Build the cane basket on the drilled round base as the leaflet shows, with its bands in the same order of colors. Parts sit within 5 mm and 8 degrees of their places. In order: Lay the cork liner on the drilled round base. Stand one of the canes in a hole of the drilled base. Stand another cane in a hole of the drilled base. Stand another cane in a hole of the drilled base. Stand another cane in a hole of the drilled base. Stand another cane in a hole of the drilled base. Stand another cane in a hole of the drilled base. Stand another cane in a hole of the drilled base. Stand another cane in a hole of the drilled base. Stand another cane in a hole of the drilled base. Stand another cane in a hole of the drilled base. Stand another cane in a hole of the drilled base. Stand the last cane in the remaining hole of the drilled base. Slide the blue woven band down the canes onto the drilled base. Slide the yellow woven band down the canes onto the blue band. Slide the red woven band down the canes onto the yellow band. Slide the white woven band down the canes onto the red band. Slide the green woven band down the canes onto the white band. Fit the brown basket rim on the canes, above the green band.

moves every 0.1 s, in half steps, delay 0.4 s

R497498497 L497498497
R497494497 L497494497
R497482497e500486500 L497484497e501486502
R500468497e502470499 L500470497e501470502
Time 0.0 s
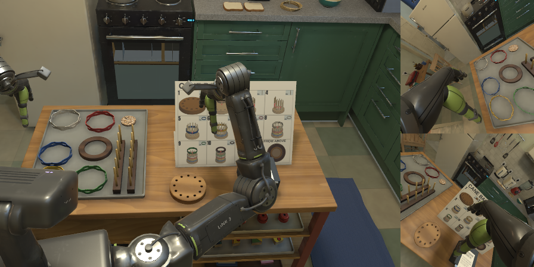C542 R515672458500600499475501597096t515488623i521606624m504606625r487607622l472604602e545686402 L386673461500600501524501403096t515512623i521394624m504394625r487393622l472396602e339659390

R500456497e502458499 L500456497e501458502
R497448497e498452501 L499448496e504452502
R497442497e495448507 L497442497e506450500
R497444497e495452504 L497446497e506452500
R497454497e498458501 L497456497e503458500
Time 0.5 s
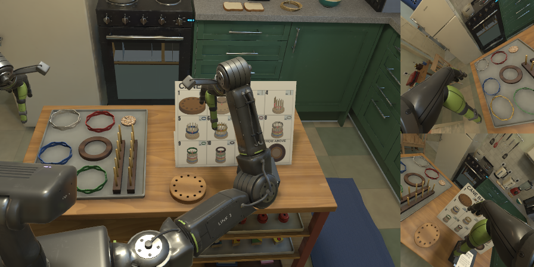C542 R515667458500600499475501597096t515488623i521606624m504606625r487607622l472604602e544683403 L386669461500600501524501403096t515512623i521394624m504394625r487393622l472396602e340655390

R497460497e500464500 L499460496e501462502
R499460496e502462499 L499460498e501460502
R499458496e500460500 L499458498e501460502
R497456497e500460500 L497456497e501460502
R497456497e500460500 L499458496e501460502
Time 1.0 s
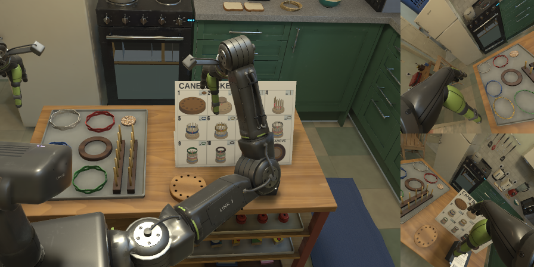C542 R515654458500600499475501597096t515488623i521606624m504606625r487607622l472604602e544670403 L386656461500600500524500403096t515512623i521394624m504394625r487393622l472396602e340643390

R497456497e500460500 L499458496e501458502
R499462496e505462496 L497462497e498462501
R499474496e506472492 L497474497e497472503
Re503486495 Le498488501
R499496498
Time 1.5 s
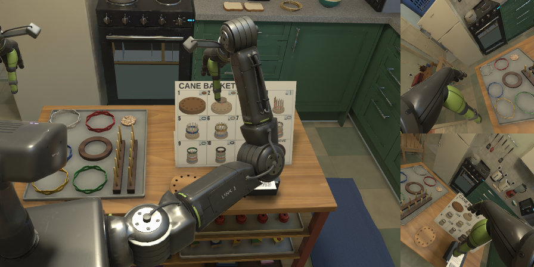C542 R515641458500600499475501597096t515488623i521606624m504606625r487607622l472604602e544656403 L386643461500600501524501403096t515512623i521394624m504394625r487393622l472396602e340629390

hold
L499494496
hold
hold
L500498497500500497500
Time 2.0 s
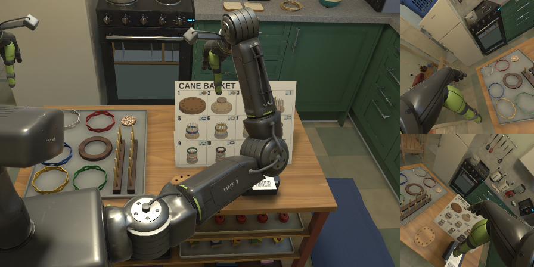C542 R515639458500600499475501597096t515488623i521606624m504606625r487607622l472604602e545653402 L386640461500600501524501403096t515512623i521394624m504394625r487393622l472396602e339626390

L506500498500500494500
L513504499501500489500
L521506500501500483500e498504501
L530508501500500476500e497502500
L538508501501500470500e497504500
L545508500498498464500e497510503
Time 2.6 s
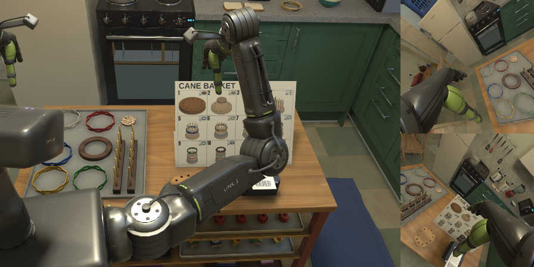C542 R515638458500600499475501597096t515488623i521606624m504606625r487607622l472604602e545653402 L387640461502600501524500403096t515512623i521394624m504394625r487393622l472396602e339626391

L554506498496498456500e494512502
L560502496494496450500e493514501
L563498496491494444500e493516501
L566490493487490437500e491518502
L569482491482488431500e490518501
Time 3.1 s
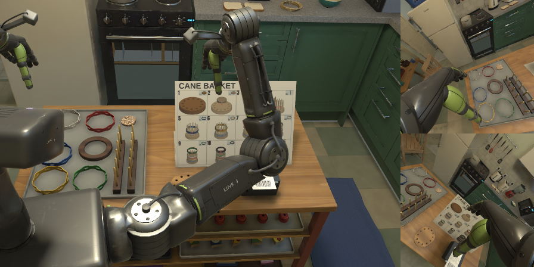C542 R515638458500600499475501597096t515488623i521606624m504606625r487607622l472604602e545653402 L399643462529596500524493403096t515512623i521394624m504394625r487393622l472396602e338628391

L565472489476486426500e490518501
L559462491470484420500e487522501
L549452495464480415500e487524501
L535444501457478410500e487524501
L519440510448476407500e487528501
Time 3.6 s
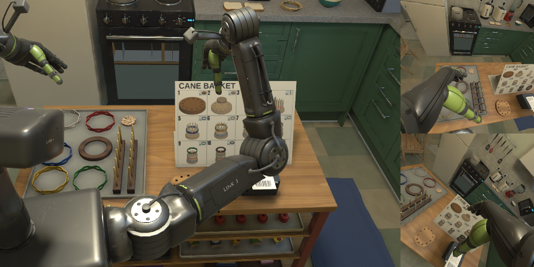C542 R515638458500600499475501597096t515488623i521606624m504606625r487607622l472604602e545653402 L417641461572569495521471406096t515512623i521394624m504394625r487393622l472396602e336631391

L501436520443476404500e489524499
L484440530436476402500e487526498
L460444540432474400500e486526496
L442444537433474402500e482520492
L430442523439478405500e478506484
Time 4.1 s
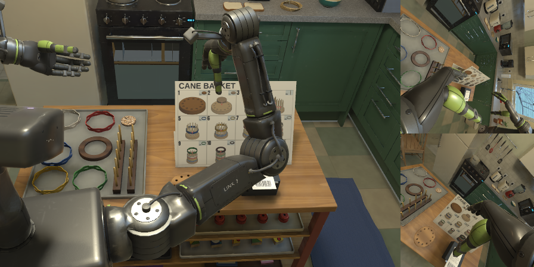C542 R515638458500600499475501597096t515488623i521606624m504606625r487607622l472604602e545653402 L431625462600494501496431428096t515512623i521394624m504394625r487393622l472396602e332637390

L417440511443480404500
R498496494 L406450505444478408500
L395458501448476413500e471484470
L380460499457470420500e470492468
L370466496464464431500e471492467
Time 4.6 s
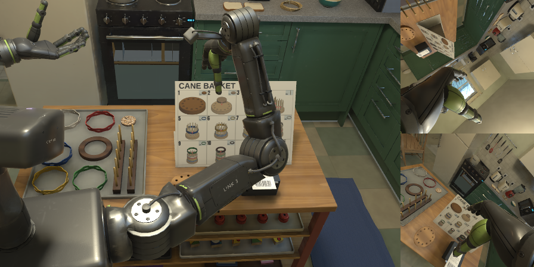C542 R515638458500600499475501597096t515488623i521606624m504606625r487607622l472604602e545653402 L418607473555430546437429467096t515512623i521394624m504394625r487393622l472396602e327641388

L368478488465462438500e471490464
L376496476463464445500e473490463
L386516466460466450500e473494463
L400532457458468454500e477492464
L413544448455470457500e479490463
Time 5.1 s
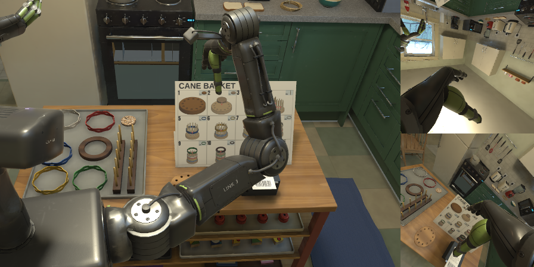C542 R515638458500600499475501597096t515488623i521606624m504606625r487607622l472604602e545653402 L385596475483443581407481467096t515512623i521394624m504394625r487393622l472396602e318638378

L425554441453474461500e481496466
L436560439452478463500e482500470
L446568447449480457500e487504479
L452574460450480445500e492510491
L459580472451478437500e496518501
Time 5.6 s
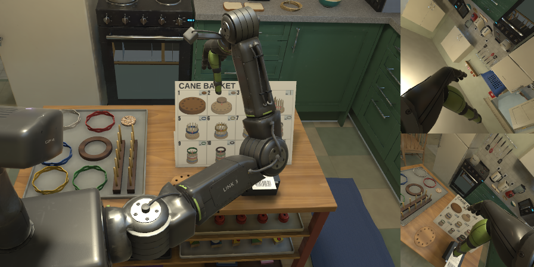C542 R515638458500600499475501597096t515488623i521606624m504606625r487607622l472604602e545653402 L354604466442494581419504442096t515512623i521394624m504394625r487393622l472396602e311635367

L471576475452478436500e498520507
L483568475456482437500e498522507
L491554471459484443500e499522508
L495544467461484449500
L499536469466486455500
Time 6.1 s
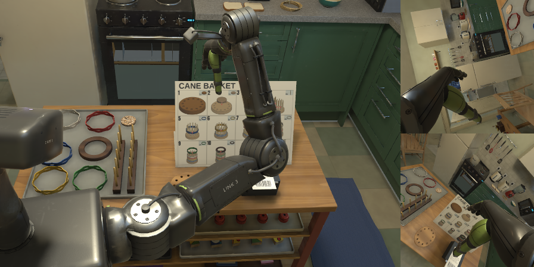C542 R515638458500600499475501597096t515488623i521606624m504606625r487607622l472604602e545653402 L340626453440556558434507425096t515512623i521394624m504394625r487393622l472396602e307638362

L501526470470490462500
L502520472474492467500
L503514476478494471500
L501508480482496479500
L501504483487496485500e504508510
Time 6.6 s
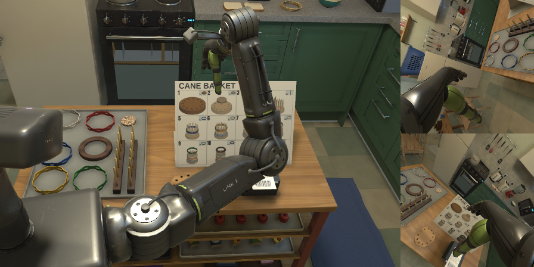C542 R515638458500600499475501597096t515488623i521606624m504606625r487607622l472604602e545653402 L339643445474594522450507414096t515512623i521394624m504394625r487393622l472396602e306643363

L501504489491498489500
L502502493495498494500
L499498496
L499498496500500500500
hold
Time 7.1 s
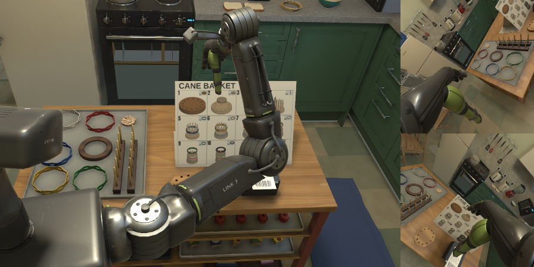C542 R515638458500600499475501597096t515488623i521606624m504606625r487607622l472604602e545653402 L341647439497600502456500410096t515512623i521394624m504394625r487393622l472396602e306646363

L499498498
hold
Le506514516
Le510526523
Le511528525
Le514526528
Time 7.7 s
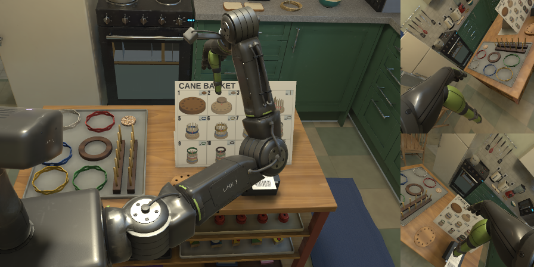C542 R515638458500600499475501597096t515488623i521606624m504606625r487607622l472604602e545653402 L341648438500600499456499410096t515512623i521394624m504394625r487393622l472396602e306646363

Le515530527
hold
hold
hold
hold
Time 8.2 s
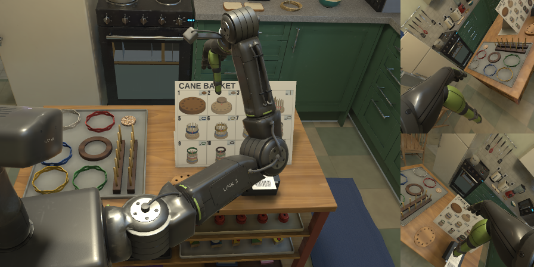C542 R515638458500600499475501597096t515488623i521606624m504606625r487607622l472604602e545653402 L341647438500600500456500410096t515512623i521394624m504394625r487393622l472396602e308652368

hold
B500500499
B501501494
B502502485
B503503474
B504503463
B505504454
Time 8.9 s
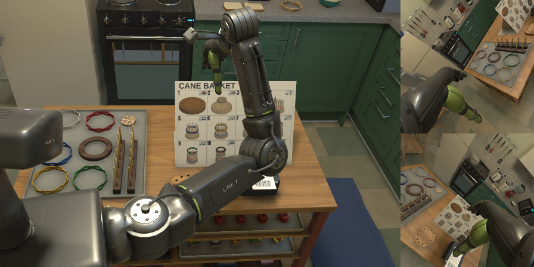C542 R515638458500600499475501597096t515488623i521606624m504606625r487607622l472604602e545653402 L341648438500600500456500410096t515512623i521394624m504394625r487393622l472396602e309654370

B507506445
B508507438
B508507432
B508507428
B509507423
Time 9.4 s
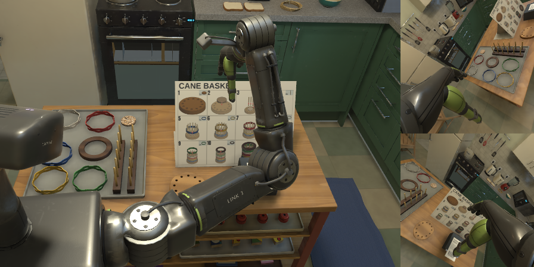C542 R526638449500600499486501599096t515488623i521606624m504606625r487607622l472604602e550653391 L352648449500600500446500416096t515512623i521394624m504394625r487393622l472396602e313654385

B510508421
B510508420
B510508421
B509507424
B509507427
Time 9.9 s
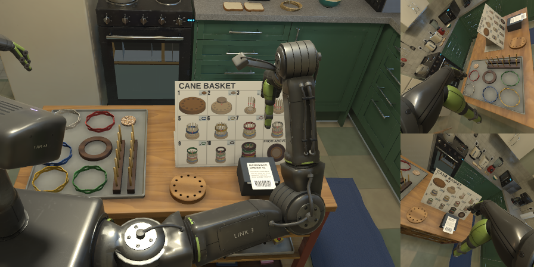C542 R549638424500600499512501599096t515488623i521606624m504606625r487607622l472604602e557653362 L380648469500600500426500432096t515512623i521394624m504394625r487393622l472396602e326654418

B508507431
B507506437
B506506444
B506505453
B505504463
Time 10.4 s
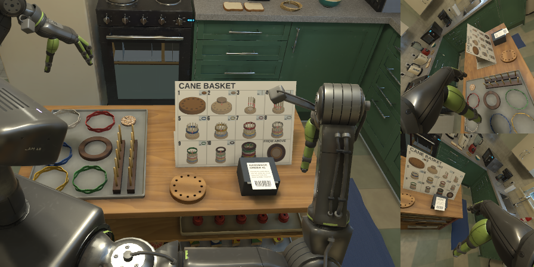C542 R567638391500600499541501591096t515488623i521606624m504606625r487607622l472604602e556653328 L418648483500600500410499457096t515512623i521394624m504394625r487393622l472396602e351654449

B503503473
B502502483
B501501492
hold
hold
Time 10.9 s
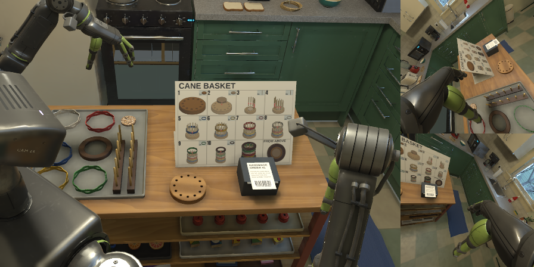C542 R572638365499600500558501582096t515488623i521606624m504606625r487607622l472604602e550653307 L445648485499600500403499475096t515512623i521394624m504394625r487393622l472396602e373654465

hold
hold
hold
Li499500500m500507500r500502500
Li497500500m500533494r500520501l501508504
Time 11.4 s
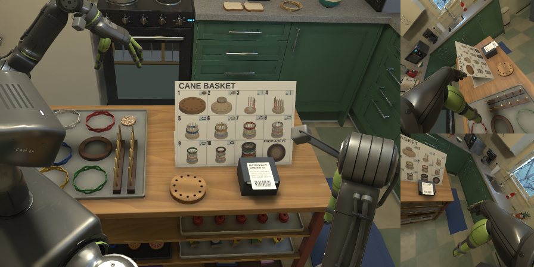C542 R573638361499600500560501580096t515488623i521606624m504606625r487607622l472604602e548653303 L449647485500600500402500478096t515512623i521394624m504394625r487393622l472396602e376654468

Li495500500m501556473r501552487l503537506
Li495500500m502552457r502563457l507561486
Lm502529460r502543447l507555457
Lm501509477r502515460l505528453
Lm501503491r501502486
Lm500501494r500500498
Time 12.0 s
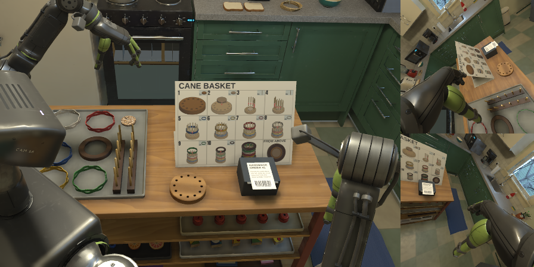C542 R573638361499600500560501580096t515488623i521606624m504606625r487607622l472604602e548653303 L449648485500600500402500478086t515512623i518394624m504427618r488416622l473407607e376654468

Lm500500496r500500498l500499497
Lr500500498
Lr500500498
L497500500t500496501i500508501r500500498
L497512508500496500500t500488502i500510502
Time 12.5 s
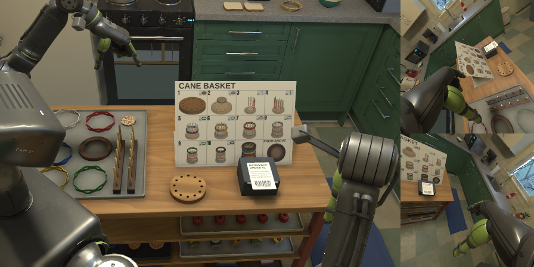C542 R573638361499600500560501580096t515488623i521606624m504606625r487607622l472604602e548653303 L449648485500600500402500478072t515512623i515395624m506457577r490460570l479461561e376654468

L494530518500494500500t500489501i500509501
L492550531500492500500t500492500i500507500
L491566542500490500500i500505500
L491578550500488500500i500502500
L491584553502488499500t500492501i500508501m500500499r500500499l500500499
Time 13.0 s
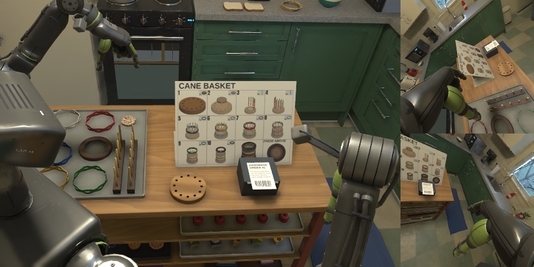C542 R573638361499600500560501580096t515488623i521606624m504606625r487607622l472604602e548653303 L449650486499600500403499477060t515505625i515403625m506457574r490460566l479461560e376655467

L492588555502486499500t500497500i500501500m500499500l500501500
L492586555500486500500m500499500
L492588552500486500500m500500501
L492588552500486500500
L491588553503486500500r500500501
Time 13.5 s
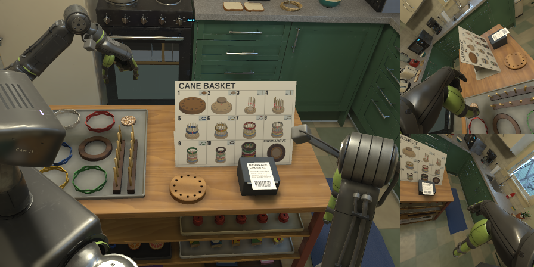C542 R573638361499600500560501580096t515488623i521606624m504606625r487607622l472604602e548653303 L448672501500600500406500465046t515495625i515412626m506456574r490460566l478461559e369666466

L493586553503486500500
L493584553500488500500
L493586553500488500500e513520497
L492588552502488499500
L492584552502490499500
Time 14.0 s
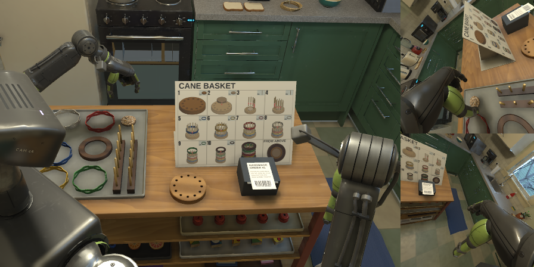C542 R573638361499600500560501580096t515488623i521606624m504606625r487607622l472604602e548653303 L446694514499600500411499455049t515497624i515409625m506456575r490460566l478461560e368674464

L492580546503490500500
L496574538503492500500
L495566525
L496552514
L498536507
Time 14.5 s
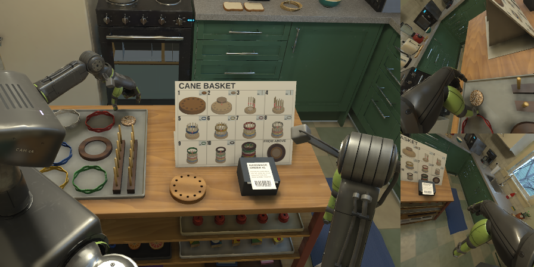C542 R572638361499600500560501580096t515488623i521606624m504606625r487607622l472604602e548653303 L445718529499600499416499446049t515497624i515409625m506456575r490460566l478461560e372680463

L498524501
L499512498
hold
hold
hold
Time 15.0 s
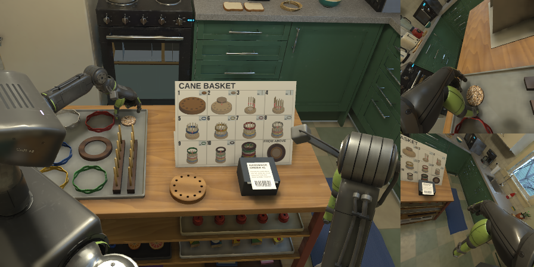C542 R573638361499600500560501580096t515488623i521606624m504606625r487607622l472604602e548653303 L444733535499600500418499443049t515497624i515409625m506456575r490460566l478461560e378685462

hold
L497496497
L497494497
hold
hold
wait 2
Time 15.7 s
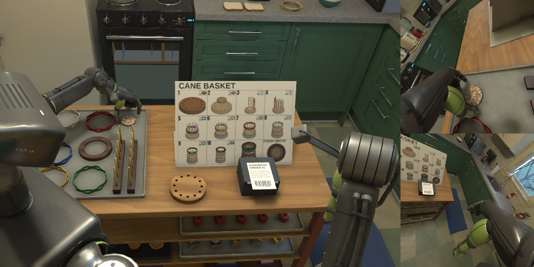C542 R573638361499600500560501580096t515488623i521606624m504606625r487607622l472604602e548653303 L444734535499600500418499443049t515497624i515409625m506456575r490460566l478461560e379686462

hold
hold
L500510500
L500522500
L500524500
L499516498
L499508498500498500500
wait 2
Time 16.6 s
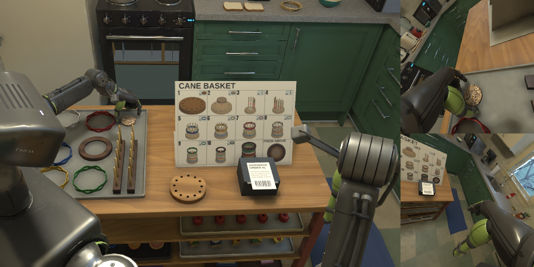C542 R573638361499600500560501580096t515488623i521606624m504606625r487607622l472604602e548653303 L445737535499600500418499443049t515497624i515409625m506456575r490460566l478461560e380687462

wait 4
L497500497
hold
hold
hold
Lt500487500i500513500
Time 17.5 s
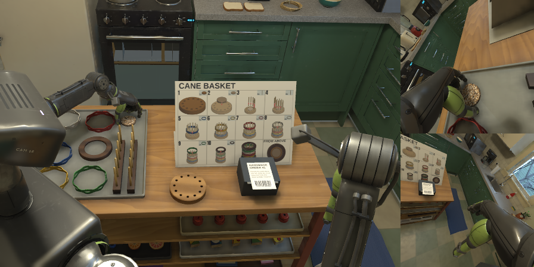C542 R573638361499600500560501580096t515488623i521606624m504606625r487607622l472604602e548653303 L445739535499600500418499443049t515497624i515409625m506456575r490460566l478461560e380688461

hold
Lt500488500i500512500
Lt500499500i500501500m500500499r500500499
Lt500495500i500506500m500500497r500499498l501499498
Lt500490499i501510499r500500497
Lm500500497r500500497l501499497
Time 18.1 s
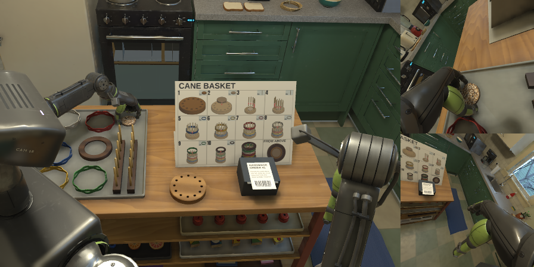C542 R573638361499600500560501580096t515488623i521606624m504606625r487607622l472604602e548653303 L445739535499600500418499443036t515489624i515418625m506456575r490460566l478461560e380688461

Lt500487499i501512499m500500497r500500497
Lt501487499i501512499m500500497r500500497l501500498
Lm500500497r500500497l500500498
Lm500500497r500500497l500500498
hold
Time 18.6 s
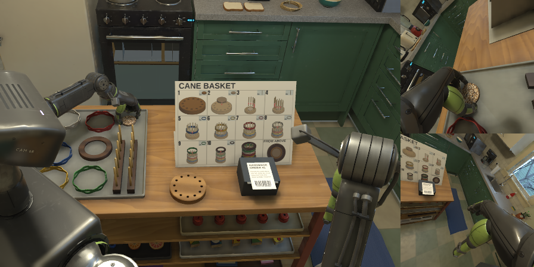C542 R573638361499600500560501580096t515488623i521606624m504606625r487607622l472604602e548653303 L445739535499600500418499443035t515487624i515420625m506456571r490460563l479460557e380688461

Lm500500497r500499497l500499498
L497500500
Lm500500497l500499498
Lr500499498l500499498
L499500498
Lm500499499r499499499
L497494500
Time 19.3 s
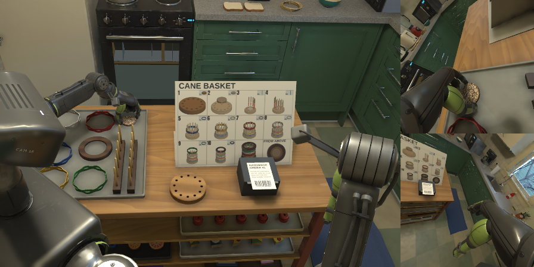C542 R573638361499600500560501580096t515488623i521606624m504606625r487607622l472604602e548653303 L445739535499600500418499443034t515487625i515420625m506456566r490459558l479460553e380688461

L499478498m500499499r499498499
L499456498
L499432498499502498500t500491499i501510499r500499500
L499408498499504498500t499506501i499494501m500501508r500502507l501502506
L499398498500508500500t499507501
L500430497r500502506
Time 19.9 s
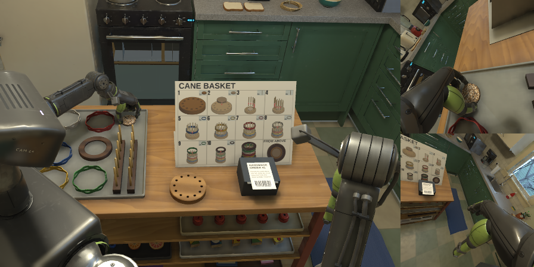C542 R573638361499600500560501580096t515488623i521606624m504606625r487607622l472604602e548653303 L445737535499600500418499443027t516482624i516425625m506455563r490458556l478458551e380687462

Lm500500506r500500502
Lr500500502l500500502
Lt500501500i500499500m500500503r500500502
L495508497500494500500t500513500i500487500r500500502l500500502
L490520495500484500500t500515500i500485500r500500502
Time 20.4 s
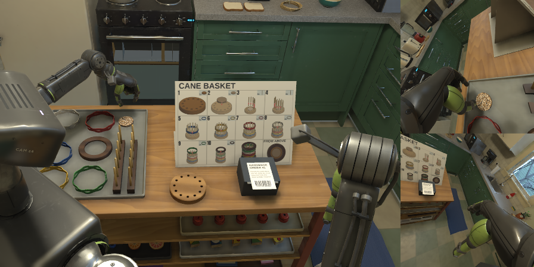C542 R572638361499600500560501580096t515488623i521606624m504606625r487607622l472604602e548653303 L445717535499600500416499446026t515481624i515425626m506456570r490459562l479461557e378680464

L486538493500476500500
L485550495500472500500r500501501
L489552496500474500500
L493544498502476499500
L497532497502482499500
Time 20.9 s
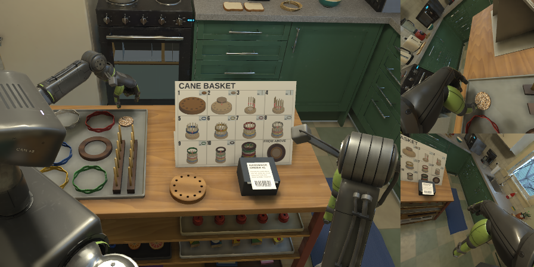C542 R573638361499600500560501580096t515488623i521606624m504606625r487607622l472604602e548653303 L444719534499600499419499441041t515491625i515414626m506456574r490459565l478461559e377681464

L497522497500490500500
L499512498
hold
L499498498
hold
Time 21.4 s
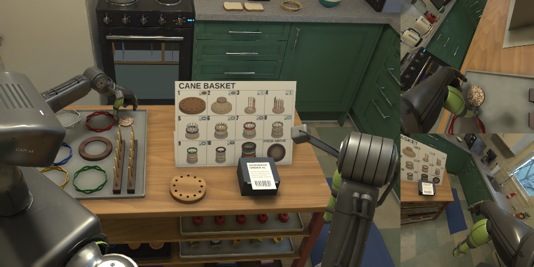C542 R573638361499600500560501580096t515488623i521606624m504606625r487607622l472604602e548653303 L442732534500600499434499425049t515497624i515409626m506456574r490460566l478461559e373687461

hold
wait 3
L497512500
L498524501
L500524500
L499518498501500502500
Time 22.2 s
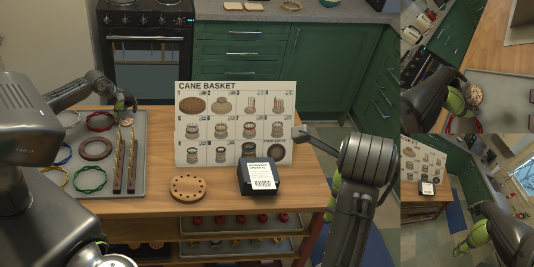C542 R573638361499600500560501580096t515488623i521606624m504606625r487607622l472604602e548653303 L442734534500600499435499424049t515497624i515409626m506456574r490460566l478461559e374688461

hold
L497502497
hold
L497498500
hold
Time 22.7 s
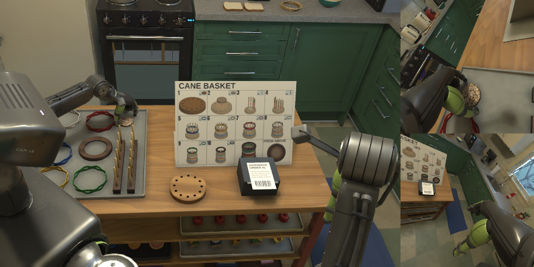C542 R573638361499600500560501580096t515488623i521606624m504606625r487607622l472604602e548653303 L442739534499600499435499424049t515497624i515409626m506456574r490460566l478461559e375690460

hold
L499498498
hold
L499500498
hold
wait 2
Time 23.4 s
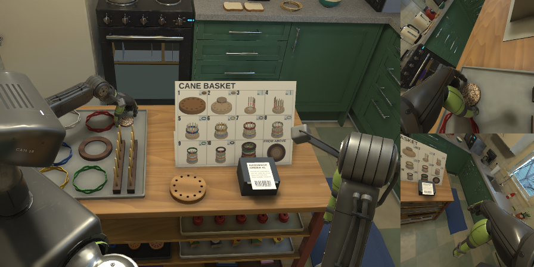C542 R573638361499600500560501580096t515488623i521606624m504606625r487607622l472604602e548653303 L442739534499600499435499424049t515497624i515409626m506456574r490460566l478461559e375690460

Lt500489500i500511500
Lt500488500
Lt500489500i500511500
Lt500500499i500501500
Lt500497500i500505500m500500499r500500499l501500499
Lt501492499i501509499m500500497r500500497l501500497
Lt501489500i501510499
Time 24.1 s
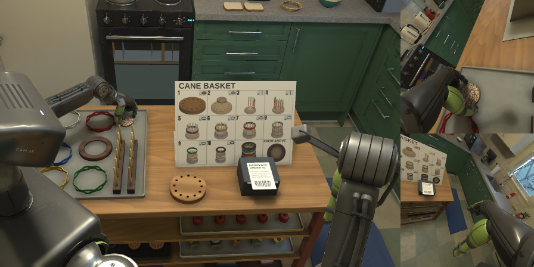C542 R573638361499600500560501580096t515488623i521606624m504606625r487607622l472604602e548653303 L442739534499600499435499424038t515489625i515418626m506456574r490460566l478461559e375690460

Lt501487499i501512499m500500497r500500497
Lt501487499m500500497r500500497l500500498
Lm500500497l500500498
Lm500500497r500500497l500499498
L499488498
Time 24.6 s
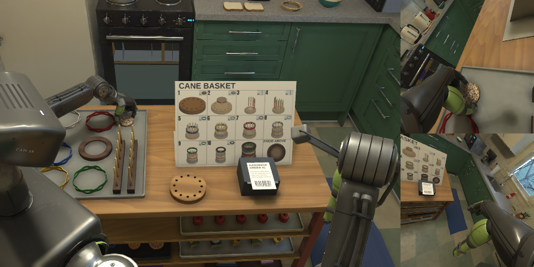C542 R573638361499600500560501580096t515488623i521606624m504606625r487607622l472604602e548653303 L442739534499600499435499424035t515488624i515420625m506456572r490460564l479461557e375690460

L499468498t500487499m500500497r500499497l500499498
L497442500i501512499m500500497l500499498
L497418500500502500500t499504500i499495500m500500506r500498505l500501502
L500400497499506498500m500500506r500500508l501502504
L502414496499510498500t500506501m500500506l500501503
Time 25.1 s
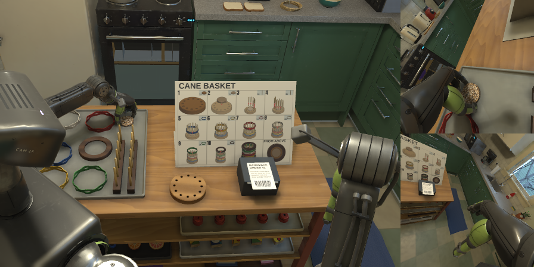C542 R573638361499600500560501580096t515488623i521606624m504606625r487607622l472604602e548653303 L442738534499600499435499424032t515486624i515422626m506456568r490460560l479460554e375690460

L499454498m500500504r500501503l500500502
L499488498l500500502
hold
L497498500t500502500i500498500l500500502
L495508497500494500500t500514500i500486501
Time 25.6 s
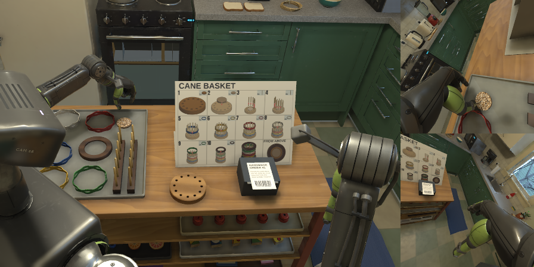C542 R572638361499600500560501580096t515488623i521606624m504606625r487607622l472604602e548653303 L443718534499600499432499426026t515482624i515425625m506456572r490460565l479461556e374682463

L492522491502484499500t500515500
L491540489502476499500i500489500l501500501
L489552491500472500500
L492554491500470500500
L495546494503472500500
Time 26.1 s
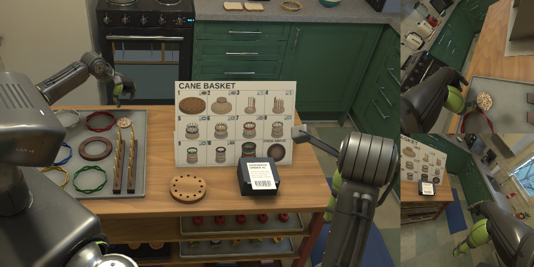C542 R573638361499600500560501580096t515488623i521606624m504606625r487607622l472604602e548653303 L442718534499600499433499426032t515485625i515420625m506457575r490460566l478461559e373682463

L497534497503482500500
L497522497500492500500
L497512497
L499502498500498500500
L499498498
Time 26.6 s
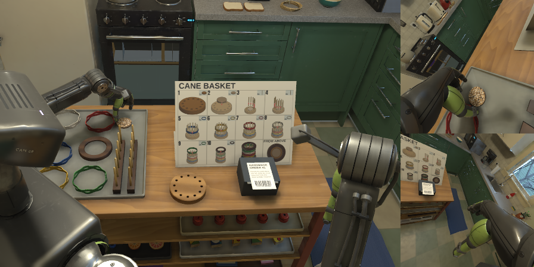C542 R573638361499600500560501580096t515488623i521606624m504606625r487607622l472604602e548653303 L441731532500600500454500411050t515497625i515409626m506457575r490460566l479461560e371689460

hold
hold
hold
hold
L496496501
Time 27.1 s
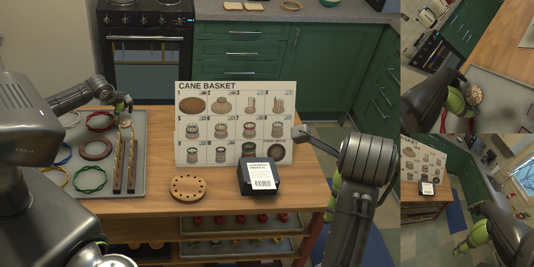C542 R573638361499600500560501580096t515488623i521606624m504606625r487607622l472604602e548653303 L441734532500600500458500409050t515497625i515409625m506457575r490460566l479461560e372690459

hold
hold
L499498498
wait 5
L499500498
L499504498
L499508498
L500510500
L499510498
L499510498
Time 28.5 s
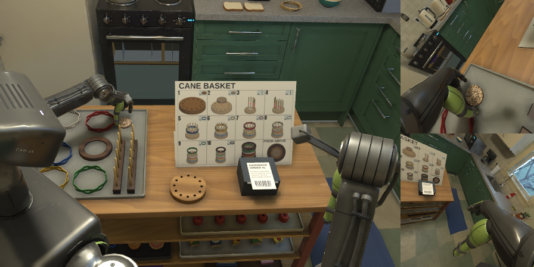C542 R573638361499600500560501580096t515488623i521606624m504606625r487607622l472604602e548653303 L440734532500600500457500409050t515497625i515409625m506457575r490460566l479461560e372690459

L497508500
L499508498
L499508498
L499506498
L499504498
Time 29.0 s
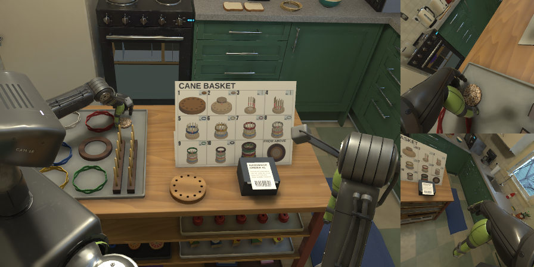C542 R573638361499600500560501580096t515488623i521606624m504606625r487607622l472604602e548653303 L441737532500600500457500409050t515497625i515409625m506457575r490460566l479461560e372691459

L499502498
L497502497
L497502497
L497502500
L497504500
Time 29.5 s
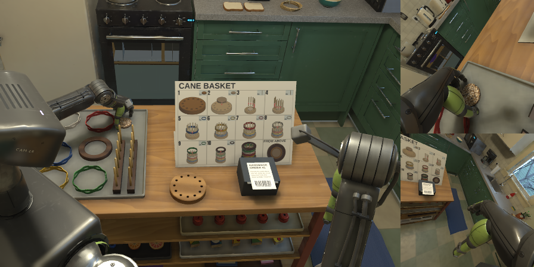C542 R573638361499600500560501580096t515488623i521606624m504606625r487607622l472604602e548653303 L441739532500600500458500409050t515497625i515409625m506457575r490460566l479461560e373692459

L499498498
hold
hold
hold
hold
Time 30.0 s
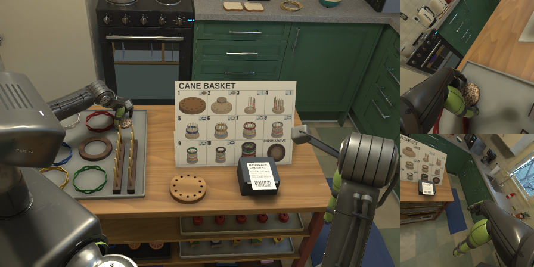C542 R573638361499600500560501580096t515488623i521606624m504606625r487607622l472604602e548653303 L441740532500600500457500409050t515497625i515410625m506457575r490460566l479461560e372692458

hold
L497500500t500497500i501503500
L497500500502500499500t500489500i501511500
Lt500489500i500512500
Lt500489500i500512500
Lt500499500i500502500
Lt500496500i501505500m500500498r500500498l500500499
Lt500492499i501509499m500500497r500500497l500500497
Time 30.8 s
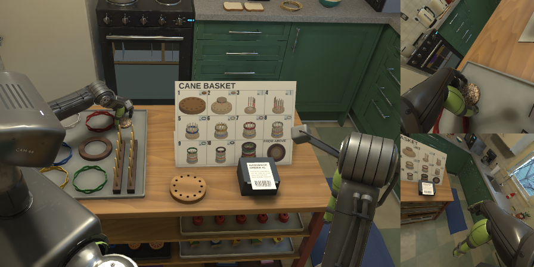C542 R573638361499600500560501580096t515488623i521606624m504606625r487607622l472604602e548653303 L441740532500600501457501409041t515492625i515415625m506457575r490460566l479461560e372692458

Lm500500497
Lt501490499i501511499m500500497r500500497l501500497
Lt501490499i501511499m500500497r500500497l501499498
Lm500500497l501499498
L499498498m500500497r500500497l500500498
L499494498
L499488498m500500497r500499497l500500498
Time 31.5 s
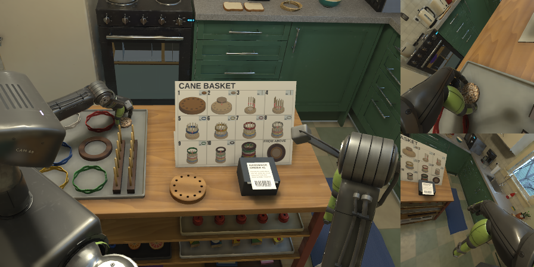C542 R573638361499600500560501580096t515488623i521606624m504606625r487607622l472604602e548653303 L441740532500600501458501409035t515487624i515419625m506457571r490460563l479461556e372693458

L499484498
Lt500490499m500500497r500499498l500499498
L497494500
Lm500499498r499499499
hold
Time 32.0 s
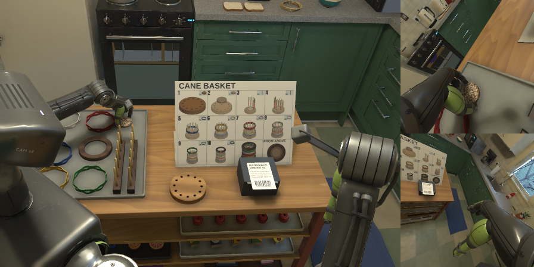C542 R573638361499600500560501580096t515488623i521606624m504606625r487607622l472604602e548653303 L441739532500600501458501409034t515487624i515420625m506456566r490460559l479460553e372692458

L499496498t501490499m500499499r499499499l500499499
L499480498
L499460498
L499436498500502500500r500498499
L497418500500504500500
L500404500500510500500
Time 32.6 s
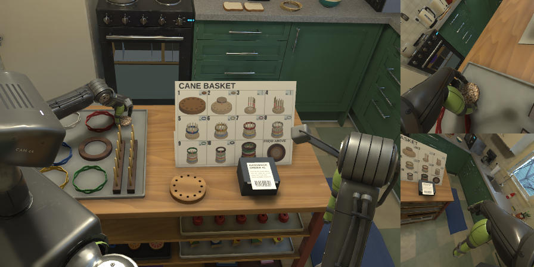C542 R573638361499600500560501580096t515488623i521606624m504606625r487607622l472604602e548653303 L441738532500600501458501409035t515487624i515420625m506455563r490459557l478459552e372692459

L505402493500518500500
L520418472500524500500
L539444447499526498500
L555472429499530498500
L561490424500532500500e511504501
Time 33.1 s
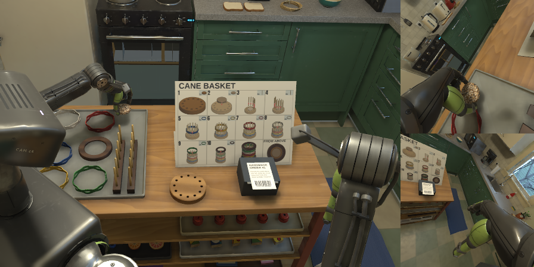C542 R572638361499600500560501580096t515488623i521606624m504606625r487607622l472604602e548653303 L441720532500600501454501411035t515487624i515420625m506455563r490457556l478458551e371686461

L562500419500532500500e516506500
L562498419499534498500
L562498419497536500500
L562498419497536500500
L562498419499536498500
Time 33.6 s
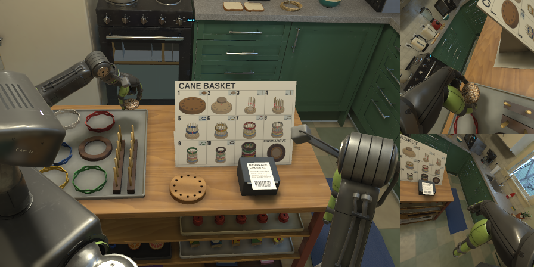C542 R573638361499600500560501580096t515488623i521606624m504606625r487607622l472604602e548653304 L452707518501600501433501426035t515487624i515420625m506455563r490457556l478458551e372683463

L562498419502538499500
L561498421500538500500
L561498421499536498500
L561498421499536498500
L560498419499536498500
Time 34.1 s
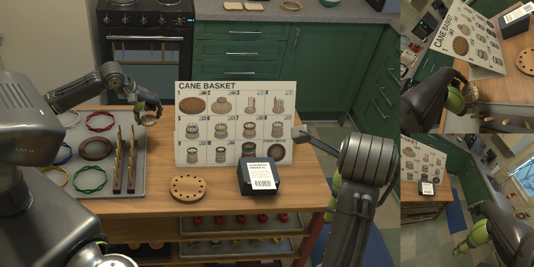C542 R573638361499600500560501580096t515488623i521606624m504606625r487607622l472604602e548653303 L472708494501600500411501455035t515487624i515420625m506455563r490457556l478458551e382686462

L560496419499534498500
L561498421500532500500
L562500419500532500500
L556508425499530498500e559498486
L542538442499528498500
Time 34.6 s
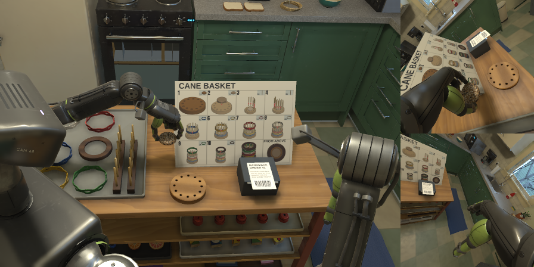C542 R573638361499600500560501580096t515488623i521606624m504606625r487607622l472604602e548653303 L488708474501600500401501485035t515487624i515420625m506455563r490457556l478458551e393688461

L524568463499526498500
L508582482499520498500
L499578496500512497500
L497564500502506499500
L497552500
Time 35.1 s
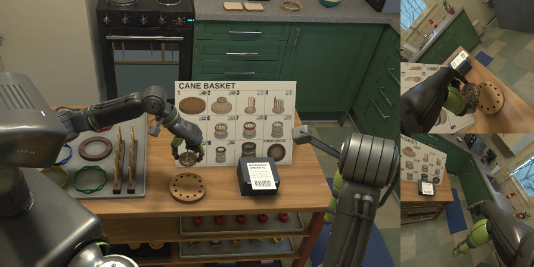C542 R573638361499600500560501580096t515488623i521606624m504606625r487607622l472604602e548653304 L503711454500600500401500514035t515487624i515420625m506455563r490457556l478458551e408688457

L496536498
L497522500
hold
L497500500
hold
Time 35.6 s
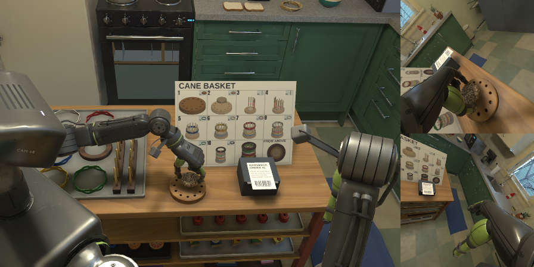C542 R573638361499600500560501580096t515488623i521606624m504606625r487607622l472604602e548653304 L505731452501600500403501525035t515487624i515420625m506455563r490457556l478458551e408697453

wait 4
L494498500
L490502501
L490504501
L493504501
L496504498
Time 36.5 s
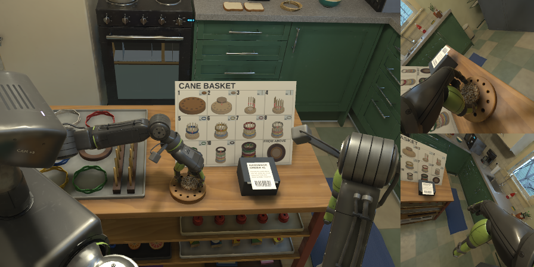C542 R573638361499600500560501580096t515488623i521606624m504606625r487607622l472604602e548653304 L505734452501600500403501525035t515487624i515420625m506455563r490457556l478458551e408698452

L497504500
L497502500
hold
L497500497
hold
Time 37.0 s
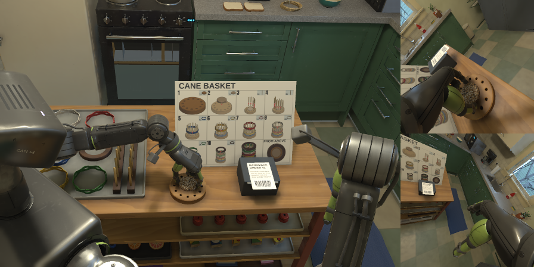C542 R573638361499600500560501580096t515488623i521606624m504606625r487607622l472604602e548653304 L504735452501600500403501525035t515487624i515420625m506455563r490457556l478458551e406699452

L497498500
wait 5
Lt502490499i500511499
Lt502493500i500507500
Lt501503502i500498502m500500502r500501501
Lt500510502i500485501m500500506r500500503l500501501
Lt499517500i500479499m500499507r500502504l501502505
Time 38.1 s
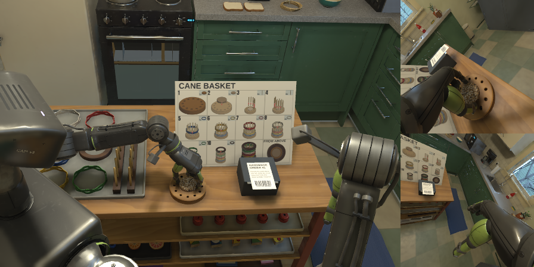C542 R573638361499600500560501580096t515488623i521606624m504606625r487607622l472604602e548653304 L504736452501600500403501525035t515487624i515420625m506455563r490457556l478458551e406699452

Lt499519498i500478497m500500506r500502508l501502507
Lt499515497m500501505r500501504l500501504
Lt499510497m500501504r500500502
Lm500501503r500500502l500500502
Lt500502499r500501503l501501503
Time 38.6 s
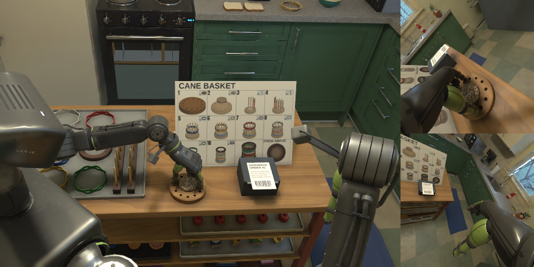C542 R573638361499600500560501580096t515488623i521606624m504606625r487607622l472604602e548653304 L504736452501600500403501525056t516500626i515403626m506455569r490458559l478460554e406699452

Lr500501503
hold
hold
hold
hold
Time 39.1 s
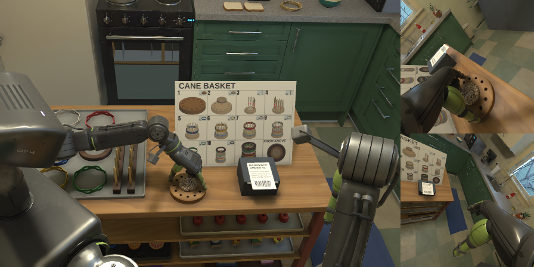C542 R573638361499600500560501580096t515488623i521606624m504606625r487607622l472604602e548653304 L504736452501600500403501525071t515512623i515396624m506457574r490460565l479461559e406699452

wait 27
L491482505t500485502i500508501
L484464512t500483499i500512501
L468452530499504498500t500483496i500512500
L451448545499506498500t500488489i500506499
L442444555499506496500t501489485i500508489
L438444559497508497500t501489487i501512482
L435446562497510497500t501487492i501510483
L433450563499510496500t500490497i501509491
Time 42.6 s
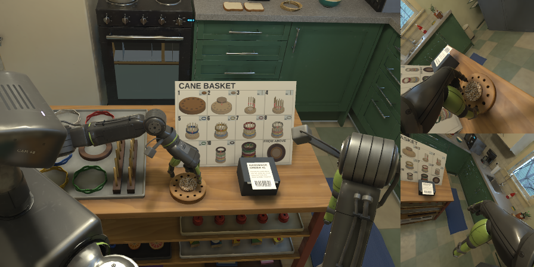C542 R573638361499600500560501580096t515488623i521606624m504606625r487607622l472604602e548653304 L500730455501600500403501526048t515496622i515409626m506457574r490460566l479461560e404697454

L430458566499510496500t501488499i501510498
L427468569497510497500i502512500
L426480570497510497500i501507500
L426490570497510497500i500505500
L432496565499508498500t499507500
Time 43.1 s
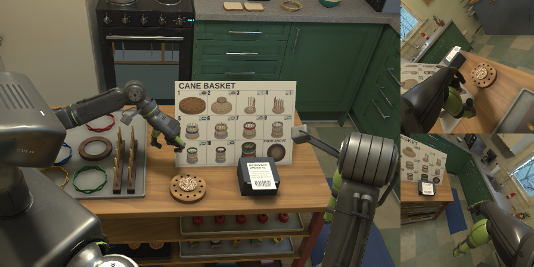C542 R573638361499600500560501580096t515488623i521606624m504606625r487607622l472604602e548653304 L484716472505600498406505534023t517478607i516423608m506457574r490460566l479461560e392690460

L439498558500508497500t500504499i501505498m500500498r500500498l500499498
L448500547500506497500t500499500i500502500m499500500r500500501l500499500
L459500535499504498500t500497500m500500501r500500501
L471502525t500496501m500500501l500500501
L482504516t500499499i500502499r500500499
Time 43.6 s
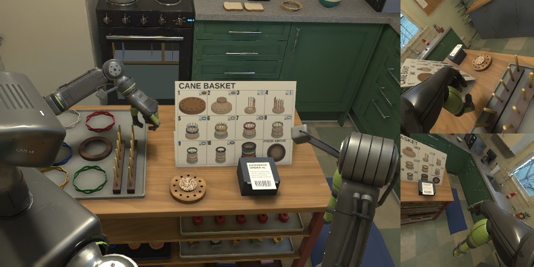C542 R573638361499600500560501580096t515488623i521606624m504606625r487607622l472604602e548653303 L464711492508600496410509542012t517473606i517435608m506457574r490460566l479461560e382685463

Lt500499500i500499500r500500499
L496500501i500499500r500499500
Lr500500501
hold
hold
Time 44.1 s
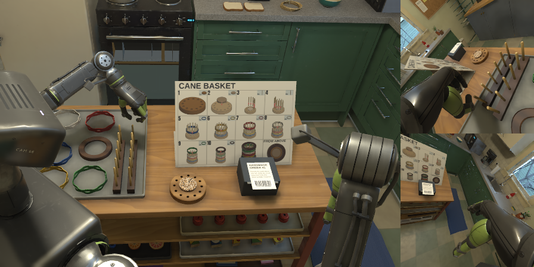C542 R573638361499600500560501580096t515488623i521606624m504606625r487607622l472604602e548653303 L456712499509599495411510545008t517470606i518437608m506457574r490460566l478461559e381683463

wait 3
L497512497
L496526495
L496534495
L497532497503500500500e495508497
L497526497
L496516498
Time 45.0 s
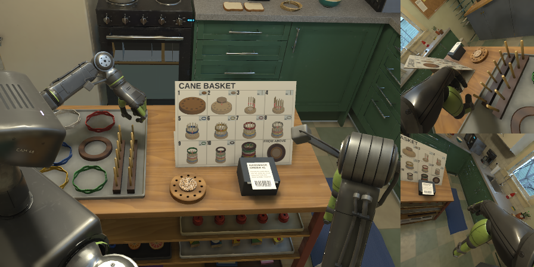C542 R573638361499600500560501580096t515488623i521606624m504606625r487607622l472604602e548653303 L456713500509599495411510545008t517470606i518436608m506457574r490460566l478461560e381684463

hold
L499500498
hold
hold
hold
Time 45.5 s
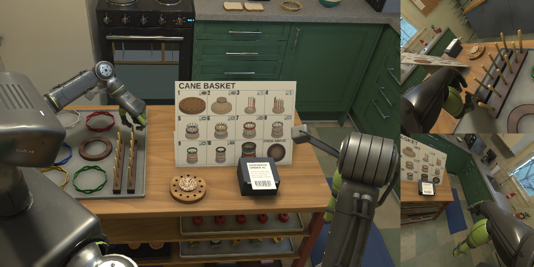C542 R573638361499600500560501580096t515488623i521606624m504606625r487607622l472604602e548653304 L455721499509600496411509545008t517470606i518436608m506457574r490460566l478461560e380687462

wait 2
L496498501t500495500i500505500
L494500502
hold
Li500505500
Li500505500
Lt500503500i500505500
Lt501504500i501505500
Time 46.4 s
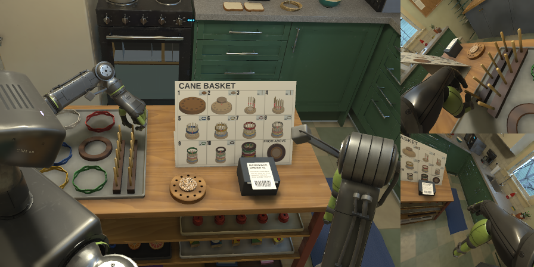C542 R573638361499600500560501580096t515488623i521606624m504606625r487607622l472604602e548653304 L455722500509600496411509545004t517466606i518439608m506457574r490460566l478461560e380687462

Lt500501499i500501499
Lt501496499i501503498m500500498r500500498l501500499
Lm500500497r500500497l501500497
Lt500500501i500500501m500500501r500499500l501500500
Lt500500499i500502499m500500501r500500501
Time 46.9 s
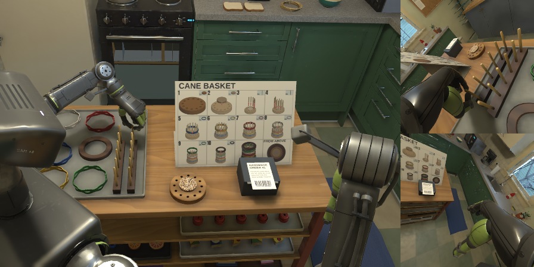C542 R573638361499600500560501580096t515488623i521606624m504606625r487607622l472604602e548653304 L455722500509600496411509545001t517467606i519445608m506457574r490460566l478461560e380687462

Lt500498499m500500498r500499498l500500499
Lt500496498i501504498r500500497
Lm500500497
Lt500497499m500500497r500500497l500500498
Lt500498499r500500498
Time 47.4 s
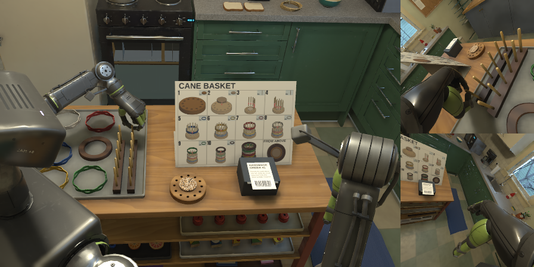C542 R573638361499600500560501580096t515488623i521606624m504606625r487607622l472604602e548653304 L455722500509600496411509545000t518466606i519446608m506457573r490460566l479461559e380687462

Lt500499500i500501500m500500501r500499500l501500500
Lt500501500i500499500r500500502l500500501
Lt500504500i499497500
Lt500506500i499495499
Lt500507501i498490499m500500502r500500502l500500502
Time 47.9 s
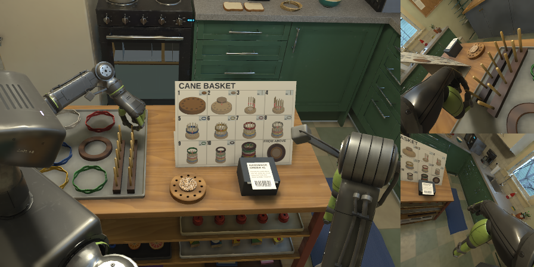C542 R573638361499600500560501580096t515488623i521606624m504606625r487607622l472604602e548653304 L455722500509600496411509545000t518465606i520447608m506457569r490459561l479460556e380687462

Lt500502500i499492500
Lt500499500m500500502r500500502
Lm500500502l500500501
Lr500500501
hold
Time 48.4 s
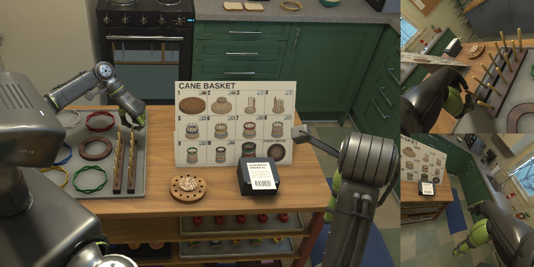C542 R573638361499600500560501580096t515488623i521606624m504606625r487607622l472604602e548653304 L455722500509600496411509545007t517471606i519442607m506457571r490460563l478461557e380687462

hold
Ll501500501
Lt500495500i500505500
L496498498
hold
Lt500498500i501505500
Li501505500
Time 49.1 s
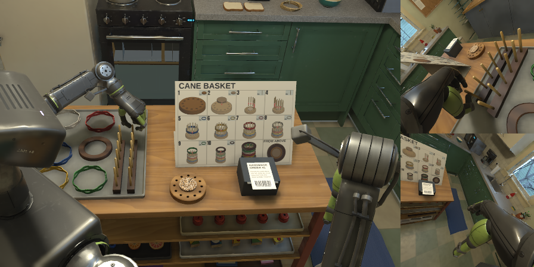C542 R573638361499600500560501580096t515488623i521606624m504606625r487607622l472604602e548653304 L455722500509600496411509545009t517470606i518436607m506457574r490460566l478461559e380687462

Lt500503500
Lt500504500i500505500
Lt500501500i500501500
Lt500496499i500502499m500500499r500500499l500500498
Lt500494498i500502498m500500497r500500497
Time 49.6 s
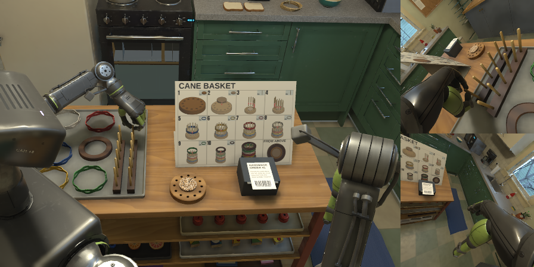C542 R573638361499600500560501580096t515488623i521606624m504606625r487607622l472604602e548653304 L455722500509600496411509545000t517465606i519444608m506457574r490460566l479461560e380687462

Ll500500497
Li501503499m500500497r500500497
Lm500500497r500500497l500500498
Lm500500497l500500498
Lt501497499i500504498m500500497r500500497l500499498
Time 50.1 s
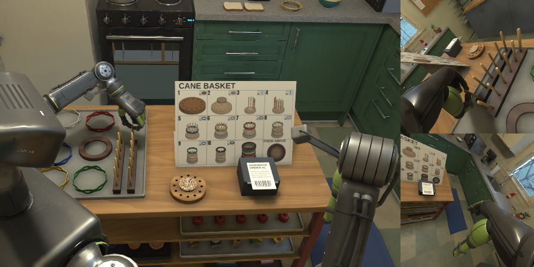C542 R573638361499600500560501580096t515488623i521606624m504606625r487607622l472604602e548653304 L455722500509600496411509545000t517465606i519446608m506457573r490460565l479461558e380687462

Lm500500497r499499498l500499498
hold
hold
Lm500499499r500499499l500500499
hold
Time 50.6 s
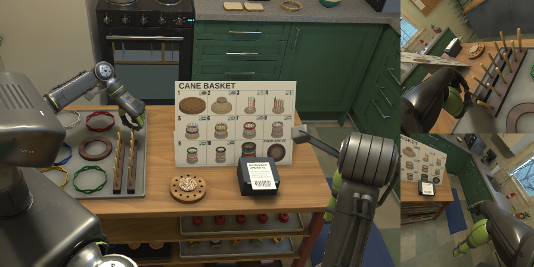C542 R573638361499600500560501580096t515488623i521606624m504606625r487607622l472604602e548653304 L455722500509600496411509545000t517465606i519447608m507457568r491460560l479460555e380687462

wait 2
L499478498
L500456497
L511440485
L526438469
L546460449
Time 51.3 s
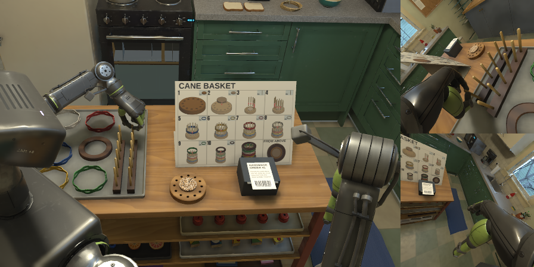C542 R573638361499600500560501580096t515488623i521606624m504606625r487607622l472604602e548653304 L455721499508600496411509545000t518465606i519447608m507456565r490458558l478459553e380687462

L564484434
L572498424498498501500
L572498424
L571498423e537510494
L571498423e542508493
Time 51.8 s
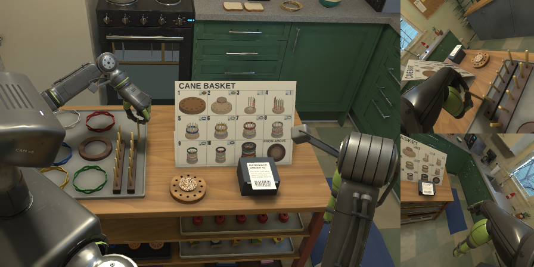C542 R572638361499600500560501580096t515488623i521606624m504606625r487607622l472604602e548653304 L463709491508600497411509545000t518465606i519447608m507456565r490458558l478459553e381684463

L572496424500498497500e547508491
L571498426e552508490
L571498426
L568498425
L563496432
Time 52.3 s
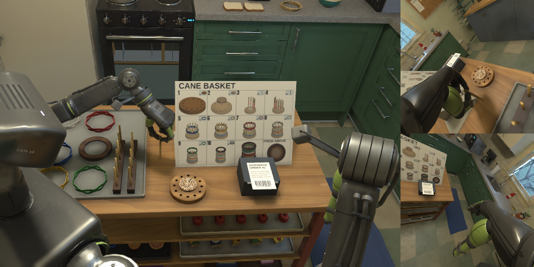C542 R573638361499600500560501580096t515488623i521606624m504606625r487607622l472604602e548653304 L483709471508600496411509544000t518465606i519447608m507456565r490458558l478459553e391687461

L557498437499498498500
L549504447
L539510456
L525520471
L512526484
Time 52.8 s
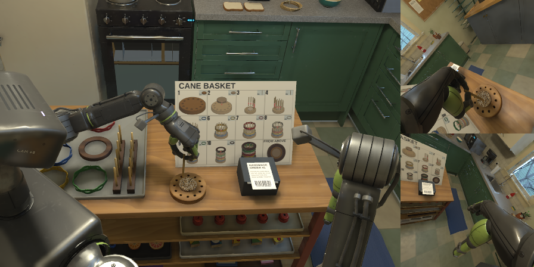C542 R573638361499600500560501580096t515488623i521606624m504606625r487607622l472604602e548653304 L502709451508600496410509543000t518465606i519447608m507456565r490458558l478459553e406689458

L502524493
L497516497
L497508500
L497500500
hold
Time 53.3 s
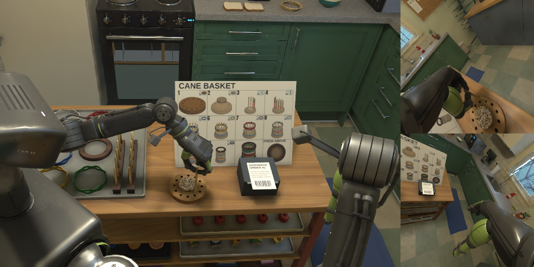C542 R573638361499600500560501580096t515488623i521606624m504606625r487607622l472604602e548653304 L511714442509600496410510543000t518465606i519447608m507456565r490458558l478459553e414691453

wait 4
L494500500
L493502501
hold
hold
hold
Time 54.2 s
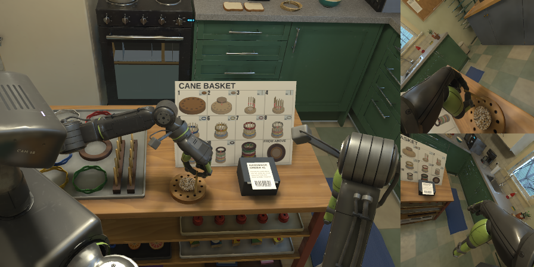C542 R573638361499600500560501580096t515488623i521606624m504606625r487607622l472604602e548653304 L511716442509600496410510543000t518465606i519447608m507456565r490458558l478459553e414692453

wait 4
L496500498
hold
L497502500
L497504500
L497504500
L497506500
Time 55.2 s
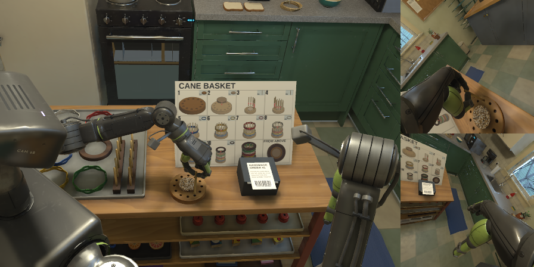C542 R573638361499600500560501580096t515488623i521606624m504606625r487607622l472604602e548653304 L510717442509600496410510543000t518465606i519447608m507456565r490458558l478459553e413693453

L496508498
L496510498
L497508500
L497508500
L497506500
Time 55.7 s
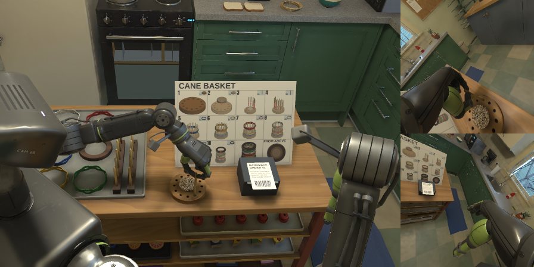C542 R573638361499600500560501580096t515488623i521606624m504606625r487607622l472604602e548653304 L510719442509600496410510543000t518465606i519447608m507456565r490458558l478459553e413693453

L497504500
L497504500
hold
hold
hold
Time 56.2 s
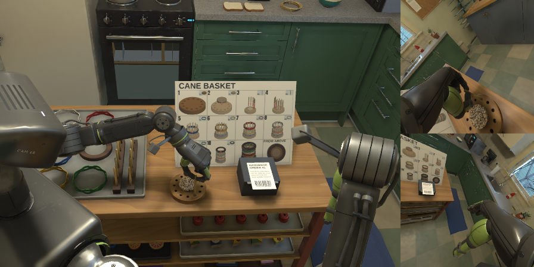C542 R573638361499600500560501580096t515488623i521606624m504606625r487607622l472604602e548653304 L510721442509600496410510543000t518465606i519447608m507456565r490458558l478459553e413695452

Lt500498500i501502499
Lt500500499i500501500
Lt500502500i500498500
Lt500504500i499496500
Lt500507500i499490499m500500502r500500502l500500502
Lt500506501i499490500r500501504l501501504
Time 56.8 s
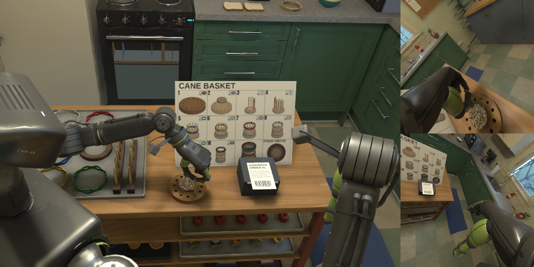C542 R573638361499600500560501580096t515488623i521606624m504606625r487607622l472604602e548653304 L510722442509600496410510543000t518465606i519447608m507456565r490458558l478459553e412695452

Lt500501500i499494500m500501507r500501505
Lm500500506r500501505l501501504
L497488500m500500506r500501503
L497470500t500499500r500500502
L488456508r500500501l500500501
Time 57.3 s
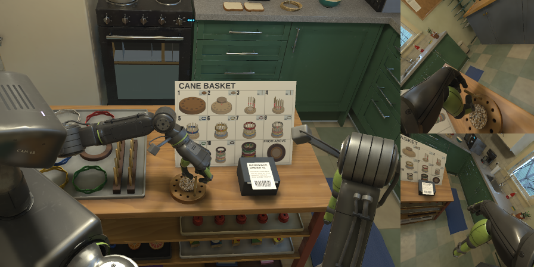C542 R573638361499600500560501580096t515488623i521606624m504606625r487607622l472604602e548653304 L510722442509600496410510543011t517472606i518437607m507456567r490459561l478460556e412695452

L470450523r500500501
L447460543
L431478557
L419494565
L417500566500502500500e435492519
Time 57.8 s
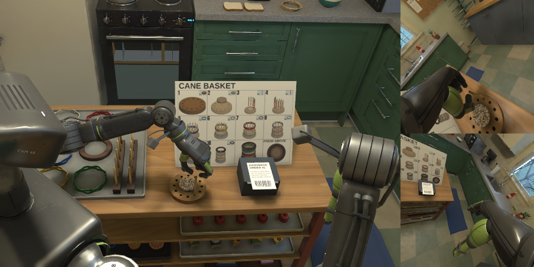C542 R573638361499600500560501580096t515488623i521606624m504606625r487607622l472604602e548653304 L509715444509600496410510543009t518470606i518436608m507456574r490460565l479461559e413693453

L420498567
L420498567
L420500567
L419500568501502502500
L419498565
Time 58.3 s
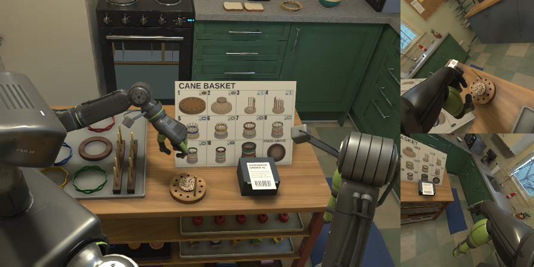C542 R572638361499600500560501580096t515488623i521606624m504606625r487607622l472604602e548653304 L490712460509599496410510543009t518470606i518436608m507456574r490460566l479461559e397691459

L419498565
L425504563
L434512555
L452524539498502501500
L475538519
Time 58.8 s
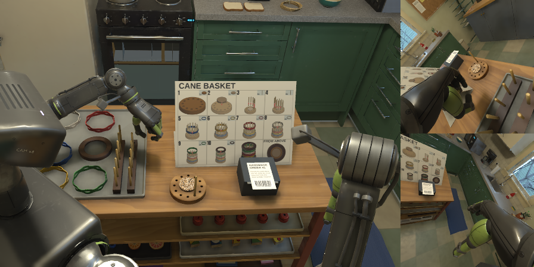C542 R573638361499600500560501580096t515488623i521606624m504606625r487607622l472604602e548653303 L466712480509600496411510544009t518470606i518436608m507456574r490460566l479461559e379688461

L491538505
L497530500
L496516498
hold
L499500498
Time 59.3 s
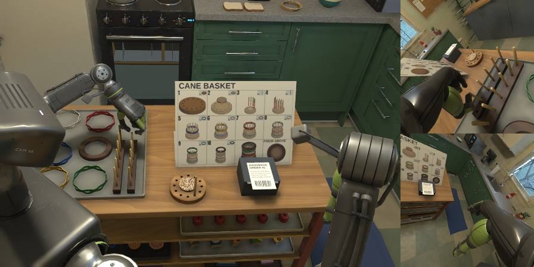C542 R573638361499600500560501580096t515488623i521606624m504606625r487607622l472604602e548653303 L456718489509600495411510545009t518470606i518436608m507456574r490460566l479461559e374688461

hold
hold
L497498500
hold
hold
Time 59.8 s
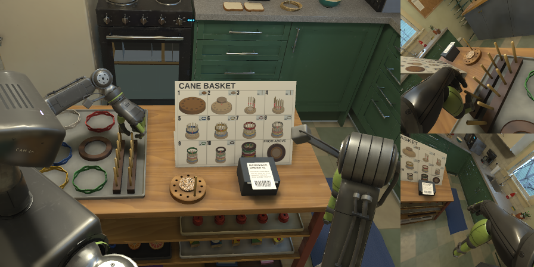C542 R573638361499600500560501580096t515488623i521606624m504606625r487607622l472604602e548653303 L456722489508600496411509545009t518470606i518436608m507456574r490460566l479461559e374690460

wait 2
L497498500t500495500i501505500
hold
Li501505500
L497498500i500505500
Lt500499500i500505500
Lt500503500i500505500
Lt500504500i501505500
Lt500500499i500501499
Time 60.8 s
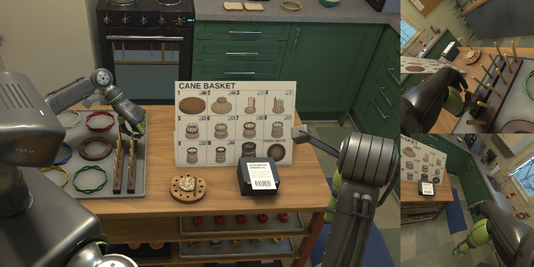C542 R573638361499600500560501580096t515488623i521606624m504606625r487607622l472604602e548653303 L456722489508600496411509545002t518465606i519441608m507456574r490460566l479461559e374690460

Lt500495498i500502498m500500498r500500498l500500498
Li500502498m500500497r500500497
Lt500497499i500502499l501500497
Lm500500497r500500497
Li500503499m500500497r500500497l501499498
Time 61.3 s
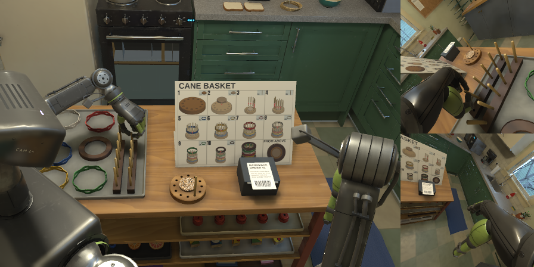C542 R573638361499600500560501580096t515488623i521606624m504606625r487607622l472604602e548653303 L456722489508600496411509545001t518468606i519447608m507456574r490460566l479461559e374690460

Lt501497500m500500497l500500498
Lm500500497r500499498l500499498
Li501503498r500499498
L497494500t500496498i501504498m500500498l500499499
L497478500r500499498l500499499
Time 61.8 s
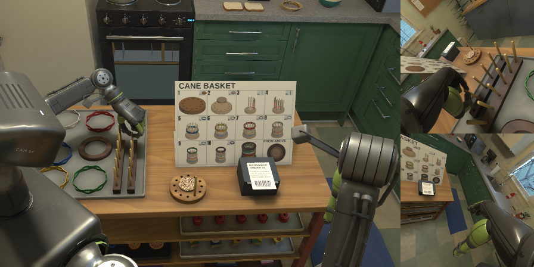C542 R573638361499600500560501580096t515488623i521606624m504606625r487607622l472604602e548653303 L456722489508600496411509545000t517465606i519447608m507456569r490460561l479460556e374690460

L500458497
L517442486
L536438471e523478512
L561458455e536488508
L579486442500498500500e549504502
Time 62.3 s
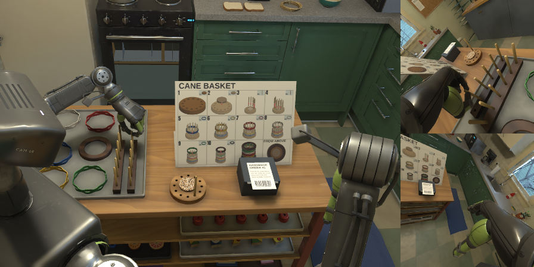C542 R573638361499600500560501580096t515488623i521606624m504606625r487607622l472604602e548653303 L456719490508600496411509545000t517464606i519447608m507456566r490459559l479459553e374689460

L588498434e558510497
L587496435
L586498434
L586498434
L586498434500498497500
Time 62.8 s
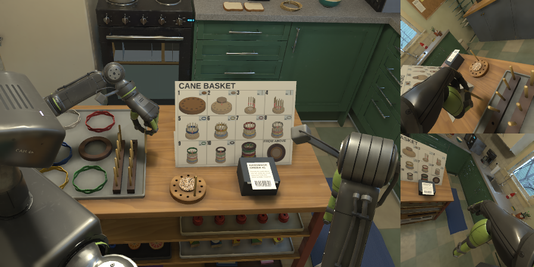C542 R573638361499600500560501580096t515488623i521606624m504606625r487607622l472604602e548653304 L471709479508600496411509544000t517464606i519447608m507456566r490458558l479459553e382687462

L583498436
L578498440
L573498444
L562502452502498499500
L551508458
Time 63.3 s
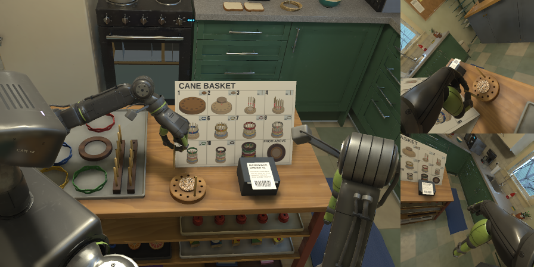C542 R573638361499600500560501580096t515488623i521606624m504606625r487607622l472604602e548653303 L495709461508600496410509543000t517464606i519447608m507456566r490458558l479459553e400688460

L533518474
L518526484
L505524493
L500516497
L496508498
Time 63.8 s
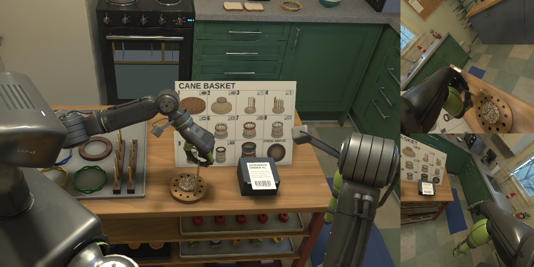C542 R573638361499600500560501580096t515488623i521606624m504606625r487607622l472604602e548653304 L513711448509600496410509543000t517464606i519447608m507456566r490458558l479459553e416688454

hold
hold
hold
hold
hold
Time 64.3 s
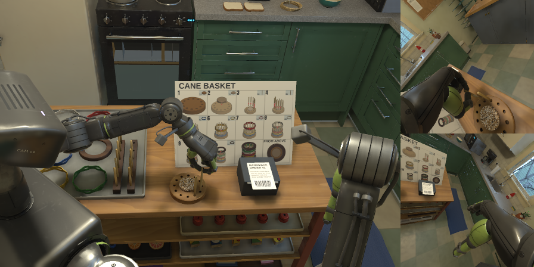C542 R573638361499600500560501580096t515488623i521606624m504606625r487607622l472604602e548653304 L515716446509600496410510543000t517464606i519447608m507456566r490458558l479459553e418690452

hold
L497498500
L496502501
L496504501
L496504501
L497504500
L497504500
L497506500
L497508500
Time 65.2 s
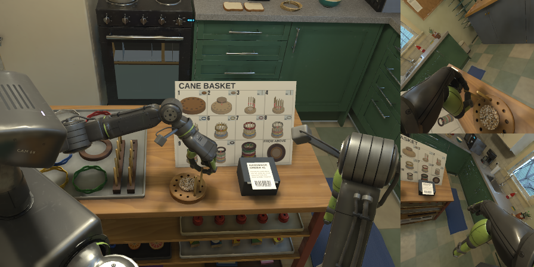C542 R573638361499600500560501580096t515488623i521606624m504606625r487607622l472604602e548653304 L515717447509600496410510543000t517464606i519447608m507456566r490458558l479459553e418691452

L496510498
L496508498
L497508500
L497506500
L496506498
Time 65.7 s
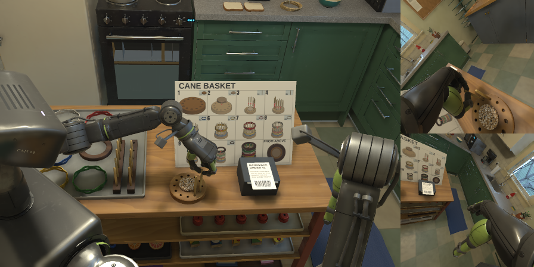C542 R573638361499600500560501580096t515488623i521606624m504606625r487607622l472604602e548653304 L515719447509600496410510542000t517464606i519447608m507456566r490458558l479459553e417691452

Le501496502
L497500500
hold
hold
hold
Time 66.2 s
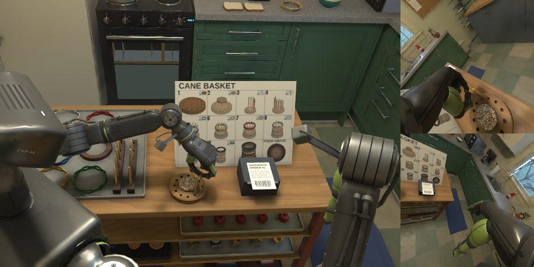C542 R573638361499600500560501580096t515488623i521606624m504606625r487607622l472604602e548653304 L515722447509600496410510543000t517464606i519447608m507456566r490458558l479459553e417693451

Lt500498499i500502499
Lt501500500i500501500
L497498500t500502500i500498500
Lt500504501i500496500
Lt500508501i499489499m500500502r500500502l500501501
Lt500506501m500501505l500501504
Lt500501500i499494500m499500506l500501504
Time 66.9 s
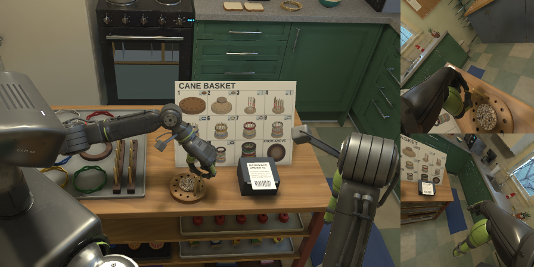C542 R573638361499600500560501580096t515488623i521606624m504606625r487607622l472604602e548653303 L515722447509600496410510543000t517465606i519447608m507456566r490458558l479459553e417692451

Lt500498499m499500505r500500502l500501504
L496486498m500500504l501501503
L497468500m500500502r500500502
L484454509r499500502
L457452521l500500501
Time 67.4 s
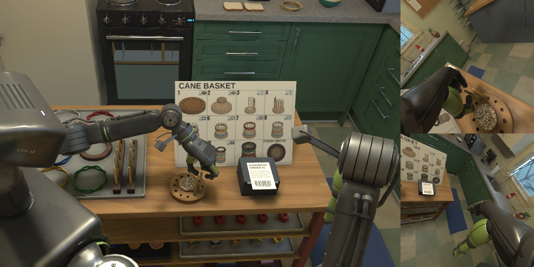C542 R573638361499600500560501580096t515488623i521606624m504606625r487607622l472604602e548653303 L515722447509600496410510543011t517472607i518436607m507457570r490458560l478460556e417692451

L431462536r500500502
L412482548m500500501r500500502
L403496553498502501500
L403498553r500501501
L403498553r500501501
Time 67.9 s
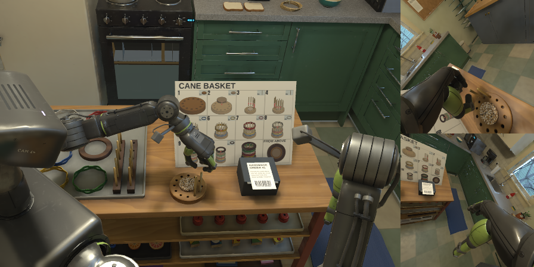C542 R573638361499600500560501580096t515488623i521606624m504606625r487607622l472604602e548653303 L511714449509600497410510543009t517470606i518436608m506457574r490458563l479461559e414690454

L403500553498502501500e421494513
L403498553
L403498553
L407502552500502500500
L416508546
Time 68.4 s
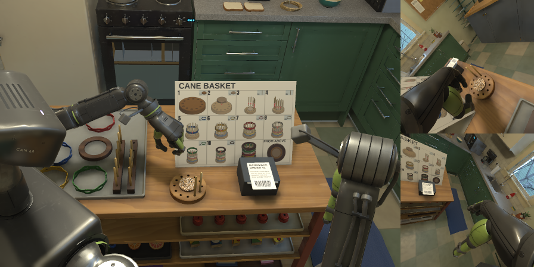C542 R573638361499600500560501580096t515488623i521606624m504606625r487607622l472604602e548653303 L486711463509600496410510543009t517470606i518436608m506457574r490459565l479461560e393691460

L437520534
L463540519
L484542506
L494532500
L499518498
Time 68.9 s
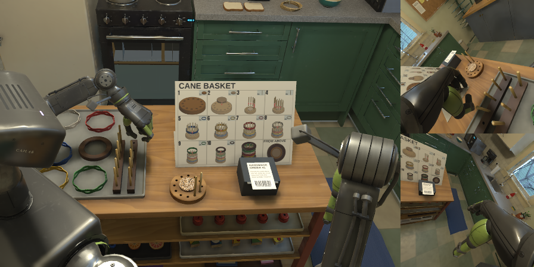C542 R573638361499600500560501580096t515488623i521606624m504606625r487607622l472604602e548653304 L461712477509599496411510544009t517470606i518436608m506457574r490460566l479461560e373689460

hold
hold
hold
hold
hold
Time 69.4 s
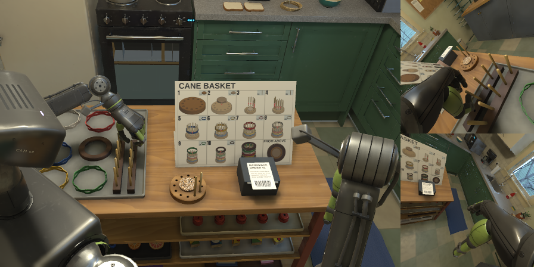C542 R573638361499600500560501580096t515488623i521606624m504606625r487607622l472604602e548653304 L457721479509600496411510544009t517470606i518436608m506457574r490460566l479461560e369692458

hold
L497500500t500495500i500505500
L496500501
Li500505500
Li501505500
L497498500t500499500i501505500
Lt500503500i501505500
Lt500504500i500505500
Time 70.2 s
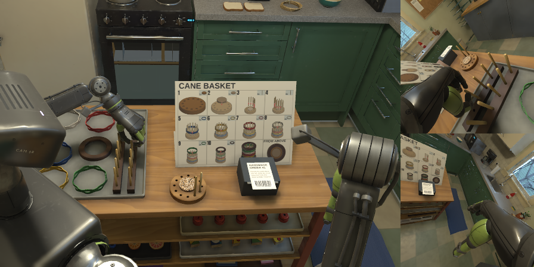C542 R573638361499600500560501580096t515488623i521606624m504606625r487607622l472604602e548653304 L456722480509600496411510544003t517466606i518440608m506457574r490460566l479461560e369692458

Lt500500499i500501499
Lt500495499i500503498m500500497r500500498l500500498
Lr500500497l501500497
Lm500500497
Li501503499m500500497r500500497l501499497
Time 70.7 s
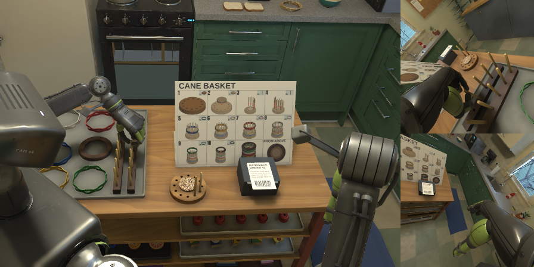C542 R573638361499600500560501580096t515488623i521606624m504606625r487607622l472604602e548653304 L456722480509600496411510544001t517468606i519447608m506457574r490460566l479461560e369692458

Lm500500497r500500497
Lm500500497l500500498
Lt501496498i500504498m500500497r500499498l500500498
hold
L497494500m500500497r500499498l500499498
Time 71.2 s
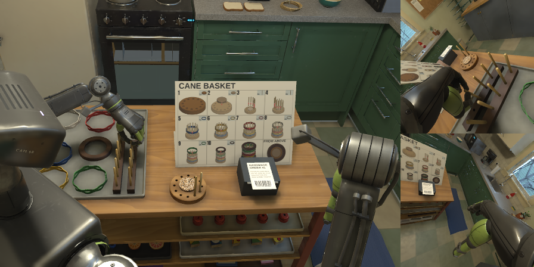C542 R573638361499600500560501580096t515488623i521606624m504606625r487607622l472604602e548653304 L456722480509600496411510544000t517465606i519447608m506456570r490460562l479460556e369692458

L497480500
L502460499
L515444493
L532438482
L559458470
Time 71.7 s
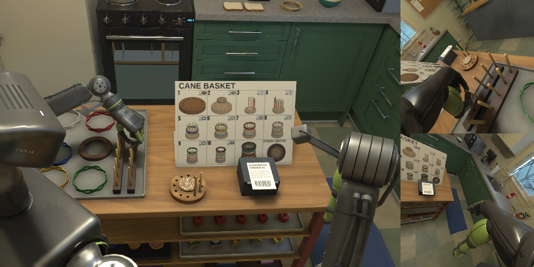C542 R573638361499600500560501580096t515488623i521606624m504606625r487607622l472604602e548653304 L456721480509600496411510544000t518464606i519447608m506456566r490459559l478460553e369692458

L581484462
L592496457e575498504
L592498457500498500500
L590498457
L588498455
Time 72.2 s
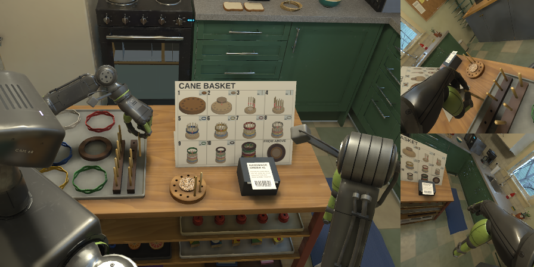C542 R572638361500600500560501580096t515488623i521606624m504606625r487607622l472604602e548653304 L466709475509600496411510544000t518464606i519447608m506456565r490459558l478459553e376688461

L590498457
L588498458
L582498460
L574498463500498500500
L560504472
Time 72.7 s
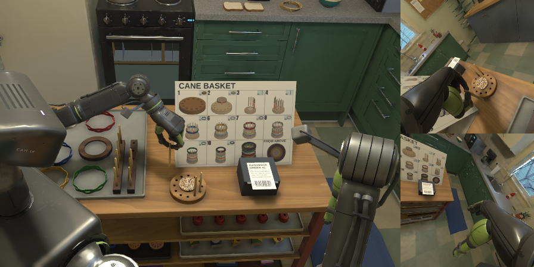C542 R573638361499600500560501580096t515488623i521606624m504606625r487607622l472604602e548653303 L492709463508600495411509544000t518464606i519447608m506456565r490459558l478459553e397688460

L548510477500498497500
L531518484
L516524488
L505522496
L499516498
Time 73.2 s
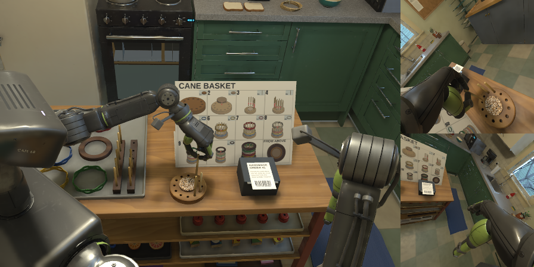C542 R573638361499600500560501580096t515488623i521606624m504606625r487607622l472604602e548653303 L513710454507600495410509543000t518464606i519447608m506456565r490459558l478459553e417685455

hold
hold
hold
hold
L497498500
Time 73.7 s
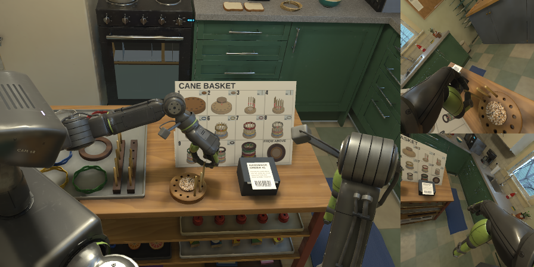C542 R573638361499600500560501580096t515488623i521606624m504606625r487607622l472604602e548653304 L517716452508600495410510543000t518464606i519447608m506456565r490459558l478459553e420687452

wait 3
L494500500
L493504501
L496504501
L497504500
L497504500
L497504500
L497506500
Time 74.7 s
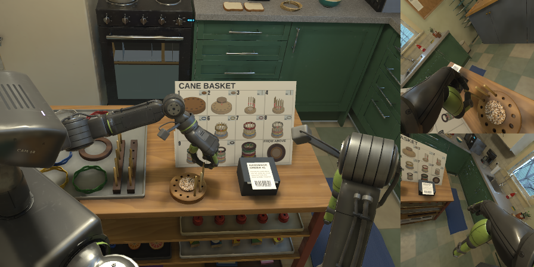C542 R573638361499600500560501580096t515488623i521606624m504606625r487607622l472604602e548653303 L516717452509600495410510543000t518464606i519447608m506456565r490459558l478459553e420688452

L496508498
L496510498
L497510500
L497508500
L496506498
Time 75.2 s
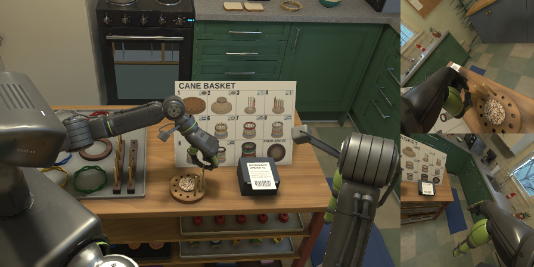C542 R573638361499600500560501580096t515488623i521606624m504606625r487607622l472604602e548653303 L516719452509600495410510543000t518464606i519447608m506456565r490459558l478459553e420689452

L496504498
L497502500
L497498500
hold
hold
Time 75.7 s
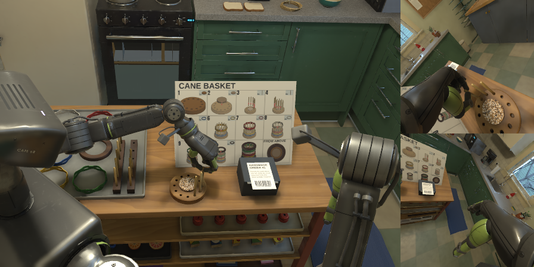C542 R573638361499600500560501580096t515488623i521606624m504606625r487607622l472604602e548653303 L516722452509600495410510543000t518464606i519447608m506456565r490459558l478459553e419690451

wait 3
Lt500497499i501503498m500499500r500499500
Lt500499499i500501499
Lt500501500i500499500m500501500r500501500
Lt500503500i499497500m500501500r500501500
Lt500505502i499495500
Lt500508502i499490500m500500502r500500502l500500502
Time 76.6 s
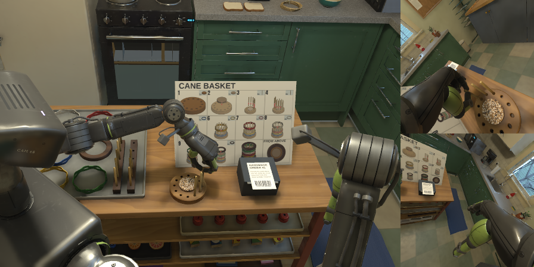C542 R573638361499600500560501580096t515488623i521606624m504606625r487607622l472604602e548653304 L516722452509600495410510543000t517464606i519447608m506456565r490458558l478459553e419690451

Lt500503500i499492500m500500504r500502503
Lt500500499i499496500m500500506r500501506l501502503
L497496500i500499500m500500506l501502503
L497482500m500500505l501501503
L496464501r500500502l500500502
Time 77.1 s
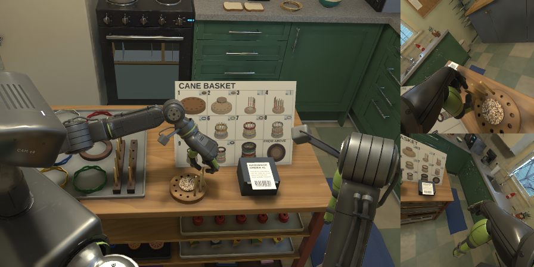C542 R573638361499600500560501580096t515488623i521606624m504606625r487607622l472604602e548653304 L516722452509600495410510543009t517471608i518439608m507457566r490459559l478460554e419690451

L477452507l500500502
L452450512r500500501
L425464520
L406486526500502500500l500500501
L397498528
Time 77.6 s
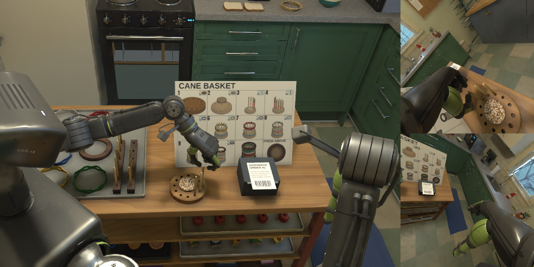C542 R573638361499600500560501580096t515488623i521606624m504606625r487607622l472604602e548653303 L516717453509600496410510543008t517470606i518436608m507457574r490460565l479461558e419689452

L397498528
L399500527
L397500528498502501500
L397498528
L397500528
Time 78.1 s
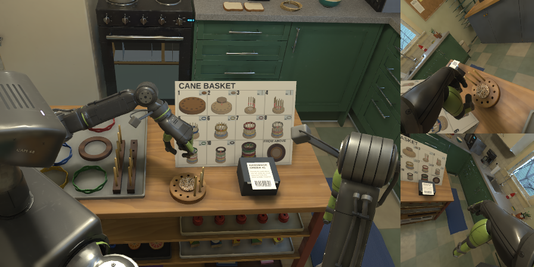C542 R572638361499600500560501580096t515488623i521606624m504606625r487607622l472604602e548653304 L494711459509600496410510543008t517470606i518436608m507457574r490460566l479461559e402690458

L408506525501502502500e421490497
L421514521
L446528515
L474542507
L491540502
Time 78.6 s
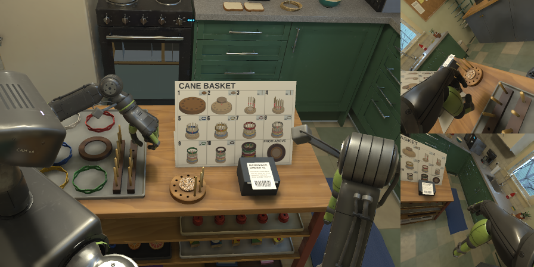C542 R573638361499600500560501580096t515488623i521606624m504606625r487607622l472604602e548653303 L466712467509600496411510544008t517470606i518436608m507457574r490460566l479461560e377692459

L497526500
L499512498
hold
hold
hold
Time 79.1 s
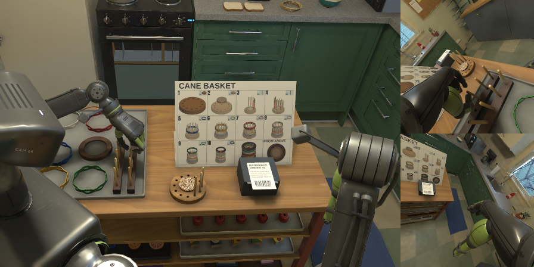C542 R573638361499600500560501580096t515488623i521606624m504606625r487607622l472604602e548653303 L457720470508600496411509544008t517470606i518436608m507457574r490460566l479461560e366693457

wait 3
L497500500t500495500i500505500
hold
L496500498i500505500
Li501505500
Lt500499500i501505500
Lt500503500i501505500
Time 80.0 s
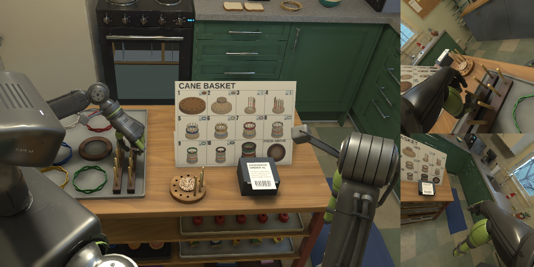C542 R573638361499600500560501580096t515488623i521606624m504606625r487607622l472604602e548653303 L457721470508600496411509544007t517469606i518437608m507457574r490460566l479461560e366693456

Lt500504500i500505499
Lt500500499i500502499
Lt501495498i501503498m500500497r500500498l501499498
Lr500500497
Lm500500497l501500497
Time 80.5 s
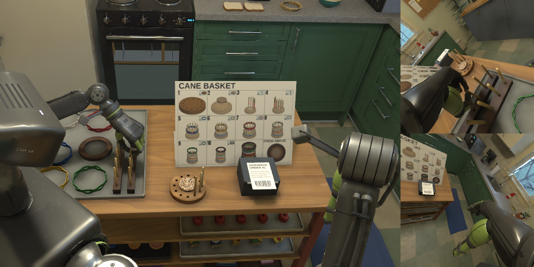C542 R573638361499600500560501580096t515488623i521606624m504606625r487607622l472604602e548653303 L457722469508600496411509544000t517465607i519445608m507457574r490460566l479461560e366693456

Lt500497499i500503498m500500497r500500497l500500497
Lm500500497r500500497
Lm500500497l500500498
Lm500500497r500499498l500499498
hold
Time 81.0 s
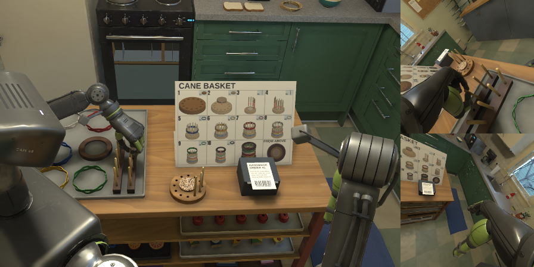C542 R573638361499600500560501580096t515488623i521606624m504606625r487607622l472604602e548653303 L457722469508600496411509544000t518465606i520447608m507457571r490460563l479461557e366693456

L497494500
L497478500m500499499r499499499l500499499
L502460499
L520444496
L543438492
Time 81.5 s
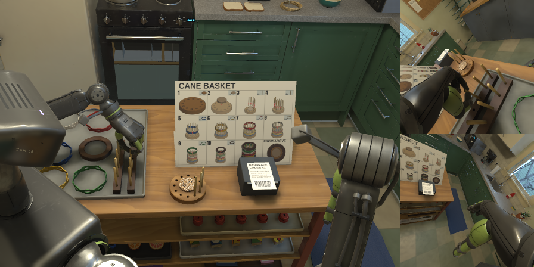C542 R573638361499600500560501580096t515488623i521606624m504606625r487607622l472604602e548653303 L457722469508600496411509544000t518465606i519447607m507457566r491459560l479460554e366693456

L569460485
L592486478
L602498478
L604498479499498498500
L602498478
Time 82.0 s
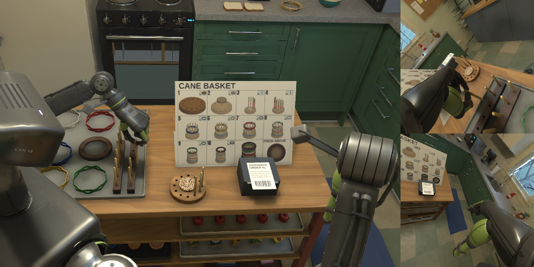C542 R572638361500600500560501580096t515488623i521606624m504606625r487607622l472604602e548653303 L464710468508600496411509544000t517465606i519447607m507456565r490459559l478459553e371690459

L601498479
L594498480
L585498482
L572502485502498499500
L559510486
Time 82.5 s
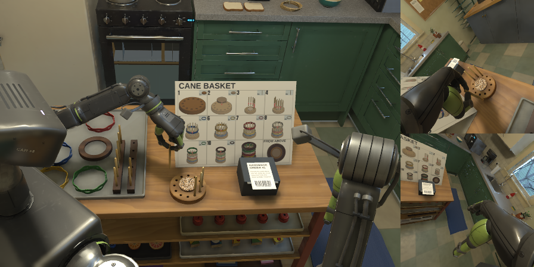C542 R573638361499600499560501580096t515488623i521606624m504606625r487607622l472604602e548653303 L492709462508600495411509544000t517465606i519447607m507456565r490459559l478459553e397689460

L539520490
L520526496
L507524499
L500516500
L497506500
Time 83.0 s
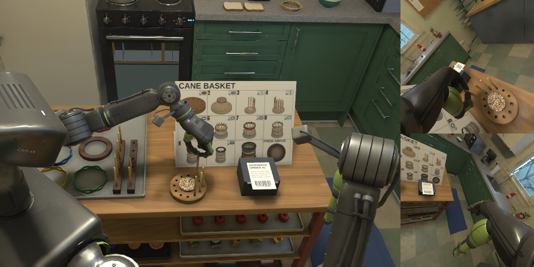C542 R573638361499600500560501580096t515488623i521606624m504606625r487607622l472604602e548653303 L513711458508600495410509543000t517465606i519447607m507456565r490459559l478459553e418685454

hold
hold
L496498498
hold
hold
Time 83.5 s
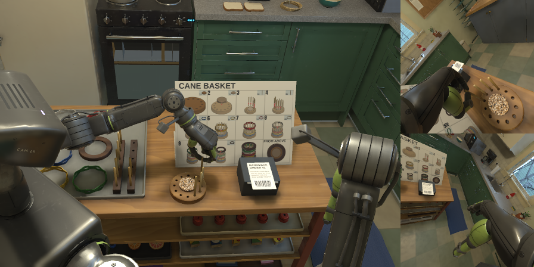C542 R573638361499600500560501580096t515488623i521606624m504606625r487607622l472604602e548653303 L515716458508600495410509543000t517465606i519447607m507456565r490459559l478459553e420687452

L497498500
hold
hold
L494500500
L492502499
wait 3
L497498500
hold
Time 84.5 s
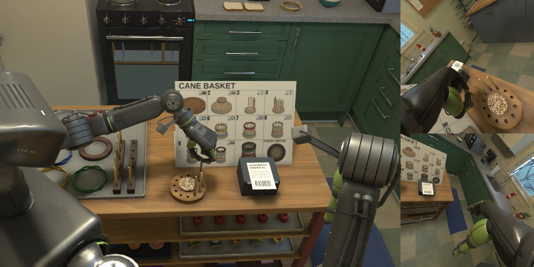C542 R573638361499600500560501580096t515488623i521606624m504606625r487607622l472604602e548653303 L515717458508600495410509543000t517465606i519447607m507456565r490459559l478459553e420687452

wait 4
L497500500
L497504500
L496506498
L496506498
L497506500
L497508500
L496510498
L496510498
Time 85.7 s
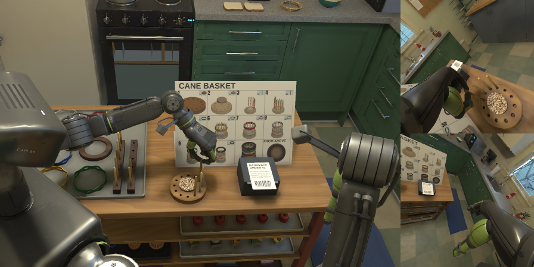C542 R573638361499600500560501580096t515488623i521606624m504606625r487607622l472604602e548653303 L515718458508600495410509543000t517465606i519447607m507456565r490459559l478459553e420688452

L497506500
L497504500
L497504500
hold
hold
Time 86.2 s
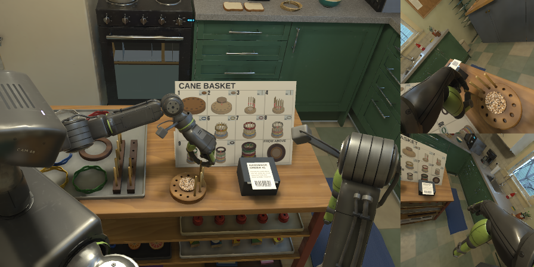C542 R573638361499600500560501580096t515488623i521606624m504606625r487607622l472604602e548653303 L514721458508600495410509543000t517465606i519447607m507456565r490459559l478459553e419689452

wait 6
Lt500499499i500502499
L496498498t500500499i500501500
Lt500502500i500498500
Lt500505500i499496500
Lt500507501i499490500m500500502r500500502l500500501
Li499491500m500502504r500501504
Lt500500501i499494500m500501506r500501504l501503503
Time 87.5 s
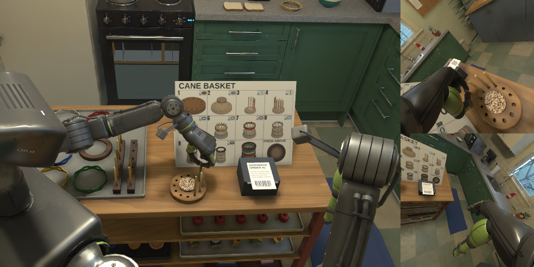C542 R573638361499600500560501580096t515488623i521606624m504606625r487607622l472604602e548653303 L515722458508600495410509543000t517465605i519447608m507456565r490459559l478459553e419690451

Lm500500506r500501505l501502503
L497486500r500500502l501501503
L497466500m499499503r500500502l500500502
L479452500r500500502l500500502
L448450501
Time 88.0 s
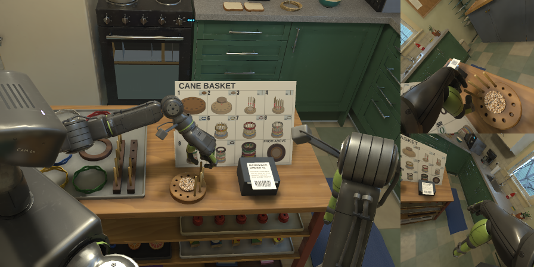C542 R573638361499600500560501580096t515488623i521606624m504606625r487607622l472604602e548653303 L514722458508600495410509543010t517472606i518437607m507457569r490460562l478460554e419690451

L418462503r500500501l500500502
L398482504499500498500
L388496502
L385500502500502500500
L387498500
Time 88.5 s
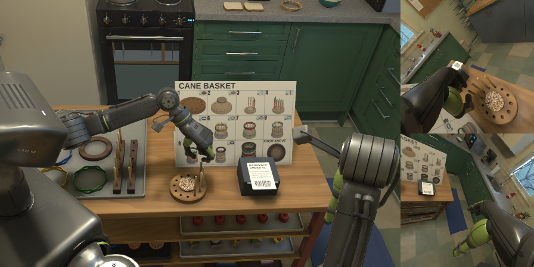C542 R573638361499600500560501580096t515488623i521606624m504606625r487607622l472604602e548653303 L510713458508600496410509543008t517469607i518436608m506456574r490460566l479461558e415688454

L385498502
L389502501
L396508503
L419520501
L453538501498502501500
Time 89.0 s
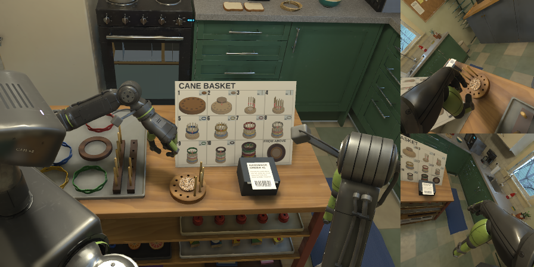C542 R573638361499600500560501580096t515488623i521606624m504606625r487607622l472604602e548653303 L481711459510599497411510544008t517469607i518436608m506456574r490460566l478461560e388694458

L480546501
L494536500
L499520498
hold
hold
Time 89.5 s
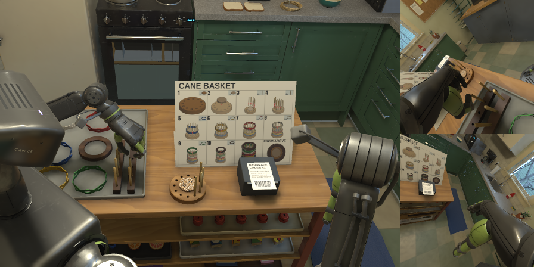C542 R572638361499600500560501580096t515488623i521606624m504606625r487607622l472604602e548653303 L458716459509599496411510544008t517469607i518436608m506456574r490460566l478461560e365695455

hold
hold
hold
hold
hold
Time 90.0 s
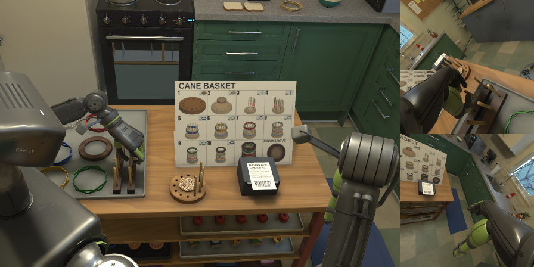C542 R573638361499600500560501580096t515488623i521606624m504606625r487607622l472604602e548653303 L458722459509600496411510544008t517469607i518436608m506456574r490460566l478461560e364697454

L497498500t500495500i500505500
L497498503
Li501505500
Li501505500
Li501505500
Lt500504500i500505500
Li500505500
Lt500501499i500501499
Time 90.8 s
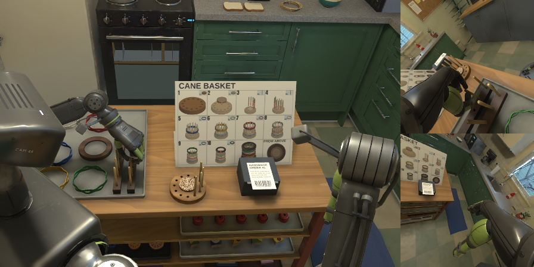C542 R573638361499600500560501580096t515488623i521606624m504606625r487607622l472604602e548653303 L458722460509600496411510544001t517465607i518441608m506456574r490460566l478461560e364697454

Lt500496498i500502498m500500499r500500499l501500499
Lt501495498i501502498m500500497r500500497l501500497
Lt500500501i500501500m500500501r500499500l501500500
Lt500499500i500502500m500500501r500499500
Lt500498499i500503499m500500498r500499498l500499499
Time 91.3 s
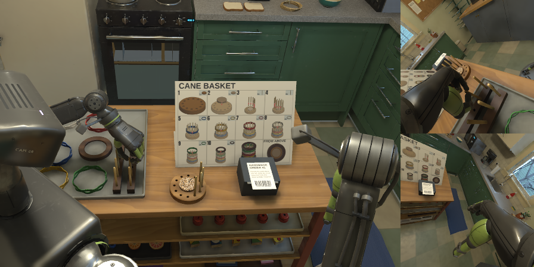C542 R573638361499600500560501580096t515488623i521606624m504606625r487607622l472604602e548653303 L458721460509600496411510544001t517467606i519446608m506456574r490460566l478461560e364697454

Lt500496498l500500497
Li501504498m500500497r500500497
Lm500500497r500500497l500500498
L497496500m500500497l500500498
L497482500m500500497r500500497l500499498
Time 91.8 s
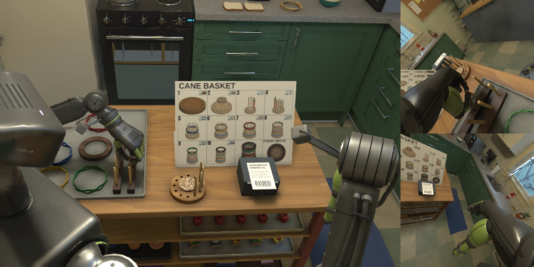C542 R573638361499600500560501580096t515488623i521606624m504606625r487607622l472604602e548653303 L458722460509600496411510544000t518465606i519447608m506456572r490459564l479460558e364697454

L500462500e502482511
L513444499502494499500m500500498r500499498l500499498
L533438501500488500500
L562458502500482500500
L588484503500478500500
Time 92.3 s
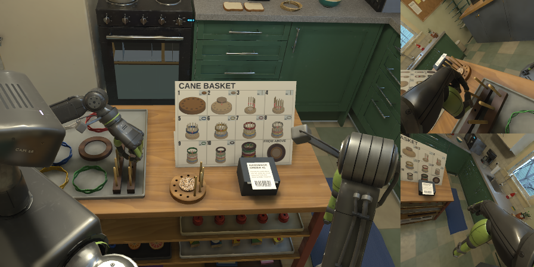C542 R573638361499600500560501580096t515488623i521606624m504606625r487607622l472604602e548653303 L458719460509600496411510544000t517465606i519447608m506456567r490459560l479460554e364696454

L599496504500476500500
L599498504502476499500
L598500503502474499500
L593500504502474499500
L586498502502474499500
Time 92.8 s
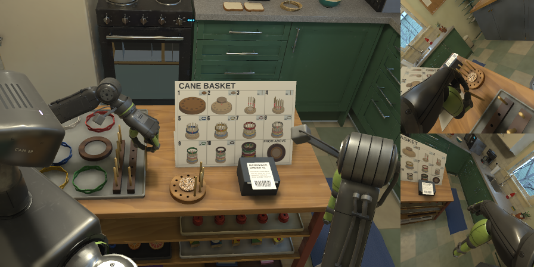C542 R573638361499600500560501580096t515488623i521606624m504606625r487607622l472604602e548653303 L474709460509600497405510531000t517465606i519447608m506456566r490458558l478459553e377693459

L579498503502474499500
L565506502502476499500
L552514502502480499500
L533524501502484499500
L515526503502488499500
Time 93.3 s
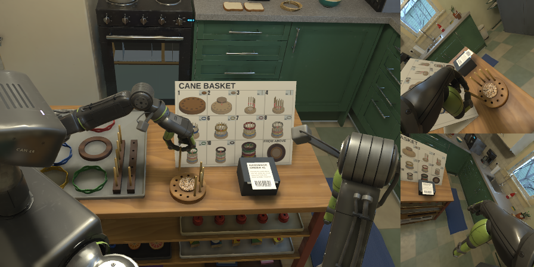C542 R573638361499600500560501580096t515488623i521606624m504606625r487607622l472604602e548653303 L500709461509600499401509508000t517465606i519447608m506456566r490458558l478459553e400692458

L503522500
L497516500
hold
L497500500
hold
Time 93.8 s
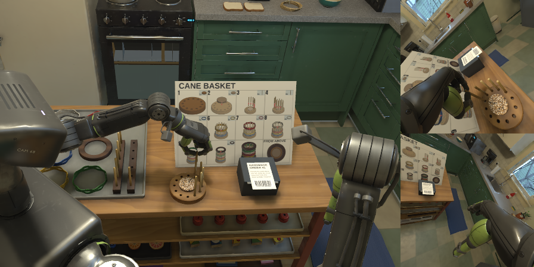C542 R573638361499600500560501580096t515488623i521606624m504606625r487607622l472604602e548653303 L511714462509600501401509492000t517465606i519447608m506456566r490458558l478459553e410692454

hold
L497498500
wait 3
L497498500
L497500503
L497502503
L497502500
L497504500t501497499
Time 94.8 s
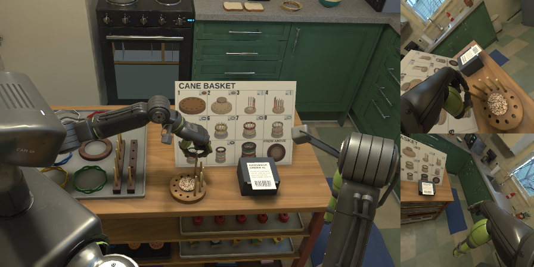C542 R573638361499600500560501580096t515488623i521606624m504606625r487607622l472604602e548653303 L511716462510600501401510492000t517465606i519447608m506456566r490458558l478459553e410694454

L497504500
L497506500
L497508500
L496510498
L496508498
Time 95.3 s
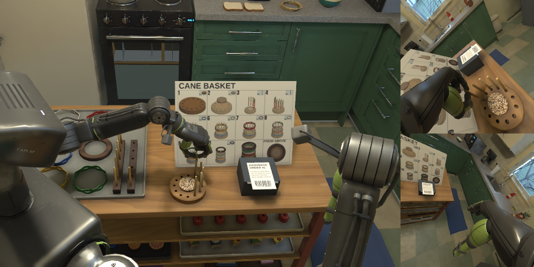C542 R573638361499600500560501580096t515488623i521606624m504606625r487607622l472604602e548653303 L511717463510600501401510492000t517465606i519447608m506456566r490458558l478459553e410694454

L497508500
L497506500
L497506500
L497504500
hold
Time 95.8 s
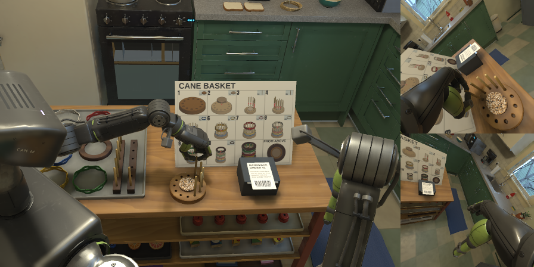C542 R573638361499600500560501580096t515488623i521606624m504606625r487607622l472604602e548653303 L511720463510600501401510492000t518465606i519447608m506456566r490458558l478459553e409695453

L497498500
hold
hold
hold
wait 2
Lt501498500i500503499
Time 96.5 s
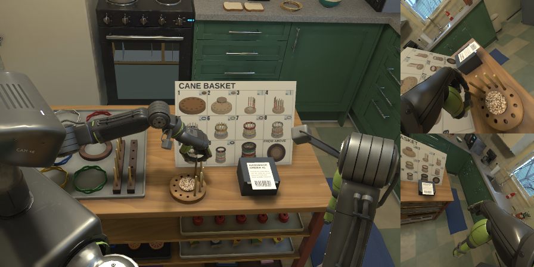C542 R573638361499600500560501580096t515488623i521606624m504606625r487607622l472604602e548653303 L511721463510600501401510492000t518465606i519447607m506456566r490458558l478459553e409696453

Lt500499500i500501500
Lt500501500i500499500
Lt500504501i500496500
Lt500506501i499493500
Lt500507500i499490500m500500504r500500502l500501503
Lt500501500i499493500m500500506r500500504l500501504
Lm500500506l500501503
L497492500m500500504r500500503l500500502
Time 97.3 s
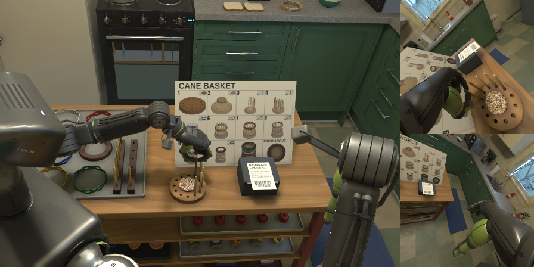C542 R573638361499600500560501580096t515488623i521606624m504606625r487607622l472604602e548653303 L511721463510600501401510492002t518467606i519445608m506456566r490458558l478459553e409696453

L497476500m500500503l500500502
L490458498r500500502
L465450490500508500500l501500502
L436456484500518500500r500500502
L411474479499522498500r500501501
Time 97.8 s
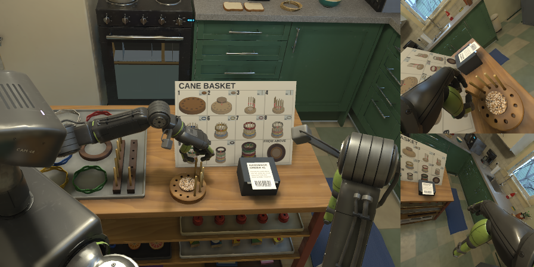C542 R573638361499600500560501580096t515488623i521606624m504606625r487607622l472604602e548653303 L511721463510600501401510492009t518470607i518436608m506456573r490459563l478460557e409696453

L396490474497526500500r500501501l500500501
L390498471498528501500
L391498472498530501500r500501501
L393500474498530501500
L394502473498530501500
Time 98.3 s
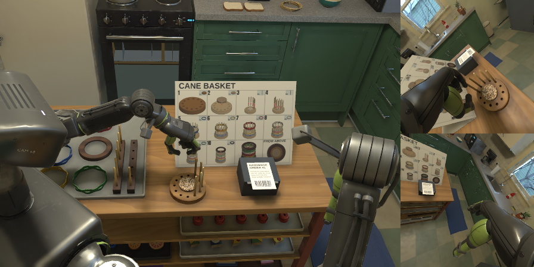C542 R573638361499600500560501580096t515488623i521606624m504606625r487607622l472604602e548653303 L493711458510599500401510508008t518469607i518436608m506456574r490459565l479461559e394695457

L403506473498528501500
L415516478498526501500
L446532486498522501500
L476544494497516500500
L493538498
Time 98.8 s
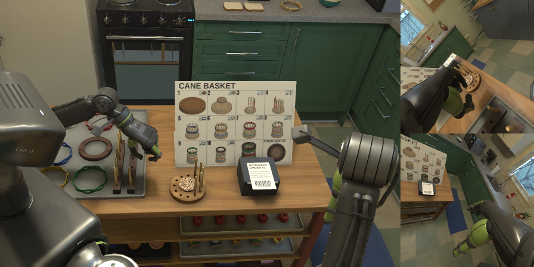C542 R573638361499600500560501580096t515488623i521606624m504606625r487607622l472604602e548653303 L468712452510600498405510531008t518469607i518436608m506456574r490460566l479461560e374695457

L496526498498502501500
hold
hold
L497498500
hold
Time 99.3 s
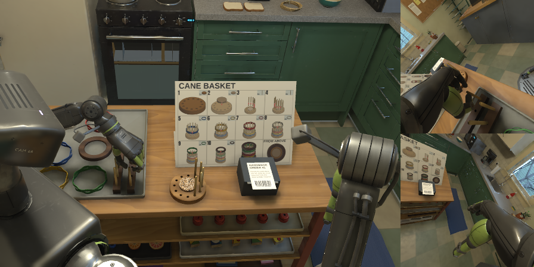C542 R573638361499600500560501580096t515488623i521606624m504606625r487607622l472604602e548653303 L459720450509599495411510544008t518469607i518436608m506456574r490460566l479461560e363696454

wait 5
Lt500495500i500505500
hold
Li501505500
Li501505500
Li501505500
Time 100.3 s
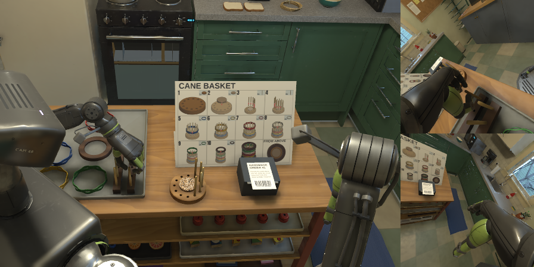C542 R573638361499600500560501580096t515488623i521606624m504606625r487607622l472604602e548653303 L459721449509600495411510544008t518469607i518436608m506456574r490460566l479461560e363697453

Lt500504500i500505500
Li500505500
Lt500500499i500501499
Lt500495498i500503498m500500497r500500497l500500498
Lt500494498
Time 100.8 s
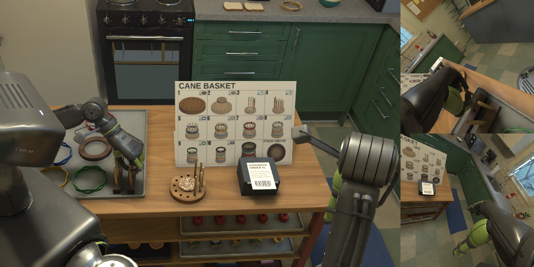C542 R573638361499600500560501580096t515488623i521606624m504606625r487607622l472604602e548653303 L459721449509600495411510544000t518464607i519444608m506456574r490460566l479461560e363697453

Lm500500497r500500497l501500497
Lm500500497r500500497
Li501503498m500500497r500500497l501499498
Lm500500497r500500497l500500498
Lm500500497l500500498
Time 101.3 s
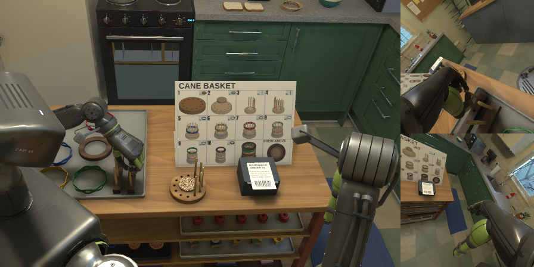C542 R573638361499600500560501580096t515488623i521606624m504606625r487607622l472604602e548653303 L459721449509600495411510544000t518465606i519447607m506456572r490460564l478461558e363697453

hold
Lm500499498r499499499l500499498
hold
hold
Lr500499499
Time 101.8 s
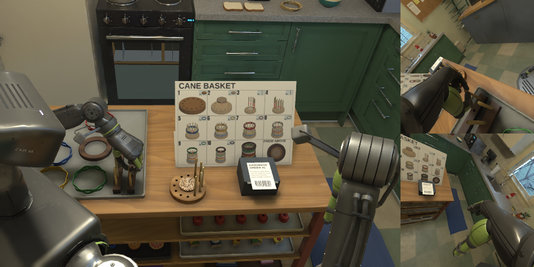C542 R573638361499600500560501580096t515488623i521606624m504606625r487607622l472604602e548653303 L459721449509600495411510544000t517465606i519447607m506456568r491460560l479460555e363697453

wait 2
L497488500
L497474500
L497462500500496500500
L501456502500490500500
L519454507500482500500
L537458513500474500500
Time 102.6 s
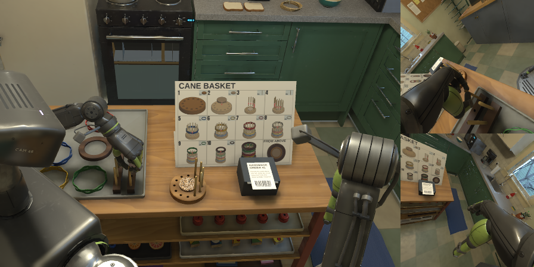C542 R573638361499600500560501580096t515488623i521606624m504606625r487607622l472604602e548653303 L459720450509600495411510544000t517464606i519447607m506455566r490459558l478459553e363697454

L554476517500470500500
L562492520502468499500
L567498522503466500500
L567498522503464500500
L565498520502462499500
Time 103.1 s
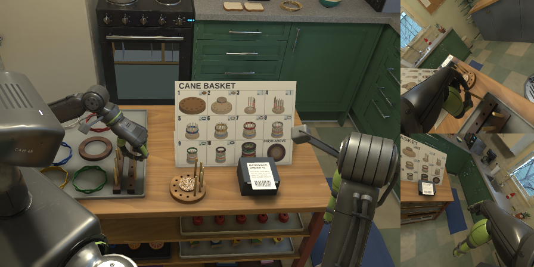C542 R573638361499600500560501580096t515488623i521606624m504606625r487607622l472604602e548653303 L464709452509600497405510529000t517464606i519447607m506455566r490459558l478459553e368694457

L565498520500462500500
L562498520502462499500
L558500518502462499500
L554498517502462499500
L547500515502464499500
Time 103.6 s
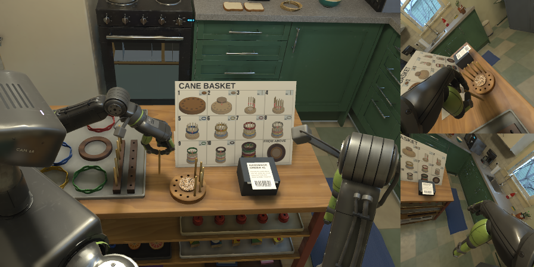C542 R573638361499600500560501580096t515488623i521606624m504606625r487607622l472604602e548653303 L483709458509600500400509497000t517464606i519447607m506455566r490459558l478459553e384695458

L542504514503466500500
L533510511503468500500
L525514507502472499500
L515520505500476500500
L505520503500484500500
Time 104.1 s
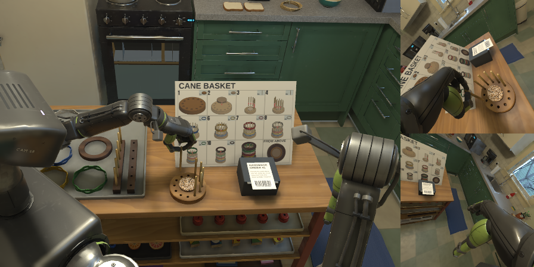C542 R573638361499600500560501580096t515488623i521606624m504606625r487607622l472604602e548653303 L499709463509600503408509463000t517464606i519447607m506455566r490459558l478459553e400695456

L500516500502492499500
L497512500
L499508498t502497499i500503499r500499499
hold
L497500500
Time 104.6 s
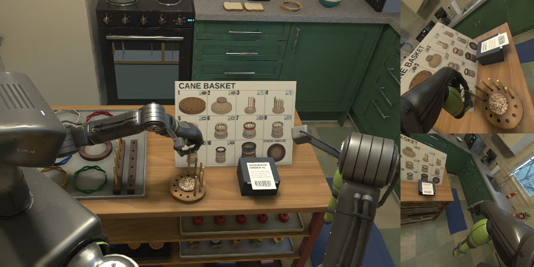C542 R573638361499600500560501580096t515488623i521606624m504606625r487607622l472604602e548653303 L504714465508600505418509444000t517464606i519447607m506455566r490459558l478459553e408696453

hold
hold
hold
hold
hold
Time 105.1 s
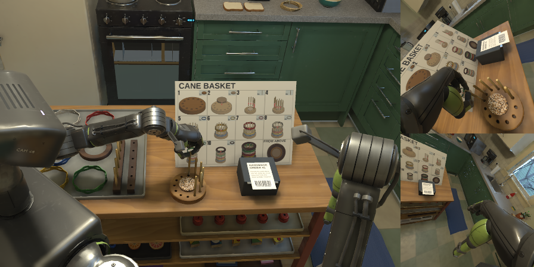C542 R573638361499600500560501580096t515488623i521606624m504606625r487607622l472604602e548653303 L505716465508600506418510444000t519465606i519447608m506455566r490458558l478459553e408698452

hold
L496500498
L496502498
L496504498
L497504500
L497504500
L499506498
L499508498
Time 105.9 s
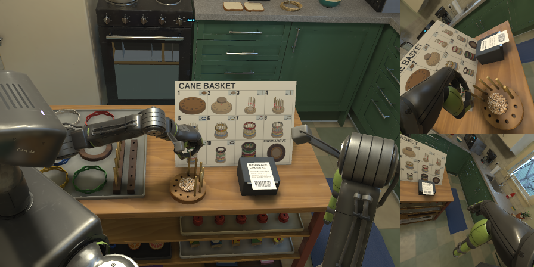C542 R573638361499600500560501580096t515488623i521606624m504606625r487607622l472604602e548653303 L504717464508600506418510444000t519465606i519447608m506455566r490458558l478459553e408698452

L496508498
L496508498
L497508500t499497499
L497508500
L497506500
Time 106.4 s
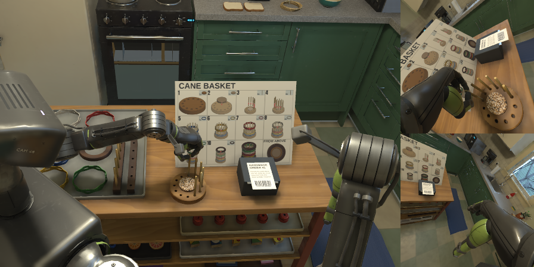C542 R573638361499600500560501580096t515488623i521606624m504606625r487607622l472604602e548653303 L505719464508600506418510444000t519465606i519447608m506455566r490458558l478459553e408699451

L497504500
hold
L497498500
hold
hold
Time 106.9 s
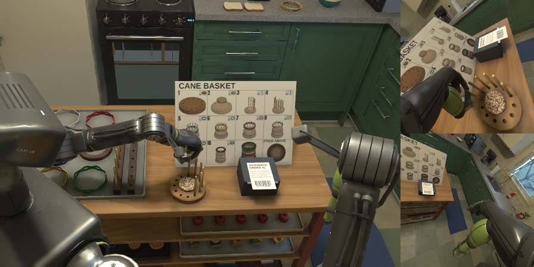C542 R573638361499600500560501580096t515488623i521606624m504606625r487607622l472604602e548653303 L505721464508600506418510444000t518465606i519447608m506455566r490458558l478459553e407700451

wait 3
Lt500498499
Lt500499500i500501500
Lt500501500i500499500
Lt500504500i500496500
Lt500506500i499493500
Lt500508501i499490499m500500502r500501504l500501502
Lt500502500i499493500m500500505l501502503
Lt500499500m500501507l501502503
L497494500r500500502l501501503
L497482500m500501504r500500502l500500502
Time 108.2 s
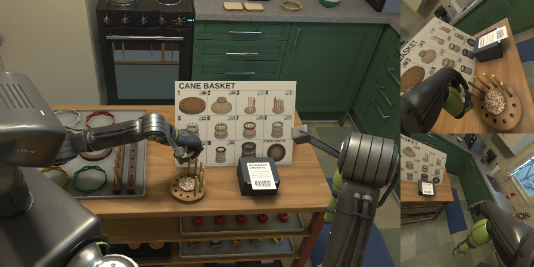C542 R573638361499600500560501580096t515488623i521606624m504606625r487607622l472604602e548653303 L505721464508600506418510444004t518468606i519443608m506455566r490458558l478459553e407700451

L494468502r500500502l500500502
L487456506500504500500r500500502l500500502
L472452514500512500500r500500502
L450466525500520500500
L432484538500526500500r500501501
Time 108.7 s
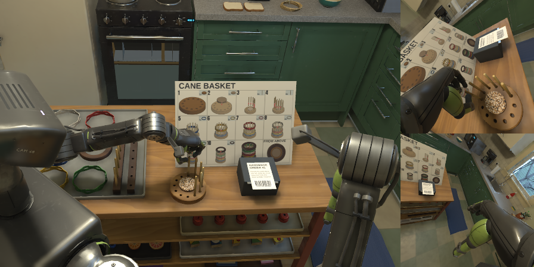C542 R573638361499600500560501580096t515488623i521606624m504606625r487607622l472604602e548653303 L505720464508600506418510444009t517470606i518436608m506456573r490459563l479461557e407700451

L425496541497530500500r500501501
L422498541497532500500l500500501
L423500540498534501500
L425498541500536500500
L425498541500538500500
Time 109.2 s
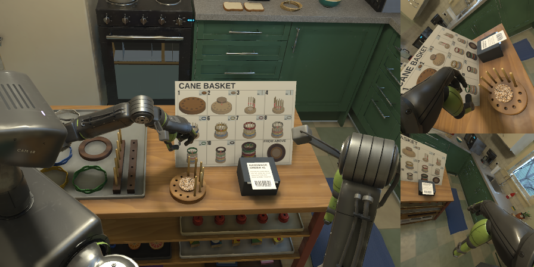C542 R573638361499600500560501580096t515488623i521606624m504606625r487607622l472604602e548653303 L495712470508600505411510455008t517469606i518436608m506457574r490459565l479461559e398696456

L423498543500538500500
L423498543497538500500
L425498541499538498500
L425498541500538500500
L425500539500536500500
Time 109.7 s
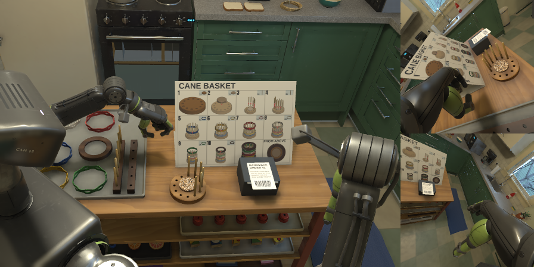C542 R573638361499600500560501580096t515488623i521606624m504606625r487607622l472604602e548653303 L475711481509600502401509486008t517469606i518436608m506457574r490460566l479461560e378692459

L429498537500534500500
L435504535500532500500
L451518526500528500500
L466532516498524501500
L482536507498516501500
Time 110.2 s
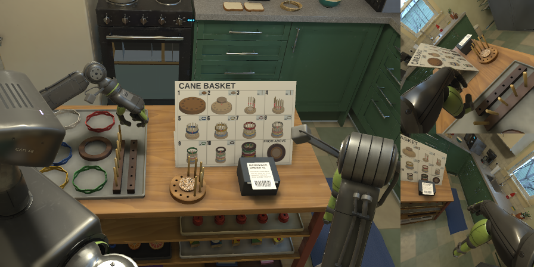C542 R573638361499600500560501580096t515488623i521606624m504606625r487607622l472604602e548653303 L453712493509600498403510524008t517470606i518436608m506457574r490460566l479461560e369687460

L493532501501508502500
L497524497
L499514498
L499506498
hold
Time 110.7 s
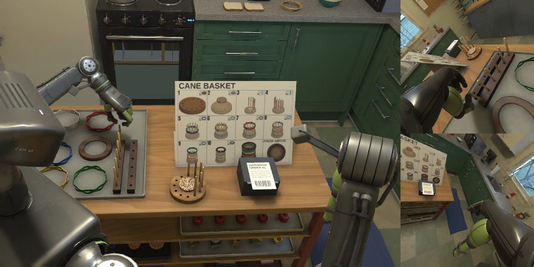C542 R573638361499600500560501580096t515488623i521606624m504606625r487607622l472604602e548653303 L443718499509600495411510544008t517470606i518436608m506457574r490460566l479461560e370688460

hold
hold
hold
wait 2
L498498501t500495500i500505500
L498500501
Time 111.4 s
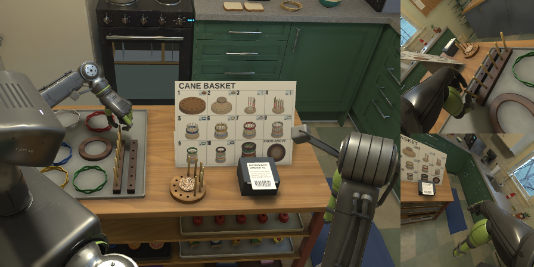C542 R573638361499600500560501580096t515488623i521606624m504606625r487607622l472604602e548653303 L443721499508600496411509544008t517470606i518436608m506457574r490460566l479461560e370689460

Li501505500
Li501505500
Li501505500
Lt500504500i500505500
Li500505500
Lt500500499i500501499
Lt501495499i501502498m500500497r500499498l501499498
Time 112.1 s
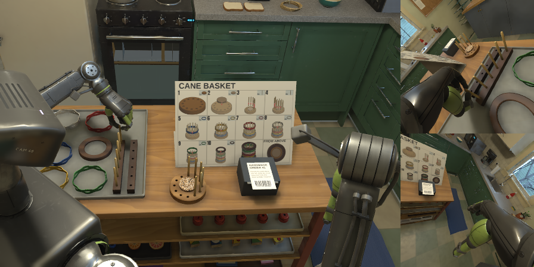C542 R573638361499600500560501580096t515488623i521606624m504606625r487607622l472604602e548653303 L444722499508600496411509544000t518465606i519442608m506457574r490460566l479461560e371689460

Li501502498r500500497l501500497
Lt500496499m500500497
Li500503499m500500497r500500497l500500497
Lm500500497r500500497
Li500504498m500500497l500500498
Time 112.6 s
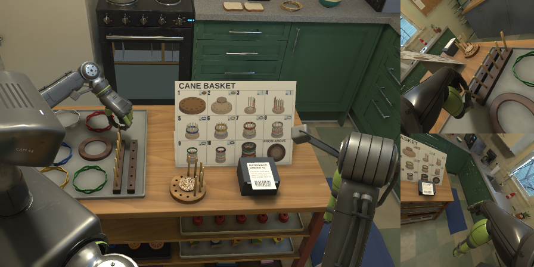C542 R573638361499600500560501580096t515488623i521606624m504606625r487607622l472604602e548653303 L444722499508600496411509544000t518466606i519446608m507457574r490460566l479461560e371689460

Lm500500497r500499497l500499498
hold
L499494498
L499478498t501496499m500499499r499499499l500499499
L500460497
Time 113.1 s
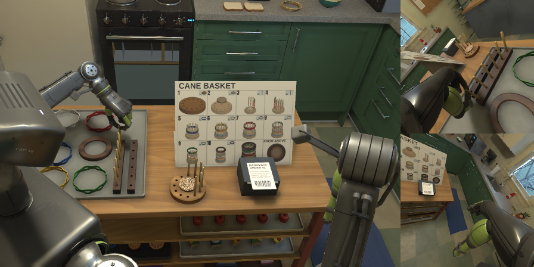C542 R573638361499600500560501580096t515488623i521606624m504606625r487607622l472604602e548653303 L444722499508600496411509544000t517465606i519447608m507457568r490460561l479461555e371689460

L512444490500502500500
L531438478
L557458462500504500500
L575484449500506500500e542500506
L586496444499506498500
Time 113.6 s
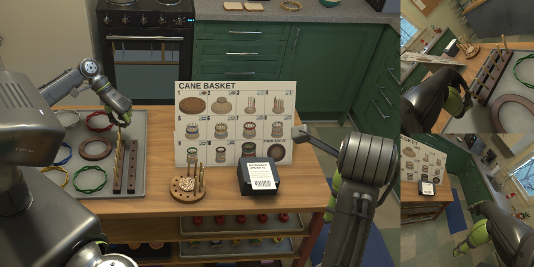C542 R573638361499600500560501580096t515488623i521606624m504606625r487607622l472604602e548653303 L444718499508600496411509544000t518464606i519447608m507456566r490459559l478459553e371687461

L588498442499506498500
L585498442500506500500
L582498442502506499500
L584498441500506497500
L582498445499506498500
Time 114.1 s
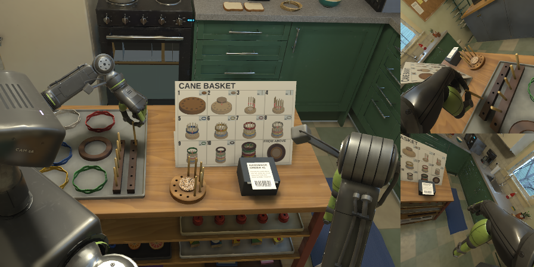C542 R573638361499600500560501580096t515488623i521606624m504606625r487607622l472604602e548653303 L460709488508600495413509548000t518464606i519447608m507456566r490458558l478459553e380686462

L577498449500506500500
L569500454500506500500
L557504459500506497500
L545510466500504497500
L529520478
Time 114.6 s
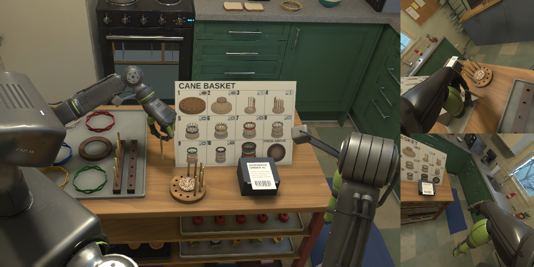C542 R573638361499600500560501580096t515488623i521606624m504606625r487607622l472604602e548653303 L486709471508600494416509554000t518464606i519447608m507456566r490458558l478459553e401687460

L514526488500502500500
L503522495
L499514498
L497506500
hold
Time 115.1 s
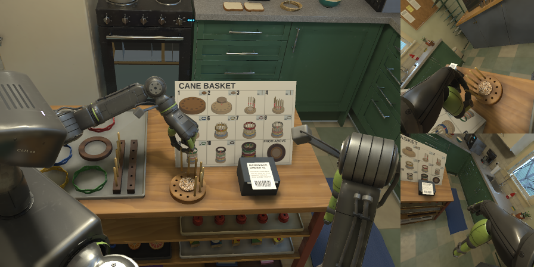C542 R573638361499600500560501580096t515488623i521606624m504606625r487607622l472604602e548653303 L499712463508600494418509557000t518464606i519447608m507456566r490458558l478459553e410688457

hold
hold
hold
hold
hold
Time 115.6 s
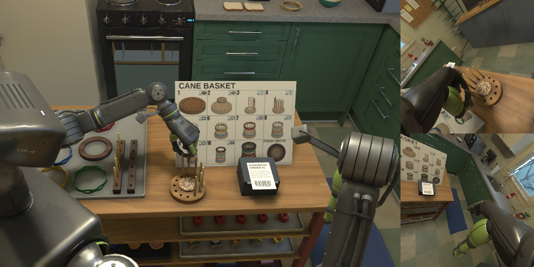C542 R573638361499600500560501580096t515488623i521606624m504606625r487607622l472604602e548653303 L500716462507600494419509557000t518464606i519447608m507456566r490458558l478459553e411689456

L496500498
L494500500501500502500t500496498i501503499
L493502501501500504500
L493502501501500504500
hold
L497498500
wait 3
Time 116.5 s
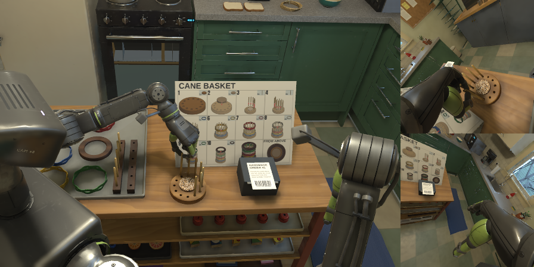C542 R573638361499600500560501580096t515488623i521606624m504606625r487607622l472604602e548653303 L499717462505600495418507557000t517464606i520447608m507456566r490458558l478459553e411689456

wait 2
L499498498
L500498497
L500498497
L502498496
hold
L499502498e501494502
L497504500
L497504500
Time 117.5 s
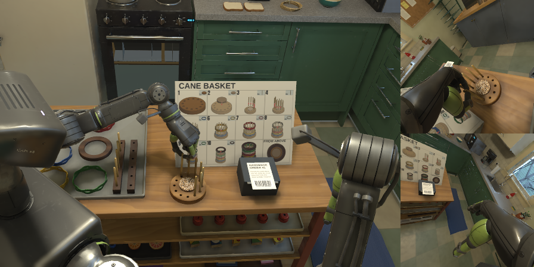C542 R573638361499600500560501580096t515488623i521606624m504606625r487607622l472604602e548653303 L500717462505600495418507557000t517464606i520447608m507456566r490458558l478459553e411689456

L497506500
L497508500
L496508498
L496510498
L497508500
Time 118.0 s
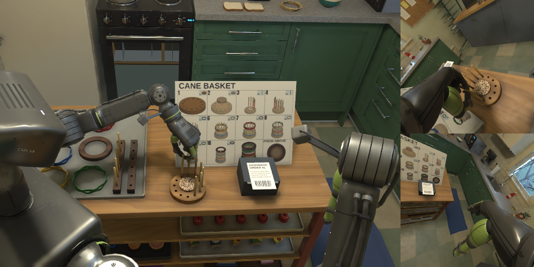C542 R573638361499600500560501580096t515488623i521606624m504606625r487607622l472604602e548653303 L500718462505600495418507557000t517464606i520447608m507456566r490458558l478459553e411689456

L497508500
L496506498
L496504498
hold
L497500500
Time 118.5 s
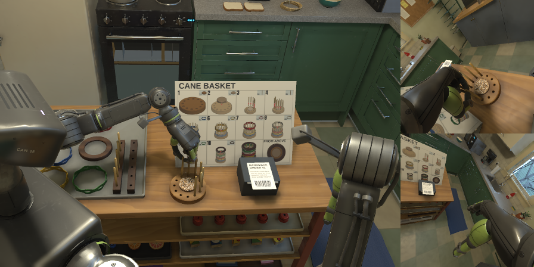C542 R573638361499600500560501580096t515488623i521606624m504606625r487607622l472604602e548653303 L500721462505600495418507557000t517464606i520447608m507456566r490458558l478459553e411690455

hold
L497498500
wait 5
Lt501497499i500503499
Lt500499500i500501500
Lt500501500i500499500
Lt500503500i500497500
Lt500505501i500495499
Lt500508501i499490499m500501504r500500502l500501502
Lt500504500i499492500m500501505r500500504l501502503
Lt500500499i499496500m500500506l500501502
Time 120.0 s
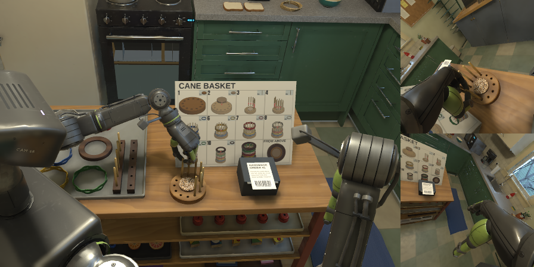C542 R573638361499600500560501580096t515488623i521606624m504606625r487607622l472604602e548653303 L500722462505600495418507557000t518465606i519446609m507456566r490458558l478459553e411690455

L499494498m500500505r500500503l500500502
L499480498r500500502l500500502
L494462500r500500502
L475452511r500500502l501500502
L452452523502496499500
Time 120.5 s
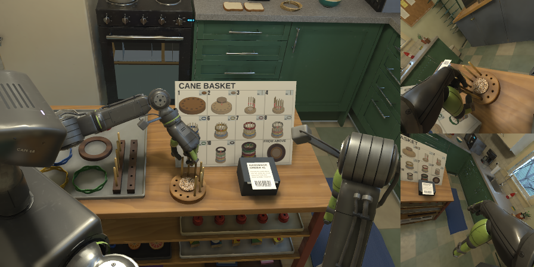C542 R573638361499600500560501580096t515488623i521606624m504606625r487607622l472604602e548653303 L500722462505600495418507557009t517470606i518436608m507456571r490459562l478461556e411690455

L427468534499494498500r500501501l501500502
L411488540499494498500r500501501
L403496544499494498500
L403498544500494500500
L403498544500494500500
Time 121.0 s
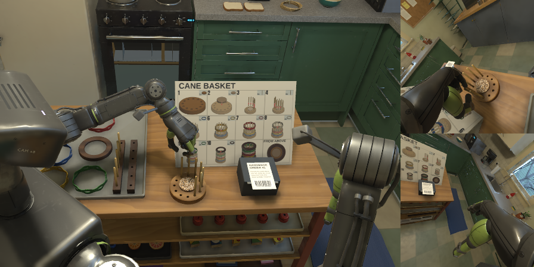C542 R573638361499600500560501580096t515488623i521606624m504606625r487607622l472604602e548653303 L496713464505600496418507556008t517469606i518437608m507457574r490459565l479461558e407688458

L403498544499494498500
L405498543499494498500
L405500543500494500500e429488498
L413508541500494500500
L427516534500494500500
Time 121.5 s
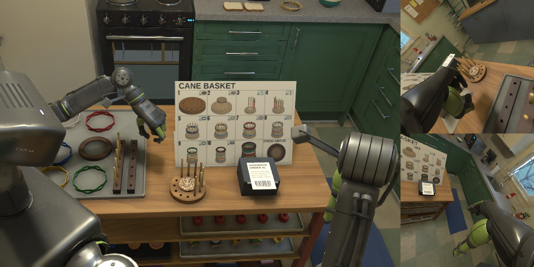C542 R573638361499600500560501580096t515488623i521606624m504606625r487607622l472604602e548653303 L471711476507600496415508551008t517469606i518437608m507457574r490460566l479461560e385690461

L452530521500496500500
L478540508500496500500
L493538501
L499524498
L499512498
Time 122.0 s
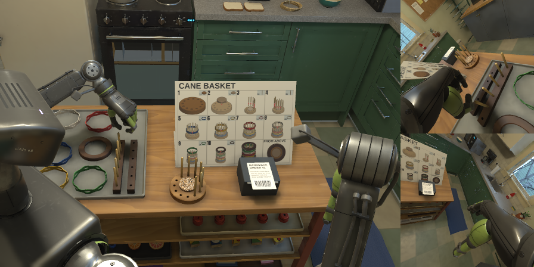C542 R572638361499600500560501580096t515488623i521606624m504606625r487607622l472604602e548653303 L447713487508600496412509546008t517469606i518437608m507457574r490460566l479461560e367688459

hold
hold
hold
hold
hold
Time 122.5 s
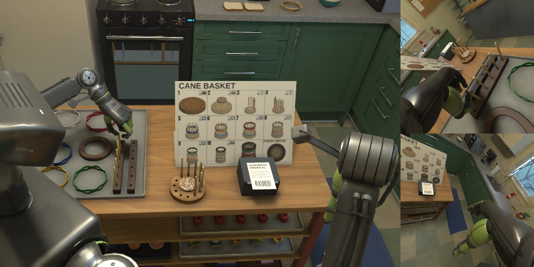C542 R573638361499600500560501580096t515488623i521606624m504606625r487607622l472604602e548653303 L445722489509600496411509545008t517469606i518437608m507457574r490460566l479461560e365691457

hold
Lt500495500i500505500
L497498500
Li500505500
Li501505500
Li501505500
Lt500504500i501505500
Lt500502500i500501499
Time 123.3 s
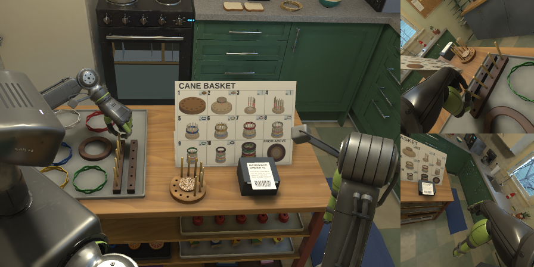C542 R573638361499600500560501580096t515488623i521606624m504606625r487607622l472604602e548653303 L444722489508600496411509545002t517465606i518441608m507457574r490460566l479461560e365691457

Lt500498499i500501499m500500499r500500499l500500499
Lt500496499i500502498m500500497r500500497l500500497
hold
Lt500497499i500503499m500500497r500500497
Lm500500497r500500497l501499498
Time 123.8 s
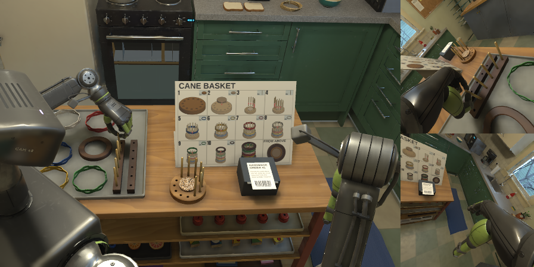C542 R573638361499600500560501580096t515488623i521606624m504606625r487607622l472604602e548653303 L444722489508600496411509545001t517467606i519446608m507457574r490460566l479461560e365691457

Lm500500497l501499498
Li501503499m500500497r500500497l501499498
Lt501497499m500500497r500499498l500500498
Lr500499498
L497494500
L497478500
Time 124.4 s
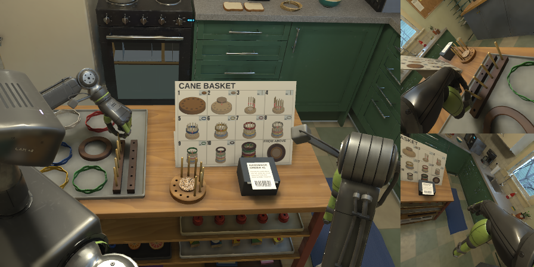C542 R573638361499600500560501580096t515488623i521606624m504606625r487607622l472604602e548653303 L444722489508600496411509545000t517465606i519446608m507456568r490460561l479460555e365691457

L500460497
L514446488
L527438476500502500500
L551458458500504500500
L569484443500504500500
L578496435499506498500
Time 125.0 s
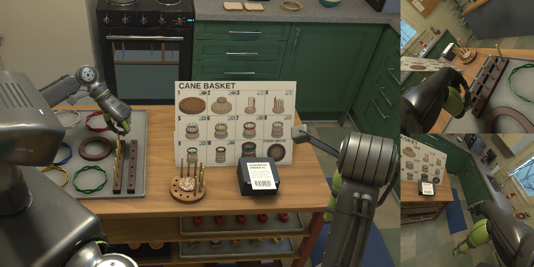C542 R573638361499600500560501580096t515488623i521606624m504606625r487607622l472604602e548653303 L445718489508600496411509545000t518464606i520447608m507456566r490459559l479460554e365689458

L580498433499506498500
L580498433500506500500e558506503
L577498436502506499500
L578498435500506497500
L578498435499506498500
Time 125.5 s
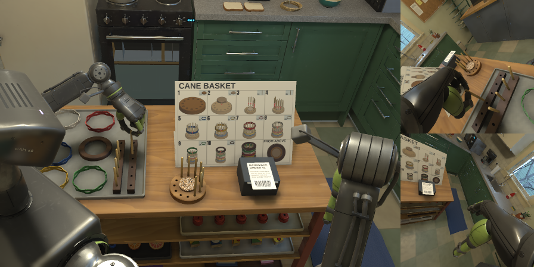C542 R573638361499600499560501580096t515488623i521606624m504606625r487607622l472604602e548653303 L459709477508600496413509548000t518464606i520447608m507456566r490459559l479460554e374689460

L578498438
L575496437500504500500
L569498443502506499500
L563498448500506497500i500504498m500499499r500499499l500499499
L551504455499504498500
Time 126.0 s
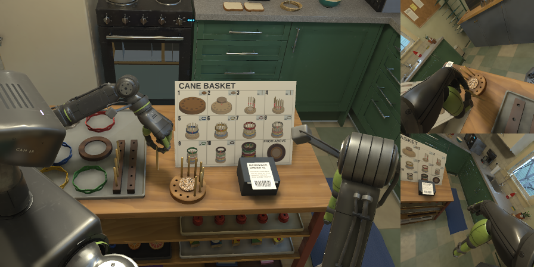C542 R573638361499600500560501580096t515488623i521606624m504606625r487607622l472604602e548653303 L482709459508600495416510553000t518464606i520447608m507456566r490459559l479460554e392691459

L541512465499504498500
L524522476
L512526487
L503522495502500499500
L499514498
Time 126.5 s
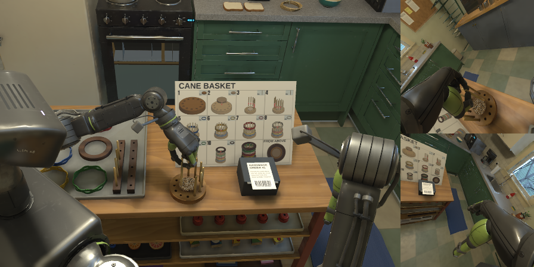C542 R573638361499600500560501580096t515488623i521606624m504606625r487607622l472604602e548653303 L501710444508600494418510556000t518465606i519447608m507456565r490458558l478459553e409691455

L496506498
hold
L497498500
hold
hold
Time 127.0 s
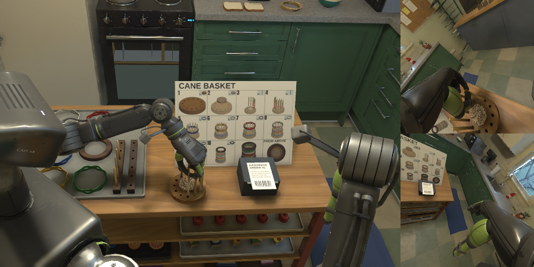C542 R573638361499600500560501580096t515488623i521606624m504606625r487607622l472604602e548653303 L505716441508600494419510557000t518465606i519447608m507455565r490458558l478459553e412694453

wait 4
L494500500
L494504500
hold
L497504500
L497506500
L496506498
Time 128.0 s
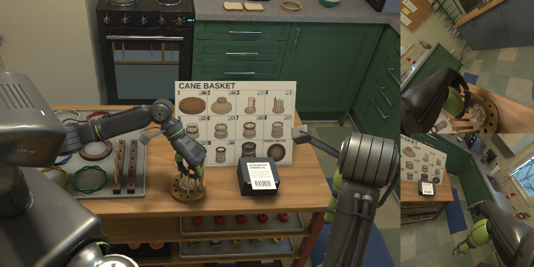C542 R573638361499600500560501580096t515488623i521606624m504606625r487607622l472604602e548653303 L505716441508600495419510557000t518465606i519447608m507455565r490458558l478459553e412694453

L497508500
L497510500
L497510500
L497508500
L497506500
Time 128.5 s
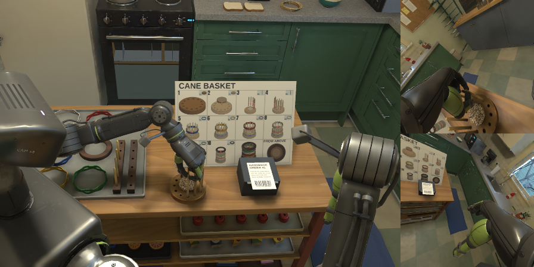C542 R573638361499600500560501580096t515488623i521606624m504606625r487607622l472604602e548653303 L505718441508600495419510558000t518465606i519447608m507455565r490458558l478459553e412695452

L497504500
L497504500
hold
hold
hold
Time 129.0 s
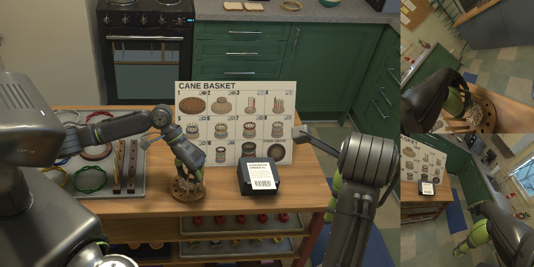C542 R573638361499600500560501580096t515488623i521606624m504606625r487607622l472604602e548653303 L505721441508600494419510557000t518465606i519447608m507455565r490458558l478459553e411696452

Lt500498500i501502499
Lt500499500i500501500
Lt500502500i500498500
Lt500504500i499496500
Lt500508500i499490499m500501502r500500502l500500502
Li499490499m500501505r500501505
Lt500501500i499494500m499500506r500501504l501503503
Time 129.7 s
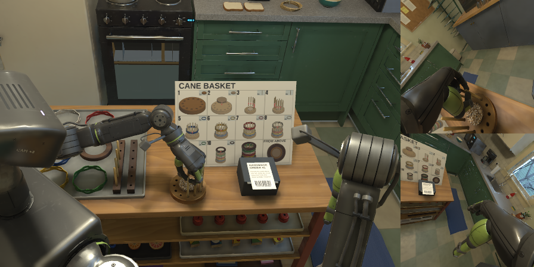C542 R573638361499600500560501580096t515488623i521606624m504606625r487607622l472604602e548653303 L505722441508600495419510557000t518465606i519447608m507455565r490458558l478459553e411697451

Lm499500506r500500503l501502503
L497488500m500500504r500500502l500500503
L497470500m500500502l500499503
L485456507m500500502r500500502l500500502
L466450519500498500500
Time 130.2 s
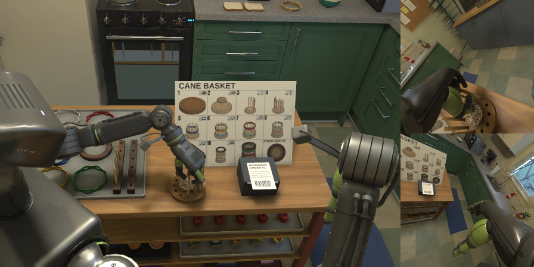C542 R573638361499600500560501580096t515488623i521606624m504606625r487607622l472604602e548653303 L505722441508600495419510557011t518472606i518436607m507456569r490459562l478460555e411697451

L442460534r500500502l500501501
L423480546500496500500r500501501
L413494552498494501500e423498521
L411498553498494501500r500501501
L412498555500494500500
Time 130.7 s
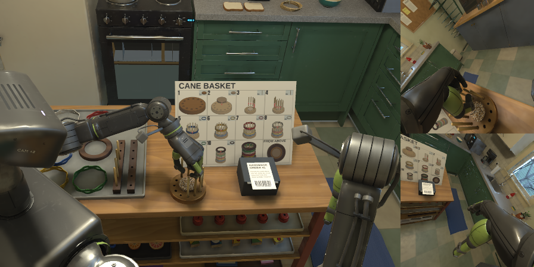C542 R573638361499600500560501580096t515488623i521606624m504606625r487607622l472604602e548653303 L500713444508600495418510557008t518470606i518436608m506457574r490459565l478461559e406693455

L413500552500494500500
L411498553498494501500
L411498553498494501500
L411498553500494500500
L412500555501496502500
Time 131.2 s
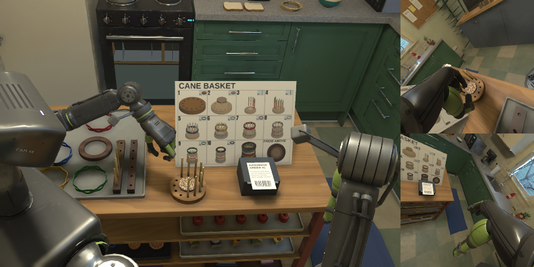C542 R573638361499600500560501580096t515488623i521606624m504606625r487607622l472604602e548653303 L477712458509599495415510552008t518470606i518436608m506457574r490460566l478461559e384693459

L418504549500496503500
L429512543498494501500
L447526530
L473540515500498500500
L491538505
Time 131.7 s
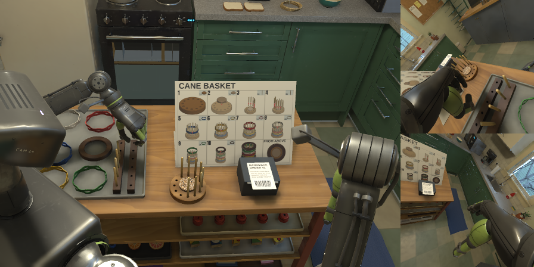C542 R573638361499600500560501580096t515488623i521606624m504606625r487607622l472604602e548653303 L456712472509600495413510548008t518470606i518436608m506457574r490460566l478461559e369691458

L497528500
L497516497
hold
L499500498
hold
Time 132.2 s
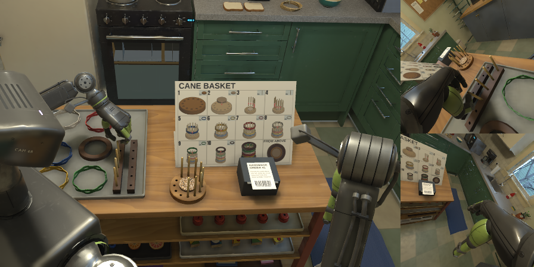C542 R572638361499600500560501580096t515488623i521606624m504606625r487607622l472604602e548653303 L445719479509599495411510545008t518470606i518436608m506457574r490460566l478461559e360692456

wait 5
L497496500t500495500i501505500
hold
L498496501i501505500
Li500505500
Li500505500
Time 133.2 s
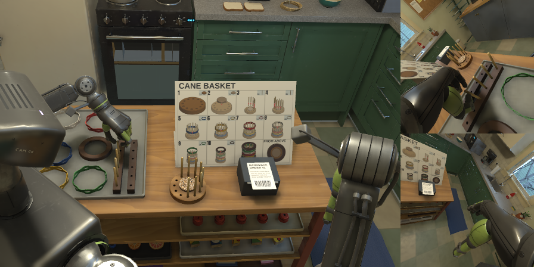C542 R573638361499600500560501580096t515488623i521606624m504606625r487607622l472604602e548653303 L445722479508600495411510545008t518470606i518436608m506457574r490460566l478461559e360693455

Lt500503500i500505500
Lt500504500i501505500
Lt500500499i500501499
Lt500496499i500503498m500500498r500499498l501499498
Lt500495499i500502498m500500497r500500497
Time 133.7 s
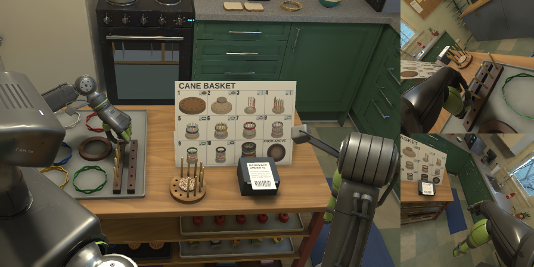C542 R573638361499600500560501580096t515488623i521606624m504606625r487607622l472604602e548653303 L445721479508600495411510545000t518465606i519444608m506457574r490460566l478461559e360692455

Lm500500497l501499497
Lt500497499i500503499m500500497r500500497
Lm500500497r500500497l500500498
Lt500497499m500500497l500500498
Li501504498m500500497r500500497l500500498
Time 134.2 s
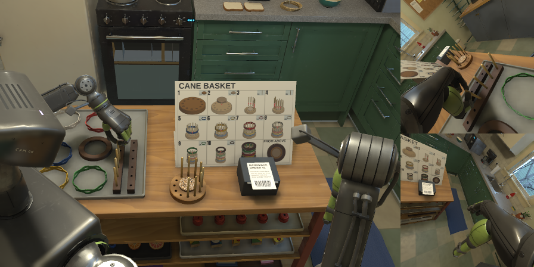C542 R573638361499600500560501580096t515488623i521606624m504606625r487607622l472604602e548653303 L445721479508600495411510545000t518465606i519446607m506457572r490460565l479460558e360692455

hold
L499496498t501496498m500499498r499499498l500499498
L499480498
L500460497
L511444491500506500500m500500499r500499499
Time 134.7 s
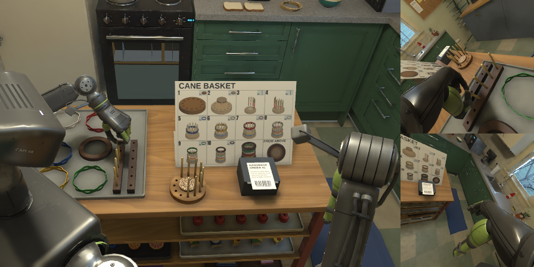C542 R573638361499600500560501580096t515488623i521606624m504606625r487607622l472604602e548653303 L445721479508600495411510545000t517465606i519447608m506456567r491460560l479460554e360692455

L529440478500512500500
L554458461500516500500e554490519
L575482449500520500500
L584496441500524500500
L584498441500526500500
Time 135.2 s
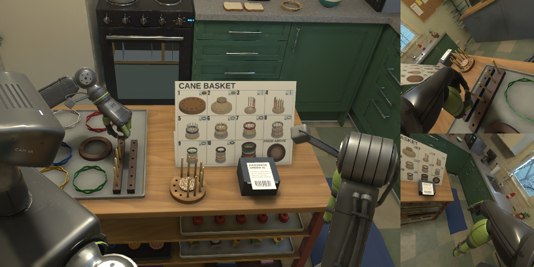C542 R572638361499600500560501580096t515488623i521606624m504606625r487607622l472604602e548653303 L447712477508600495413510548000t518464606i519447608m506455566r490459558l478459553e362690457

L582498442500528500500
L582498442499528498500
L581498441500528497500
L579498442502528499500
L573498447502528499500
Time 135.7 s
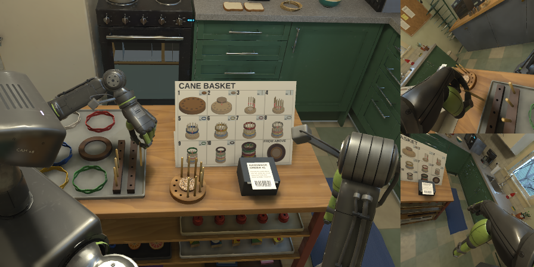C542 R573638361499600499560501580096t515488623i521606624m504606625r487607622l472604602e548653304 L468709463506600494425509565000t518464606i519447608m506456565r490458558l478459553e381690460

L566500454500526497500
L555506460499522498500
L543512468500520500500
L527520479502516499500
L512526490502510499500
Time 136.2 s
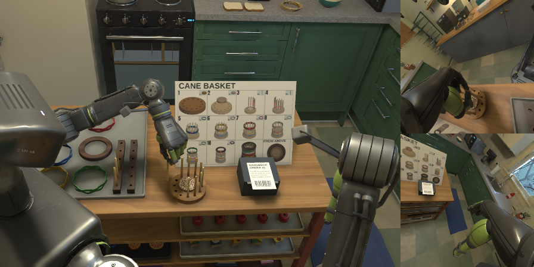C542 R573638361499600500560501580096t515488623i521606624m504606625r487607622l472604602e548653303 L490709448505600492445509583000t518464606i519447608m506456565r490458558l478459553e407689457

L502524496
L497516497
hold
L497500500
hold
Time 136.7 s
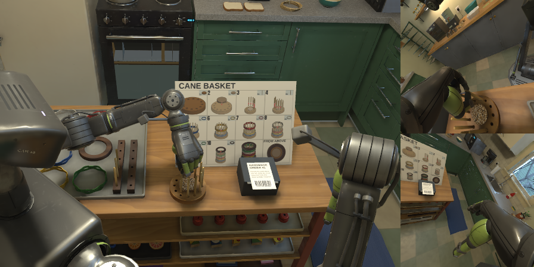C542 R573638361499600500560501580096t515488623i521606624m504606625r487607622l472604602e548653304 L500714442504600492458509590000t518464606i519447608m506456565r490458558l478459553e420687452

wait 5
L494500500
L494502500
L497502500
L497504500
L497504500
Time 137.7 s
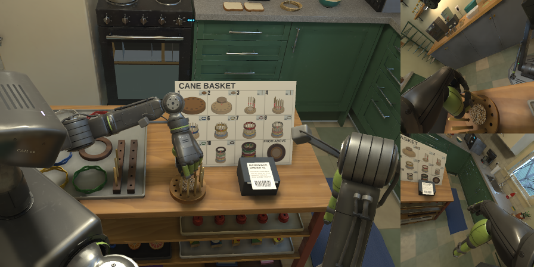C542 R573638361499600500560501580096t515488623i521606624m504606625r487607622l472604602e548653304 L500716442504600492458509590000t518464606i519447608m506456565r490458558l478459553e420688452

L497506500
L496508498
L496510498
L497510500
L497508500
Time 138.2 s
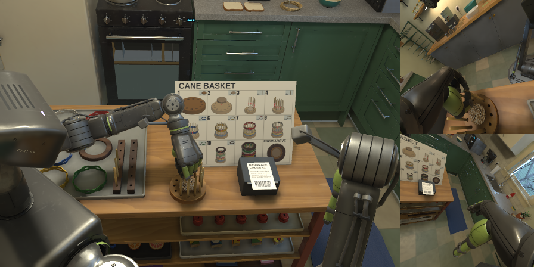C542 R573638361499600500560501580096t515488623i521606624m504606625r487607622l472604602e548653304 L499717442504600492458509590000t518464606i519447608m506456565r490458558l478459553e420689452

L497506500
L497504500
L496504498
hold
L497498500
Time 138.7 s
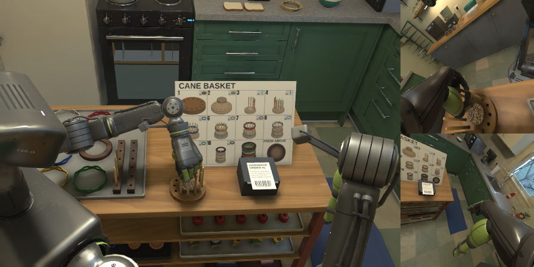C542 R573638361499600500560501580096t515488623i521606624m504606625r487607622l472604602e548653304 L499720442504600492458509590000t518464606i519447608m506456565r490458558l478459553e420690451

hold
hold
hold
hold
hold
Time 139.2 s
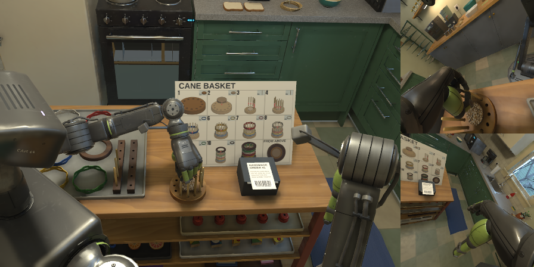C542 R573638361499600500560501580096t515488623i521606624m504606625r487607622l472604602e548653304 L499721442504600492458509590000t518464606i519447608m506456565r490458558l478459553e420691451

Lt500497499i500503499
Lt500498499i500501499
Lt500501500i500499500
Lt500503500i500498500
Lt500505501i500496500
Lt500508502i499490500m500501503r500500502l500500502
Lt500504500i499492500m500501505r500502503l500500503
Lt500500499m500500506r500503504
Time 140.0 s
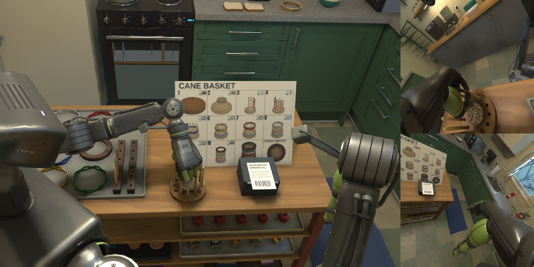C542 R573638361499600500560501580096t515488623i521606624m504606625r487607622l472604602e548653304 L499721442504600492458509590000t518465606i519446608m506456565r490458558l478459553e420690451

Lm500500505r500502503l500500503
L497486500t500498500m500500504r500500502
L497468500r500500502
L482456507500496500500r500500502l500500501
L460452518500488500500r500500502
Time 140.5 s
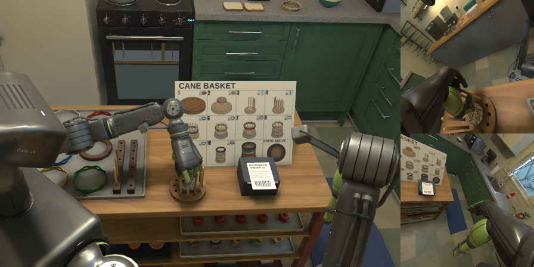C542 R573638361499600500560501580096t515488623i521606624m504606625r487607622l472604602e548653304 L499721442504600492458509590010t518471607i518437608m506457570r490460561l478459555e420691451

L436462529499480498500r500499502l501502502
L416482538499476498500
L408496543500474500500l500501501
L405498546498472501500l500500501
L407498546498470501500
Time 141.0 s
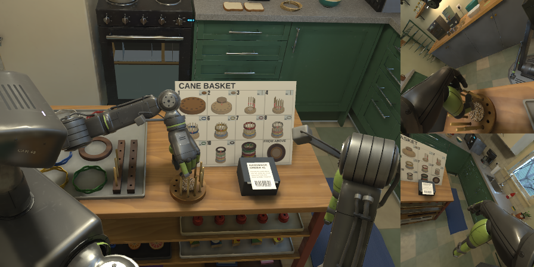C542 R573638361499600500560501580096t515488623i521606624m504606625r487607622l472604602e548653304 L496713444504600492454509588008t518469607i518437608m506457574r490461564l478459558e416689454

L407500546500468500500
L408500543500468500500
L408498543498470501500e397490494
L413504541498472501500
L425514536500474500500
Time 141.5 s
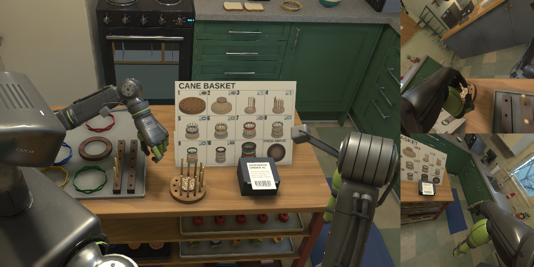C542 R573638361499600500560501580096t515488623i521606624m504606625r487607622l472604602e548653303 L472711456507600493433510574008t518469607i518437608m506457574r490460566l478461560e389694459

L449528523500478500500
L472538511500484500500
L490538504500492500500
L497528500
L500516497
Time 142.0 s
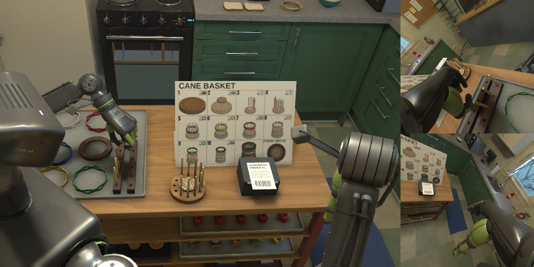C542 R572638361499600500560501580096t515488623i521606624m504606625r487607622l472604602e548653303 L449713467509599495415510552008t518469607i518436608m506457574r490460566l479461560e362692456

hold
L497498500
hold
hold
hold
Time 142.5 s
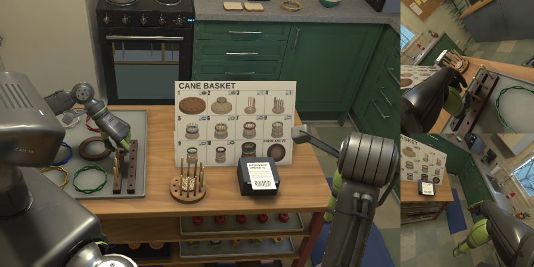C542 R573638361499600499560501580096t515488623i521606624m504606625r487607622l472604602e548653303 L446721469509599495411510545008t518469607i518436608m506457574r490460566l479461560e356694453

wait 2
Lt500495500i500505500
L497500500
Li500505500
Li501505500
Lt500499500i501505500
Lt500499500i501505500
hold
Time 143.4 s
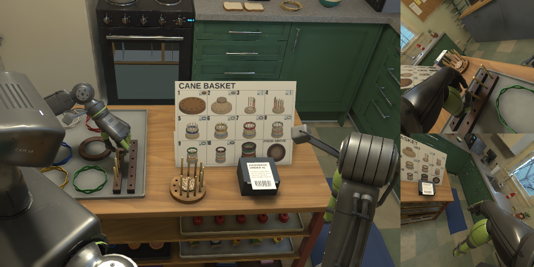C542 R573638361499600500560501580096t515488623i521606624m504606625r487607622l472604602e548653303 L446721469509599496412510546003t518466607i518440608m506457574r490460566l479461560e356694453

Lt500500498i500502498l500500499
Lt500498498i500503498m500500497r500500497l501500497
Li500502498
Lt501496499i501503499m500500497r500500497
Lm500500497r500500497l500500498
Lm500500497r500500497l500500498
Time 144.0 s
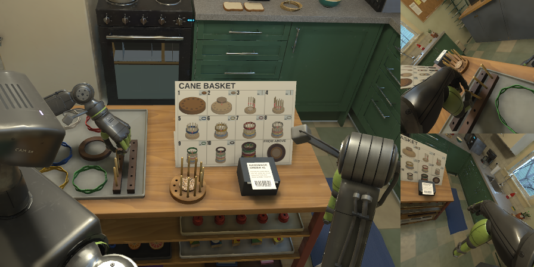C542 R573638361499600500560501580096t515488623i521606624m504606625r487607622l472604602e548653303 L446722469509599496412510546000t517465607i519446609m506457574r490460566l479461560e356694453

Lt500497499i500504498m500500497l500500498
Lm500500497r500499498l500499498
hold
L497496500
L497480500m500499499r499499499l500499499
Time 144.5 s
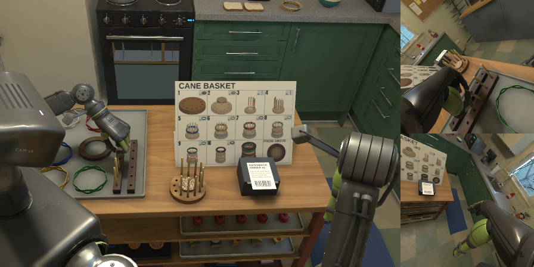C542 R573638361499600500560501580096t515488623i521606624m504606625r487607622l472604602e548653303 L446722469509599496412510546000t518464606i519446608m507456569r490460561l479461556e356694453

L502460499500498500500
L515444493500492500500
L531440484500486500500
L557458471500482500500
L579484460500480500500
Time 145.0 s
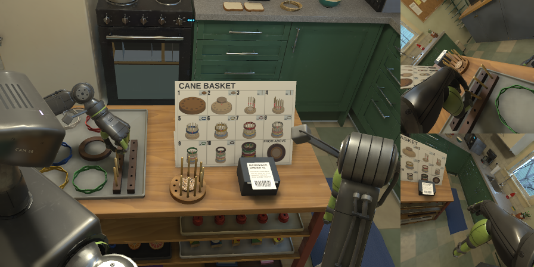C542 R573638361499600500560501580096t515488623i521606624m504606625r487607622l472604602e548653303 L446720469509599496412510546000t518464606i519446608m507456566r490459559l478459554e356694453

L591496455500476500500
L591498458500474500500
L591496458500474500500
L585498458500474500500
L579498460502474499500
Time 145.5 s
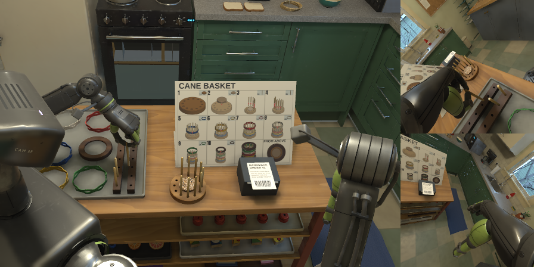C542 R572638361500600500560501580096t515488623i521606624m504606625r487607622l472604602e548653303 L458709463509600497406510534000t518464606i519446608m507456565r490459559l478459553e366693457

L572498464502474499500
L560504472502476499500
L548512477502478499500
L529522485500482500500
L515528490500488500500
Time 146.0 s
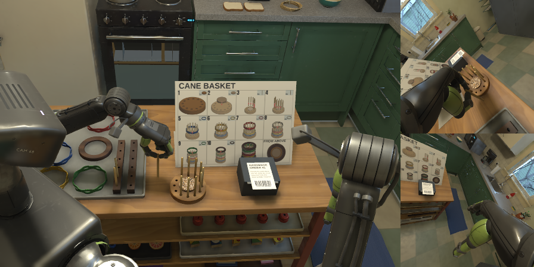C542 R573638361499600500560501580096t515488623i521606624m504606625r487607622l472604602e548653303 L483709452509600499401509510000t518464606i519446608m507456565r490459559l478459553e386696457

L503524495
L499516498
hold
hold
hold
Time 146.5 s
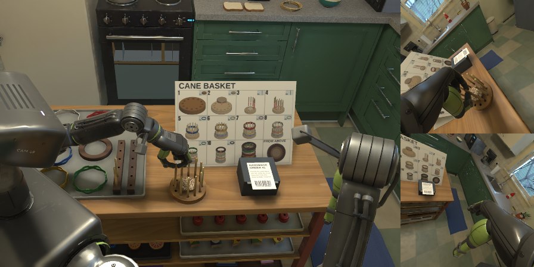C542 R573638361499600500560501580096t515488623i521606624m504606625r487607622l472604602e548653303 L495714447509600500401509492000t518464606i519446608m507456565r490459559l478459553e397700454

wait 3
L496500501
L497502503
L497504503
L498504501
L497504500
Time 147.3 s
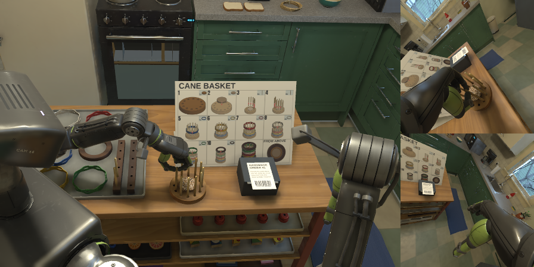C542 R573638361499600500560501580096t515488623i521606624m504606625r487607622l472604602e548653303 L495716447509600501401509492000t518464606i519446608m507456565r490459559l478459553e397701453

L497504500
L497506500
L497508500
L497508500
L497508500
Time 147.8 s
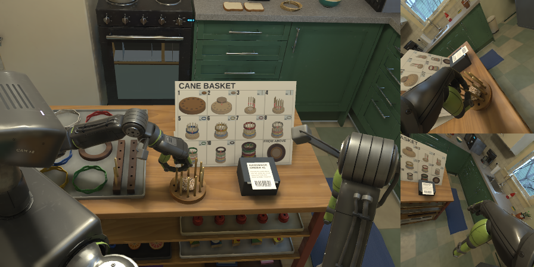C542 R573638361499600500560501580096t515488623i521606624m504606625r487607622l472604602e548653303 L495717447509600501401509492000t518464606i519446608m507456565r490459559l478459553e397701453

L496508498
L496508498
L497506500
L497504500
L497502500
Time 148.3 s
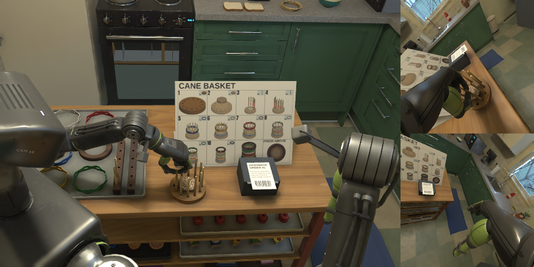C542 R573638361499600500560501580096t515488623i521606624m504606625r487607622l472604602e548653303 L495720447509600501401509492000t518464606i519446608m507456565r490459559l478459553e396702452

hold
L497498500
hold
hold
hold
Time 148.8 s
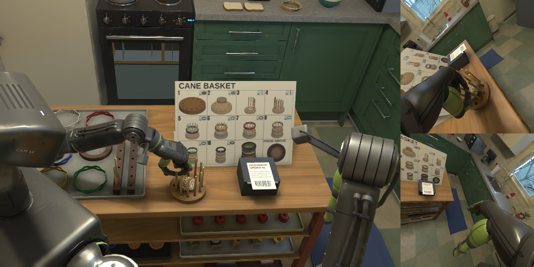C542 R573638361499600500560501580096t515488623i521606624m504606625r487607622l472604602e548653303 L495722447509600501401509492000t518464606i519446608m507456565r490459559l478459553e395703452

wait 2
Li500503499r500499499
Lt500499499i500501499
Lt500501500i500499500r500501500
Lt500503500i500497500r500501501
Lt500505501i499495500
Lt500508501i499490500m500501503r500500502l500501502
Lt500503500i499493500m500501505l501502503
Lm500501507r500500502l500501502
L497496500r500500502l500500502
L497482500m500500504r500500502l500500502
L496464501r500500502
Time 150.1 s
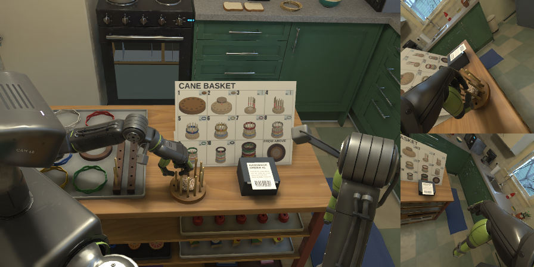C542 R573638361499600500560501580096t515488623i521606624m504606625r487607622l472604602e548653303 L495722447509600501401509492006t518469607i518441608m507456566r490459559l478459554e395703452

L477454504500506500500r500500502l500500502
L453452509499514498500r500500502
L425464517499522498500r500500502l501500501
L406486523500526500500r500500502
L398498525500528500500l501501501
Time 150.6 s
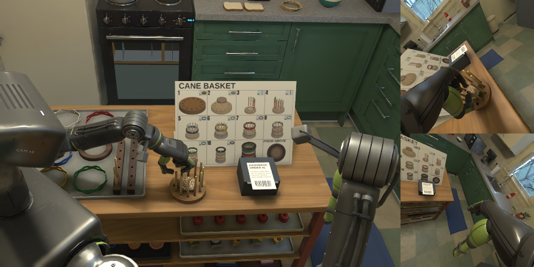C542 R573638361499600500560501580096t515488623i521606624m504606625r487607622l472604602e548653303 L495718447509600501401509492008t518470606i518436608m507457574r490459563l478460557e396702453

L396498524499528498500
L398498522497530500500
L398500522498530501500
L405506522500528500500
L419516520500526500500
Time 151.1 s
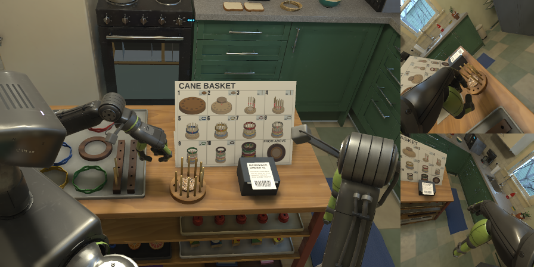C542 R572638361499600500560501580096t515488623i521606624m504606625r487607622l472604602e548653303 L475711452510600499401510511008t518470606i518436608m507457574r490460566l479460559e378697457

L447530512498522501500
L473542505498518501500
L490538501
L497526500500504500500
L499514498
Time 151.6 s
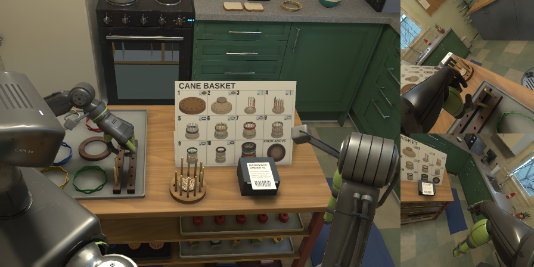C542 R573638361499600500560501580096t515488623i521606624m504606625r487607622l472604602e548653303 L450713458510599497408510537008t518470606i518436608m507457574r490460566l479461559e355691454

hold
hold
hold
hold
hold
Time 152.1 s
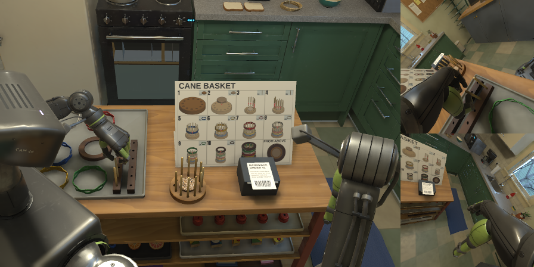C542 R573638361499600499560501580096t515488623i521606624m504606625r487607622l472604602e548653303 L447721459509599496411510545008t518470606i518436608m507457574r490460566l479461559e353693452

hold
L497498500t500495500i501505500
L496498501
Li501505500
Li500505500
Lt500499500i500505500
Lt500503500i500505500
Lt500503500
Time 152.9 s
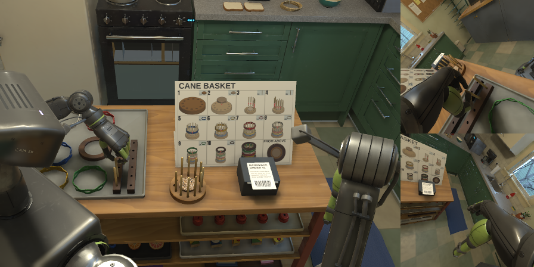C542 R573638361499600500560501580096t515488623i521606624m504606625r487607622l472604602e548653303 L446721459509600496411510545002t518466606i519440608m507457574r490460566l479461559e353693452

Lt500499499i500502498m500500499r500500499l500500499
Lt501495499i501503498m500500497r500500497l500500497
Lt500495499l501500497
Lm500500497r500500497
Li500504499m500500497r500500497l501499498
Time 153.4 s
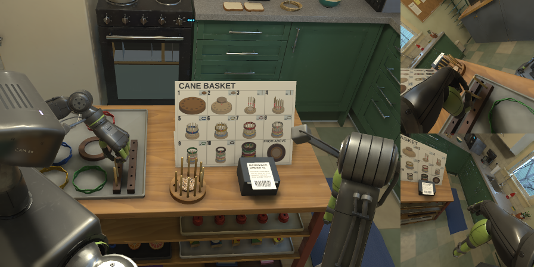C542 R573638361499600500560501580096t515488623i521606624m504606625r487607622l472604602e548653303 L446721459509600496411510545001t518467606i519446608m507457574r490460566l479461559e353693452

Li500504498m500500497l500500498
Lm500500497r500500497l500500498
hold
Lt501496498m500499498r500499498l500499499
L497494500
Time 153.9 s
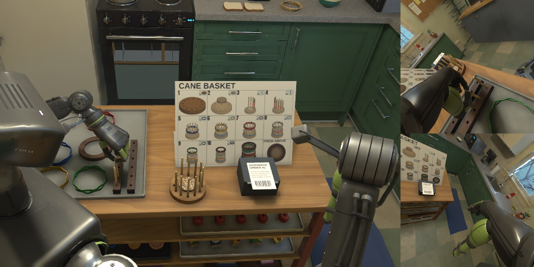C542 R573638361499600500560501580096t515488623i521606624m504606625r487607622l472604602e548653303 L446721459509600496411510545000t517465606i519447608m507457569r490460562l479460556e353693452

L497478500
L502458499
L520444496
L543440492
L573460490500498500500
L597486487m500500499r500499499l500499499
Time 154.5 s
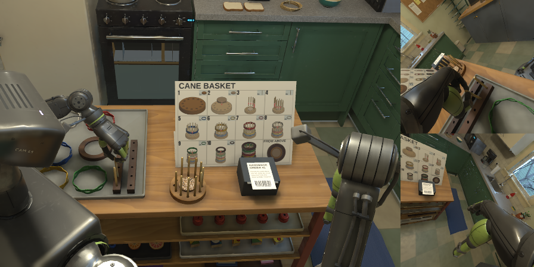C542 R573638361499600500560501580096t515488623i521606624m504606625r487607622l472604602e548653303 L446720459509600496411510545000t518465606i519447608m507456566r490459559l479460554e353693452

L605498483
L605498483500498500500
L598498484
L589500486
L575504488
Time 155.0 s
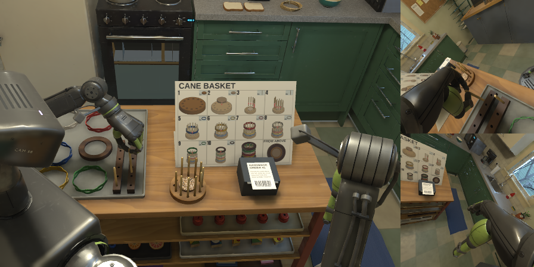C542 R573638361500600499560501580096t515488623i521606624m504606625r487607622l472604602e548653304 L462709457509600496411510544000t518465606i519447608m507456566r490459559l478460553e370693458

L560510490502498499500
L539520493
L521528497
L507526499
L499516498
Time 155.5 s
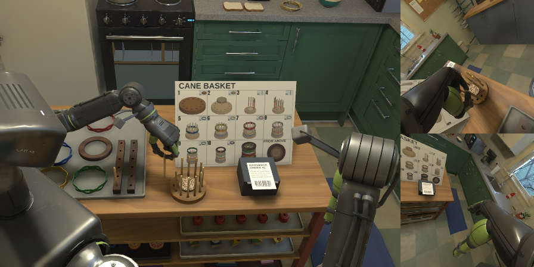C542 R573638361499600500560501580096t515488623i521606624m504606625r487607622l472604602e548653303 L488709453508600495410509543000t518464606i519447608m507456565r490458558l478459553e395693458

L496506498
hold
L497498500
hold
hold
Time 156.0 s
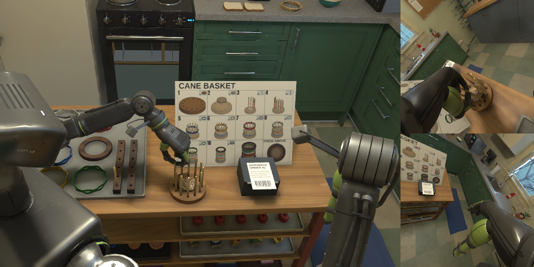C542 R573638361499600500560501580096t515488623i521606624m504606625r487607622l472604602e548653303 L494716452508600496410509542000t518464606i519447608m507456565r490458558l478459553e399695456

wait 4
L496500501
L496502501
L494504500
L496504498
L497504500
L497506500
L497508500
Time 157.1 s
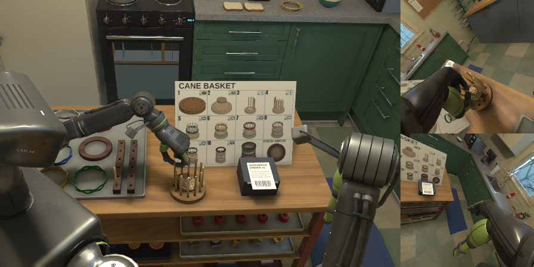C542 R573638361499600500560501580096t515488623i521606624m504606625r487607622l472604602e548653303 L494716452508600496410509543000t518464606i519447608m507456565r490458558l478459553e399696456

L497510500
L497510500
L497508500
L497506500
L497506500
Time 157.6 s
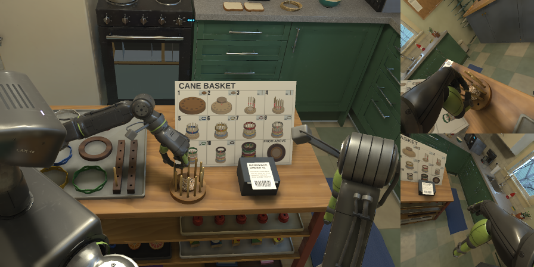C542 R573638361499600500560501580096t515488623i521606624m504606625r487607622l472604602e548653303 L494718452508600496410509542000t518464606i519447608m507456565r490458558l478459553e399696456

L497504500
hold
hold
Lt500498499i500502499
L497500500t500500501i500501500
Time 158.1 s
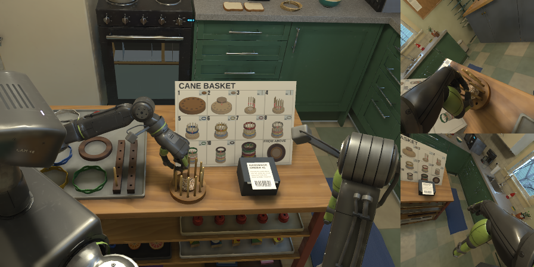C542 R573638361499600500560501580096t515488623i521606624m504606625r487607622l472604602e548653303 L494721452508600496410509543000t518464606i519447608m507456565r490458558l478459553e398698455

Lt500502500i500498500
Lt500504500i499496500
Lt500507500i499489500m500500502r500500502l500500501
Lr500502503l500500503
Lt500501500i499494500m499500506r500503504l501502505
Lm499500506r500502504
L496488498r500500502
L496470498r500500502l500500502
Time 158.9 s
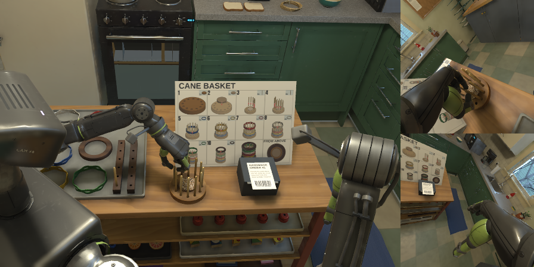C542 R573638361499600500560501580096t515488623i521606624m504606625r487607622l472604602e548653303 L494722452508600496410509542007t518470606i518440608m507456566r490458559l478459553e398698455

L486456499m500500502r500500502l500500502
L463452497
L435462495
L413480494m500500501r500499501
L400494491499502498500
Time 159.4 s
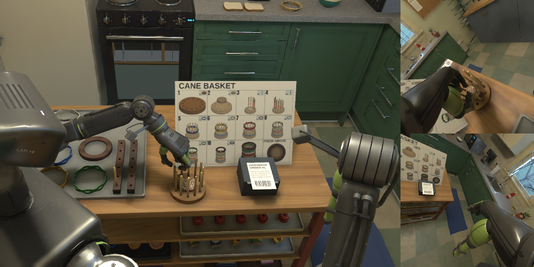C542 R573638361499600500560501580096t515488623i521606624m504606625r487607622l472604602e548653303 L493718452509600496410509542009t518470606i518436608m506456572r490461564l479461558e398697455

L399498490
L399498490
L401498490498502501500
L407504491
L420516493
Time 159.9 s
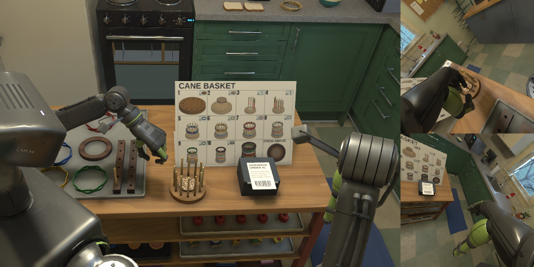C542 R572638361499600500560501580096t515488623i521606624m504606625r487607622l472604602e548653303 L473712451509599496410510543009t518469606i518436608m506456574r490460566l479461560e382696457

L442528494500502500500
L469538498
L490538501
L497530500
L499516498
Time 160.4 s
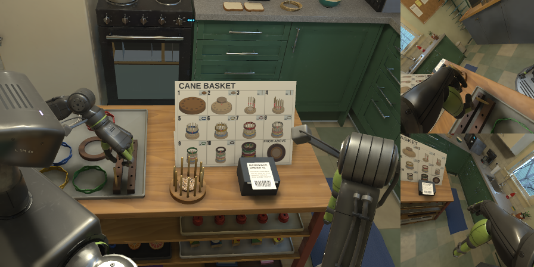C542 R573638361499600500560501580096t515488623i521606624m504606625r487607622l472604602e548653303 L449714449509599496411510544009t518469606i518436608m506456574r490460566l479461560e356693453

hold
hold
hold
hold
hold
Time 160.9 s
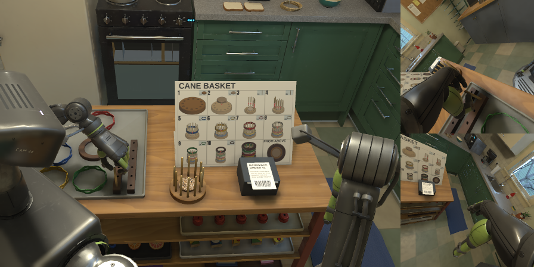C542 R573638361499600499560501580096t515488623i521606624m504606625r487607622l472604602e548653304 L447722449509599496411510544009t518469606i518436608m506456574r490460566l479461560e351695450

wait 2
L497498500t500495500i501505500
L496496501
Li501505499
Li501506499
Li500505500
Lt500504500i500505500
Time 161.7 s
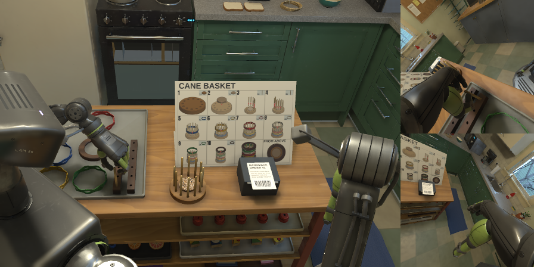C542 R573638361499600500560501580096t515488623i521606624m504606625r487607622l472604602e548653303 L447722449509599496411510544005t518467606i518438608m506456574r490460566l479461560e351695450

Li500505500
Lt500500499i500501499
Lt500496499i500502498m500500498r500500498l500500498
Lt500495499m500500497r500500497
Ll501500497
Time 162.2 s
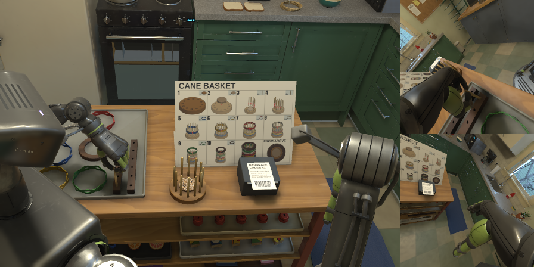C542 R573638361499600500560501580096t515488623i521606624m504606625r487607622l472604602e548653303 L447721449509599496411510544001t518466606i519445608m506456574r490460566l479461560e351694450

Lt500498500i500502500m500500497r500500497
Lm500500497l500500498
Lm500500497r499499498l500499498
Lt500497499i500503499
Lm500500498r500499499
L497496500r500499499l500500499
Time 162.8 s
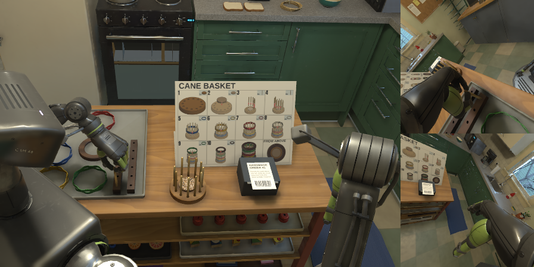C542 R573638361499600500560501580096t515488623i521606624m504606625r487607622l472604602e548653303 L447721449509599496411510544000t518465606i519446607m506456571r491460563l479461557e351694450

L497478500
L503458500i501503498
L521444503r500500499
L545440509
L574462515498500501500m500500499
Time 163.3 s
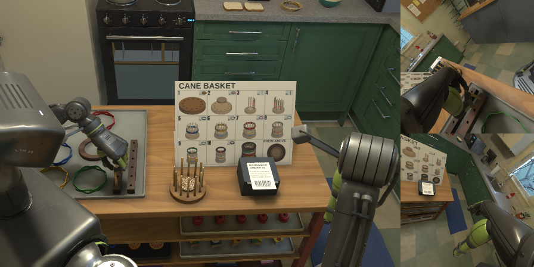C542 R573638361499600500560501580096t515488623i521606624m504606625r487607622l472604602e548653303 L447721449509599496411510544000t517465606i519447608m506456567r490459560l479460555e351694450

L598486518l500499499
L608498518t501496498
L605498517502498499500r500499499
L597498517
L587498515502498499500m500500499
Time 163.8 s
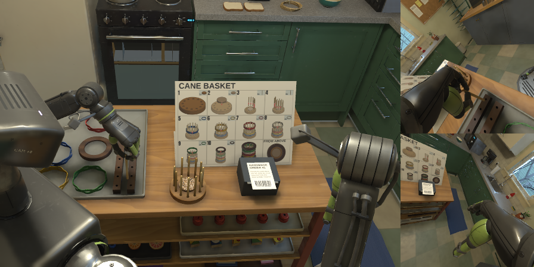C542 R572638361500600500560501580096t515488623i521606624m504606625r487607622l472604602e548653304 L460709451509600495411510544000t517465606i519447608m506456567r490459559l478460554e364693456

L576504514
L561512513
L542522509
L522528504
L507526502t501497499
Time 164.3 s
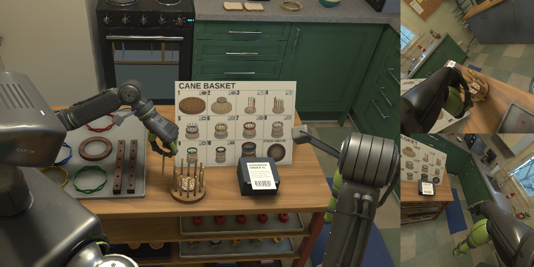C542 R573638361499600500560501580096t515488623i521606624m504606625r487607622l472604602e548653303 L487709456508600495410509544000t518464606i519447608m506456566r490458559l478459553e393693459

L500518500500498500500i500502499m500500501
Lm500500502r500501501l501501501
hold
hold
hold
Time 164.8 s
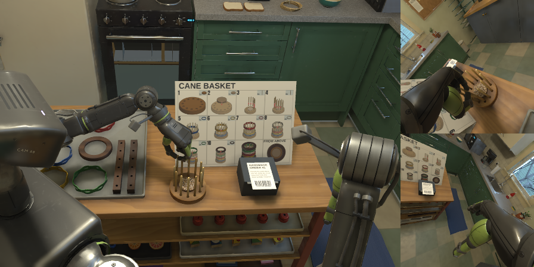C542 R573638361499600500560501580096t515488623i521606624m504606625r487607622l472604602e548653303 L496715458508600496410509543000t518464606i519447608m506456565r490458559l478459553e402693456

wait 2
L496500501502500499500
hold
L496500501502500499500
L497500503
L498500501502500499500
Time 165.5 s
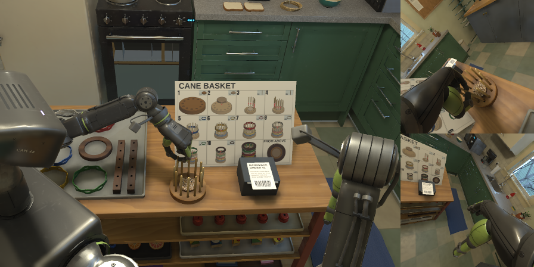C542 R573638361499600500560501580096t515488623i521606624m504606625r487607622l472604602e548653303 L496716458508600496410509543000t518464606i519447608m506456567r490459560l479460554e402694456

L497498500
hold
hold
hold
hold
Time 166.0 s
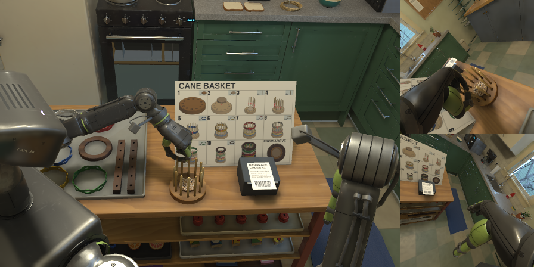C542 R573638361499600500560501580096t515488623i521606624m504606625r487607622l472604602e548653303 L496717458509600497410509543000t518464606i519447608m506456567r490459560l479460554e401694456

hold
Li500503498
L499496498
L499498498
L499500498
L499504498
L496504498
L496506498
L497498500
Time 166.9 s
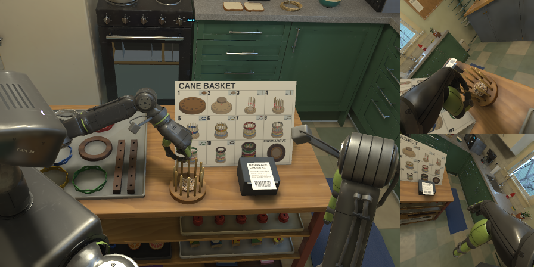C542 R573638361499600500560501580096t515488623i521606624m504606625r487607622l472604602e548653303 L496717458509600497410509543000t518464606i519447608m506456567r490459560l479460554e401694456

Lt500498499i500502499
Li500503499
Lm500500501r500500501
hold
hold
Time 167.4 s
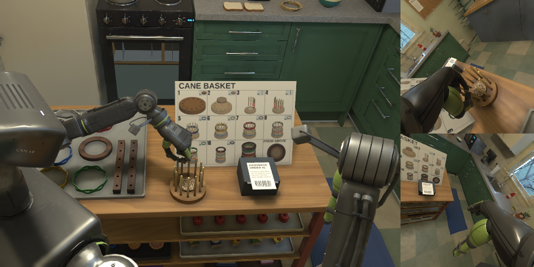C542 R573638361499600500560501580096t515488623i521606624m504606625r487607622l472604602e548653303 L496717458509600497410509543000t518464606i519447608m506456567r490459560l479460554e401695456

hold
L497496500
L496494501
L496494501
L496496501
L496498501
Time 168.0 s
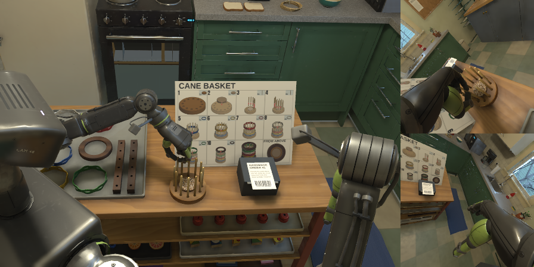C542 R573638361499600500560501580096t515488623i521606624m504606625r487607622l472604602e548653303 L496717458509600497410509543000t518465606i519447608m506456568r490459560l479460554e401695456

L496500501
L497504500
L497506500
L497508500
L497508500
L497508500t500497499r499500499
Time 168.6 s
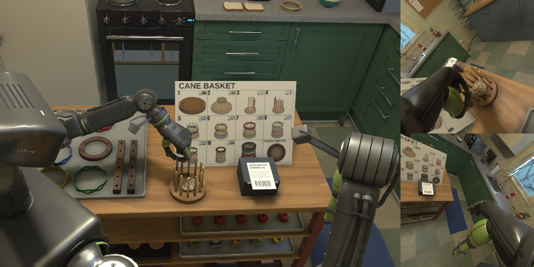C542 R573638361499600500560501580096t515488623i521606624m504606625r487607622l472604602e548653303 L495717459509600497410509543000t518465606i519447608m506456568r490459560l479460554e401694456

L497510497m500500499
L497508497
L497506500i501503498
L497494500
L497492500
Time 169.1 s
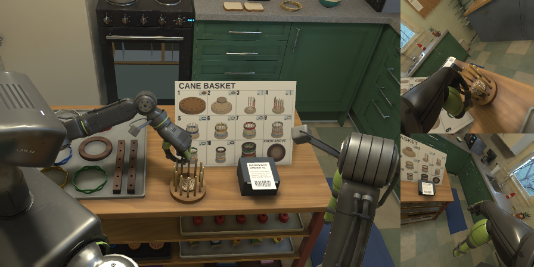C542 R573638361499600500560501580096t515488623i521606624m504606625r487607622l472604602e548653303 L495720459509600497410509543000t518464606i519447608m506456568r490459560l479460554e401696455

hold
hold
hold
hold
hold
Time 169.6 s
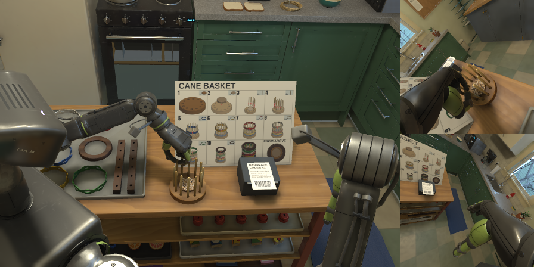C542 R573638361499600500560501580096t515488623i521606624m504606625r487607622l472604602e548653303 L496720459509600497410509543000t518464606i519447608m506456567r490459560l479460554e401696455

L497502500i500502499
L497504500m500500501
L496504498
L496502498
hold
L497500500
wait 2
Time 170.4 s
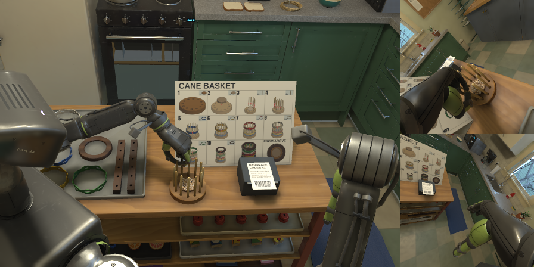C542 R573638361499600500560501580096t515488623i521606624m504606625r487607622l472604602e548653303 L495721458509600497410509543000t518464606i519447608m507456568r490459560l479460554e400696455

Lt500499500i500501500
Lt500500501i500501500
Lt500502500i500498500
Lt500505501i500496499
Lt500508499i499490499m500500502r500500502l500500501
Lt500506501i499491500r500501503l500500502
Lt500501500m500500505r500501505l500500503
Li499498500
L497488500m500500504l500500502
L497474500r500500502
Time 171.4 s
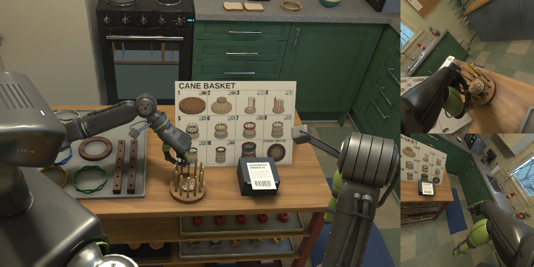C542 R573638361499600500560501580096t515488623i521606624m504606625r487607622l472604602e548653303 L495722459509600497410509543005t517469607i519442607m506456568r490459560l479460554e400697455

L497458500l500500501
L497446500
L497446500l501500501
L497454500
L497468500l501501501
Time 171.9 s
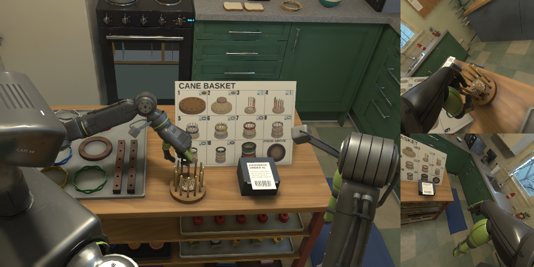C542 R573638361499600500560501580096t515488623i521606624m504606625r487607622l472604602e548653303 L495719458509600497410509543009t517470607i518436607m507457574r490460565l478460558e401696456

L497484500
hold
hold
Li500500501
Lt500503504i499496506
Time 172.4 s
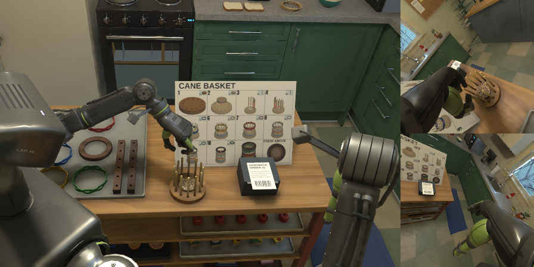C542 R573638361499600500560501580096t515488623i521606624m504606625r487607622l472604602e548653303 L495707459509600497410509543009t517470607i518436607m507457574r490460566l479460559e402690458

Lt500514513i497484515
Lt501529517i497469516
Lt499534513i499465509
Lt498529504
Lt497516499i501489499
hold
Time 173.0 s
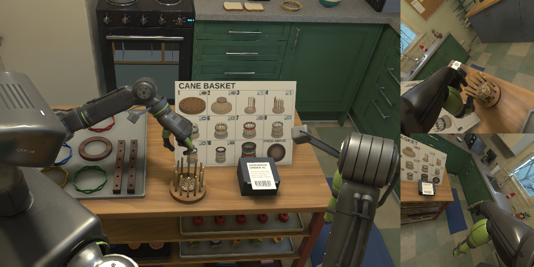C542 R573638361499600500560501580096t515488623i521606624m504606625r487607622l472604602e548653303 L495707459509600497410509543022t518478615i515425619m507456574r490460566l479461559e403690458

hold
hold
R497504500 L497496500
R497512500e501516502 Le505506503
R496520498e501526504 Le507512505
R496526498e501530504 Le508516506
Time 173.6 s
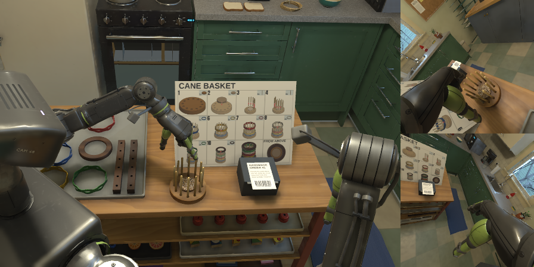C542 R573638361499600500560501580096t515488623i521606624m504606625r487607622l472604602e548653303 L495707459509600497410509543071t515512623i515396624m507456574r490460566l479461559e403690458

R494524500e500528503 Le510514505
R497520500e501524504 L497498500
R497510500e500514500
Re500504500
hold
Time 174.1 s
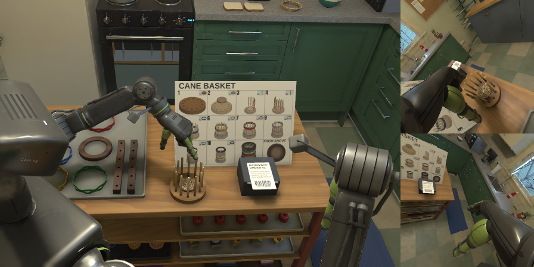C542 R573644361499600499560501580096t515488623i521606624m504606625r487607622l472604602e548657303 L495707458509600497410509543071t515512623i515396624m507456574r490460566l479461559e403692459

hold
hold
hold
hold
hold
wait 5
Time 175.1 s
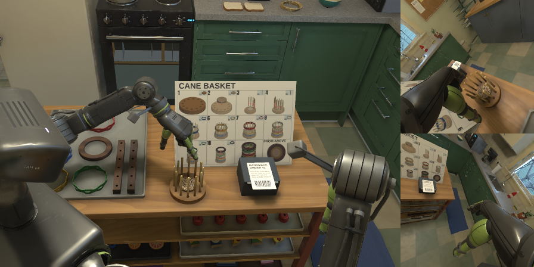C542 R573646361499600500560501580096t515488623i521606624m504606625r487607622l472604602e548661303 L495707459509600497410509543071t515512623i515396624m507456574r490460566l479461559e404694459

Le512514490
Le523528480
Le527534474
Le530532471
Le532528472
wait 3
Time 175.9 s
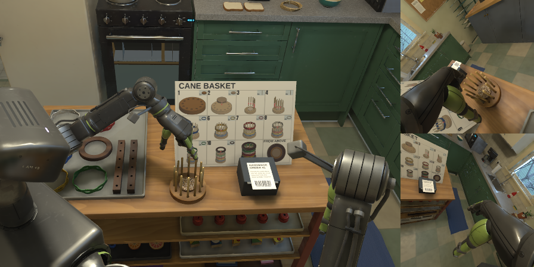C542 R573646361499600500560501580096t515488623i521606624m504606625r487607622l472604602e548661303 L495707459509600497410510543071t515512623i515396624m507456574r490460566l479461559e408699456

hold
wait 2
L483488502t500490501i500505501
L463478503t500484501i500512501
L433482508t500485501i500512501
L407494512t500488500i500508499
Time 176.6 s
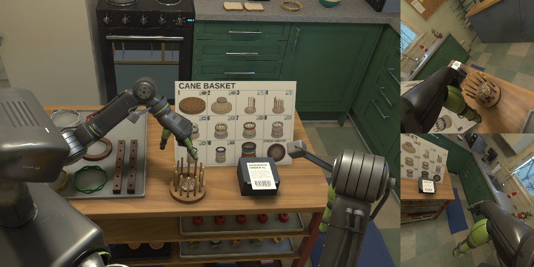C542 R573646361499600500560501580096t515488623i521606624m504606625r487607622l472604602e548661303 L495707459509600497410509543071t515512623i515396624m507456574r490460566l479461559e412703452

L392502516498498501500t500487500i500508499e426526503
L388510520500498503500t500487500i500511500e416522501
L389518522501498504500t500488500i500512500e396506508
R497498500 L391522523501498504500t500490500i500512500e389500503
L390524526500498503500t500492500i500512500
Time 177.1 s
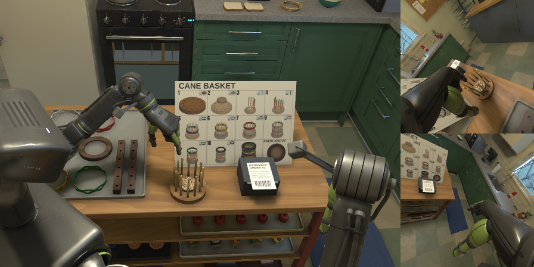C542 R573646361499600500560501580096t515488623i521606624m504606625r487607622l472604602e548661303 L483704460509600498410509543048t515495624i515409626m507456574r490460566l479461559e402705455

L390526526498498504500t500492500i500512500
L392528525500496506500t500491500i500511500
L393526526t500497499i500504499m500500499r500500499
L392526528501498504500t500497500i500504500m499500500r500499500
L393526526501496504500t500498499i500503499
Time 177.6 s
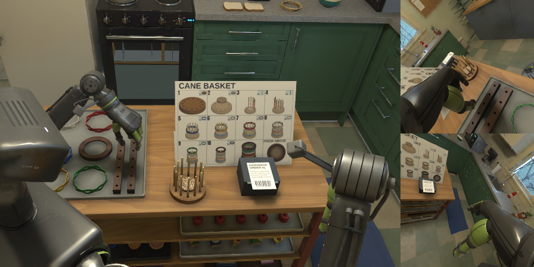C542 R573646361499600500560501580096t515488623i521606624m504606625r487607622l472604602e548661303 L453709467507600499409507540022t515478625i515426625m507456574r490460566l479461559e375708454

L393526526t501494499i501507499m500500498r500500498l500500498e427492465
L395528525501498504500t500499500i500501500m500500501r500501500l500500501
L403534523500498506500t500497499i500504499m500500499r500500498l500500499
L418540521500498506500t499501500i499499500m500500501r500500501l500500501
L445550513500498503500t500496499i500504499m500500498r500499499l500500499
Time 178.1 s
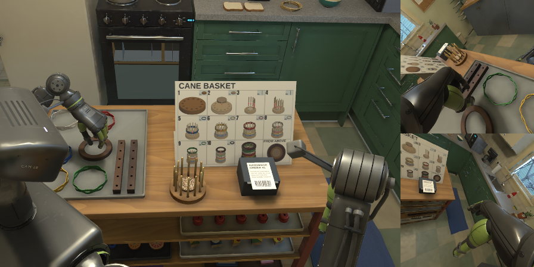C542 R572646361499600500560501580096t515488623i521606624m504606625r487607622l472604602e548661303 L424717474504600499407504537010t515471624i515436625m506456574r490460566l479461559e350706447

L473552505500498503500t500501501i500499501m500500501r500500501l500500501
L490542501t500496499i500503499m500500499r500500498l500500499
L496528498501500502500t500502501i500496501m500500502r500500501l500500501
L499514498
Li499496501
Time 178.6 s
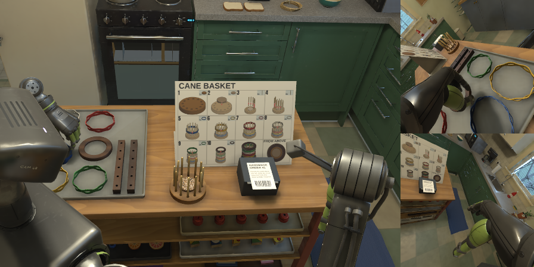C542 R572646361499600500560501580096t515488623i521606624m504606625r487607622l472604602e548661304 L401728480502600499406502535005t515468623i516440624m506457573r490460565l479461559e336706437

hold
L500498497
hold
hold
hold
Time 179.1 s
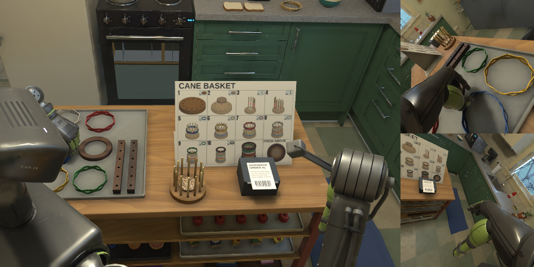C542 R572646362499600500560501580096t515488623i521606624m504606625r487607622l472604602e548661304 L400735480501600500406501535007t515469624i515438625m506457575r490460566l478461560e336708435

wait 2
L496510498t500495500i501504500
L496520498
L497520497
L499514498501500502500t500496500i500504500
L499508498t500496500i500504500
Lt500496500i500504500
Li500503500
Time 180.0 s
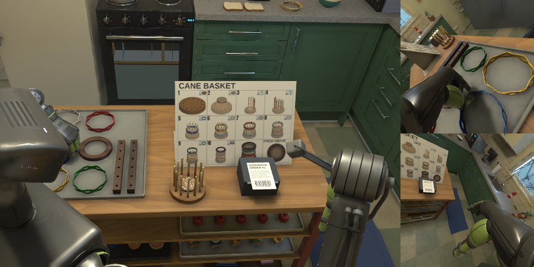C542 R572646361499600500560501580096t515488623i521606624m504606625r487607622l472604602e548661304 L400738480501600500406501535000t515464624i516442625m506457575r490460566l478461560e336709434

Lt500497499i501504499m500500499l501500499
Lt500492497i501508497m500500497r500500497l501500498
Lt501489495i502511495l501500497
Lt501489496m500500497r500500497
Lt502488496i502510496m500500497r500500497l501500497
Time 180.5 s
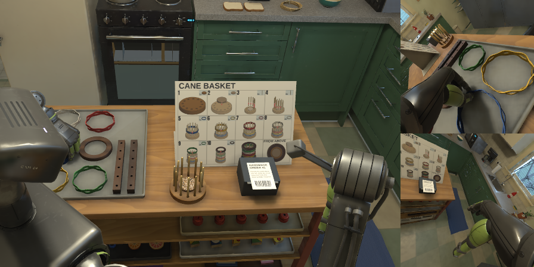C542 R572646361499600500560501580096t515488623i521606624m504606625r487607622l472604602e548661304 L400739480500600500406500535000t515462625i516444626m506457575r490460566l478461560e336709434

Lm500500497r500500497
Lm500500497l501499498
Lm500500497r500500497l500500498
hold
L499494498t502489497m500500497r500499497l500500498
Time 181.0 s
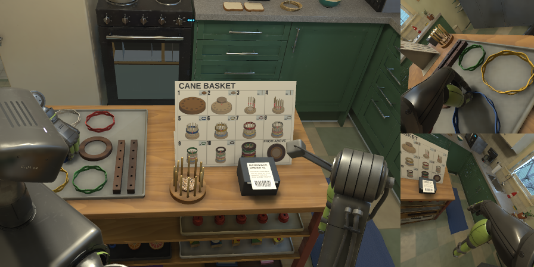C542 R572646361499600500560501580096t515488623i521606624m504606625r487607622l472604602e548661304 L400739480500600500406500535000t515461624i517446625m506456570r490460562l479461556e336709434

L499476498
L502456499m500500497l500499498
L519436494
L542428485m500499498r500499499l500499499
L570444474500498500500
L593464467
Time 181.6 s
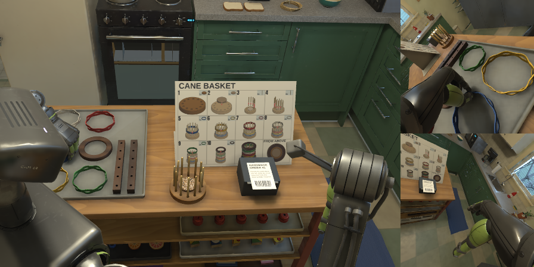C542 R572646362499600499560501580096t515488623i521606624m504606625r487607622l472604602e548661304 L400738480500600500406500535000t515460624i517445625m506456566r490459558l479460553e336709434

L602476465499498498500r499499499l500499499e563518533
L603478463499496498500e574522531
L605478462
L605478462502498499500
L603480463502498499500
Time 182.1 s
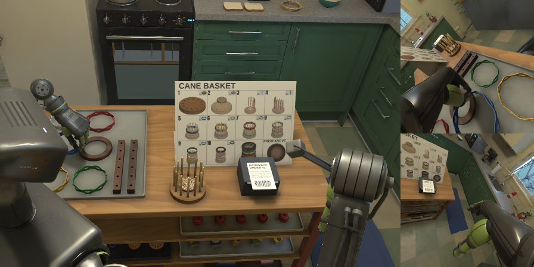C542 R572646361500600499560501580096t515488623i521606624m504606625r487607622l472604602e548661304 L414723475499600500406499534000t515460624i517445625m506455563r490458557l478459551e342706442

L603480463500496497500
L602478465t503489496r500499500
L600478463500496497500
L602480462
L602480465500498500500
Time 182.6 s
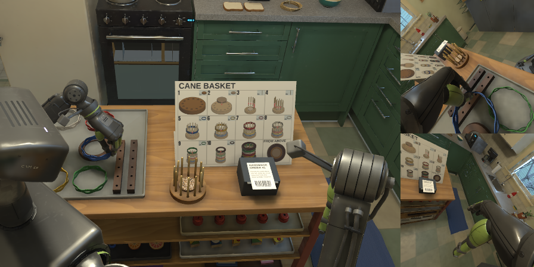C542 R573646361499600499560501580096t515488623i521606624m504606625r487607622l472604602e548661303 L443718466499600500405499532000t515460624i517445625m506455563r490458556l478458551e365710450

L603480466500498500500
L603482469500496497500
L605486475e598482484
L605492483502498499500e592474484
L600496487502498499500e576458493
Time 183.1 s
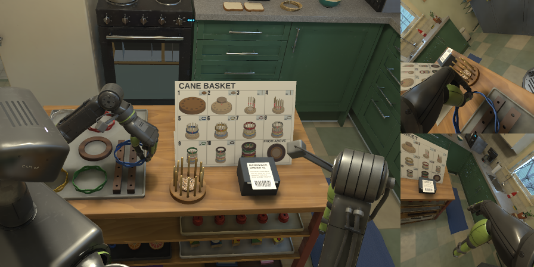C542 R573646361499600499560501580096t515488623i521606624m504606625r487607622l472604602e548661303 L472712456499600500404499529000t515460624i517445625m506455563r490457556l478458550e391709454

L591498492e564458492
L577500497500498497500e556468486
L558500497
L538502498
L521504500
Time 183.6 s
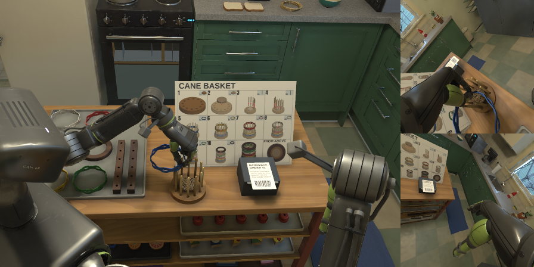C542 R573646361499600500560501580096t515488623i521606624m504606625r487607622l472604602e548661303 L501710449499600500404499527000t515460624i517445625m506455563r490457556l478458550e415701451

L508502501
hold
hold
hold
hold
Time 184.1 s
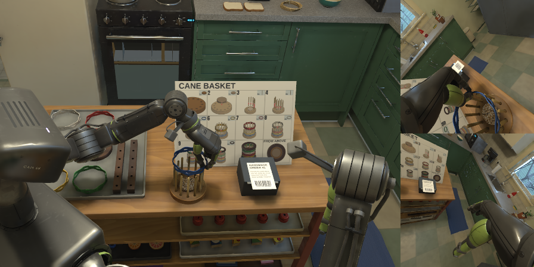C542 R573646361499600500560501580096t515488623i521606624m504606625r487607622l472604602e548661303 L516711448499600500404500526000t515460624i517445625m506455563r490457556l478458550e426695448

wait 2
L493498495500506500500
L491498489501514502500t504489496i501510497
L491500487501516502500
L491500487501516502500
L491500487500516503500
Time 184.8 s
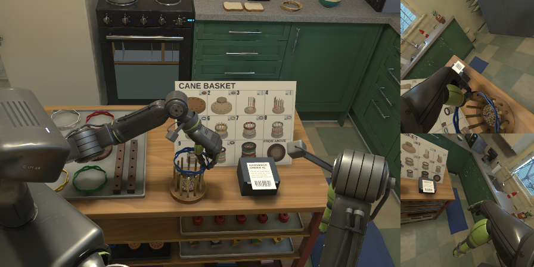C542 R573646361499600500560501580096t515488623i521606624m504606625r487607622l472604602e548661303 L517711449500600500404500527000t515460624i517445625m506455563r490457556l478458550e427695448

L490498485498516501500
L491498487500516500500
L490502488501514502500
L493510492501510502500
L495518497
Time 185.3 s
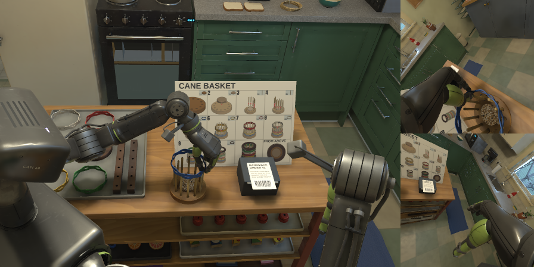C542 R573646361499600500560501580096t515488623i521606624m504606625r487607622l472604602e548661303 L515711445498600501409498541000t517460624i516445626m506455563r490457556l478458550e427695448

L497524500
L497530500t501490497i502511496
L497540500
L497550500
L496552498
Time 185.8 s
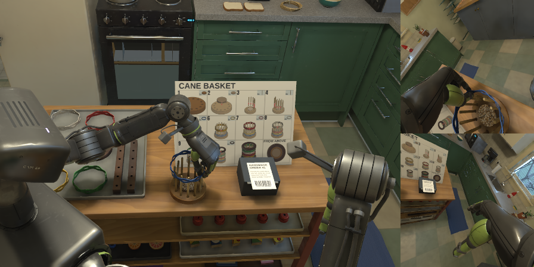C542 R573646361499600500560501580096t515488623i521606624m504606625r487607622l472604602e548661303 L514714443498600502413497549000t517460624i516445626m506455563r490457556l478458550e427696447

L496550498
L497542500
L497534500
L496524498
L497516500
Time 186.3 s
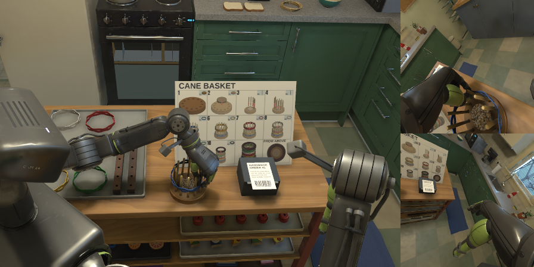C542 R573646361499600500560501580096t515488623i521606624m504606625r487607622l472604602e548661303 L514728443497600501413497549000t517460624i516445626m506455563r490457556l478458550e425703445

L497508500
hold
hold
Lt500490496i502512496
hold
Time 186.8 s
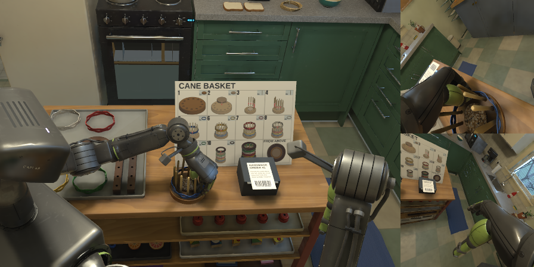C542 R573646361499600500560501580096t515488623i521606624m504606625r487607622l472604602e548661303 L514735443498600502413497549000t517460624i516445626m506455563r490457556l478458550e424705444

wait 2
L496498501
L495498504
L495498504
L495498504
hold
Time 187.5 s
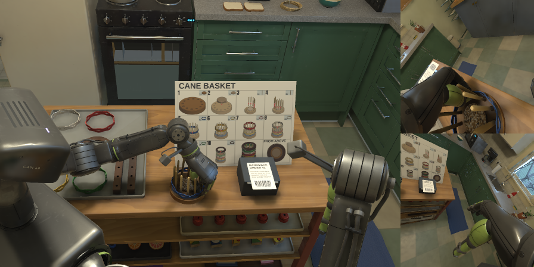C542 R573646361499600500560501580096t515488623i521606624m504606625r487607622l472604602e548661303 L514735443497600501413497549000t516460624i517445626m506455563r490457556l478458550e424705443

hold
hold
hold
hold
Lt500494498i501506498
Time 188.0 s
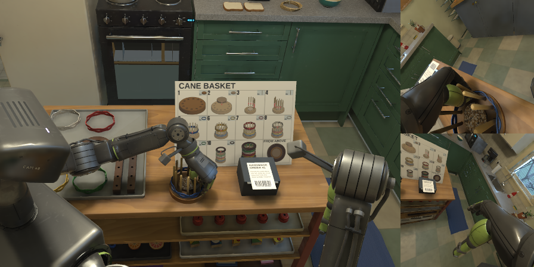C542 R573646361499600500560501580096t515488623i521606624m504606625r487607622l472604602e548661303 L514735444497600501413497549000t516460624i517445626m506455563r490457556l478458550e424705444

Lt500499500i500501500
L499496498t500502500i500498500
Lt500504500i499496500
Lt500506499i499494499m500500502r500501502l500501501
Lt499506500m500502505r500502503l500501503
Lt499504500m500501505r500503505l501502506
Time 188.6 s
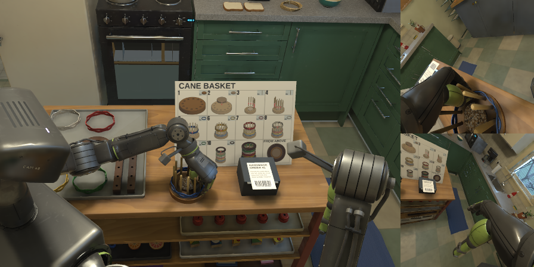C542 R573646361499600500560501580096t515488623i521606624m504606625r487607622l472604602e548661303 L514735444497600502413497549000t516461624i517445626m506455563r490457556l478458550e424705444

Lm500501507r500501506l500500504
L497494500t500501500i500499500m500499504r500500504l500500502
L497478500t500501500m500499504r500499504l500500502
L497456500m500500502r500500502
L498432501m500500502r500500502
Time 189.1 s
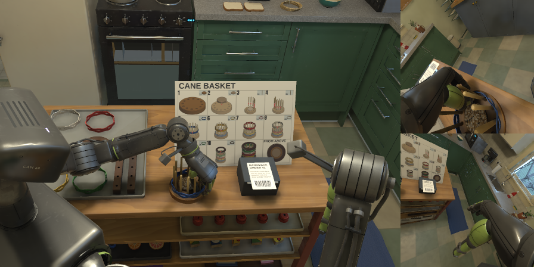C542 R573646361499600500560501580096t515488623i521606624m504606625r487607622l472604602e548661303 L514735444497600502413497549006t515468624i516438625m506456568r490460560l478460555e424705444

L498414501l500500502
L497400500m500500502r500501501
L490398504l501500501
L462424523l501500501
L429458543l501501501e450484540
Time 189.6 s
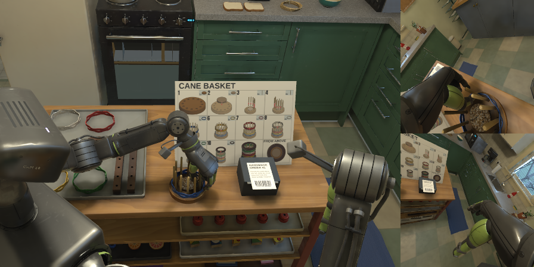C542 R573646361499600500560501580096t515488623i521606624m504606625r487607622l472604602e548661303 L514726444498600502413497549007t515469624i516438625m507456573r490459565l478460557e425702445

L410482555e424494547
L405494556498498501500e421502540
L407500554498494501500
L408498553500488500500
L406498550500480500500
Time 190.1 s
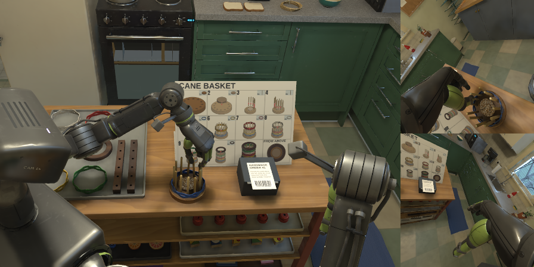C542 R573646361499600500560501580096t515488623i521606624m504606625r487607622l472604602e548661303 L506706448498600502413497549007t515469624i516438625m507456575r490460566l479460559e422693452

L402498548500476500500
L399498542500474500500
L397498534500472500500
L393500524500468500500
L393498514498468501500
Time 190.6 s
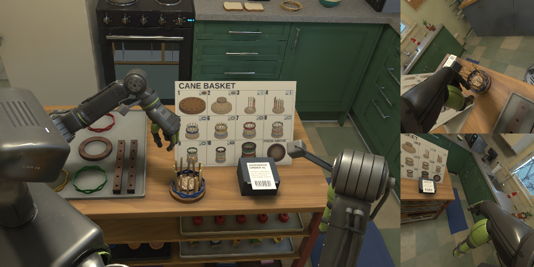C542 R573646361499600500560501580096t515488623i521606624m504606625r487607622l472604602e548661303 L481705463498600501408498540007t515469624i516438625m507456575r490460566l479461560e399696460

L392498501498468501500
L393498492500466500500
L392498485499464498500
L396498481499466498500e385482449
L404498480500470500500e396476444
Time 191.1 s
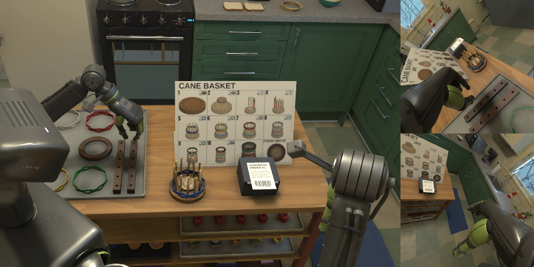C542 R572646361499600500560501580096t515488623i521606624m504606625r487607622l472604602e548661303 L453705472498600501401498513007t515469624i516438625m507456575r490460566l479461560e371698459

L416498480498474501500e419490443
L420500482498476501500e445520439
L416504483500474500500e462548432
L416514483500474500500e476564426
L434546485498474501500e490574421
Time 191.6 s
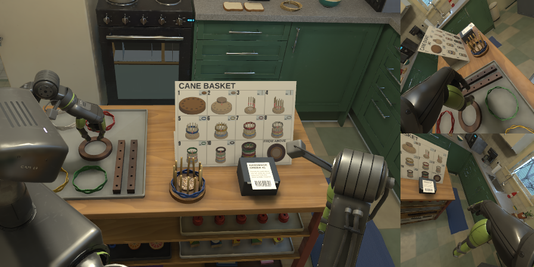C542 R572646361499600500560501580096t515488623i521606624m504606625r487607622l472604602e548661303 L426705468500600500402500482007t515469624i516438625m507456575r490460566l479461560e339694447

L455578491498472501500
L476592494498474501500
L492588497500478503500
L499574498501484502500
L499560498500490500500
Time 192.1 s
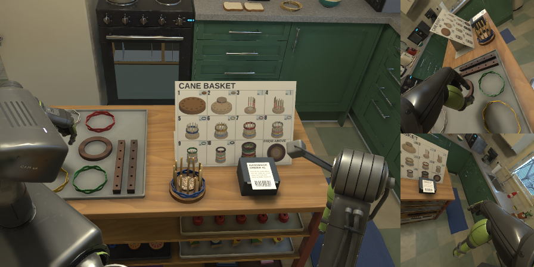C542 R572646361499600500560501580096t515488623i521606624m504606625r487607622l472604602e548661303 L405709463501600500409501459007t515469624i516438625m507456575r490460566l479461560e329707428

L497542500
L498526501
L500514500
hold
hold
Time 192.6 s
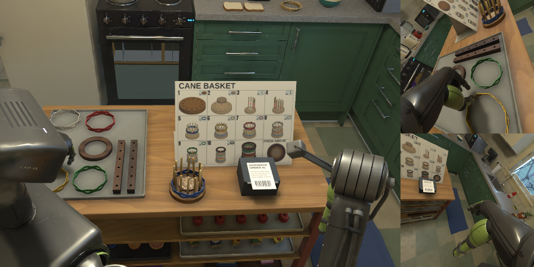C542 R572646361499600500560501580096t515488623i521606624m504606625r487607622l472604602e548661304 L402731463501600500418500443007t515469624i516438625m507456575r490460566l479461560e330719409

hold
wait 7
L500510503t500496500i500504500
L500522503
L500524500t500496500i500504500
L499518498501500502500t499496500i500504500
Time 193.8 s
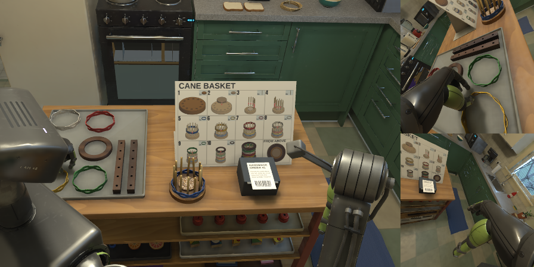C542 R572646361499600500560501580096t515488623i521606624m504606625r487607622l472604602e548661304 L403735463500600500418500443007t515469624i516438625m507456575r490460566l479461560e331720407

Li500504500
L497502500t500496500i501505500
Lt500496500i500505500
Lt500499500i500501500
Lt501495498i501505497m500500499l500500499
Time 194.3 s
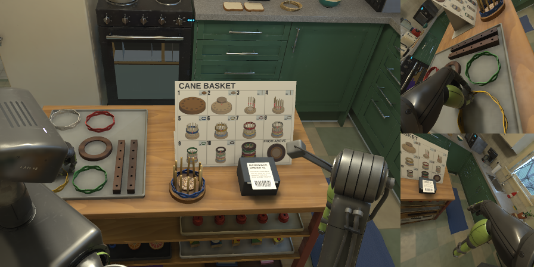C542 R572646361499600500560501580096t515488623i521606624m504606625r487607622l472604602e548661304 L403739463500600500418500443000t515464624i516442625m507456575r490460566l479461560e331721405

Lt501491497i502510496m500500497r500500497l500500497
Lt501489496i502511495l501500497
Lm500500497r500500497
Li502511496m500500497r500500497l501499497
Lm500500497
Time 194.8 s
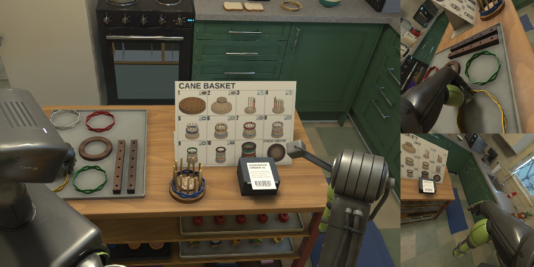C542 R572646361499600500560501580096t515488623i521606624m504606625r487607622l472604602e548661304 L403740463500600500418500443000t515462625i516445626m507456574r490460566l479461559e331722404

Lm500500497r500500497
Lm500500497r500499497l500500498
L500496500
L500484500m500500497r500499497l500500498
L500470500
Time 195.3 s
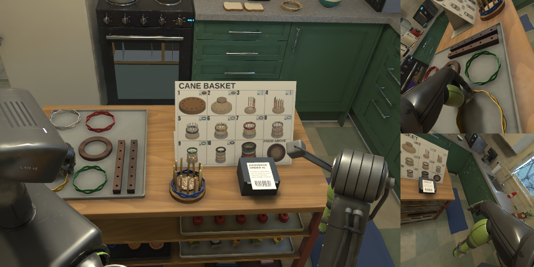C542 R572646361499600500560501580096t515488623i521606624m504606625r487607622l472604602e548661304 L403740463500600500418500443000t515461624i517446625m507456570r490460561l479460555e331722404

L504452499m500500497r500499498l500499499
L513442497500502500500
L536444493500510500500
L559454486499520498500t502490496m500499499r499498499l500499499
L574466481499524498500e531482579
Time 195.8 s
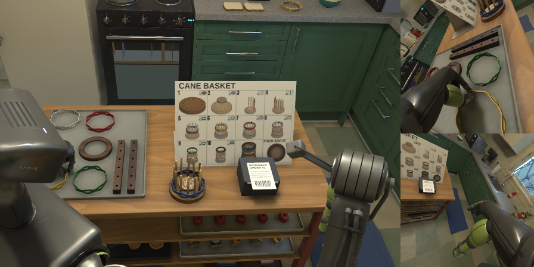C542 R572646361499600500560501580096t515488623i521606624m504606625r487607622l472604602e548661304 L403736463500600500418500443000t515461624i517446625m507456565r490459557l479460552e331721406

L578478480499526498500e543488574
L581482480499530498500e552490572
L581482477500532500500e563494567
L583482476499534498500e575502559
L584482478500534497500e584506551
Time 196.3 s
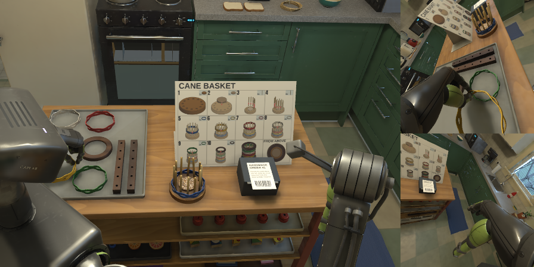C542 R572646361500600500560501580096t515488623i521606624m504606625r487607622l472604602e548661304 L417723459500600500410500456000t515461624i517446625m507455563r490457556l478458551e337715428

L582482479500536497500e589508545
L581482477499538498500
L581482477499538498500
L579482479500536497500
L578482477500536497500
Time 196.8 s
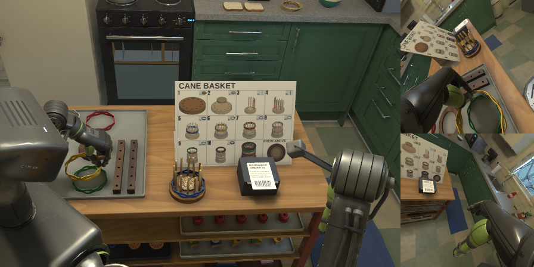C542 R573646361500600500560501580096t515488623i521606624m504606625r487607622l472604602e548661303 L437719454499600500402499482000t515461624i517446625m507455563r490457556l478458551e353714442

L581482477499538498500
L581482477499536498500
L581482480500536497500
L579484482500534497500
L580486486499534498500
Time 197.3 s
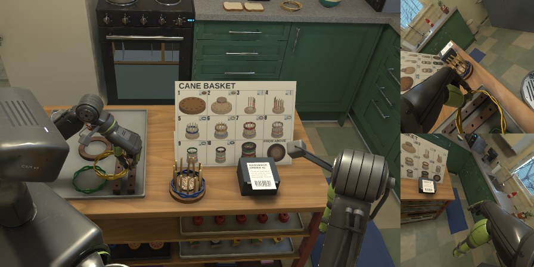C542 R573646361499600499560501580096t515488623i521606624m504606625r487607622l472604602e548661303 L460715448499600500401499517000t515461624i517446625m507455563r490457556l478458551e378713451

L582490490499532498500
L581492493500530497500
L580496494500528497500e574454494
L575498498502524499500e564440500
L565498502502518499500e552442499
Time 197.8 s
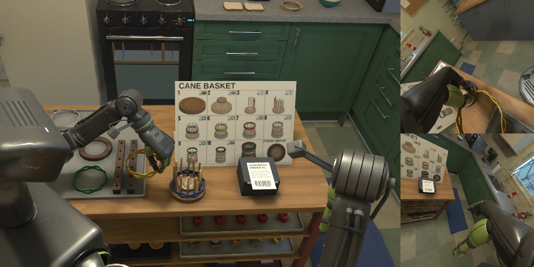C542 R573646361499600500560501580096t515488623i521606624m504606625r487607622l472604602e548661303 L483711443499600499413500549000t515461624i517446625m507455563r490457556l478458551e403707453

L555498503500512497500e550456491
L544498502500506497500
L535498501
L524502500t503489497i501510496
L513502499
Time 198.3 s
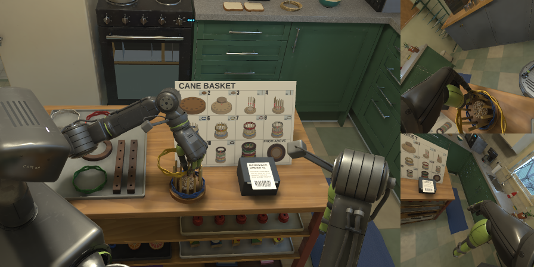C542 R573646361499600500560501580096t515488623i521606624m504606625r487607622l472604602e548661303 L505710442499600500428499569000t515461624i517446625m507455563r490457556l478458551e422693452

L503500500
hold
hold
hold
hold
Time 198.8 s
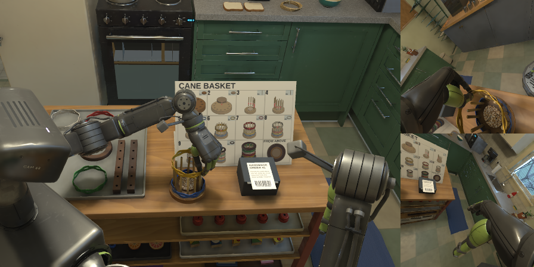C542 R573646361499600500560501580096t515488623i521606624m504606625r487607622l472604602e548661303 L514711443500600500430500571000t516461624i517446625m507455563r490457556l478458551e430688448

hold
L496496498
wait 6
L496500495501506504500
L496500493502510509500t501490496
L499500493505510509500
L499500493505510509500
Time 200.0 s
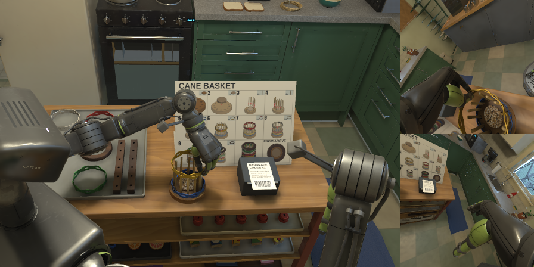C542 R573646361499600500560501580096t515488623i521606624m504606625r487607622l472604602e548661303 L514711443500600500429500571000t516461624i516446625m507455563r490457556l478458551e430688448

L499504496504506507500
L496506498
L496508501
L496508501
L493506504
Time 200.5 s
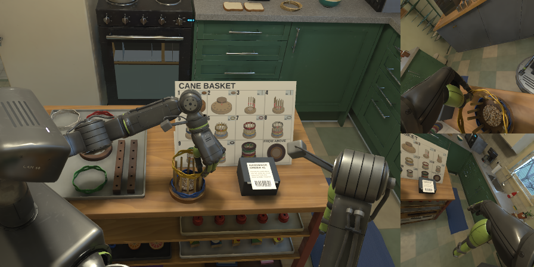C542 R573646361499600500560501580096t515488623i521606624m504606625r487607622l472604602e548661303 L514711442494600503435494576000t516461624i516446625m507455563r490457556l478458551e434685447

L492502507500500497500
L491500505499500493500
L491502502496500490500
L494514500
L497530500
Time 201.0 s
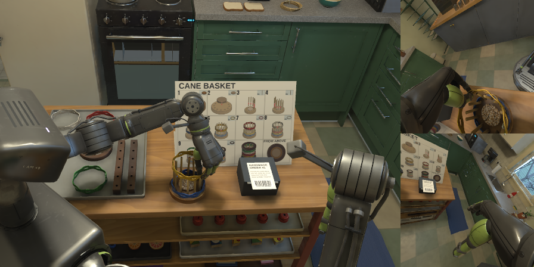C542 R573646361499600500560501580096t515488623i521606624m504606625r487607622l472604602e548661303 L514714442492600504436492576000t516461624i516446625m507455563r490457556l478458551e434686446

L497542497
L497550497
L497546500500500497500
L497538500
L496526498
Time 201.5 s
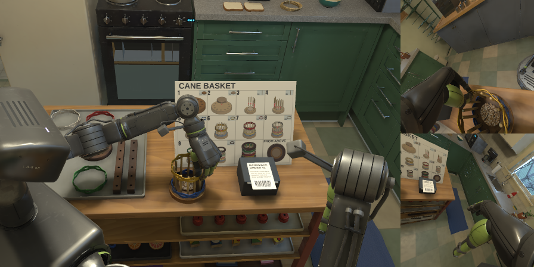C542 R572646361499600500560501580096t515488623i521606624m504606625r487607622l472604602e548661303 L513718443497600502435496576000t516461624i516446625m507455563r490457556l478458551e431690447

L496518498
L497508500
hold
hold
hold
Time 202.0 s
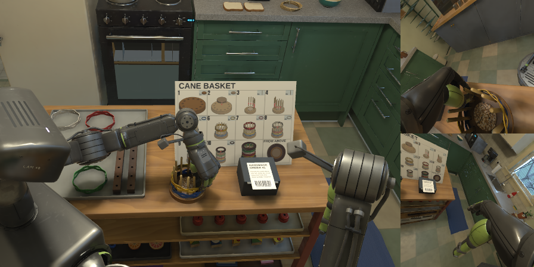C542 R573646361499600500560501580096t515488623i521606624m504606625r487607622l472604602e548661303 L513729442498600502435497576000t516461624i516446625m507455563r490457556l478458551e430696445

Lt501495498i501505498
L499496498t499500500i500501500
Lt500502500i500498500
Lt500504500i499496500
Li499496500
hold
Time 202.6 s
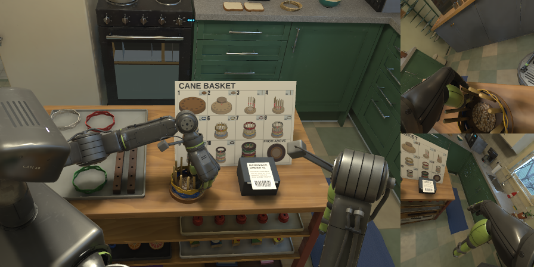C542 R573646361499600500560501580096t515488623i521606624m504606625r487607622l472604602e548661303 L513731443498600502435497576000t516462624i516446625m507455563r490457556l478458551e429696445

Li500497500m500502503r500502504l500502504
Lt500501500i500497500m500501503r500501504l500501503
L496494498t500503500i500496500m500501507r500502507l501502506
L496480498l501500503
L497460500r500500504l500500503
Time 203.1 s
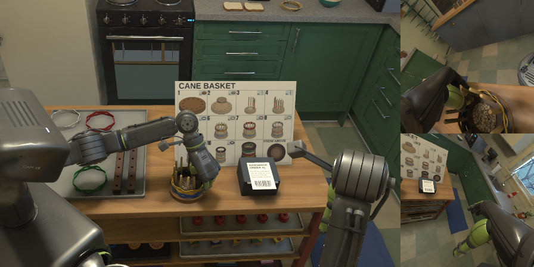C542 R573646361499600500560501580096t515488623i521606624m504606625r487607622l472604602e548661303 L513730442498600502435497576003t515466624i516442625m507455563r490457556l478458551e430696445

L497438500m500500502r500500502l500500502
L497420500t500500501m499500502r500500502
L493408504
L484410512m500500502r500500502l501500501
L457440532500498500500m500500502e475472529
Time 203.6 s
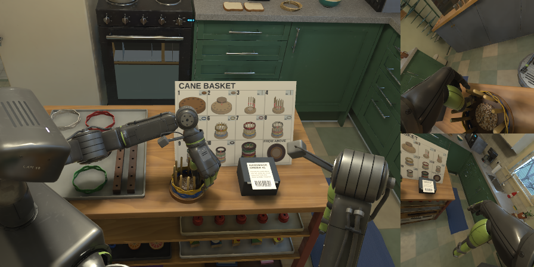C542 R573646361499600500560501580096t515488623i521606624m504606625r487607622l472604602e548661303 L513725442498600502435497576007t515469624i516437625m507456570r490459564l478460557e430695446

L431474552500496500500m500500502e441486545
L420494564500488500500e426502546
L421502568500480500500l500501501e426510537
L427508569498474501500
L431510570500472500500
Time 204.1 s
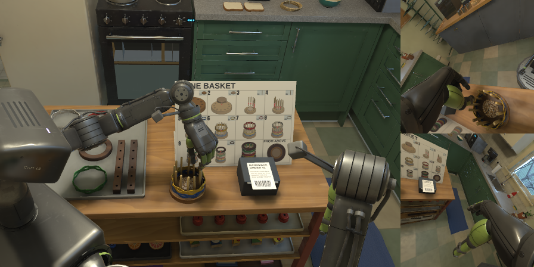C542 R573646361499600500560501580096t515488623i521606624m504606625r487607622l472604602e548661303 L507705447498600502435497576007t515469625i516437625m506457573r490459566l479460559e429685450

L434514573500470500500
L434514576500468500500
L434516576500466500500
L435516575500466500500
L434516576500464500500
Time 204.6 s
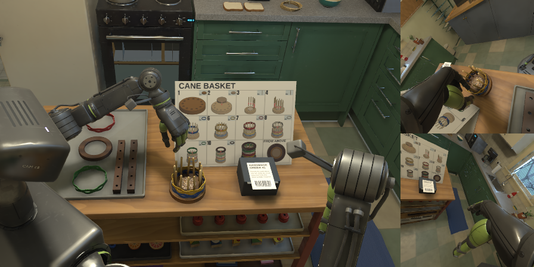C542 R573646361499600500560501580096t515488623i521606624m504606625r487607622l472604602e548661303 L488707466498600502420497560007t515469625i516437625m506457574r490459566l479461560e408688460

L435516575502462499500
L435516575502462499500
L435516575500462500500
L434516576500462500500
L435516575502464499500
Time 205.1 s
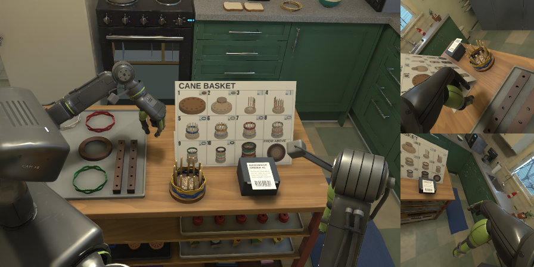C542 R573646361499600500560501580096t515488623i521606624m504606625r487607622l472604602e548661303 L470712487498600501405498531007t515469625i516437625m506457574r490459566l479461560e390691463

L437514573502464499500
L435516575500464500500
L435516575500466500500
L436514576503468500500
L435514575503468500500
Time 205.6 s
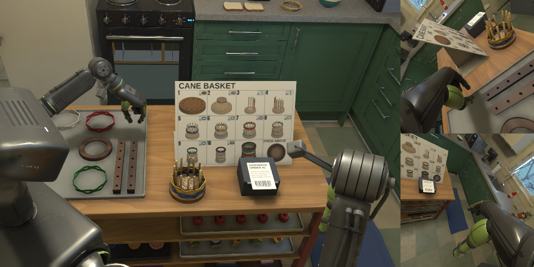C542 R573646361499600500560501580096t515488623i521606624m504606625r487607622l472604602e548661303 L453717508499600500400499496007t515469625i516437625m506457574r490459566l479461560e377692463

L438516572502470499500
L449528560500474500500
L458538547501478502500
L475544527501484502500
L488544510502490499500
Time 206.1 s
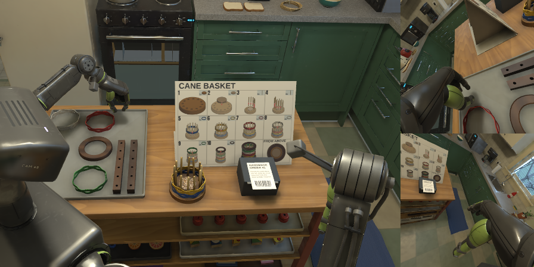C542 R572646361499600500560501580096t515488623i521606624m504606625r487607622l472604602e548661303 L436721529499600500406499465007t515469625i516437625m506457574r490459566l479461560e372690463

L496534501
L497522497
L499510498501500502500
L499502498
hold
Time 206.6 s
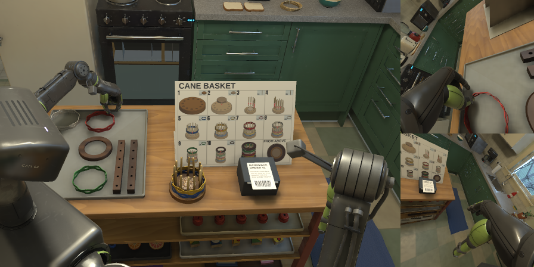C542 R572646362499600500560501580096t515488623i521606624m504606625r487607622l472604602e548661303 L429732538500600499413500451007t515469625i516437625m506457574r490459566l479461560e373692462

hold
hold
hold
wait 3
L500498497
hold
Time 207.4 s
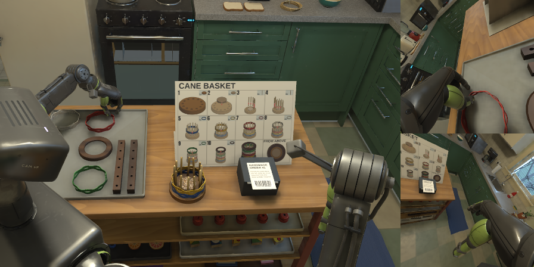C542 R572646361499600500560501580096t515488623i521606624m504606625r487607622l472604602e548661303 L429735538499600500413499451007t515469625i516437625m506457574r490459566l479461560e373693462

hold
L502508499t500494500i500504500
L502518499
L500520500t500494499i500505500
L499514498500500497500t500494499i500505500
L500506497t500495500i500505500
Li501505500
Lt500499499i500503499
L499498498t501495497i501507497m500500499r500500498l500499498
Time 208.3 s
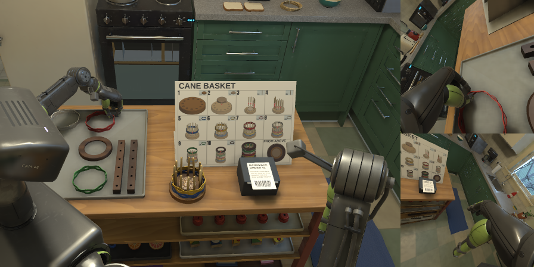C542 R572646361499600500560501580096t515488623i521606624m504606625r487607622l472604602e548661303 L429738538499600500413499451000t515464625i516441625m506457574r490459566l479461560e374694461

Lt501490496i502510496m500500497r500500497l501500497
Lt501489496i502510496l501499497
Lt501489496m500500497r500500497l501499497
Lm500500497r500500497
Lm500500497l500500498
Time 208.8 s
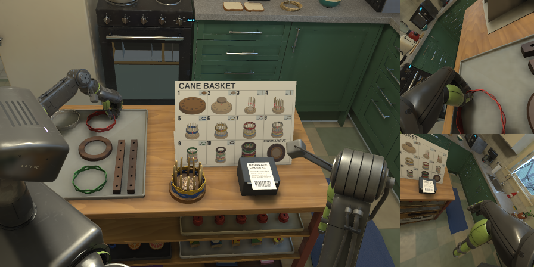C542 R572646361499600500560501580096t515488623i521606624m504606625r487607622l472604602e548661303 L429739538500600500413500451000t515461624i516445626m506457574r490459566l478461560e373695461

Lm500500497r500500497l500500498
hold
Lm500500497r500499497l500499498
L499494498
L499480498m500500497r500499497l500499498
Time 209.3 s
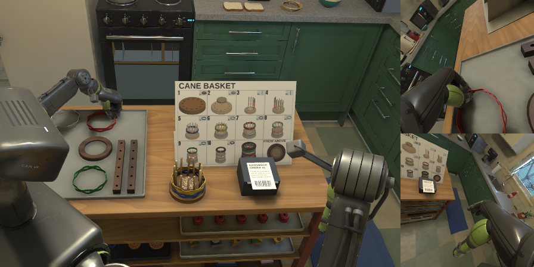C542 R572646361499600500560501580096t515488623i521606624m504606625r487607622l472604602e548661303 L429739538500600500413500451000t515460624i517445625m506456569r490460561l479460555e373695461

L500462497
L506442489
L514430477500504500500m500499498r500499499l500499499
L534442454500512500500
L551462434500520500500
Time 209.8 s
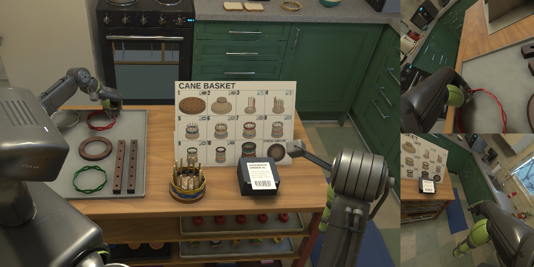C542 R572646362499600499560501580096t515488623i521606624m504606625r487607622l472604602e548661303 L430735538501600500413501451000t515460624i517445625m506456565r490459557l478459552e373694461

L558476423498526501500e499504498
L561480421497528500500
L561482421499530498500
L559484422500534500500
L559484422500536500500
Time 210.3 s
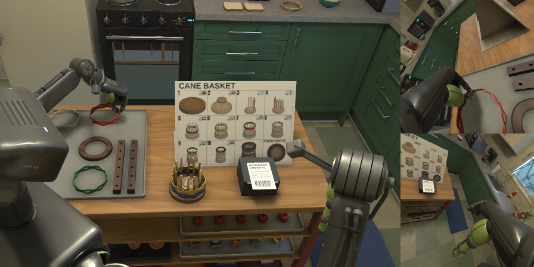C542 R572646361499600500560501580096t515488623i521606624m504606625r487607622l472604602e548661303 L438723527500600501408501460000t515460624i517445625m506455563r490458556l478458551e370693462

L562482422499536498500
L561482424497536500500
L559482422497536500500
L559482422500538500500
L559482422500538500500
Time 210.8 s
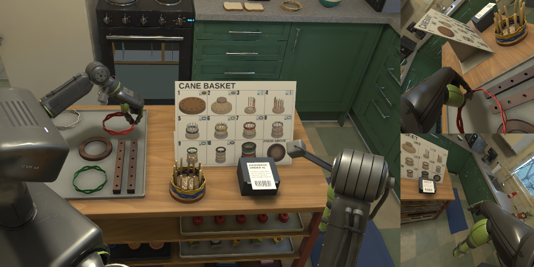C542 R573646361499600499560501580096t515488623i521606624m504606625r487607622l472604602e548661303 L455719506500600501401500490000t515460624i517445625m506455563r490458556l478458551e374694461

L559480422499536498500
L559482422499536498500
L559484422499536498500t502490497r500499499
L561484424500534500500
L563484427500532500500
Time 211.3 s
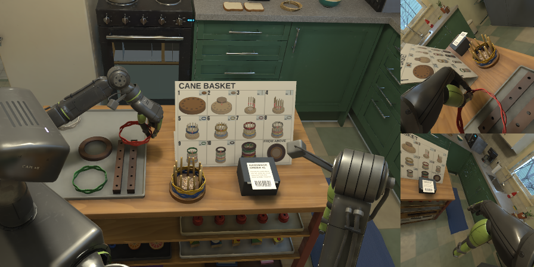C542 R573646361499600500560501580096t515488623i521606624m504606625r487607622l472604602e548661303 L472714484500600500403499525000t515460624i517445625m506455563r490458556l478458551e387695462

L565488428499532498500
L566492430499530498500
L567496434500526500500e573478477
L564496442500522500500
L555498450499516498500
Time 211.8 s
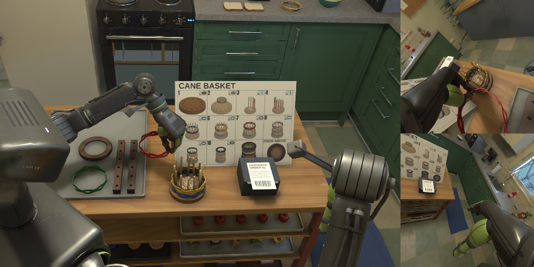C542 R573646361499600500560501580096t515488623i521606624m504606625r487607622l472604602e548661303 L490711463500600500416500555000t516460624i517445625m506455563r490457555l478458551e404693460

L544498456500508497500
L535498467
L523500478
L512504487500500500500
L505502493
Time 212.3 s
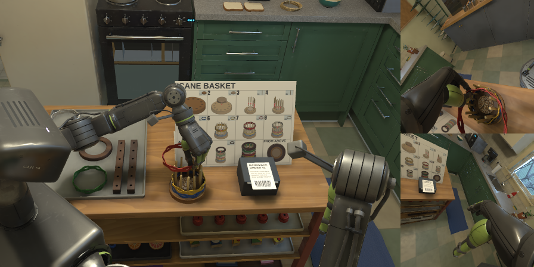C542 R573646361499600500560501580096t515488623i521606624m504606625r487607622l472604602e548661303 L508710447500600500430500571000t516460624i517445625m506455563r490457555l478458551e423689453

hold
hold
hold
hold
hold
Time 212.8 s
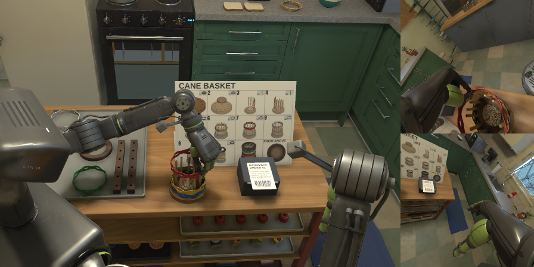C542 R573646361499600500560501580096t515488623i521606624m504606625r487607622l472604602e548661303 L513711443500600500430500571000t516460624i517445625m506455563r490457555l478458551e429688450

L494498500
hold
L496498501
hold
hold
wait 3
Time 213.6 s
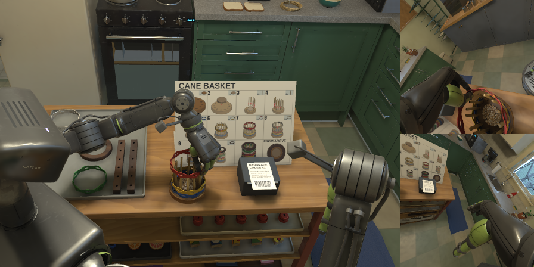C542 R573646361499600500560501580096t515488623i521606624m504606625r487607622l472604602e548661303 L513711443500600500430500571000t516460624i517445625m506455563r490457555l478458551e428688450

L496498498500504500500
L495502497500508500500
L495502497501510502500
L495504497501510502500
L495506497
L496512498500502500500
L500518500
L503526500
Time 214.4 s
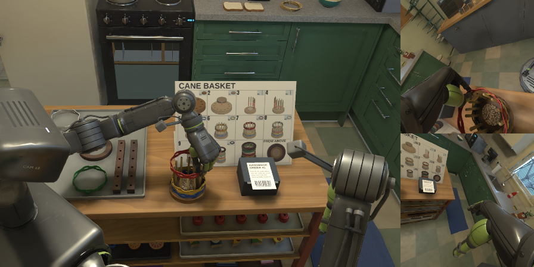C542 R573646361499600500560501580096t515488623i521606624m504606625r487607622l472604602e548661303 L512712443499600501434499575000t516460624i517445625m506455563r490457555l478458551e429688450

L503534500
L499538498
L496536498
L496530501
L496520501
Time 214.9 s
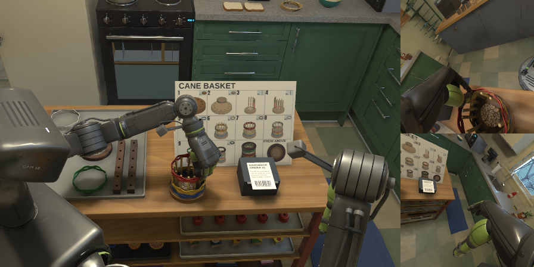C542 R573646361499600500560501580096t515488623i521606624m504606625r487607622l472604602e548661303 L513718443499600501435499576000t516460624i517445625m506455563r490457555l478458551e430689448

L497512500
L497504500t502489496i501509497
hold
hold
hold
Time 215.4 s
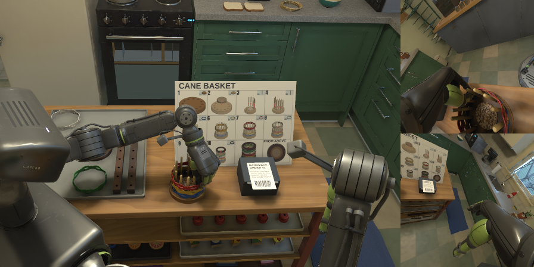C542 R573646361499600500560501580096t515488623i521606624m504606625r487607622l472604602e548661303 L513726443499600501435499576000t516460624i517445625m506455563r490457555l478458551e429693447

hold
L497498497t501492497i501508497
Lt501497499i501503499
Lt500501500i500499500
L499496498t500503500i500497500
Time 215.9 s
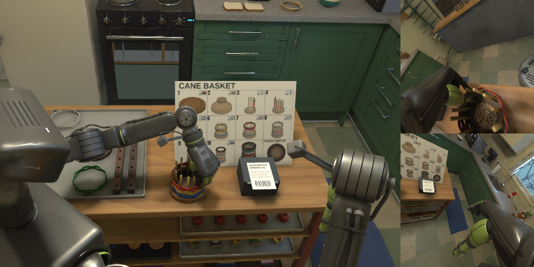C542 R573646361499600500560501580096t515488623i521606624m504606625r487607622l472604602e548661303 L513726443499600501435499576000t516460624i516445625m506455563r490457555l478458551e429694447

Lt500505500i499495500
hold
Lt500503500m500500502r500501502l500501501
Lt500502500m500503504r500502506l501502505
Lt499496500i500505500m500501511r500503510l501503509
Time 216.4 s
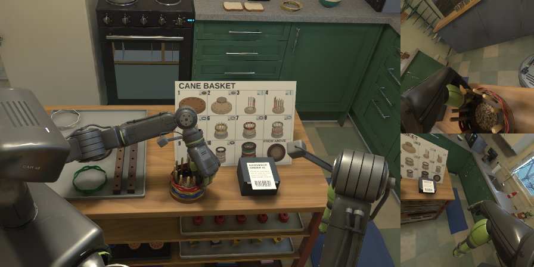C542 R573646361499600500560501580096t515488623i521606624m504606625r487607622l472604602e548661303 L513726443499600501435499576000t516462624i516443625m506455563r490457555l478458551e429694447

Lt499496500
hold
Lt500497501i501506500
Lt500497501
Lt500499500i500502499
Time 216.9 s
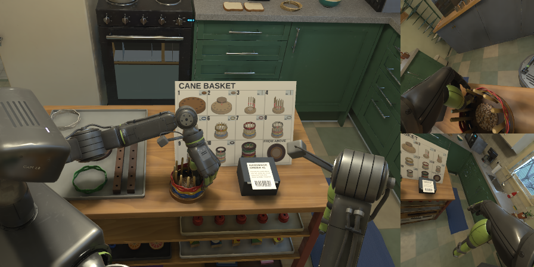C542 R573646361499600500560501580096t515488623i521606624m504606625r487607622l472604602e548661303 L513726442499600501435499576000t515464624i516441626m506458570r490460563l479461557e429694447

Lt501496498i501506498l500500499
Lt501491496i502509496m500500497r500499498l500500497
Lt502486495i502509496r500500497l501500497
Li501507497m500500497
Lt501487496m500500497r500500497l501499497
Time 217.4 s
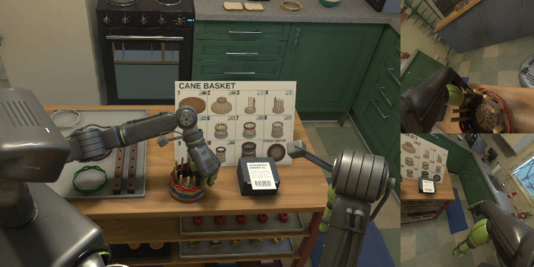C542 R573646361499600500560501580096t515488623i521606624m504606625r487607622l472604602e548661303 L513726442499600501435499576000t515463625i516446626m506456574r490460566l479461560e429694447

Lm500500497r500500497
Li501506497m500500497
Li501506497m500500497r500500497l500500498
hold
L498498501t502487495i501506497m500500497r500499497l500500498
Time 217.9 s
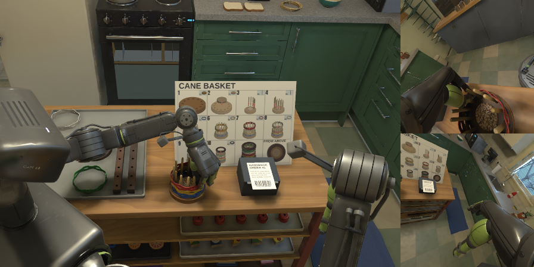C542 R573646361499600500560501580096t515488623i521606624m504606625r487607622l472604602e548661303 L513726443499600501435499576000t515464625i517449625m506456570r490460562l479460556e429694447

L498498504
hold
Li501506497m500499498r499499499l500499499
hold
hold
Li501505497r500499499l500499499
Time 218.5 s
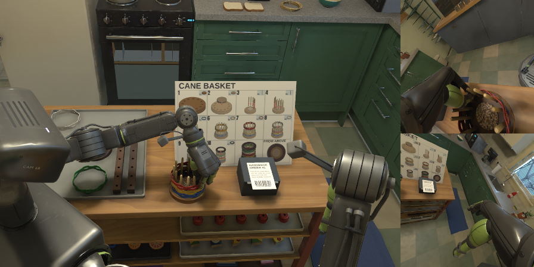C542 R573646361499600500560501580096t515488623i521606624m504606625r487607622l472604602e548661303 L513726443499600501435499576000t515464624i517449625m506456565r491459558l479460552e429694447

L499498498
L497498497
hold
L497498497
hold
hold
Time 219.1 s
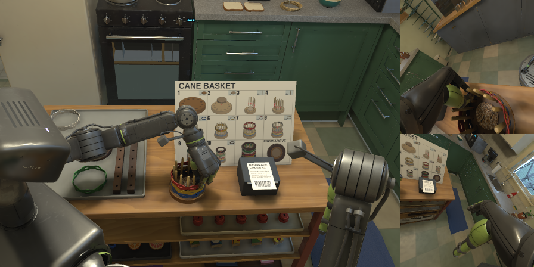C542 R573646361499600500560501580096t515488623i521606624m504606625r487607622l472604602e548661303 L514726443499600501435499576000t515464624i517449625m506455563r490458556l478458551e429693447

hold
Lt501493498i500503499
Lt500501500i500499500
L499496498t500502500i500498501
Lt500504500i499495501
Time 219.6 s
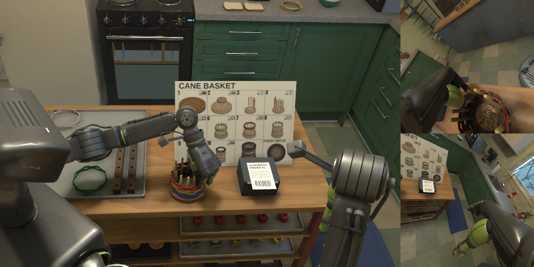C542 R573646361499600500560501580096t515488623i521606624m504606625r487607622l472604602e548661303 L514726443499600501435499576000t515464624i517449625m506455563r490458556l478458551e430694447

Lt500507500i498486501m500501503r500501502l500501501
Lt500508499i498485499m500500506r500503503l501503503
Lt500503500i499491499m500500506r500501506l501502505
Lt500497500i500498499m500501507r500501504
L496494498i500502500m500501506r500500507l500500506
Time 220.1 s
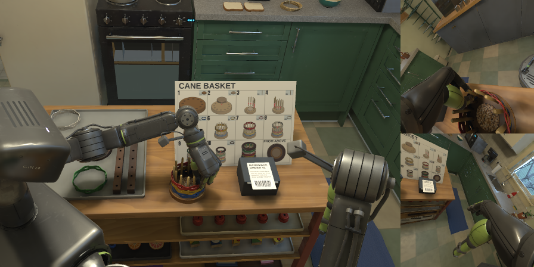C542 R573646361499600500560501580096t515488623i521606624m504606625r487607622l472604602e548661303 L514726442499600501435499576001t515468625i517448626m506455563r490458556l478458551e430693446

L496476498t501493499i501506499m500501503r500500503l500500503
L497454500t500499500i499500500m500500502r500499503l500500503
L497430500i500499500r500500501
L493412501
L472416511
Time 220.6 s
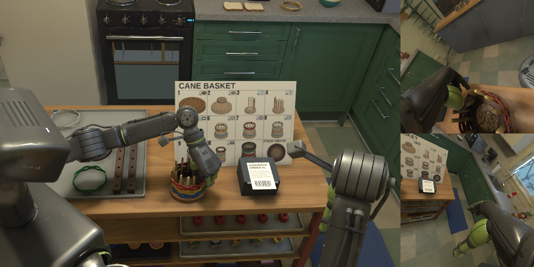C542 R573646361499600500560501580096t515488623i521606624m504606625r487607622l472604602e548661303 L514725442499600501435499576007t515470624i515438625m507457573r490460564l479461558e430693447

L446432523e467478532
L421462537500496500500e436492545
L405488546500494500500e413502549
L400504552498490501500
L405510558498486501500
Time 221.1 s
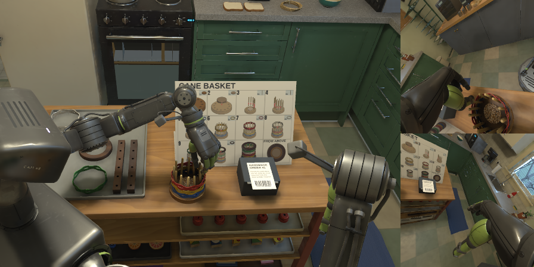C542 R573646361499600500560501580096t515488623i521606624m504606625r487607622l472604602e548661303 L508705445499600501435499576007t515469624i516438625m507457574r490460566l479461559e427685452

L412514563499482498500
L413516568500480500500
L414516569498480501500
L413516570498478501500
L413516570500476500500
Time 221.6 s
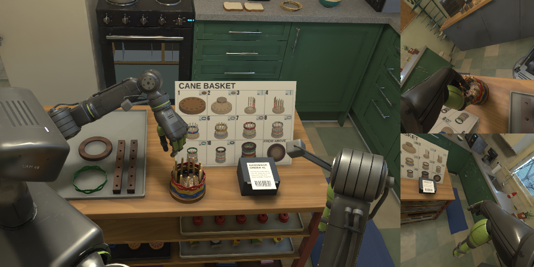C542 R572646361499600500560501580096t515488623i521606624m504606625r487607622l472604602e548661303 L486705458500600501429499570007t515469624i516438625m507457574r490460566l479461559e408687461

L414516569500476500500
L414516569500476500500e428494499
L414516569500476500500
L416516568501476502500
L416516571501474502500
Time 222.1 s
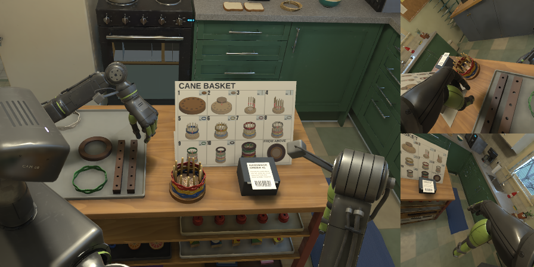C542 R573646361499600500560501580096t515488623i521606624m504606625r487607622l472604602e548661303 L463709477500600500415500553007t515469624i516438625m507457574r490460566l479461559e385691463

L416514571500474500500
L414516569500476500500
L414516569500476500500
L417514569500476500500
L416516568501478502500
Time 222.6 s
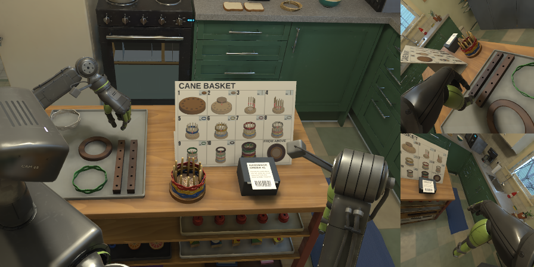C542 R572646361499600500560501580096t515488623i521606624m504606625r487607622l472604602e548661303 L440714496500600500405500532007t515469624i516438625m507457574r490460566l479461559e366690462

L416516568503478500500
L416516568502478499500
L417516566500480500500
L426524561501484502500
L438532551501486502500
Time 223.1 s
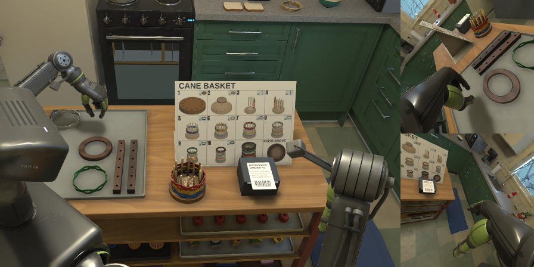C542 R572646361499600500560501580096t515488623i521606624m504606625r487607622l472604602e548661303 L418719516500600500401500510007t515469624i516438625m507457574r490460566l479461559e357688459

L459542533501490502500
L481546514501494502500
L493540504
L499528498
hold
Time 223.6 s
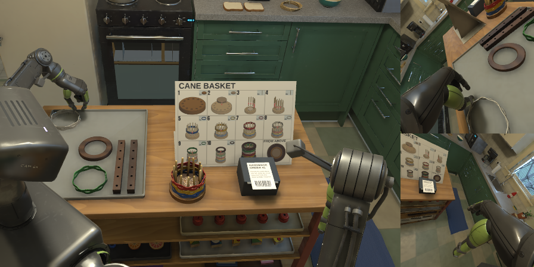C542 R572646362500600500560501580096t515488623i521606624m504606625r487607622l472604602e548661303 L398726532501600499400501494007t515469624i516438625m507457574r490460566l479461559e359685461

L499502498
L499498498
hold
hold
hold
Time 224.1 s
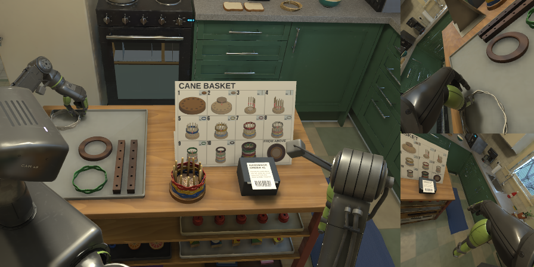C542 R572646362499600499560501580096t515488623i521606624m504606625r487607622l472604602e548661303 L396735533500600500400500492007t515469624i516438625m507457574r490460566l479461559e362687461

L502496496
hold
L500498497
hold
hold
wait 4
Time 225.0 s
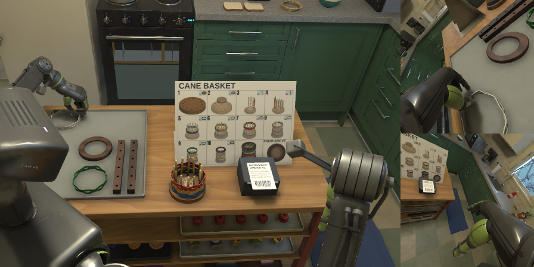C542 R572646362499600499560501580096t515488623i521606624m504606625r487607622l472604602e548661303 L397735533500600500400500492007t515469624i516438625m507457574r490460566l479461559e362687461

L500508497t500495500i500503500
L502518499
L502520499t500495500i500504500
L500514497500498500500t500495500i500504500
Lt500495500
L499500498t500495500i500504500
Li500504500
Lt500497499i500504499
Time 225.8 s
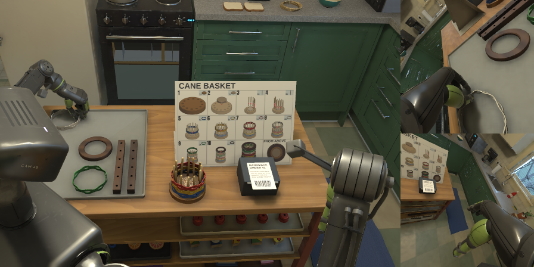C542 R572646362499600499560501580096t515488623i521606624m504606625r487607622l472604602e548661303 L397738533500600500400500492000t515464625i516441625m507457574r490460566l479461559e363688461

Lt501492497i502507497m500500498r500499498l500500498
Lt501488495i502511495m500500497r500500497l501500497
Li502510496m500500497
Lt501488496i502511496m500500497r500500497l501499497
Lt501490497i501509497m500500497r500500497
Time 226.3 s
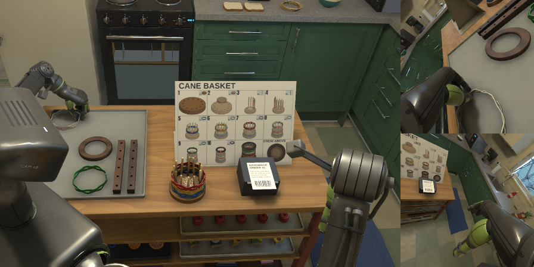C542 R572646361499600500560501580096t515488623i521606624m504606625r487607622l472604602e548661303 L397739533500600500400500491000t515461625i516444626m507457574r490460566l479461559e363688461

Lt500494498i500506498m500500497l500500498
Lt500495499i500505499m500500497r500500497l500500498
Lm500500497r500499498l500499498
L499494498l500499499
L499476498m500500499
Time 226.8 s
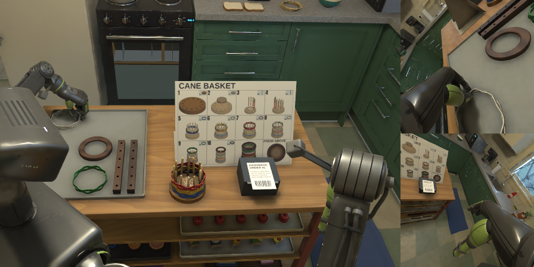C542 R572646362499600500560501580096t515488623i521606624m504606625r487607622l472604602e548661303 L397739533500600500400500491000t515460624i516444625m507456569r490460561l479460555e363688461

L502454496
L515434484500502500500
L533428468500504500500
L559444449500508500500
L574468433500512500500t501494498i501506498m500500501e475510487
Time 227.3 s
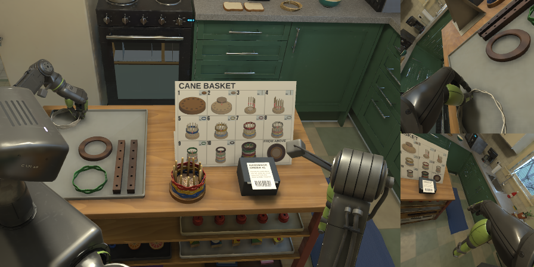C542 R572646362499600499560501580096t515488623i521606624m504606625r487607622l472604602e548661303 L397736533500600500400500491000t515461625i516444626m507456566r490459559l479459553e362688461

L583482425500516500500t501492497i501507497m500499500r499499500e486512491
L585484427499520498500t502491497i502508497m500499499r499499499l500500499e502512496
L586484425499522498500m500499498r500499498
L586484425499522498500t502490497i502509497m500500497r500499498l500499498
L585484427499522498500t501489496i501510496r500499498
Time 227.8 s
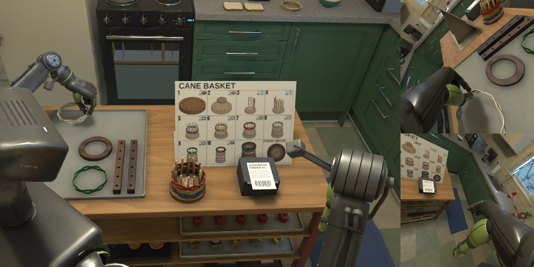C542 R572646361499600499560501580096t515488623i521606624m504606625r487607622l472604602e548661303 L411723521499600501400499499000t515461625i516444626m507456567r490459559l479459553e355688459

L583484428499524498500i501511496m500500498
L582482426499524498500t501491497i501509497
L583482425499524498500t501494498i500505498
L585484427500526500500t501495499m500500502r500500501l500501501
L583484428500526500500r500501502l501501502
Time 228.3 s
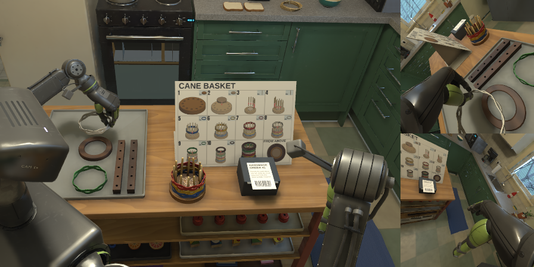C542 R572646361499600499560501580096t515488623i521606624m504606625r487607622l472604602e548661303 L435719501500600500402500519000t515460624i517445625m507455564r490457557l478458551e359691459

L583482428499524498500m500501503
L582482426499524498500i501505499r500501502
L582484426500524497500e576494503
L583484428500524497500
L584484429499522498500
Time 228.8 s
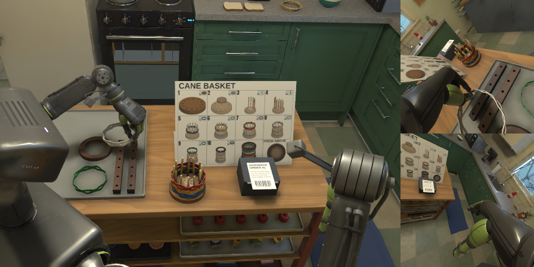C542 R573646361499600499560501580096t515488623i521606624m504606625r487607622l472604602e548661303 L458715481500600500409500542000t515461625i516444625m507455565r490458558l478459552e375694462

L584486429500520500500
L588490434500518500500
L589494438500518500500
L586496447500516497500t501494498m500500501l500500501
L580496455500512497500t502492497i501507497m499500500
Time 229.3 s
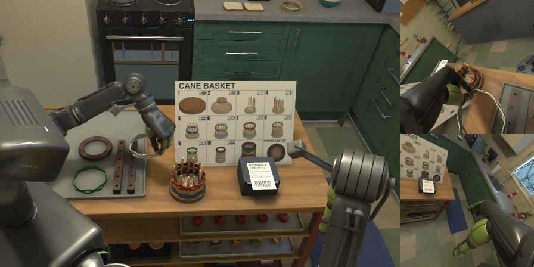C542 R573646361499600500560501580096t515488623i521606624m504606625r487607622l472604602e548661303 L482711462500600500421500561000t515461625i516444626m507456566r490459559l479459553e396693461

L566498464t502491497i501508497m500499499r500499499l500500499
L552498468t501490497i501509497m500499498r500499498
L534500478t501489496i501510496m500499497l500499498
L518504487t501491497i501509497r500499498
L506502495t501494498i501505498m500500499
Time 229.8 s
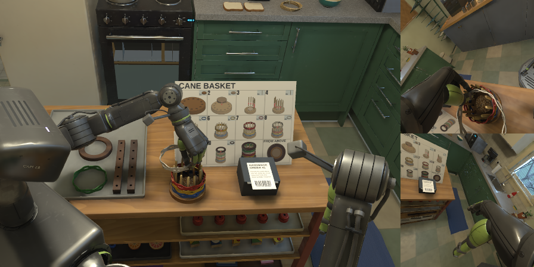C542 R573646361499600500560501580096t515488623i521606624m504606625r487607622l472604602e548661303 L507710446500600500430500571000t515460625i516444625m506456566r490458559l478459554e424688453

Lt502495499m500501501r499500500l501500501
L497498500m500501502r500501502l501501501
Lt501494498m500501502
Lm500500502l500501501
hold
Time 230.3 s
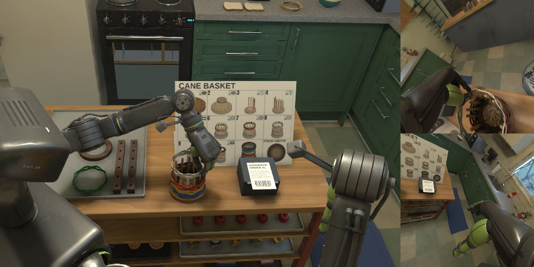C542 R573646361499600500560501580096t515488623i521606624m504606625r487607622l472604602e548661303 L513711443500600500430500571000t515460625i516444625m507455564r490457557l478458552e428687450

L496498501
L493498501
hold
hold
hold
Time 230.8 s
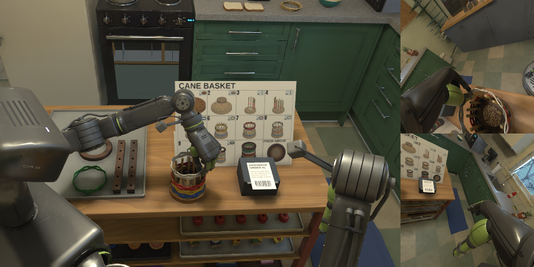C542 R573646361499600500560501580096t515488623i521606624m504606625r487607622l472604602e548661303 L513711443500600500430500571000t516461625i516444625m507456566r490458559l478460553e428687450

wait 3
L499498498500504500500
L499498498501510502500
L499500498501510502500
L499500498503510500500
L497504500
L497510500500502500500
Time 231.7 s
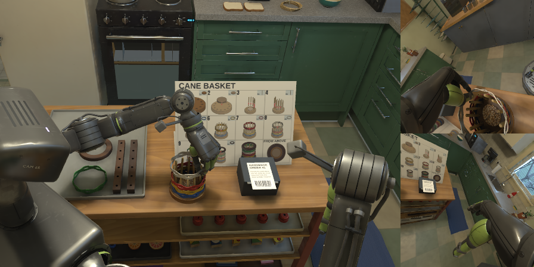C542 R573646361499600500560501580096t515488623i521606624m504606625r487607622l472604602e548661303 L513711443500600500431500572000t516461625i516444625m507456567r490458559l478460553e428687450

L497520500
L496524498
L496528498
L497528500
L497522500
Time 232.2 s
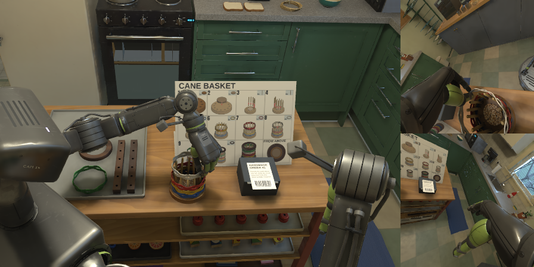C542 R573646361499600500560501580096t515488623i521606624m504606625r487607622l472604602e548661303 L513713443499600501436499577000t516461625i516444625m507456567r490458559l478460553e430686449

L496514498
L496506498
hold
hold
L499498498t500497499i500503499
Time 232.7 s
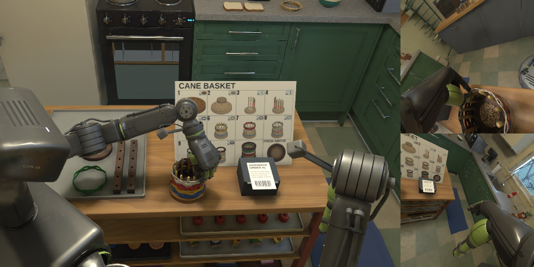C542 R573646361499600500560501580096t515488623i521606624m504606625r487607622l472604602e548661303 L513720443499600501436499577000t516460625i516444625m507456567r490458559l478460553e429690448

Lt500501500i500501500
L499496498t500502500i500498500
Lt500504500i500496500
Lt500504500i499495500
Lt500505500i499497500m500500501r500500501l500500501
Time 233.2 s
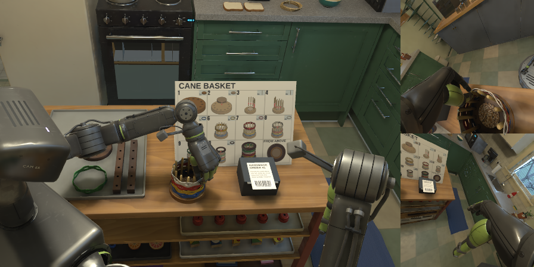C542 R573646361499600500560501580096t515488623i521606624m504606625r487607622l472604602e548661303 L513721443499600501436499577000t515460625i516444625m507456567r490458559l478460553e429691448

Lm500501503r500502503l500501502
Lm500501505r500501505l500501504
L496494498t500502500i500498500m500501505r500501505l501501504
L496476498l501500504
L494454500m500500502r500500502l500500502
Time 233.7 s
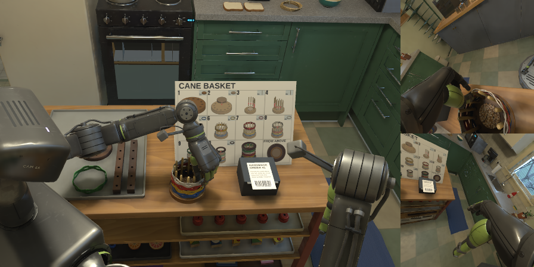C542 R573646361499600500560501580096t515488623i521606624m504606625r487607622l472604602e548661303 L513721443499600501436499577003t515466625i516439625m507456567r490458559l478460554e429690448

L487432498m500500502l500500501e501466513
L475422493r500500501e490468519
L442444482
L407476472
L390500477
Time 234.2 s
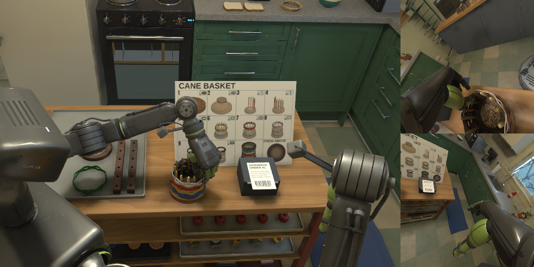C542 R573646361499600500560501580096t515488623i521606624m504606625r487607622l472604602e548661303 L513716443499600501436499577006t515469625i516438625m507457573r490460565l479461559e430689449

L388510486
L388520499
L392526509
L392530516
L392530519497502500500
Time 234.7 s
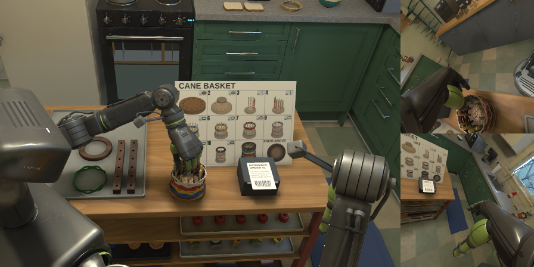C542 R573646361499600500560501580096t515488623i521606624m504606625r487607622l472604602e548661303 L496706438500600502436499576007t515469625i516437625m507457574r490460566l479461559e416691456

L391530521
L391530521
L392532519
L395532519
L404538517
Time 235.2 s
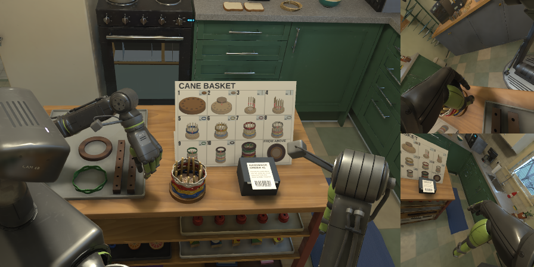C542 R573646361499600500560501580096t515488623i521606624m504606625r487607622l472604602e548661303 L467712441500600501436499577007t515469625i516437625m507457574r490460566l479461559e388700459

L420544514
L447550509
L473552505
L490542501
L497528500
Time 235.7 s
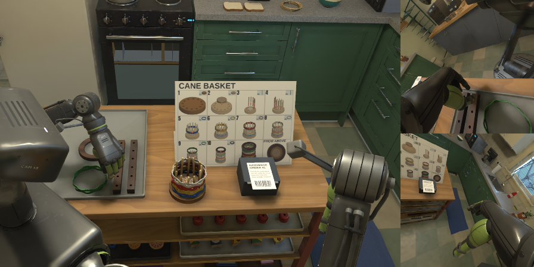C542 R572646361499600500560501580096t515488623i521606624m504606625r487607622l472604602e548661303 L439722446501600501436500577007t515469625i516437625m507457574r490460566l479461559e357700454

L499512498
hold
hold
hold
hold
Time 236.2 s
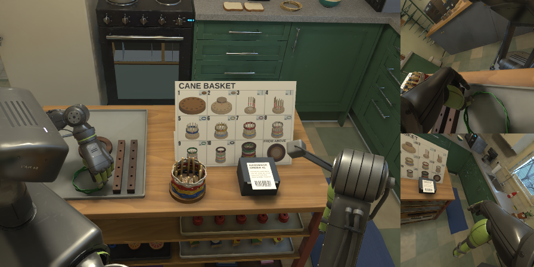C542 R573646361499600499560501580096t515488623i521606624m504606625r487607622l472604602e548661303 L432734447500600500436500577007t515469625i516437625m507457574r490460566l479461559e348701450

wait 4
L500500500
hold
hold
L499498498
hold
L497500497t500494500i500504500
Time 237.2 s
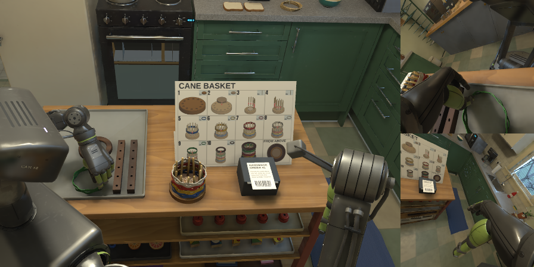C542 R572646361499600500560501580096t515488623i521606624m504606625r487607622l472604602e548661303 L432734447500600500436500577007t515469625i516437625m507457574r490460566l479461559e348701450

L495510497499500498500
L493520495t500494500i500504500
L495522497t500495500i501505500e495500497
L496518498t500495500e496498498
L497510500t500495500i501505500
Lt500497499i500502499
Lt500493497i501507497m500500499r500500499l500500499
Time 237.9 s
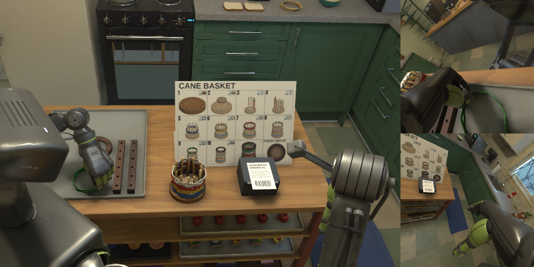C542 R573646361499600500560501580096t515488623i521606624m504606625r487607622l472604602e548661303 L431737447500600500436500577000t515463625i516441625m507457574r490460566l479461559e348702449

Lt501489496i502511496m500500497r500500497l501500497
Lt501488496i502512496
Lm500500497r500500497
Lm500500497r500500497l501500498
Lm500500497l500500498
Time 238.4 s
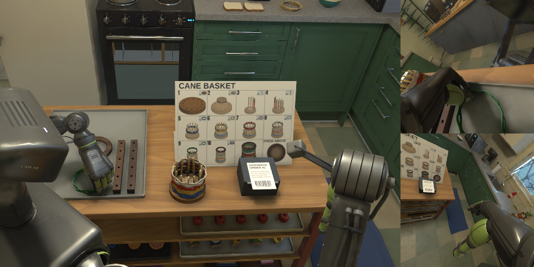C542 R573646361499600500560501580096t515488623i521606624m504606625r487607622l472604602e548661303 L431739447500600500436501577000t515460625i516444625m507457574r490460566l479461559e347701448

Lm500500497r500500497l500500498
Lm500500497r500500497l500500498
hold
Lm500500497r500499498l500499498
L499494498
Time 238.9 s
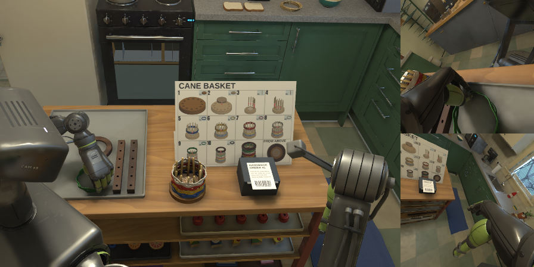C542 R573646361499600500560501580096t515488623i521606624m504606625r487607622l472604602e548661303 L431739447501600500436501577000t515460624i516445625m507457569r490460561l479461555e347701448

L499476498
L503456500t502488496m500499498r499499499l500499499
L517436498
L537424494500498500500
L566436488m500499499r500499499l500499499
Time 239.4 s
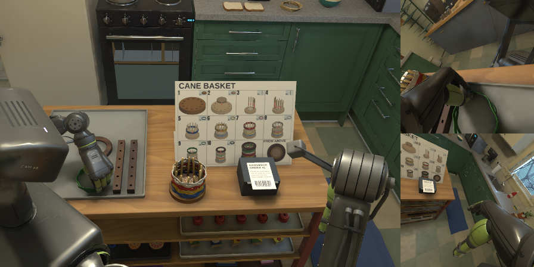C542 R573646361499600500560501580096t515488623i521606624m504606625r487607622l472604602e548661303 L431739447501600500436501577000t515460625i516445625m507457565r491459558l479460552e347701448

L592454484498496501500
L603464482
L605466483500496500500
L603466482502496499500
L603466482502496499500
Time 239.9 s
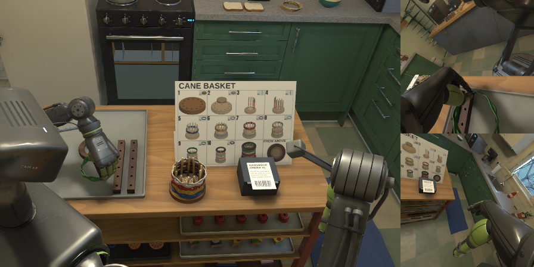C542 R572646361500600500560501580096t515488623i521606624m504606625r487607622l472604602e548661303 L440724446501600500435501576000t515460624i516445625m507455563r490458557l478459551e357700454

L603470485502496499500
L603474490502496499500
L605480496502496499500
L606486503500496497500t503489496r500499499
L599494510500496497500
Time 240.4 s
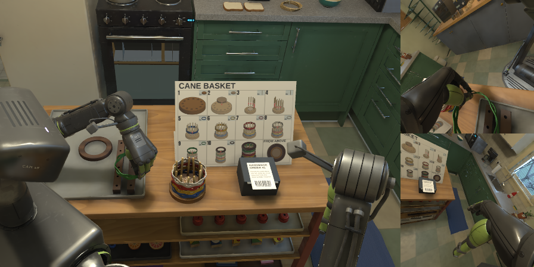C542 R573646361499600500560501580096t515488623i521606624m504606625r487607622l472604602e548661303 L469714441499600499433500574000t515460624i516445625m507455563r490458556l478458551e389701459

L590498515
L573502514502498499500
L557502511
L539502508
L522502504
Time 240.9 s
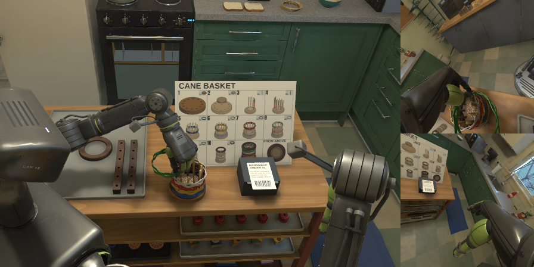C542 R573646361499600500560501580096t515488623i521606624m504606625r487607622l472604602e548661303 L498710440499600499430500572000t515460624i516445625m507455563r490457556l478458551e416693455

L507502502
hold
L497498500
hold
hold
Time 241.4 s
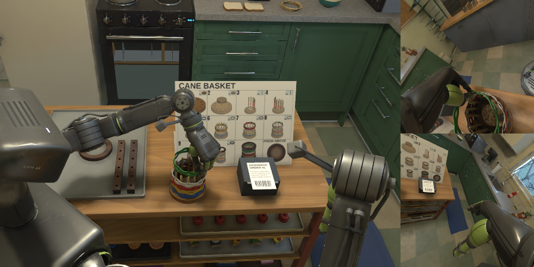C542 R573646361499600500560501580096t515488623i521606624m504606625r487607622l472604602e548661303 L513711443499600500430499571000t515460624i516445625m507455563r490457555l478458551e429687450

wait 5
L496498501
hold
hold
hold
L492498497500506500500
L486498493500512500500
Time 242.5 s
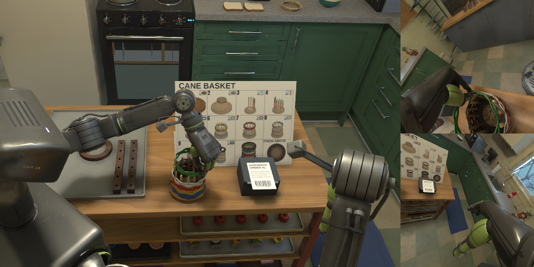C542 R573646361499600500560501580096t515488623i521606624m504606625r487607622l472604602e548661303 L513711443500600500430500571000t515460624i516445625m507455563r490457555l478458551e429687450

L485500492500516500500
L485500492501516502500
L485500492501516502500
L485498492502516499500
L485500492500516500500
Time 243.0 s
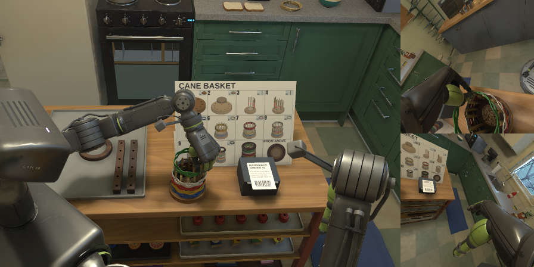C542 R573646361499600500560501580096t515488623i521606624m504606625r487607622l472604602e548661303 L512711442499600500434500575000t515460624i516445625m507455563r490457555l478458551e428687450

L485502495501516502500
L490506495
L495510497500504500500
L496516498
L497518497
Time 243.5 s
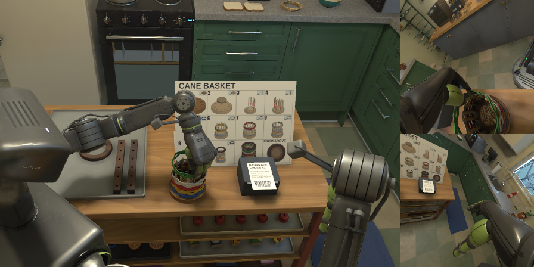C542 R573646361499600500560501580096t515488623i521606624m504606625r487607622l472604602e548661303 L508712440499600501446498584000t515460624i516445625m507455563r490457555l478458551e429687450

L499514498
L497508500
L497504500
hold
hold
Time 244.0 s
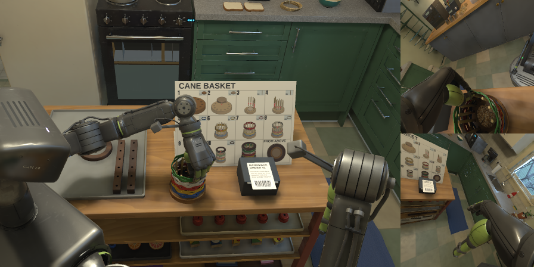C542 R573646361499600500560501580096t515488623i521606624m504606625r487607622l472604602e548661303 L508716440498600501449498586000t515460624i516445625m507455563r490457555l478458551e429689449

Lt503491497i501508497
L497498497t501497499i500503499
Lt500501500i500499500
Lt500503500i500497500
Lt500505500i500495500
L497496500t500507500i499493500m500502503r500502504l500502504
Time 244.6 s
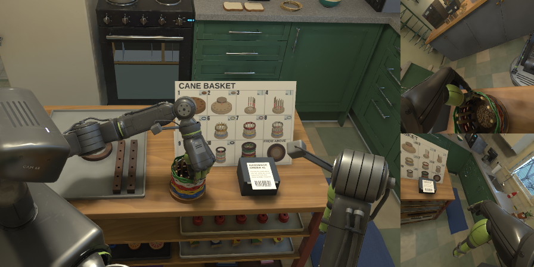C542 R573646361499600500560501580096t515488623i521606624m504606625r487607622l472604602e548661303 L508717440499600501449498586000t515460624i516445625m507455563r490457555l478458551e429690449

Lt500505500i499496500m500501503r500501503l500501503
Lm500501507r500502507l501502506
L497494500t500506500i499496500m500500504r500501504
L497480500t500509500i500492500l500500503
L494460500m499501504r500500502l500500502
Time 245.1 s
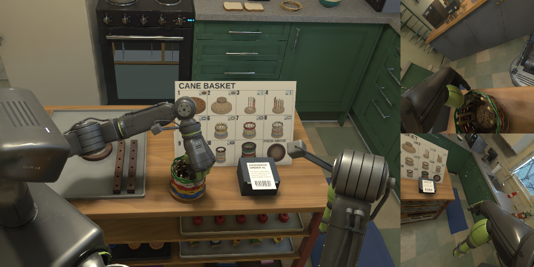C542 R573646361499600500560501580096t515488623i521606624m504606625r487607622l472604602e548661303 L508717440498600501449498586004t515466625i516439625m507456564r490458557l478459552e429690449

L477444501i500495500r500500502l500500502e487472519
L454442508l501501502e464470534
L424462516500498500500m500500502r500500502e438492541
L404488520500496500500m500499502r500500502e416518538
L399506530499492498500
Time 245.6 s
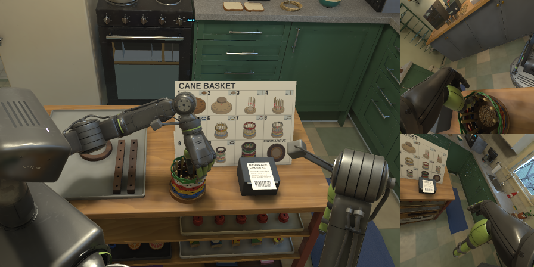C542 R573646361499600500560501580096t515488623i521606624m504606625r487607622l472604602e548661303 L507711440499600501449498586017t515476625i515431625m506457571r490459563l478460558e429688450

L402512540497490500500
L409518550498488501500
L414524556498486501500
L415526561498486501500
L418524561500486500500
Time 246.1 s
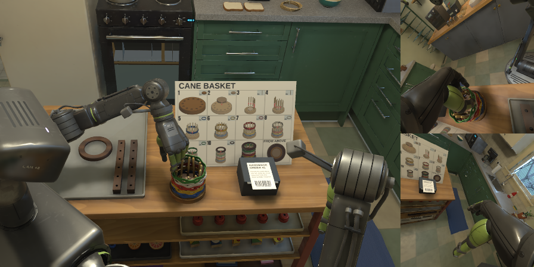C542 R572646361499600500560501580096t515488623i521606624m504606625r487607622l472604602e548661303 L485706446500600502445498584019t515477625i515429625m506457574r490460566l479461559e410688460

L419526562500484500500
L417526564500484500500
L419526562500484500500
L416526562500484500500e427492492
L416526562500486500500
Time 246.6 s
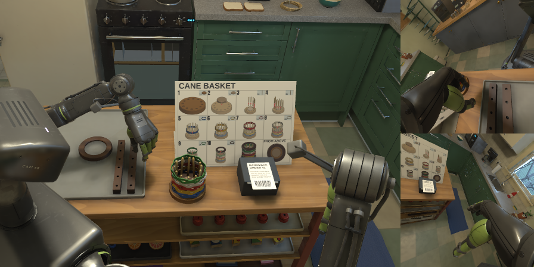C542 R573646361499600500560501580096t515488623i521606624m504606625r487607622l472604602e548661303 L463713462500600501435499576019t515477625i515429625m506457574r490460566l479461559e386693463

L421526561500486500500
L430534553500486500500
L442544543500488500500
L464548526500490500500
L484546512500492500500
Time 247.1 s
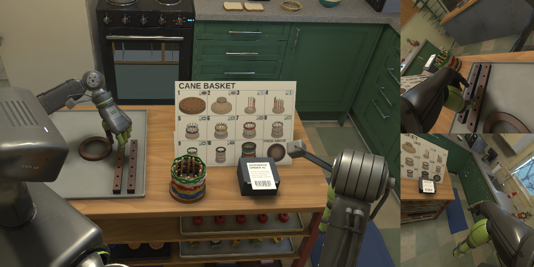C542 R572646361499600500560501580096t515488623i521606624m504606625r487607622l472604602e548661303 L441720479500600501424500565019t515477625i515429625m506457574r490460566l479461559e365693460

L494538502
L497526500
L499512498
hold
hold
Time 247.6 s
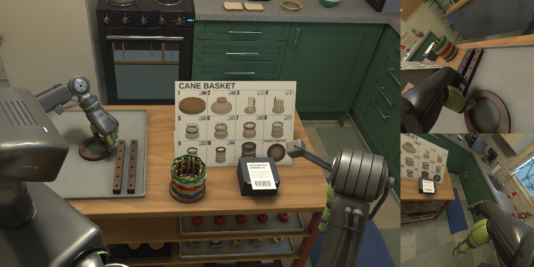C542 R572646361499600500560501580096t515488623i521606624m504606625r487607622l472604602e548661303 L430733487500600500418500558019t515477625i515429625m506457574r490460566l479461559e356694457

hold
hold
hold
L500498497
hold
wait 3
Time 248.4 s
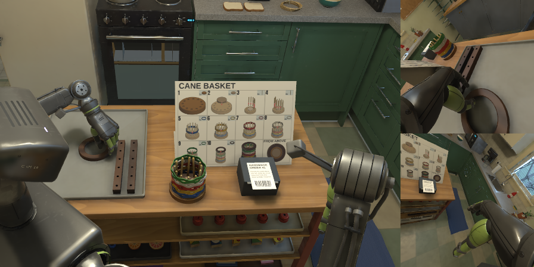C542 R572646361499600500560501580096t515488623i521606624m504606625r487607622l472604602e548661303 L430735487500600500418500558019t515477625i515429625m506457574r490460566l479461559e356696456

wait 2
L497500500
L496504498
L496508498
L496508498
L499508498
L499508498
L499508498
L499506498
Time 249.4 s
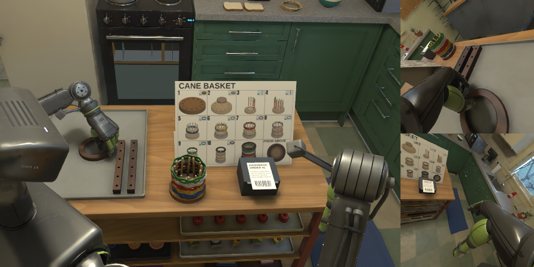C542 R572646361499600500560501580096t515488623i521606624m504606625r487607622l472604602e548661303 L430736487500600500418500558019t515477625i515429625m506457574r490460566l479461559e356696456

L499506498
L499504498
L499502498
L499502498
L499502498
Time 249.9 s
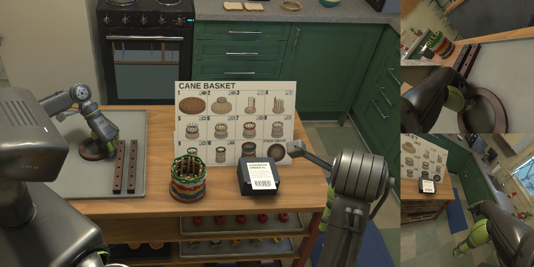C542 R572646361499600500560501580096t515488623i521606624m504606625r487607622l472604602e548661303 L430739487500600500418500558019t515477625i515429625m506457574r490460566l479461559e356697455

L499498498
hold
hold
hold
hold
hold
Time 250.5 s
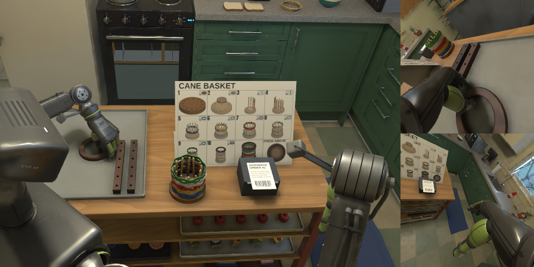C542 R572646361499600500560501580096t515488623i521606624m504606625r487607622l472604602e548661303 L430740487500600500418500558019t515477625i515429625m506457574r490460566l479461559e356697455

Lt500498500i500501500
L497498500t500494500i500505500
hold
Lt500494500i500505500
Lt500495500i500505500
Lt500495500i500505500
Lt500495500i500505500
Lt500498499i500502499
Lt501493498i501507498m500500499r500500499
Lt501488496i502512496m500500497r500500497l500500498
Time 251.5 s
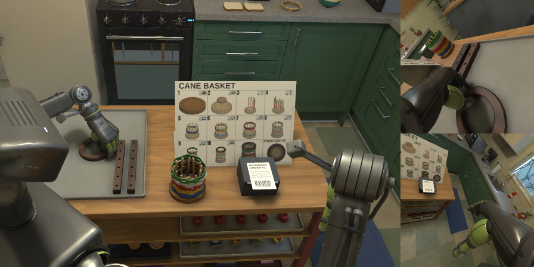C542 R572646361499600500560501580096t515488623i521606624m504606625r487607622l472604602e548661303 L430740487500600500418500558010t515470625i515435626m506457574r490460566l479461559e356697455

Lt501485495i502514495
Lm500500497r500500497l501500497
Li502514496m500500497r500500497
Lm500500497l501499497
Lm500500497r500500497
hold
L499486498m500500497r500500497l500500498
L499466498
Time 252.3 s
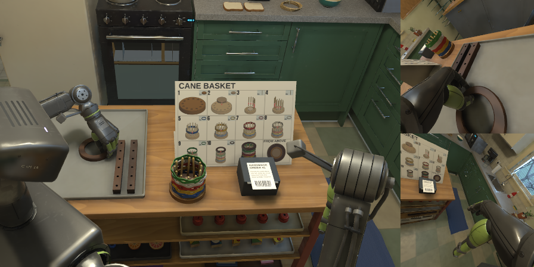C542 R572646361499600500560501580096t515488623i521606624m504606625r487607622l472604602e548661303 L430740487500600500418500558005t515467624i515438625m506456571r490460562l479461556e356697455

L508442493
L524426485m500500497r499499498l500499499
L548430469
L573450456
L588466445i502514495m500499499r500499499l500499499
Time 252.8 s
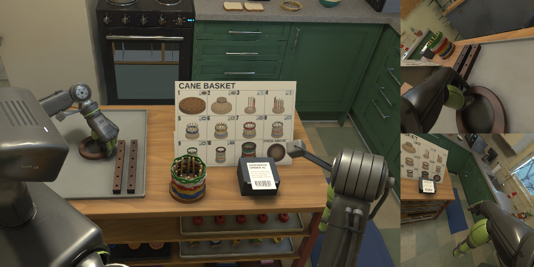C542 R572646361499600499560501580096t515488623i521606624m504606625r487607622l472604602e548661303 L430737487500600500418500558005t515467624i516438626m506456566r491460558l479460553e356696456

L591470443
L591470443
L588472442r500498499
L588472442500498500500
L589472444
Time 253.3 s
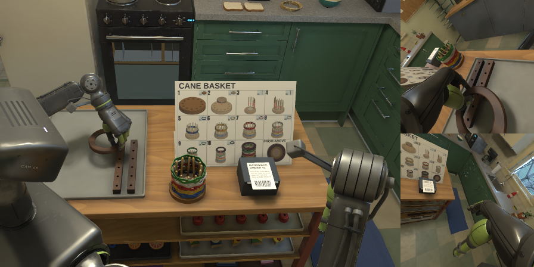C542 R572646361499600499560501580096t515488623i521606624m504606625r487607622l472604602e548661303 L445722478500600500418500558005t515467624i516438625m506456563r490459557l478459552e365695459

L590472445e582486503
L590476448
L594480453
L598486457
L596492464
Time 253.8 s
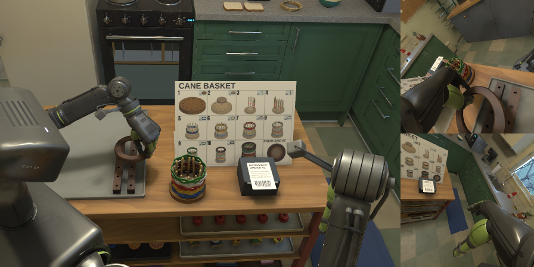C542 R573646361499600500560501580096t515488623i521606624m504606625r487607622l472604602e548661303 L470715462499600500418499557006t515468624i515438625m506455563r490457556l478458551e386696462

L590496472
L575498477
L561500482
L542502487
L526502493
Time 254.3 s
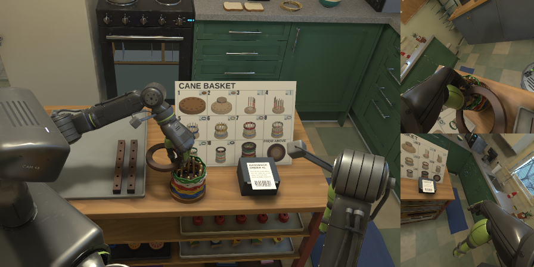C542 R573646361499600500560501580096t515488623i521606624m504606625r487607622l472604602e548661303 L497711450499600500418499557006t515468624i515438625m506455563r490457556l478458551e410691458

L513502497
hold
hold
L496496498
hold
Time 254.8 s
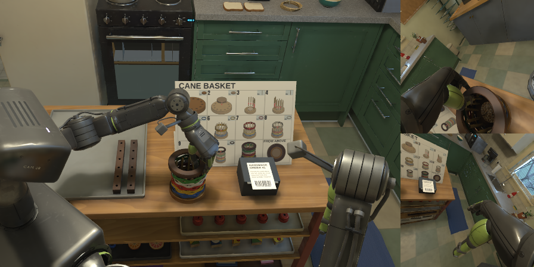C542 R573646361499600500560501580096t515488623i521606624m504606625r487607622l472604602e548661303 L513711446499600500418499557006t515468624i515438625m506455563r490457556l478458551e425687453

hold
L497498500
hold
hold
hold
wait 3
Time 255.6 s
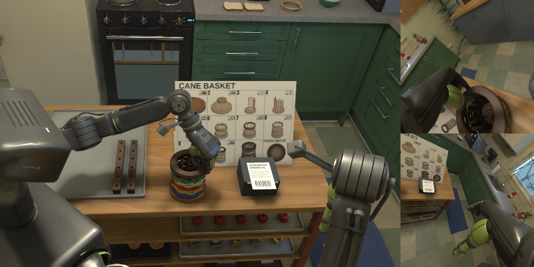C542 R573646361499600500560501580096t515488623i521606624m504606625r487607622l472604602e548661303 L514712446500600500418500557006t515468624i515438625m506455563r490457556l478458551e425687452

L494498500
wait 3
L497498500
L497500500501500502500
L497500500
L498500501501500502500
L498502501
L497504500
L496504498
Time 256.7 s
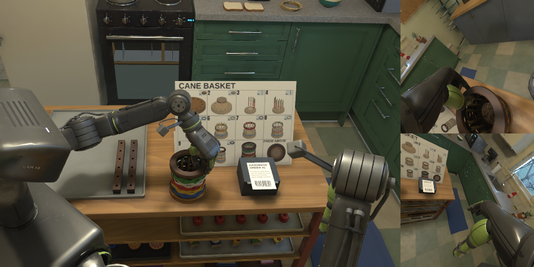C542 R573646361499600500560501580096t515488623i521606624m504606625r487607622l472604602e548661303 L513712446499600501418499557006t515468624i515438625m506455563r490457556l478458551e425688452

L496504498
L497504500
L497504500
L497498500
hold
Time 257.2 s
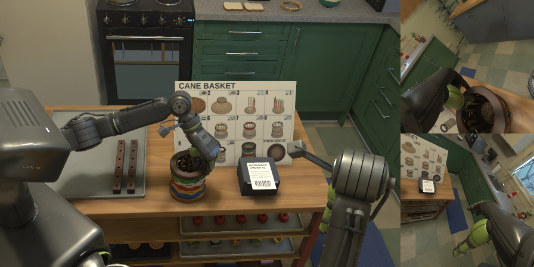C542 R573646361499600500560501580096t515488623i521606624m504606625r487607622l472604602e548661303 L514713446499600501418498557006t515468624i515438625m506455563r490457556l478458551e425688452

hold
hold
hold
hold
Lt502486496i502512496
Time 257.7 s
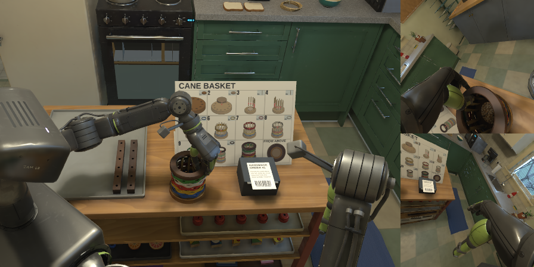C542 R573646361499600500560501580096t515488623i521606624m504606625r487607622l472604602e548661303 L514714446499600501418498557006t515468624i515439625m506455563r490457556l478458551e425688452

Lt501493498i501506498
Lt500501500i500499500
Lt500503500i500498500
Lt500504500i500496500
Lt500512500i500489500m500501503r500502502l500501501
Lm500502504r500501504l500501503
Lt500508500m500502508r500502507l500501503
Lt500502500m500501507l501501506
Lm500499506r500501503l500500503
Lr500500502l500500503
Lm500499502r500500502l500500502
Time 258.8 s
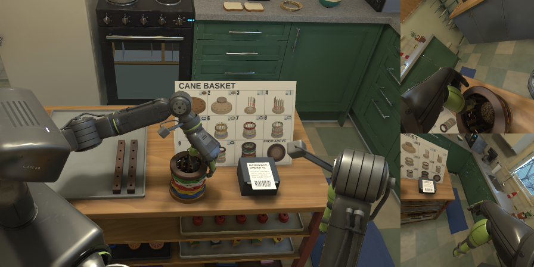C542 R573646361499600500560501580096t515488623i521606624m504606625r487607622l472604602e548661303 L514714446498600501418498557023t515480624i515427625m506457566r490458558l478459553e425688452

hold
L496486498r500500502
L496470498
L490450501500500500500r500501501l501501501
L479434500r500501501
L453438498
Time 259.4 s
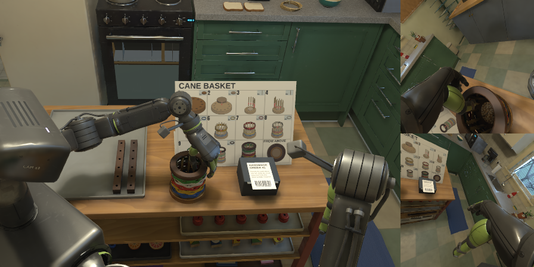C542 R573646361499600500560501580096t515488623i521606624m504606625r487607622l472604602e548661303 L514714446498600501418498557025t515480624i515426625m506456574r490459564l478460558e425688452

L424456497
L408472498
L408480498
L421484497
L434486497
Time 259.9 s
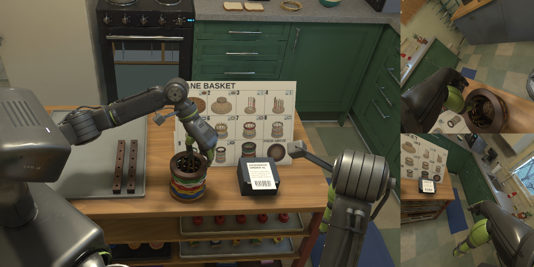C542 R573646361499600500560501580096t515488623i521606624m504606625r487607622l472604602e548661303 L509701446498600501418498557025t515480624i515426625m506456574r490460566l479461560e423683455

L448490498
L461492497
L473494500
L486496499
hold
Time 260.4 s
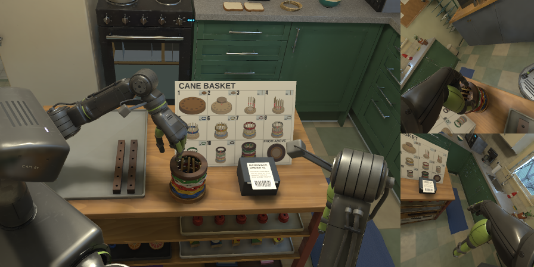C542 R572646361499600500560501580096t515488623i521606624m504606625r487607622l472604602e548661303 L487696445499600501418498557025t515480624i515426625m506456574r490460566l479461560e406687461

hold
hold
hold
hold
hold
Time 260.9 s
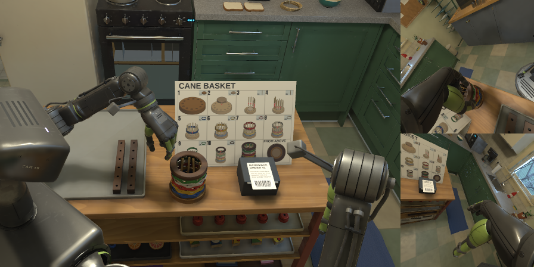C542 R573646361499600500560501580096t515488623i521606624m504606625r487607622l472604602e548661303 L481695445498600501418498557025t515480624i515426625m506456574r490460566l479461560e402688462

hold
hold
hold
hold
hold
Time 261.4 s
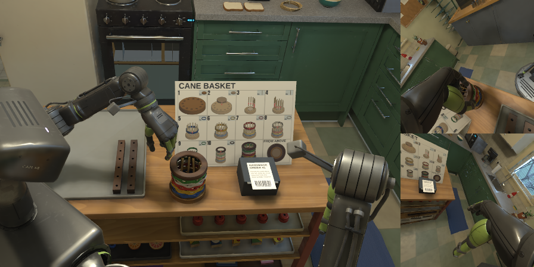C542 R573646361499600500560501580096t515488623i521606624m504606625r487607622l472604602e548661303 L482695445498600501418498557025t515480624i515426625m506456574r490460566l479461560e402688462

hold
hold
hold
hold
hold
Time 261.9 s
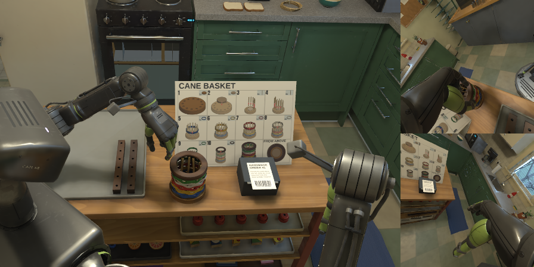C542 R573646361499600500560501580096t515488623i521606624m504606625r487607622l472604602e548661303 L482695445498600501418498557025t515480624i515426625m506456574r490460566l479461560e402688462

done
